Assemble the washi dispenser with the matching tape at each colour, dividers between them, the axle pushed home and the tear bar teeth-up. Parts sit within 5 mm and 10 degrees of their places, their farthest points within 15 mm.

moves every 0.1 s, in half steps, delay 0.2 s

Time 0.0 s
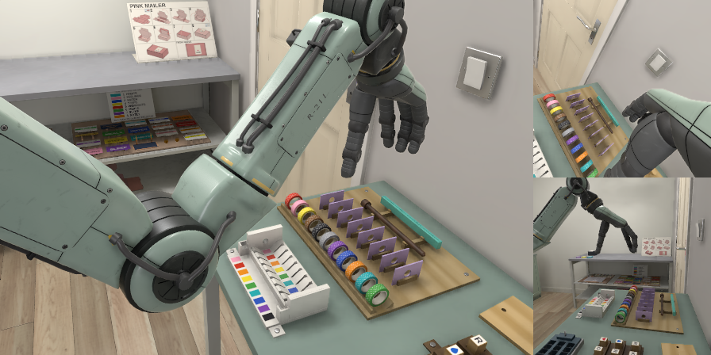C529 R546572403500600500567500574115t519487648i527625649m505626650r484626645e476569338

hold
B500500502
B500500506
B500500513
B500500519
B500500525
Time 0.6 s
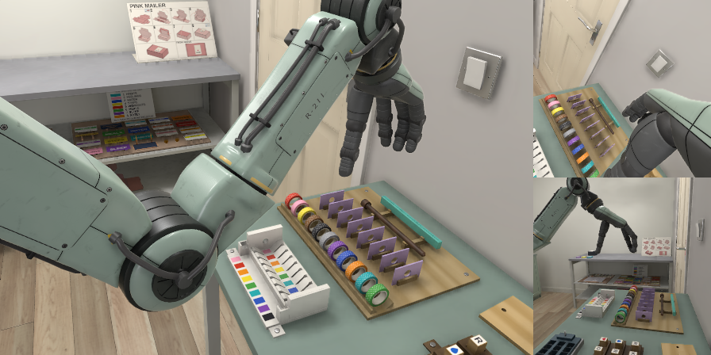C529 R543572405500600500566500575115t519487648i527625649m505626650r484626645e475569339

R498500501 B500500531
R498500501 B500500536
R498500501 B500500541
R498500501 B500500546
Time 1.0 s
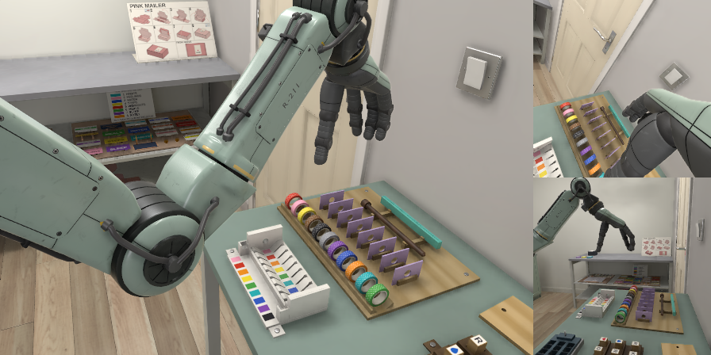C529 R531572417500600500558500581115t519487648i527625649m505626650r484626645e470569344

B500500551
R498500501 B500500554
B500500558
B500500561
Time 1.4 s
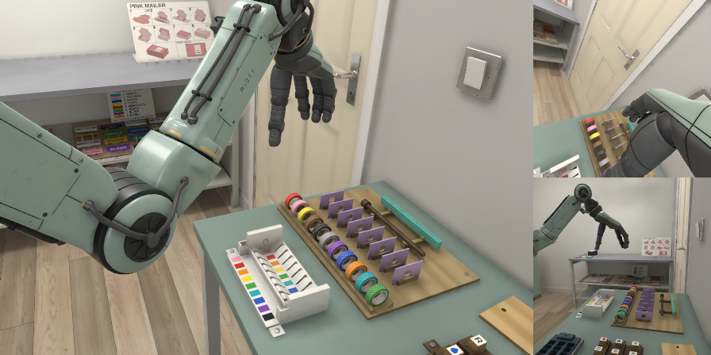C529 R509572434500600500545500589115t519487648i527625649m505626650r484626645e460569353

B500500563
B500500565
B500500567
R498498500 B500500567
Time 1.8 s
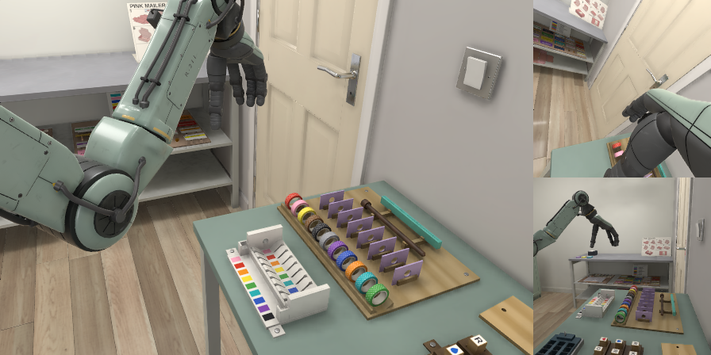C529 R478572450500600500527500596115t519487648i527625649m505626650r484626645e446569361

B500500567
B500500567
B500500567
B500500565
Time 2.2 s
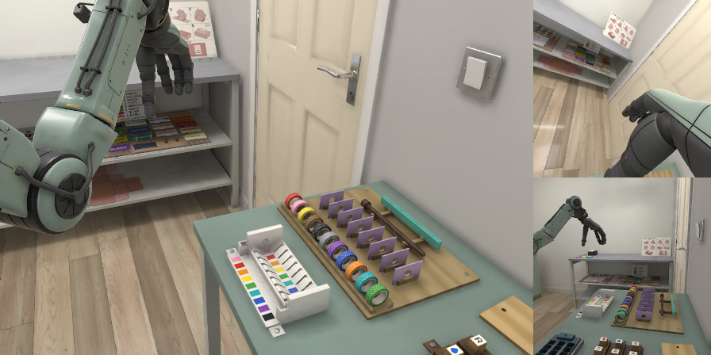C529 R441572461500600500506500600115t519487648i527625649m505626650r484626645e429569366

B500500562
R502500500 B500500559
B500500557
B500500554
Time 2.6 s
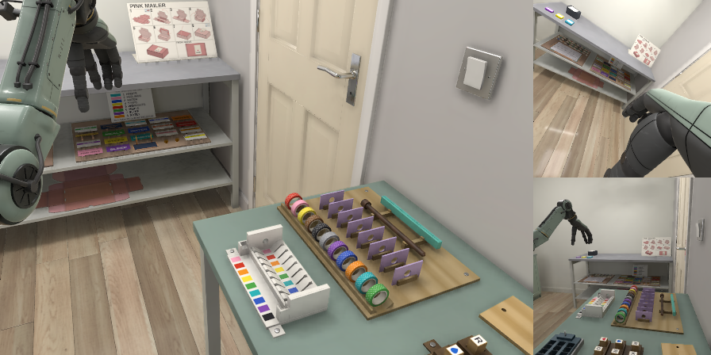C529 R406572463500600500486500599115t519487648i527625649m505626650r484626645e412569368

B500500549
B500500544
B500500540
R503500499 B500500535
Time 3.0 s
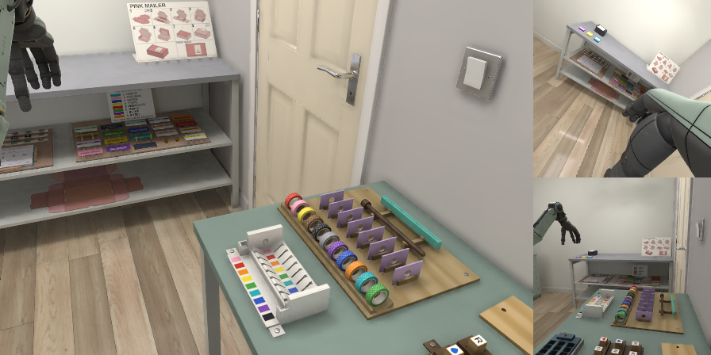C529 R379572460500600500471500596115t519487648i527625649m505626650r484626645e399569367

B500500529
B500500523
R502500501 B500500517
B500500511
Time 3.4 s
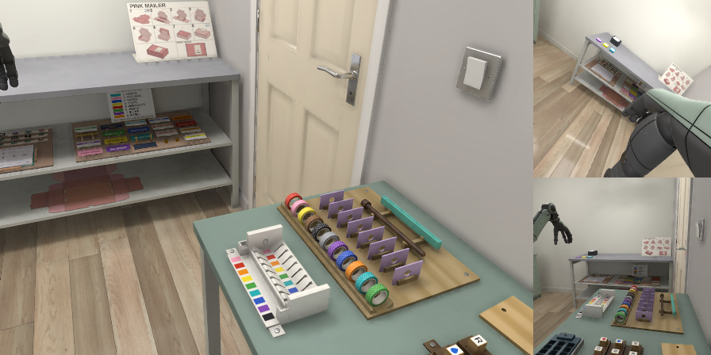C529 R363572456500600500462500593115t519487648i527625649m505626650r484626645e392569365

R502500501
B501500498
B505500490
B509500481
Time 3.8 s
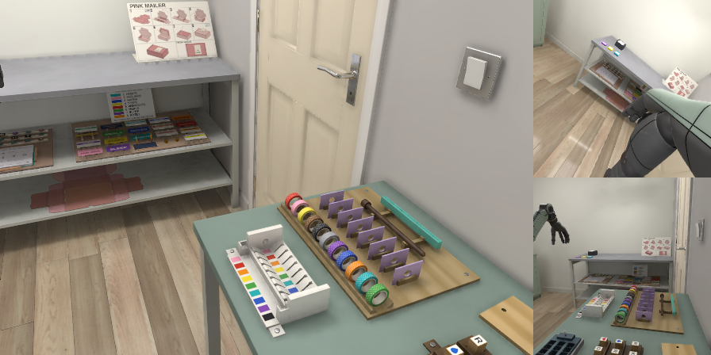C529 R360572455500600500460500592115t519487648i527625649m505626650r484626645e390569365

B512500473
R503502504 B515500466
B518499459
B521499452
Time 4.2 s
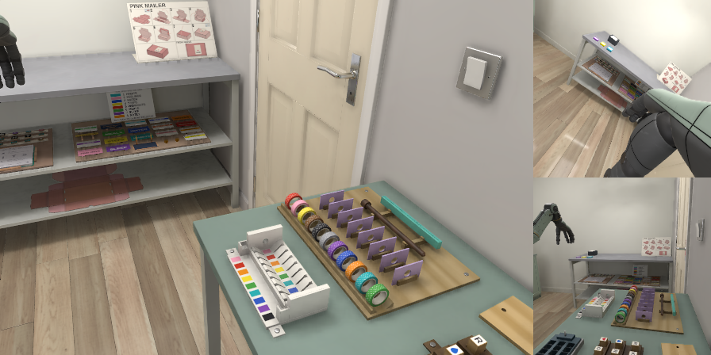C529 R371572464500600500468500595115t519487648i527625649m505626650r484626645e395569371

R502500501 B524499448
B526499445
B527498440
R502500501 B528498437
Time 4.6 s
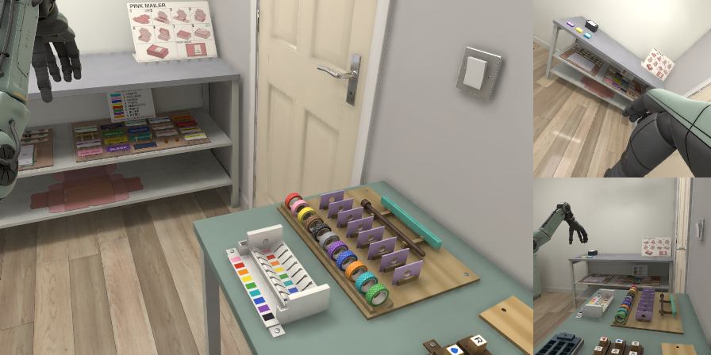C529 R397572478500600500483500599115t519487648i527625649m505626650r484626645e406569383

B530498437
B530498437
B529498436
B529498437
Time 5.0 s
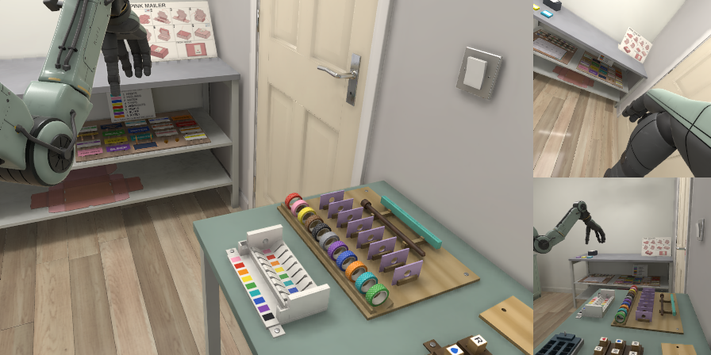C529 R433572489500600500503500600115t519487648i527625649m505626650r484626645e422569395

B528498440
B526498444
B524499449
B522499454
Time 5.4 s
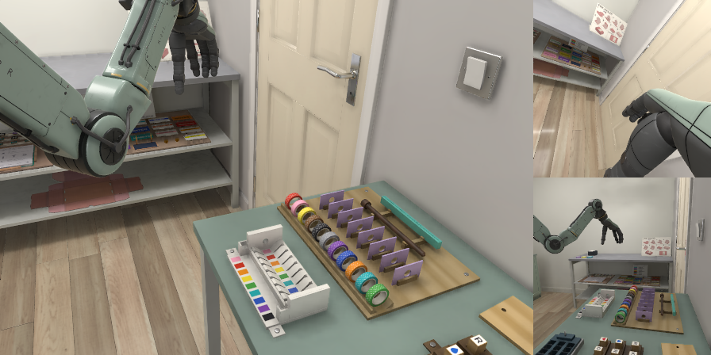C529 R468572493500600500522500597115t519487648i527625649m505626650r484626645e439569403

B519499458
R498498498 B516499464
R498498499 B512499472
B509499480
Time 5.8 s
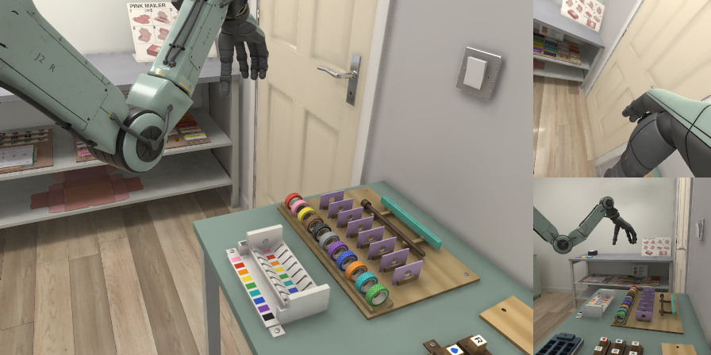C529 R491572493500600500535500594115t519487648i527625649m505626650r484626645e451569406

B506499488
R496500501
hold
hold
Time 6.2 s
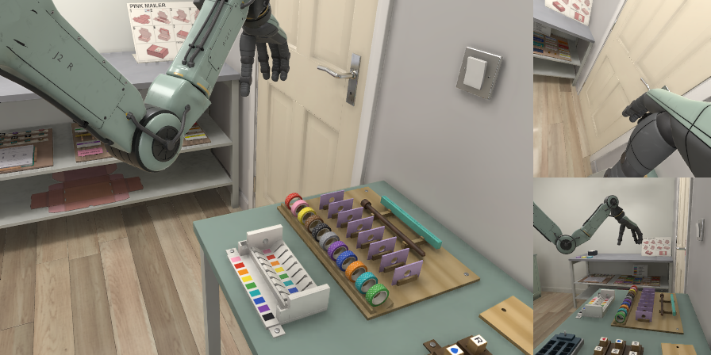C529 R498572492500600500539500592115t519487648i527625649m505626650r484626645e455569407

hold
hold
hold
hold
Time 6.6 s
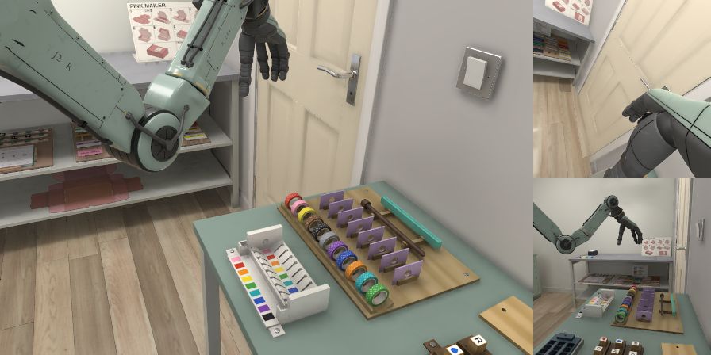C529 R498572492500600500538500592115t519487648i527625649m505626650r484626645e455569407

hold
E497500
E479500
E448499
E416498
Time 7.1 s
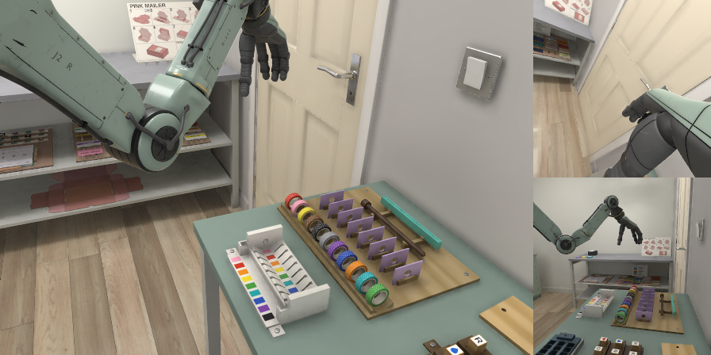C529 R498572492500600500539500592115t519487648i527625649m505626650r484626645e455569407

E396498
E394498
E412498
E445499
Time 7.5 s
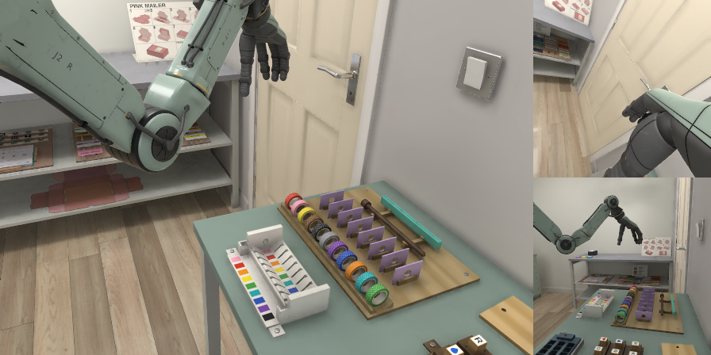C529 R498572492500600500539500592115t519487648i527625649m505626650r484626645e455569407

hold
hold
hold
hold
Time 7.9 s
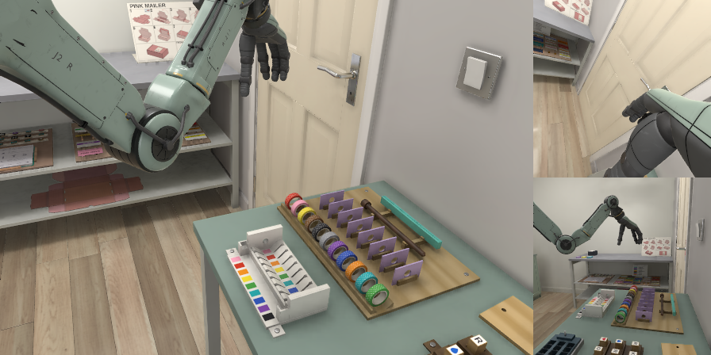C529 R498572492500600500539500592115t519487648i527625649m505626650r484626645e455569407

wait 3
Ri499500500m500492500r500498500
Ri496500500m500469494r500477500
Ri494500499m501441472r501439484
Ri494500499m502440447r502428448
Rm502464454r502453438
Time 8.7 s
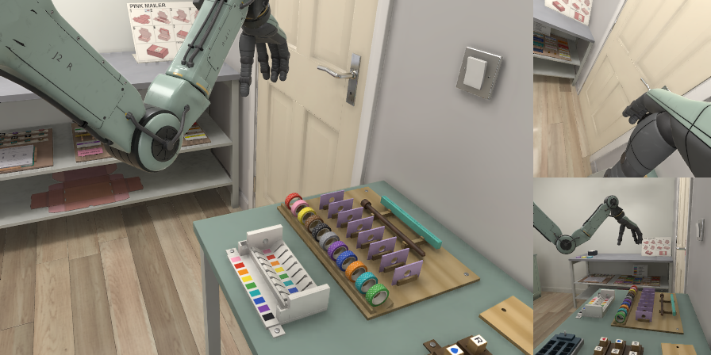C529 R498572492500600500539500592108t519487648i525625649m505603647r484610646e455569407

Rm501488474r502485455
Rm501497492r501498486
Rm501499493r501500495
hold
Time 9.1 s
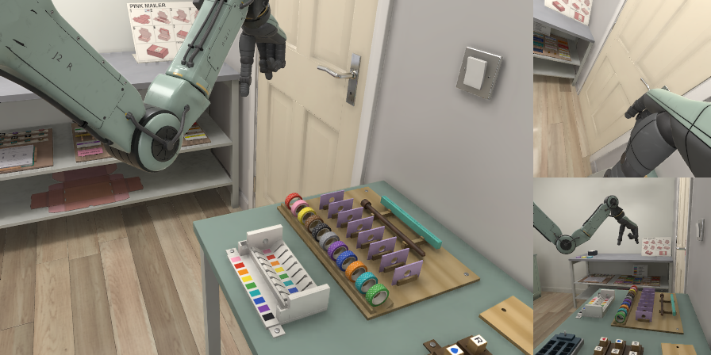C529 R498572492500600500539500592083t520487648i520625648m507553595r486548583e455569407

Rm500500497
hold
hold
R515510481500506500500t500503501i500491502
R529524459500512500500t500506501i500487502
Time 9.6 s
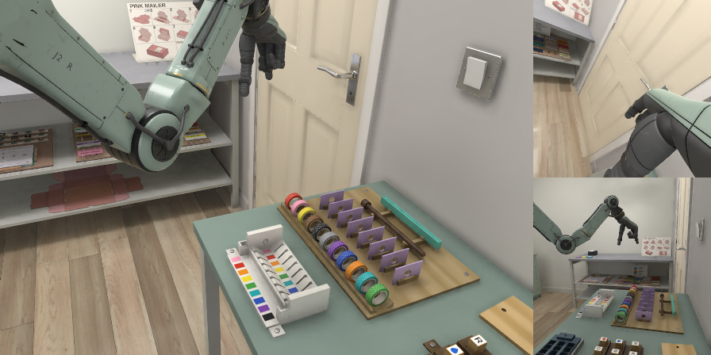C529 R498572492500600500539500592083t519487647i520625648m508553590r487548580e455569407

R541534438500516500500t500509501i500486501
R549536424501520498500t500510500i500488500
R550538420501522498500t500510500i500490500
R545538419500522500500t500510500i500490494
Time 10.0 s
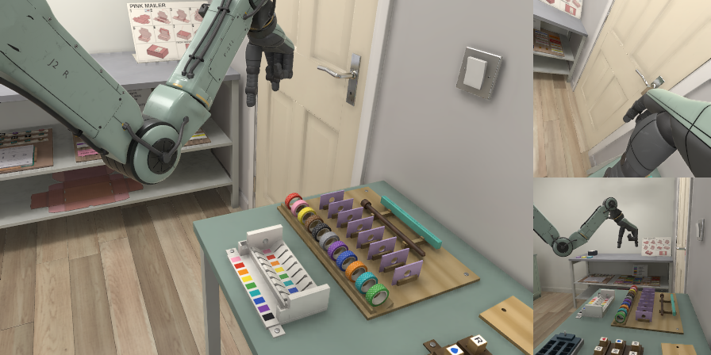C529 R505577482500600500548500588067t520495649i520610650m508553590r487548580e454575398

R542536416500522500500t500510500i500490489
R540532412500522500500t500510497i500495491
R537530410498524499500t500510491i500496492
R534528407498524499500t501511485i501497494
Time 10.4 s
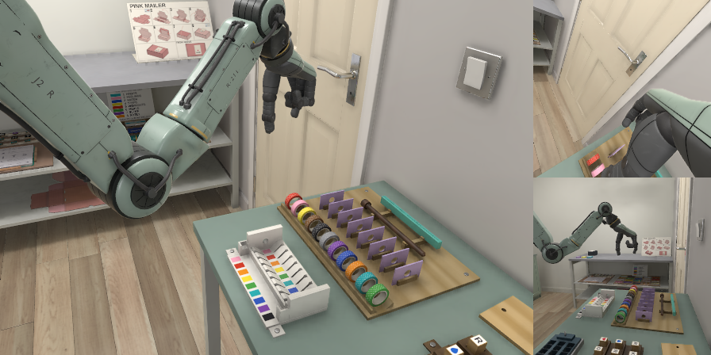C529 R516585463500600501562499578047t520508649i520595642m508553590r487548580e452581386

R530524406498524499500t501506497i500497498m500500499r500500499
R525522406498524499500t499498502i500500498m500499500r499500500
R520520402500526500500t500500497i500500499m500499500
R516516401500526500500t499501496i500499500
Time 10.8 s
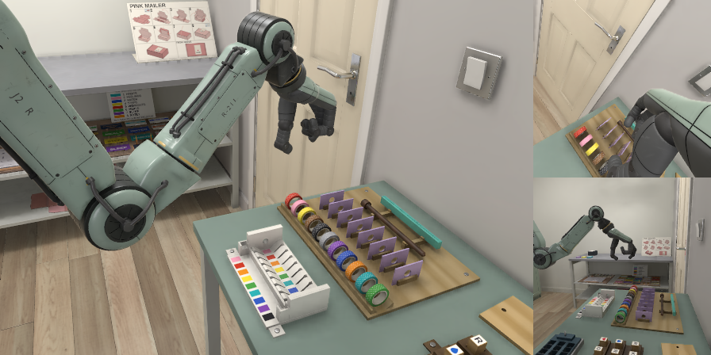C529 R523591442501600501575498566034t521519639i521592636m508553589r487549579e447586375

R513510401498526499500t500505496i500496500m500500497r500500497
R509508403498526499500t500501496i500500499m500501500r501500500
R505504422498520499500t500501499i500499499m500501500r501500500
R500502444498514499500t500502500i500498499m500500497r500500497
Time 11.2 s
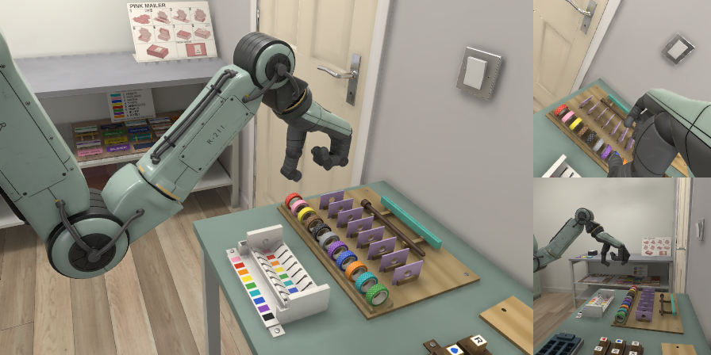C529 R527594420502600502587497549031t520521636i521590635m508552588r486549578e440589365

R499502472497508500500t501499498i500501500m500500501r500500501
R501500493t501499498
hold
hold
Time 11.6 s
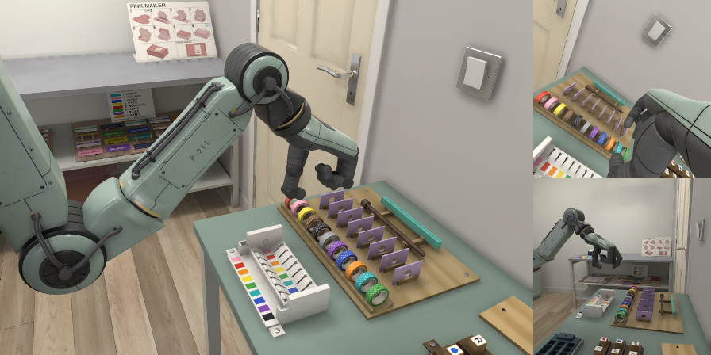C529 R527595409502600502591497541031t521521634i521590634m508552588r487548578e438590363

Ri500501500
R500510500e500510500
R500526500e500526500
R500540500e498538499
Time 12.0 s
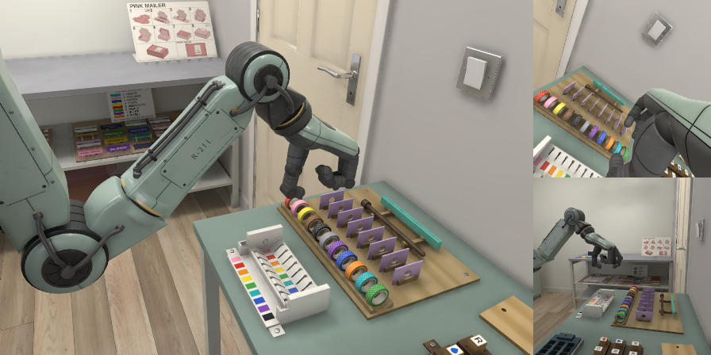C529 R527595410502600501591498541033t521520633i521592634m508553590r487548580e438591363

R500548500e494542498
R500548500e494542498
R499542502e498540499
R499540502e500540500
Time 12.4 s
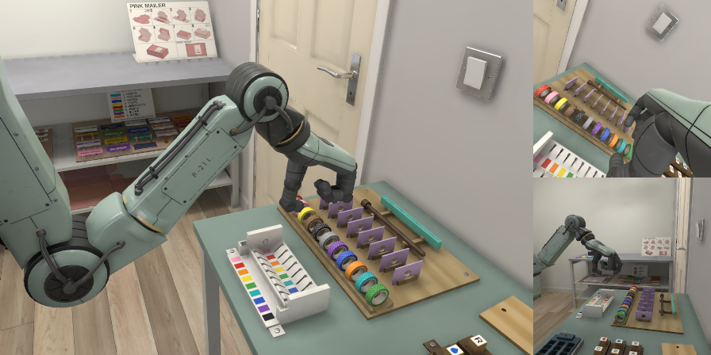C529 R527605410502600501591498541033t521520633i521592634m508553590r487548580e437599363

R500532500e503540502
R500516500e508528503
hold
hold
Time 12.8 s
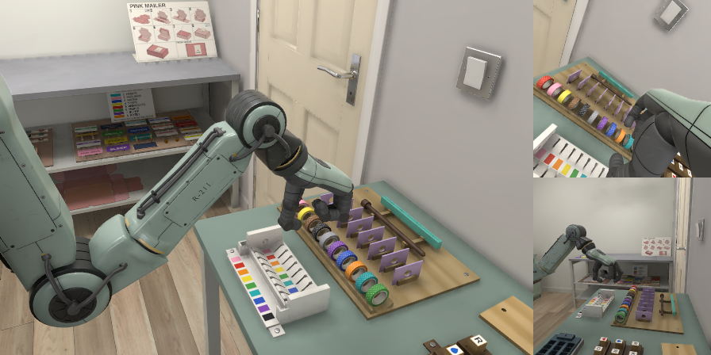C529 R527612410502600501591498541033t521520633i521592634m508553590r487548580e438607363

hold
hold
R506512522494500495500t500500499i500499499
R513524545486500492500
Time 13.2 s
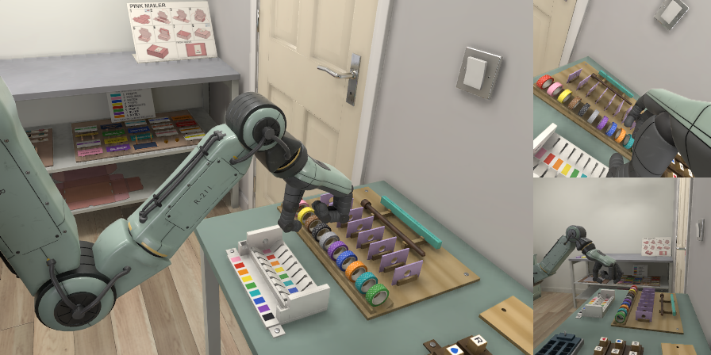C529 R527612410502600501591498541033t521520633i521592634m508553590r487548580e438607363

R520538569479502488500
R525552585472502484500
R526558591472500481500
R524556587475500483500
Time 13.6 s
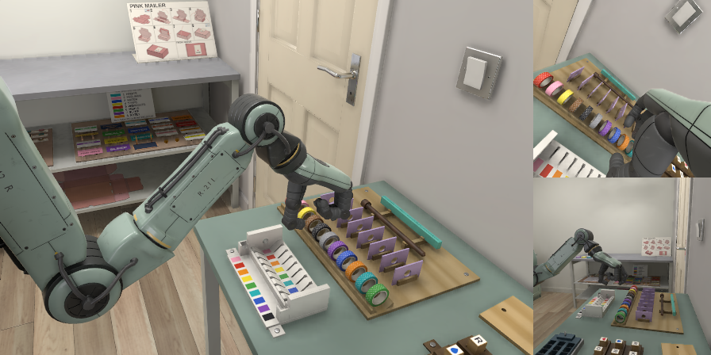C529 R531619421509599488592497540032t521520632i521591633m508553590r487548580e440606370

R520546572484500488500
R515536552493500492500
R508520526498500496500
hold
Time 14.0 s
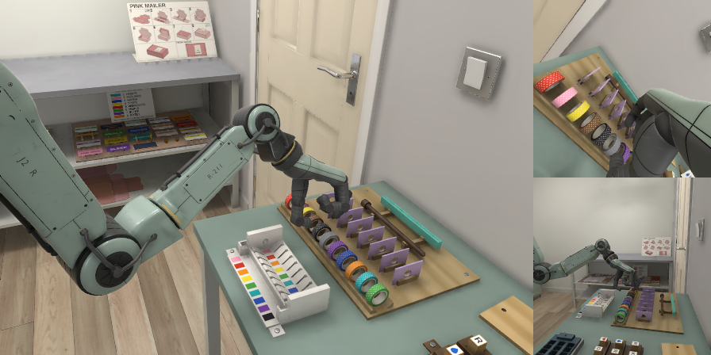C529 R536630437519594472591494541032t521520632i521591633m508553590r487548580e443603379

hold
hold
hold
R499520502488502496500
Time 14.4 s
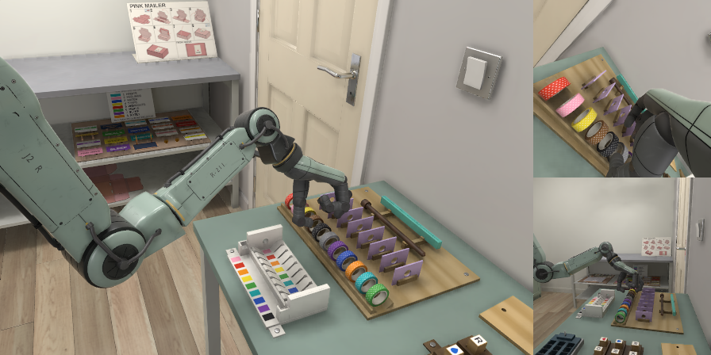C529 R537631439520594471591493541032t521520632i521591633m508553590r487548580e443603379

R496536502477502490500
R495536504479500491500
R498526503486500495500t500502497i500499497
R500518500492500497500t500501500i500499500
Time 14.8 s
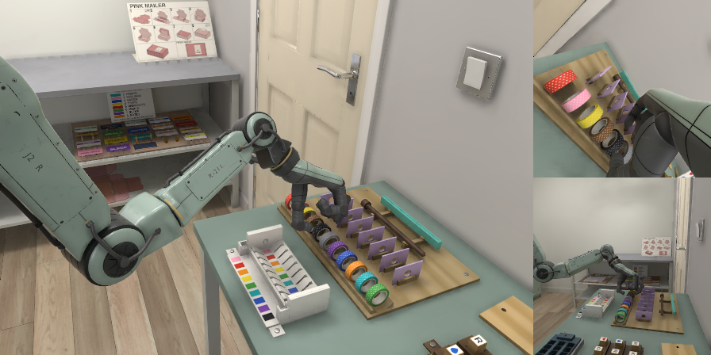C529 R536636439523589462591494541032t521520632i521591633m508553590r487548580e442603381

R500512500t500503500i500497500m500500498r500500498
Rt500501498i500499499m500499500r499500500
Rt500500499i500500499m500500501
Rt500502499i500499499m500500499r500500499
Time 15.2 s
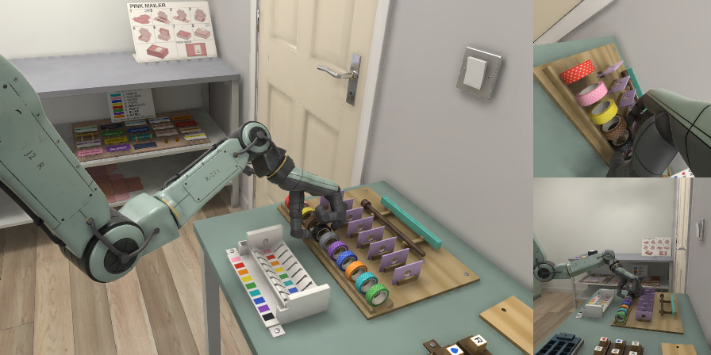C529 R536640439525587457591494541029t521523631i522589632m508553589r487548579e442603382

Rt501502499i500499499m500501500r501500500
Rt501504499i500496499
Ri501496499m500500501r500500501
Rt501504500i501495500
Rt500504500i500495500
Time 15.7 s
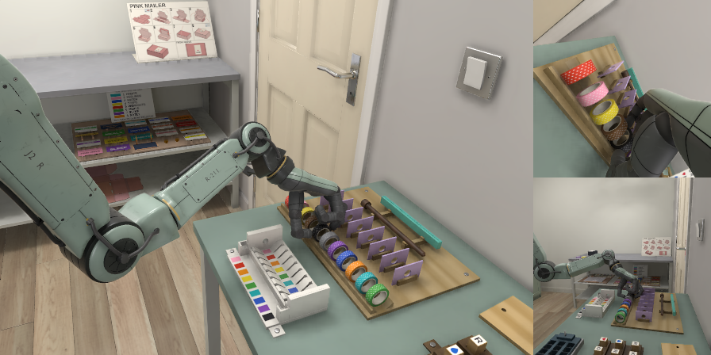C529 R536640439525587457591494541025t522526629i522587630m508553589r487548579e442603382

Rt500500499i500499500
Rt500502499i500498499m500500498r500500498
Rt501503498i501497498m500499496r500500496
hold
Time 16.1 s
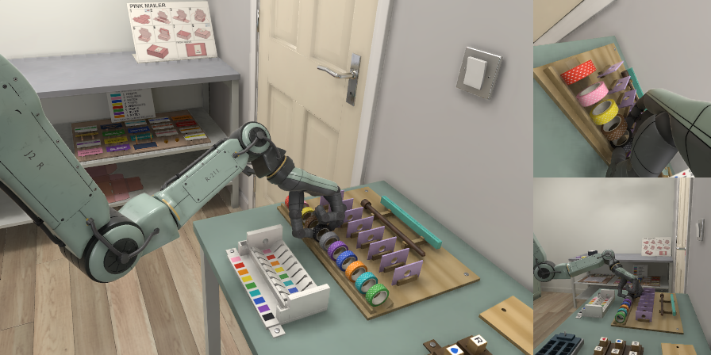C529 R536640439525587457591494541023t522527629i522584631m508553590r487548580e442603382

Rt500504499i500495499m500500496r500500496
R500494500m500500496r500500497
R500484500i501495499m500500496r500500497
R498460499m500500496r500501497
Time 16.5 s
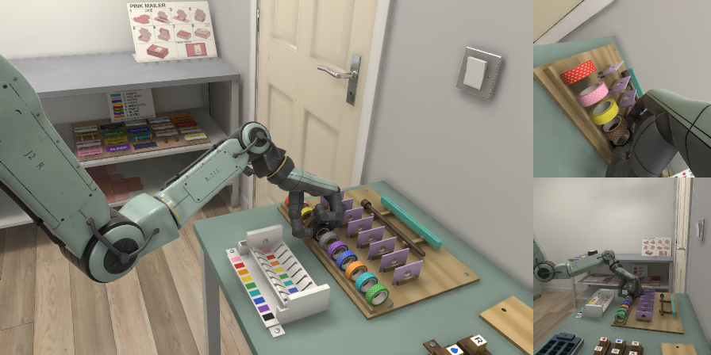C529 R536640439525587457591494541021t523528628i523584630m508552585r487549575e442603382

R497440490
R489446461m500500496r500501497
R482466428499502502500
R477486409498502503500m500501497r500501497
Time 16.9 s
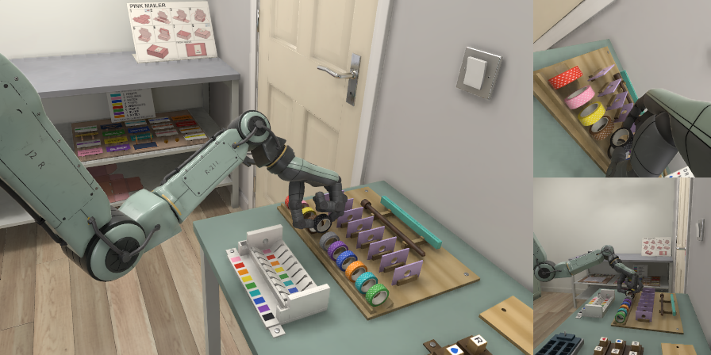C529 R536630437526587458591493541021t522528629i523584630m508552580r487550571e441603381

R474496404498500503500
R474502404498500503500
R474502404498502503500m500501499r500501499
R474500404498502503500
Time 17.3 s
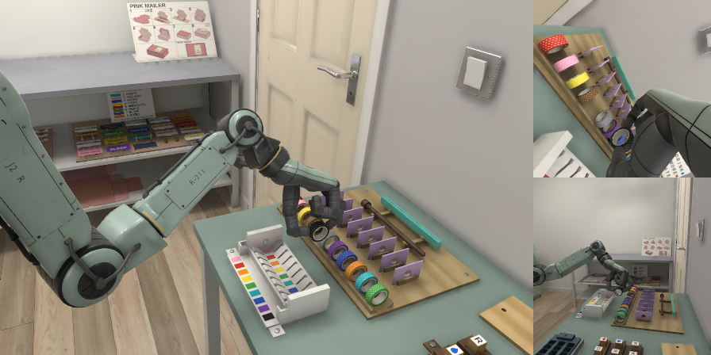C529 R530627417524587457591495541021t522528629i523584630m508553576r487551568e433608367

R476500408498502503500
R481500427498500503500
R486500449498500503500
R494500472
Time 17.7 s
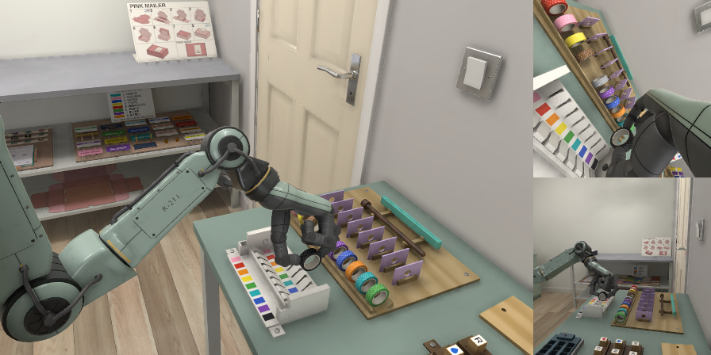C529 R525627397522587456591498541021t522528629i523584630m508554576r487551567e423609357

hold
R500500500
hold
R500504500
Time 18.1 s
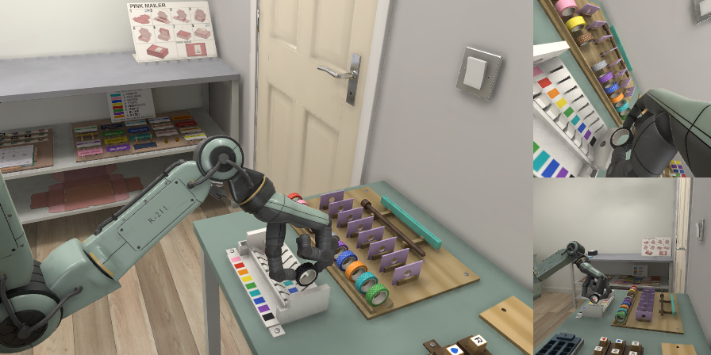C529 R523627391521587456591499541021t522528629i523584630m508554576r487551567e421609355

R500522500
R500542497
R501546496
R501538496
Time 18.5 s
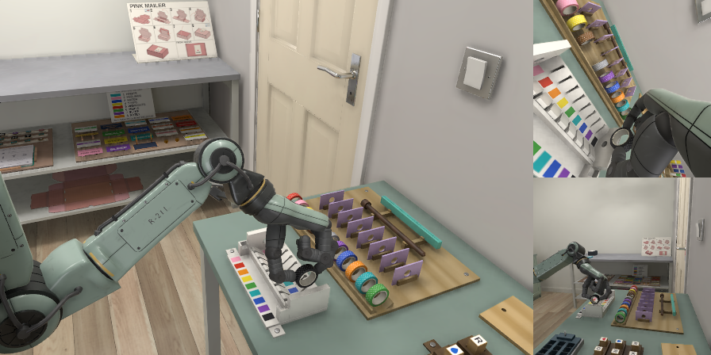C529 R523630391521587455591499541021t522528629i523584630m508554576r487551567e419609354

R501528496
R501520498
R500514500
R500508500i500496499
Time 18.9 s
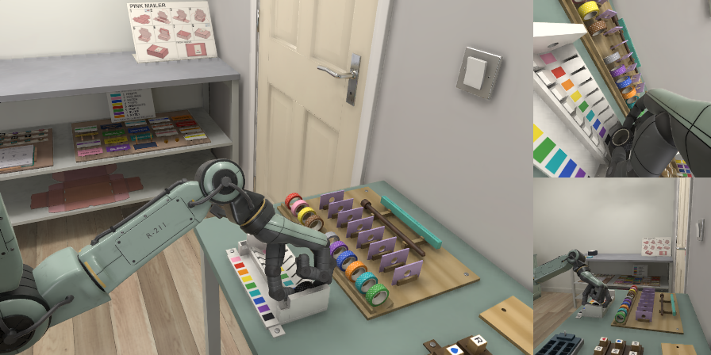C529 R523638390520587455591499540021t522528629i523584630m508554576r487551567e417609353

R500504500t500501500i500499500
Rt500499500i500501500
hold
Rt500498500i500501500
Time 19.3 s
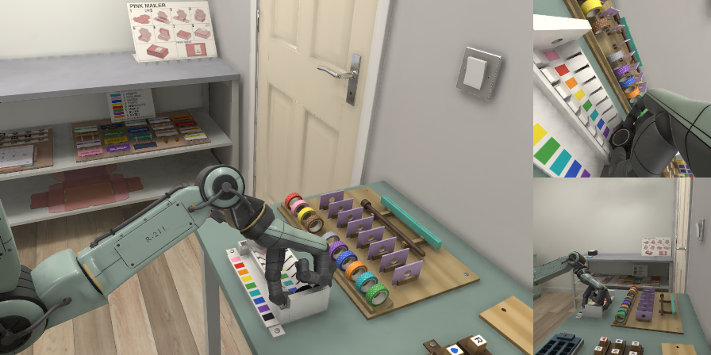C529 R524639391521587456591499541022t522528629i523584631m508554576r487551567e417609353

Ri500501500
Rt500496500i500503500
Rt500495500i500505500
hold
Rt500497500i499504500
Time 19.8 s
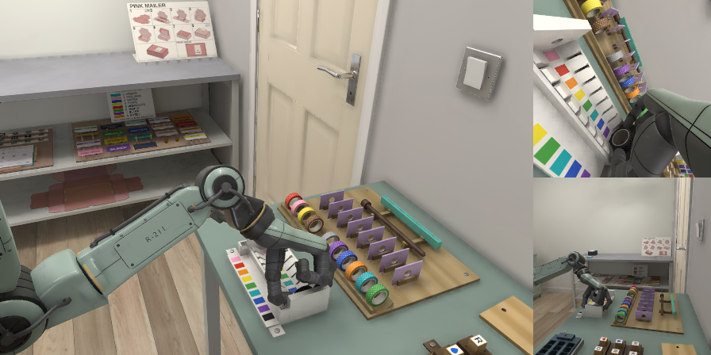C529 R524639391521587456591499541028t522524628i523587630m508554576r487551567e417609353

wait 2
Rt500500501i500501501
hold
Rt500501501
R501498498t499498504i500503503m500500503r500499503
R501478498t498498505i499503504m500496507r500498507
R504456505502500501500m500498510r500497508
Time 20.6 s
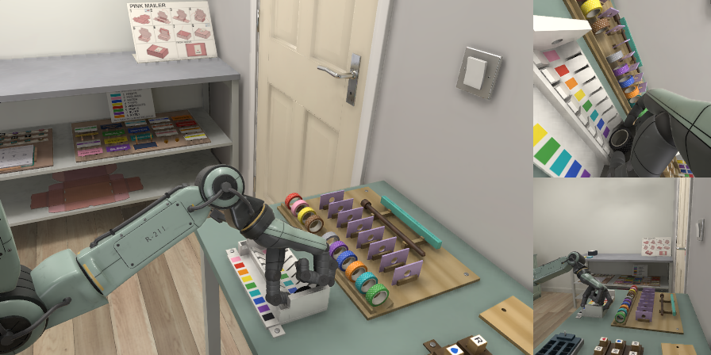C529 R523639391521587456591499541031t522522629i522590630m508554576r487551567e417609353

R518448529510500500500t499499501i499499500m500499509r500498508
R534456557517500498500t500500499m500502506
R545474578522498497500t501501498m500501504r500500503
R551492588525498497500i500499500r500500502
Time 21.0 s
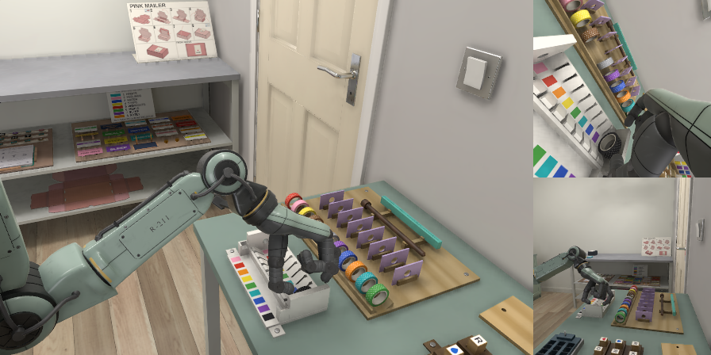C529 R526630395521589460591497540033t520520633i521593634m508552587r487548577e424609357

R552500589528498496500
R551502585528496496500
R541510568518498496500
R527516546510500497500
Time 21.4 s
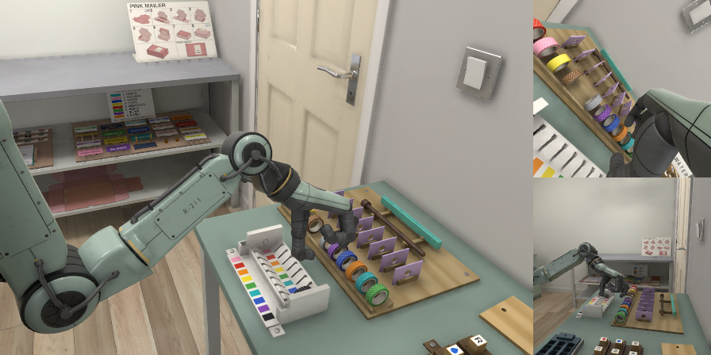C529 R538629415523595478591487540032t521521632i521591633m508552589r487548580e435608365

R513512525
hold
hold
hold
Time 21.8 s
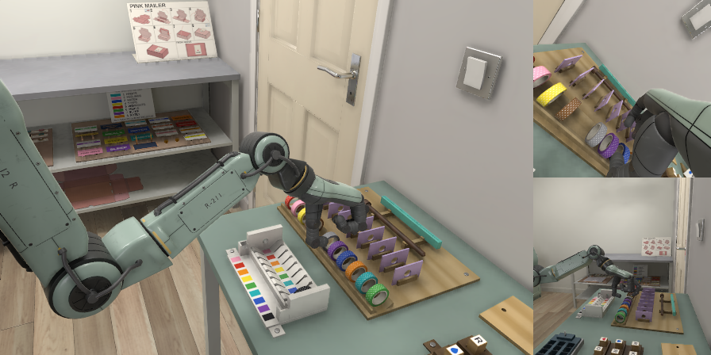C529 R543631424524596484590484540032t521521631i521591633m508552590r487548580e438607368

R501520498500498500500
R501538498
R500536500
R498526499t501502497i501499497
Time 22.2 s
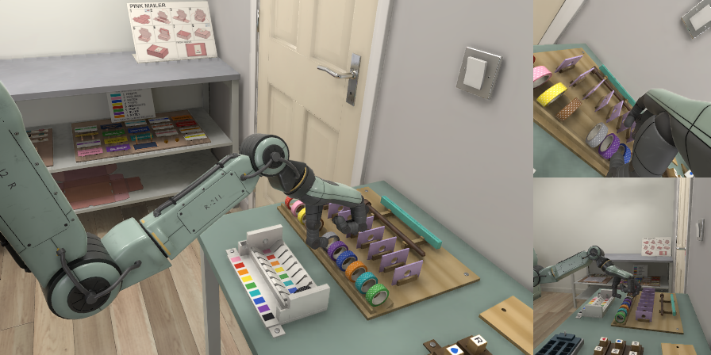C529 R543634424524596484590484540032t521521631i521591633m508552590r487548580e437607367

R498518499t500501500i500499500
R500512500t500503500i500497500m500500498r500500498
Rt500502499i500498499m500500501r500501500
Rt500501500i500499499m500500499
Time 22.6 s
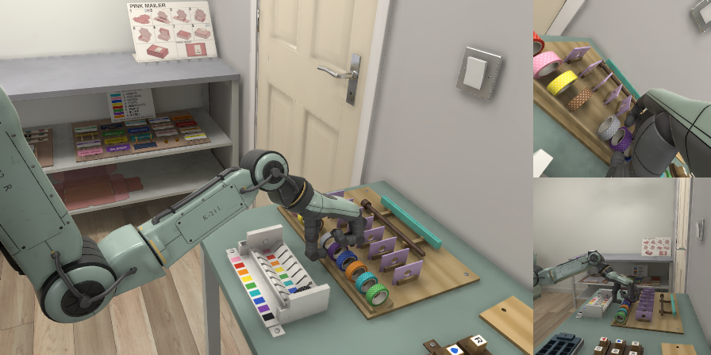C529 R543640424525596484590484540030t521522630i522590632m508552589r487548580e436607366

Rt501499498i500501498m500500501r500500501
Rt501502499i501498499
Rt501503499i501497499
Rt500503500i500495500
Rt500504500i500495500
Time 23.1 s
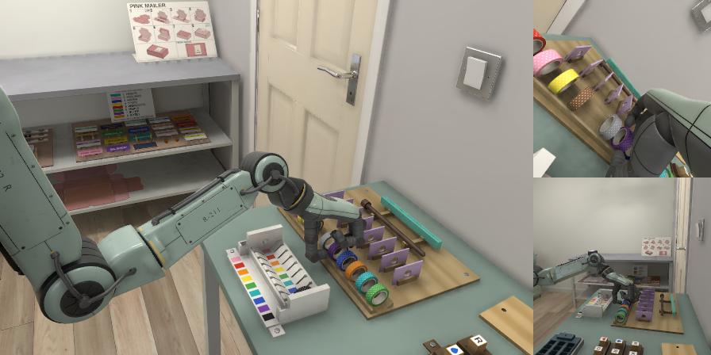C529 R543640424525596484590484541027t522524629i522588630m508552589r487548580e436607366

Rt500504500i500495500
Ri500501500
Rt500500499i500498499
Rt501502498i501496498m500500497r500500497
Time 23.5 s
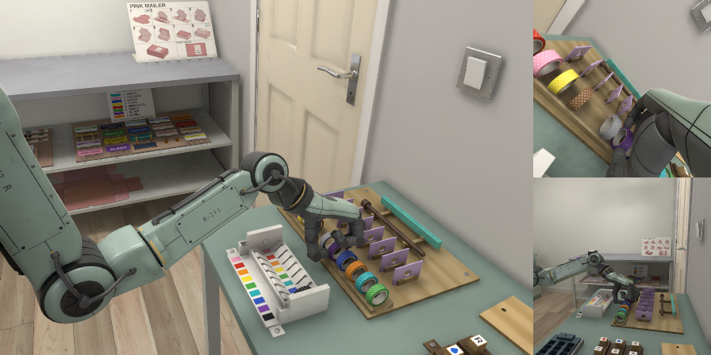C529 R543640424525596484590483540021t522528629i522584631m508552590r487548580e436607366

Ri501494498m500500496r500500496
Rt501504499
R500494500t500504499m500500496r500500497
R500484500m500500496r500500497
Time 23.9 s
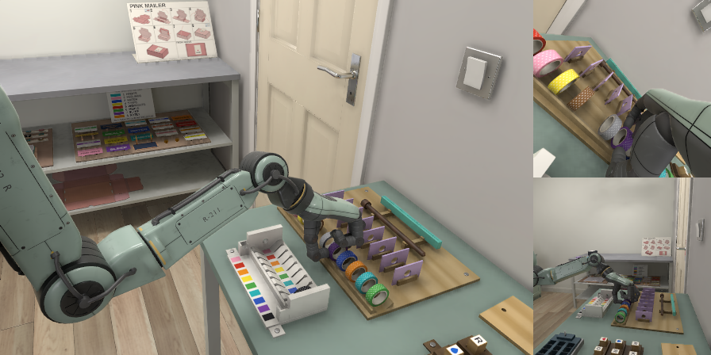C529 R543640424525596484590484540021t523528628i523583630m508552586r487548576e436607366

R500462500m500500496r500500497
R496442495m500500496r500501497
R478446473499500504500m500500496r500501497
R459464448497500508500
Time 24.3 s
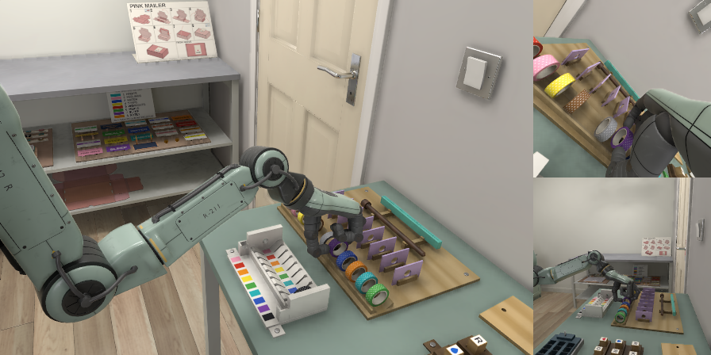C529 R543634424525596484590483541021t523528629i523583630m508552582r487549573e437607367

R450482431495500509500m500501497r500501497
R445496424495500509500
R444502426494502511500
R445502427494502511500m500501499r500502498
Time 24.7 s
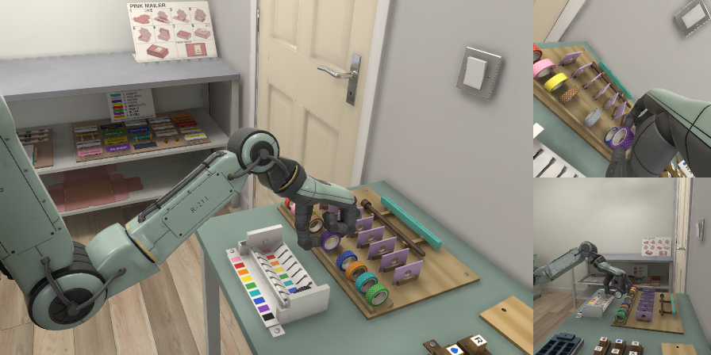C529 R534627412520596483590488541021t523528629i523583630m508553577r487550569e429609361

R455502440495500509500
R468502457
R484502478498500503500
R496502492
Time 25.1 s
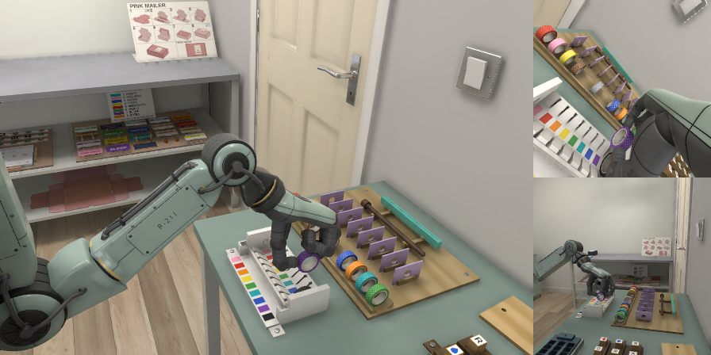C529 R523627398514597480591495541021t523528629i523583630m508554576r487552567e420609355

hold
hold
R500522500
R500544500
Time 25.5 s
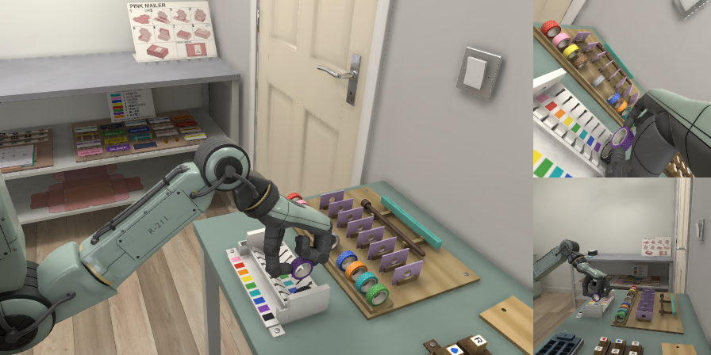C529 R521627396513597479591496541022t523528629i523583630m508554576r487552567e420609355

R498548499
R500540500
R500530500
R498520499
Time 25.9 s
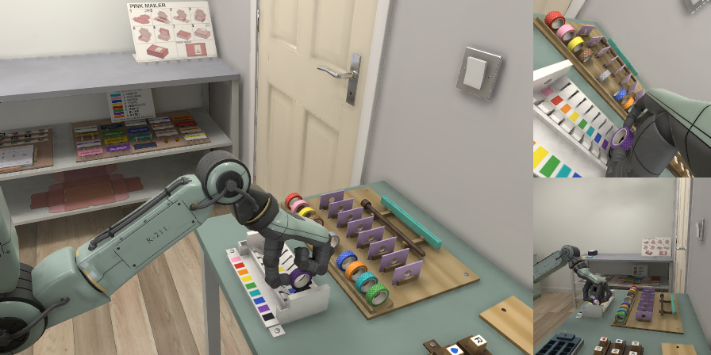C529 R521636396513597479591497541022t523528629i523583630m508554576r487552567e416609353

R500512500
R500508500t499503499i500496499
R500504500t500501500i500499500
Rt500499500i500501500
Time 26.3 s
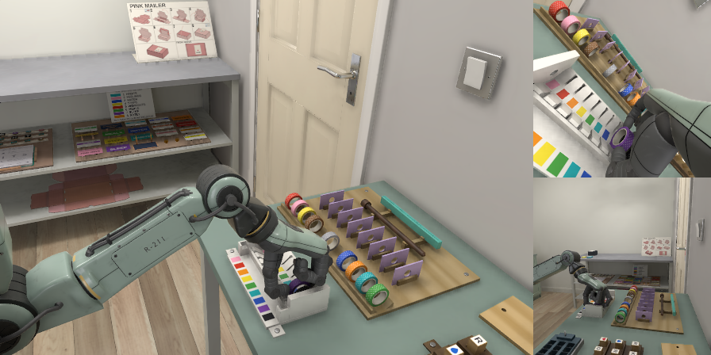C529 R521640396513597479591496541021t523528629i523583630m508554576r487552567e415609352

hold
Rt500498500i500501500
Ri500501500
Rt500496501i500503500
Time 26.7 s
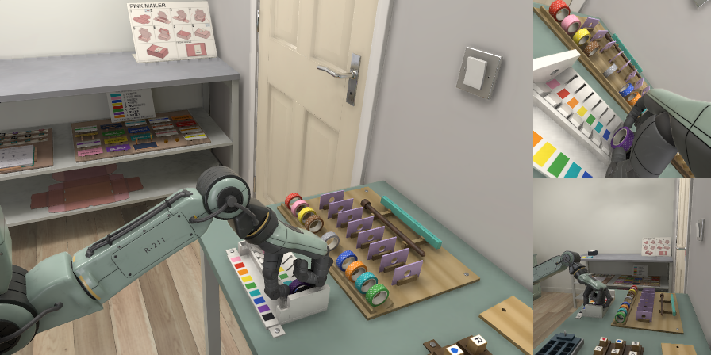C529 R521640396513597479591496541023t522528628i523585630m508554576r487552567e415609352

Rt500495501i499504500
Rt500495501
Rt500496501i500501500
hold
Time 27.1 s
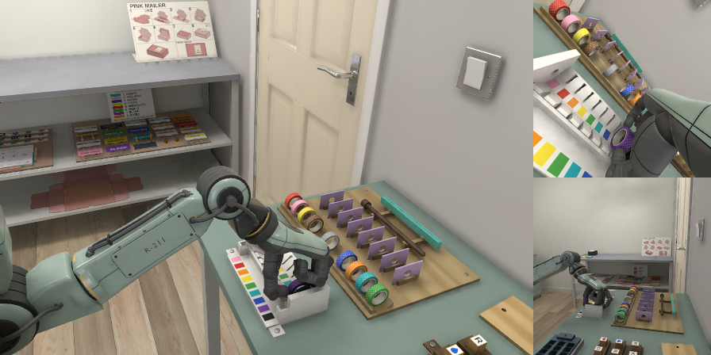C529 R521640396513597479591496541028t522524629i522588630m508554576r487552567e415609352

hold
R498480499t498495502i499502502m500499506r500498505
R503456502t498495503m500498509r500496508
R522446517502500497500t499499502i499502502m500498509r500497509
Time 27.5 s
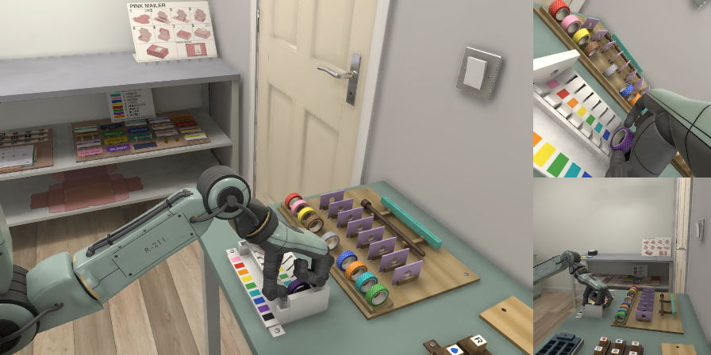C529 R521638395513597479591497541032t522521630i522589631m508554577r487552568e416609352

R540452533502500494500m500500507r500499507
R556472549505502491500t501502500r500500505
R567492557506500489500m500500503
R570500560504500488500t500501500
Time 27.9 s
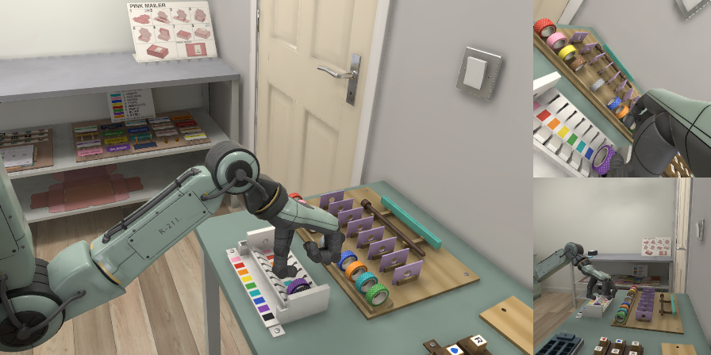C529 R529629402517597481591492540033t521520632i521591633m508553588r487548578e425609358

R567504557503500490500m500500501
R553512546503500492500
R537516531
R516512515
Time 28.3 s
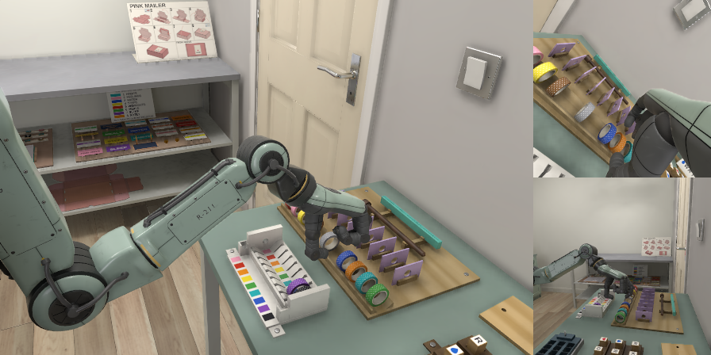C529 R544630414523596483590485540032t521521632i521591633m508552589r487548579e436607365

R505504504
hold
hold
R500518500
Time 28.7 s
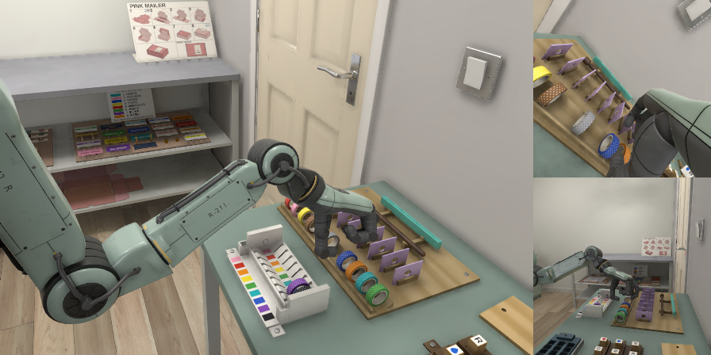C529 R546631416524596484590484540032t521521632i521591633m508553589r487548579e438607366

R500536500
R500538500
R500526500t501502497i501498497
R500518500t500501500i500499500
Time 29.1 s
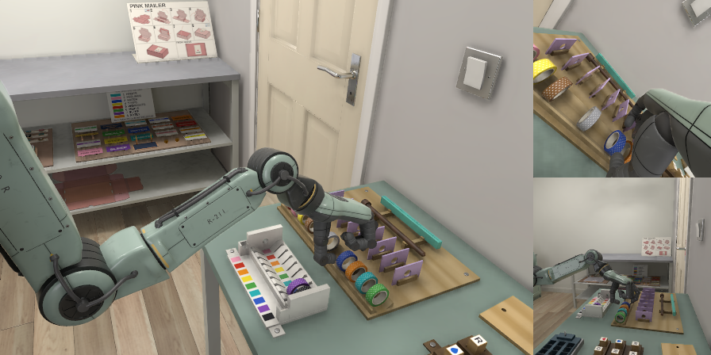C529 R546637416524596484590484540032t521521632i521591633m508553589r487548579e437607365

R500512500t500503499i500497499m500500498r500500499
Rt500502499i500498499m500500501r500500501
Rt500501500i500499499m500499500r500500499
Rt500499499i500501499m500500501r500500501
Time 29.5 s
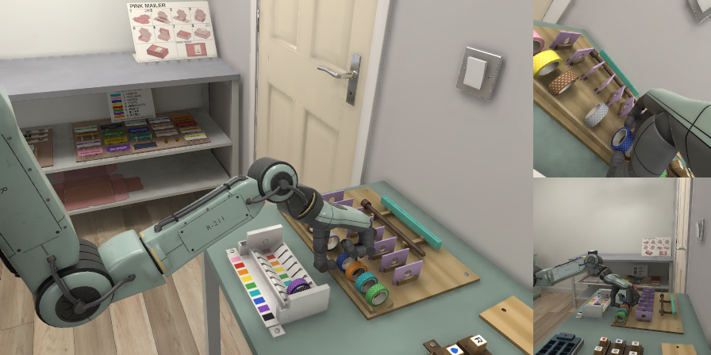C529 R546640417524596484590484540027t521524630i522588631m508552589r487548580e436608365

Rt501502499i501498500
Rt501503499i501495500
hold
Rt500505500i500495500
Ri500499500
Rt500499500
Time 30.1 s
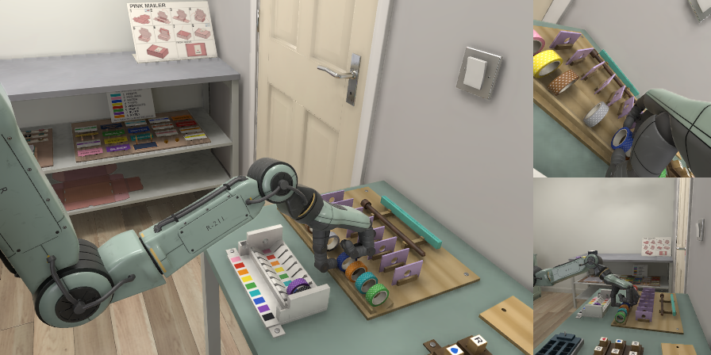C529 R546640417524596484590484540023t522526629i523584631m508552590r487548580e436608365

Rt500500499i500497499m500500499r500500499
Rt501502499i501494498m500499496r500500496
hold
Rt501505499m500500496r500500496
R498494499i501495499m500500496r500500497
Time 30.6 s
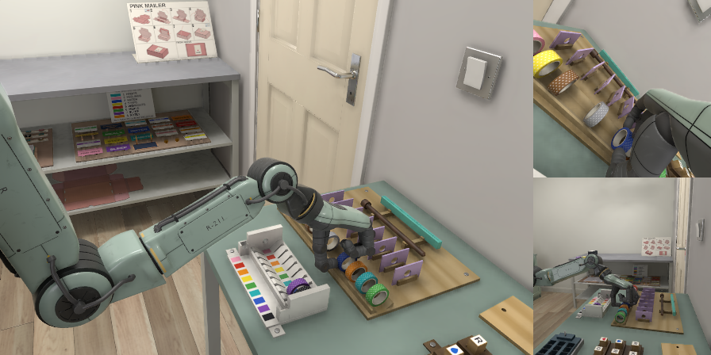C529 R546640417524596484590484540021t522527629i523583630m508552587r487549578e436608365

R498484499m500500496r500500497
R496456499m500500496r500500497
R489432494t500504498m500500496r500501497
R460444477498500506500
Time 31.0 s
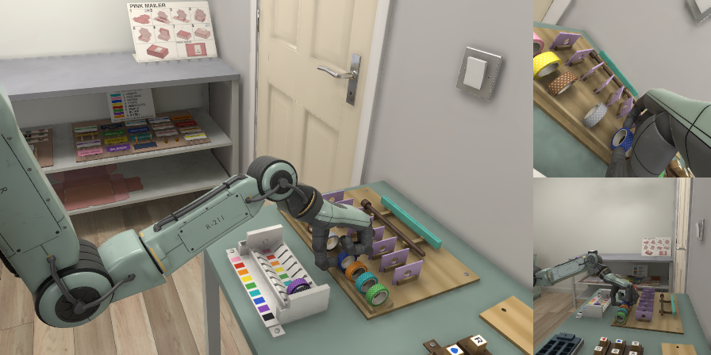C529 R546637416524596484590484540020t523528629i523583631m508552582r487549573e436607365

R429470458497500510500m500500497r500501497
R412490447496500512500
R412498447493500512500m500501498r500501497
R423502455494500511500
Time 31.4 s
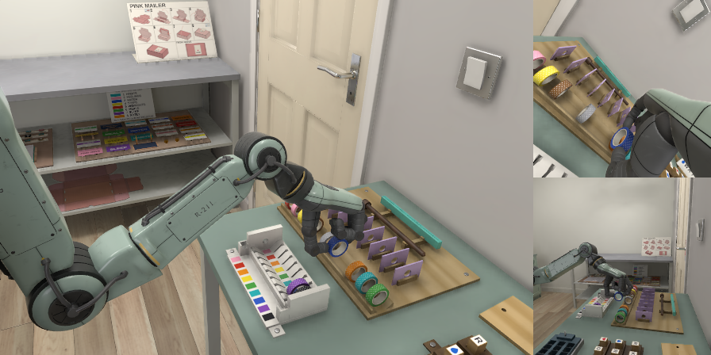C529 R535627410520596483591488540020t523528629i523583631m508552578r487550570e429609360

R442502467495500509500
R469502481m500501499r500501499
R489500494
hold
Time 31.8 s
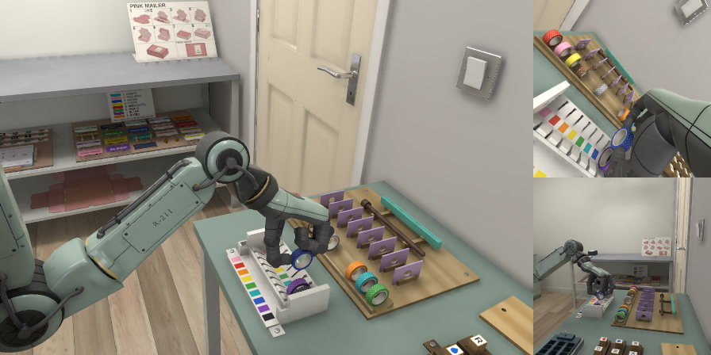C529 R520627401514597480591495541021t523528629i523583631m508553577r487551568e420609355

hold
R501524498
R501546498
R500548500
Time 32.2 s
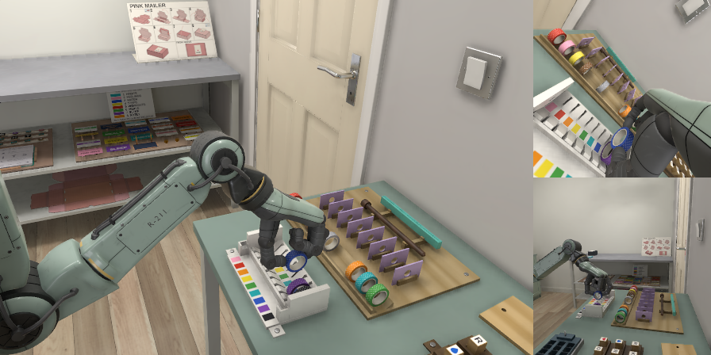C529 R519627401514597480591496541021t523528629i523583631m508554576r487551567e420609354

R500538500
R500528500
R498522499
R498514499
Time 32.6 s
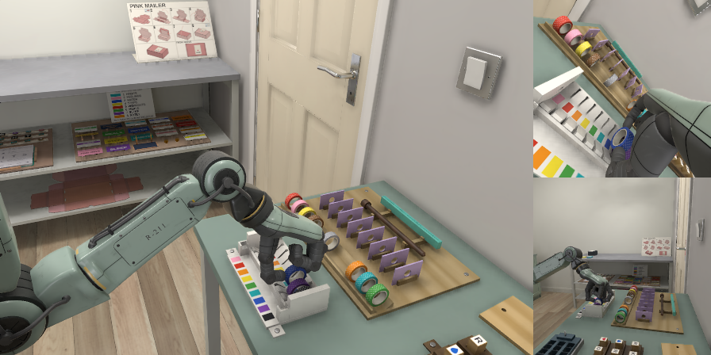C529 R519637400513597479591496541021t523528629i523583631m508554576r487551567e417609353

R500508500t500503499i500496499
Rt500501500i500499500
Rt500499500i500501500
hold
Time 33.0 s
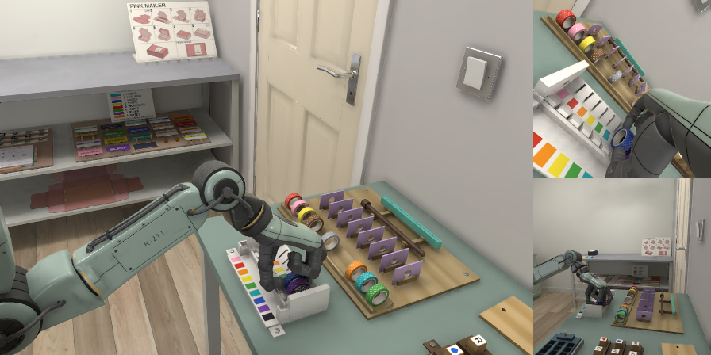C529 R519640400513597479591496541021t523528629i523583631m508554576r487551567e416609352

Rt500498500i500501500
hold
Rt500496501i500503500
Rt499494500i499506499m500499504r500499504
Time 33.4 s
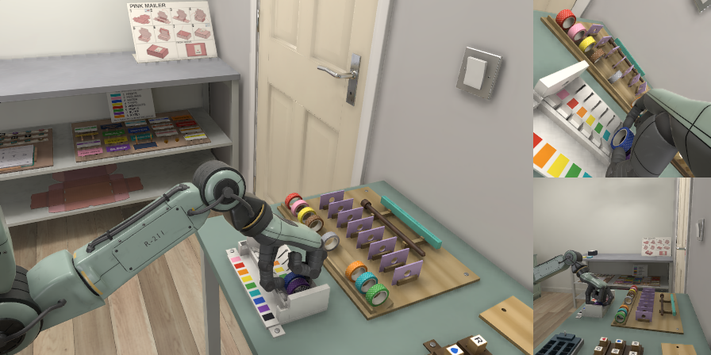C529 R519640400513597479591496541023t522527629i523585631m508554576r487551567e416609352

Ri499505499m500500507r500498506
Rt499496500i499502500m500500507r500499507
Rm500500507r500499507
Ri500499500m500499506r500499506
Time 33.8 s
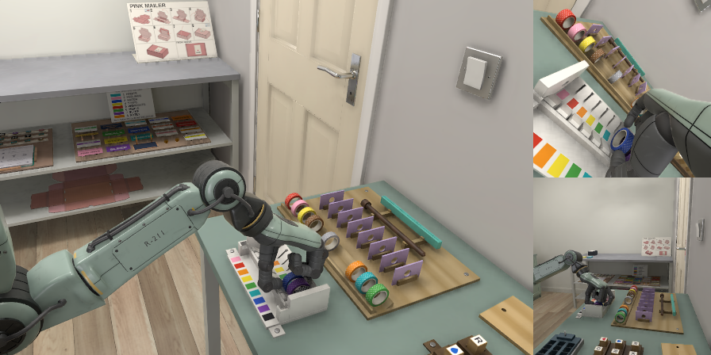C529 R519640400513597479591496541031t522522628i522590630m508553581r487550572e416609352

Rm500499505
Rt500502500r500499502
Rt501505500i501497499m500500499r500500499
R500496500t501506500i501496499m500500497r500500497
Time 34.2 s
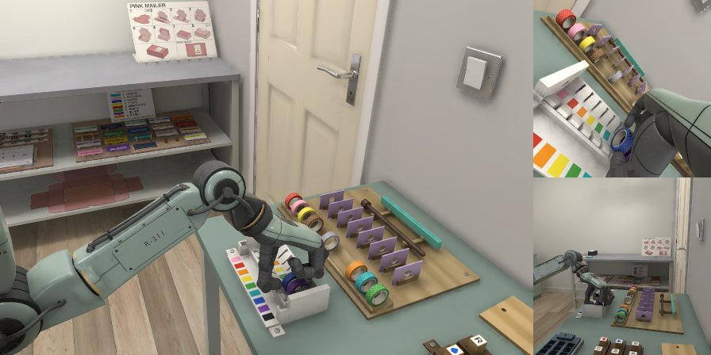C529 R519640400513597479591496541031t521521628i522589630m508552588r487549579e416609352

R500478500t500503500i500498500m500500498r500500498
R506456499t499498502i499503502m500500501r500500501
R528448499502500497500t499495503i499505503m500500503r500500503
R557454501502500494500r500500503
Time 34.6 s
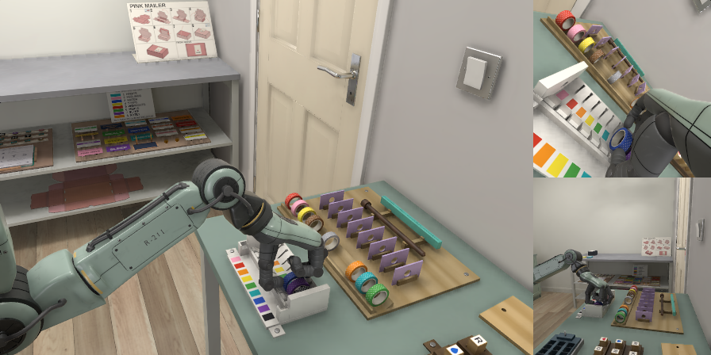C529 R519637400513597479591496541024t522526628i522586630m508552586r487548577e417609353

R579472503503500492500
R590492502505500491500
R594502502504500488500
R590504502504500488500
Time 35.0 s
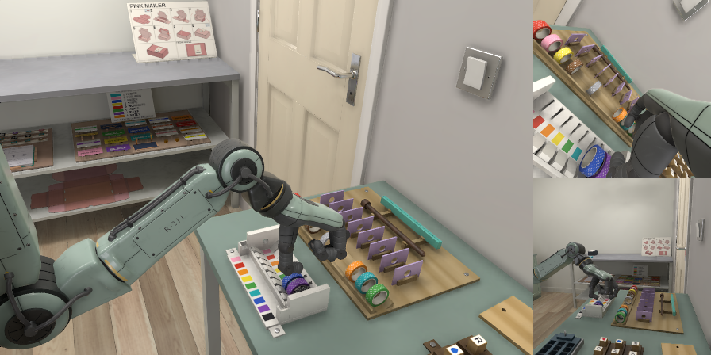C529 R533628401518597482591491541031t521521631i522591633m508552589r487548580e429609359

R572510502503500492500
R547516501
R524512501
hold
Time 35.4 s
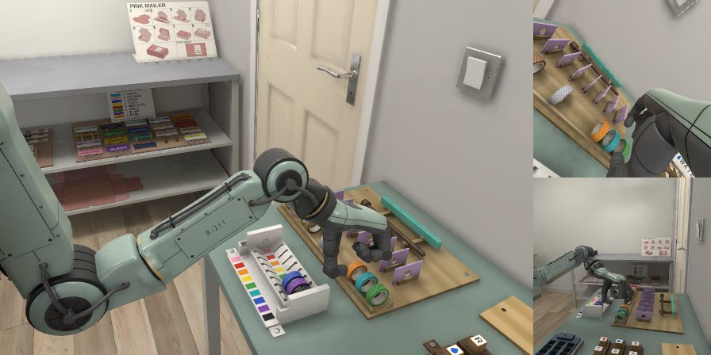C529 R551630401523596484590485540031t521521631i522591633m508552589r487548580e438607362

hold
R497502500501500498500
R500502500
hold
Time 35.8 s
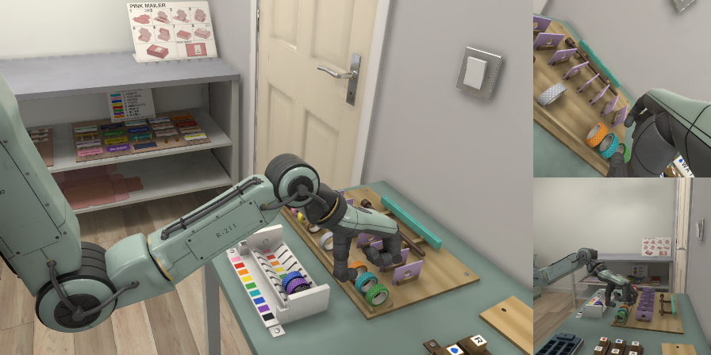C529 R553631401524596484590484540031t521521631i522591633m508552589r487548580e438607362

R500502500
R500518500
R500534500
R500534500
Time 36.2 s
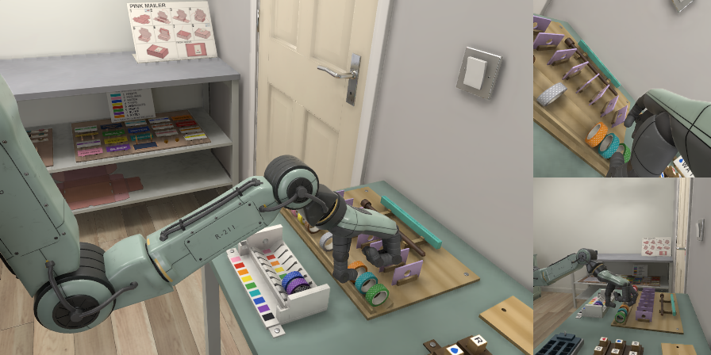C529 R553632401524596485590484540031t521521631i522591633m508552589r487548580e438607362

R500528500t501502498i500499498
R500518500t500501499i500499500
R497512500t500504499i500497500m500500498r500500498
Rt500502499i500498499m500500501r499500500
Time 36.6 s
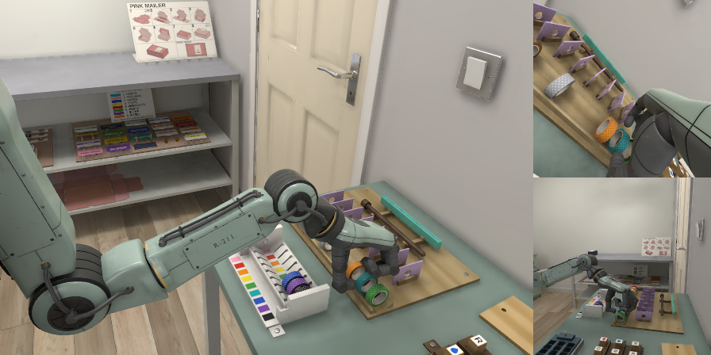C529 R553639401524596484590484540030t522522630i522590632m508552589r487548580e437608361

R500502500t500501500i500499499m500501500r500500499
Rt500502500i500498499m500500497r500500497
Rt500500499i500500499m500500501r500500501
Rt501502499i501496500r500500502
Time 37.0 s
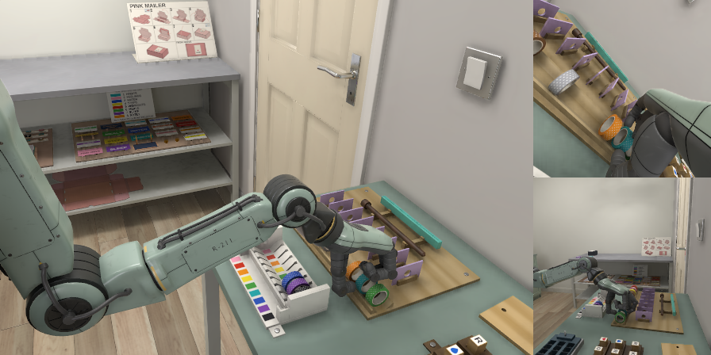C529 R553640401524596485590484540026t521525630i522587631m508553587r486548577e436608361

Rt501504499i501495500m500500502
hold
Rt500504500i500500499
Rt500500499i500498499r500500499
Rt500502499i500495498m500500497r500500497
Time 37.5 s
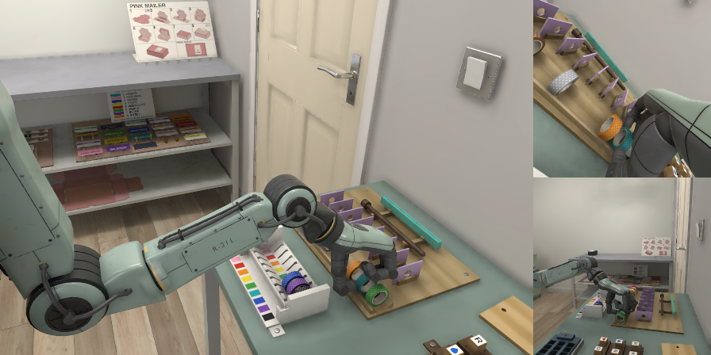C529 R553640401524596485590484540022t522528629i523584631m508552590r486548580e436608361

Rm500500496r500500496
R500496500t501504499i501495499m500500496
R500490500i501495499m500500496r500500497
R500474500m500500496r500500497
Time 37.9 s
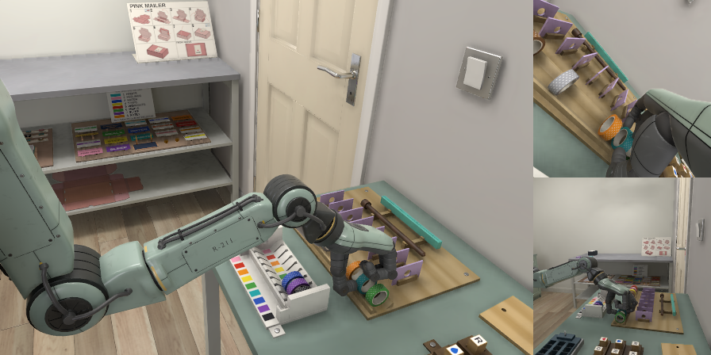C529 R553640401524596485590484540021t522528629i523583630m508553586r486549577e436608361

R497448500t500504499m500500496r500500497
R478442503499500502500m500500496r500501497
R447456507496500505500m500500496r500501497
R423474508497500508500
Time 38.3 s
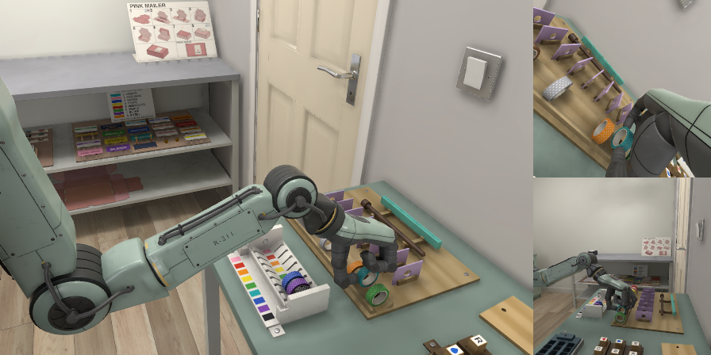C529 R552632401524596485590484540021t523528629i523583630m508553581r486549573e437608362

R410490511495500509500m500501497r500501497
R407500512494500511500
R406502510496500512500
R416502511497502510500m500501499r500502498
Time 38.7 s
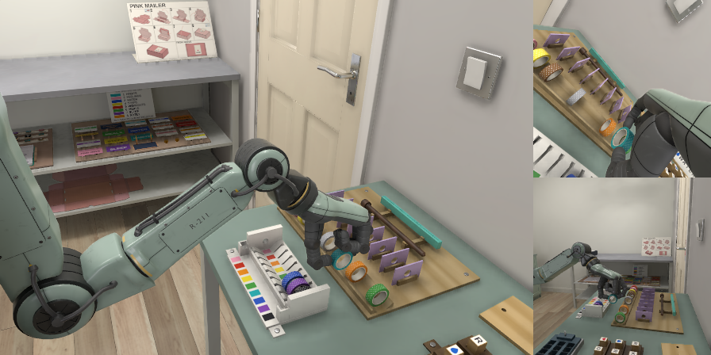C529 R535627403519596482591489541021t523528629i523583630m508553577r486550569e428609359

R435500508497502508500
R461500505498500506500
R483502502
hold
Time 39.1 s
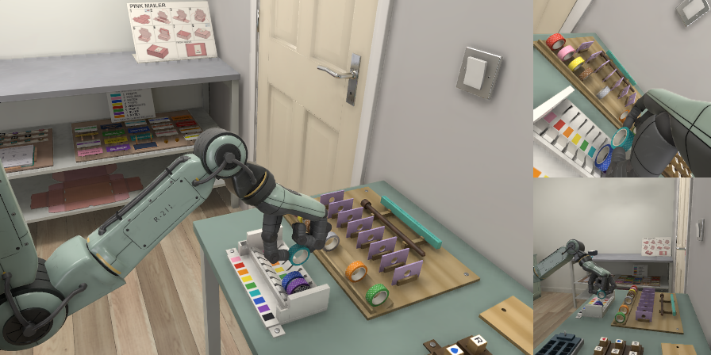C529 R518627405514597479591495540022t523528629i523583630m508554576r486552567e421609356

hold
hold
R500524500500502500500
R501546498500506500500
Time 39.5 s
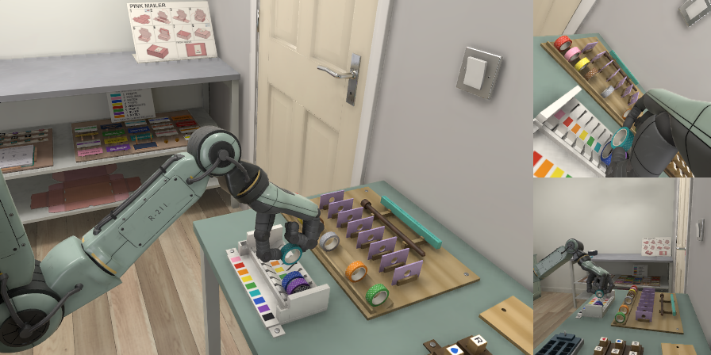C529 R517627405513597479591496540022t523528629i523583630m508554576r486552567e421609356

R501546498
R500538500
R497530500
R499520502
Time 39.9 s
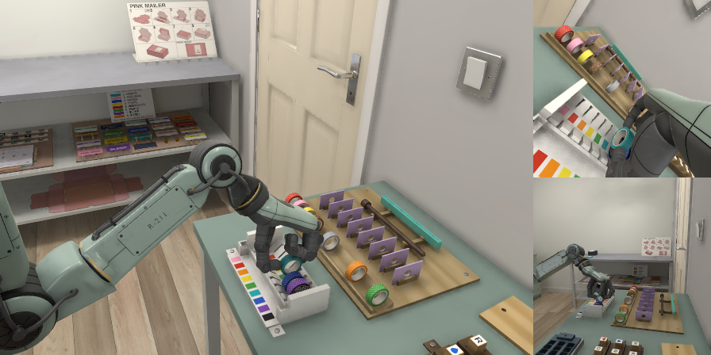C529 R517636405512597479593497538022t523528629i523583630m508554576r486552567e419609354

R500512500
R500508500t500503499i500496499
Rt500501500i500499500
Rt500499500i500501500
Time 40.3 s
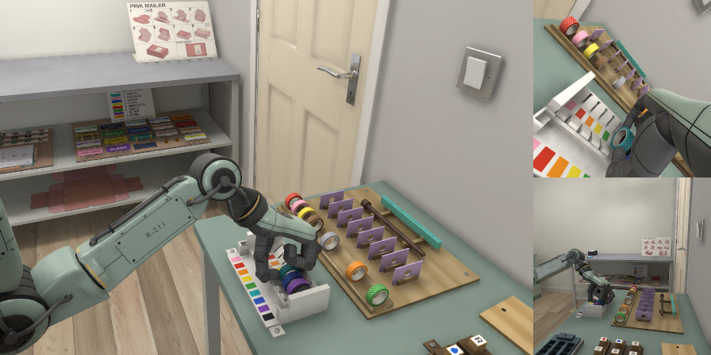C529 R517640405512597479592497538022t523528629i523583630m508554576r486552567e417609353

hold
Rt500498500i500501500
hold
Rt500496500i500503499
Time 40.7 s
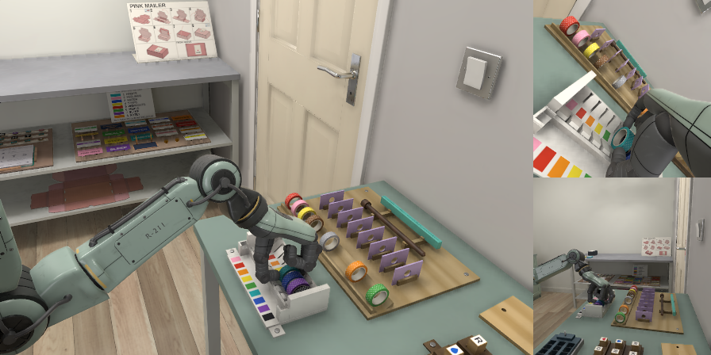C529 R517640405512597479592497538023t522527629i523585631m508554576r486552567e417609353

Rt500495500i500505499
Rt500495501i500504500
Rt500496501i500501501
hold
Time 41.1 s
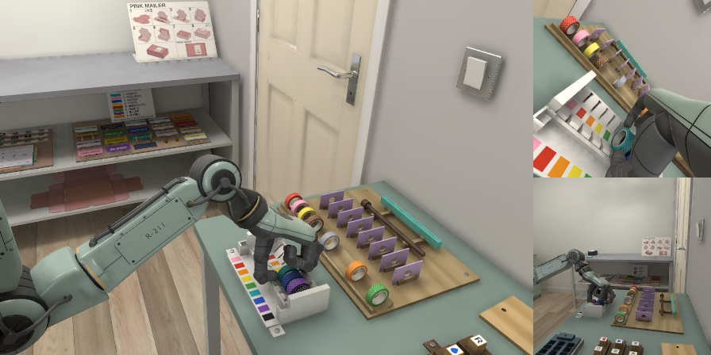C529 R517640405512597479592497538030t522523629i523589630m508554576r486552567e417609353

Ri500499500
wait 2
R501472498t498497504i499503502m500499506r500498505
R507444498t497497505m500498509r500498506
R539444489501500496500t499500502m500498509r500499506
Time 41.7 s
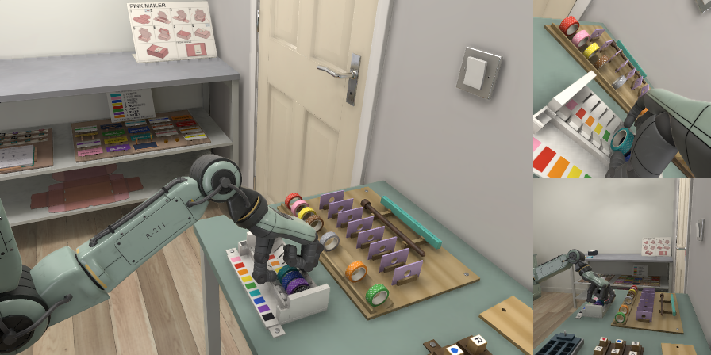C529 R517638405512597479592497538032t522520630i522589631m508554577r486552568e418609353

R573462478503498492500m500500507r500499506
R593482471503498492500t501502498m500500505r500499506
R600494469503498490500r500498505
R602500470504498488500
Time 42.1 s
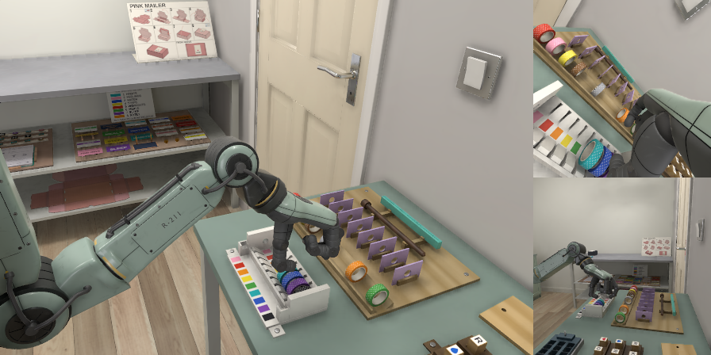C529 R531629401516597481592492539033t521520632i522591632m508553588r486549577e427609358

R596502471504498488500m500500501
R580510476
R560518481501498496500
R533514490
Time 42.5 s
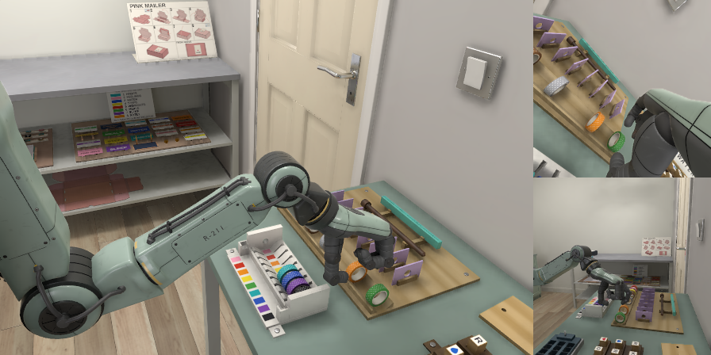C529 R552630395522596484591486540032t521521631i522591632m508552589r486548579e438608361

hold
hold
hold
R502518501
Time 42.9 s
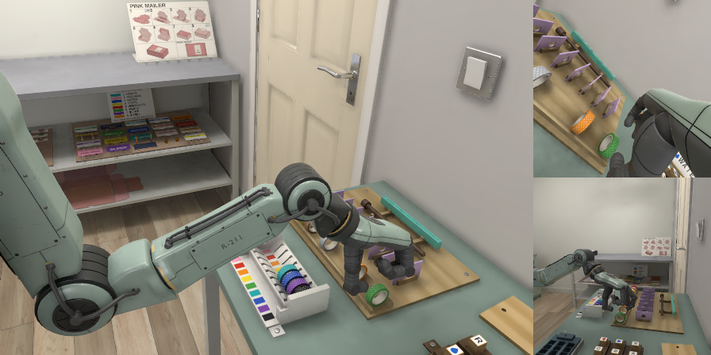C529 R556631393524596484590484540032t521521631i522591632m508552590r486548579e440607361

R502536501501500498500
R499536502
R499528502t501502498i500498498
R500520500t500502500i500499500
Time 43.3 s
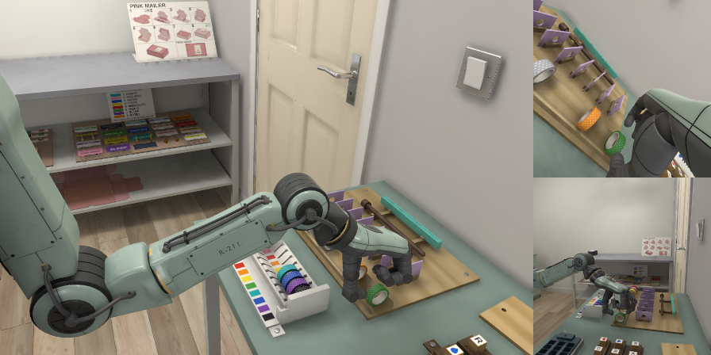C529 R557637394524596485590484540032t521521631i522591632m508552590r486548579e438608360

R500512500t500504499i500496499m500500498r500501498
Rt500502499i500498499m500501500r500500501
Rt500501500i500499499m500500499r500500501
R498500499t501499499i500501499m500500501
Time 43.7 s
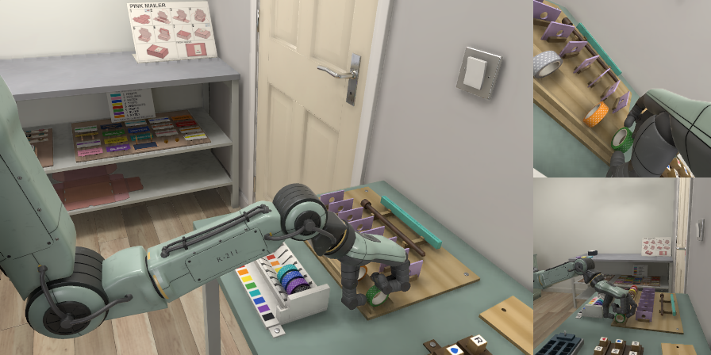C529 R557640394524596485590483540027t521524630i522588631m508553589r486549578e437608360

Rt501502499i500498500
R500500500t501503499i501495500
hold
Rt500504500i501495500
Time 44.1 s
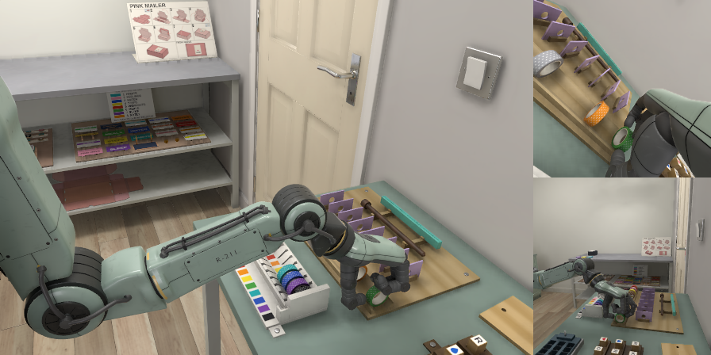C529 R557640394525596485590483540025t522526629i522586631m508553589r486548580e437608360

Rt500504500i500500499
Rt500499499i500499499
Rt500501499i500497499m500500499r500500499
Rt501502499i501494499m500500496r500500496
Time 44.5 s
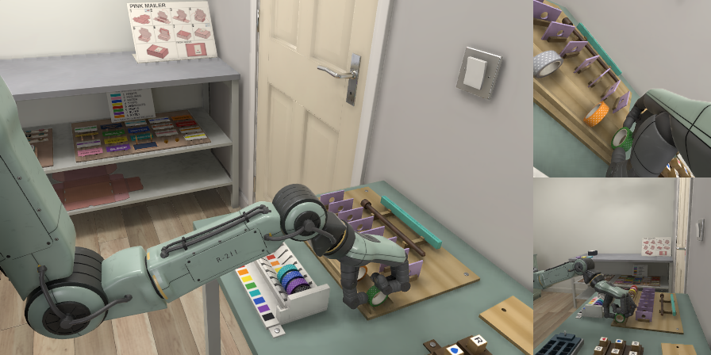C529 R557640394524596485590483540022t522528629i523585630m508553589r486548580e437608360

R500494500
R500482500t501504499i501495499m500500496r500500496
R496454502t500505499m500500496r500500497
R485432506499500502500m500500496r500500497
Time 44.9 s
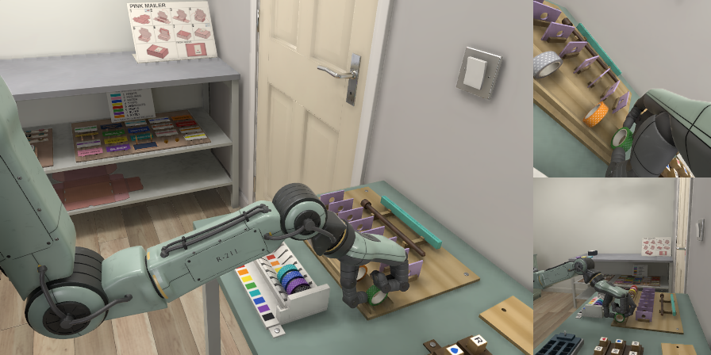C529 R557638394525596485590483540021t523527629i523583630m508553585r486548576e438608360

R452446519496500505500m500500496r500501497
R421472533497500508500
R405490538497500508500m500500496r500501497
R401498539495500509500
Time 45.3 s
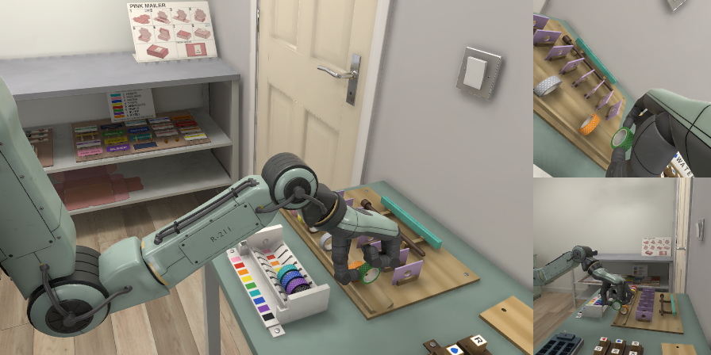C529 R547627398522596483590486541021t523528629i523583631m508553580r486549572e435608361

R401502539494500511500m500501497r500501497
R402502538497500510500
R415500535498500509500
R431500527497500508500t500504498m500501499r500501499
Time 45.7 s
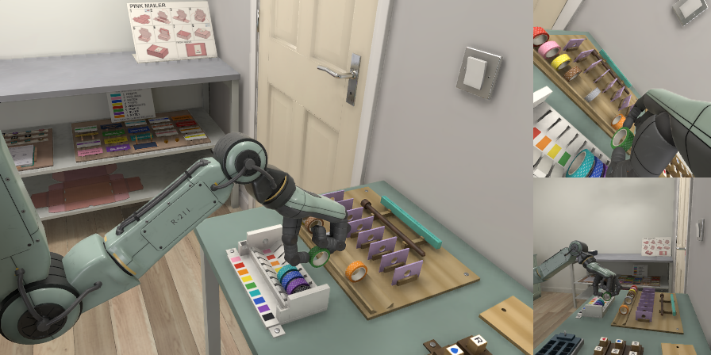C529 R525627406516597481591493541021t523528629i523583631m508554577r486550569e425609358

R461502515
hold
hold
hold
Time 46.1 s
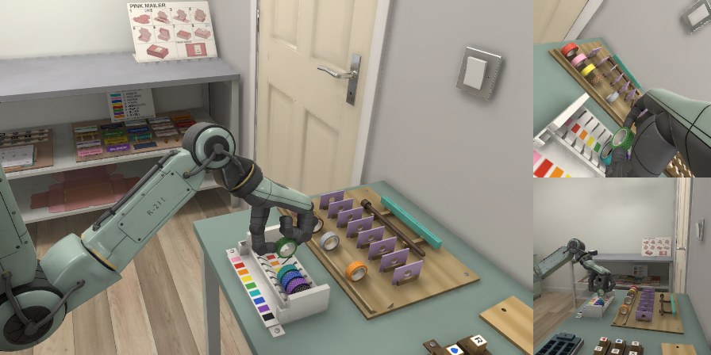C529 R515627410514597479591496541022t523528629i523583631m508555576r486551568e422609356

R500522500500502500500
R500544500
R500546500
R500538500
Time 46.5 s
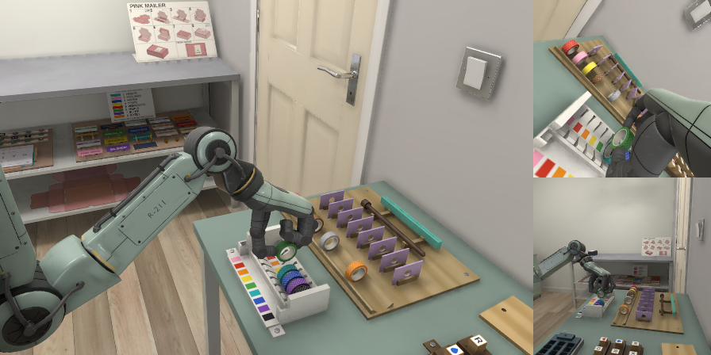C529 R515632410513597479592496540022t523528629i523583631m508555576r486551568e420609355

R500530500
R500522500
R500514500
R500508500t500503499i500496499
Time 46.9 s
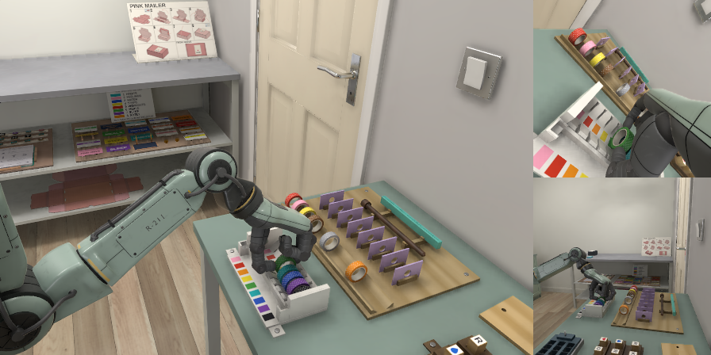C529 R515639410513597479591496540022t523528629i523583631m508555576r486551568e418609353

Rt500501500i500499500
Rt500499500i500501500
hold
Rt500498500i500501500
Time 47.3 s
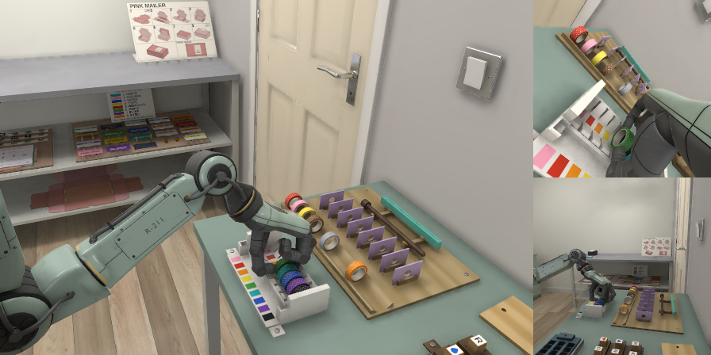C529 R515640410513597479591496540022t522528629i523584631m508555576r486551568e418609353

hold
Rt500496501i500503500
Rt500494501i500505500
Rt500494500
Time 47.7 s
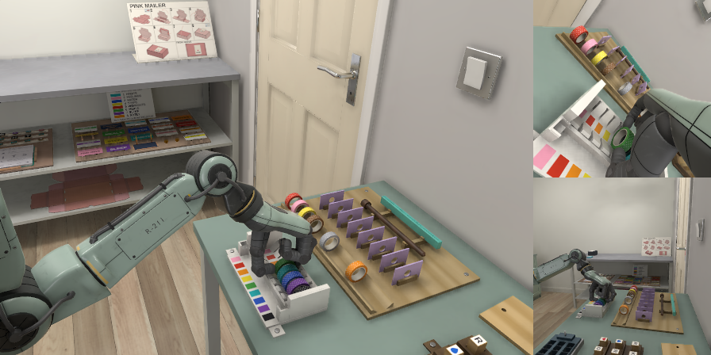C529 R515640410513597479591496540025t522526629i523585631m508555576r486551568e418609353

Rt500495500i500504499
hold
Ri499502500
Rt500499501i500499501
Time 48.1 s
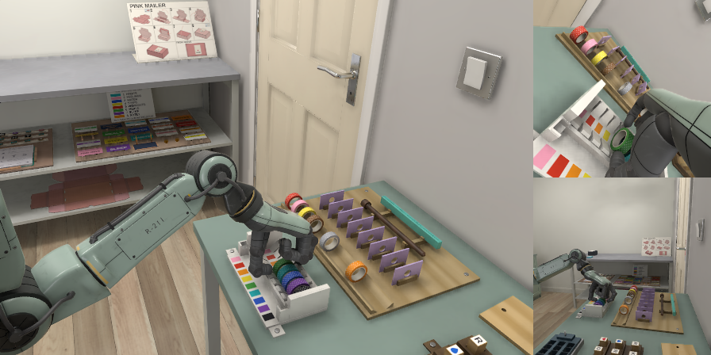C529 R515640410513597479591496540033t522521628i523591630m508555576r486551568e418609353

Ri500498501
hold
R498498499t498498504i499501503m500499503r500499503
R498478499t497498504i499502503m500499507r500499506
R502456504t497498504i499502502m500500507r500499506
R511448531502500497500t500501501m500500507r500499507
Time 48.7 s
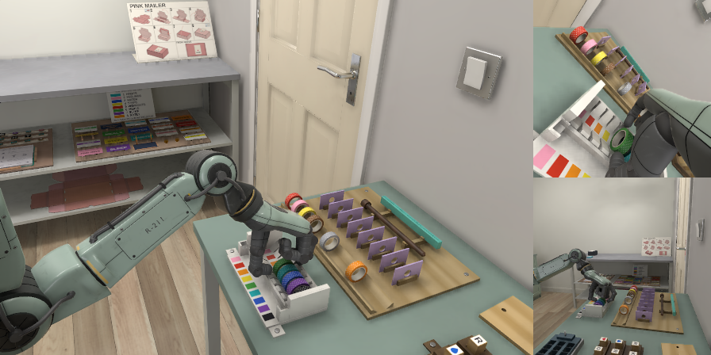C529 R515638410513597479591496540034t521519632i522591633m508553579r486550571e418609354

R517454559501500496500t501502499m500499506r500499506
R524472580502500494500i500500499m500499505r500499505
R530492592503500492500m500499503
R529500596503500492500m500500502
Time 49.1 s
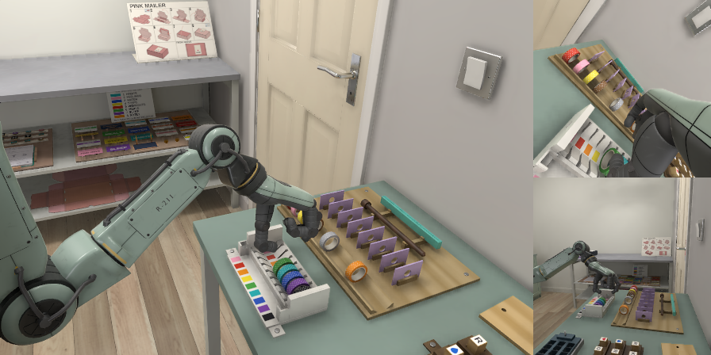C529 R519629421516597480591493540032t521521632i521592633m508553588r486549579e427609362

R528500595503498492500
R528500595506498492500
R527502592506500492500
R523510571
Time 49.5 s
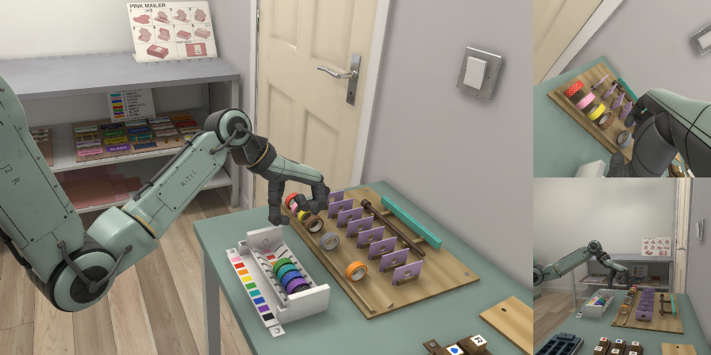C529 R526629443522596483591487540032t521521632i521592633m508553589r486549580e436606374

R516518548502498497500
R507514523
hold
hold
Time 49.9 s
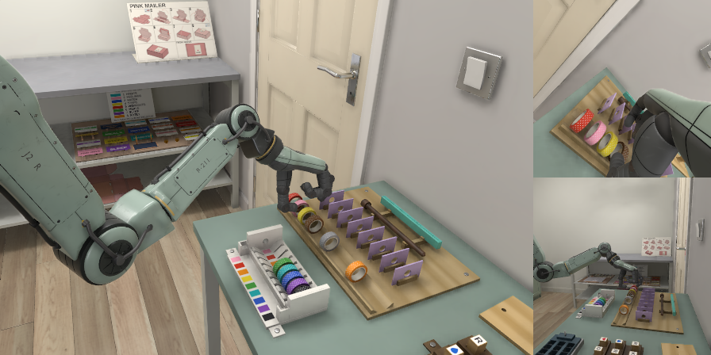C529 R529631455524596484590484540032t521521632i521592633m508553589r486549580e440604381

hold
R500518500
R502536501
R500536500
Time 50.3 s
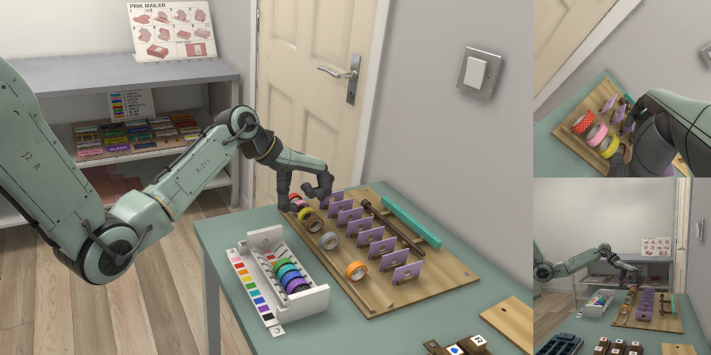C529 R529633455524596484590484540032t521521632i521592633m508553589r486549580e440604381

R500526500t501502497i500498498
R500518500t500501500i500499500
R500512500t500503499i500497499m500500498r500500498
Rt501502499i501498499m500500501r500499500
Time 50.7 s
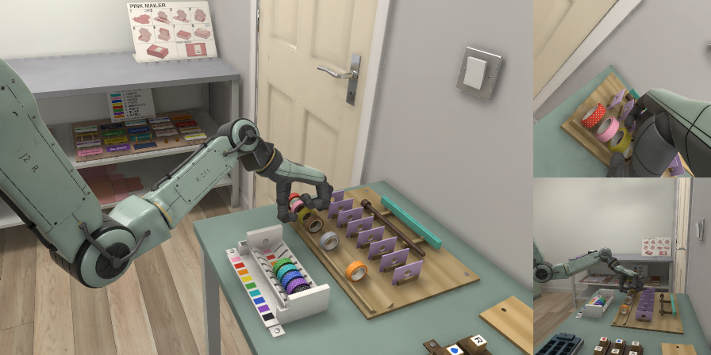C529 R529639455524596484590484540030t521522630i522590632m508553589r486549580e439604380

Rt500501500i500499499m500499500
Rt501499498i500501499m500500501r500500501
Rt500502499i500497500
Rt501503499i501495500
Ri501495500
Rt501504500i501495500
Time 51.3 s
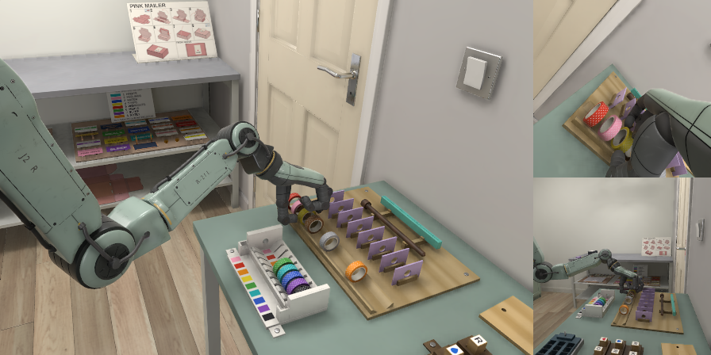C529 R529640455524596484590484540026t522525629i522587631m508552590r486548580e439604380

Rt500504500i500498500
Rt500499500
Rt500501499i500497498m500500499r500500499
Rt500503499i501495498m500499496r500500496
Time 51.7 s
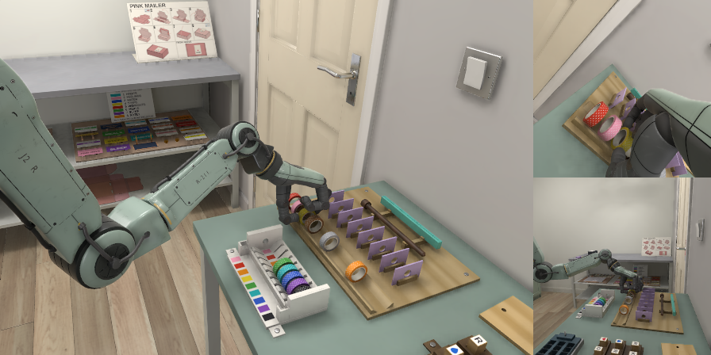C529 R529640455524596484590484540022t522527629i523584631m508553590r486548580e439604380

hold
Rt501504499i501495499m500500496r500500496
R500494500t500505499m500500496r500500497
R498484499m500500496r500500497
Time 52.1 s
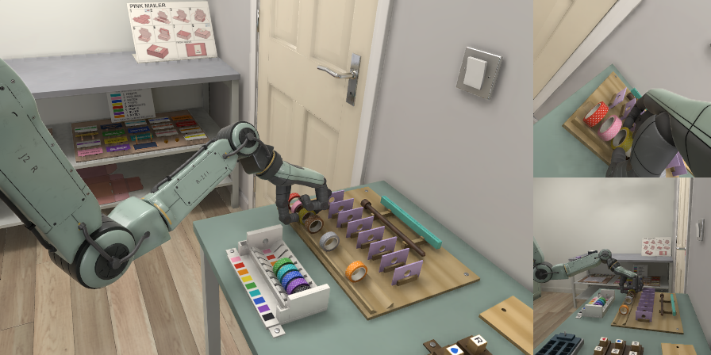C529 R529640455524596484590484540021t522528629i523583630m508552585r486549576e439604380

R498456496m500500496r500501497
R496434489
R483446457499500504500m500500496r500501497
R469472423497500508500
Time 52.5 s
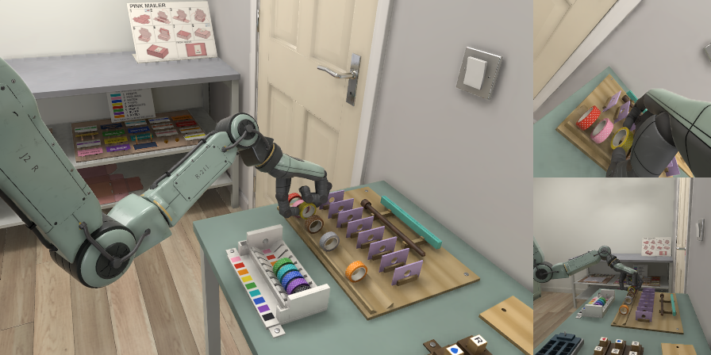C529 R529631453525596485590483540020t522528629i523583631m508552581r486549572e439604380

R462490402495500509500m500501497r500501497
R460496398495500509500
R461500401495500509500
R462502405495500509500m500501499r500501499
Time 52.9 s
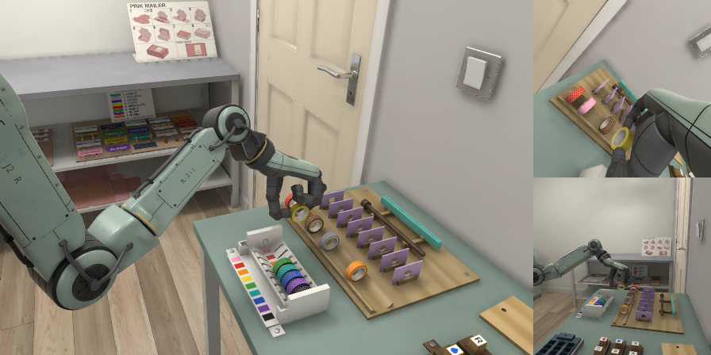C529 R521627434519597483591489541021t522528629i523583631m508553577r486550568e432608368

R468504417494500508500
R475502438495500506500
R486502466
R496502489
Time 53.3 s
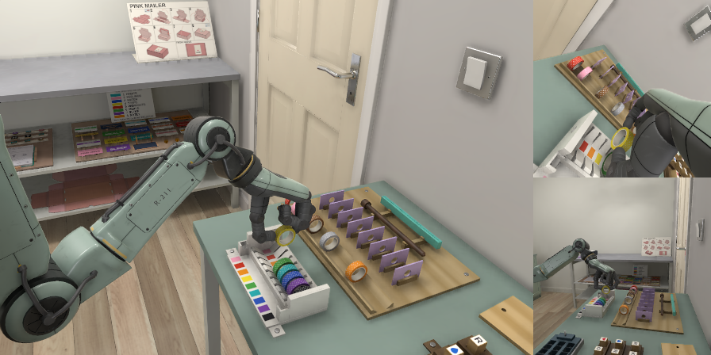C529 R513627416514597481591495542021t522528629i523583631m508554576r486551568e423609358

hold
hold
R501522498499502502500
R503544500500504500500
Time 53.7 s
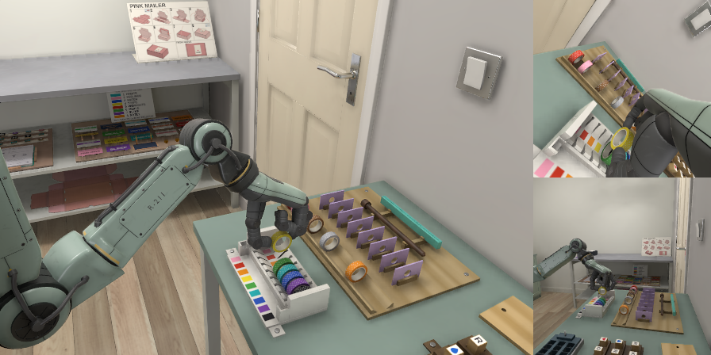C529 R513627415513597480591496542021t522528629i523583631m508554576r486551568e423609357

R502546501
R500540500
R498530499
R498520499
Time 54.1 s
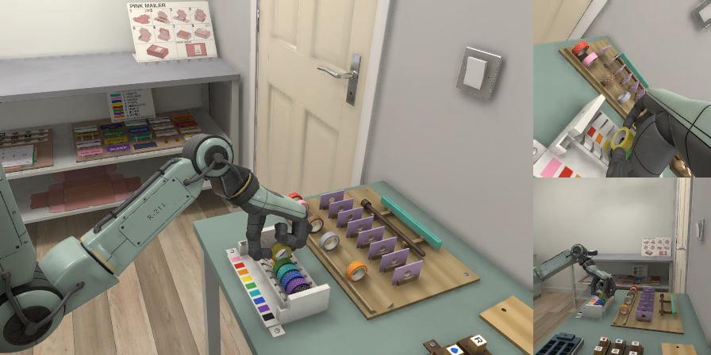C529 R513637415513597480592496540021t522528629i523583631m508554576r486551568e420609355

R500514500
R500508500t500503499i500496499
R500502500t500501500i500499500
Rt500499500i500501500
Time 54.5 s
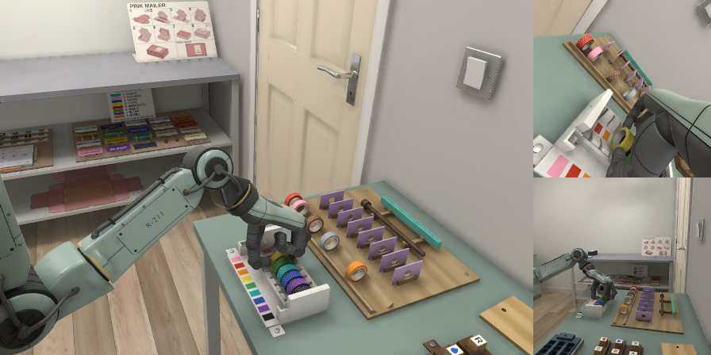C529 R513640415513597480592496540021t522528629i523583631m508554576r486551568e419609354

hold
Rt500498500i500501500
Ri500501500
Rt500496501i500503500
Rt500494500i499506499m500499504r500499503
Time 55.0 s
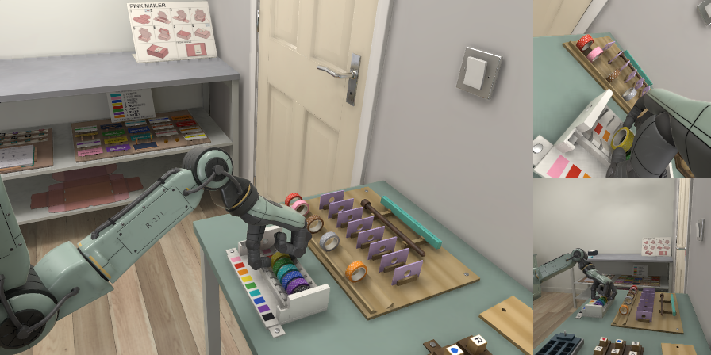C529 R513640415513597480592496540023t522527629i523585631m508554576r486551568e419609354

Ri499504499m500500507r500497507
Rt500496500m500500507r500497508
Rm500500507r500499507
Rm500499506r500500505
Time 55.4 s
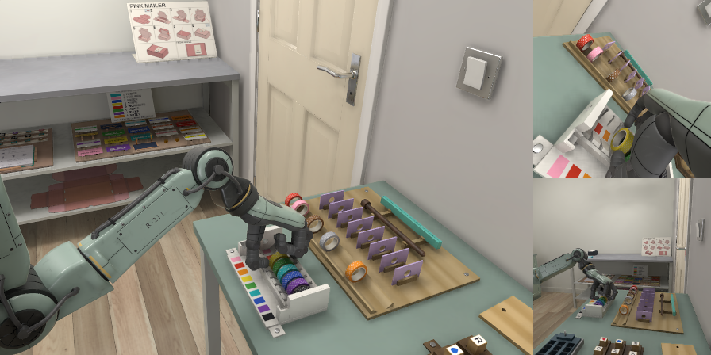C529 R513640415513597480592496540031t522522629i522590630m508553581r486549573e419609354

Rm500499505
Rr500500502
Rt499500500
R500496500t498499503i500502503m500500501
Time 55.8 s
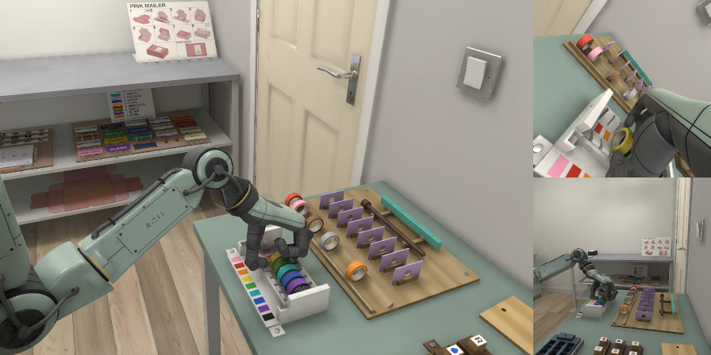C529 R513640415513597480592496540031t522521629i522590630m508552589r486549579e419609354

R500476500t497499503i499502503
R506454499t499499503
R532448495502500497500t501500501
R564456489502500494500
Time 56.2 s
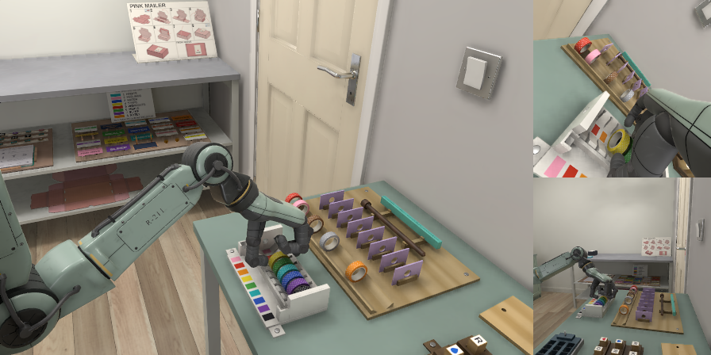C529 R513635414513597480592496540033t520520632i521592633m508552590r486549579e421609355

R587474486502500491500
R598492485503500490500
R601500485504500488500
R598504485504498488500
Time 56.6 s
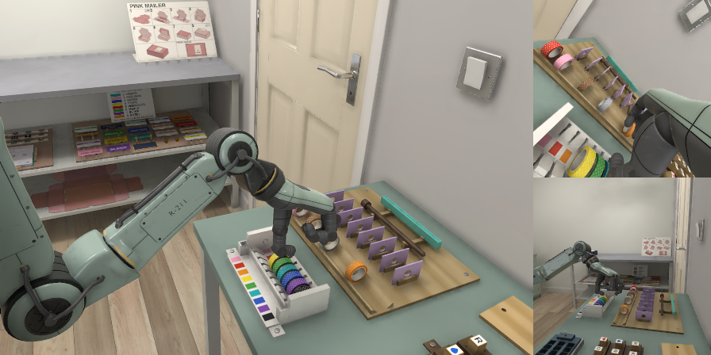C529 R531629412518597482591490540032t521521632i521592633m508552590r486549579e429609361

R577512486503498492500
R552518492502500494500
R525512497
hold
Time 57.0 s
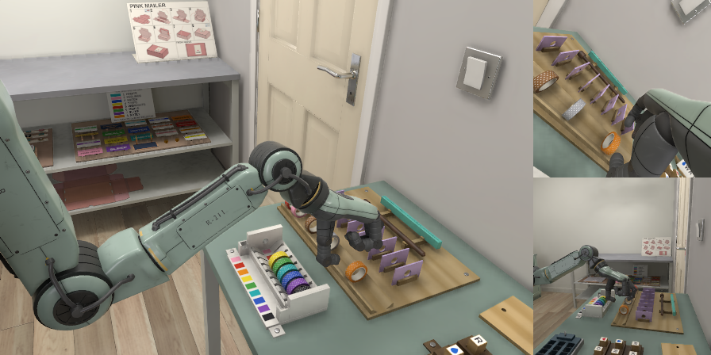C529 R549631409524596484590484540032t521521632i521592633m508552590r486549579e438607364

hold
R499500502500500500500
hold
R500512500
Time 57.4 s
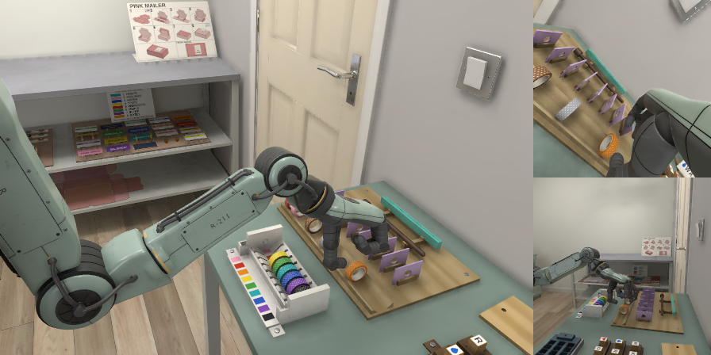C529 R550631409524596484590484540032t521521632i521592633m508552590r486549579e438607364

R500528500
R500534500
R500532500
R500524500t501504497i501496498
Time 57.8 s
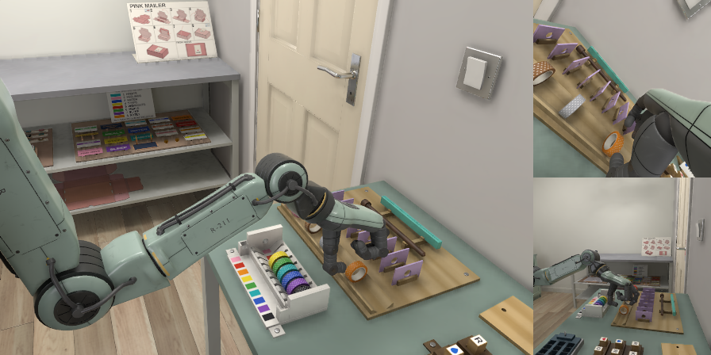C529 R550636409524596484590484540032t521521632i521592633m508552590r486549579e437608363

R500516500t500503499i500498499m500500499
R498508499t500501498i500499498m500501500
Rt500499501i500501500m500501500
R500500500t500501500i500498499m500500499r500500499
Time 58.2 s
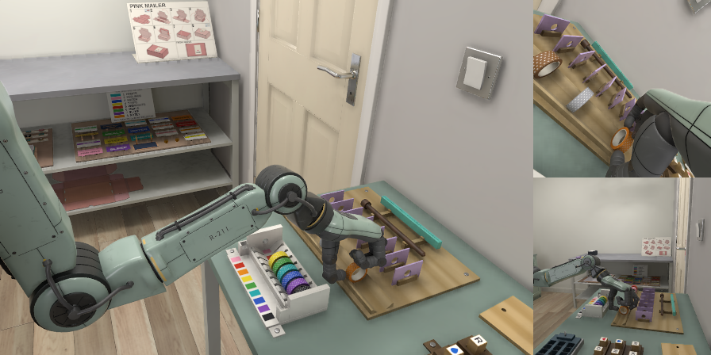C529 R550640409524596484590484540029t522523630i522589632m508553589r486549579e436608363

Rt500500498i500499499m500499500r500500501
Rt501504498i501496499
Ri501495500m500500501r500500501
hold
Rt500504500i500495500
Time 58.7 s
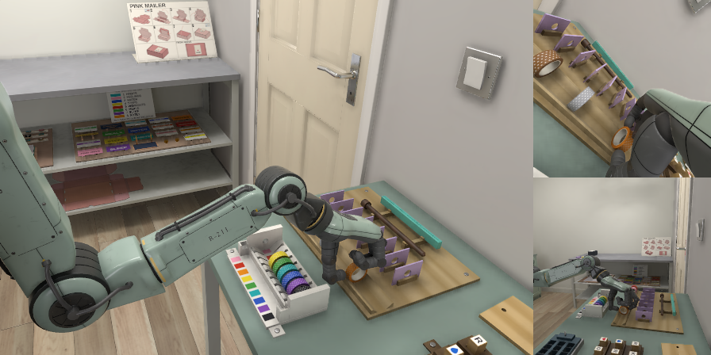C529 R550640409524596484590484540024t522526629i523586630m508552589r486549580e436608363

Ri499500500
Rt500499500i500499500
Rt500501499i500497498m500500498r500500498
Rt500502499i501494498m500499496r500500496
R500494500t500503499
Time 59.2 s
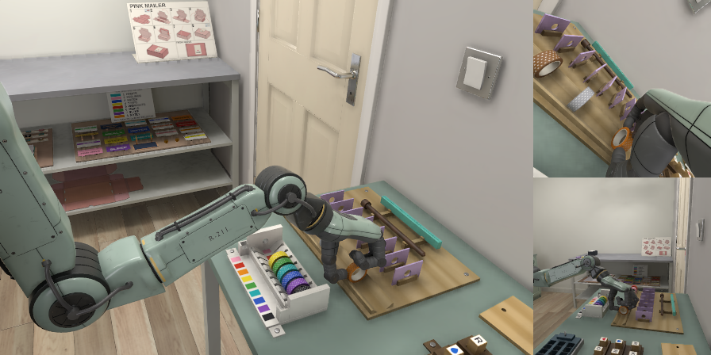C529 R550640409524596484590484540022t522527629i522584631m508553589r486549580e436608363

R499484502t501504499m500500496r500500496
R497458500m500500496r500500497
R490438503t500504499m500500496r500500497
R459446511499500504500i501495499m500500496r500501497
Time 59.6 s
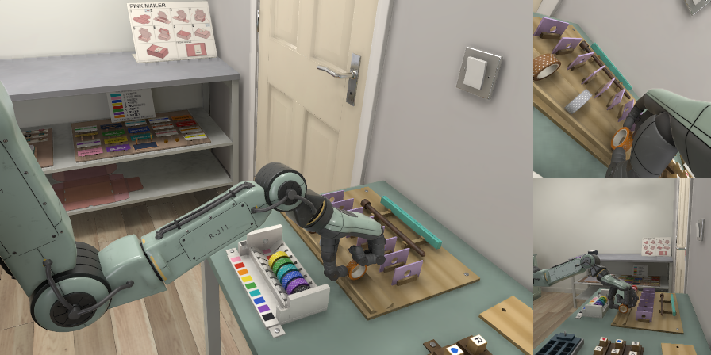C529 R550635409524596484590483540021t523528629i523583630m508552584r486549575e436608363

R426468521497500508500
R406486526495500509500m500500496r500501497
R399496528495500509500
R401502527494500511500m500501497r500501497
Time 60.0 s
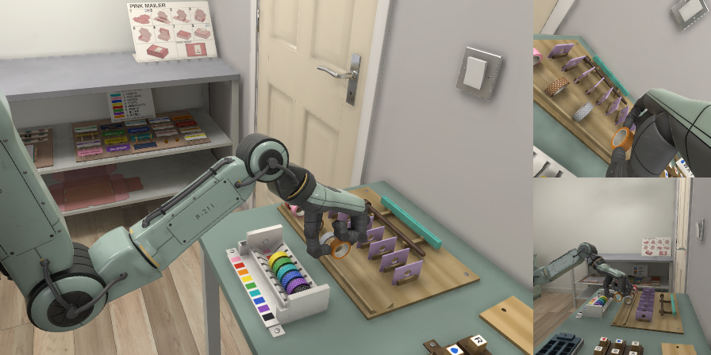C529 R535627413521596483591488541020t522528629i523583631m508552580r486550571e432608363

R405502525496500512500
R422502523497500510500
R445502515m500501499r500501499
R471502508499500504500
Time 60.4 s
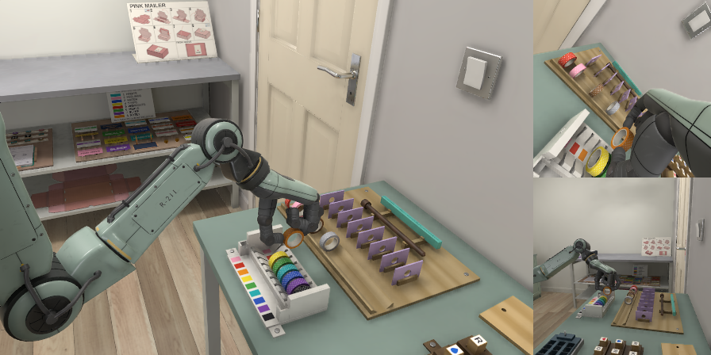C529 R515627418515597480591495541021t522528629i523583631m508553577r486551568e425609359

hold
R500500500
hold
R500504500
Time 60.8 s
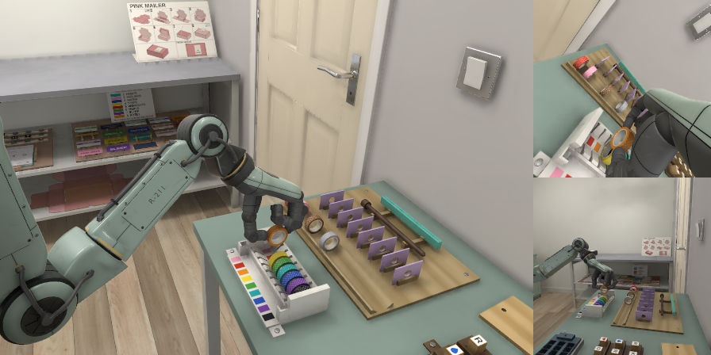C529 R511627419513597480591496541021t522528629i523583631m508554576r486552568e424609359

R500522500500502500500
R500542500
R500546500500502500500
R500538500
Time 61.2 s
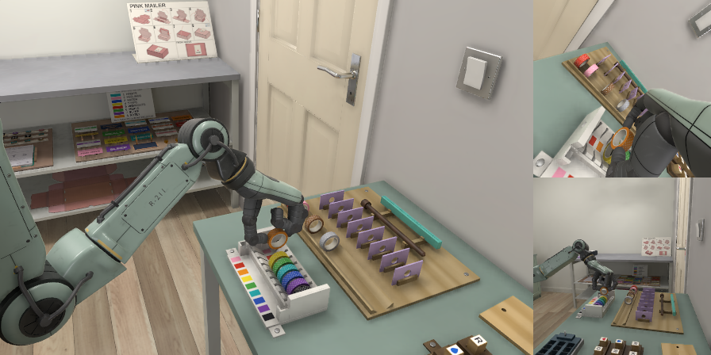C529 R511632419513597479592497540021t522528629i523583631m508554576r486552568e423609358

R499530502
R497522500
R498512499
R501508498t500503499i500496499
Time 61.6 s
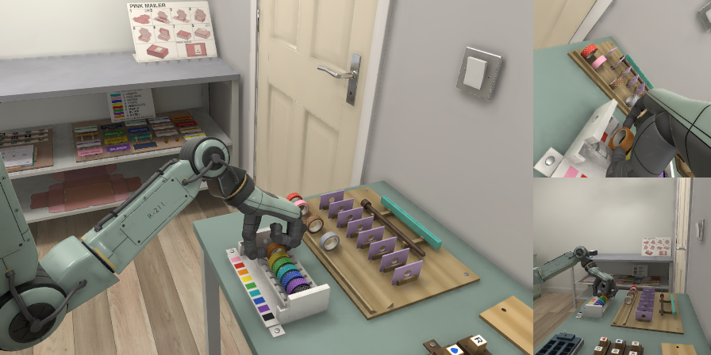C529 R511639419512597479592497539021t522528629i523583631m508554576r486552568e421609356

Rt500501500i500499500
R500500500t500499500i500501500
hold
Rt500498500i500501500
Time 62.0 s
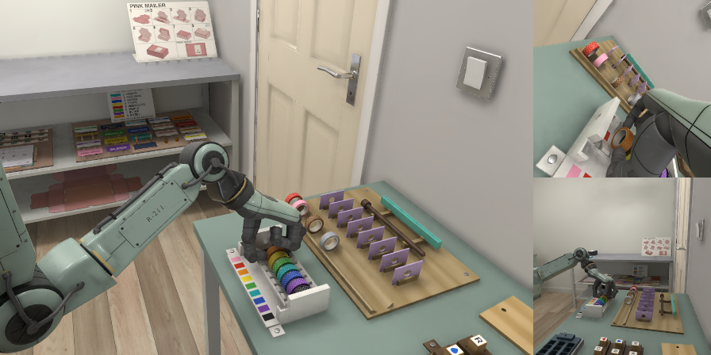C529 R511640419513597479592496539022t522528629i523584631m508554576r486552568e421609356

Ri500501500
Rt500496500i500503500
Rt500495500i500505500
Rt500495500i500503500
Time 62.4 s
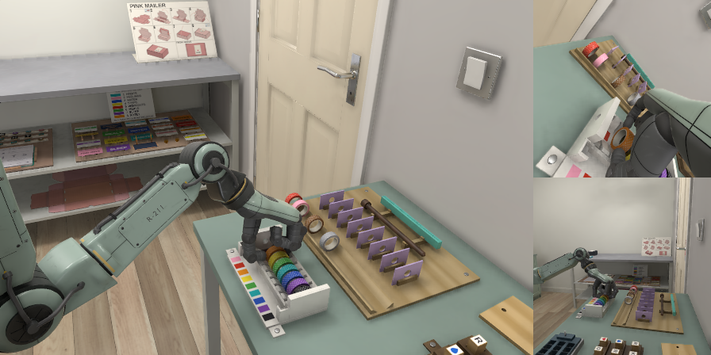C529 R511640419513597479592496539025t522525629i523586631m508554576r486552568e421609356

Rt500496500
hold
hold
R500472500t497498505i499503503m500499506r500498505
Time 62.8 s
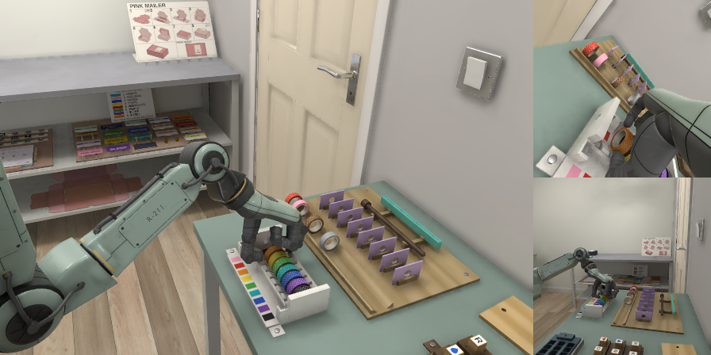C529 R511640419513597479592496539032t522520629i523588631m508554576r486552568e421609356

R502446507m500500507r500497508
R508446539500500497500t499501502m500500507r500497508
R515462572502500494500t501502499i499501500m500500507r500499506
R522480593502498494500m500499506r500500504
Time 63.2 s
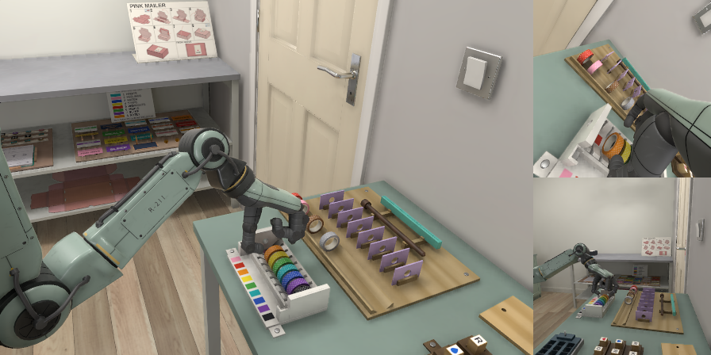C529 R512631423514597480592495539035t520519633i522591634m508554583r486548575e424609360

R523494601502498494500m500499505
R521498603503500492500
R521500603505500491500r500500501
R523500604505498491500
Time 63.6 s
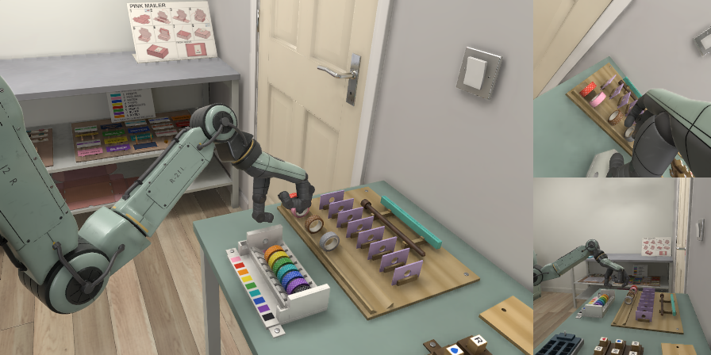C529 R517628444519596481591490540033t521520632i521592633m508552589r486548579e434606374

R523502601505498494500
R517512582504498495500
R511518557
R506512528
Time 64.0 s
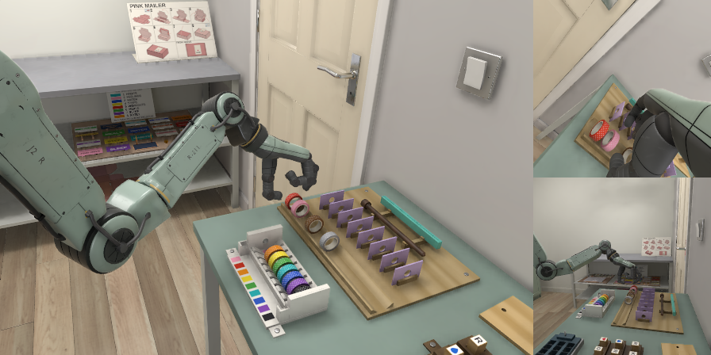C529 R522630466523596483590485540033t521520632i521592633m508552590r486548580e440601388

R501504508504500498500
hold
hold
R501520498
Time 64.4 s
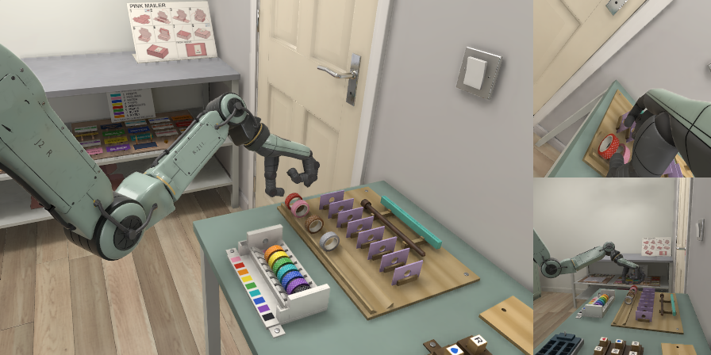C529 R522631470524596484590484540033t521520632i521592633m508552590r486548580e440600390

R502536501
R500536500
R500528500t501502497i501498497
R498520499t500501500i500499500
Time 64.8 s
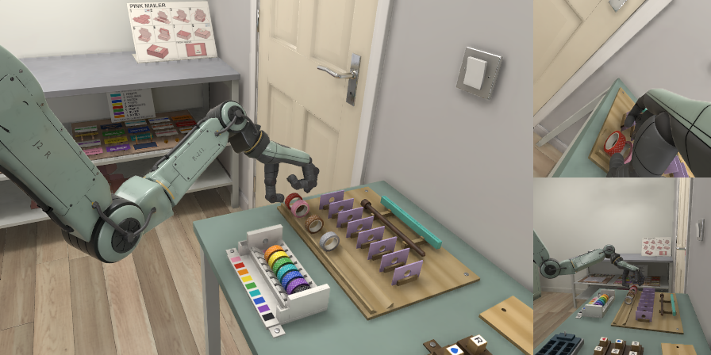C529 R523637470524596485590483540033t521520632i521592633m508552590r486548580e440601389

R500510500t500504499i500497499m500500498r500500498
R500504500t500503499i500498499m500501500r501500500
Rt500501500i500498499m500500499r501500500
Rt501499499i500501499m500500501r500500501
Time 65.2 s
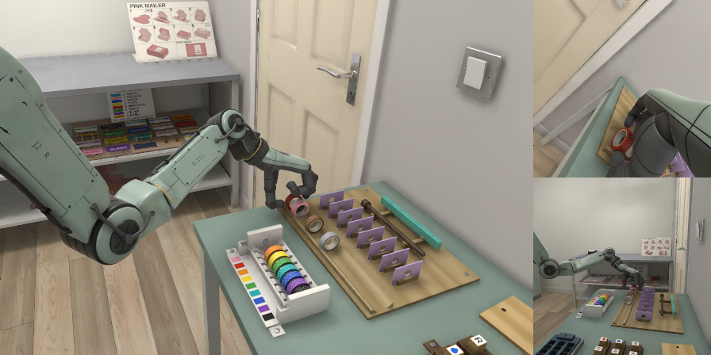C529 R523640470524596485590483540028t521524630i522589632m508552589r487548579e440601389

Rt501502499i500498499
Ri501497499
Rt500503499i500496500
Rt500504500i500495500
Rt500504500i500495500
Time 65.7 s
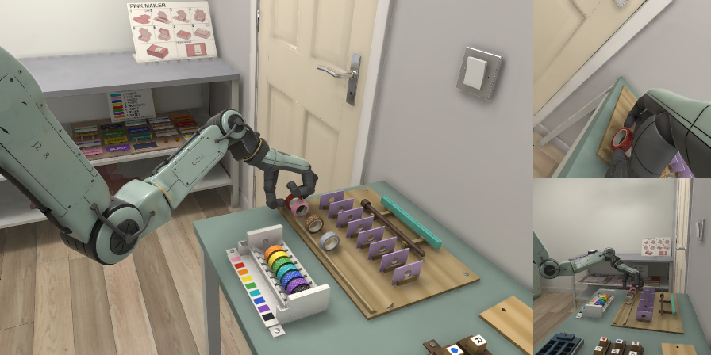C529 R523640470524596485590483540024t522526629i522586630m508552589r487548580e440601389

Ri501495500
Rt500500499i500499499
Rt501502498i501497498m500500497r500500497
R500502500t501503498i501497498m500500496r500500496
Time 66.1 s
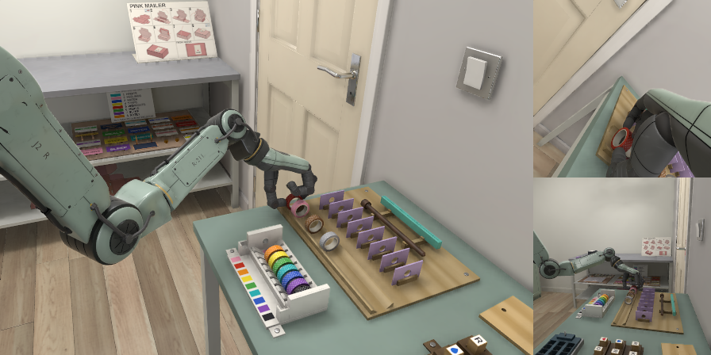C529 R523640470525596485590483540021t522527629i523583631m508552589r487548580e440601389

R500500500t501505499i501495499
R500494500t500504499m500500496r500500497
R500484500m500500496r500500497
R500460497m500500496r500500497
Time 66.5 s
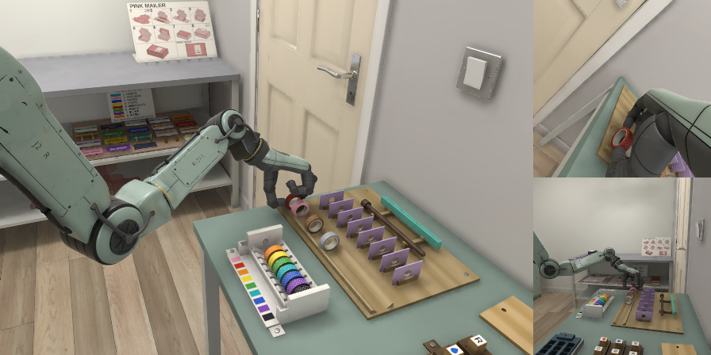C529 R523639470524596485590483540021t523528629i523583631m508553585r487548575e440601389

R499442492499500502500m500500496r500501497
R490448464498500503500m500500496r500501497
R480464434496500505500
R476484413497500508500m500501497r500501497
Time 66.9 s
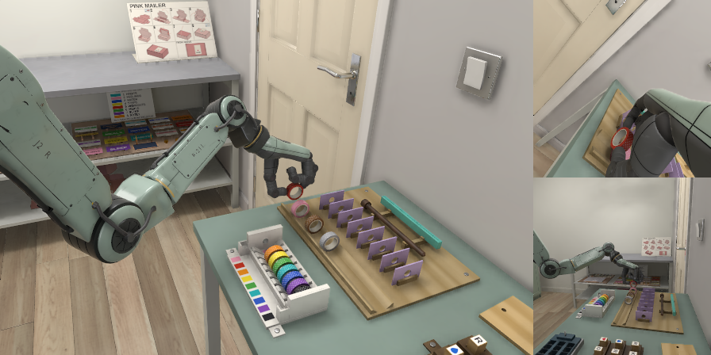C529 R521629466524596484590484540020t523528629i523583631m508553579r487549571e440601388

R474496406497500508500
R472502405495502506500
R472502405494502508500m500501499r500502499
R474500406495500509500
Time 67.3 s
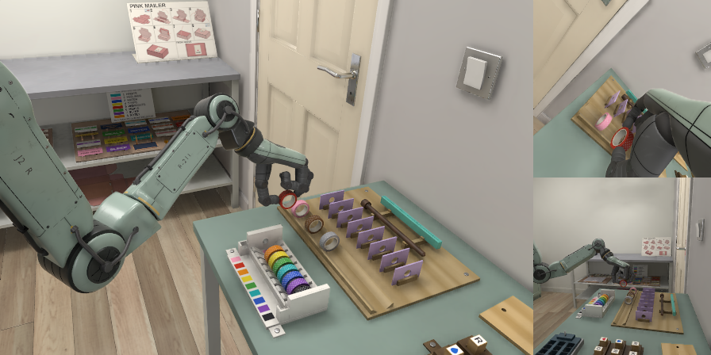C529 R516627446519597482591489540021t523528629i523583631m508554577r487550568e434606375

R473502411497500508500
R479502426495502506500
R486500446
R492502474
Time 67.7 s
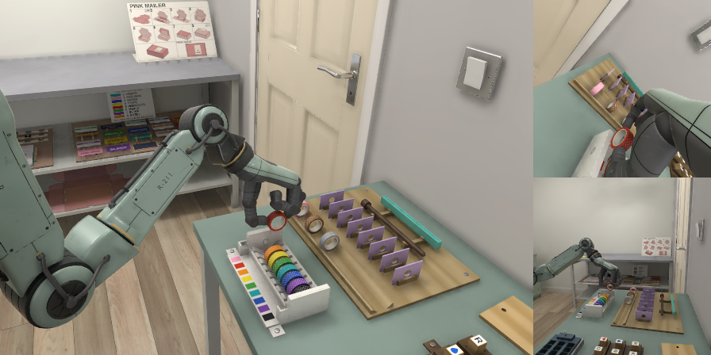C529 R510627427514597480591495540021t523528629i523583631m508554576r487552568e426609363

R498502493499500502500
R500500500
hold
R500504500
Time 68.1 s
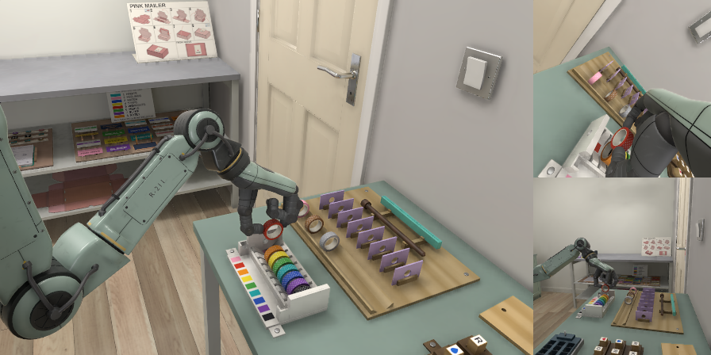C529 R509627424513597480591496540021t523528629i523583631m508554576r487552568e425609361

R500522500
R500542500
R500546500
R500540500
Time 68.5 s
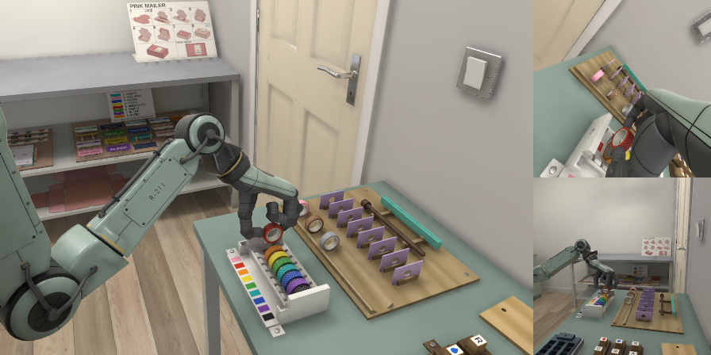C529 R509632424513597479591497540021t523528629i523583631m508555576r487552568e424609359

R498530499
R500520500
R500512500
R500508500t500503499i500496499
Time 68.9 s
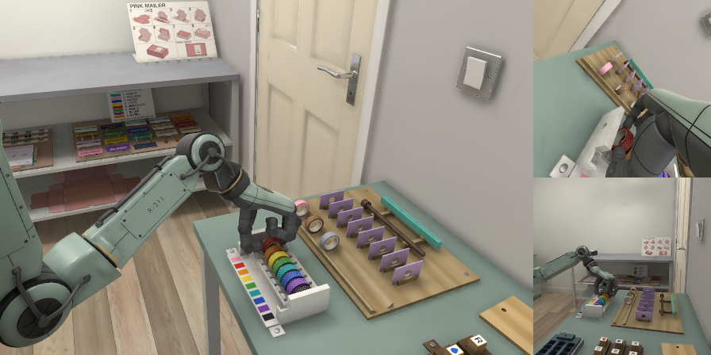C529 R509639424513597479591497540021t523528629i523583631m508555576r487552568e422609357

Rt500501500i500499500
Rt500499500i500501500
hold
Rt500498500i500501500
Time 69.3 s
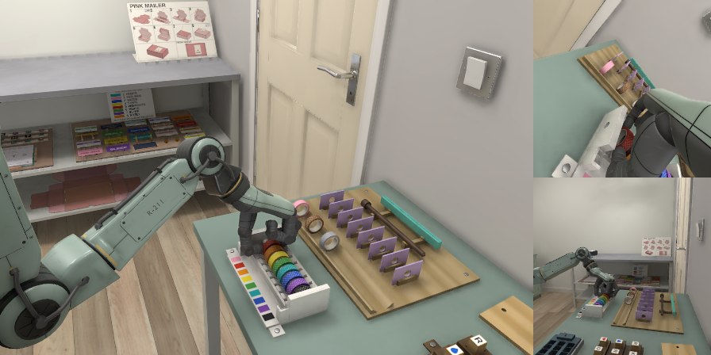C529 R509640424513597479591496540022t522528629i523584631m508555576r487552568e422609357

Ri500501500
Rt500496500i500503500
Rt500495500i500505500
Rt500495500i500504500
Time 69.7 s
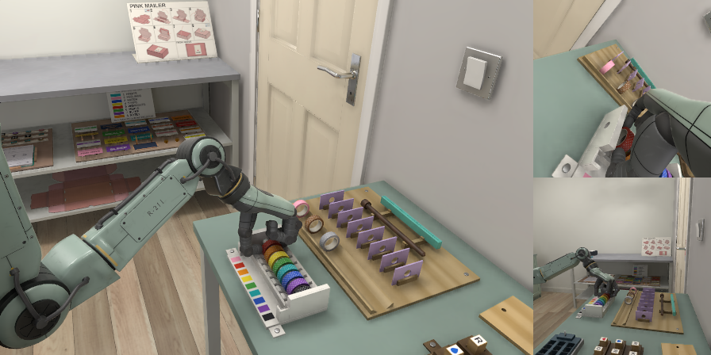C529 R509640424513597479591496540025t522526629i523586631m508555576r487552568e422609357

Rt500496500
R500500500
Ri499501500
Rt500501500
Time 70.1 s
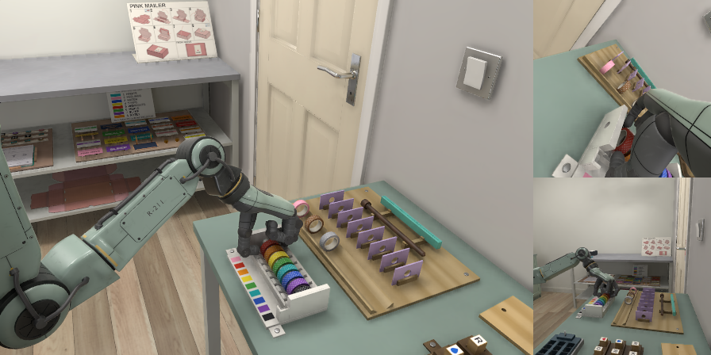C529 R509640424513597479591496540032t522520628i523589630m508555576r487552568e422609357

Rt500502500
hold
R500494500t499499504i500502503m500499503r500499503
R502468501m500499507r500498506
R504444508503500500500t499499502m500500507r500499506
R517448536509500502500i499500500m500500507r500499506
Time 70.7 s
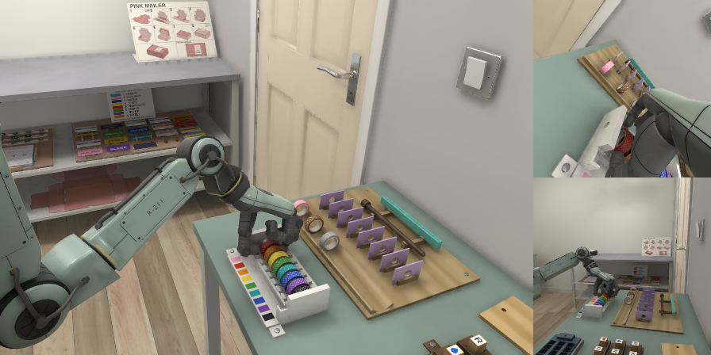C529 R509637424513597479591496540033t522521632i522591633m508553579r487551571e422609358

R534464567514500501500m500499506r500499505
R542482586517498501500m500499505r500498505
R544494593520498500500m500499503
R543500594523498500500m500500502
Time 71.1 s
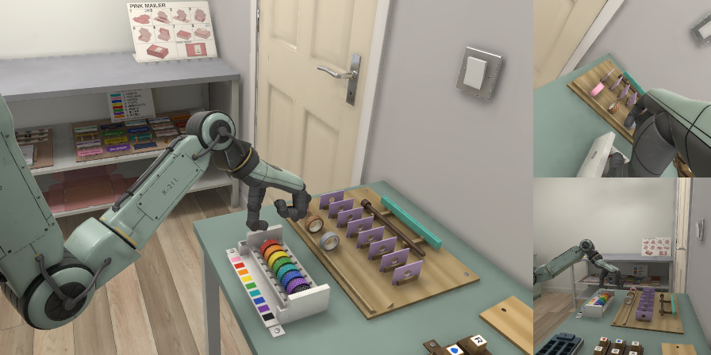C529 R515629437512599489591493540032t521521631i521591633m508553588r487549578e431608368

R543502592523496500500
R537510577516498499500
R529518558510500500500
R514514531
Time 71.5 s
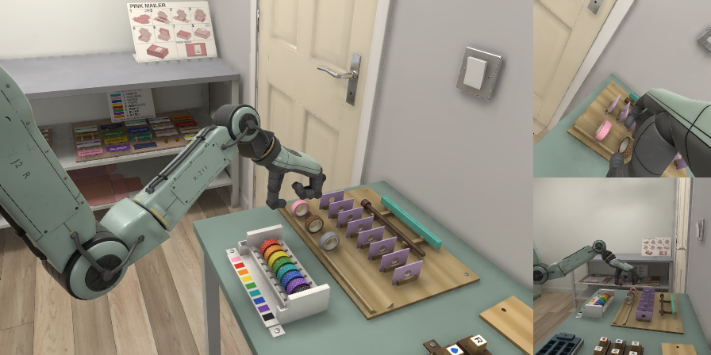C529 R524629457512599503591488540032t521521631i521591633m508553589r487548579e439605378

hold
R500500500
hold
R500504500
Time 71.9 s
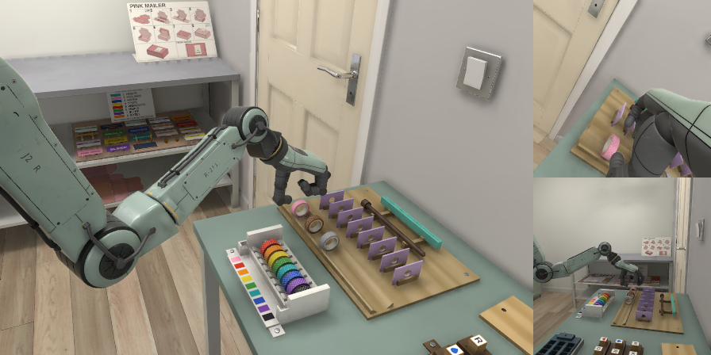C529 R526631462512599505591487540032t521521631i521591633m508553590r487548580e441604380

R500520500
R500534500
R500534500
R500528500t501502497i501498497
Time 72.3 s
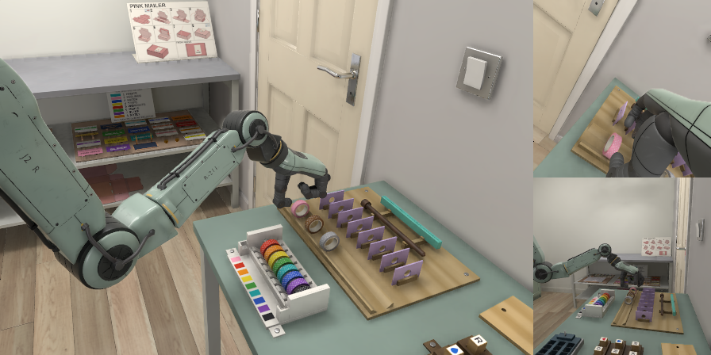C529 R526635462512599505591487540032t521521631i521591633m508553590r487548580e440604379

R500520500t500501500i500499500
R498512499t500504499i500497499m500500498r500500498
Rt500502499i500498499m500499500r500500501
Rt500501500i500499499m500499500r499500500
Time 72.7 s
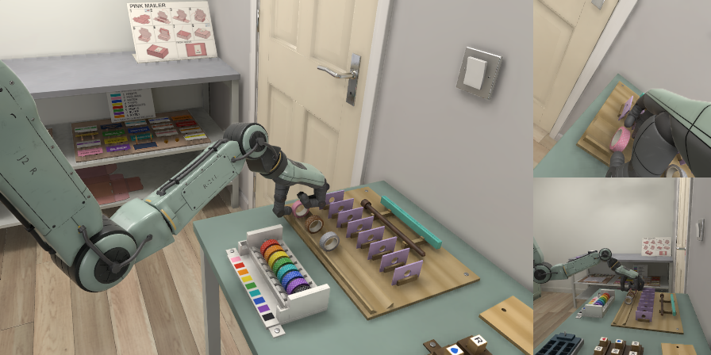C529 R526640462512599505591487540030t521522631i522590632m508553589r487548579e440605378

Rt500499499i500501499m500500501r500500501
Rt500502499i500498500
Rt501503499i501495500
R500500500
Rt501505500i501495500
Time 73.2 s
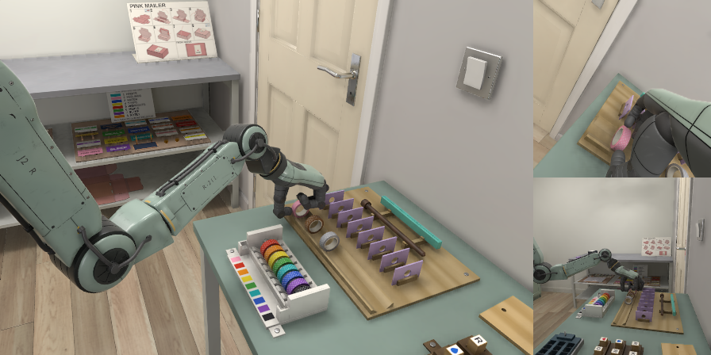C529 R526640462512599505591487540025t522525629i522586631m508552589r487548580e439605378

Rt500504500i500495500
Rt500499500i500499500
Rt500501499i500497498m500500499r500500499
Rt501503499i501496498m500500496r500500496
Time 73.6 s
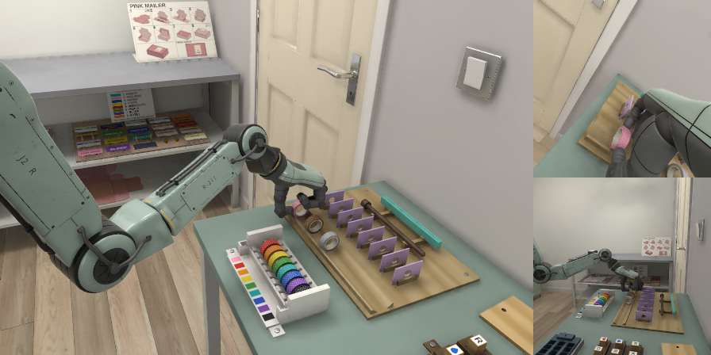C529 R526640462512599505591487540021t522527629i523583631m508552590r487548580e440605378

hold
Rt500505499i501495499m500500496r500500496
R500494500m500500496r500500497
R500484500m500500496r500500497
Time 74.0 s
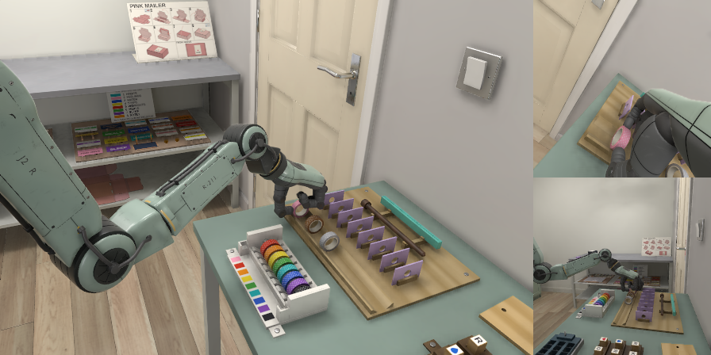C529 R526640462512599505591487540021t523528629i523583630m508552585r487548575e440605378

R500460500m500500496r500501497
R496440492
R480446464499498504500m500500496r500501497
R463466433497498508500
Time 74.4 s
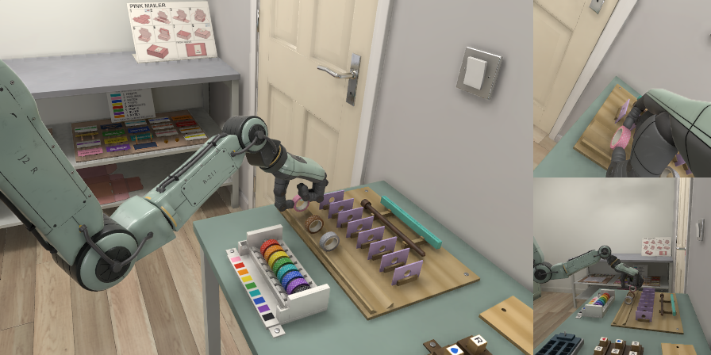C529 R526632461512599505591487540020t522528629i523583631m508552580r487549572e440604379

R455484417495500509500m500501497r500501497
R452496412495500509500
R452502412495500509500
R452502415494500511500m500501499r500501499
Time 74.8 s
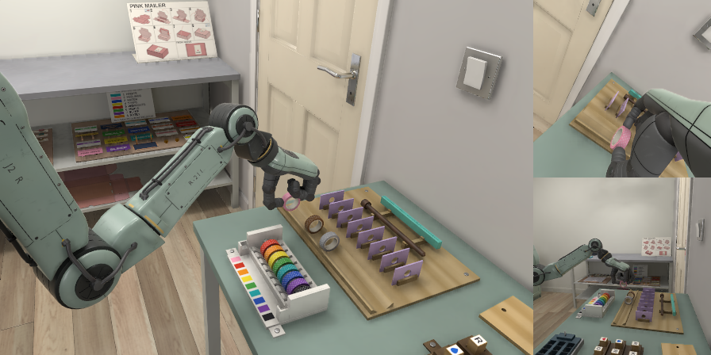C529 R516627444506600503591493541021t522528629i523583631m508553577r487550568e433607369

R460502431495500509500
R472502451495500506500
R487502475
hold
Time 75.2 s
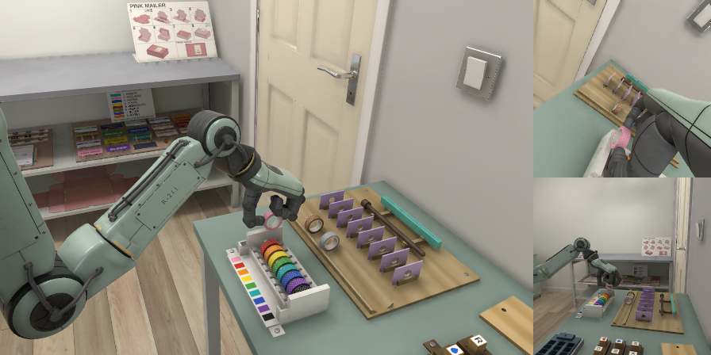C529 R508627429501600501591499541021t522528629i523583631m508554576r487551567e425609360

hold
R500500500
R498504499
R500522500500502500500
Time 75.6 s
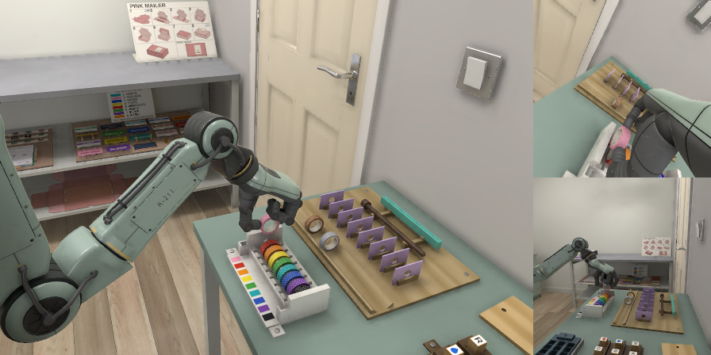C529 R507627428500600500591500541021t522528629i523583631m508554576r487551567e425609359

R500542500
R500544500
R500538500
R499530502
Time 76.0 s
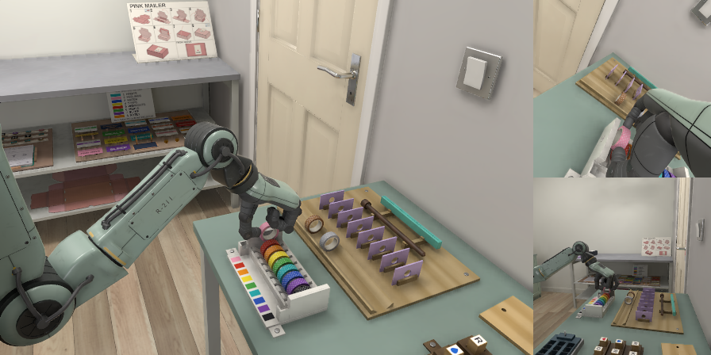C529 R507634428500600500591500540021t522528629i523583631m508554576r487551567e423609357

R499522502
R500514500
R498506499t500503499i500496499
R498502499t500501500i500499500
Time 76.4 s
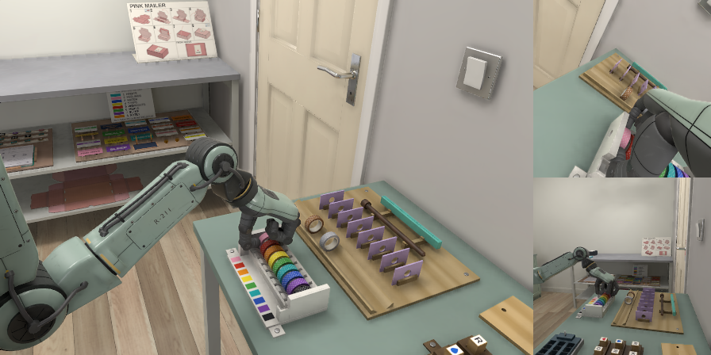C529 R507640428500600500591500540021t522528629i523583631m508554576r487551567e421609356

Rt500499500i500501500
hold
Rt500499500i500501500
Rt500498500i500501500
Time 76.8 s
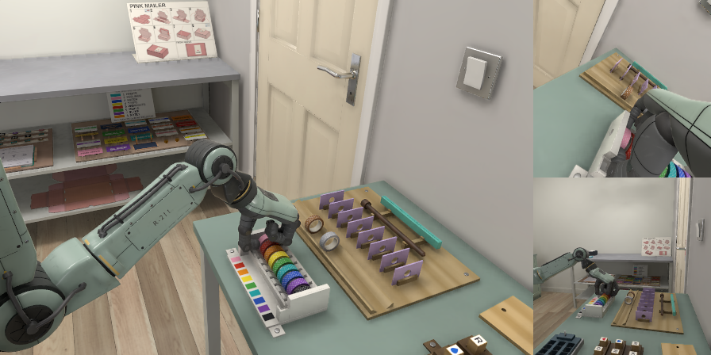C529 R507640428500600500591500540023t522527629i523584631m508554576r487551567e421609356

Rt500496500i500503500
Rt500494501i500506500m500499504r500499503
Rt500495500i499504500m500498508r500498507
Rm500498509r500497508
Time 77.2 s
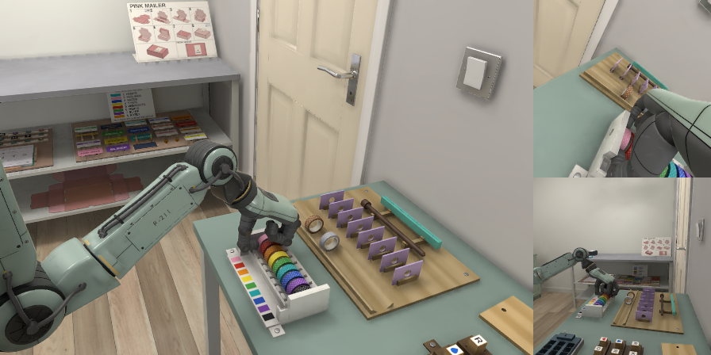C529 R507640428500600500591500540028t522524629i523587631m508554577r487551568e421609356

Rt500498499m500499508r500498507
Rt500502500m500500506r500499506
Rt500505499i500497499m500501502r500500502
Rt501506500i501496499m500500496r500500497
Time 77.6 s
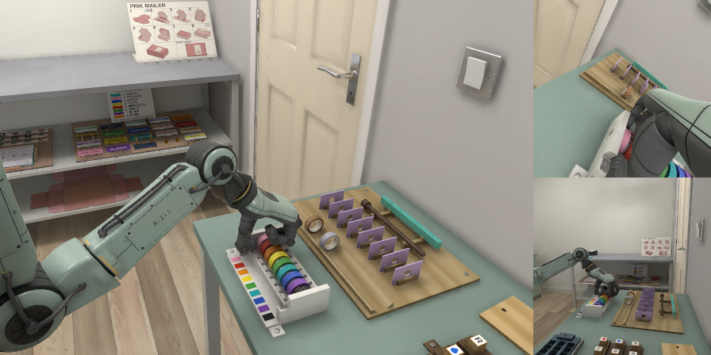C529 R507640428500600500591500540031t521521629i522589631m508552587r487548578e421609356

Rt501505499i501496499m500500496
Rt501498500i500502500m500500503r500500502
Rt500497500
Rt500496501
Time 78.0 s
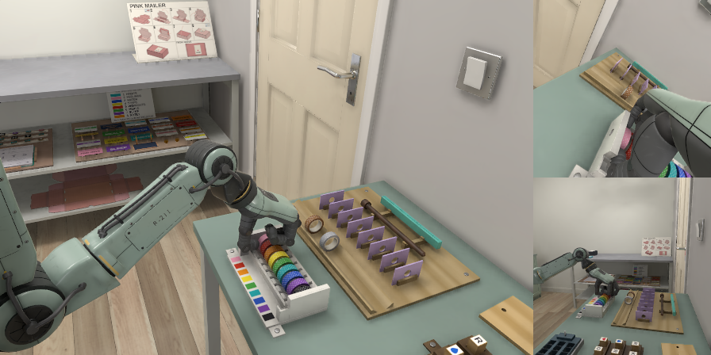C529 R507640428500600500591500540023t522526628i523586630m508552585r487548576e421609356

R500500500
Rt500498500
R500498500m500500501
R500482500
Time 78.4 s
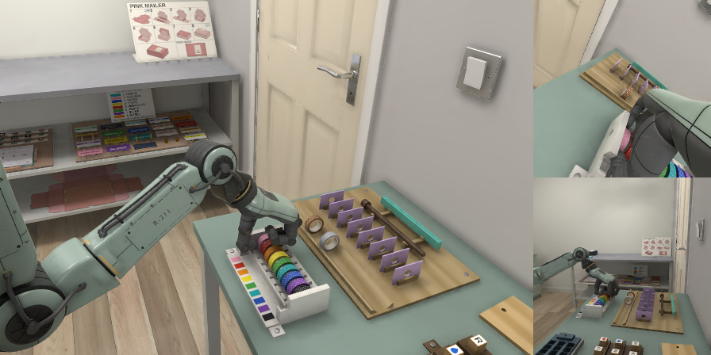C529 R507640428500600500591500540028t522523629i522589630m508552589r487548579e421609356

R502462501t500501500
R508446509
R516440518
R525452530
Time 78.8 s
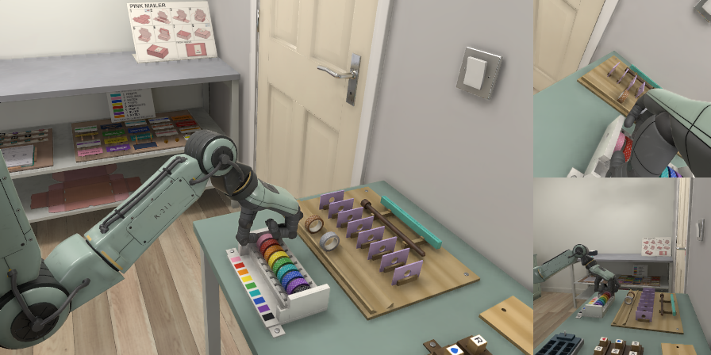C529 R508632429500600500592500540028t522523629i522589630m508552590r487548579e424609358

R529470535
R518486522
R505496506
hold
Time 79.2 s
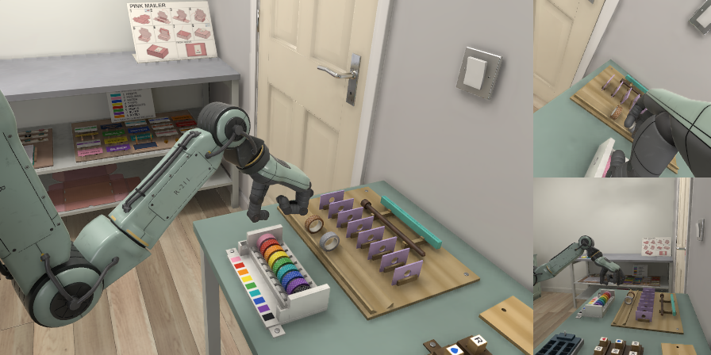C529 R513625435500600500591500540028t522523629i522589630m508552590r487548579e432608366

hold
hold
Rt501498505i499504507
Rt501489514i497515516
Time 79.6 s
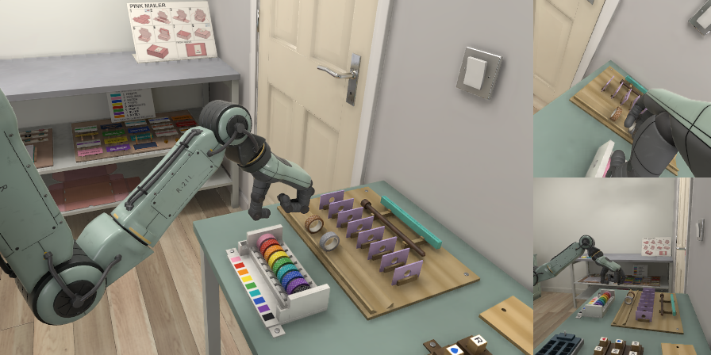C529 R513625435500600500591500540028t522523629i522589630m508552590r487548579e432608366

Rt500477519i497528518
Rt498470513i499529509
Rt499477505
Rt498488500
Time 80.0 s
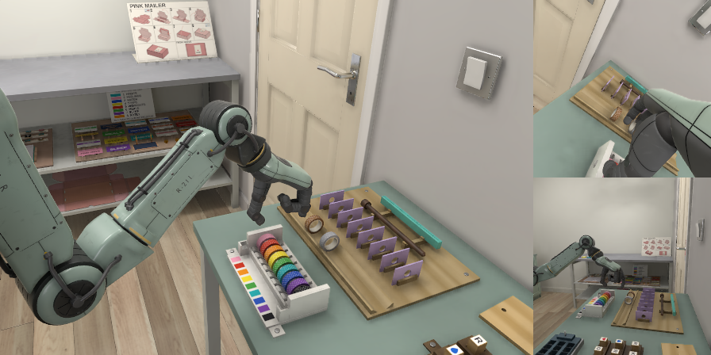C529 R513625434500600500591500540066t522500648i519618649m508552590r487548579e432608366

Ri500502500
Rt498498499i500501500
hold
hold
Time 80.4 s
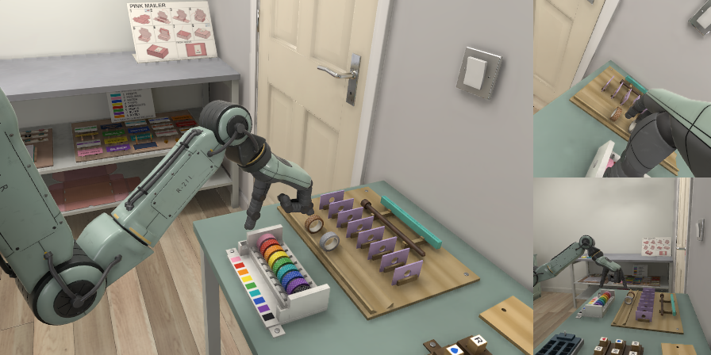C529 R513625435500600500591500540081t520489648i519626648m508552590r487548579e432608366

Rt500499500
Rt500502501i500499500
R512498514t500509501i500496500
R530496536t500512501i500494500
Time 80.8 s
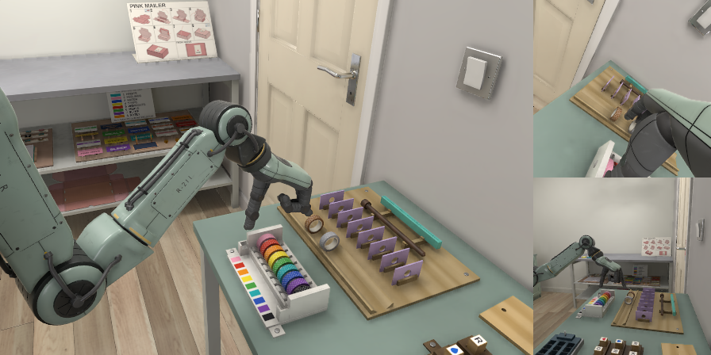C529 R513625435500600500591500540080t519487647i520620650m508552590r487548579e432608366

R549498558t500513500i500494499
R562500573t500511500i500495499
R569502581t500505500i500494499
R569504581t500505500i500496500
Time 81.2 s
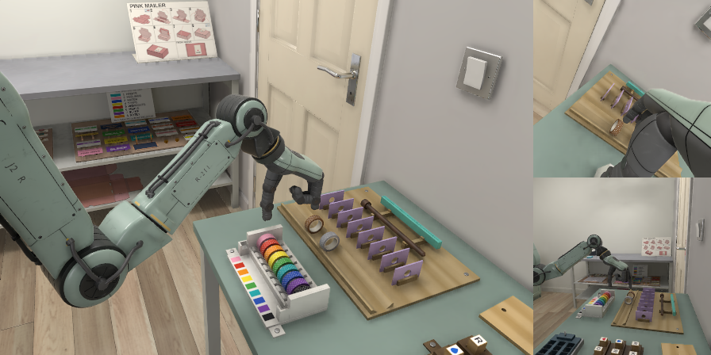C529 R523624446500600499591500540060t519503649i520610650m508552590r487548579e442605376

R569502581i500496500
R569502581t500503500m500500499
R562508573t500507500i500494500m500500497r500501498
R550514559t500501500i500501500m500500499r500500501
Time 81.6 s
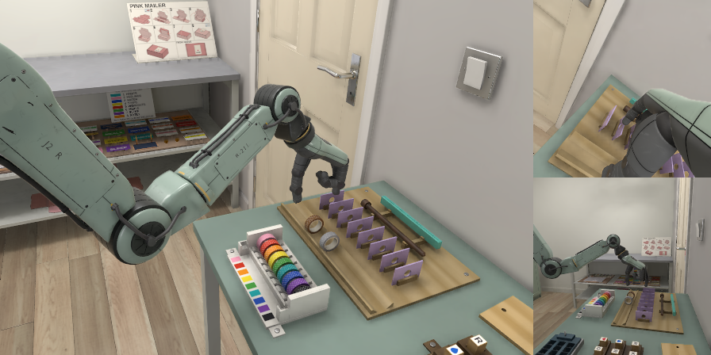C529 R538625464499600499591501540053t520507649i520606650m508552590r487548579e455596391

R532512537t500499500i499500500m500500501r500500501
R512504514i500501500
hold
R498500499
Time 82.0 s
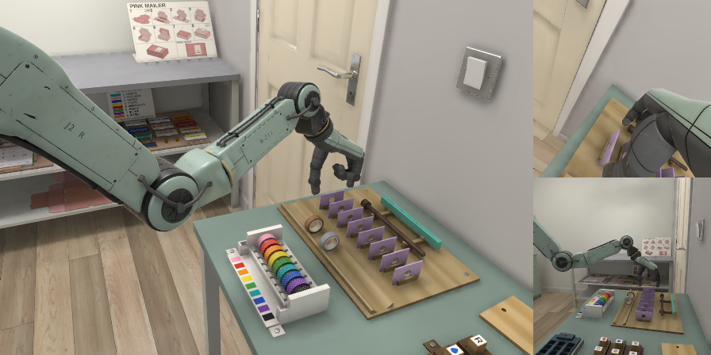C529 R546628473500600499591501540051t520509649i519605650m508552589r487548580e461590397

hold
R502510501
R502524501
R500530500
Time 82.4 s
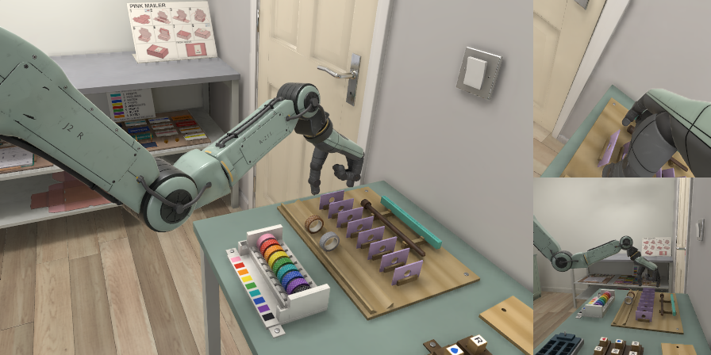C529 R546628473500600500591500540051t520508649i520604650m508552590r487548580e461590397

R498524499t500501500i500501500
R500514500t500503500i500497500
R500508500t500504500i500498500r500500499
R500504500t500507500i500494500m500500497r500500497
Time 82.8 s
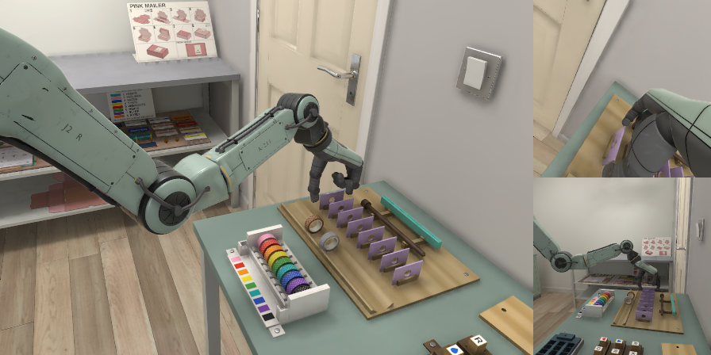C529 R546634473500600500591500540050t520509649i520604650m508552590r487548580e461591396

Rt500501500i500499500m499500500r499500500
Rt500502500i500498500m500500501r500500501
Rt500501500i500499500
Rt500504500i500496500
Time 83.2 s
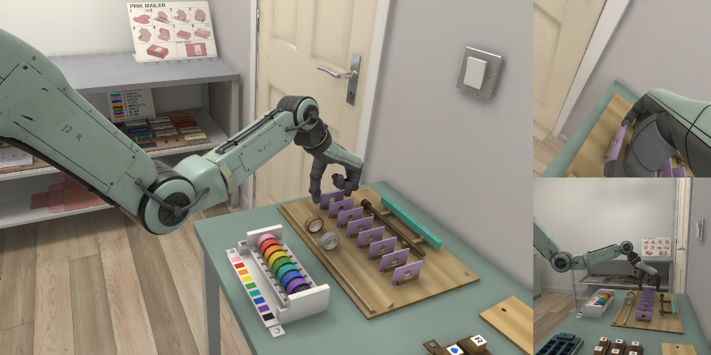C529 R546634473500600500591500540043t520514649i520599650m508552590r487548579e460591396

Rt500505500i500496500
Rt499500500i500501500
Rt500503500i500497500m500500499
Rt501507499i501492499m500500496r500500497
R500498500t501510499i501489499r500500496
R500494500m500500496
R500482500t500511499i500489499m500500496r500500497
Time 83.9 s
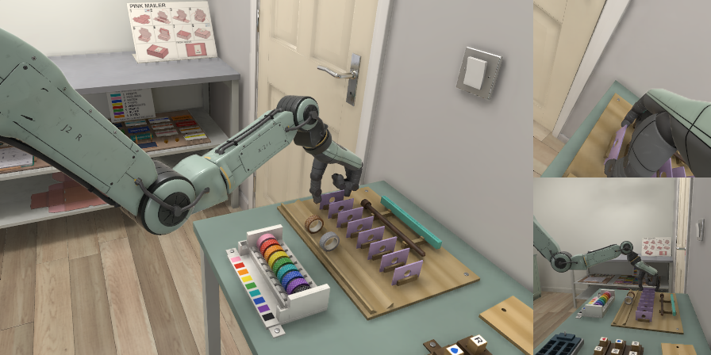C529 R546634473500600500591500540040t520516648i520597650m508553587r487548577e460591396

R500456500m500500496r500500497
R495436494502498501500m500500496r500500497
R476442472500498503500t501511499m500500496r500501497
R458462447498500503500m500500496r500501497
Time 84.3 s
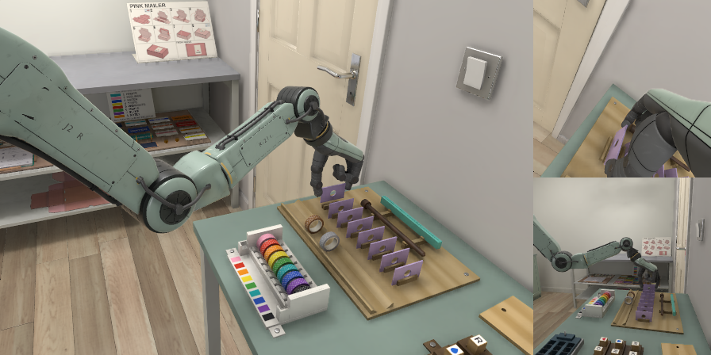C529 R545625473500600500591500541040t519516648i519597650m508553582r487548573e461590397

R444482431496500505500
R438496424498500506500m500501497r500501497
R436504420498500506500
R436504420497500508500
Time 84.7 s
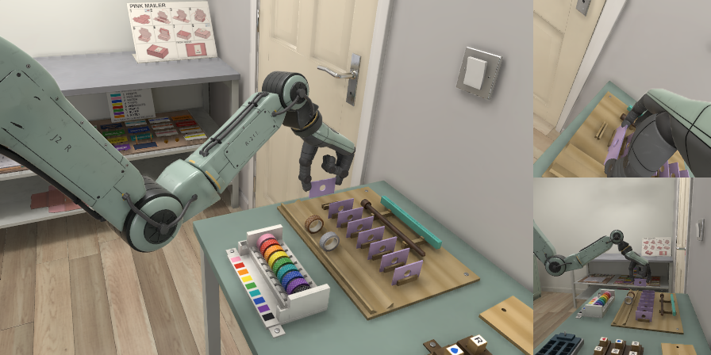C529 R534620459498600500591502541040t520516648i519597650m508553577r487550570e453598388

R436504420497500508500t500511499r500502499
R436504420497500508500
R436504420495500506500
R439504425495500506500
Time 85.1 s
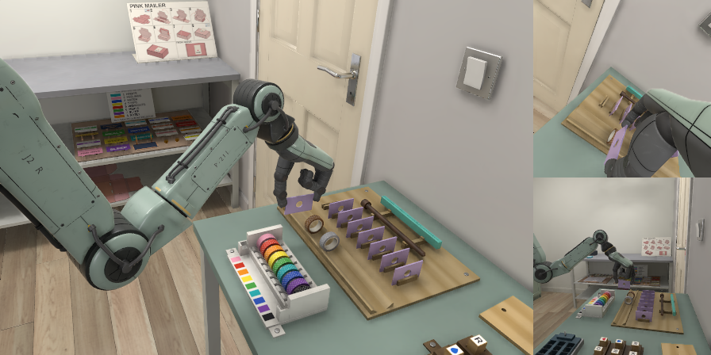C529 R519620441494600499591506541040t519516648i519597650m508554576r487552568e442605375

R451504439
R466504456498500506500
R483504477
R496502495
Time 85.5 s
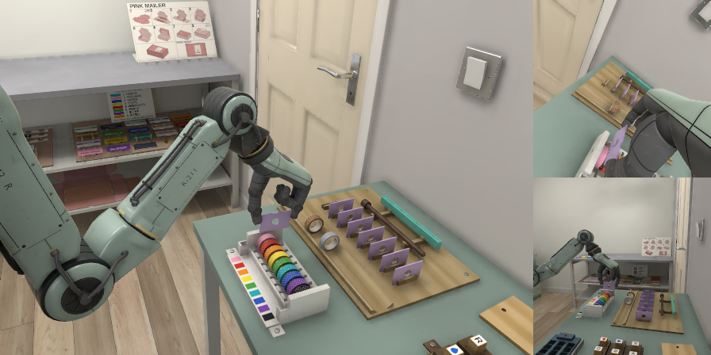C529 R508620427491600497591509541040t519516648i519597650m508554576r487552568e433608366

hold
hold
R499506502498500499500
R499514502
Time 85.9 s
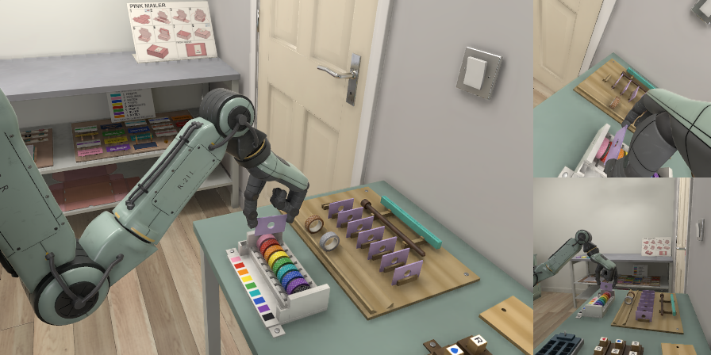C529 R508621427490599497591511541040t519516648i519597650m508554576r487552568e433608366

R500520500498498499500
R500522500
R500524500
R500524500
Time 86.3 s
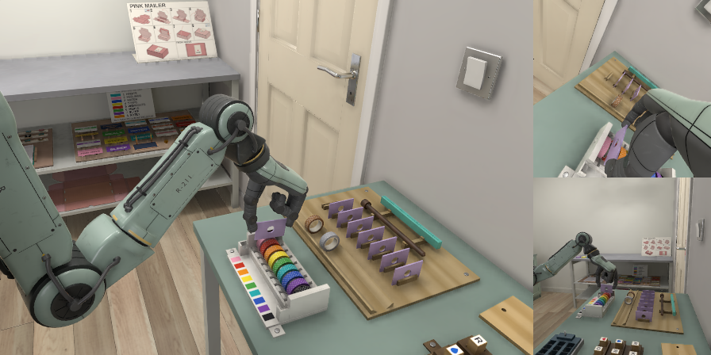C529 R508625427491599495590510542040t519516648i519597650m508554576r487552568e432608365

R498522499
R500520500501502498500
R502514501
R503510502501500498500
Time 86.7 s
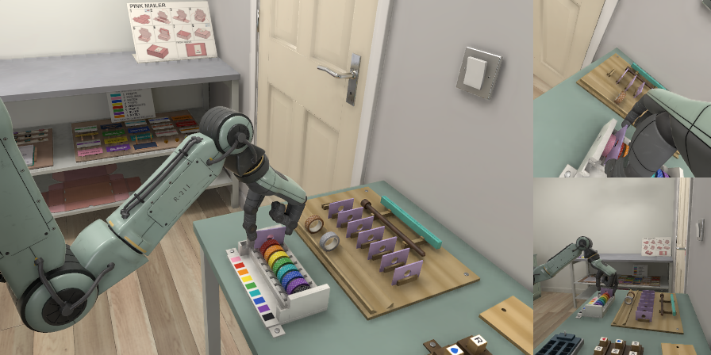C529 R508630427491600496591510541040t519516648i519597650m508554576r487552568e429609363

R500510500503500492500
R495512496505500486500
R492514497507500488500
R494516498505500491500t499509500i501493500
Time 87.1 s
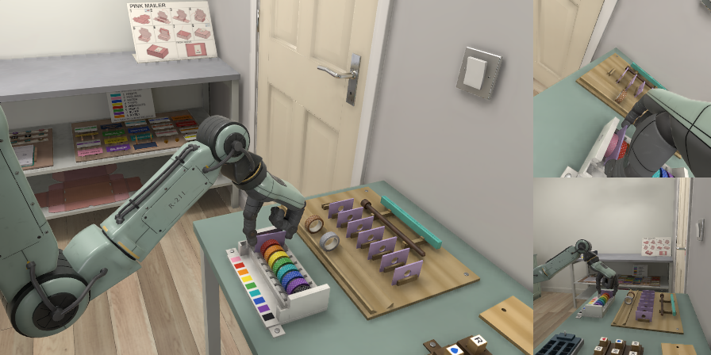C529 R508632427496600498591504541040t519515648i519596650m508554576r487552568e426609360

R497510498t500503500i501497500
Rt500499500i500499500
Ri499500500
Rt501499500i500501500
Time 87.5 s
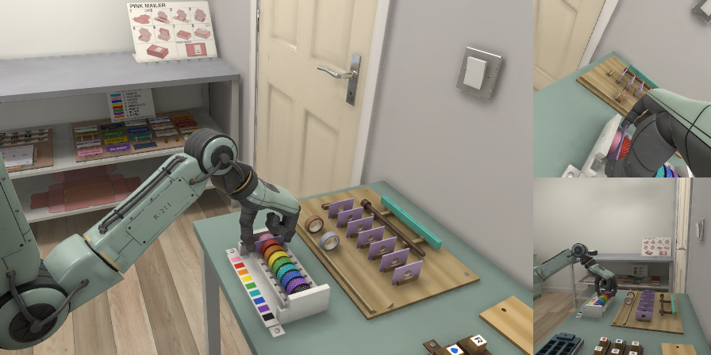C529 R507634427500600500591500541042t519514649i519597650m508554576r487552568e422609357

Rt500499500i500501500
Rt500497500i500503500
Rt500495500i500505500m500499504r500498503
Rt500497500i500504500m500499508r500497507
Ri501502500m500498509r500497508
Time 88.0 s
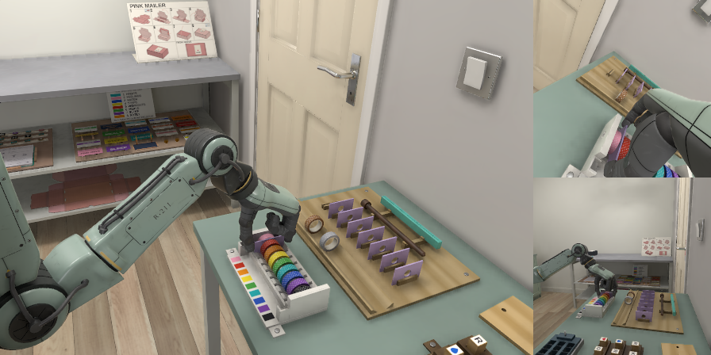C529 R507634427500600500591500541046t519512649i519600650m508554576r487552568e422609357

Rm500500507r500499507
Rm500500505r500499505
Rm500501504r500500503
Rr500500502
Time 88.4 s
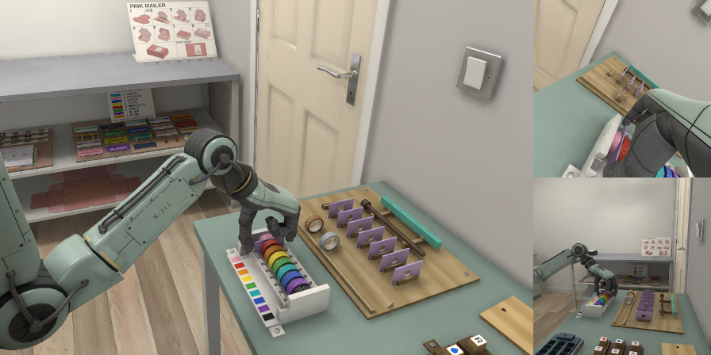C529 R507634427500600500591500541048t519510649i520603650m508552586r487549577e422609357

hold
R502496501t501498500i500501500
R505470504
R513448513t500498500
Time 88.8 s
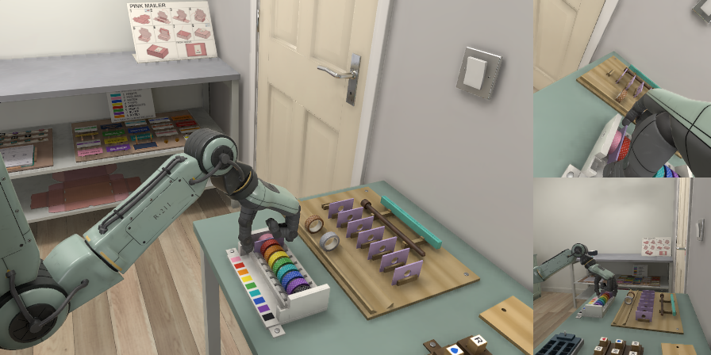C529 R507634427500600500591500541049t519510649i520603650m508553589r487549580e422609357

R540458536i500501500
R566482559
R580494570
R582498571
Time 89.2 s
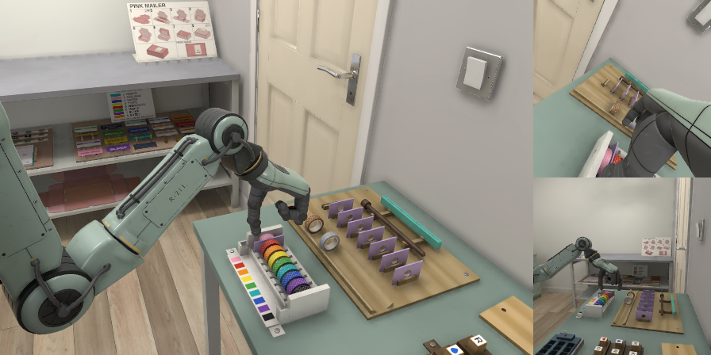C529 R516626434500600500591500541051t519508649i520604650m508553590r487549580e433608367

R580498570
R580498570
R580500573
R577502570
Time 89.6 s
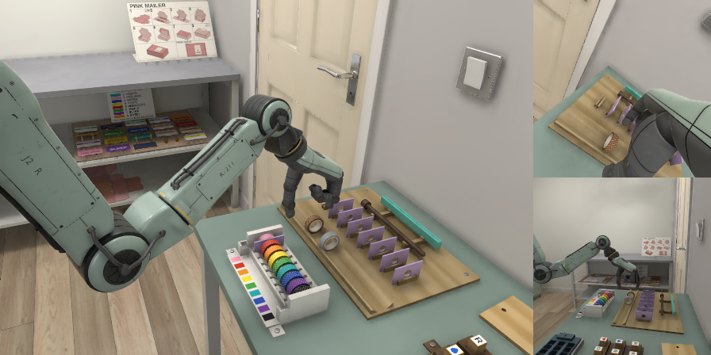C529 R534626450499600499591501541052t519508649i520604650m508553590r487549580e449601381

R567508560
R551512545
R527508524
hold
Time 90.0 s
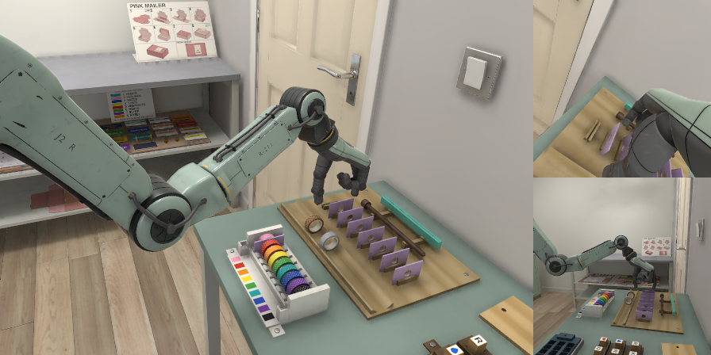C529 R549627463499600499591501541052t519508649i520604650m508553590r487549580e461592392

hold
R498502499
hold
hold
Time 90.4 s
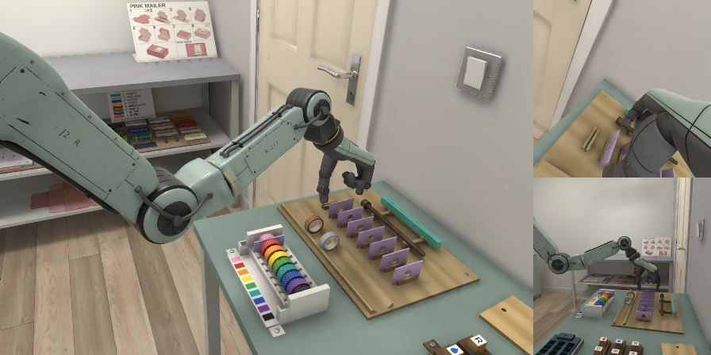C529 R550627464500600500591500541052t519508649i520604650m508553590r487549580e462592392

R502514501
R503528502
R502528501
R500520500t500503500i500498500
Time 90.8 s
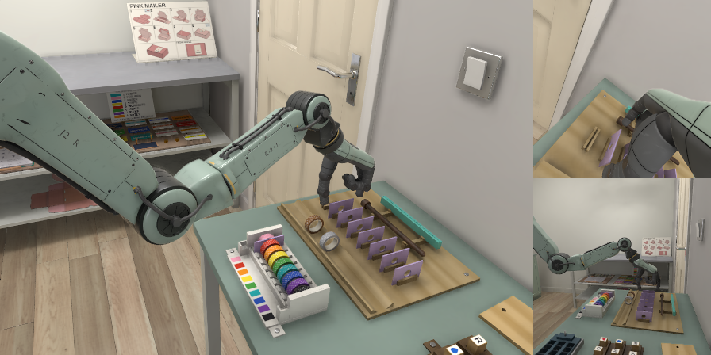C529 R550631464500600500591500541052t519508649i520604650m508553590r487549580e462592392

R498512499
R500506500t500507500i500494500m500500498r500500498
Rt500502500i500498500m500499500r500499500
R500502500m500500501r500500501
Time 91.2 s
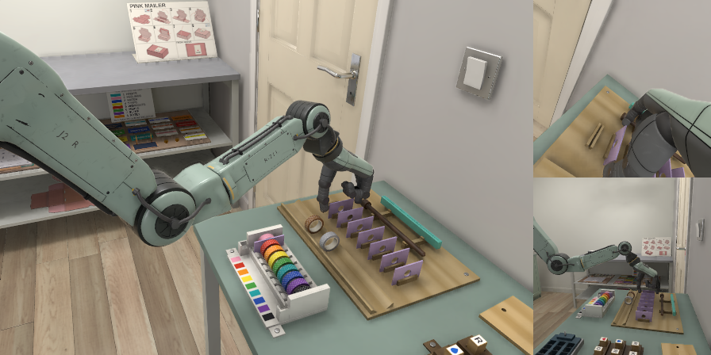C529 R550634464500600500591500541047t519511649i520601650m508553589r487549579e461593392

R500500500t500501500i500498500m500500501r500500501
Rt500505500i500495500
Ri500495500
Rt501500500i500499500
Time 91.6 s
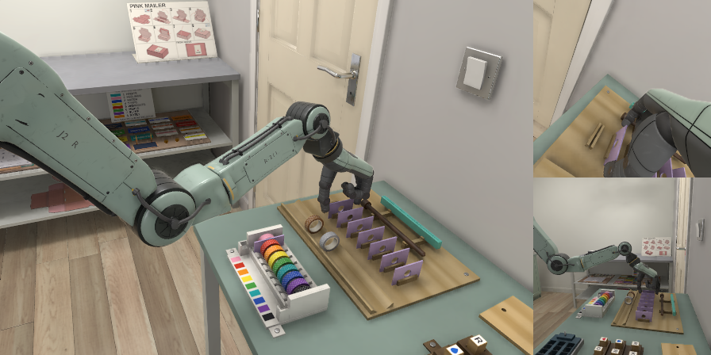C529 R550634464500600500591500541043t519514649i520598650m508552590r487548580e461593391

Rt500503500i500496500m500500499
Rt501507500i501492500m500500497r500500497
Rt500511499i501490499m500500496r500500496
R500494500m500500496
R500484500t500512499i501490499m500500496r500500496
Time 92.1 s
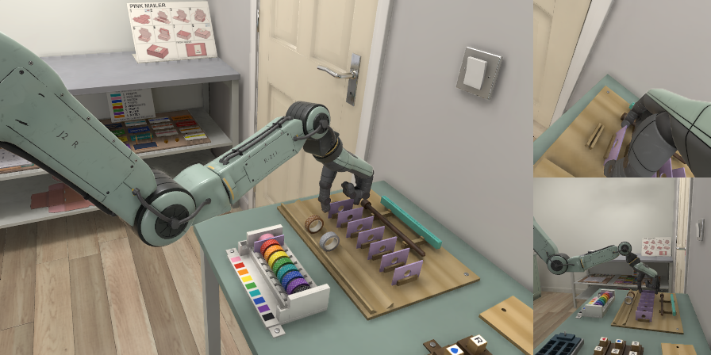C529 R550634464500600500591500541041t520515649i520596650m508553588r487548578e461593391

R500460500i501489499m500500496
R495438496m500500496r500500497
R477440477500500503500t501511499m500500496r500501497
R457458454499500504500
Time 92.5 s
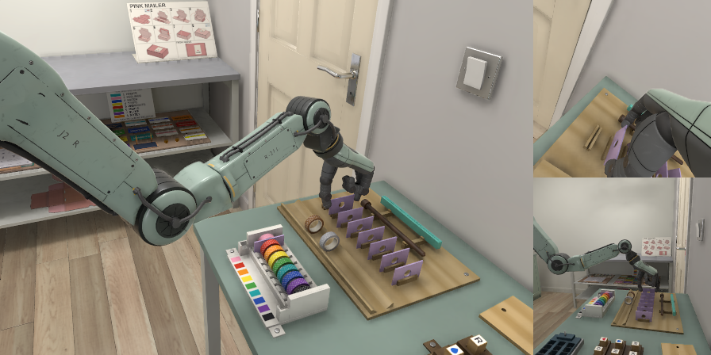C529 R550628464501600500591499541040t519516649i520596650m508553582r487548573e462592392

R442480437498500506500m500500497r500501497
R436496430
R432504427496500505500m500501497r500501497
R432504427497500508500
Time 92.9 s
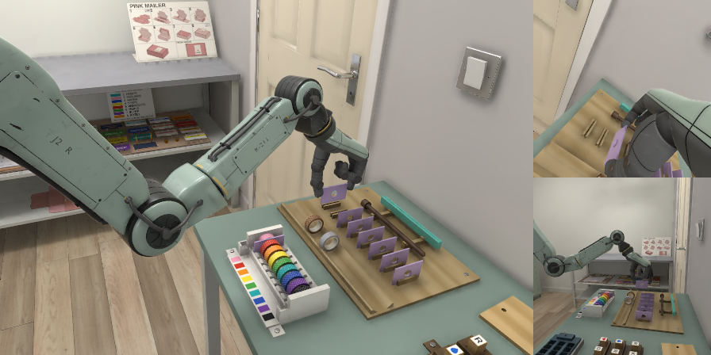C529 R540620454498600500591502541040t519516649i520596650m508553578r487550570e454598384

R431504426497500508500
R431504426497500508500r500501499
R431504426497500508500
R436504430495500506500
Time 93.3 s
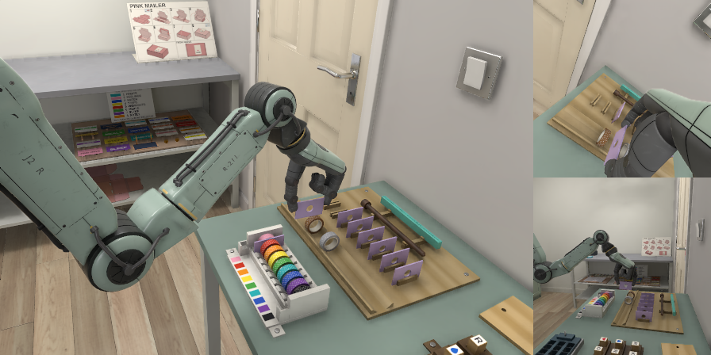C529 R524620438495600499591505541040t519516649i520596650m508554576r487551568e443605373

R446504443495500506500
R461504459
R480504480
R495502494
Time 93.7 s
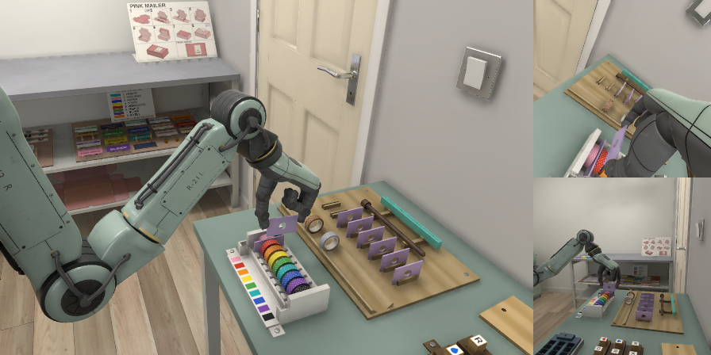C529 R511620424492600497591509541040t519516649i520596650m508554576r487551567e433608365

hold
hold
R500508500
R500514500
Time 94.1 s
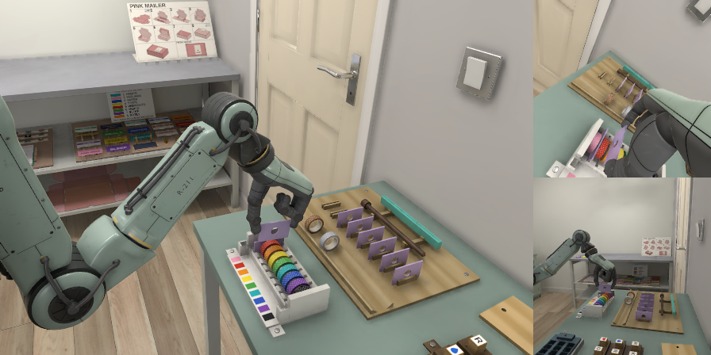C529 R510621422491600496591510541040t519516649i520596650m508554576r487551567e433608364

R500518500
R500522500
R500524500
R500524500501500498500
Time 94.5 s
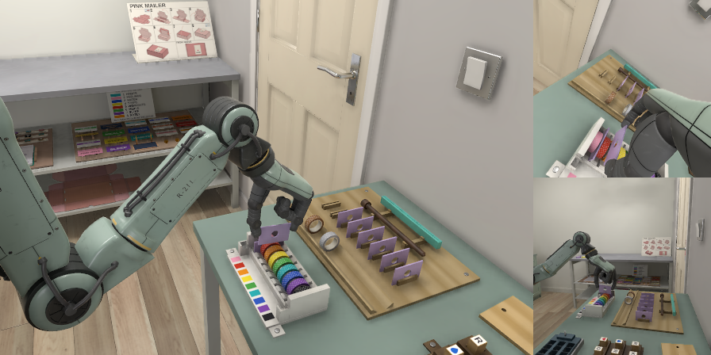C529 R510624422490599496591510541040t519516649i520596650m508554576r487551567e431608363

R500522500
R500520500
R502514501
R503510500501500498500
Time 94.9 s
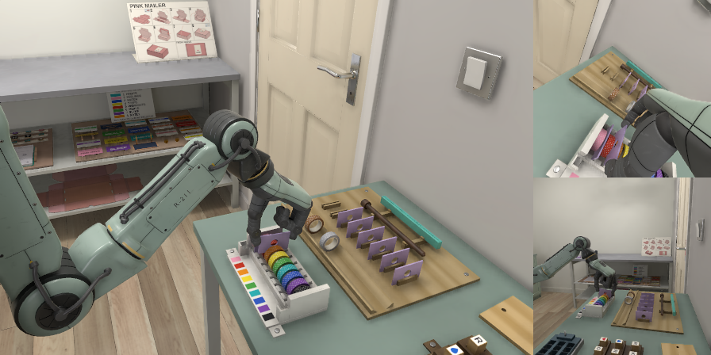C529 R510629422491600497591510541040t519516649i520596650m508554576r487551567e429609361

R500510500503500492500
R494512498505500486500
R492514497505500486500
R492514497505500491500t501508500i501493500
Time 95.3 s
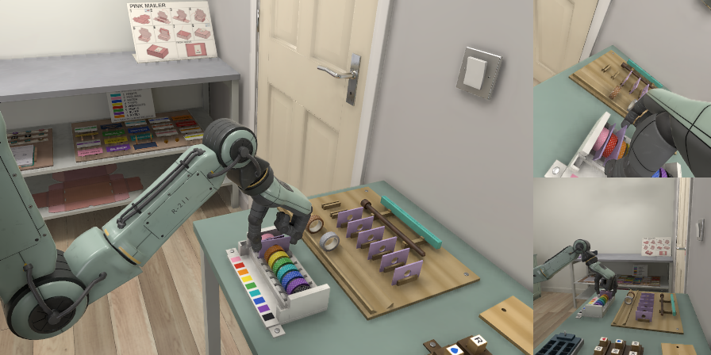C529 R510632422495600498591506541041t519515648i520596650m508554576r487551567e425609358

R496510499t500503500i500497500
Rt500499500i500500499
Ri500501500
Rt500499500
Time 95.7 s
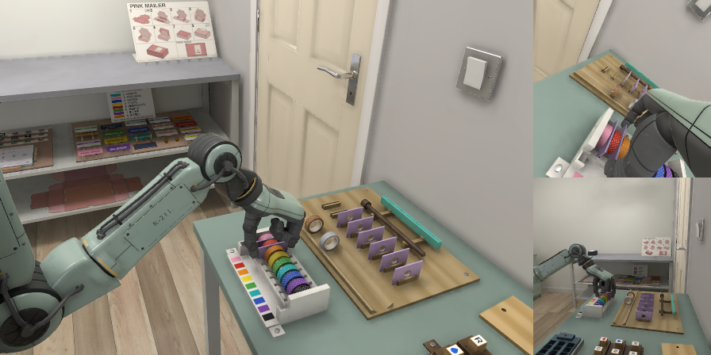C529 R509634422500600501591499541041t519515649i520597650m508554576r487551567e421609355

Rt500499500i500501500
Rt500497500i500502500
Rt500496500i500504500m500499504r500499504
Rt500497500m500498508r500498506
Rm500498509r500499507
Rm500500508r500499507
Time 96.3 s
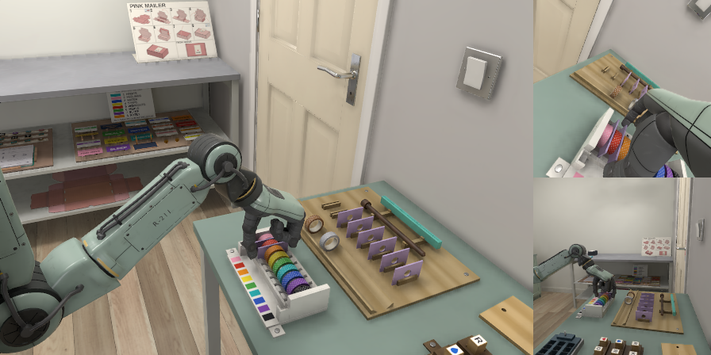C529 R509634422500600501591500541048t519510649i520602650m508552580r487550571e421609355

Rm500501505r500499506
Rm500501504
Rr500499502
Rr500500501
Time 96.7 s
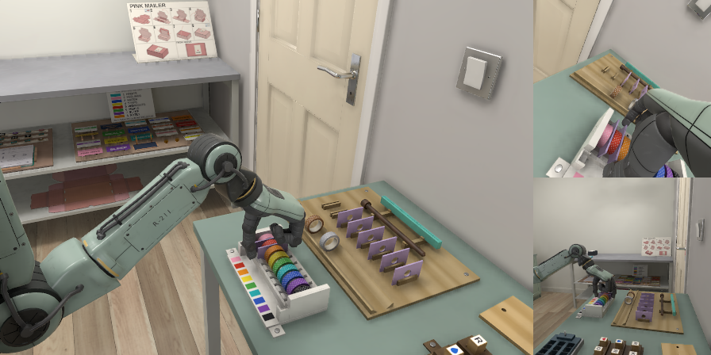C529 R509634422500600501591500541048t519510649i520602650m508552589r487549579e421609355

R502496501t500499500i500501500r500500501
R503472502t500498500i500502500
R512450507i500502500
R541458529
R571478552
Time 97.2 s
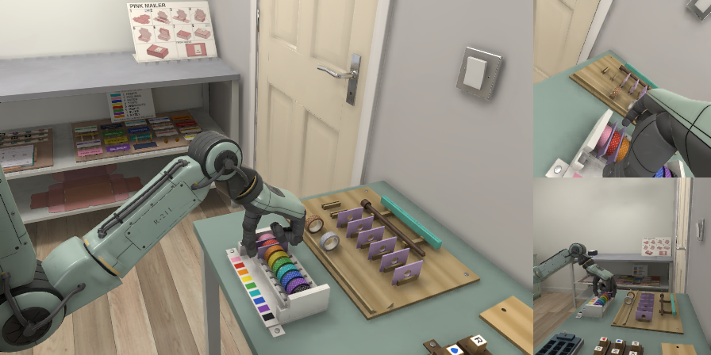C529 R510630422500600501591499541050t519509649i520603650m508552589r487548580e424609358

R585492563
R587498565
R587500565
R585498563
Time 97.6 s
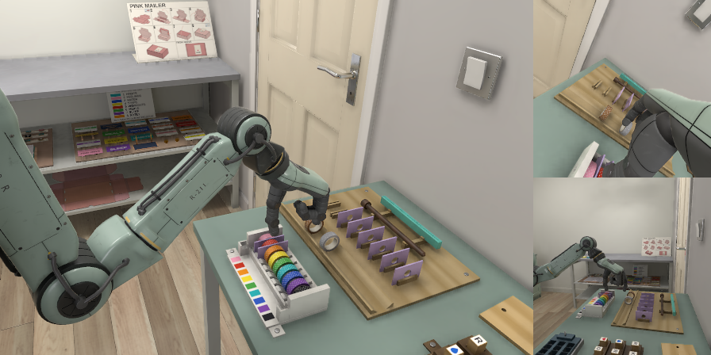C529 R525626434499600500591500541051t519508649i520604650m508552589r487548580e441606371

R585500563
R583502562
R571508552
R552512538
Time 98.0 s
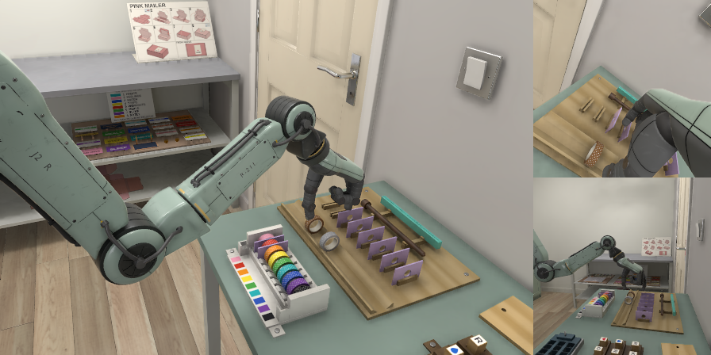C529 R544626448499600500591501541051t519508649i520604650m508552590r487548580e457597384

R526510518
hold
R498502499
hold
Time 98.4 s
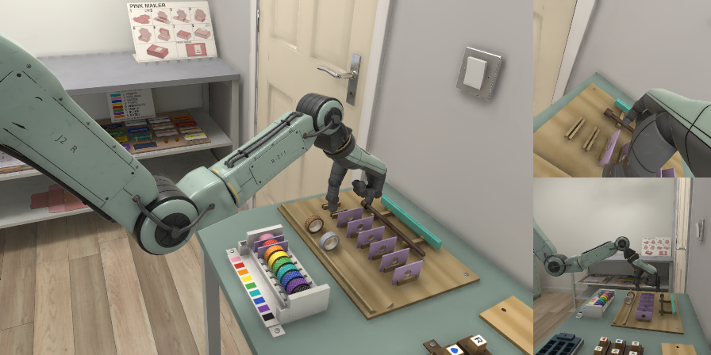C529 R554627455499600500591500541051t519508649i520604650m508552590r487548580e463594388

R500504500498500499500
R500516500
R502528501
R500528500
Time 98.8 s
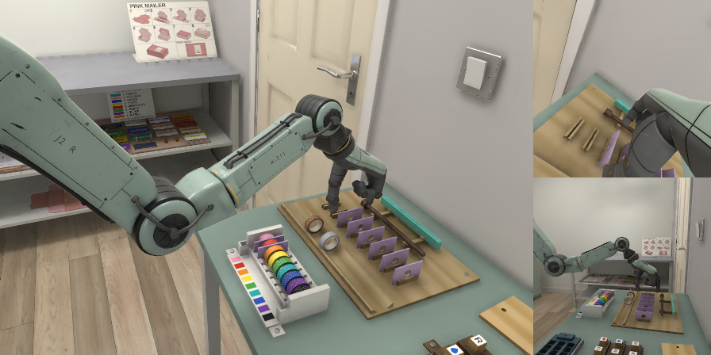C529 R554628455500600500591500541051t519508649i520604650m508552590r487548580e462594387

R500520500t500502500i500498500
R500512500t500503500i500497500
R499506502t500507500i500493500m500500498r500500498
Rt501501500i500499500m499500500r499500500
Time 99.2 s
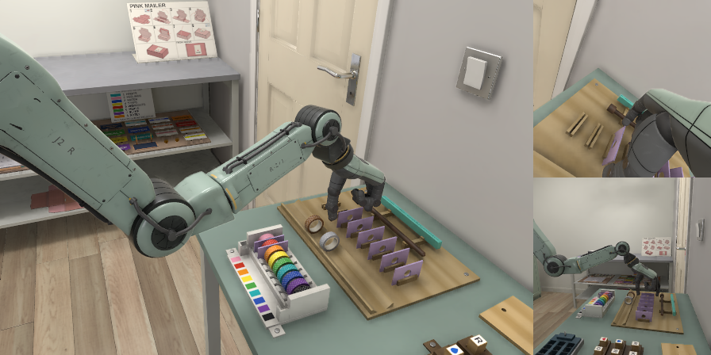C529 R554634455500600500591500541050t519509649i520603650m508552590r487548580e462594387

R500500500t501500500m500500501r500500501
Rt500501500i500498500m500500501r500500501
Rt500505500i500495500
Ri500495500
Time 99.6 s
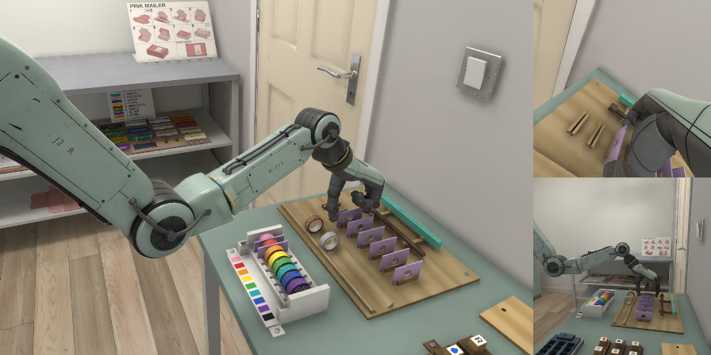C529 R554634455500600500591500541045t520512649i520600650m508552590r486548580e461594387

Rt500501500i500499500
Rt500503500i500496500m500500499
Rt500507500i501492500m500500497r500500497
R500498500t500511499i501489499m500500496r500500496
R500494500m500500496
R500484500t501512499i501489499m500500496r500500497
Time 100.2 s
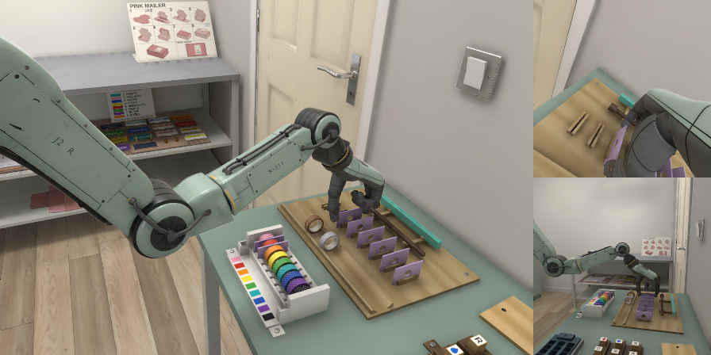C529 R554634455500600500591500541041t520515649i520596650m508553587r486549577e461594387

R500460500m500500496r500500497
R495440496m500500496r500500497
R478442480500500503500t500511499m500500496r500501497
R457456461499500504500m500500496r500501497
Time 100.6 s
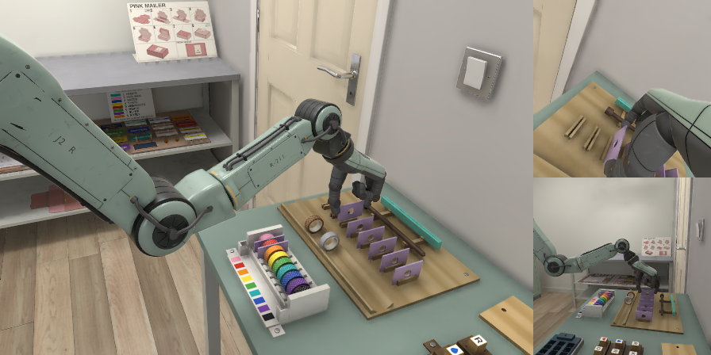C529 R554626455501600500591499541040t520515649i520596650m508553582r487549573e462594388

R441476446496500505500
R432494437496500505500m500501497r500501497
R429504435498500506500
R429506435497500508500
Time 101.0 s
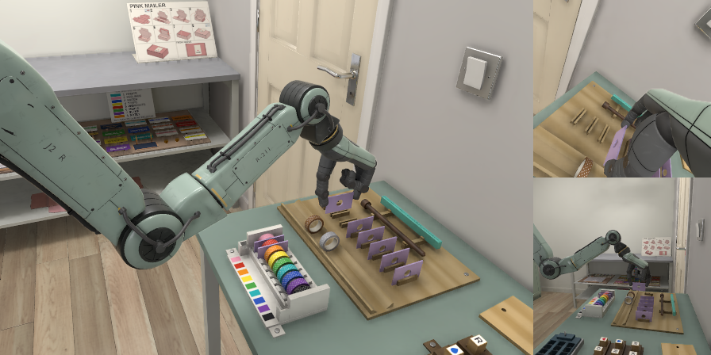C529 R541619444498600499591502541040t519515649i520596650m508553577r486550570e455599381

R428504434497500508500r500501498
R426504435497500508500
R428504436497500508500
R432504437497500508500
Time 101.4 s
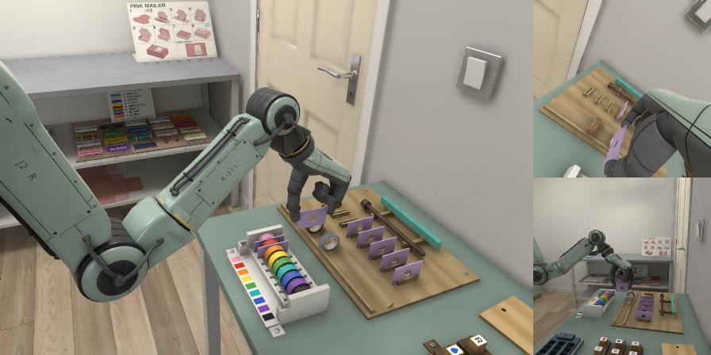C529 R525620429494600498591506541041t519515649i520596650m508554576r486551567e443605371

R444504449
R460504464496500505500
R479502481
R494502495
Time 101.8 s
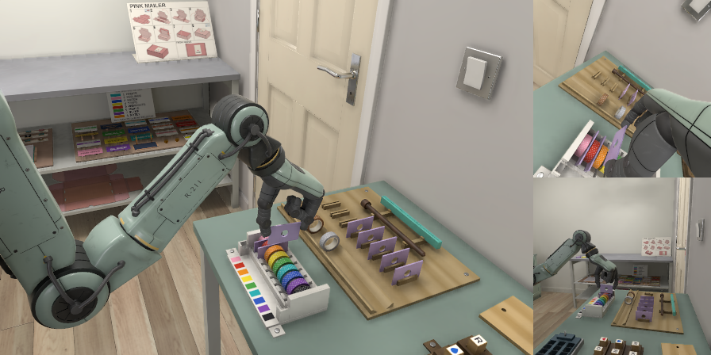C529 R513620418491600497591509541041t519515649i520596650m508554576r486551567e433608363

hold
hold
R500506500
R501514498501500498500
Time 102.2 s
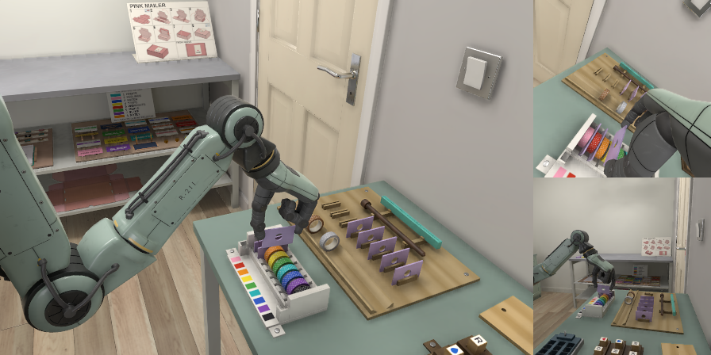C529 R512621418490599496591510541041t519515649i520596650m508554576r486551567e433608363

R501520498
R500522500
R500522500
R500524500
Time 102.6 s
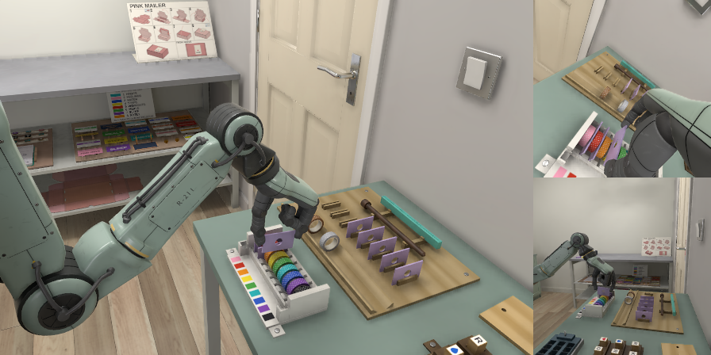C529 R512625417491600497591510541041t519515649i520596650m508554576r486551567e430609362

R500524500
R500520500
R502514501
R503510502501500498500
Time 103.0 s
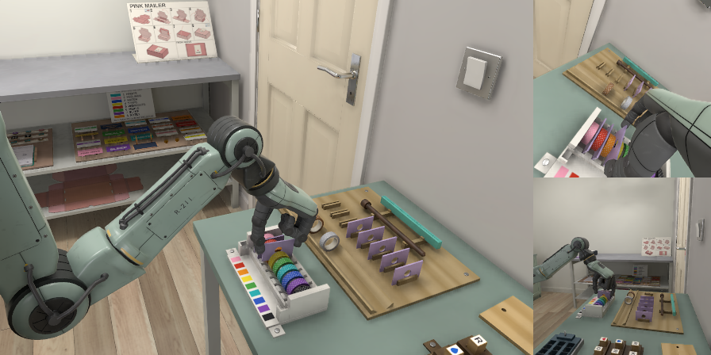C529 R512630417491600496591510541041t519515649i520596650m508554576r486551567e428609360

R500510500503500492500
R494512498505500486500
R492514497507500488500
R492514497505500491500t501509500i500493500
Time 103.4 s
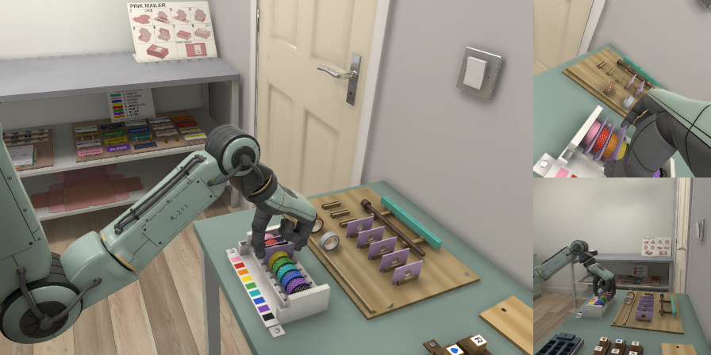C529 R512632418496600499591504541041t519515649i520595650m508554576r486551567e424609357

R496510499t500503500i500497500
Rt500499500i501500500
Ri501500500
Rt500499500i500501500
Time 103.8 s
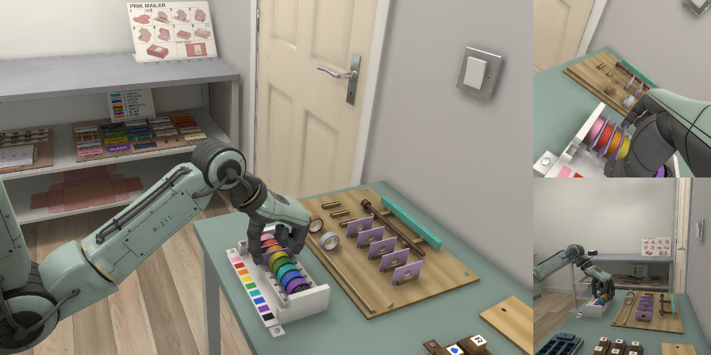C529 R511634417500600501591499541042t519514649i520597650m508554576r486551567e420609355

Rt500499500
Rt500497500i500503500
Rt500496500i500505500m500499504r500499504
Rt500497500m500499508r500497507
Rt500499500m500498509r500497508
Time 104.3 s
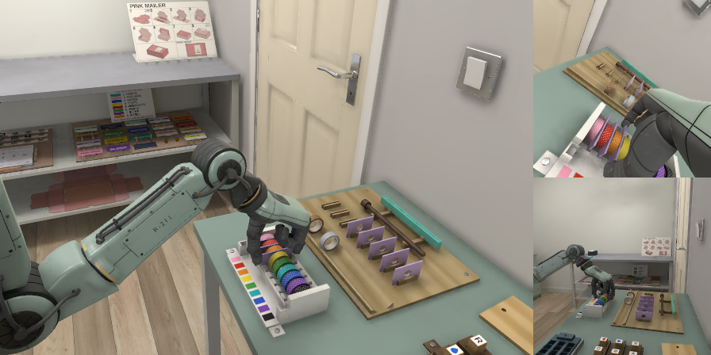C529 R511634417500600501591500541046t519511649i520599650m508554576r486551567e420609355

Rm500500507r500499507
Rm500500505r500500505
Rr500500504
Rm500500502r500500502
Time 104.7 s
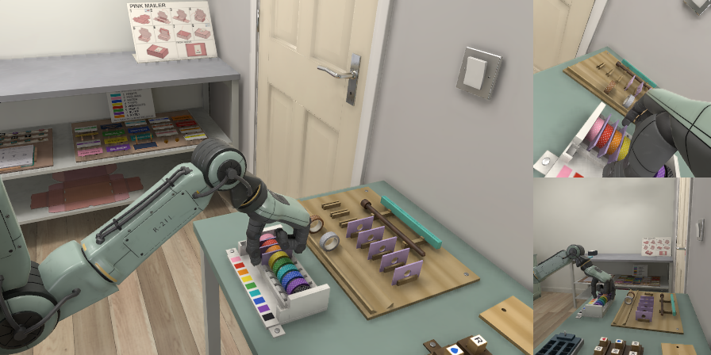C529 R511634417500600501591500541049t519510649i520602650m508552586r486548577e420609355

hold
hold
R504474501t500498500i500502500
R511450506m500500501
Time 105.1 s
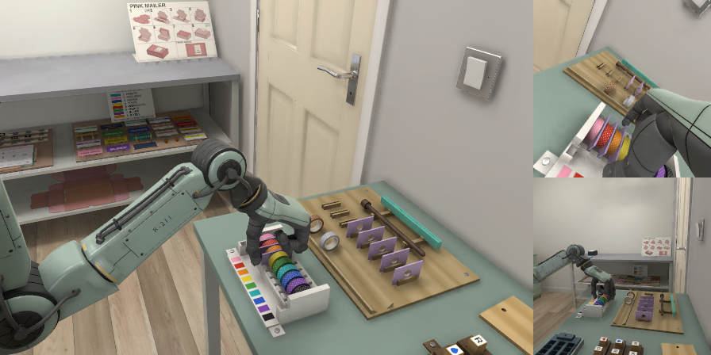C529 R511634417500600501591500541049t519510649i520602650m508552589r486548579e420609355

R542456525
R573476546
R588490556
R591498556
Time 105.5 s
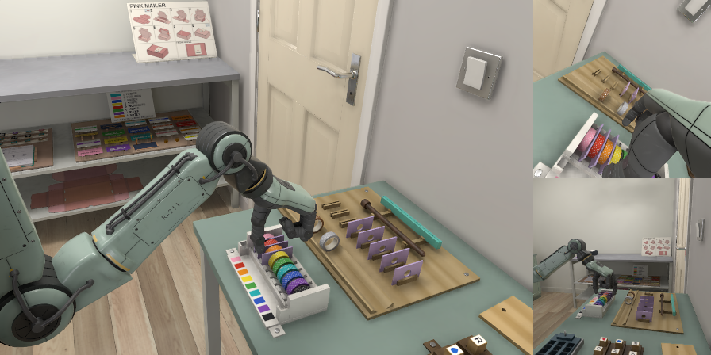C529 R518626421500600501591499541051t519508649i520604650m508552590r486548579e432608363

R591498556
R591498556
R593500557
R588502556
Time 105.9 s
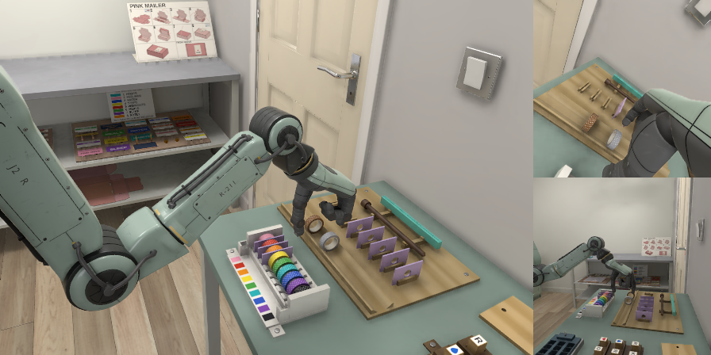C529 R538626434499600500591501541051t519508649i520604650m508552590r486548579e450603375

R571508545
R551512529
R526510515
hold
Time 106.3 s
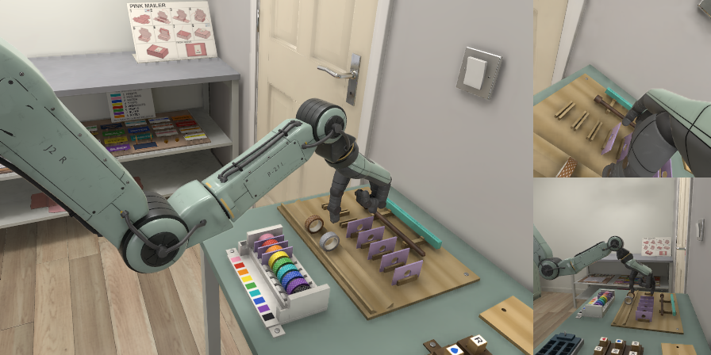C529 R556627445499600500591501541051t519508649i520604650m508552590r486548579e463595383

hold
hold
hold
hold
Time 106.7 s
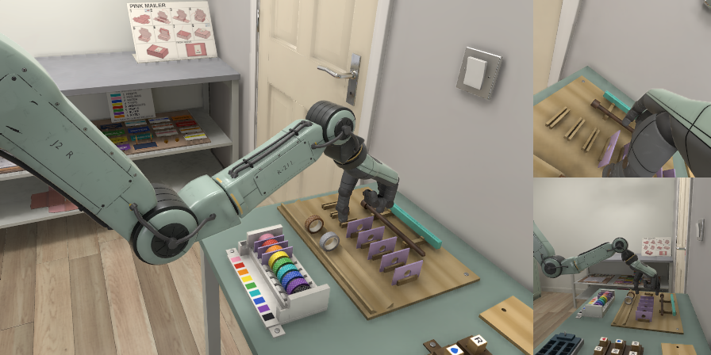C529 R558628446500600501591500541051t519508649i520604650m508552590r486548579e463595383

R500516500
R500528500
R500528500
R500520500t500502500i500498500
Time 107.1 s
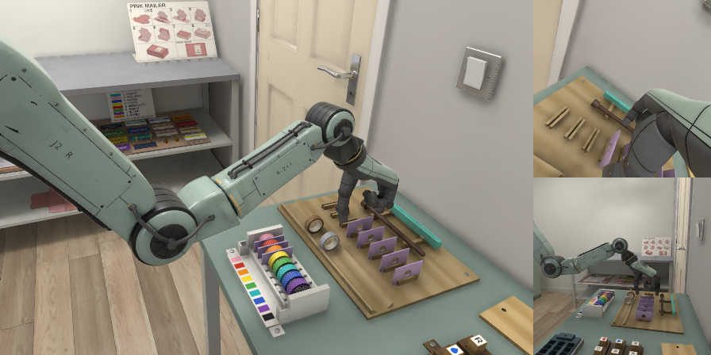C529 R558630446500600501591500541051t519508649i520604650m508552590r486548579e463595383

R500512500
R500506500t500506500i500495500m500500498r500500499
Rt500502500i500498500m500501500r500500501
Rt500504500i500496500m500500499r500501500
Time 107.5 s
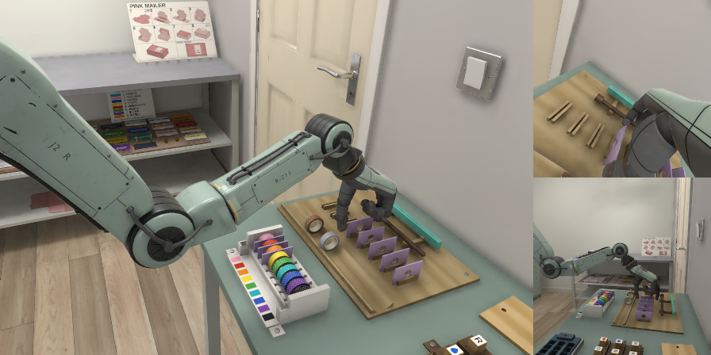C529 R558634446500600501591500541049t519509649i520603650m508552590r486548579e462596383

Rt500501500i500499500m500500501r500500501
Rt500504500i500495500
Rt500504500i500495500
Rt500505500i500495500
R500500500t500503500i500498500m500500499r500500499
Rt501507500i501494500m500500497r500500497
Rt501510499i501490499m500500496r500500496
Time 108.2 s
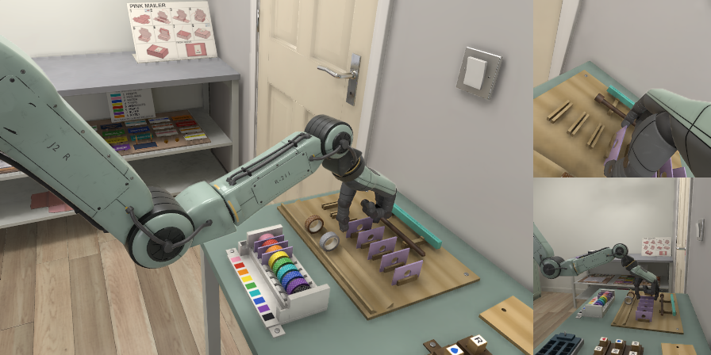C529 R558634446500600501591500541041t519514649i519597650m508552589r486548579e462596383

R500494500m500500496r500500496
R500482500t501511499i501489499m500500496r500500496
R500452500m500500496r500500497
R494428495499500502500t500511499m500500496r500500497
R465440473498500503500m500500496r500501497
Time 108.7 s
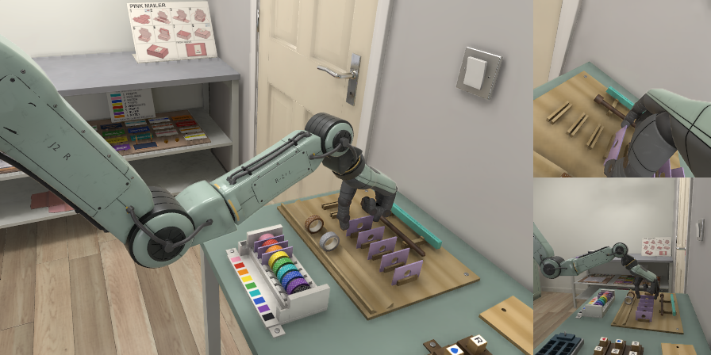C529 R558631446500600501591500541040t520515649i520596650m508552584r487548574e463595383

R436466452496500505500
R420488440498500506500m500500497r500501497
R415498437498500506500
R414504435497500508500m500501497r500501498
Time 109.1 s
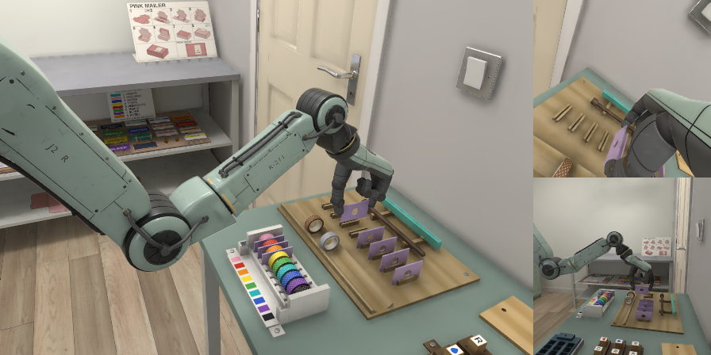C529 R548620439499600499591501541040t519515649i520596650m508553579r486549571e456599378

R415504437495500509500
R416504435495500509500r500502499
R416504435497500508500
R426504442497500508500
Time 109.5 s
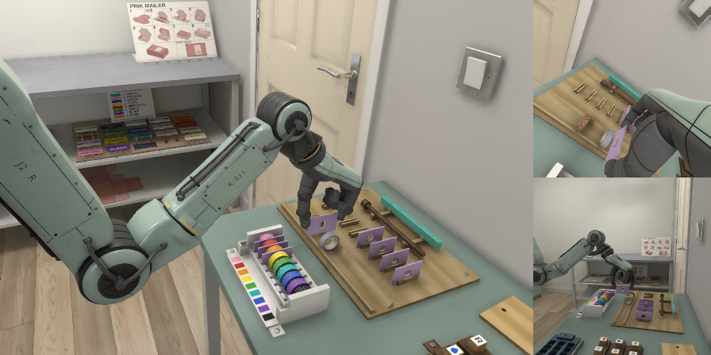C529 R529620425495600498591506541040t519515649i520596650m508553576r486550568e443606369

R439502455
R466502476
R489502491
hold
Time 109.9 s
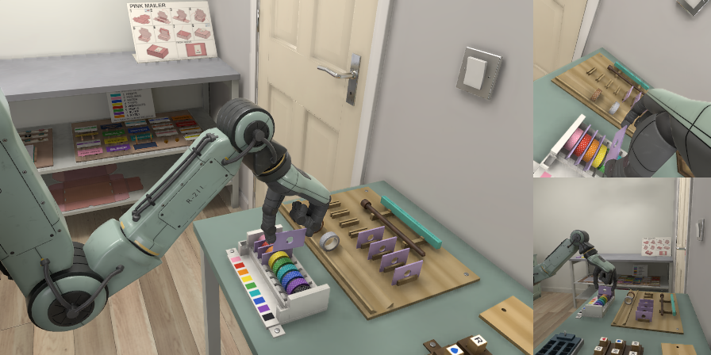C529 R514620413492600497591509540040t519515649i520596650m508553576r486552568e432608362

hold
R502508501
R502514501
R500520500
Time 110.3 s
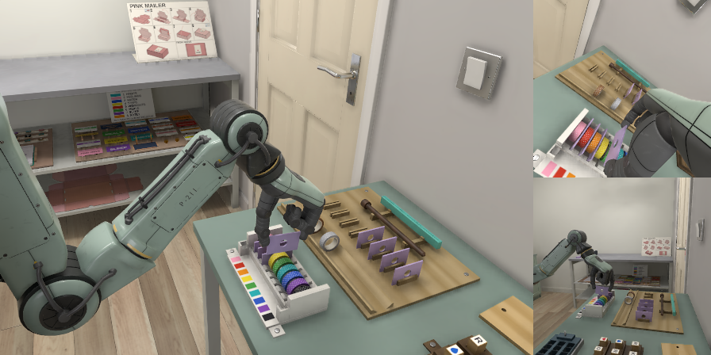C529 R514621413491600496591510540040t519515649i520596650m508553576r486552568e432608362

R500522500
R500524500
R498524499
R500522500501500498500
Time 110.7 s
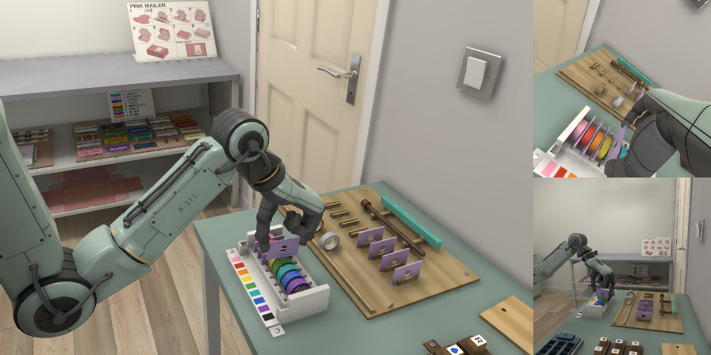C529 R514625413491599496591510540040t519515649i520596650m508553576r486552568e430609361

R500520500
R502514501
R504510501
R500510500503500492500
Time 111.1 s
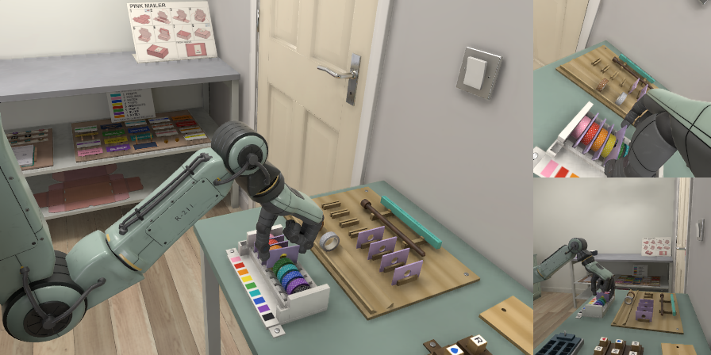C529 R514630413491600497591509540040t519515649i520596650m508554576r486552568e428609359

R494512498505500486500
R492514497505500486500
R492516497505500491500t501509500i501493500
Rt500503500i500498500
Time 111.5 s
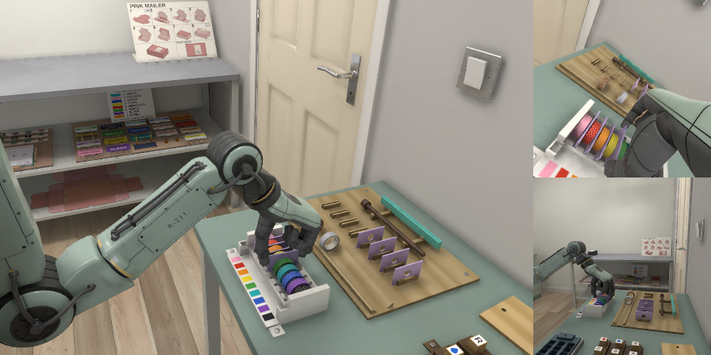C529 R514632413497600499591503541041t519515649i520596650m508554576r486552568e422609356

R500502500501500498500t500499500i499500500
Ri500500499
Rt500499500i500501500
Rt500499500
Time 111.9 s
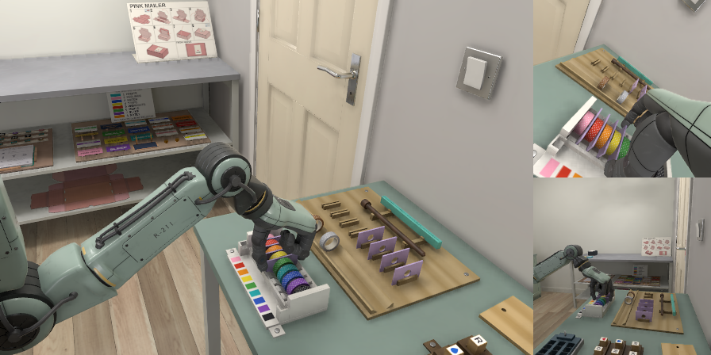C529 R514634413500600501591499541043t519514649i519597650m508554576r486552568e419609354

Rt500497500i500503500
Rt500496500i500504500m500499504r500499503
Rt500497500i500504500m500499508r500499506
Rt500499500m500498509r500499506
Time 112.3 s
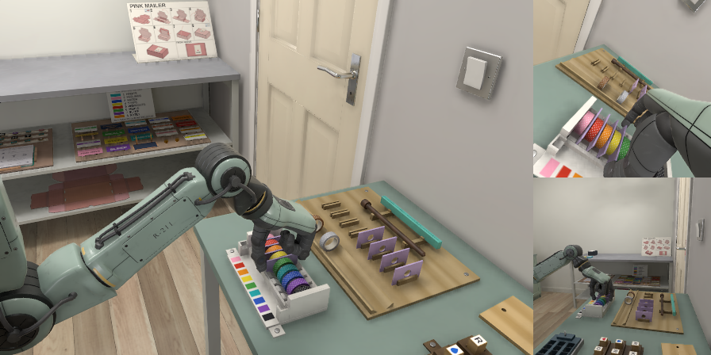C529 R514634413500600501591499541047t519511649i519600650m508553577r486552569e419609354

Rm500500508r500499506
Rm500500505r500498505
Rm500501503r500498505
Rm500501502
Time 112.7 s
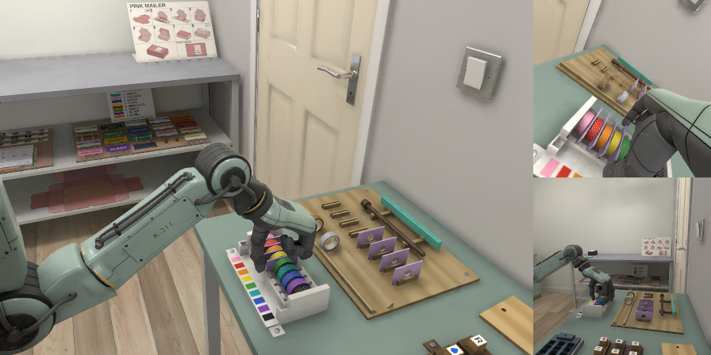C529 R514634413500600501591499541048t519510649i519602650m508552587r487550577e419609354

hold
R500496500t500499500i500502500m500500501
R502474501t500498500
R511454506
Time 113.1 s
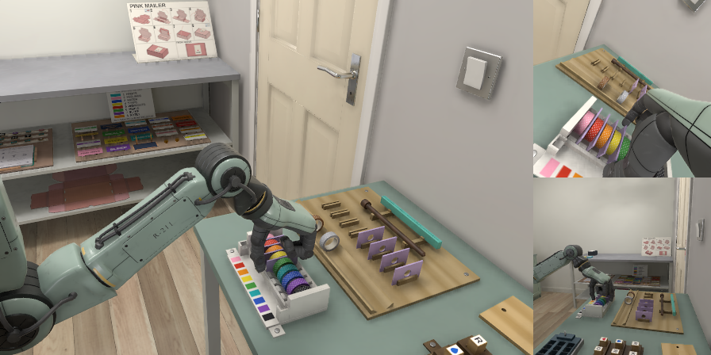C529 R514634413500600501591499541049t519510649i519603650m508553589r487548580e420609354

R543460523
R576476539
R593490547
R597496548
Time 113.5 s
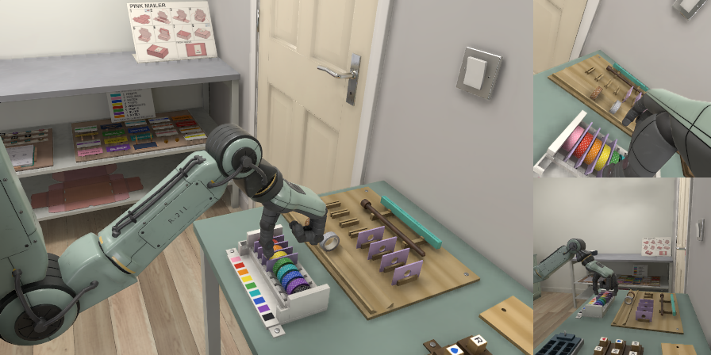C529 R523626417500600501591499541051t519508649i519604650m508553590r487548580e431608361

R596498546
R596498546498500499500
R594500548
R593502547
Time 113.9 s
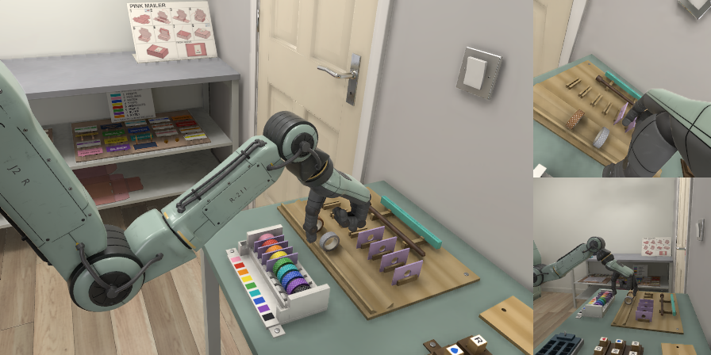C529 R544625428499600500591501541051t519508649i519604650m508553590r487548580e451603372

R575508538
R552512525
R526510512
hold
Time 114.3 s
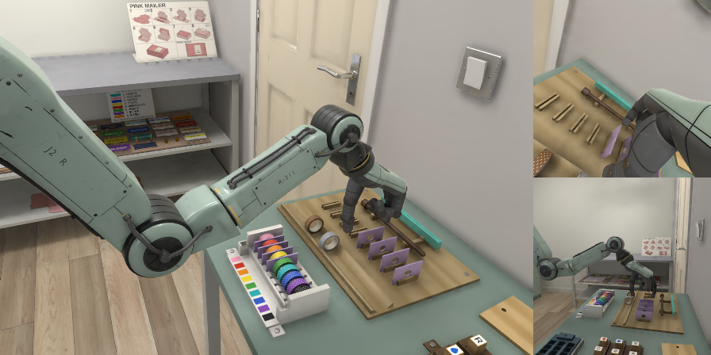C529 R561627436499600499591501541051t519508649i519604650m508553590r487548580e464595380

hold
hold
hold
hold
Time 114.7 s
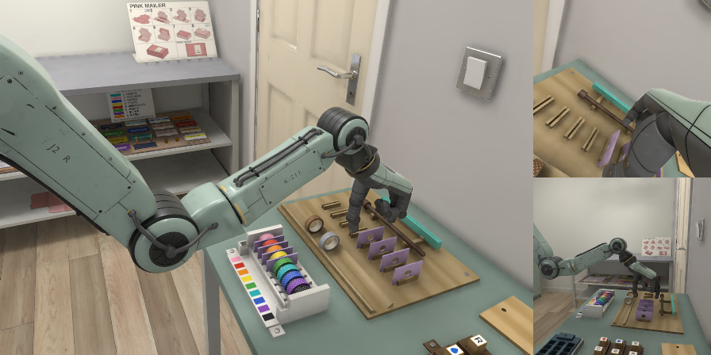C529 R562627437500600500591500541051t519508649i519604650m508553590r487548580e465595380

R500516500
R499528502
R499528502
R500520500t500502500i500498500
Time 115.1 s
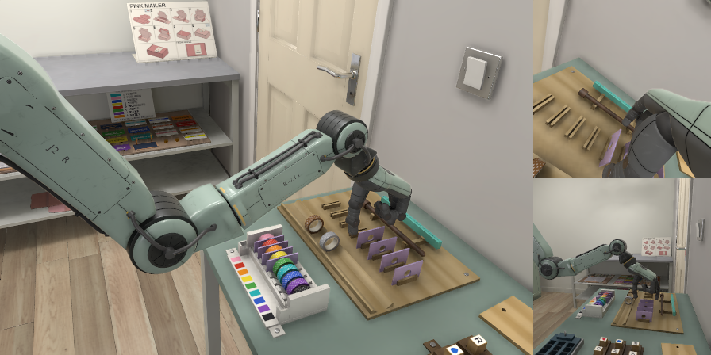C529 R562631437500600500591500541051t519508649i519604650m508553590r487548580e464596379

R500512500t500503500
R500506500t501507500i501494500m500500498r500500498
Rt500502500i500498500m500499500r500500501
Rt500504500i500496500m500500499r500500499
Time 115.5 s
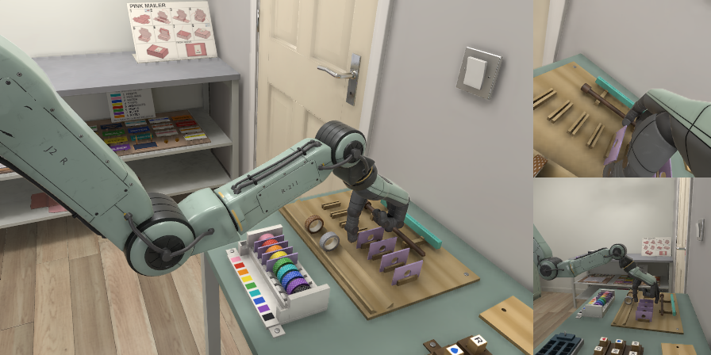C529 R562634437500600500591500541047t519511649i520601650m508553589r487548579e463596379

R500500500t500501500i500498500m500500501r500500501
Rt500505500i500495500
Ri500495500
Rt500501500i500499500
Rt500505500i500495500m500500499r500500499
Rt501509499i501492499m500500496r500500496
Rt501511499i501490499
R500494500t501511499i501489499m500500496r500500496
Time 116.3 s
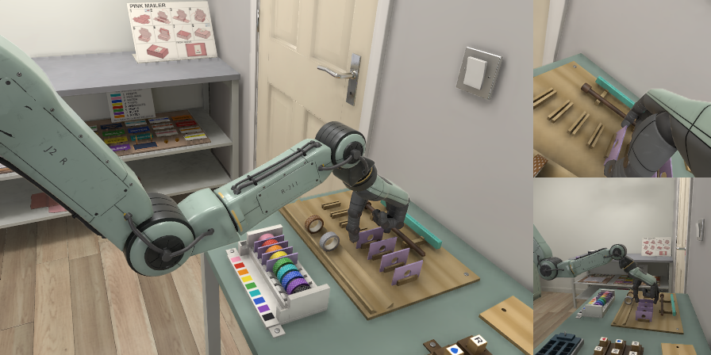C529 R562634437500600500591500541041t519515649i519597650m508552589r487548579e463596379

R500484500m500500496r500500497
R500454500m500500496r500500497
R494428495m500500496r500501497
R466438479500500503500
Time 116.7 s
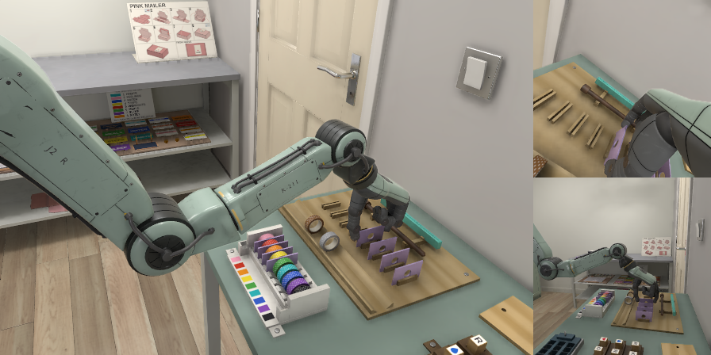C529 R562631437500600500591500541040t519516649i520596650m508552583r487548574e464596379

R435466460498500506500m500500496r500501497
R416486448498500506500
R410496443497500508500m500501497r500501497
R409504442497500508500
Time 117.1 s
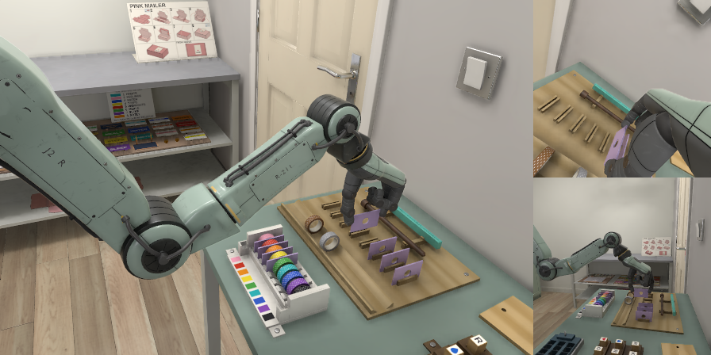C529 R552620431499600500591501541040t519516649i520596650m508553579r487550571e457600375

R410506443497500508500
R410504443495500509500m500501499r500502499
R410502443
R422504450497500508500
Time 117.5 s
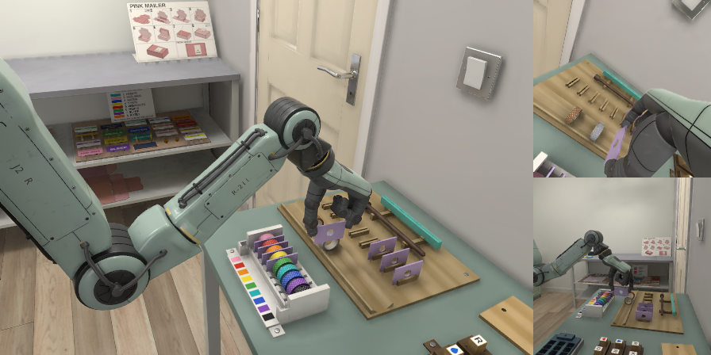C529 R532620418495600498591506541040t519516649i520596650m508554576r487550568e443606367

R439504461
R468502480
R489502494498498503500
hold
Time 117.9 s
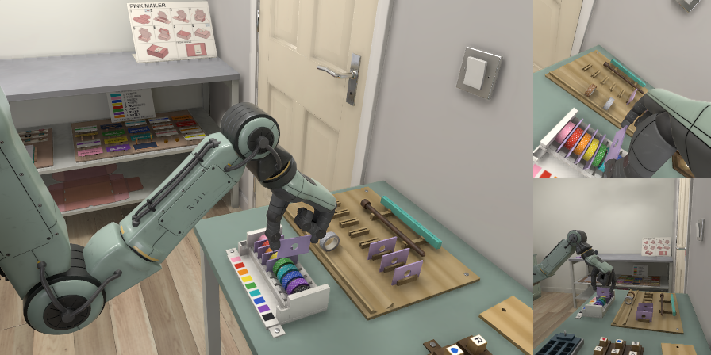C529 R516620408492600497591509540041t519516649i520596650m508554576r487552568e432608361

R502502501499500502500
R500502500
R500506500
R500514500500498497500
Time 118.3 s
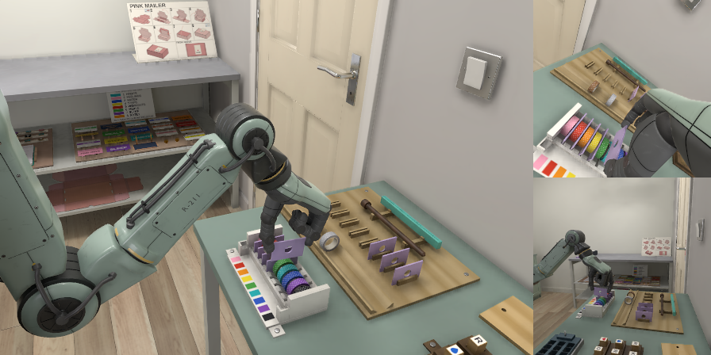C529 R516621408490599496591510541041t519516649i520596650m508554576r487552568e433608361

R500520500
R499522502
R499522502
R498524499
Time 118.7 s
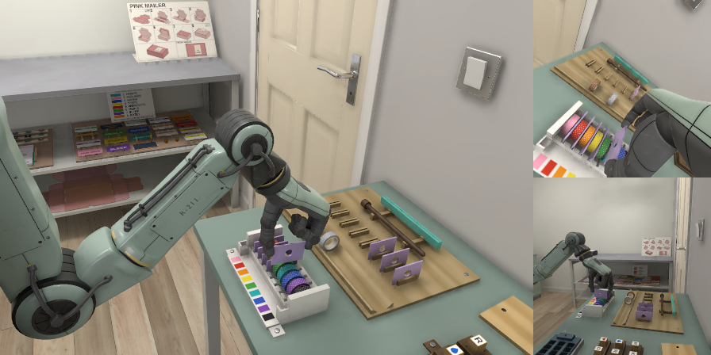C529 R516624408492600496590510542041t519516649i520596650m508554576r487552568e430609360

R500522500
R500520500
R502514501
R504510501
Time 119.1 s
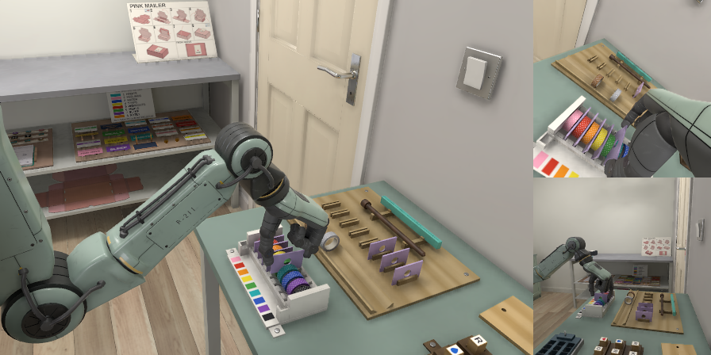C529 R516629408491600496590510542041t519516649i520596650m508554576r487552568e428609359

R500510500503500492500
R494512498505500486500
R492514497505500486500
R492514497505500491500t500509500i501492500
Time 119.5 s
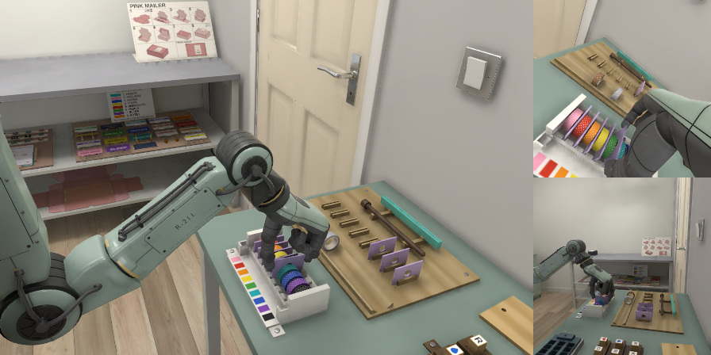C529 R516632408495600497591506542041t519515649i520596650m508554576r487552568e424609356

R496510499502500494500t500503500i500497500
Rt500499500i500500499
Ri500501500
Rt500499500
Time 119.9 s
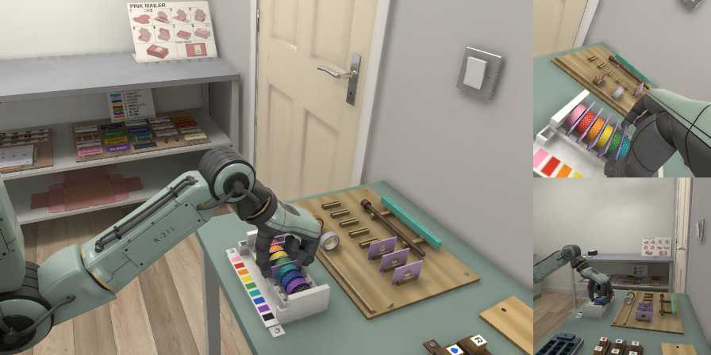C529 R515634408501600499591499542042t519515649i519597650m508554576r487552568e419609354

Rt500499500i500501500
Rt500497500i500502500
Rt500496500i500504500m500499504r500498503
Rt500497500m500498508r500497507
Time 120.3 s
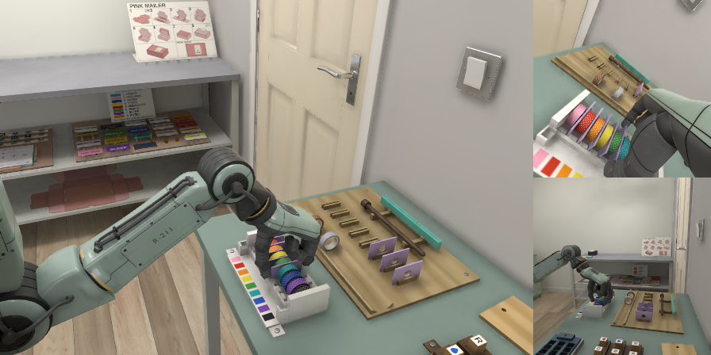C529 R515634408501600499591499542044t519513649i519598650m508554576r487552568e419609354

Rm500498509r500497508
Rm500499508r500498507
Rm500500506r500499505
hold
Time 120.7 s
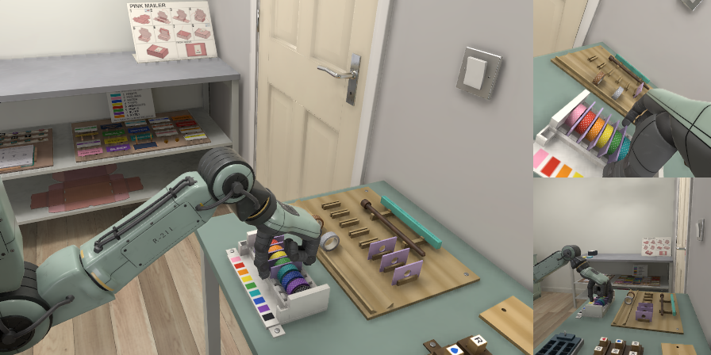C529 R515634408501600499591499542048t519510649i519602650m508552584r487549575e419609354

Rr500500502
hold
hold
hold
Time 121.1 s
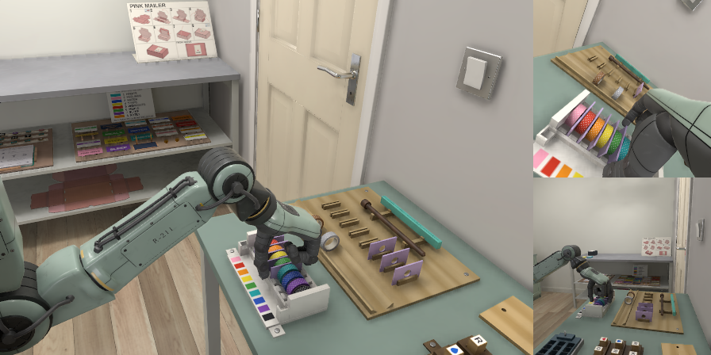C529 R515634408501600499591499542048t519510649i519602650m508552589r487548579e419609354

hold
hold
hold
R503474500i500501500
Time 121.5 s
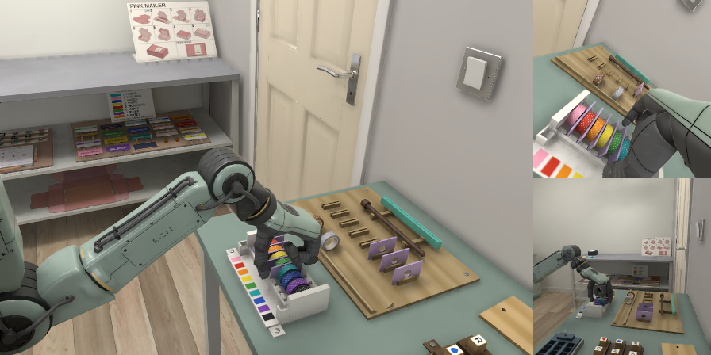C529 R515634408501600499591499542048t519510649i519602650m508552589r487548579e419609354

R512452504t500498500i500502500
R545458517i500502500
R579476531
R597490538500500503500
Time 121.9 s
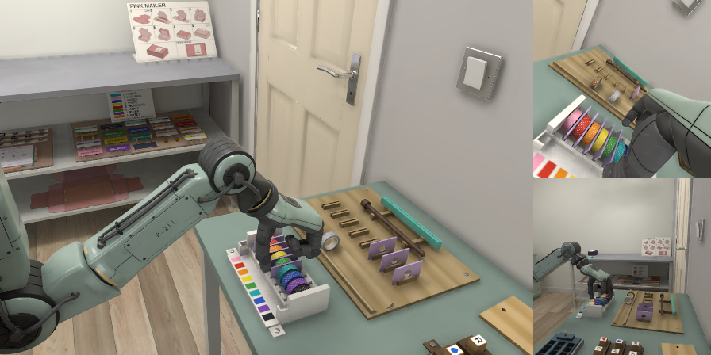C529 R518628409502600500591499542050t519509649i519603650m508552589r487548579e426609358

R601498540
R599500539
R600498537501502498500
R600500537
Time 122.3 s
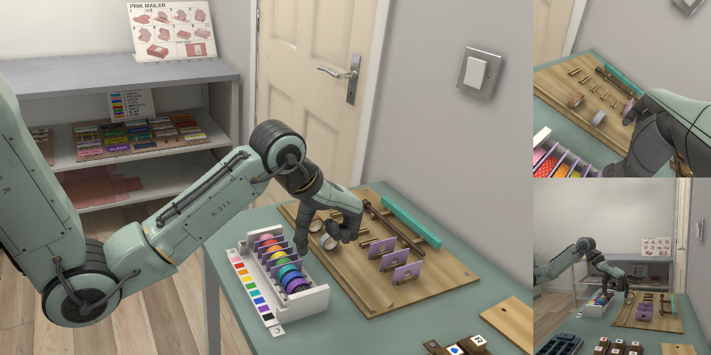C529 R539626417500600499591501542051t519508649i519604650m508552589r487548579e447605368

R597502538
R578508530
R554512522
R527510511
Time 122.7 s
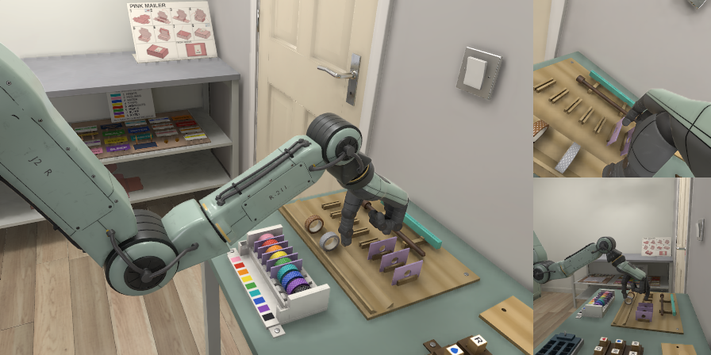C529 R561626426499600500591501541051t519508649i519604650m508552589r487548579e464597375

hold
hold
hold
hold
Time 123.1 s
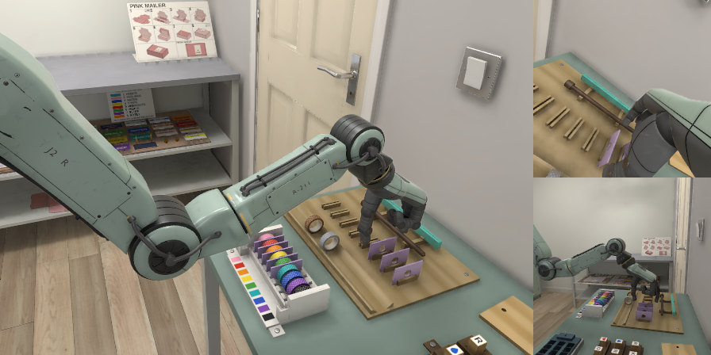C529 R566627428500600500591500541051t519508649i519604650m508552589r487548579e466596376

hold
R502516501
R502528501
R500528503
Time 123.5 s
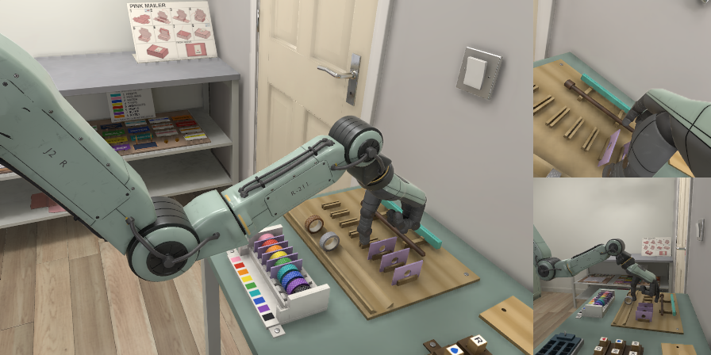C529 R566629428500600500591500541051t519508649i519604650m508552589r487548579e466596376

R499520502t500502500i500498500
R500512500t500503500i500497500
R500506500t500507500i500493500m500500498r500501498
Rt500501500i500499500m500500501r500500501
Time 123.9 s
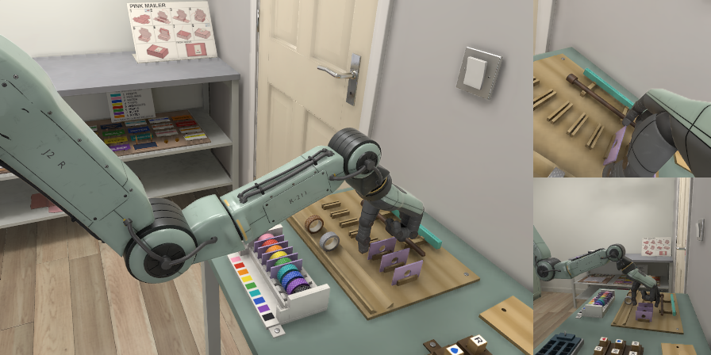C529 R566634428500600500591500541049t519509649i519602650m508552589r487548579e465596375

Rt501500500m500500501r500500501
Rt500501500i500498500
Rt500505500i500495500
Ri500495500
Rt500501500i500499500
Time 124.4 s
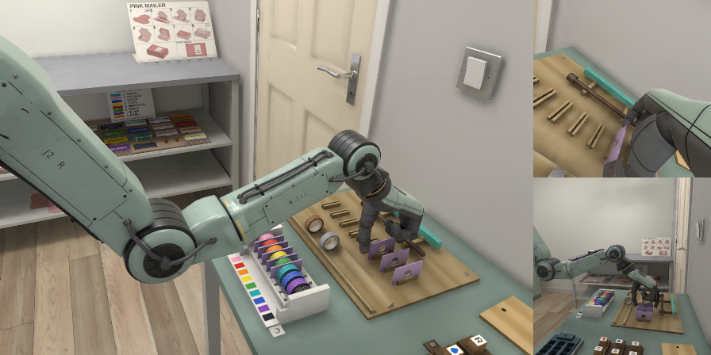C529 R566634428500600500591500541044t520512649i519599650m508552590r487548580e465596375

Rt500503500i500496500m500500499r500500499
Rt500507500i501492500m500500497r500500497
Rt500511499i501489499m500500496r500500496
R500494500m500500496r500500496
R500484500t501512499i501489499m500500496r500500496
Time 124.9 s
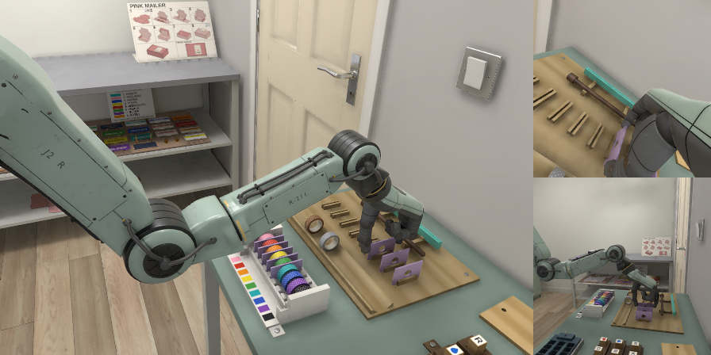C529 R566634428500600500591500541040t519515649i519596650m508552587r487548577e465596375

R500454500m500500496r500500497
R494428495t501511499m500500496r500500497
R464438482499500504500m500500496r500501497
R431464464498500506500
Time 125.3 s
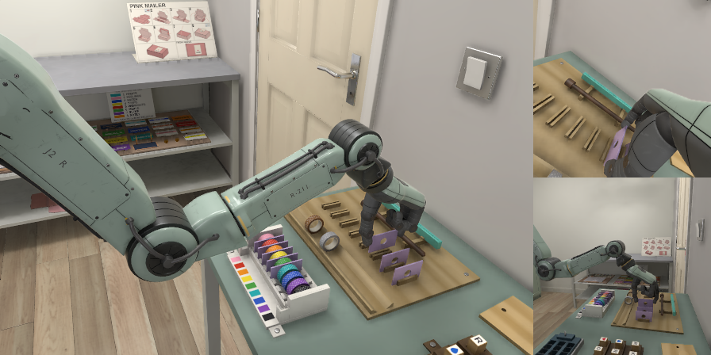C529 R566625428501600500591499541040t520515649i519596650m508552582r487548573e466596376

R413486455498500506500m500500497r500501497
R406498452497500508500
R404504451497500508500m500501497r500501498
R404504451497500508500
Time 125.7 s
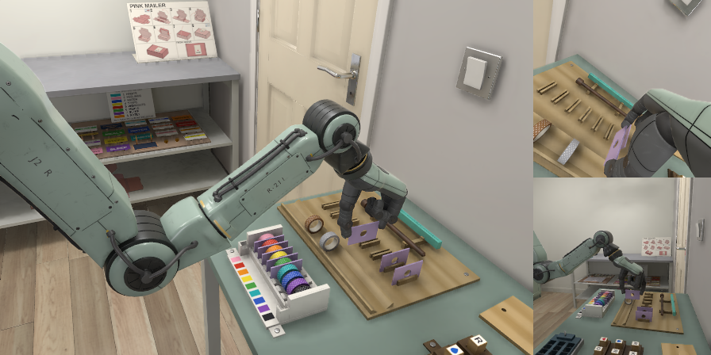C529 R548620419497600499591503541040t520515649i519596650m508552578r487550569e455602371

R404504451497500508500m500501499r500502499
R407504453497500508500
R419504460497498508500
R436502468497498508500
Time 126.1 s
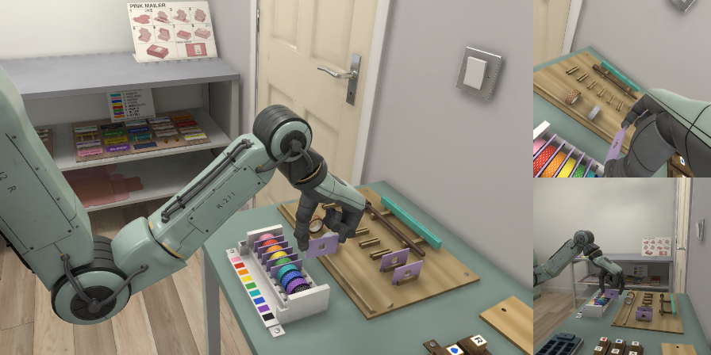C529 R527620408493600497591507540041t520515649i519596650m508554576r487552568e439607363

R465502483
R489502494
hold
hold
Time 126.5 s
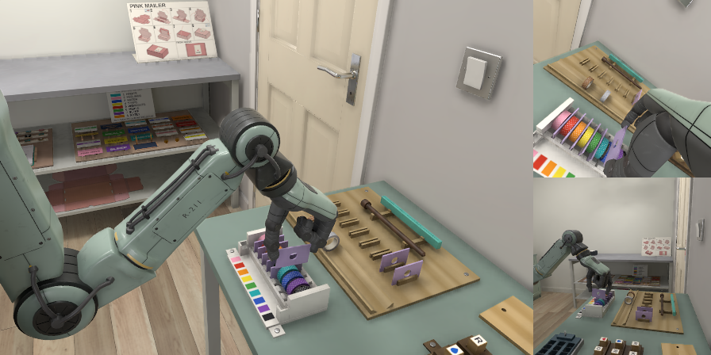C529 R518620403491599496591510541041t520515649i519596650m508554576r487552568e433608360

R500508503
R500516503498500499500
R502520501
R500522500
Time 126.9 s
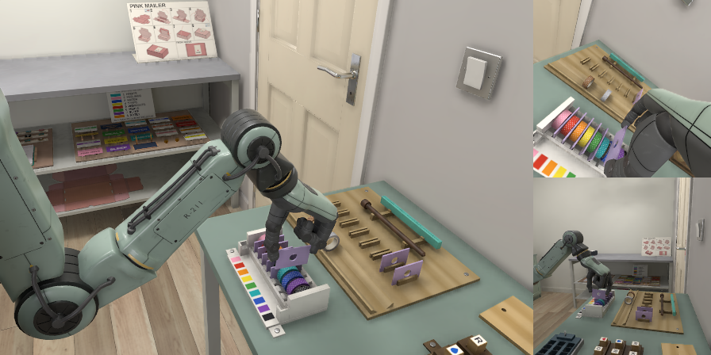C529 R518622404491599495591510541041t520515649i519596650m508554576r487552568e432608360

R500524500
R498524499
R498522499
R500518500
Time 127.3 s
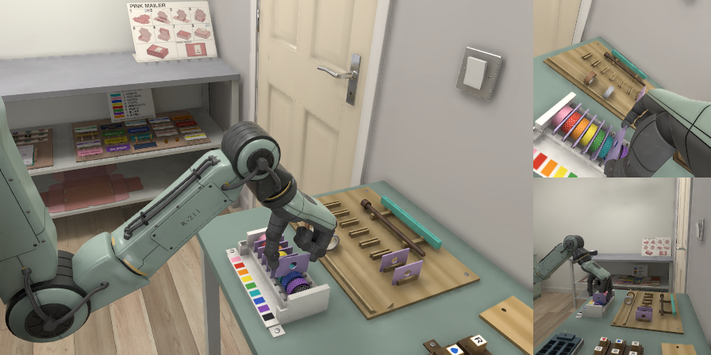C529 R518627404491599495591510541041t520515649i519596650m508554576r487552568e430609359

R503514502
R503510502501500498500
R498512499503500492500
R492512497505500486500
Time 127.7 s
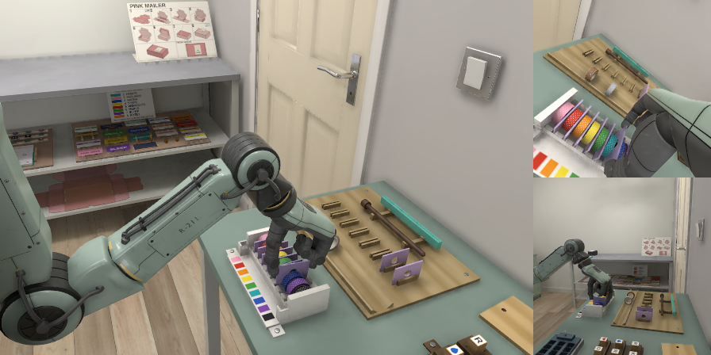C529 R519631404491600495591510541041t520515649i519596650m508554576r487552568e428609358

R492514497505500486500
R494514498505500491500t500509500i501492500
R496510499504500495500t500503500i500497500
Rt500499500i500500499
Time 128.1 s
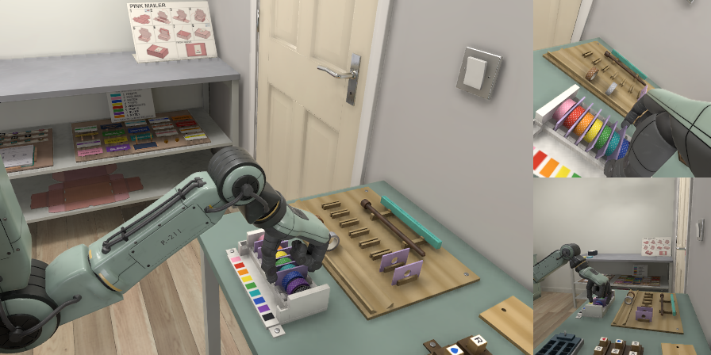C529 R518634403500600499591501541041t520515649i519596650m508554576r487552568e420609355

Ri500501500
R500500500t500499500
Rt500499500i500501500
Rt500497500i500502500
Rt500496500i500505500m500499504r500499503
Rt500497500i500504500m500499508r500499506
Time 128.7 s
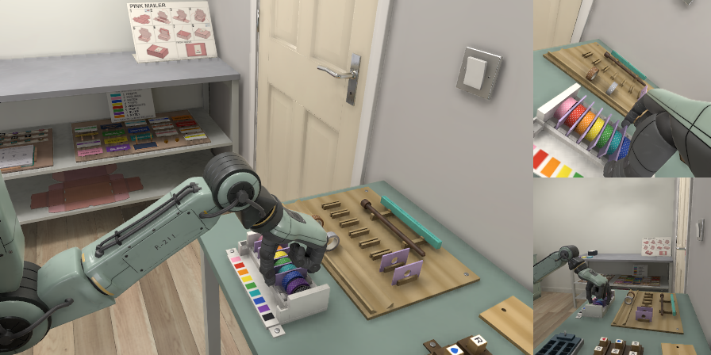C529 R518634403500600500591500541045t519512649i519598650m508554576r487552568e419609354

Rt500499500m500498509r500499506
Rm500500507r500499506
Rm500500505r500498505
Rm500501504r500498505
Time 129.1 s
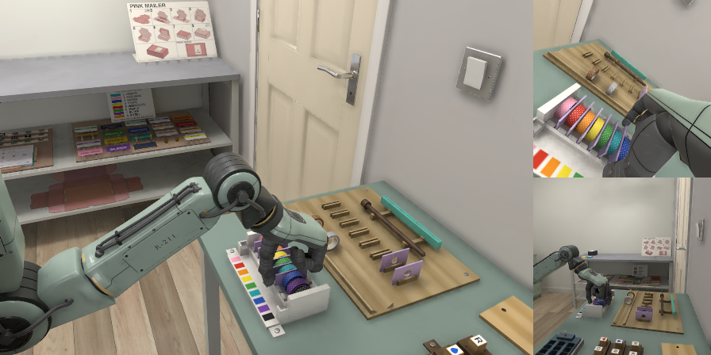C529 R518634403500600500591500541048t519510649i519602650m508552586r487550575e419609354

hold
hold
R503474500t500498500i500502500
R513450503
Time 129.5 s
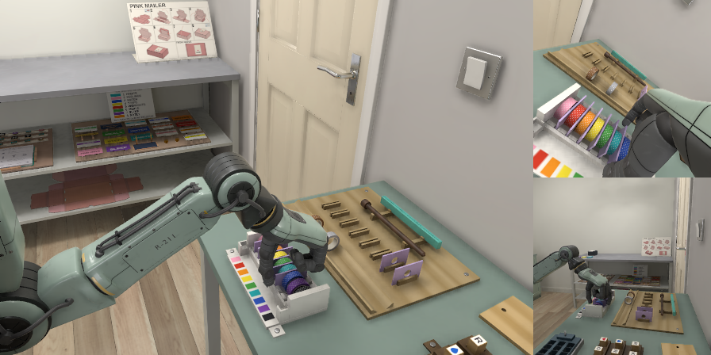C529 R518634403500600500591500541049t519510649i519602650m508553589r487548580e419609354

R547458514
R583476524
R601490530
R604498530
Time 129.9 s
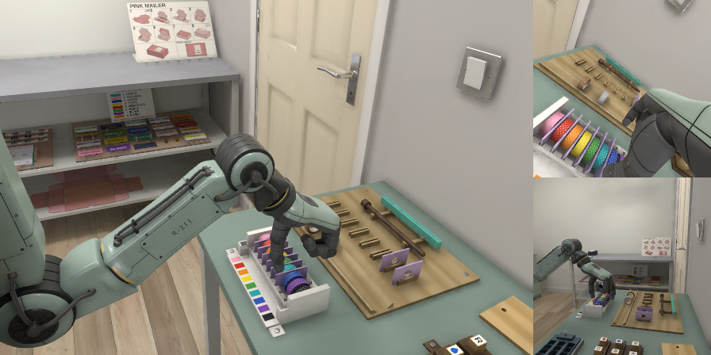C529 R528626406500600500591500541051t519508649i519604650m508553590r487548580e432609360

R602500529
R602498529
R604500530
R599502529
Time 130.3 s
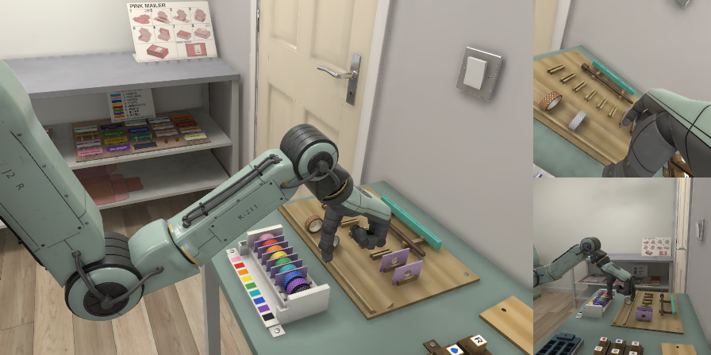C529 R551626413499600500591501541051t519508649i519604650m508553590r487548580e453603367

R580508524501502498500
R558512517
R529510508
hold
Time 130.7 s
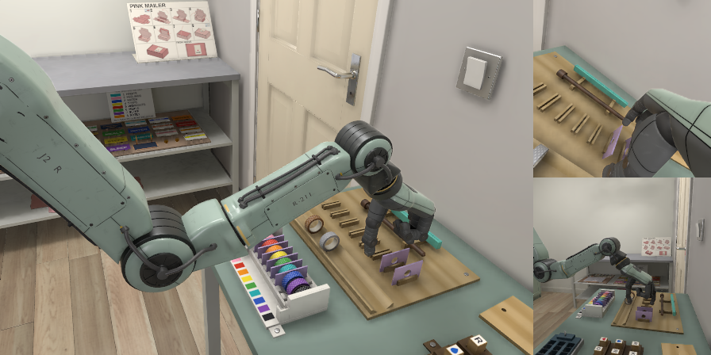C529 R569627418499600500591501541051t519508649i519604650m508553590r487548580e467596372

hold
hold
hold
hold
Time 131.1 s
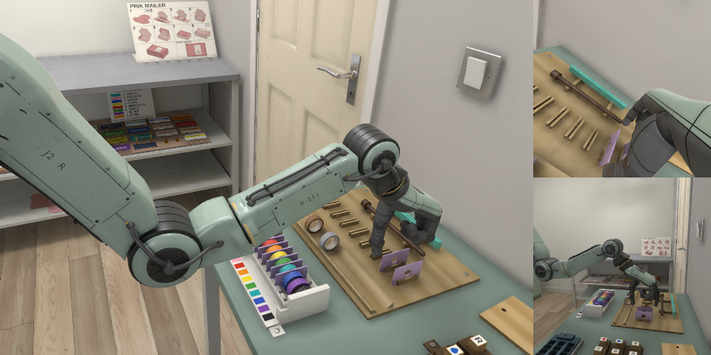C529 R570628418500600500591500541051t519508649i519604650m508553590r487548580e467596373

R502514501
R502528501
R502528501
R500520500t500502500i500498500
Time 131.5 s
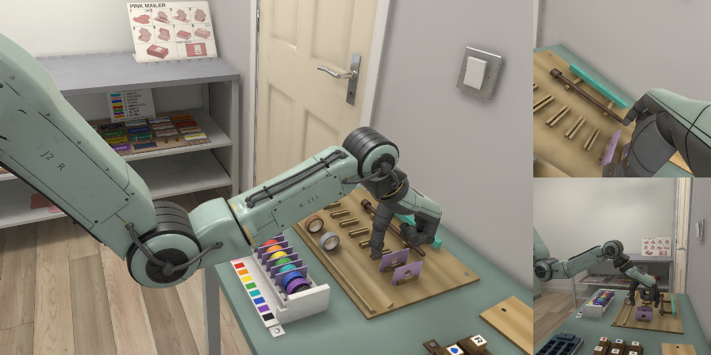C529 R570631419500600500591500541051t519508649i519604650m508553590r487548580e467596372

R500512500t500503500i500497500
R500506500t501507500i501493500m500500498r500500498
R500502500t500501500i500499500m500499500r500500501
Rt501500500m500500501r500500501
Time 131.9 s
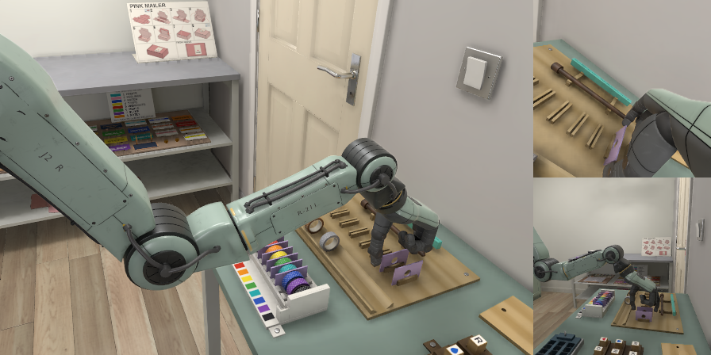C529 R570634419500600500591500541046t519511649i519601650m508553589r487548579e466596372

Rt500502500i500497500m500500501r500500501
Rt500505500i500495500
Ri500495500
Rt500501500i500499500
Rt500504500i500495500m500500499r500500499
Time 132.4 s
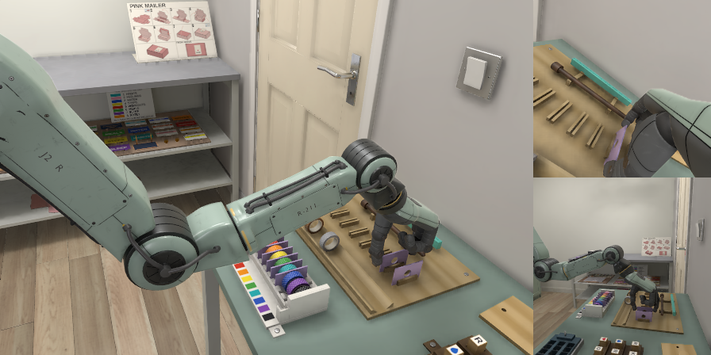C529 R570634419500600500591500541042t520514649i519597650m508552590r487548580e466596372

Rt500508500i501491500m500499496r500500496
Rt500511499i501490499
Rm500500496r500500496
R500498500t501512499i501489499m500500496r500500497
R500492500t501511499m500500496r500500497
R500470500m500500496r500500497
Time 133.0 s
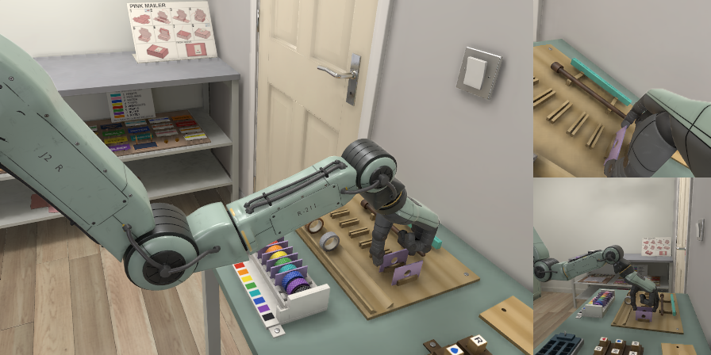C529 R570634419500600500591500541040t519515649i520596650m508552585r487548575e466596372

R498438499m500500496r500501497
R479430491499500502500
R444450477499500504500m500500497r500501497
R416476468498500506500
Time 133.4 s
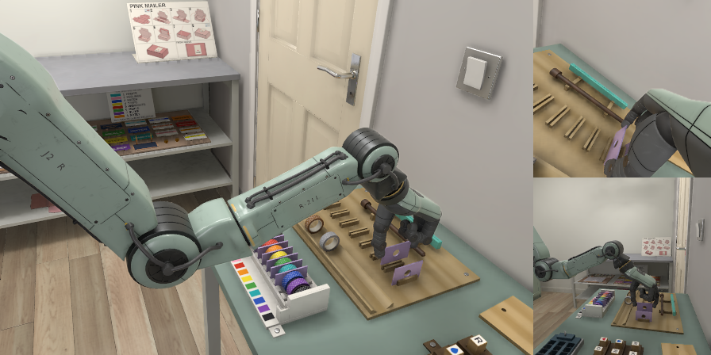C529 R570625418500600500591500541040t520515649i520596650m508552580r487549571e467596373

R404492464498500506500m500501498r500501498
R401502461497498508500
R399506460497498508500m500502499r500502499
R399504460498500509500
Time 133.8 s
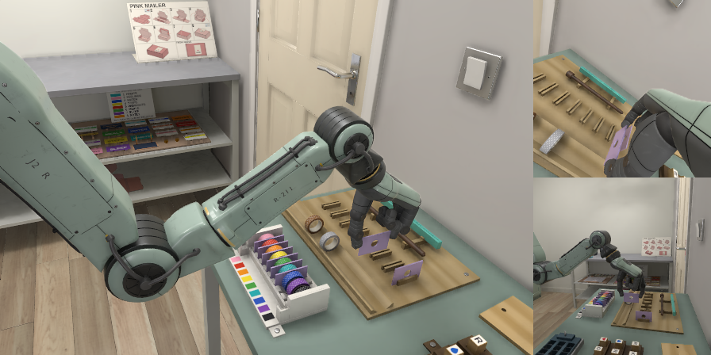C529 R551620411497600499591503541040t520515649i520596650m508553577r487550569e454602367

R399504460498500509500
R409504464497500508500
R422504470497500508500
R448502479
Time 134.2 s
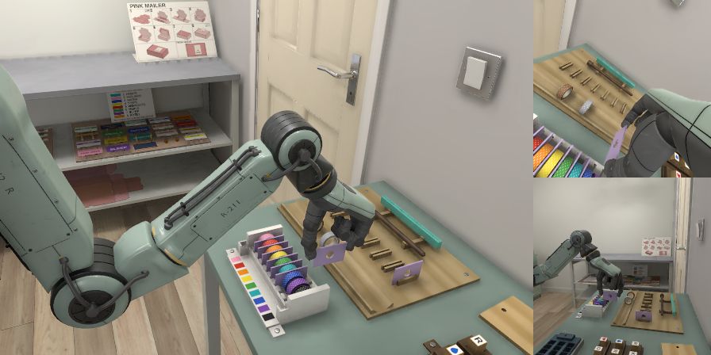C529 R529620402493600498591507541041t520515649i520596650m508554576r487552568e438607361

R479502491
hold
R500502500
R500500500499500502500
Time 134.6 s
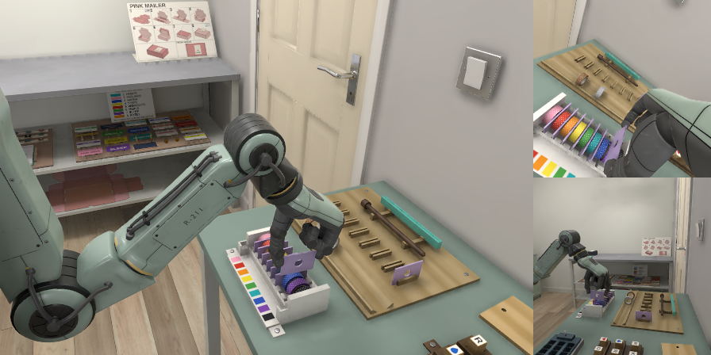C529 R520620399491600497591510541041t520515649i520596650m508554576r487552568e433608359

hold
hold
R500508500
R500514500500500497500
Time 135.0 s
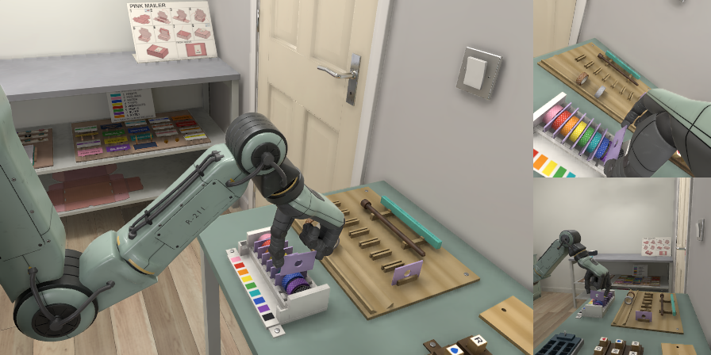C529 R520620399490599496591510541041t520515649i520596650m508554576r487552568e434608359

R500518500
R499522502
R500524500
R500524500
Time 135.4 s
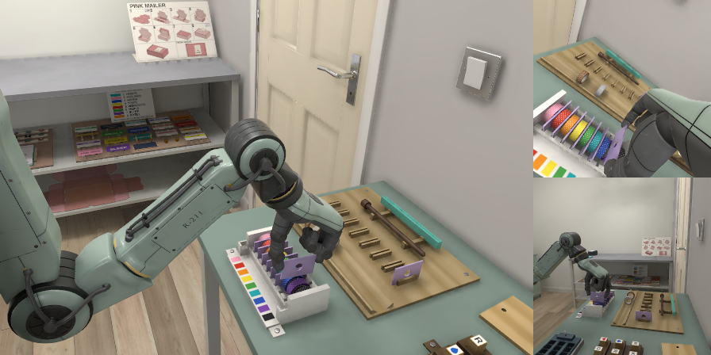C529 R520624399491600496591509541041t520515649i520596650m508554576r487552568e431609359

R500522500
R500520500
R502514501
R503510502501500498500
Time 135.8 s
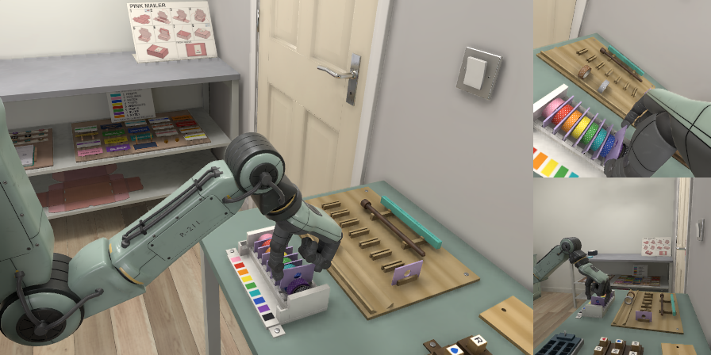C529 R520629399491600496591510541041t520515649i520596650m508554576r487552568e428609358

R500512500503498492500
R492514497505500486500
R492514497505500486500
R492514497505500491500t500508500i501492500
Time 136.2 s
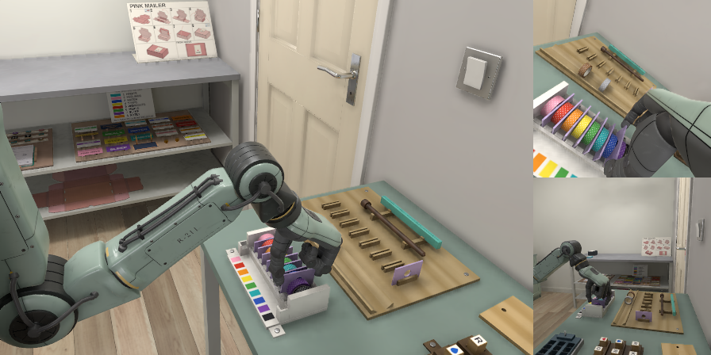C529 R521632399495600498591506541041t520515649i520596650m508554576r487552568e423609356

Rt500503500i500497500
R500502500501500498500t500499500i500500499
Ri500500499
Rt500499500i500501500
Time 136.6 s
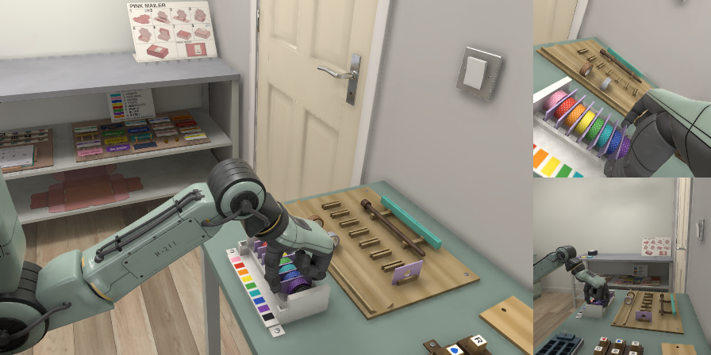C529 R520634398501600501591499541042t520515649i519597650m508554576r487552568e419609354

Rt500499500
Rt500497500i500503501
Rt500496500i500505500m500499504r500499503
Rt500497500i500504500m500500507r500499506
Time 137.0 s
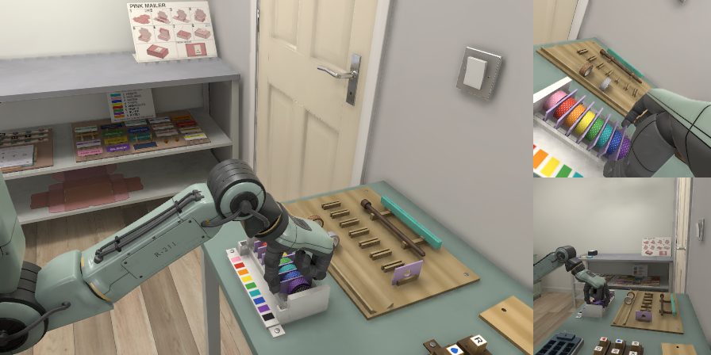C529 R520634399501600501591499541045t520513649i519598650m508554576r487552568e419609354

Rt500499500m500500507r500499506
Rm500500507r500499506
Rm500499506r500498505
Rm500499505r500498505
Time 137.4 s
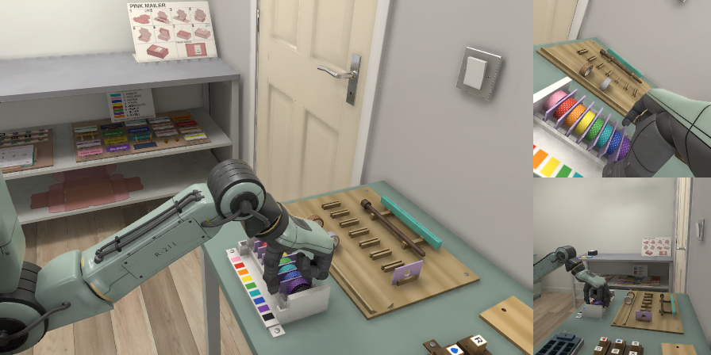C529 R520634399501600501591499541049t520510649i519602650m508554583r487551574e419609354

hold
hold
R504474501t500498500i500502500
R513448503
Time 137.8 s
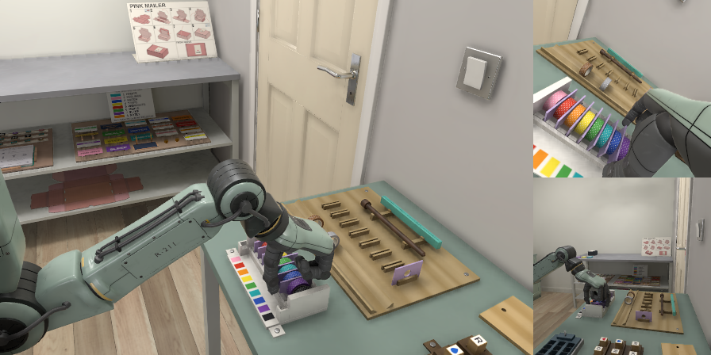C529 R520634399501600501591499541049t520510649i519603650m508553589r487548579e419609354

R548458510
R588478518
R605492521499500502500
R607498522
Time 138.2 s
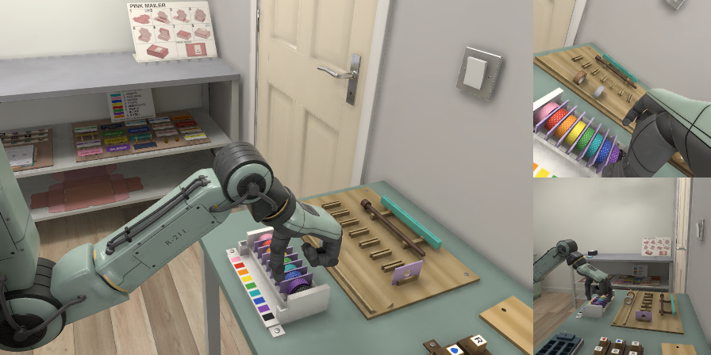C529 R527626400501600501591499541051t520508649i519604650m508553589r487548580e432608359

R605500521
R604498520
R605500521
R602502521
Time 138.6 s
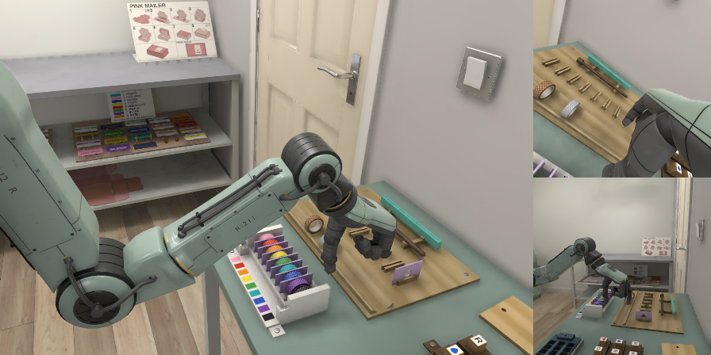C529 R551626405499600500591500541051t520508649i519604650m508553589r487548580e454603365

R585508518
R561512512
R531510506500502497500
hold
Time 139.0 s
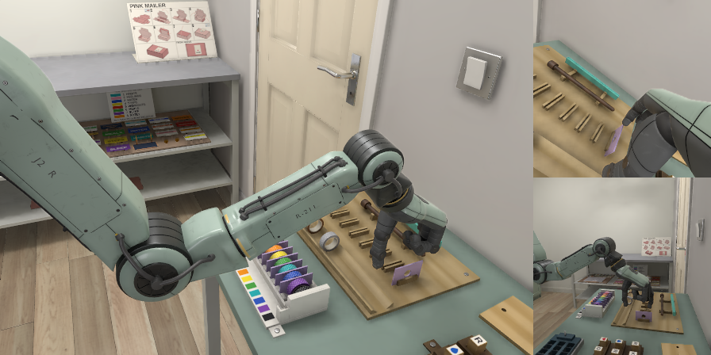C529 R572627409499600500591501541051t520508649i519604650m508553589r487548580e469595369

R499502502
hold
R500504500
R500516500
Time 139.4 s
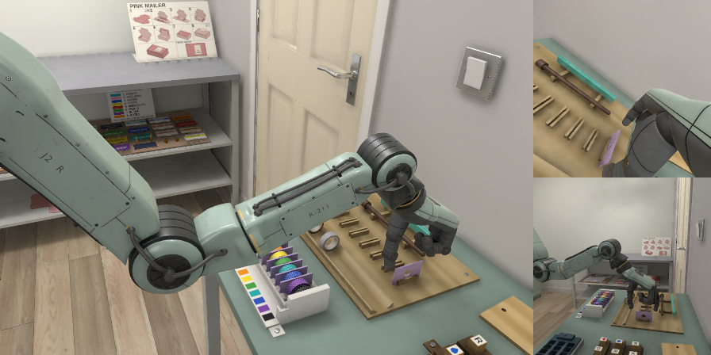C529 R574628409500600500591500541051t520508649i519604650m508553589r487548580e469595369

R500528500
R499526502
R500518500t500502500i500498500
R500512500
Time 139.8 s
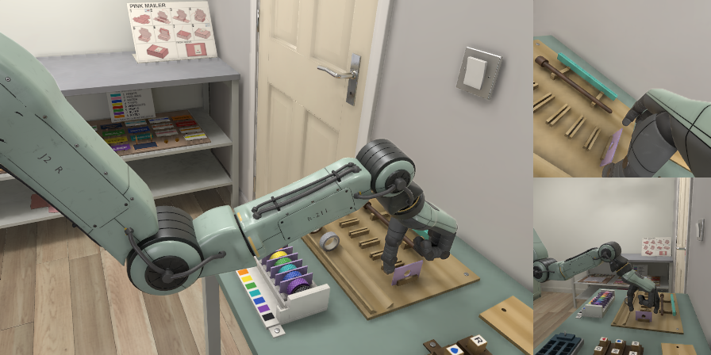C529 R574632409500600500591500541051t520508649i519604650m508553589r487548580e468596369

R500508500t500506500i501494500m500500498r500500498
Rt500502500i500498500m500500501r500500501
R500500500t500504500i500496500m500499500r499500500
Rt500501500i500498500m500500501r500500501
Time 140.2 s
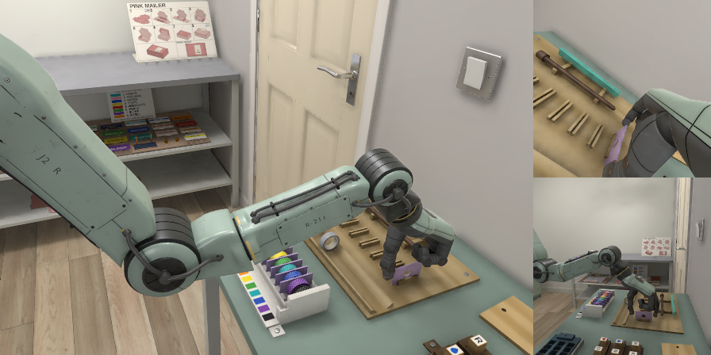C529 R574634409500600500591500541046t520512649i520600650m508553588r487548579e468596369

Rt500504500i500495500
Rt500504500i500495500
Rt499500500i500499500
Rt500504500i500497500m500500499r500500499
Rt501508500i501493500m500500496r500500497
R500498500t501511499i501490499r500500496
R500494500m500500496
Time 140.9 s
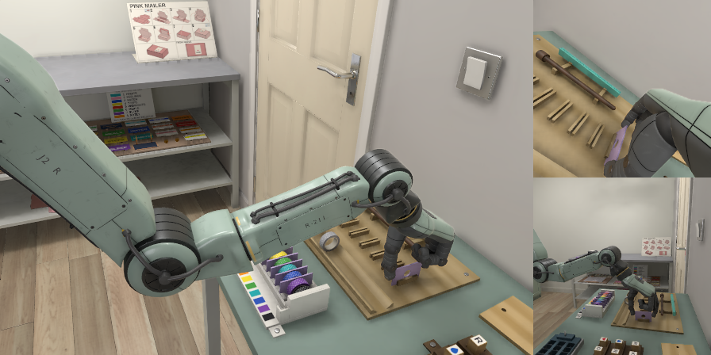C529 R574634409500600500591500541041t519514649i519597650m508553588r487548578e468596369

R500484500t501511499i501489499m500500496r500500497
R500454500m500500496r500500497
R491430498t500511499m500500496r500500497
R460438489499498504500m500500496r500501497
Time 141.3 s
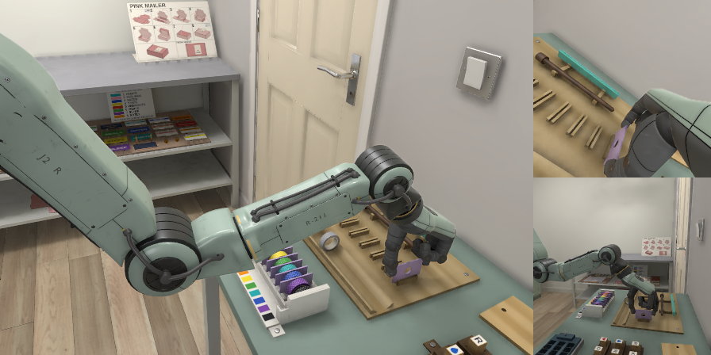C529 R574629409501600500591500541040t520515649i520596650m508553582r487548574e469595369

R426464478498498506500m500500496r500501497
R405486472498500506500
R397498470497500508500m500501497r500501497
R397504470497500508500
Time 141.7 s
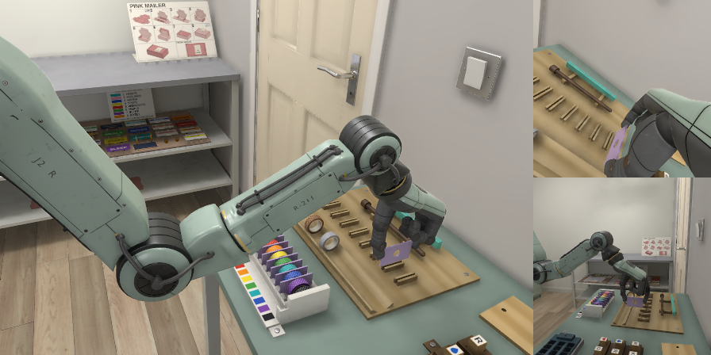C529 R560620405498600499591502541040t519515649i520596650m508553578r487549571e461600367

R399506470497500508500
R398504469498500509500r500502499
R399504470498500509500
R411504474497500508500
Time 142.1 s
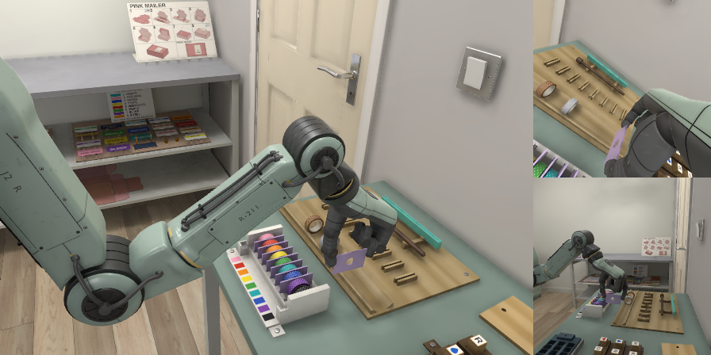C529 R537620398494600498591506541041t519515649i520596650m508554576r487551568e445606362

R431504482497500508500
R462502491
R488502496
hold
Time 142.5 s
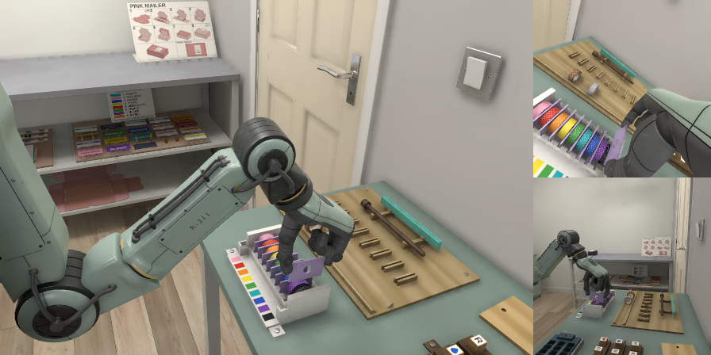C529 R522620394491600496591510540040t519515649i520596650m508554576r487552568e434608359

hold
R500508500498498499500
R499514502
R500518503500500497500
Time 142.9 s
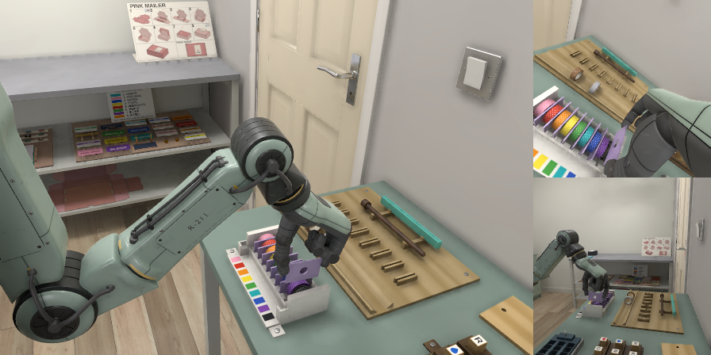C529 R522621394491599495591510541040t519515649i520596650m508554576r487552568e434608359

R502522501
R500524500
R498524499
R498524499
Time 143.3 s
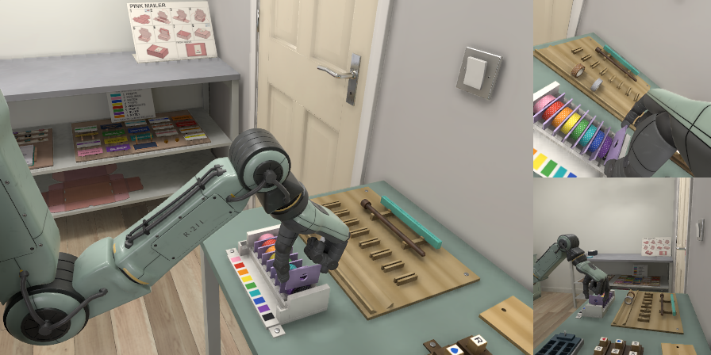C529 R522626394492600495591509541040t519515649i520596650m508554576r487552568e431609358

R500520500
R502514501
R504510501
R500510500503500492500
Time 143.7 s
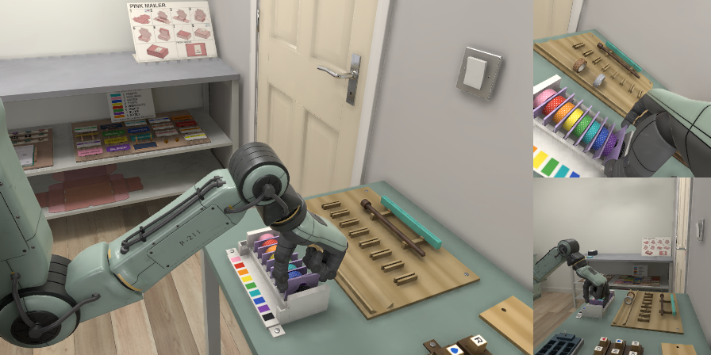C529 R522630394492600495591509541040t519515649i520596650m508554576r487552568e428609357

R494512498505500486500
R491514495505500486500
R492514497505500491500t501508500i501492500
R496510499504500495500t500503500i500497500
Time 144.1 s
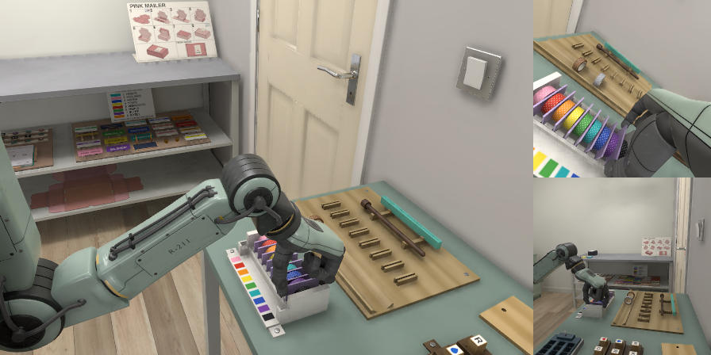C529 R522633394499600498591502541041t519515649i520596650m508554576r487552568e422609355

Rt500499500i500500499
R500500500i500501500
Rt500499500
Rt500499500i500501500
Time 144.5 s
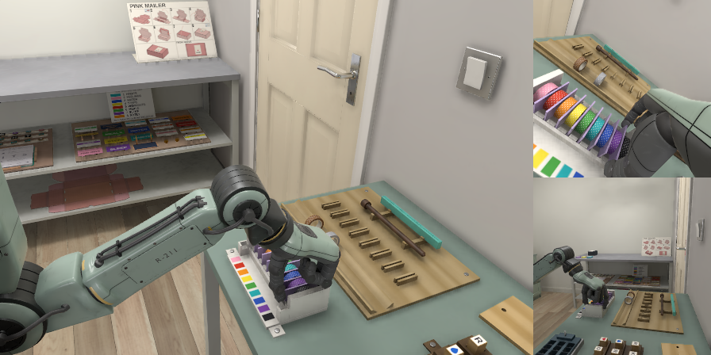C529 R522634394501600500591499541043t519514649i520598649m508554576r487552568e419609354

Rt500497500i500502500
Rt500496500i500505500m500499504r500498503
Ri500504500m500499507r500499506
Ri500502500m500500507r500499506
Rm500500507r500499507
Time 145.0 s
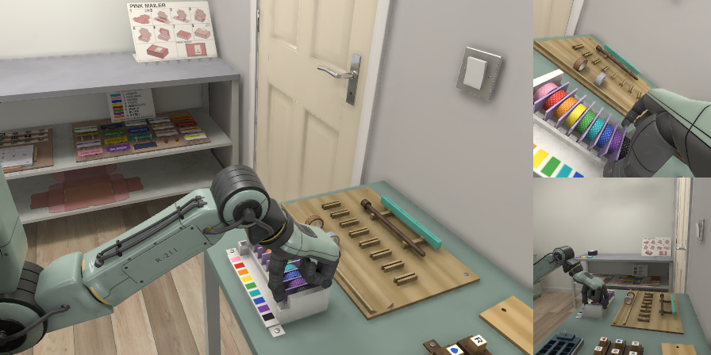C529 R522634394501600500591499541048t519511649i520602650m508553578r487551569e419609354

Rm500500507r500498505
Rr500498505
Rm500500503
hold
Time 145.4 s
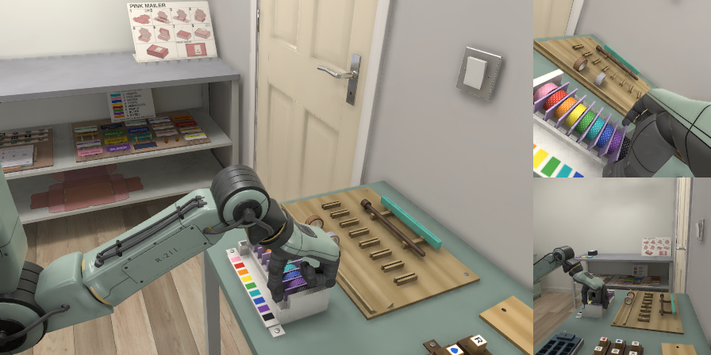C529 R522634394501600500591499541049t519510649i520603650m508553588r487549578e419609354

R500496500
R503474502
R508452509
R523452526
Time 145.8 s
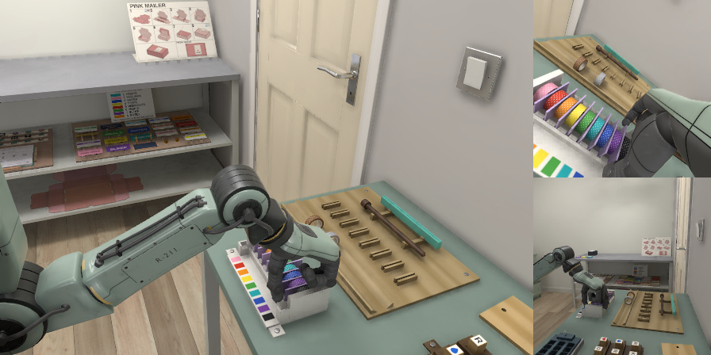C529 R522633394501600500591499541049t519509649i520603650m508553589r487548580e420609355

R539464538
R529482528
R510496510
hold
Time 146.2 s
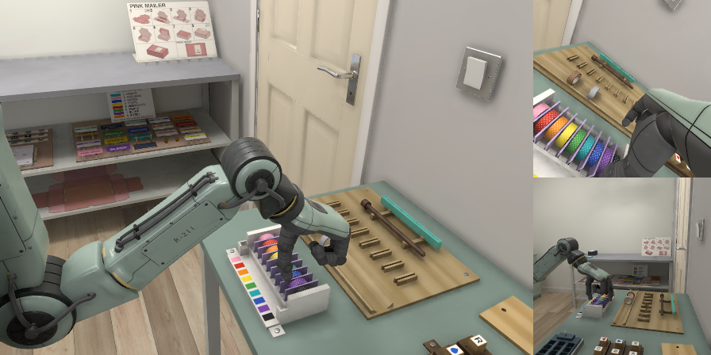C529 R528624400501600500591499541049t519509649i520603650m508553589r487548580e431609358

hold
hold
hold
Rt500498500i500503500
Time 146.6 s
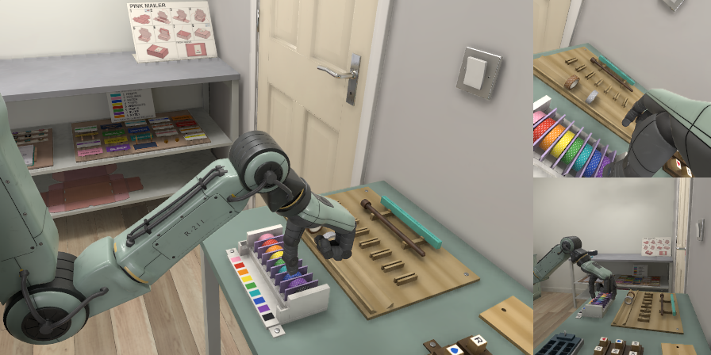C529 R528624400501600500591499541049t519509649i520603650m508553589r487548580e431609358

Rt500491501i500511501
Rt500483500i500516500
Rt500481499i500516499
Rt500487498i500511498
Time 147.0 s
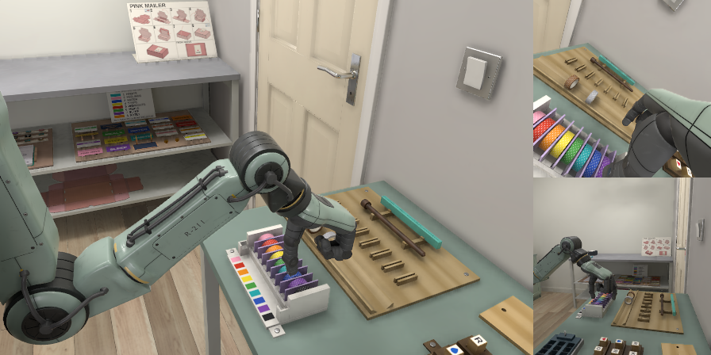C529 R528624400501600500591499541059t519503649i519611651m508553589r487548580e431609358

hold
hold
hold
R515498517500500497500t500501501i500498501
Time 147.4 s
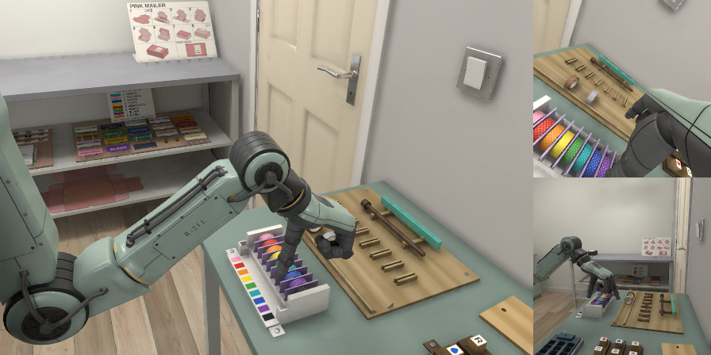C529 R528624400501600500591499541082t519487648i519624649m508553589r487548580e431609358

R533498539501500496500t500505501i500495501
R550502559501500493500t500508501i500492501
R565506573500500490500t500511501i500491501
R570508580502500491500t500510500i500490500
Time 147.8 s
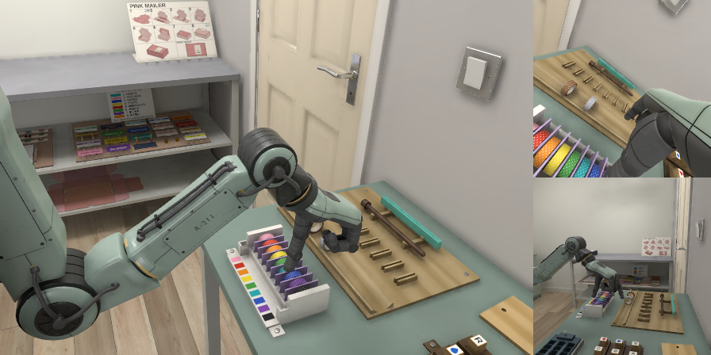C529 R535624408504600500591496541075t519491648i519618650m508553589r487548580e437608362

R569508581503500490500i500490500
R569510581501500488500t500504499i500490500
R568510578501500488500t500503499i500490494
R570508580504502488500t500506499i500489488
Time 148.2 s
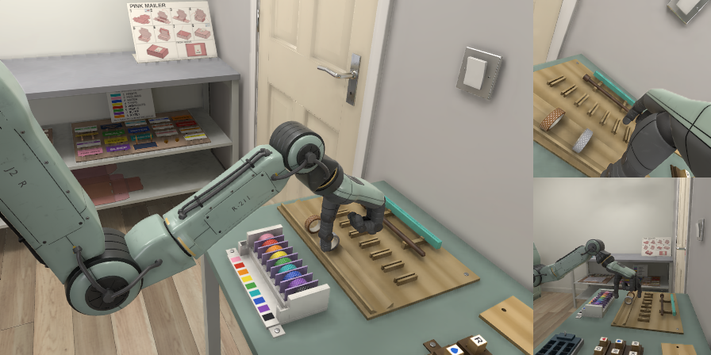C529 R551626426511599500591490541058t519502649i519605650m508553589r487548580e449604370

R570510580504502488500t501508499i502490484
R570512580501500488500t500509495i502492486
R565514576501500488500t501510488i502492492
R549522558t502511482i502491497
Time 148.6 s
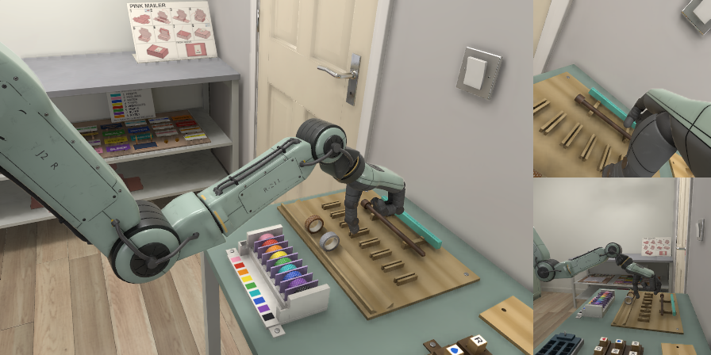C529 R567629443518598501590483540041t520511647i521590633m508553589r487548580e461597381

R530530536t502510485i502490500
R515520517502500497500t501509492i501495500
Rt500509497i500495500
Rt500508499
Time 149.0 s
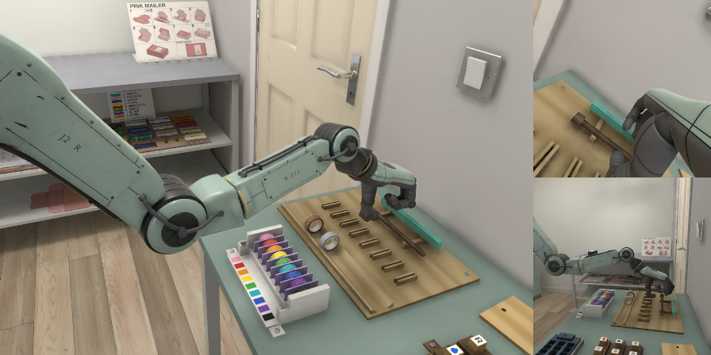C529 R575633453521598502590480540022t522525629i524579631m508553589r487548580e467592387

Rt500506500i500498500
Rt500502500
Rt500502500
R500504500t500503500
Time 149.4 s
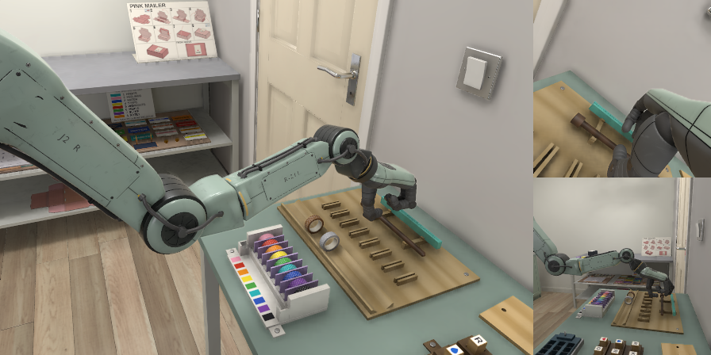C529 R575634453522598502589479540013t522533629i523577631m508553589r487548580e466592387

R502518501t500501499i500497499r500500499
R503530502t500501500i500499500r500501500
R502532501t500501499i500499499r500501500
R500526500t500501500i500499500r500500501
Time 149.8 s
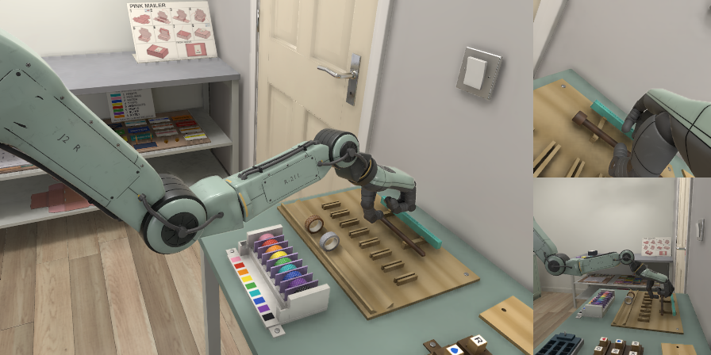C529 R575637453522598502589479540010t522535628i524576630m508553589r487548579e467592387

R500516500t500499500i500500501
R500508500t500502500i500497500m500500499r500500499
R498506499t501506498i501494497m500500496r500500496
Rt501510496i502490495
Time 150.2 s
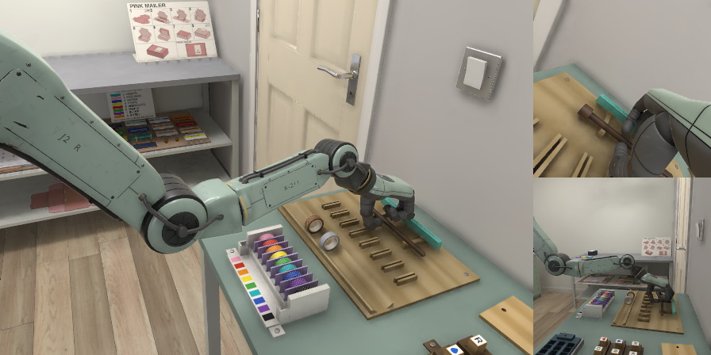C529 R575641453522598502589479540009t522535628i524575631m508553589r487549580e467592387

Rt501508497i501494497m500500496r500500496
Rt501506499i501495499m500500496r500500497
Rt501505499m500500496r500500497
Rt501506498i501494498m500500496r500500497
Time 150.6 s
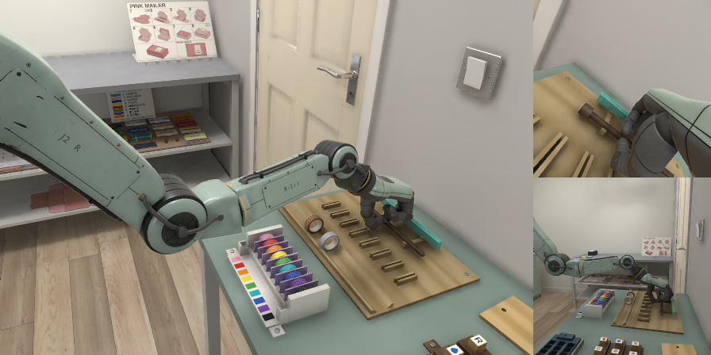C529 R575641453522598502589479540000t523542626i525569628m508553584r487549575e466592387

Rt501508497i501492498m500500496r500501497
Rm500500496r500501497
R500500500i501492497m500500497r500501497
R500496500t501509496m500501498r500501497
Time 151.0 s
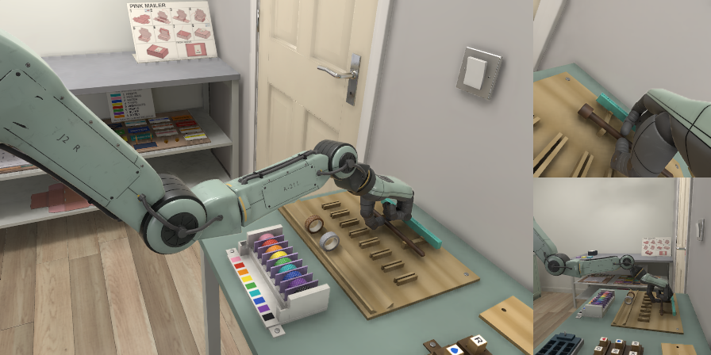C529 R575641453522598502589479540000t523543627i525568629m508553578r487550571e466592387

R497474500m500501498
R493438502t501510496i502491496r499501498
R469432511499500502500
R433456521498500503500
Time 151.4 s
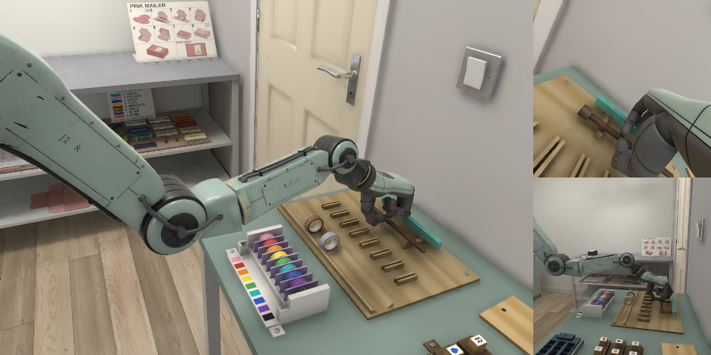C529 R574635453522598502589479540000t522543628i525568630m508554576r487551568e466592386

R407482529496500505500
R397494531497500508500
R397500531497500508500
R399502533498500506500
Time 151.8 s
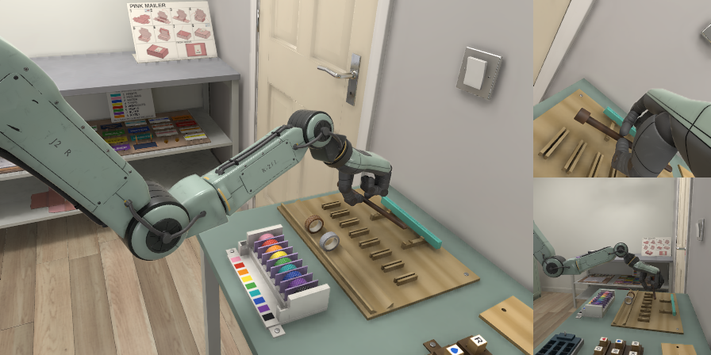C529 R556628458519598501590483540000t522543628i525568630m508554576r486551567e457597387

R397502531497500508500
R397500531497498508500
R397500531497498508500
R396500533497500508500
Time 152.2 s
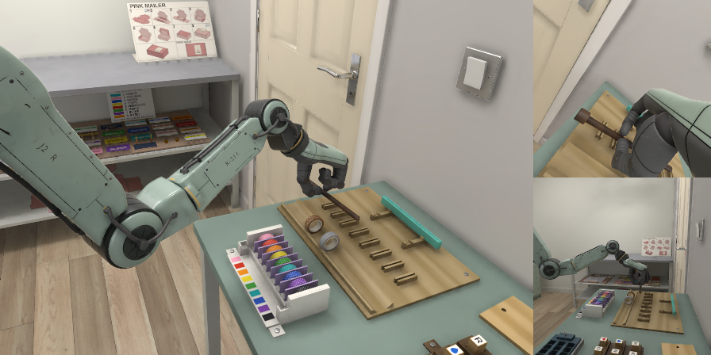C529 R533628465515599499590487541000t522543628i525568630m508554576r486551567e446600386

R397504529
R396510520498500506500
R398520501498500506500
R405532479498500503500
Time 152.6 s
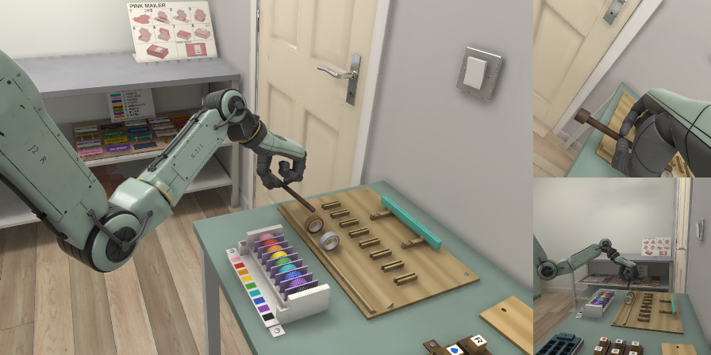C529 R510629471511599497591491541000t522543628i525568630m508554576r486551567e437603385

R419544470
R442550470
R468542480
R488520493
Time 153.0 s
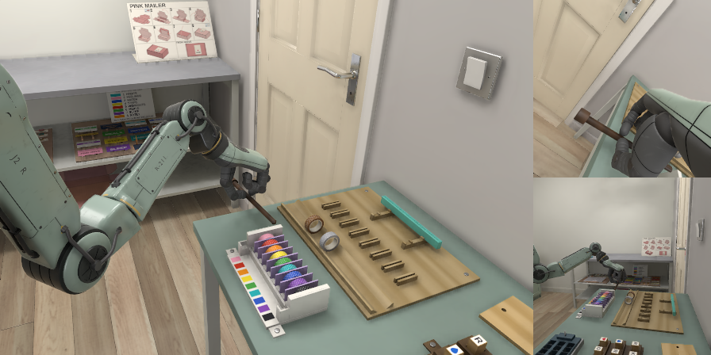C529 R492638465510599496591492541000t522543628i525568630m508554576r486551567e428607375

hold
R500500500
hold
hold
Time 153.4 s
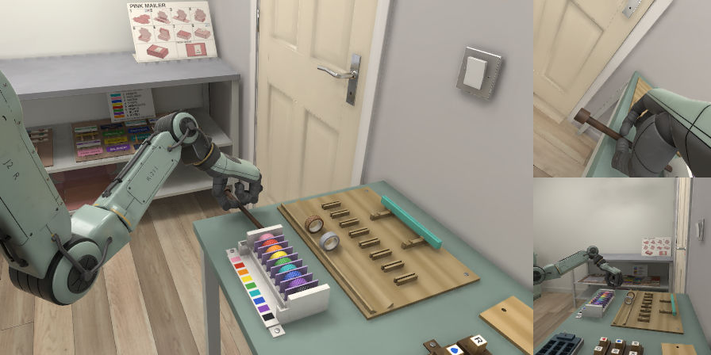C529 R490641465510599496591493541000t522543628i525568630m508554576r486551567e427607373

R504496495502512501500
R507496491503522502500
R507498491502516501500
R505498491
R503498492
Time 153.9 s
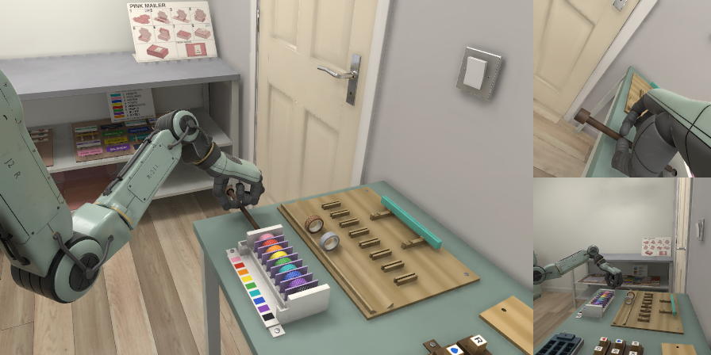C529 R491640463508600497595493531000t522543628i525568630m508554576r486551567e428607374

R503500492
R503500492
R502500494
hold
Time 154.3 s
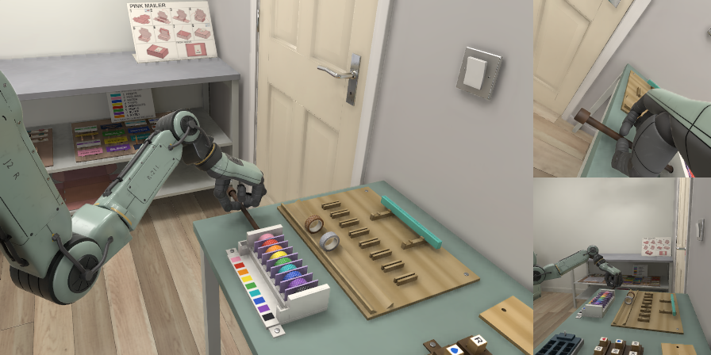C529 R492640461508600497595493531000t522543628i525568630m508554576r486551567e427607373

Rt503510495i501490494r500501500
hold
hold
R501500496t502513494i502489494m500500501r500500501
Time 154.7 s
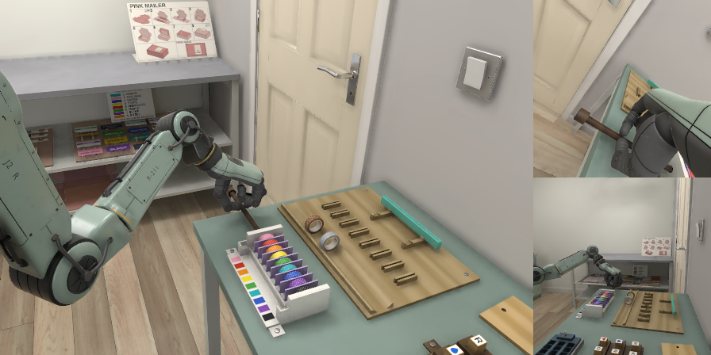C529 R492640461508600497595493531000t523543629i525568630m508554576r486552567e427607373

R502500494t503520489i504482489
R505500491t503523486i505480486
R507500485t503524486i505478486
R511500473t503525485
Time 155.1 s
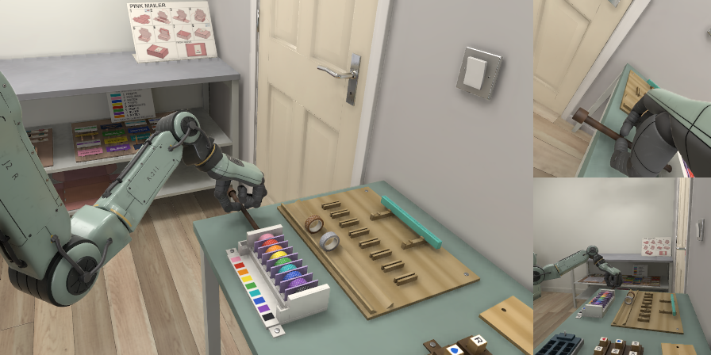C529 R493640460508600497595493531000t524542629i525567630m508554576r486552568e427607372

R517500462t502522486i504483490m500500499
R519500456t501519488
R519500456t502519489r500500499
R511502476t502520488i504483489
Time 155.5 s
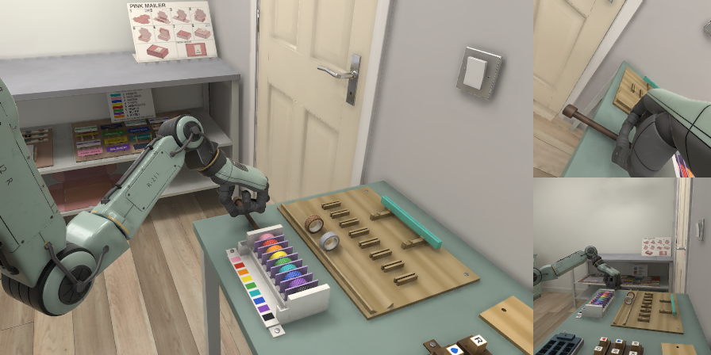C529 R496640453508600497595493531000t524549627i526562628m508554576r486552568e426608367

Ri504482489
R500500500
Ri504483489m500501500
R500500500t501516489i503486491m500501498r500501498 B500500500
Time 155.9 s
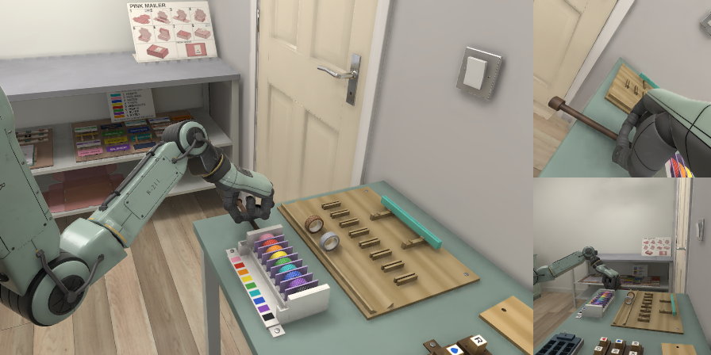C529 R497640450508600497595493531000t524549627i526562628m508554575r486552567e426609365

R498500506498500499500t501511492i503491494m500501500r501500500
R497500518494502498500t499499498i500503499m500500502r501498506
R492500527490504497500t498486502i498516502m500499510r500498508
R491498531490504497500t498483503i498518503m500498513r500497511
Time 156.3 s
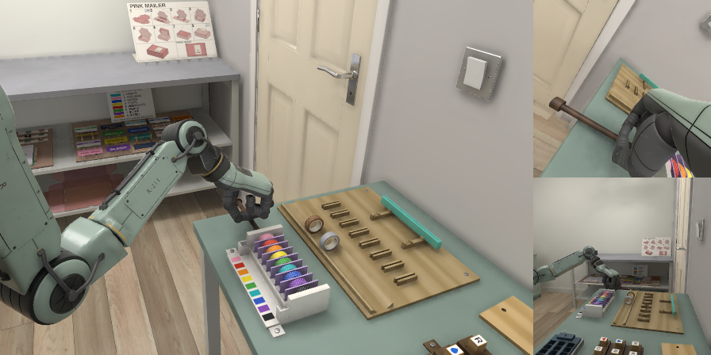C529 R497640451509599495595493530000t524548627i526562628m508555575r487551568e426608367

R490498533490502497500t499487502r500498508
R491498531490502497500t500496500m500500506
R492498527490504497500i500501500r500500502
R494498521491502498500i500499500
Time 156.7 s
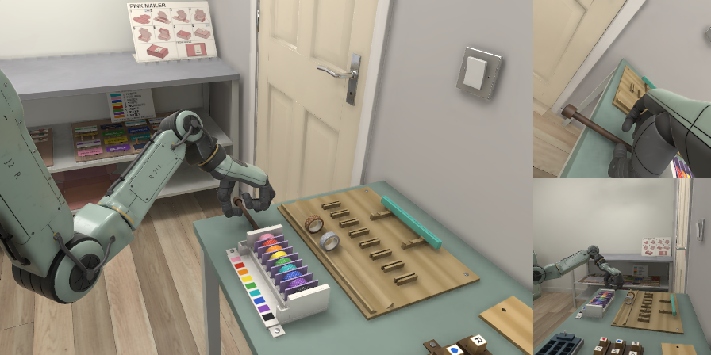C529 R495640458511598486596493528014t522533629i524580631m508553588r487548579e429607376

R497498513t500501500i500498500
hold
Rt500501500
hold
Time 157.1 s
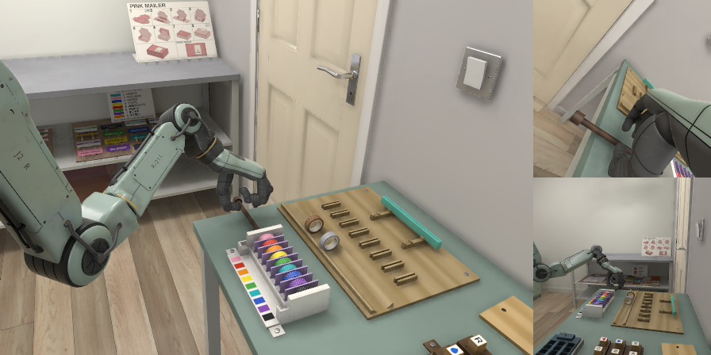C529 R494639461512598482596493528012t522534629i524578631m508553589r487548580e429605381

R500502500t500501500i500499500
R500510500t500501500
R500518500
R499520502
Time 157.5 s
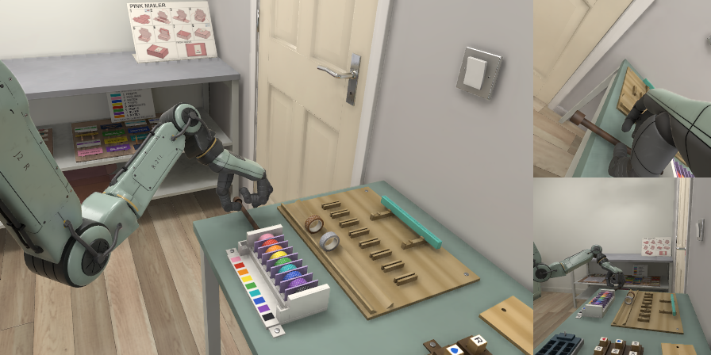C529 R494640461512598482596493528011t522535629i524578631m508553589r487548580e429606380

R499516502i500499500
R500512500t500501500
R500508500t500502499i500497499m500500499r500500499
R500504500t500501500i500498500m500499500r500500501
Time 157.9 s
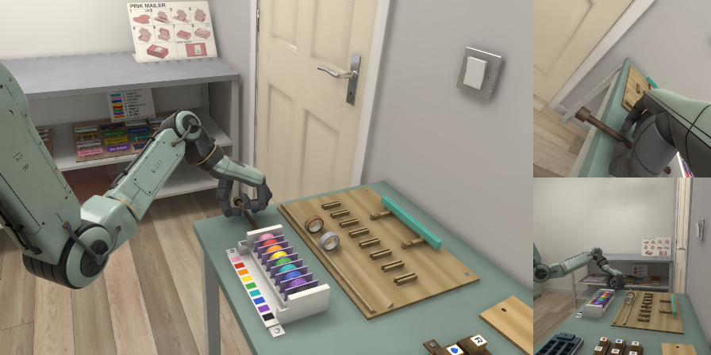C529 R494644461512598482596493528010t522536629i524577631m508553590r487548580e429606380

Rt500501499i500498499r500500499
Rt500499500i500500501m500500501r500500501
Rt500502500i500497500
Rt500504500i501496500
Rt500504500i501495500
Rt500503500i501495500
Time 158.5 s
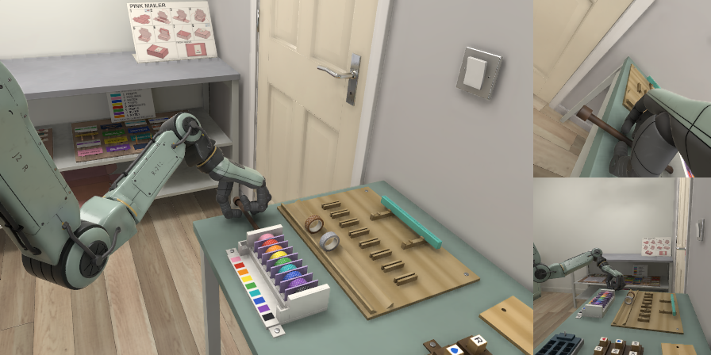C529 R494645461512598482596493528006t522538628i524573631m508552590r487548580e429606379

Rt500502500i500495500
Rt500503500i500495500
Rt500503500i499500500
Rt500502499i500498498m500500499r500500499
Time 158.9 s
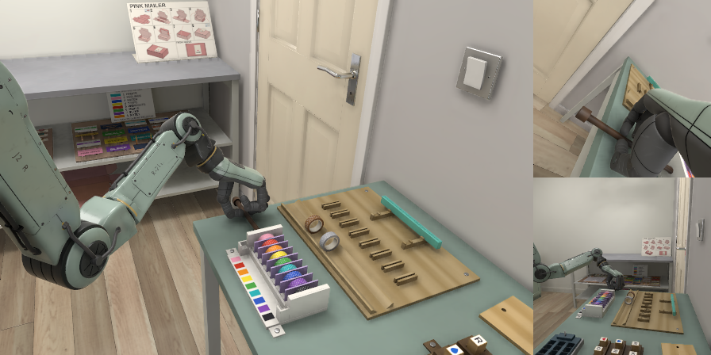C529 R494645461512598482596493528000t522541629i525568631m508553590r487548580e429606379

Rt501505497i501494496m500500496r500500496
Rt501508495i502490494
Rm500500496r500500496
Rt501509496i502490495m500500496r500500497
R498498499503500500500m500500496r500500497
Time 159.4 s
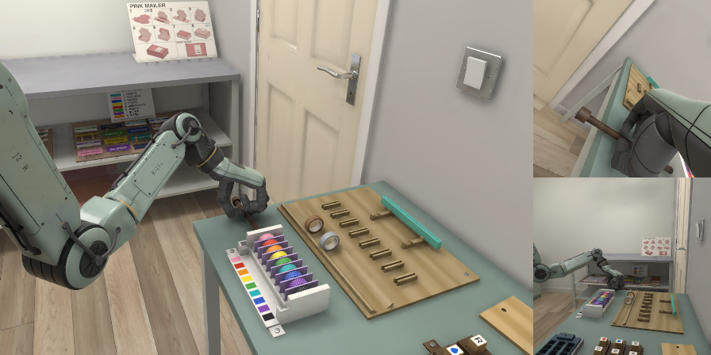C529 R494645461512598482596493528000t522542628i525567630m508553586r487548576e429606379

R498494499507498501500m500500496r500500497
R497490498509494502500m500500496r500501497
R495488496509494505500
R495486496512494504500m500500497r500501497
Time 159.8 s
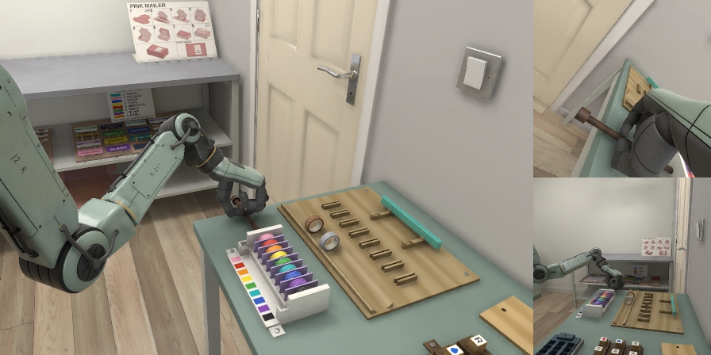C529 R494644461512598487595493530000t522542628i525566631m508553581r487549572e428606377

R495486496512494504500m500500497r500501497
R495490496508494503500
R497492498506496502500m500501498r500501498
hold
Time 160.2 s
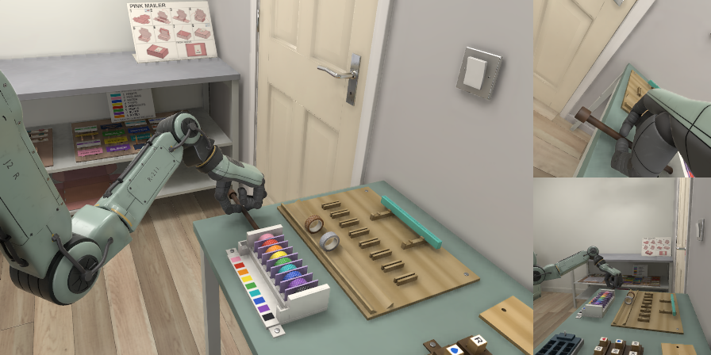C529 R493641461509599495594493534000t522542628i525566631m508553577r487550569e427607373

hold
R502500497
R505500494
R506502489
R508502483
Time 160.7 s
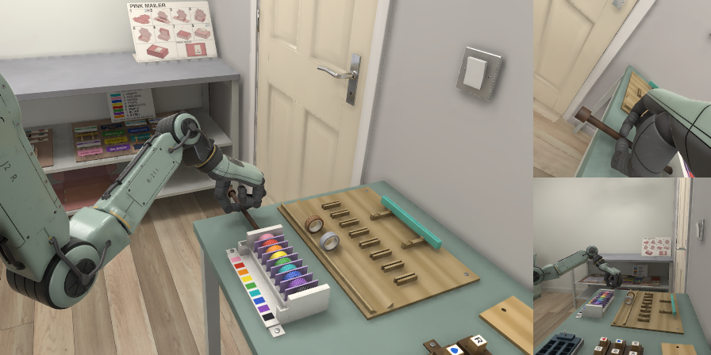C529 R493640460509600497594493534000t523542628i525566631m508554576r486551568e427608372

R511500476
R513500470
R516500467
R518500464
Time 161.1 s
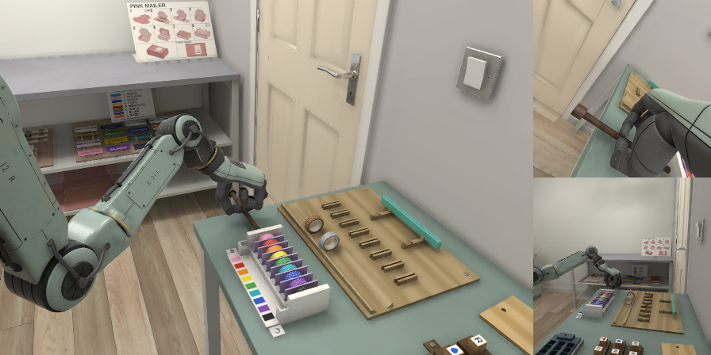C529 R494640458509600497594493534000t524542628i525566631m508554576r486551568e427608369

R517500462
R514500465
R512500471
R510502477
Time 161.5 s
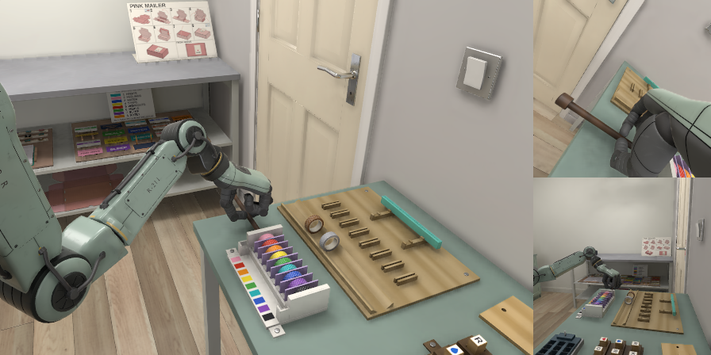C529 R497640451509600497594493534000t524542628i525566631m508554576r486551568e425609365

hold
R502500494t499507497i501492496r500501500
Rt500502499i501497499r500501500
Rt500499500i500501500r500499500
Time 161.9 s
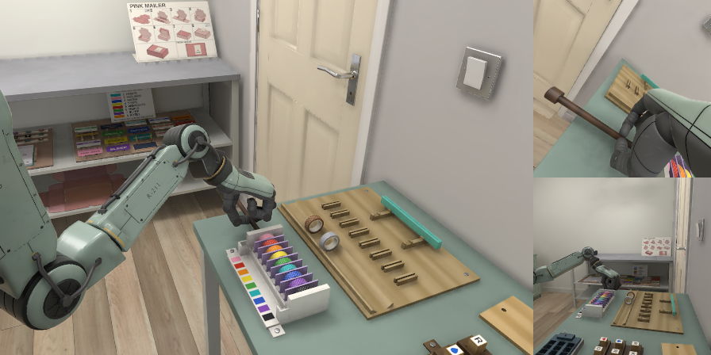C529 R498641448509600497594493534000t524543628i525566631m508554576r486551568e425609364

Rr500499500
Rt500499500i500501500
Rt500499500i500501500
Rt500497500i500503500
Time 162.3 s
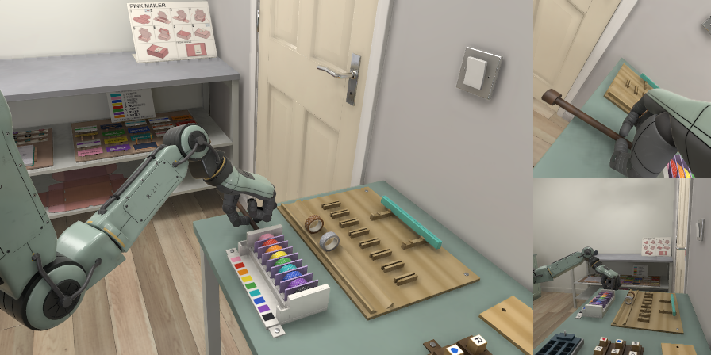C529 R498641448509600496594493534000t524541628i525567631m508554576r487551568e425609364

Rt500493500i499509499m500499504r500499503
Rt499494500m500499507r500499506
Rt499497500i499506500m500500507r500499506
Rm500500507r500499507
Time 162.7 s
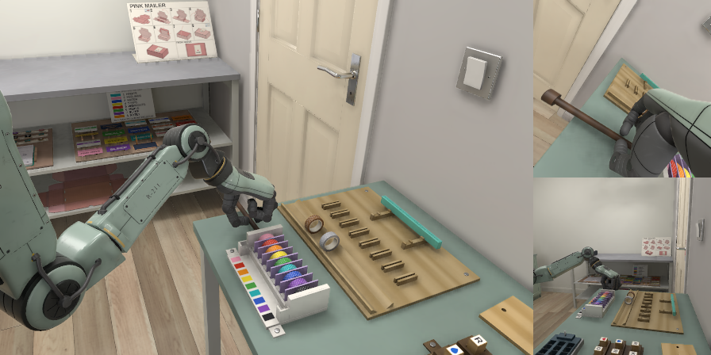C529 R498641448509600497594493534007t524537628i524573630m508553578r487550569e425609364

Rm499500507r500499506
hold
Rr500500502
Rm500500501r500500501
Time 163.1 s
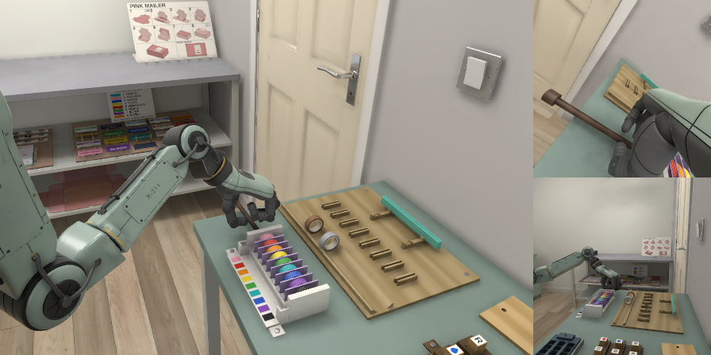C529 R498641448509600497594493534010t523535628i524577631m508553588r487548578e425609364

R500496503r500500501
R496478512
R488460526496500499500
R475468552482498497500
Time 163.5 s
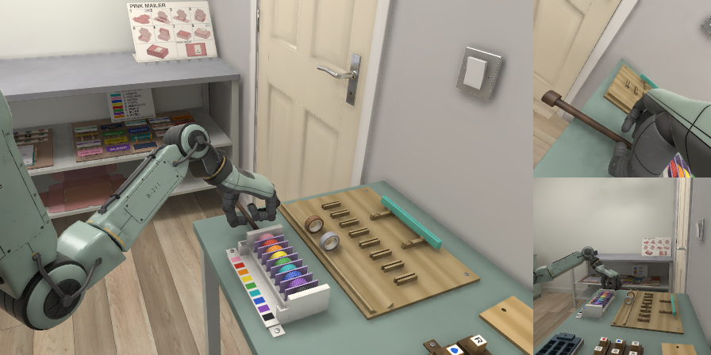C529 R498638449509600497594493534010t523535628i524577631m508553589r487548580e425609365

R466486573472496494500t500501501i500498500
R463494583468496493500t499504500i500495500
R463498583465496493500
R464500579465496493500t500504500i501495500
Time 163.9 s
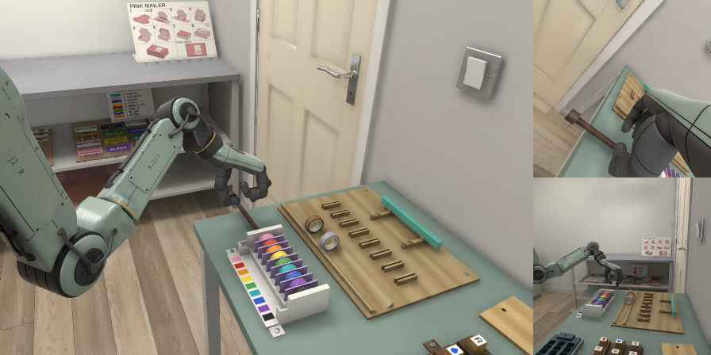C529 R492634463514597479593495537008t522537629i524575631m508553589r487548580e429605382

R465500574469496494500i501495500
R469508562473498492500i500495500
R476518550476498492500t500502500i500495500
R481526541478496493500t500503500i500495500
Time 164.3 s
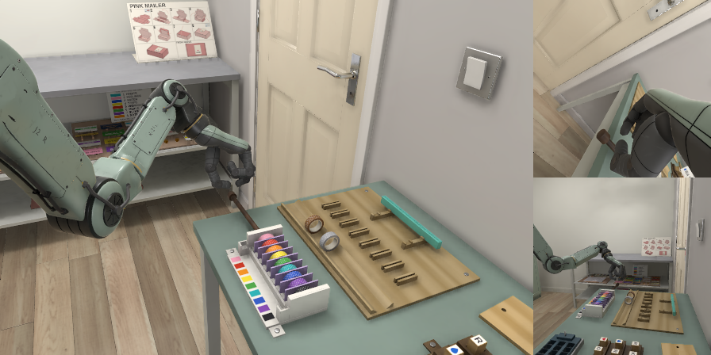C529 R484634478520588456592499539001t522541629i525569631m508553589r487548580e430596404

R489538524481498492500t500504500i501495500
R497548508482500491500t500504500
R502534494t500505500
R504512488498498499500t500504500
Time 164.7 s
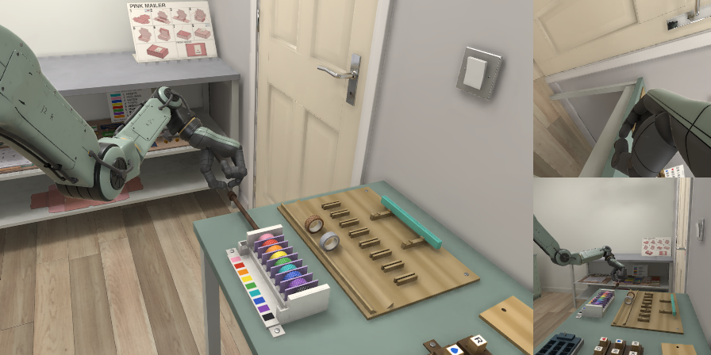C529 R482642483526577442591500540000t522544629i525563631m508553589r487548580e428588416

R507502485t500505500
R505498486t500501499i500498499
R505498486t500502498i500497498m500500497r500500497
R508498483m500500496r500500496
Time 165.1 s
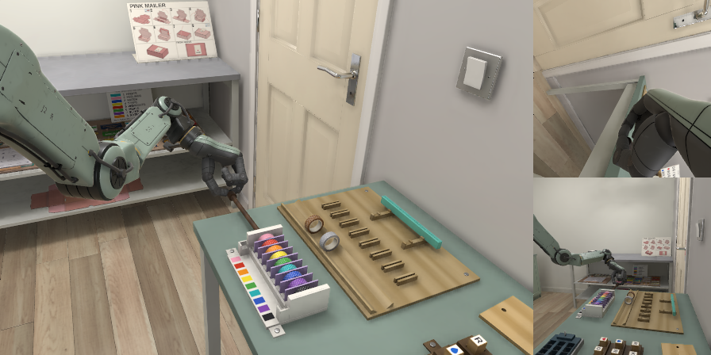C529 R483643480527577442591499541000t523548629i525564631m508553589r487548580e428590414

R512496479t499503499i501495498m500500496
R512496474t499505498i501494497m500500496r500500497
R513496470m500500496r500500497
R515494468m500500496r500500497
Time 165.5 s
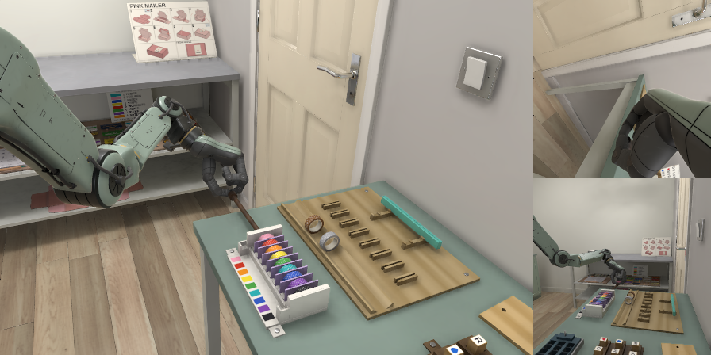C529 R484642478527577442591499542000t524548628i525562630m508553584r487549575e429592411

R515494468m500500496r500501497
R515496468m500500496r500501497
R511498476m500500497r500501497
Rm500501497r500501497
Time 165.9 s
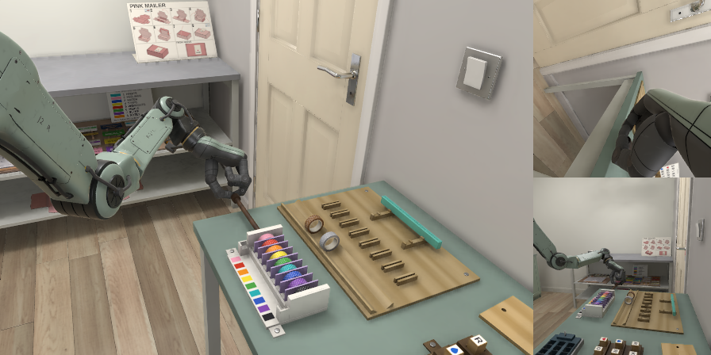C529 R487641473527577442591499542000t524548628i525562630m508553579r487549571e429595406

hold
Rr500501498
R503500490r500502499
R508498481
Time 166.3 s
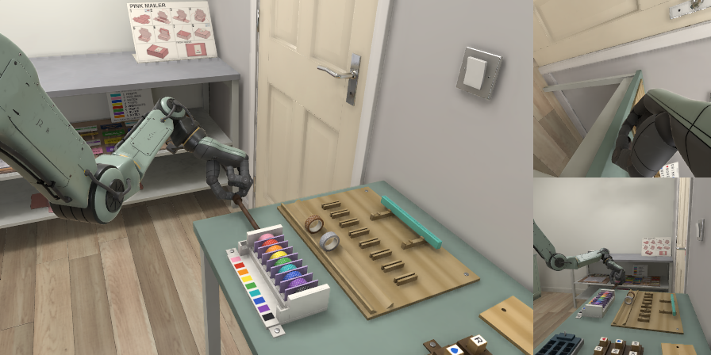C529 R487640472527577442591499541000t524548628i525562630m508554576r487551568e429595405

R513498470
R519500459
R522500452
R523502447
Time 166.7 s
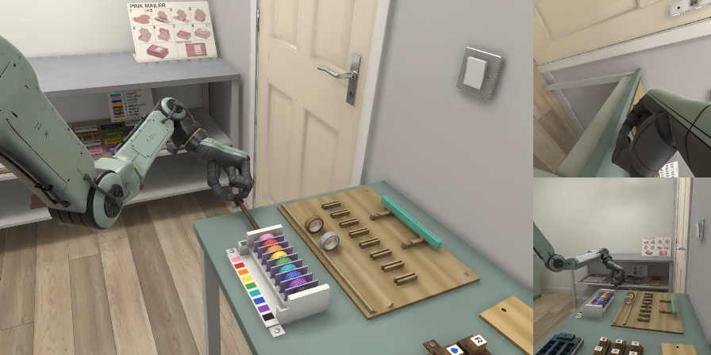C529 R489640468527577442591499542000t524548628i525562630m508554576r487552568e429597401

R523502447
R523502447
R523502447
R523502447
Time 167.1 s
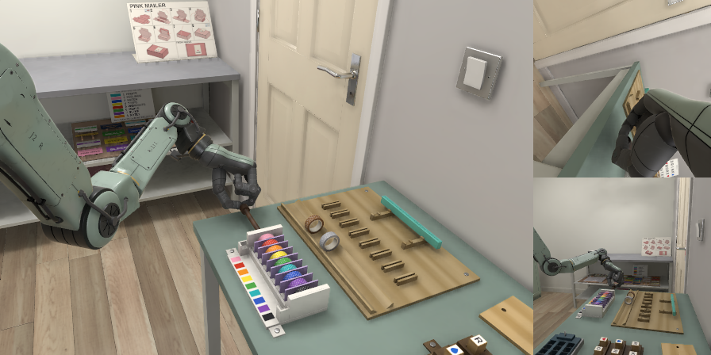C529 R493640459527577442591499542000t524548628i525562630m508554576r487552568e430601393

R523502447
R523502447
R523500447
R523500447
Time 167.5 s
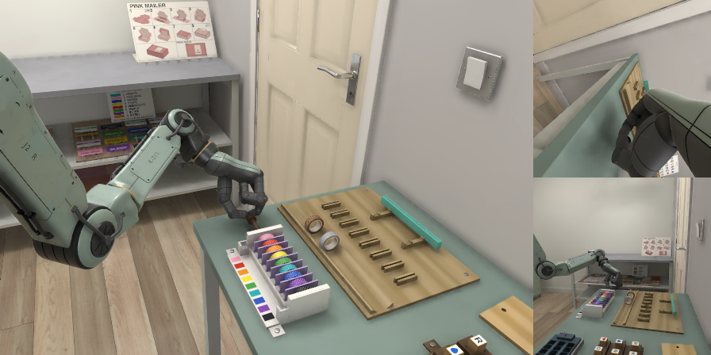C529 R497640449527577442591500541000t524548628i525562630m508554576r487552568e429604385

R522500449
R519500456
R515502464
R513500470
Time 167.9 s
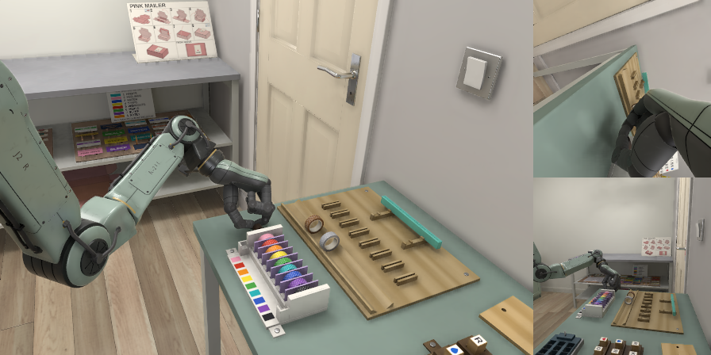C529 R501640440527577442591500541000t524548628i525562630m508554576r487552568e429606379

R514500473
R510500480
hold
hold
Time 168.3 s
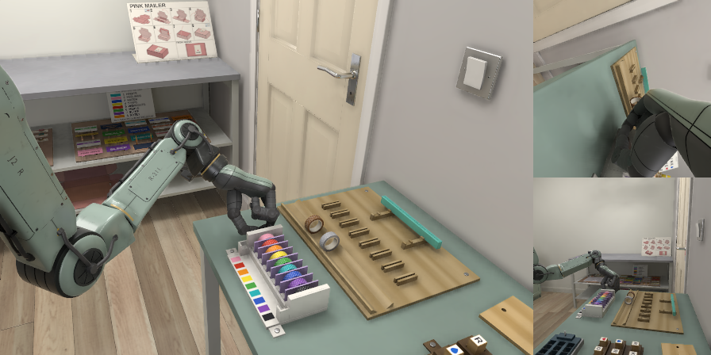C529 R503640437527577442591500542000t524548628i525562630m508554576r487552568e428607376

hold
hold
hold
hold
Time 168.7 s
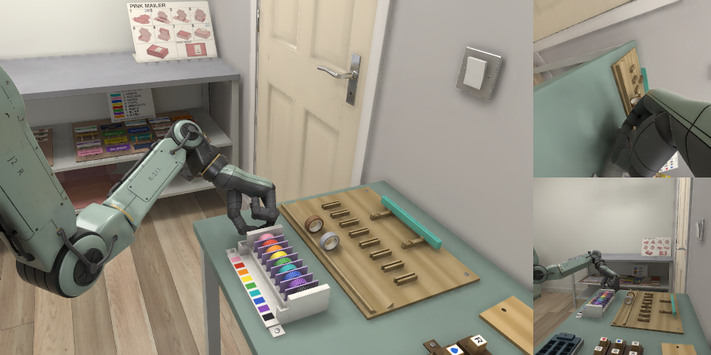C529 R503640437527577442591500542000t524548628i525562630m508554576r487552568e428607376

R499496502t499503499i501497498m500500501r500499501
R495488516503502502500t498494501i499508500m500499505r500498505
R500468523515500507500t499485501i497520500m500497508r500499507
R510450520524500511500t500481500i497521500m500498510r500497509
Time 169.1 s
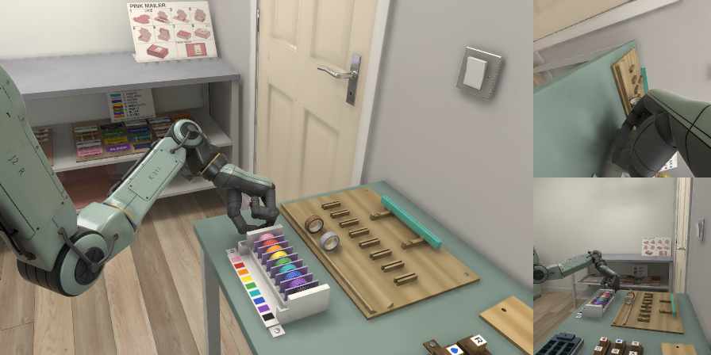C529 R502639438526577442591500541000t523547628i525564630m508553578r487551569e429606378

R517446511529500515500t500485500i498515500m500500504r500498508
R520448503530500513500m500501505
R518454499527500511500r500500502
R516462499521500509500
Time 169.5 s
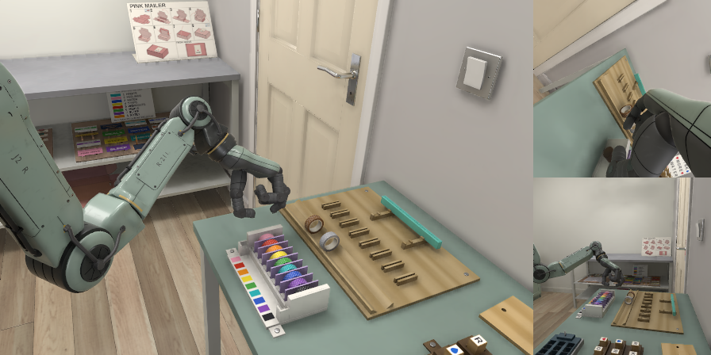C529 R505628442518590460591500541022t522528628i522585630m508552586r487548580e432606378

R510478500511500506500
hold
hold
hold
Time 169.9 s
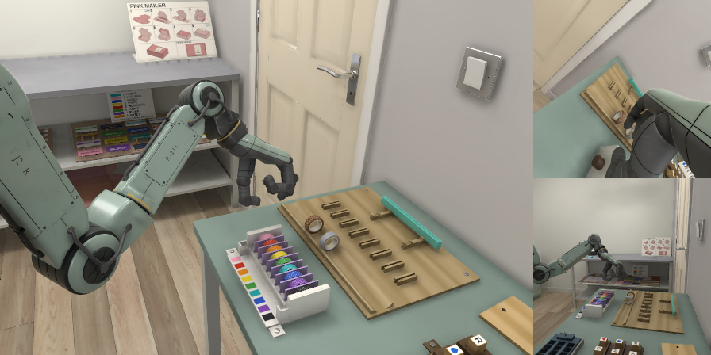C529 R507623442514594469591500541023t522527629i522586630m508552589r487548580e434606378

hold
Rt500497505i500505507m500500505
Rt500487515i501517517m499503524
Rt500474519i505530518m498528549
Rt500468513i507531510m500564552
Rt499474504i506517503m501561533
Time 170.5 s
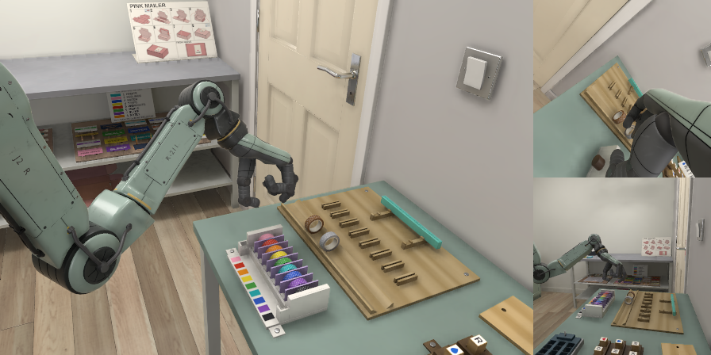C529 R507623442514594469591500541038t522519640i522599644m507552606r487548580e434606378

Rt497486500i504505500m502543510
Rt497494499i502502499m501519500
hold
R504500501t500501500i501499500m500499499
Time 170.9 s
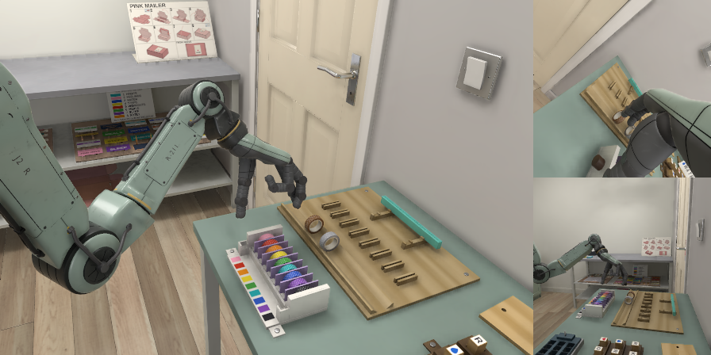C529 R507623442514594469591500541114t520488648i530623650m508620651r487548580e434606378

R526498502504500501500t500505501i501497499m500493499
R550498504509500502500t500508501i500495499m500489500
R568498504510500503500t500510501i500493499m500489501
R578498505510500503500t500511500i500492499m500489500
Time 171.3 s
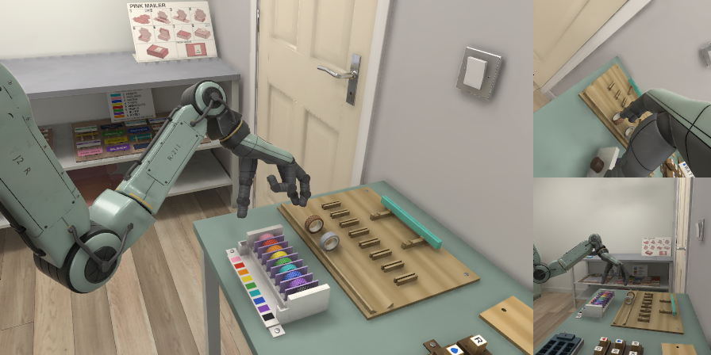C529 R511623443514595471591500541109t520490648i531617651m508619649r487548580e436605379

R579498506510500503500t500511500i500491500m500489500
R579498506512500501500t500511500i500490500m500489500
R580496504513500503500t500510500i500489500m500489500
R580498504513500503500t500511500i500489500m500489500
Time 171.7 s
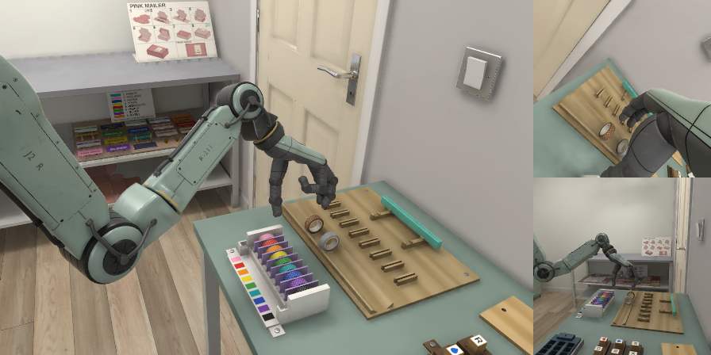C529 R528623444511597478591499541082t520504649i531607650m508605650r487548580e446602383

R580498504512500501500t500510500i500489500m500490500
R579498506512500501500t500510500i500489500m500490500
R579496506512500501500t500510500i500489500m500489500
R580496504512500501500t500510500i500489500m500489500
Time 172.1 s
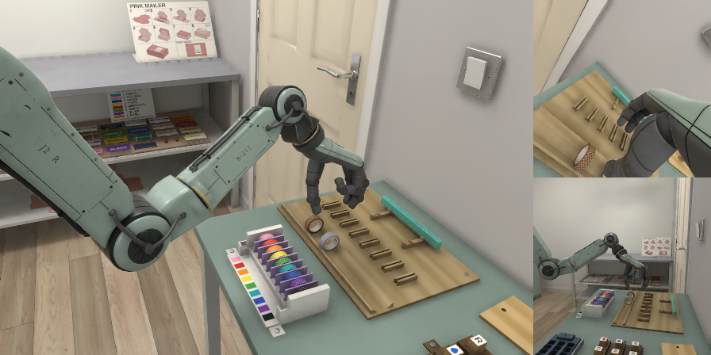C529 R546622446508599486591498541056t520517649i531592650m508591650r487548580e457597385

R582498505514500501500t500510500i500495500m500495500
R582498505514500501500t500510500i500495500m500495500
R579498506512500501500t500502499i500497499m500497499
R579498506512498501500t501514496i499489498m500490497r500500497
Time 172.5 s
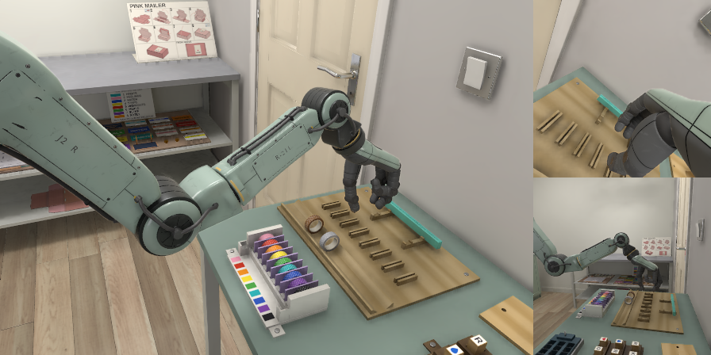C529 R564622447505600495591497540032t520529649i531581650m508580650r487548580e469590387

R578504507512498501500t500501500i500498500m500499500r500500499
R574514509510500500500t500506499i500499500m500498500
R557526511t501517496i499493498m500493498r500500498
R537532514503500500500t500498501i500502501m500502501r500500501
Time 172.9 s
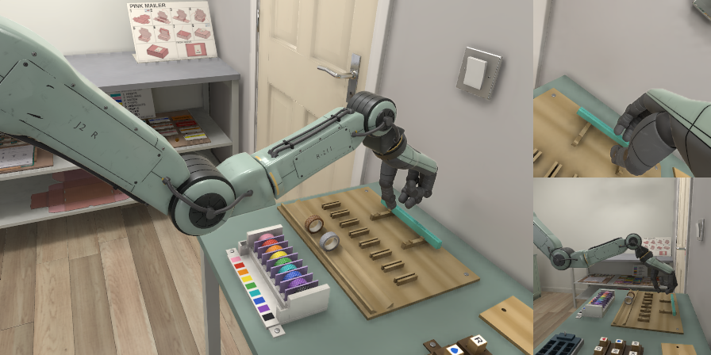C529 R582623449503600503591496541018t520537647i530575649m508575649r487548578e482580389

R517522511t499493502
hold
R499500502
hold
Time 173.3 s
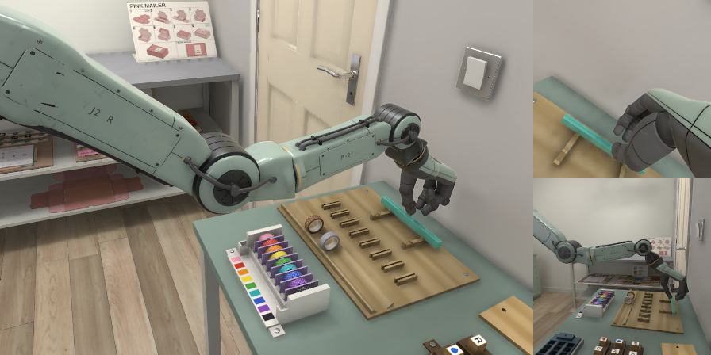C529 R589628451502600505591496541020t520538648i530577650m508576650r487548579e486576390

R499504502
R500518500
R502530501
R502528501
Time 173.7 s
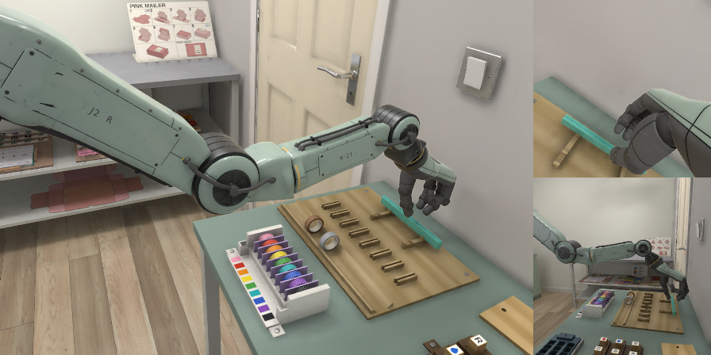C529 R589629451503600505591495541023t519535648i530577650m508577650r487548579e486576390

R500522500
R498516499
R500510500
R500504500
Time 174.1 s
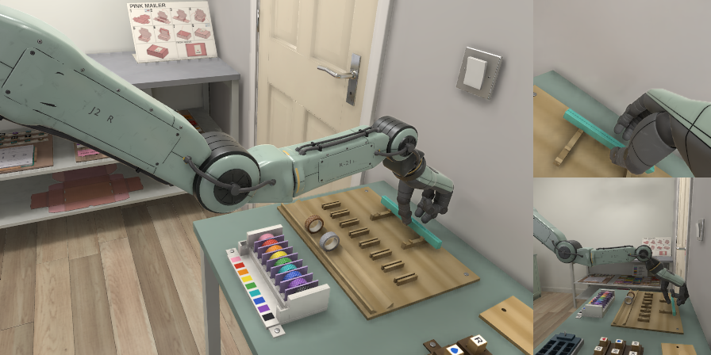C529 R589635451503600505591495541023t519535648i530577650m508577650r487548579e486576390

hold
Rt500502501i500497500m500498500
Rt500505501i500494500m500495500
Rt500506500i500493500m500495500
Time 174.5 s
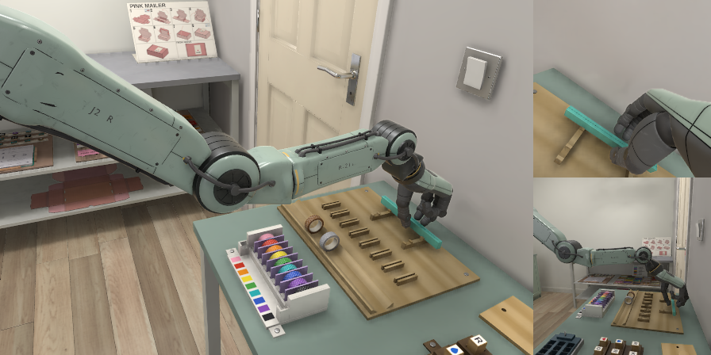C529 R589635451503600505591495541023t519535648i530577650m508577650r487548579e486575390

Rt500507500i500493500m500495500
Rt500506500i500493500m500495500
Rt500501500i500493500m500495500
Rt500500499i500498499m500494500
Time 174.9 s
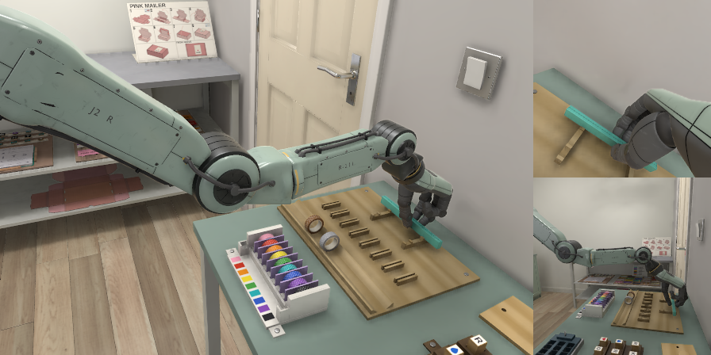C529 R589635451503600505591495541010t519541649i530570651m508571650r487548579e486576390

Rt501513496i499494497m500497498
Rt503530490i498488495m500492495r500500497
Rt505542481i496481492m499485491r500500496
Rt506543479i495478490m498482490
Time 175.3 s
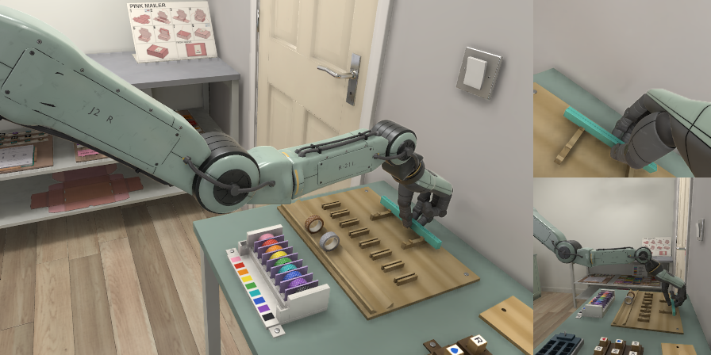C529 R589635451503600505591495541007t519541649i531567650m508568650r487548579e486576390

Ri495477490r500500497
Rr500500497
R502494501m503481490r500500497
R500484500m504482490r500501497
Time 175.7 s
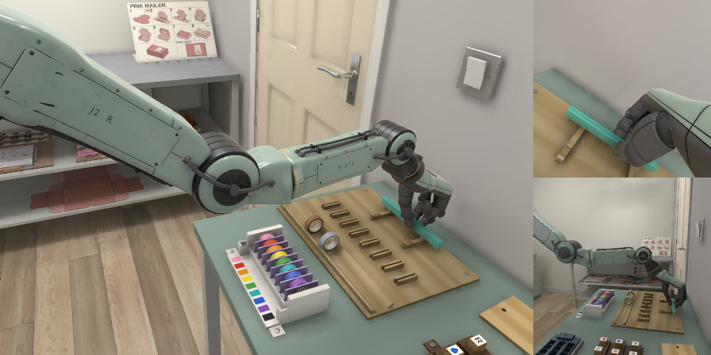C529 R589635451503600505591495541005t518544649i530567651m503568650r487548575e486576390

R497458500t505542479r500501497
R492438497
R474444485r500501497
R455464473500500500500
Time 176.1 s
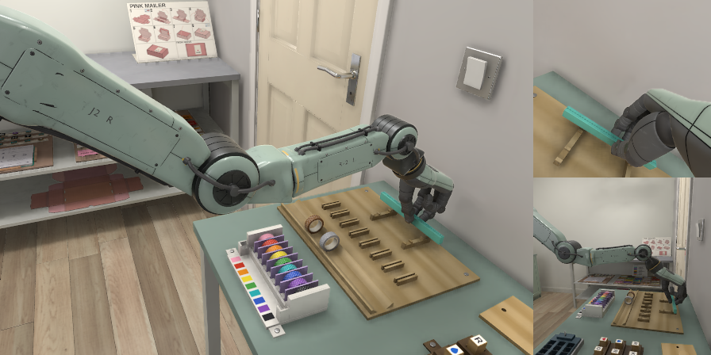C529 R589629451503600505591495541005t520544649i533567651m508568650r487549571e485576390

R441480465
R431490459r500502499
R420500453
R414502448
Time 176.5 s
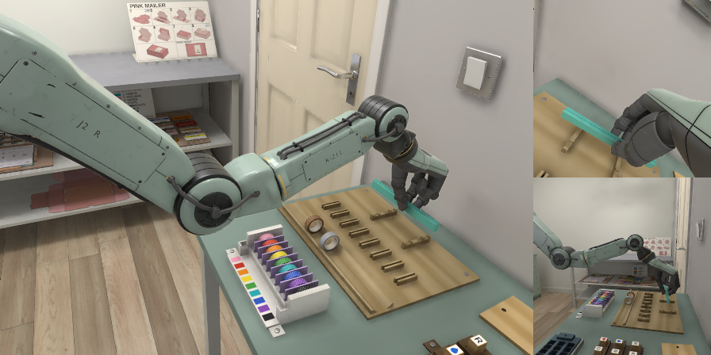C529 R578621445504600506591494541005t520544649i533567651m508568650r487550568e475588384

R411502446
R409502447
R409504447
R408504446
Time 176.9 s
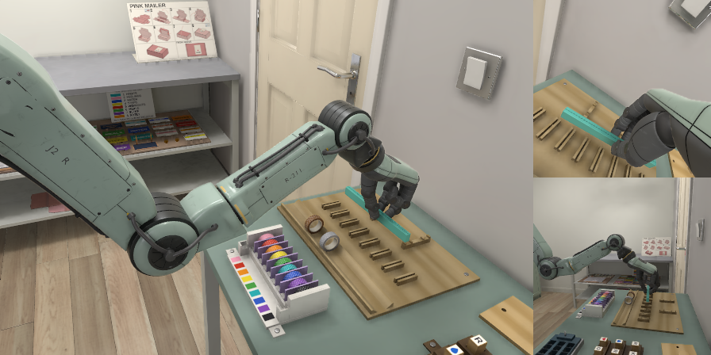C529 R559621433505600506591493540005t520544649i533567651m508568650r487552568e459599375

R408504446
R409502447
R411502446
R409502444i493477489
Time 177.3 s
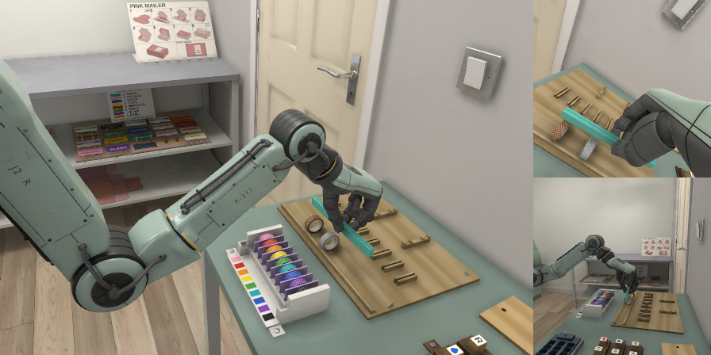C529 R539621422505600506591493540005t520544649i533567651m508568650r487552568e441606365

R408504446
R408512449
R412518454
R429520465
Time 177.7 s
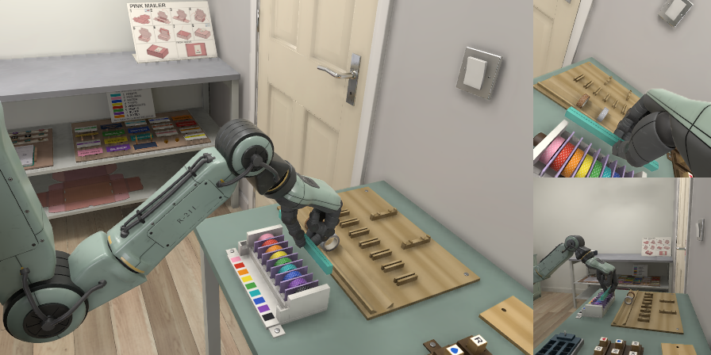C529 R519621410505600506591493541005t518544649i524568650m508568649r487552568e421609355

R450518476
R473512489
hold
hold
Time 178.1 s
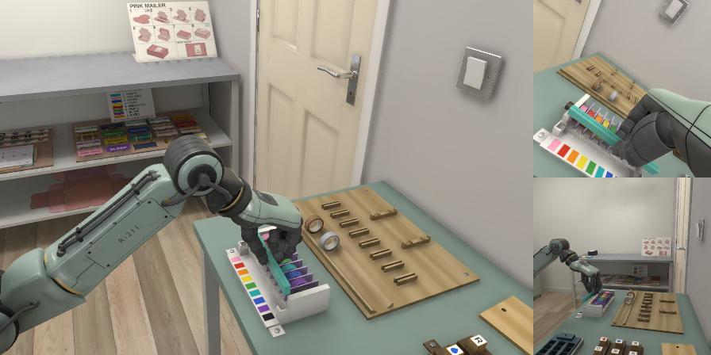C529 R505625403504600506591494541005t518544649i523568650m508567649r487552568e408609349

hold
R498508499502494501500
R498518499503488502500
R500522500503492502500t505541480
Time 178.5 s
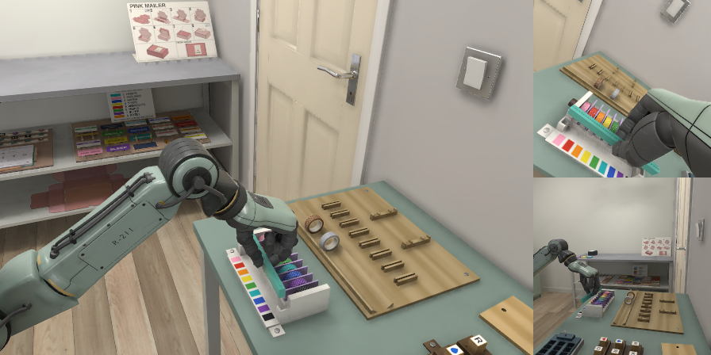C529 R505626403503600506591495541005t518544649i523568650m508567649r487552568e408609349

R502520501
R502516501
R500512500
R500512500
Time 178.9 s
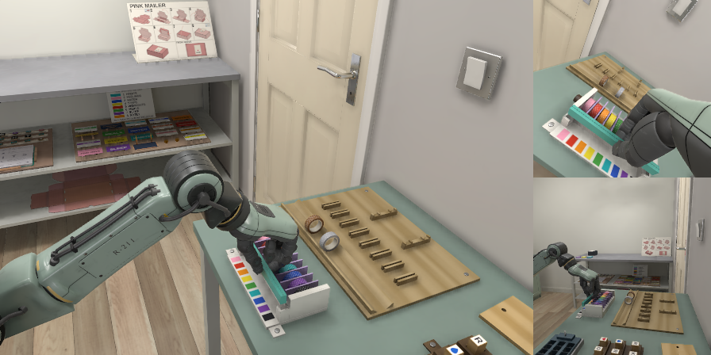C529 R505630403502600508589495545004t518544649i523567650m508567649r487552568e407608349

R503514500
R504516501
R506516502t504542480
R504522501
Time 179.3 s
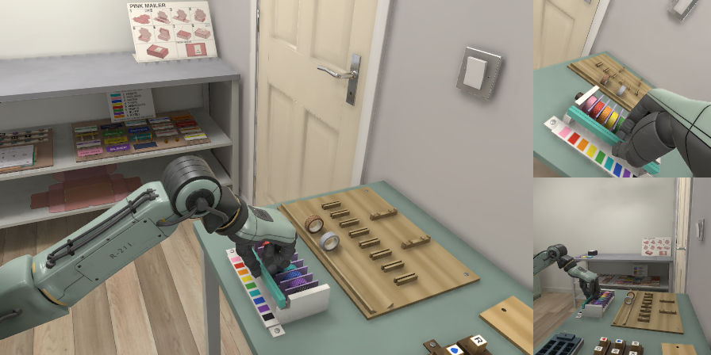C529 R504632403502600508589495545004t518543649i523566650m508566649r487552568e405608348

R503528502t507543479i503479491
R503532502
R503536502
R503540502
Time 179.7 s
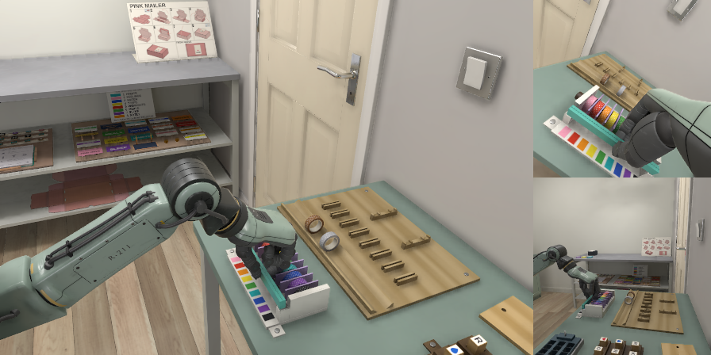C529 R504632403503600508589494545004t519543649i525566650m508566649r487552568e405608348

R500540503
R500540503
hold
hold
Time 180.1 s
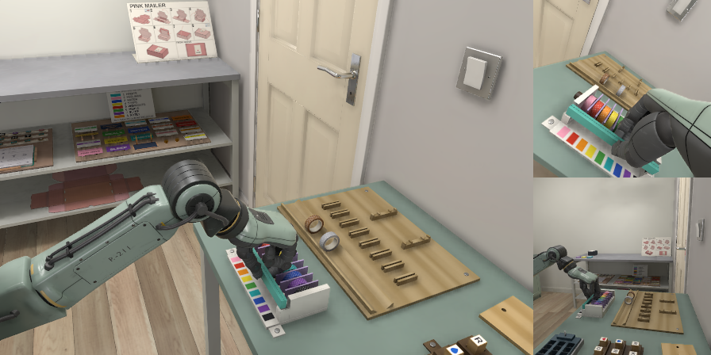C529 R505632403503600508589493545004t519543649i526567650m508567649r487552568e405608348

hold
R500528503
R500518503
R500510503500498500500
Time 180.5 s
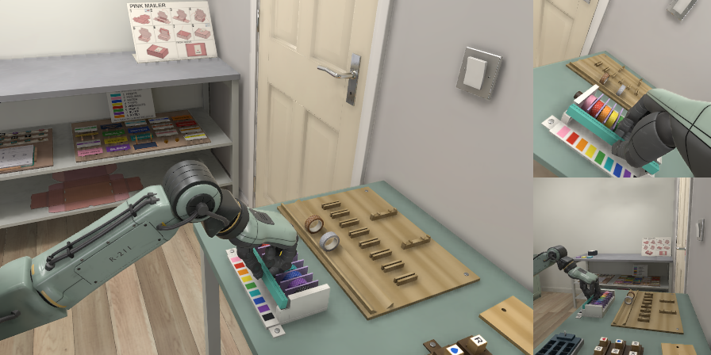C529 R505632403503600508589494545005t520544648i526568650m508568649r487552568e406608348

R499502502501498496500
R497498500503500492500
R497496500506500489500
hold
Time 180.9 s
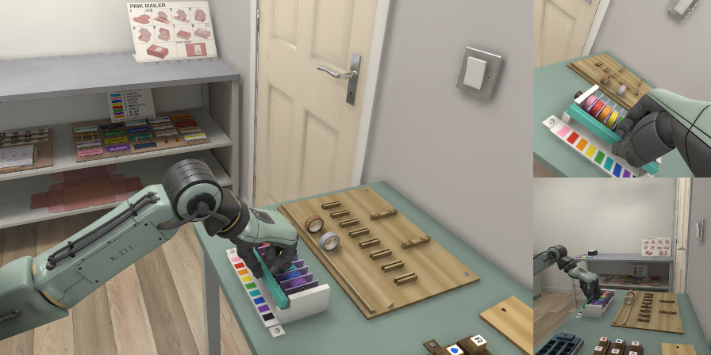C529 R505632403504600508589493546005t520544649i526568651m508568649r487552568e404608347

hold
hold
hold
R499500502502504497500
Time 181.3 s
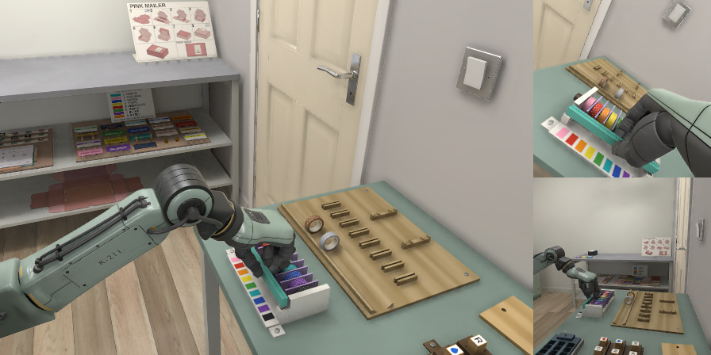C529 R505631403508599510588488546005t520544649i526568651m509568649r487552568e401608347

R498500499503506492500
hold
R500502500
hold
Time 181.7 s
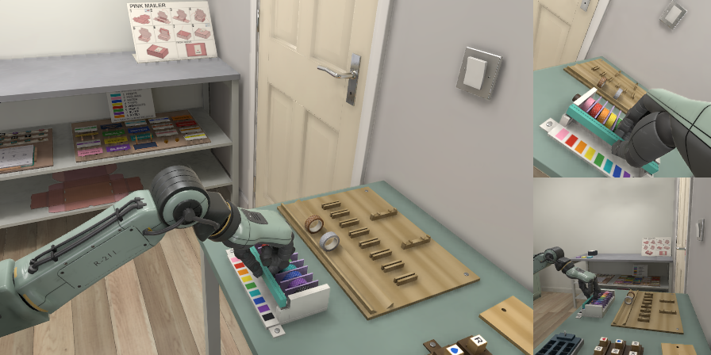C529 R504631402511599512589485543005t520544649i526568651m509568649r487552568e399607345

hold
hold
hold
hold
R501502498500498500500
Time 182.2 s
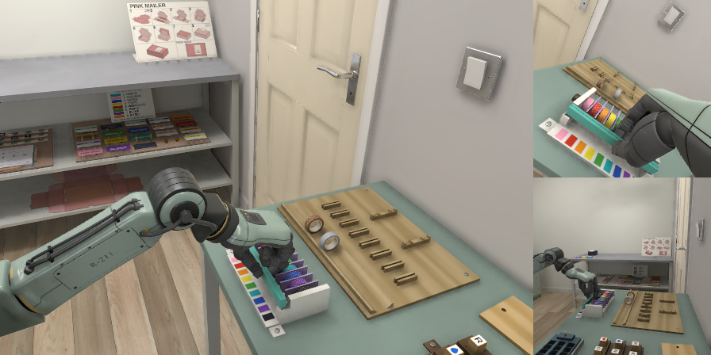C529 R504631403511599512589485543005t520544649i526568651m509568649r487552568e399607345

hold
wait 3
R500504500
R502506501
R502508501e502508501
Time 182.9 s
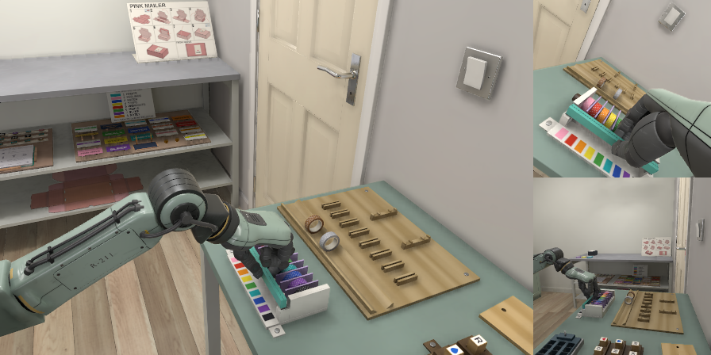C529 R504632402511599512588484544005t520544649i526568651m509568649r487552568e399607345

R502510501e502510501
R502512501e500510500
R502516501e500508500
R500518500e500510500
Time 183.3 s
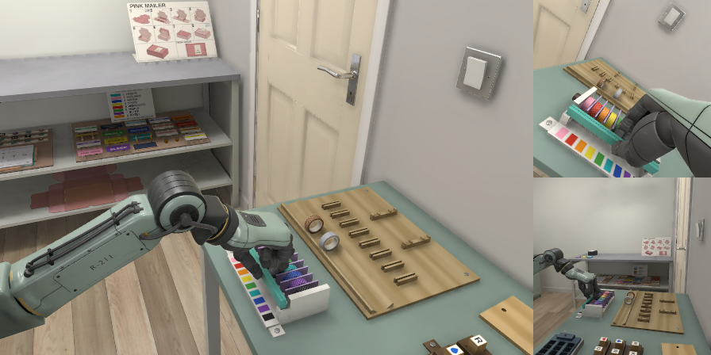C529 R504632402512599512588484544005t520544649i526568651m508567649r487552568e399608345

R500520500e499510502
R500516500e499510502
R500516500e500508500
R500520500e500508500
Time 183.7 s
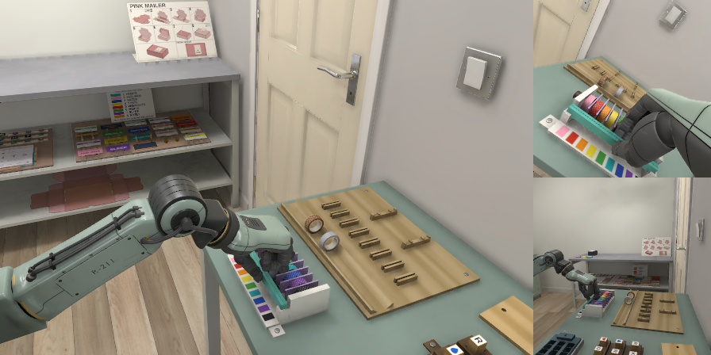C529 R505634402512599512588484544005t520544649i526568651m508568649r487552568e399611345

R500522500e500508500
R500524500e500508500
R500526500e500506500
R500526500e500504500
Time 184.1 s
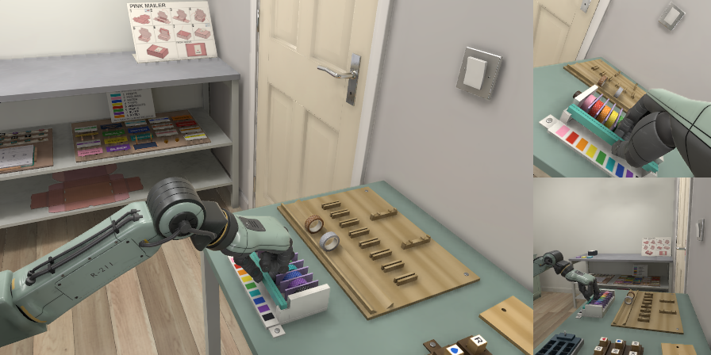C529 R505634402513598513588483544005t520544649i527568650m508568649r487552568e399612345

R500526500
hold
hold
R500516500
R500506500t504532486i500481492m499486493
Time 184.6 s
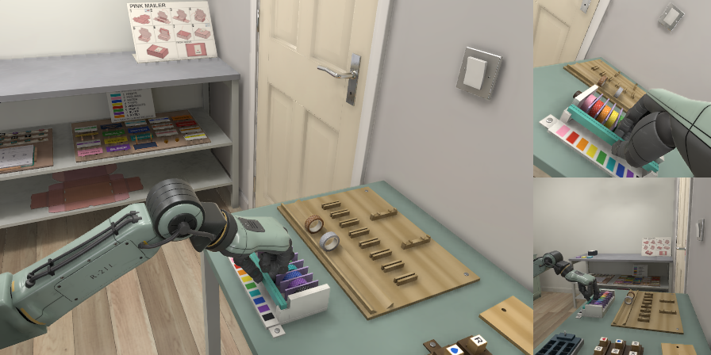C529 R505634402513598513588482544005t520544649i527568650m508568649r487552568e399613345

R500504500t501511497i501494498m500495498
R500502500t499500500i499500500m499500500
Rt499500500i499501500m499501500
Rt499500500i499501500m500501500
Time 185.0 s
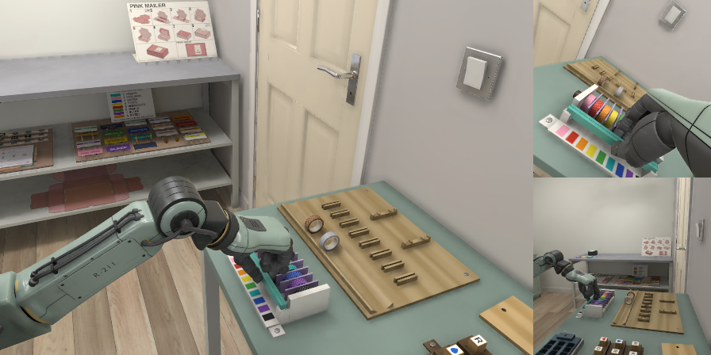C529 R505634402512599512588484544007t520542649i528569651m509568649r487552568e399613346

R498502499t500500499
R498498499t500498499i499503500m500503500
R498492499t500495499i500506499m500506499r500498503
R498484499t500496500i501505499m500506500r500497507
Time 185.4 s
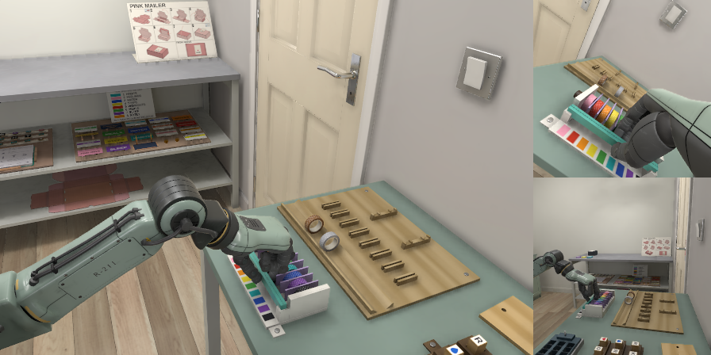C529 R504634402511599512588485544010t520541649i527571651m508570650r487552568e400613346

R500474500t500499500i503504499m500506500r500497508
R501468498t500498500i503505499m500506500r500499507
R501452488496500505500t500495500i503506500m500507500r500500505
R501438476493502509500t500491500i501507500m500507500r500500503
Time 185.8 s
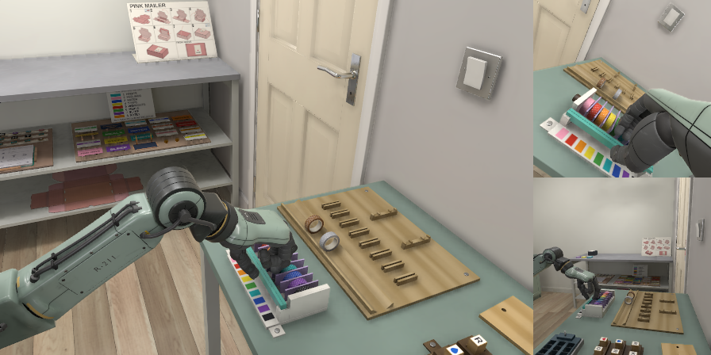C529 R504629402512599512588484544020t520538648i529576649m508578649r487549576e401613346

R505440468488504516500t500490500i500508501m500508501
R507450465484504521500t500489500i500509500m500509500r500500501
R507458465484504523500t500489500i500510500m500510500
R506466469486504522500t500490500i500509500m500509500
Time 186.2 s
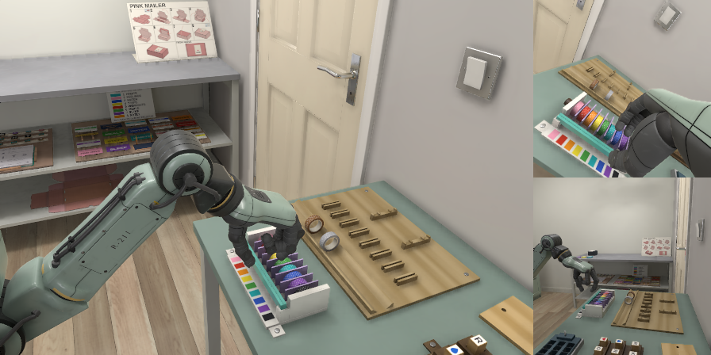C529 R504616395501600504590497543042t519526648i530586650m508588650r487549579e416615353

R504476478489502514500m500505500
hold
R498498499
R500500500499500502500
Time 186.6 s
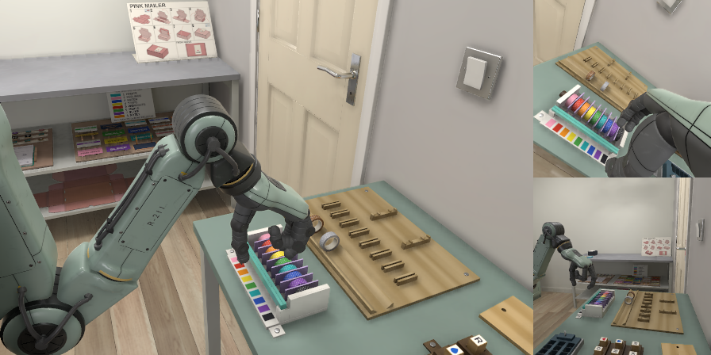C529 R505611390491600497591510541060t519517648i530595650m508596650r487549579e430615358

R500500500
hold
hold
hold
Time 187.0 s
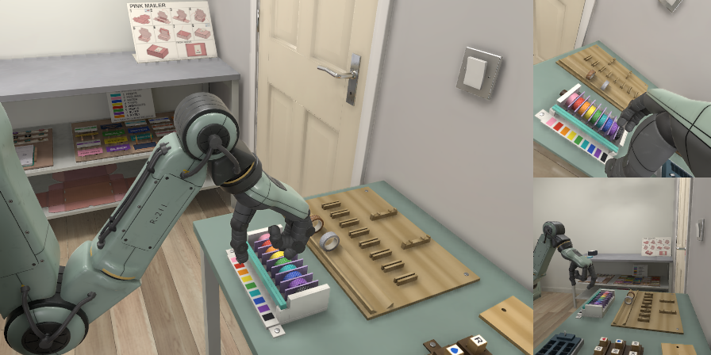C529 R505611390490599496591511541060t519517648i530595650m508596650r487549579e430615358

hold
hold
hold
hold
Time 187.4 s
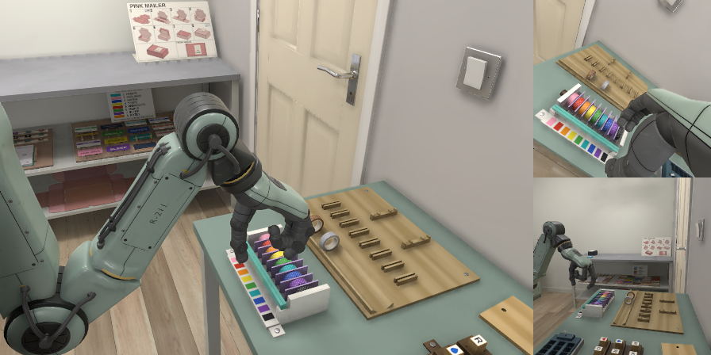C529 R505611390490599496591511541060t519517648i530595650m508596650r487549579e430615358

hold
hold
hold
hold
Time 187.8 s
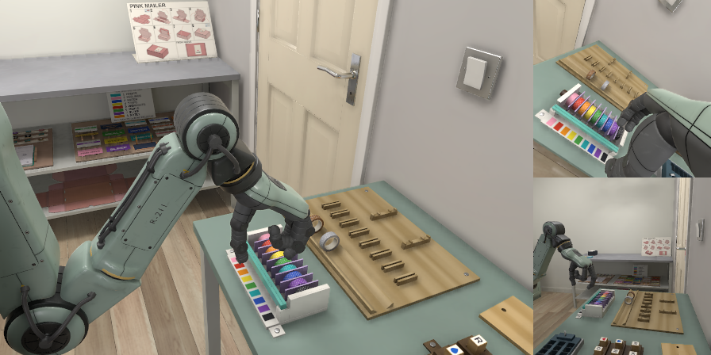C529 R505611390490599496591510541060t519517648i530595650m508596650r487549579e430615358

hold
hold
hold
hold
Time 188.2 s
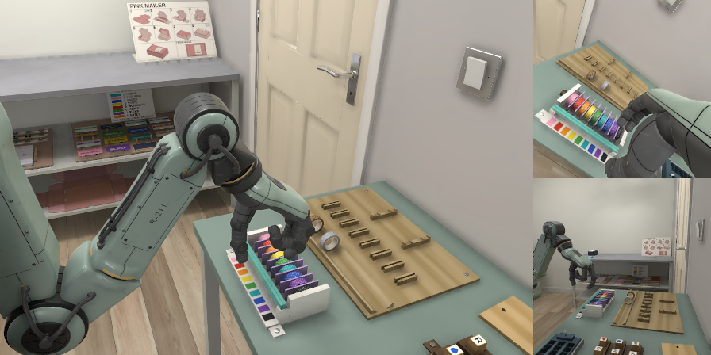C529 R505611390490599496591510541060t519517648i530595650m508596650r487549579e430615358

done
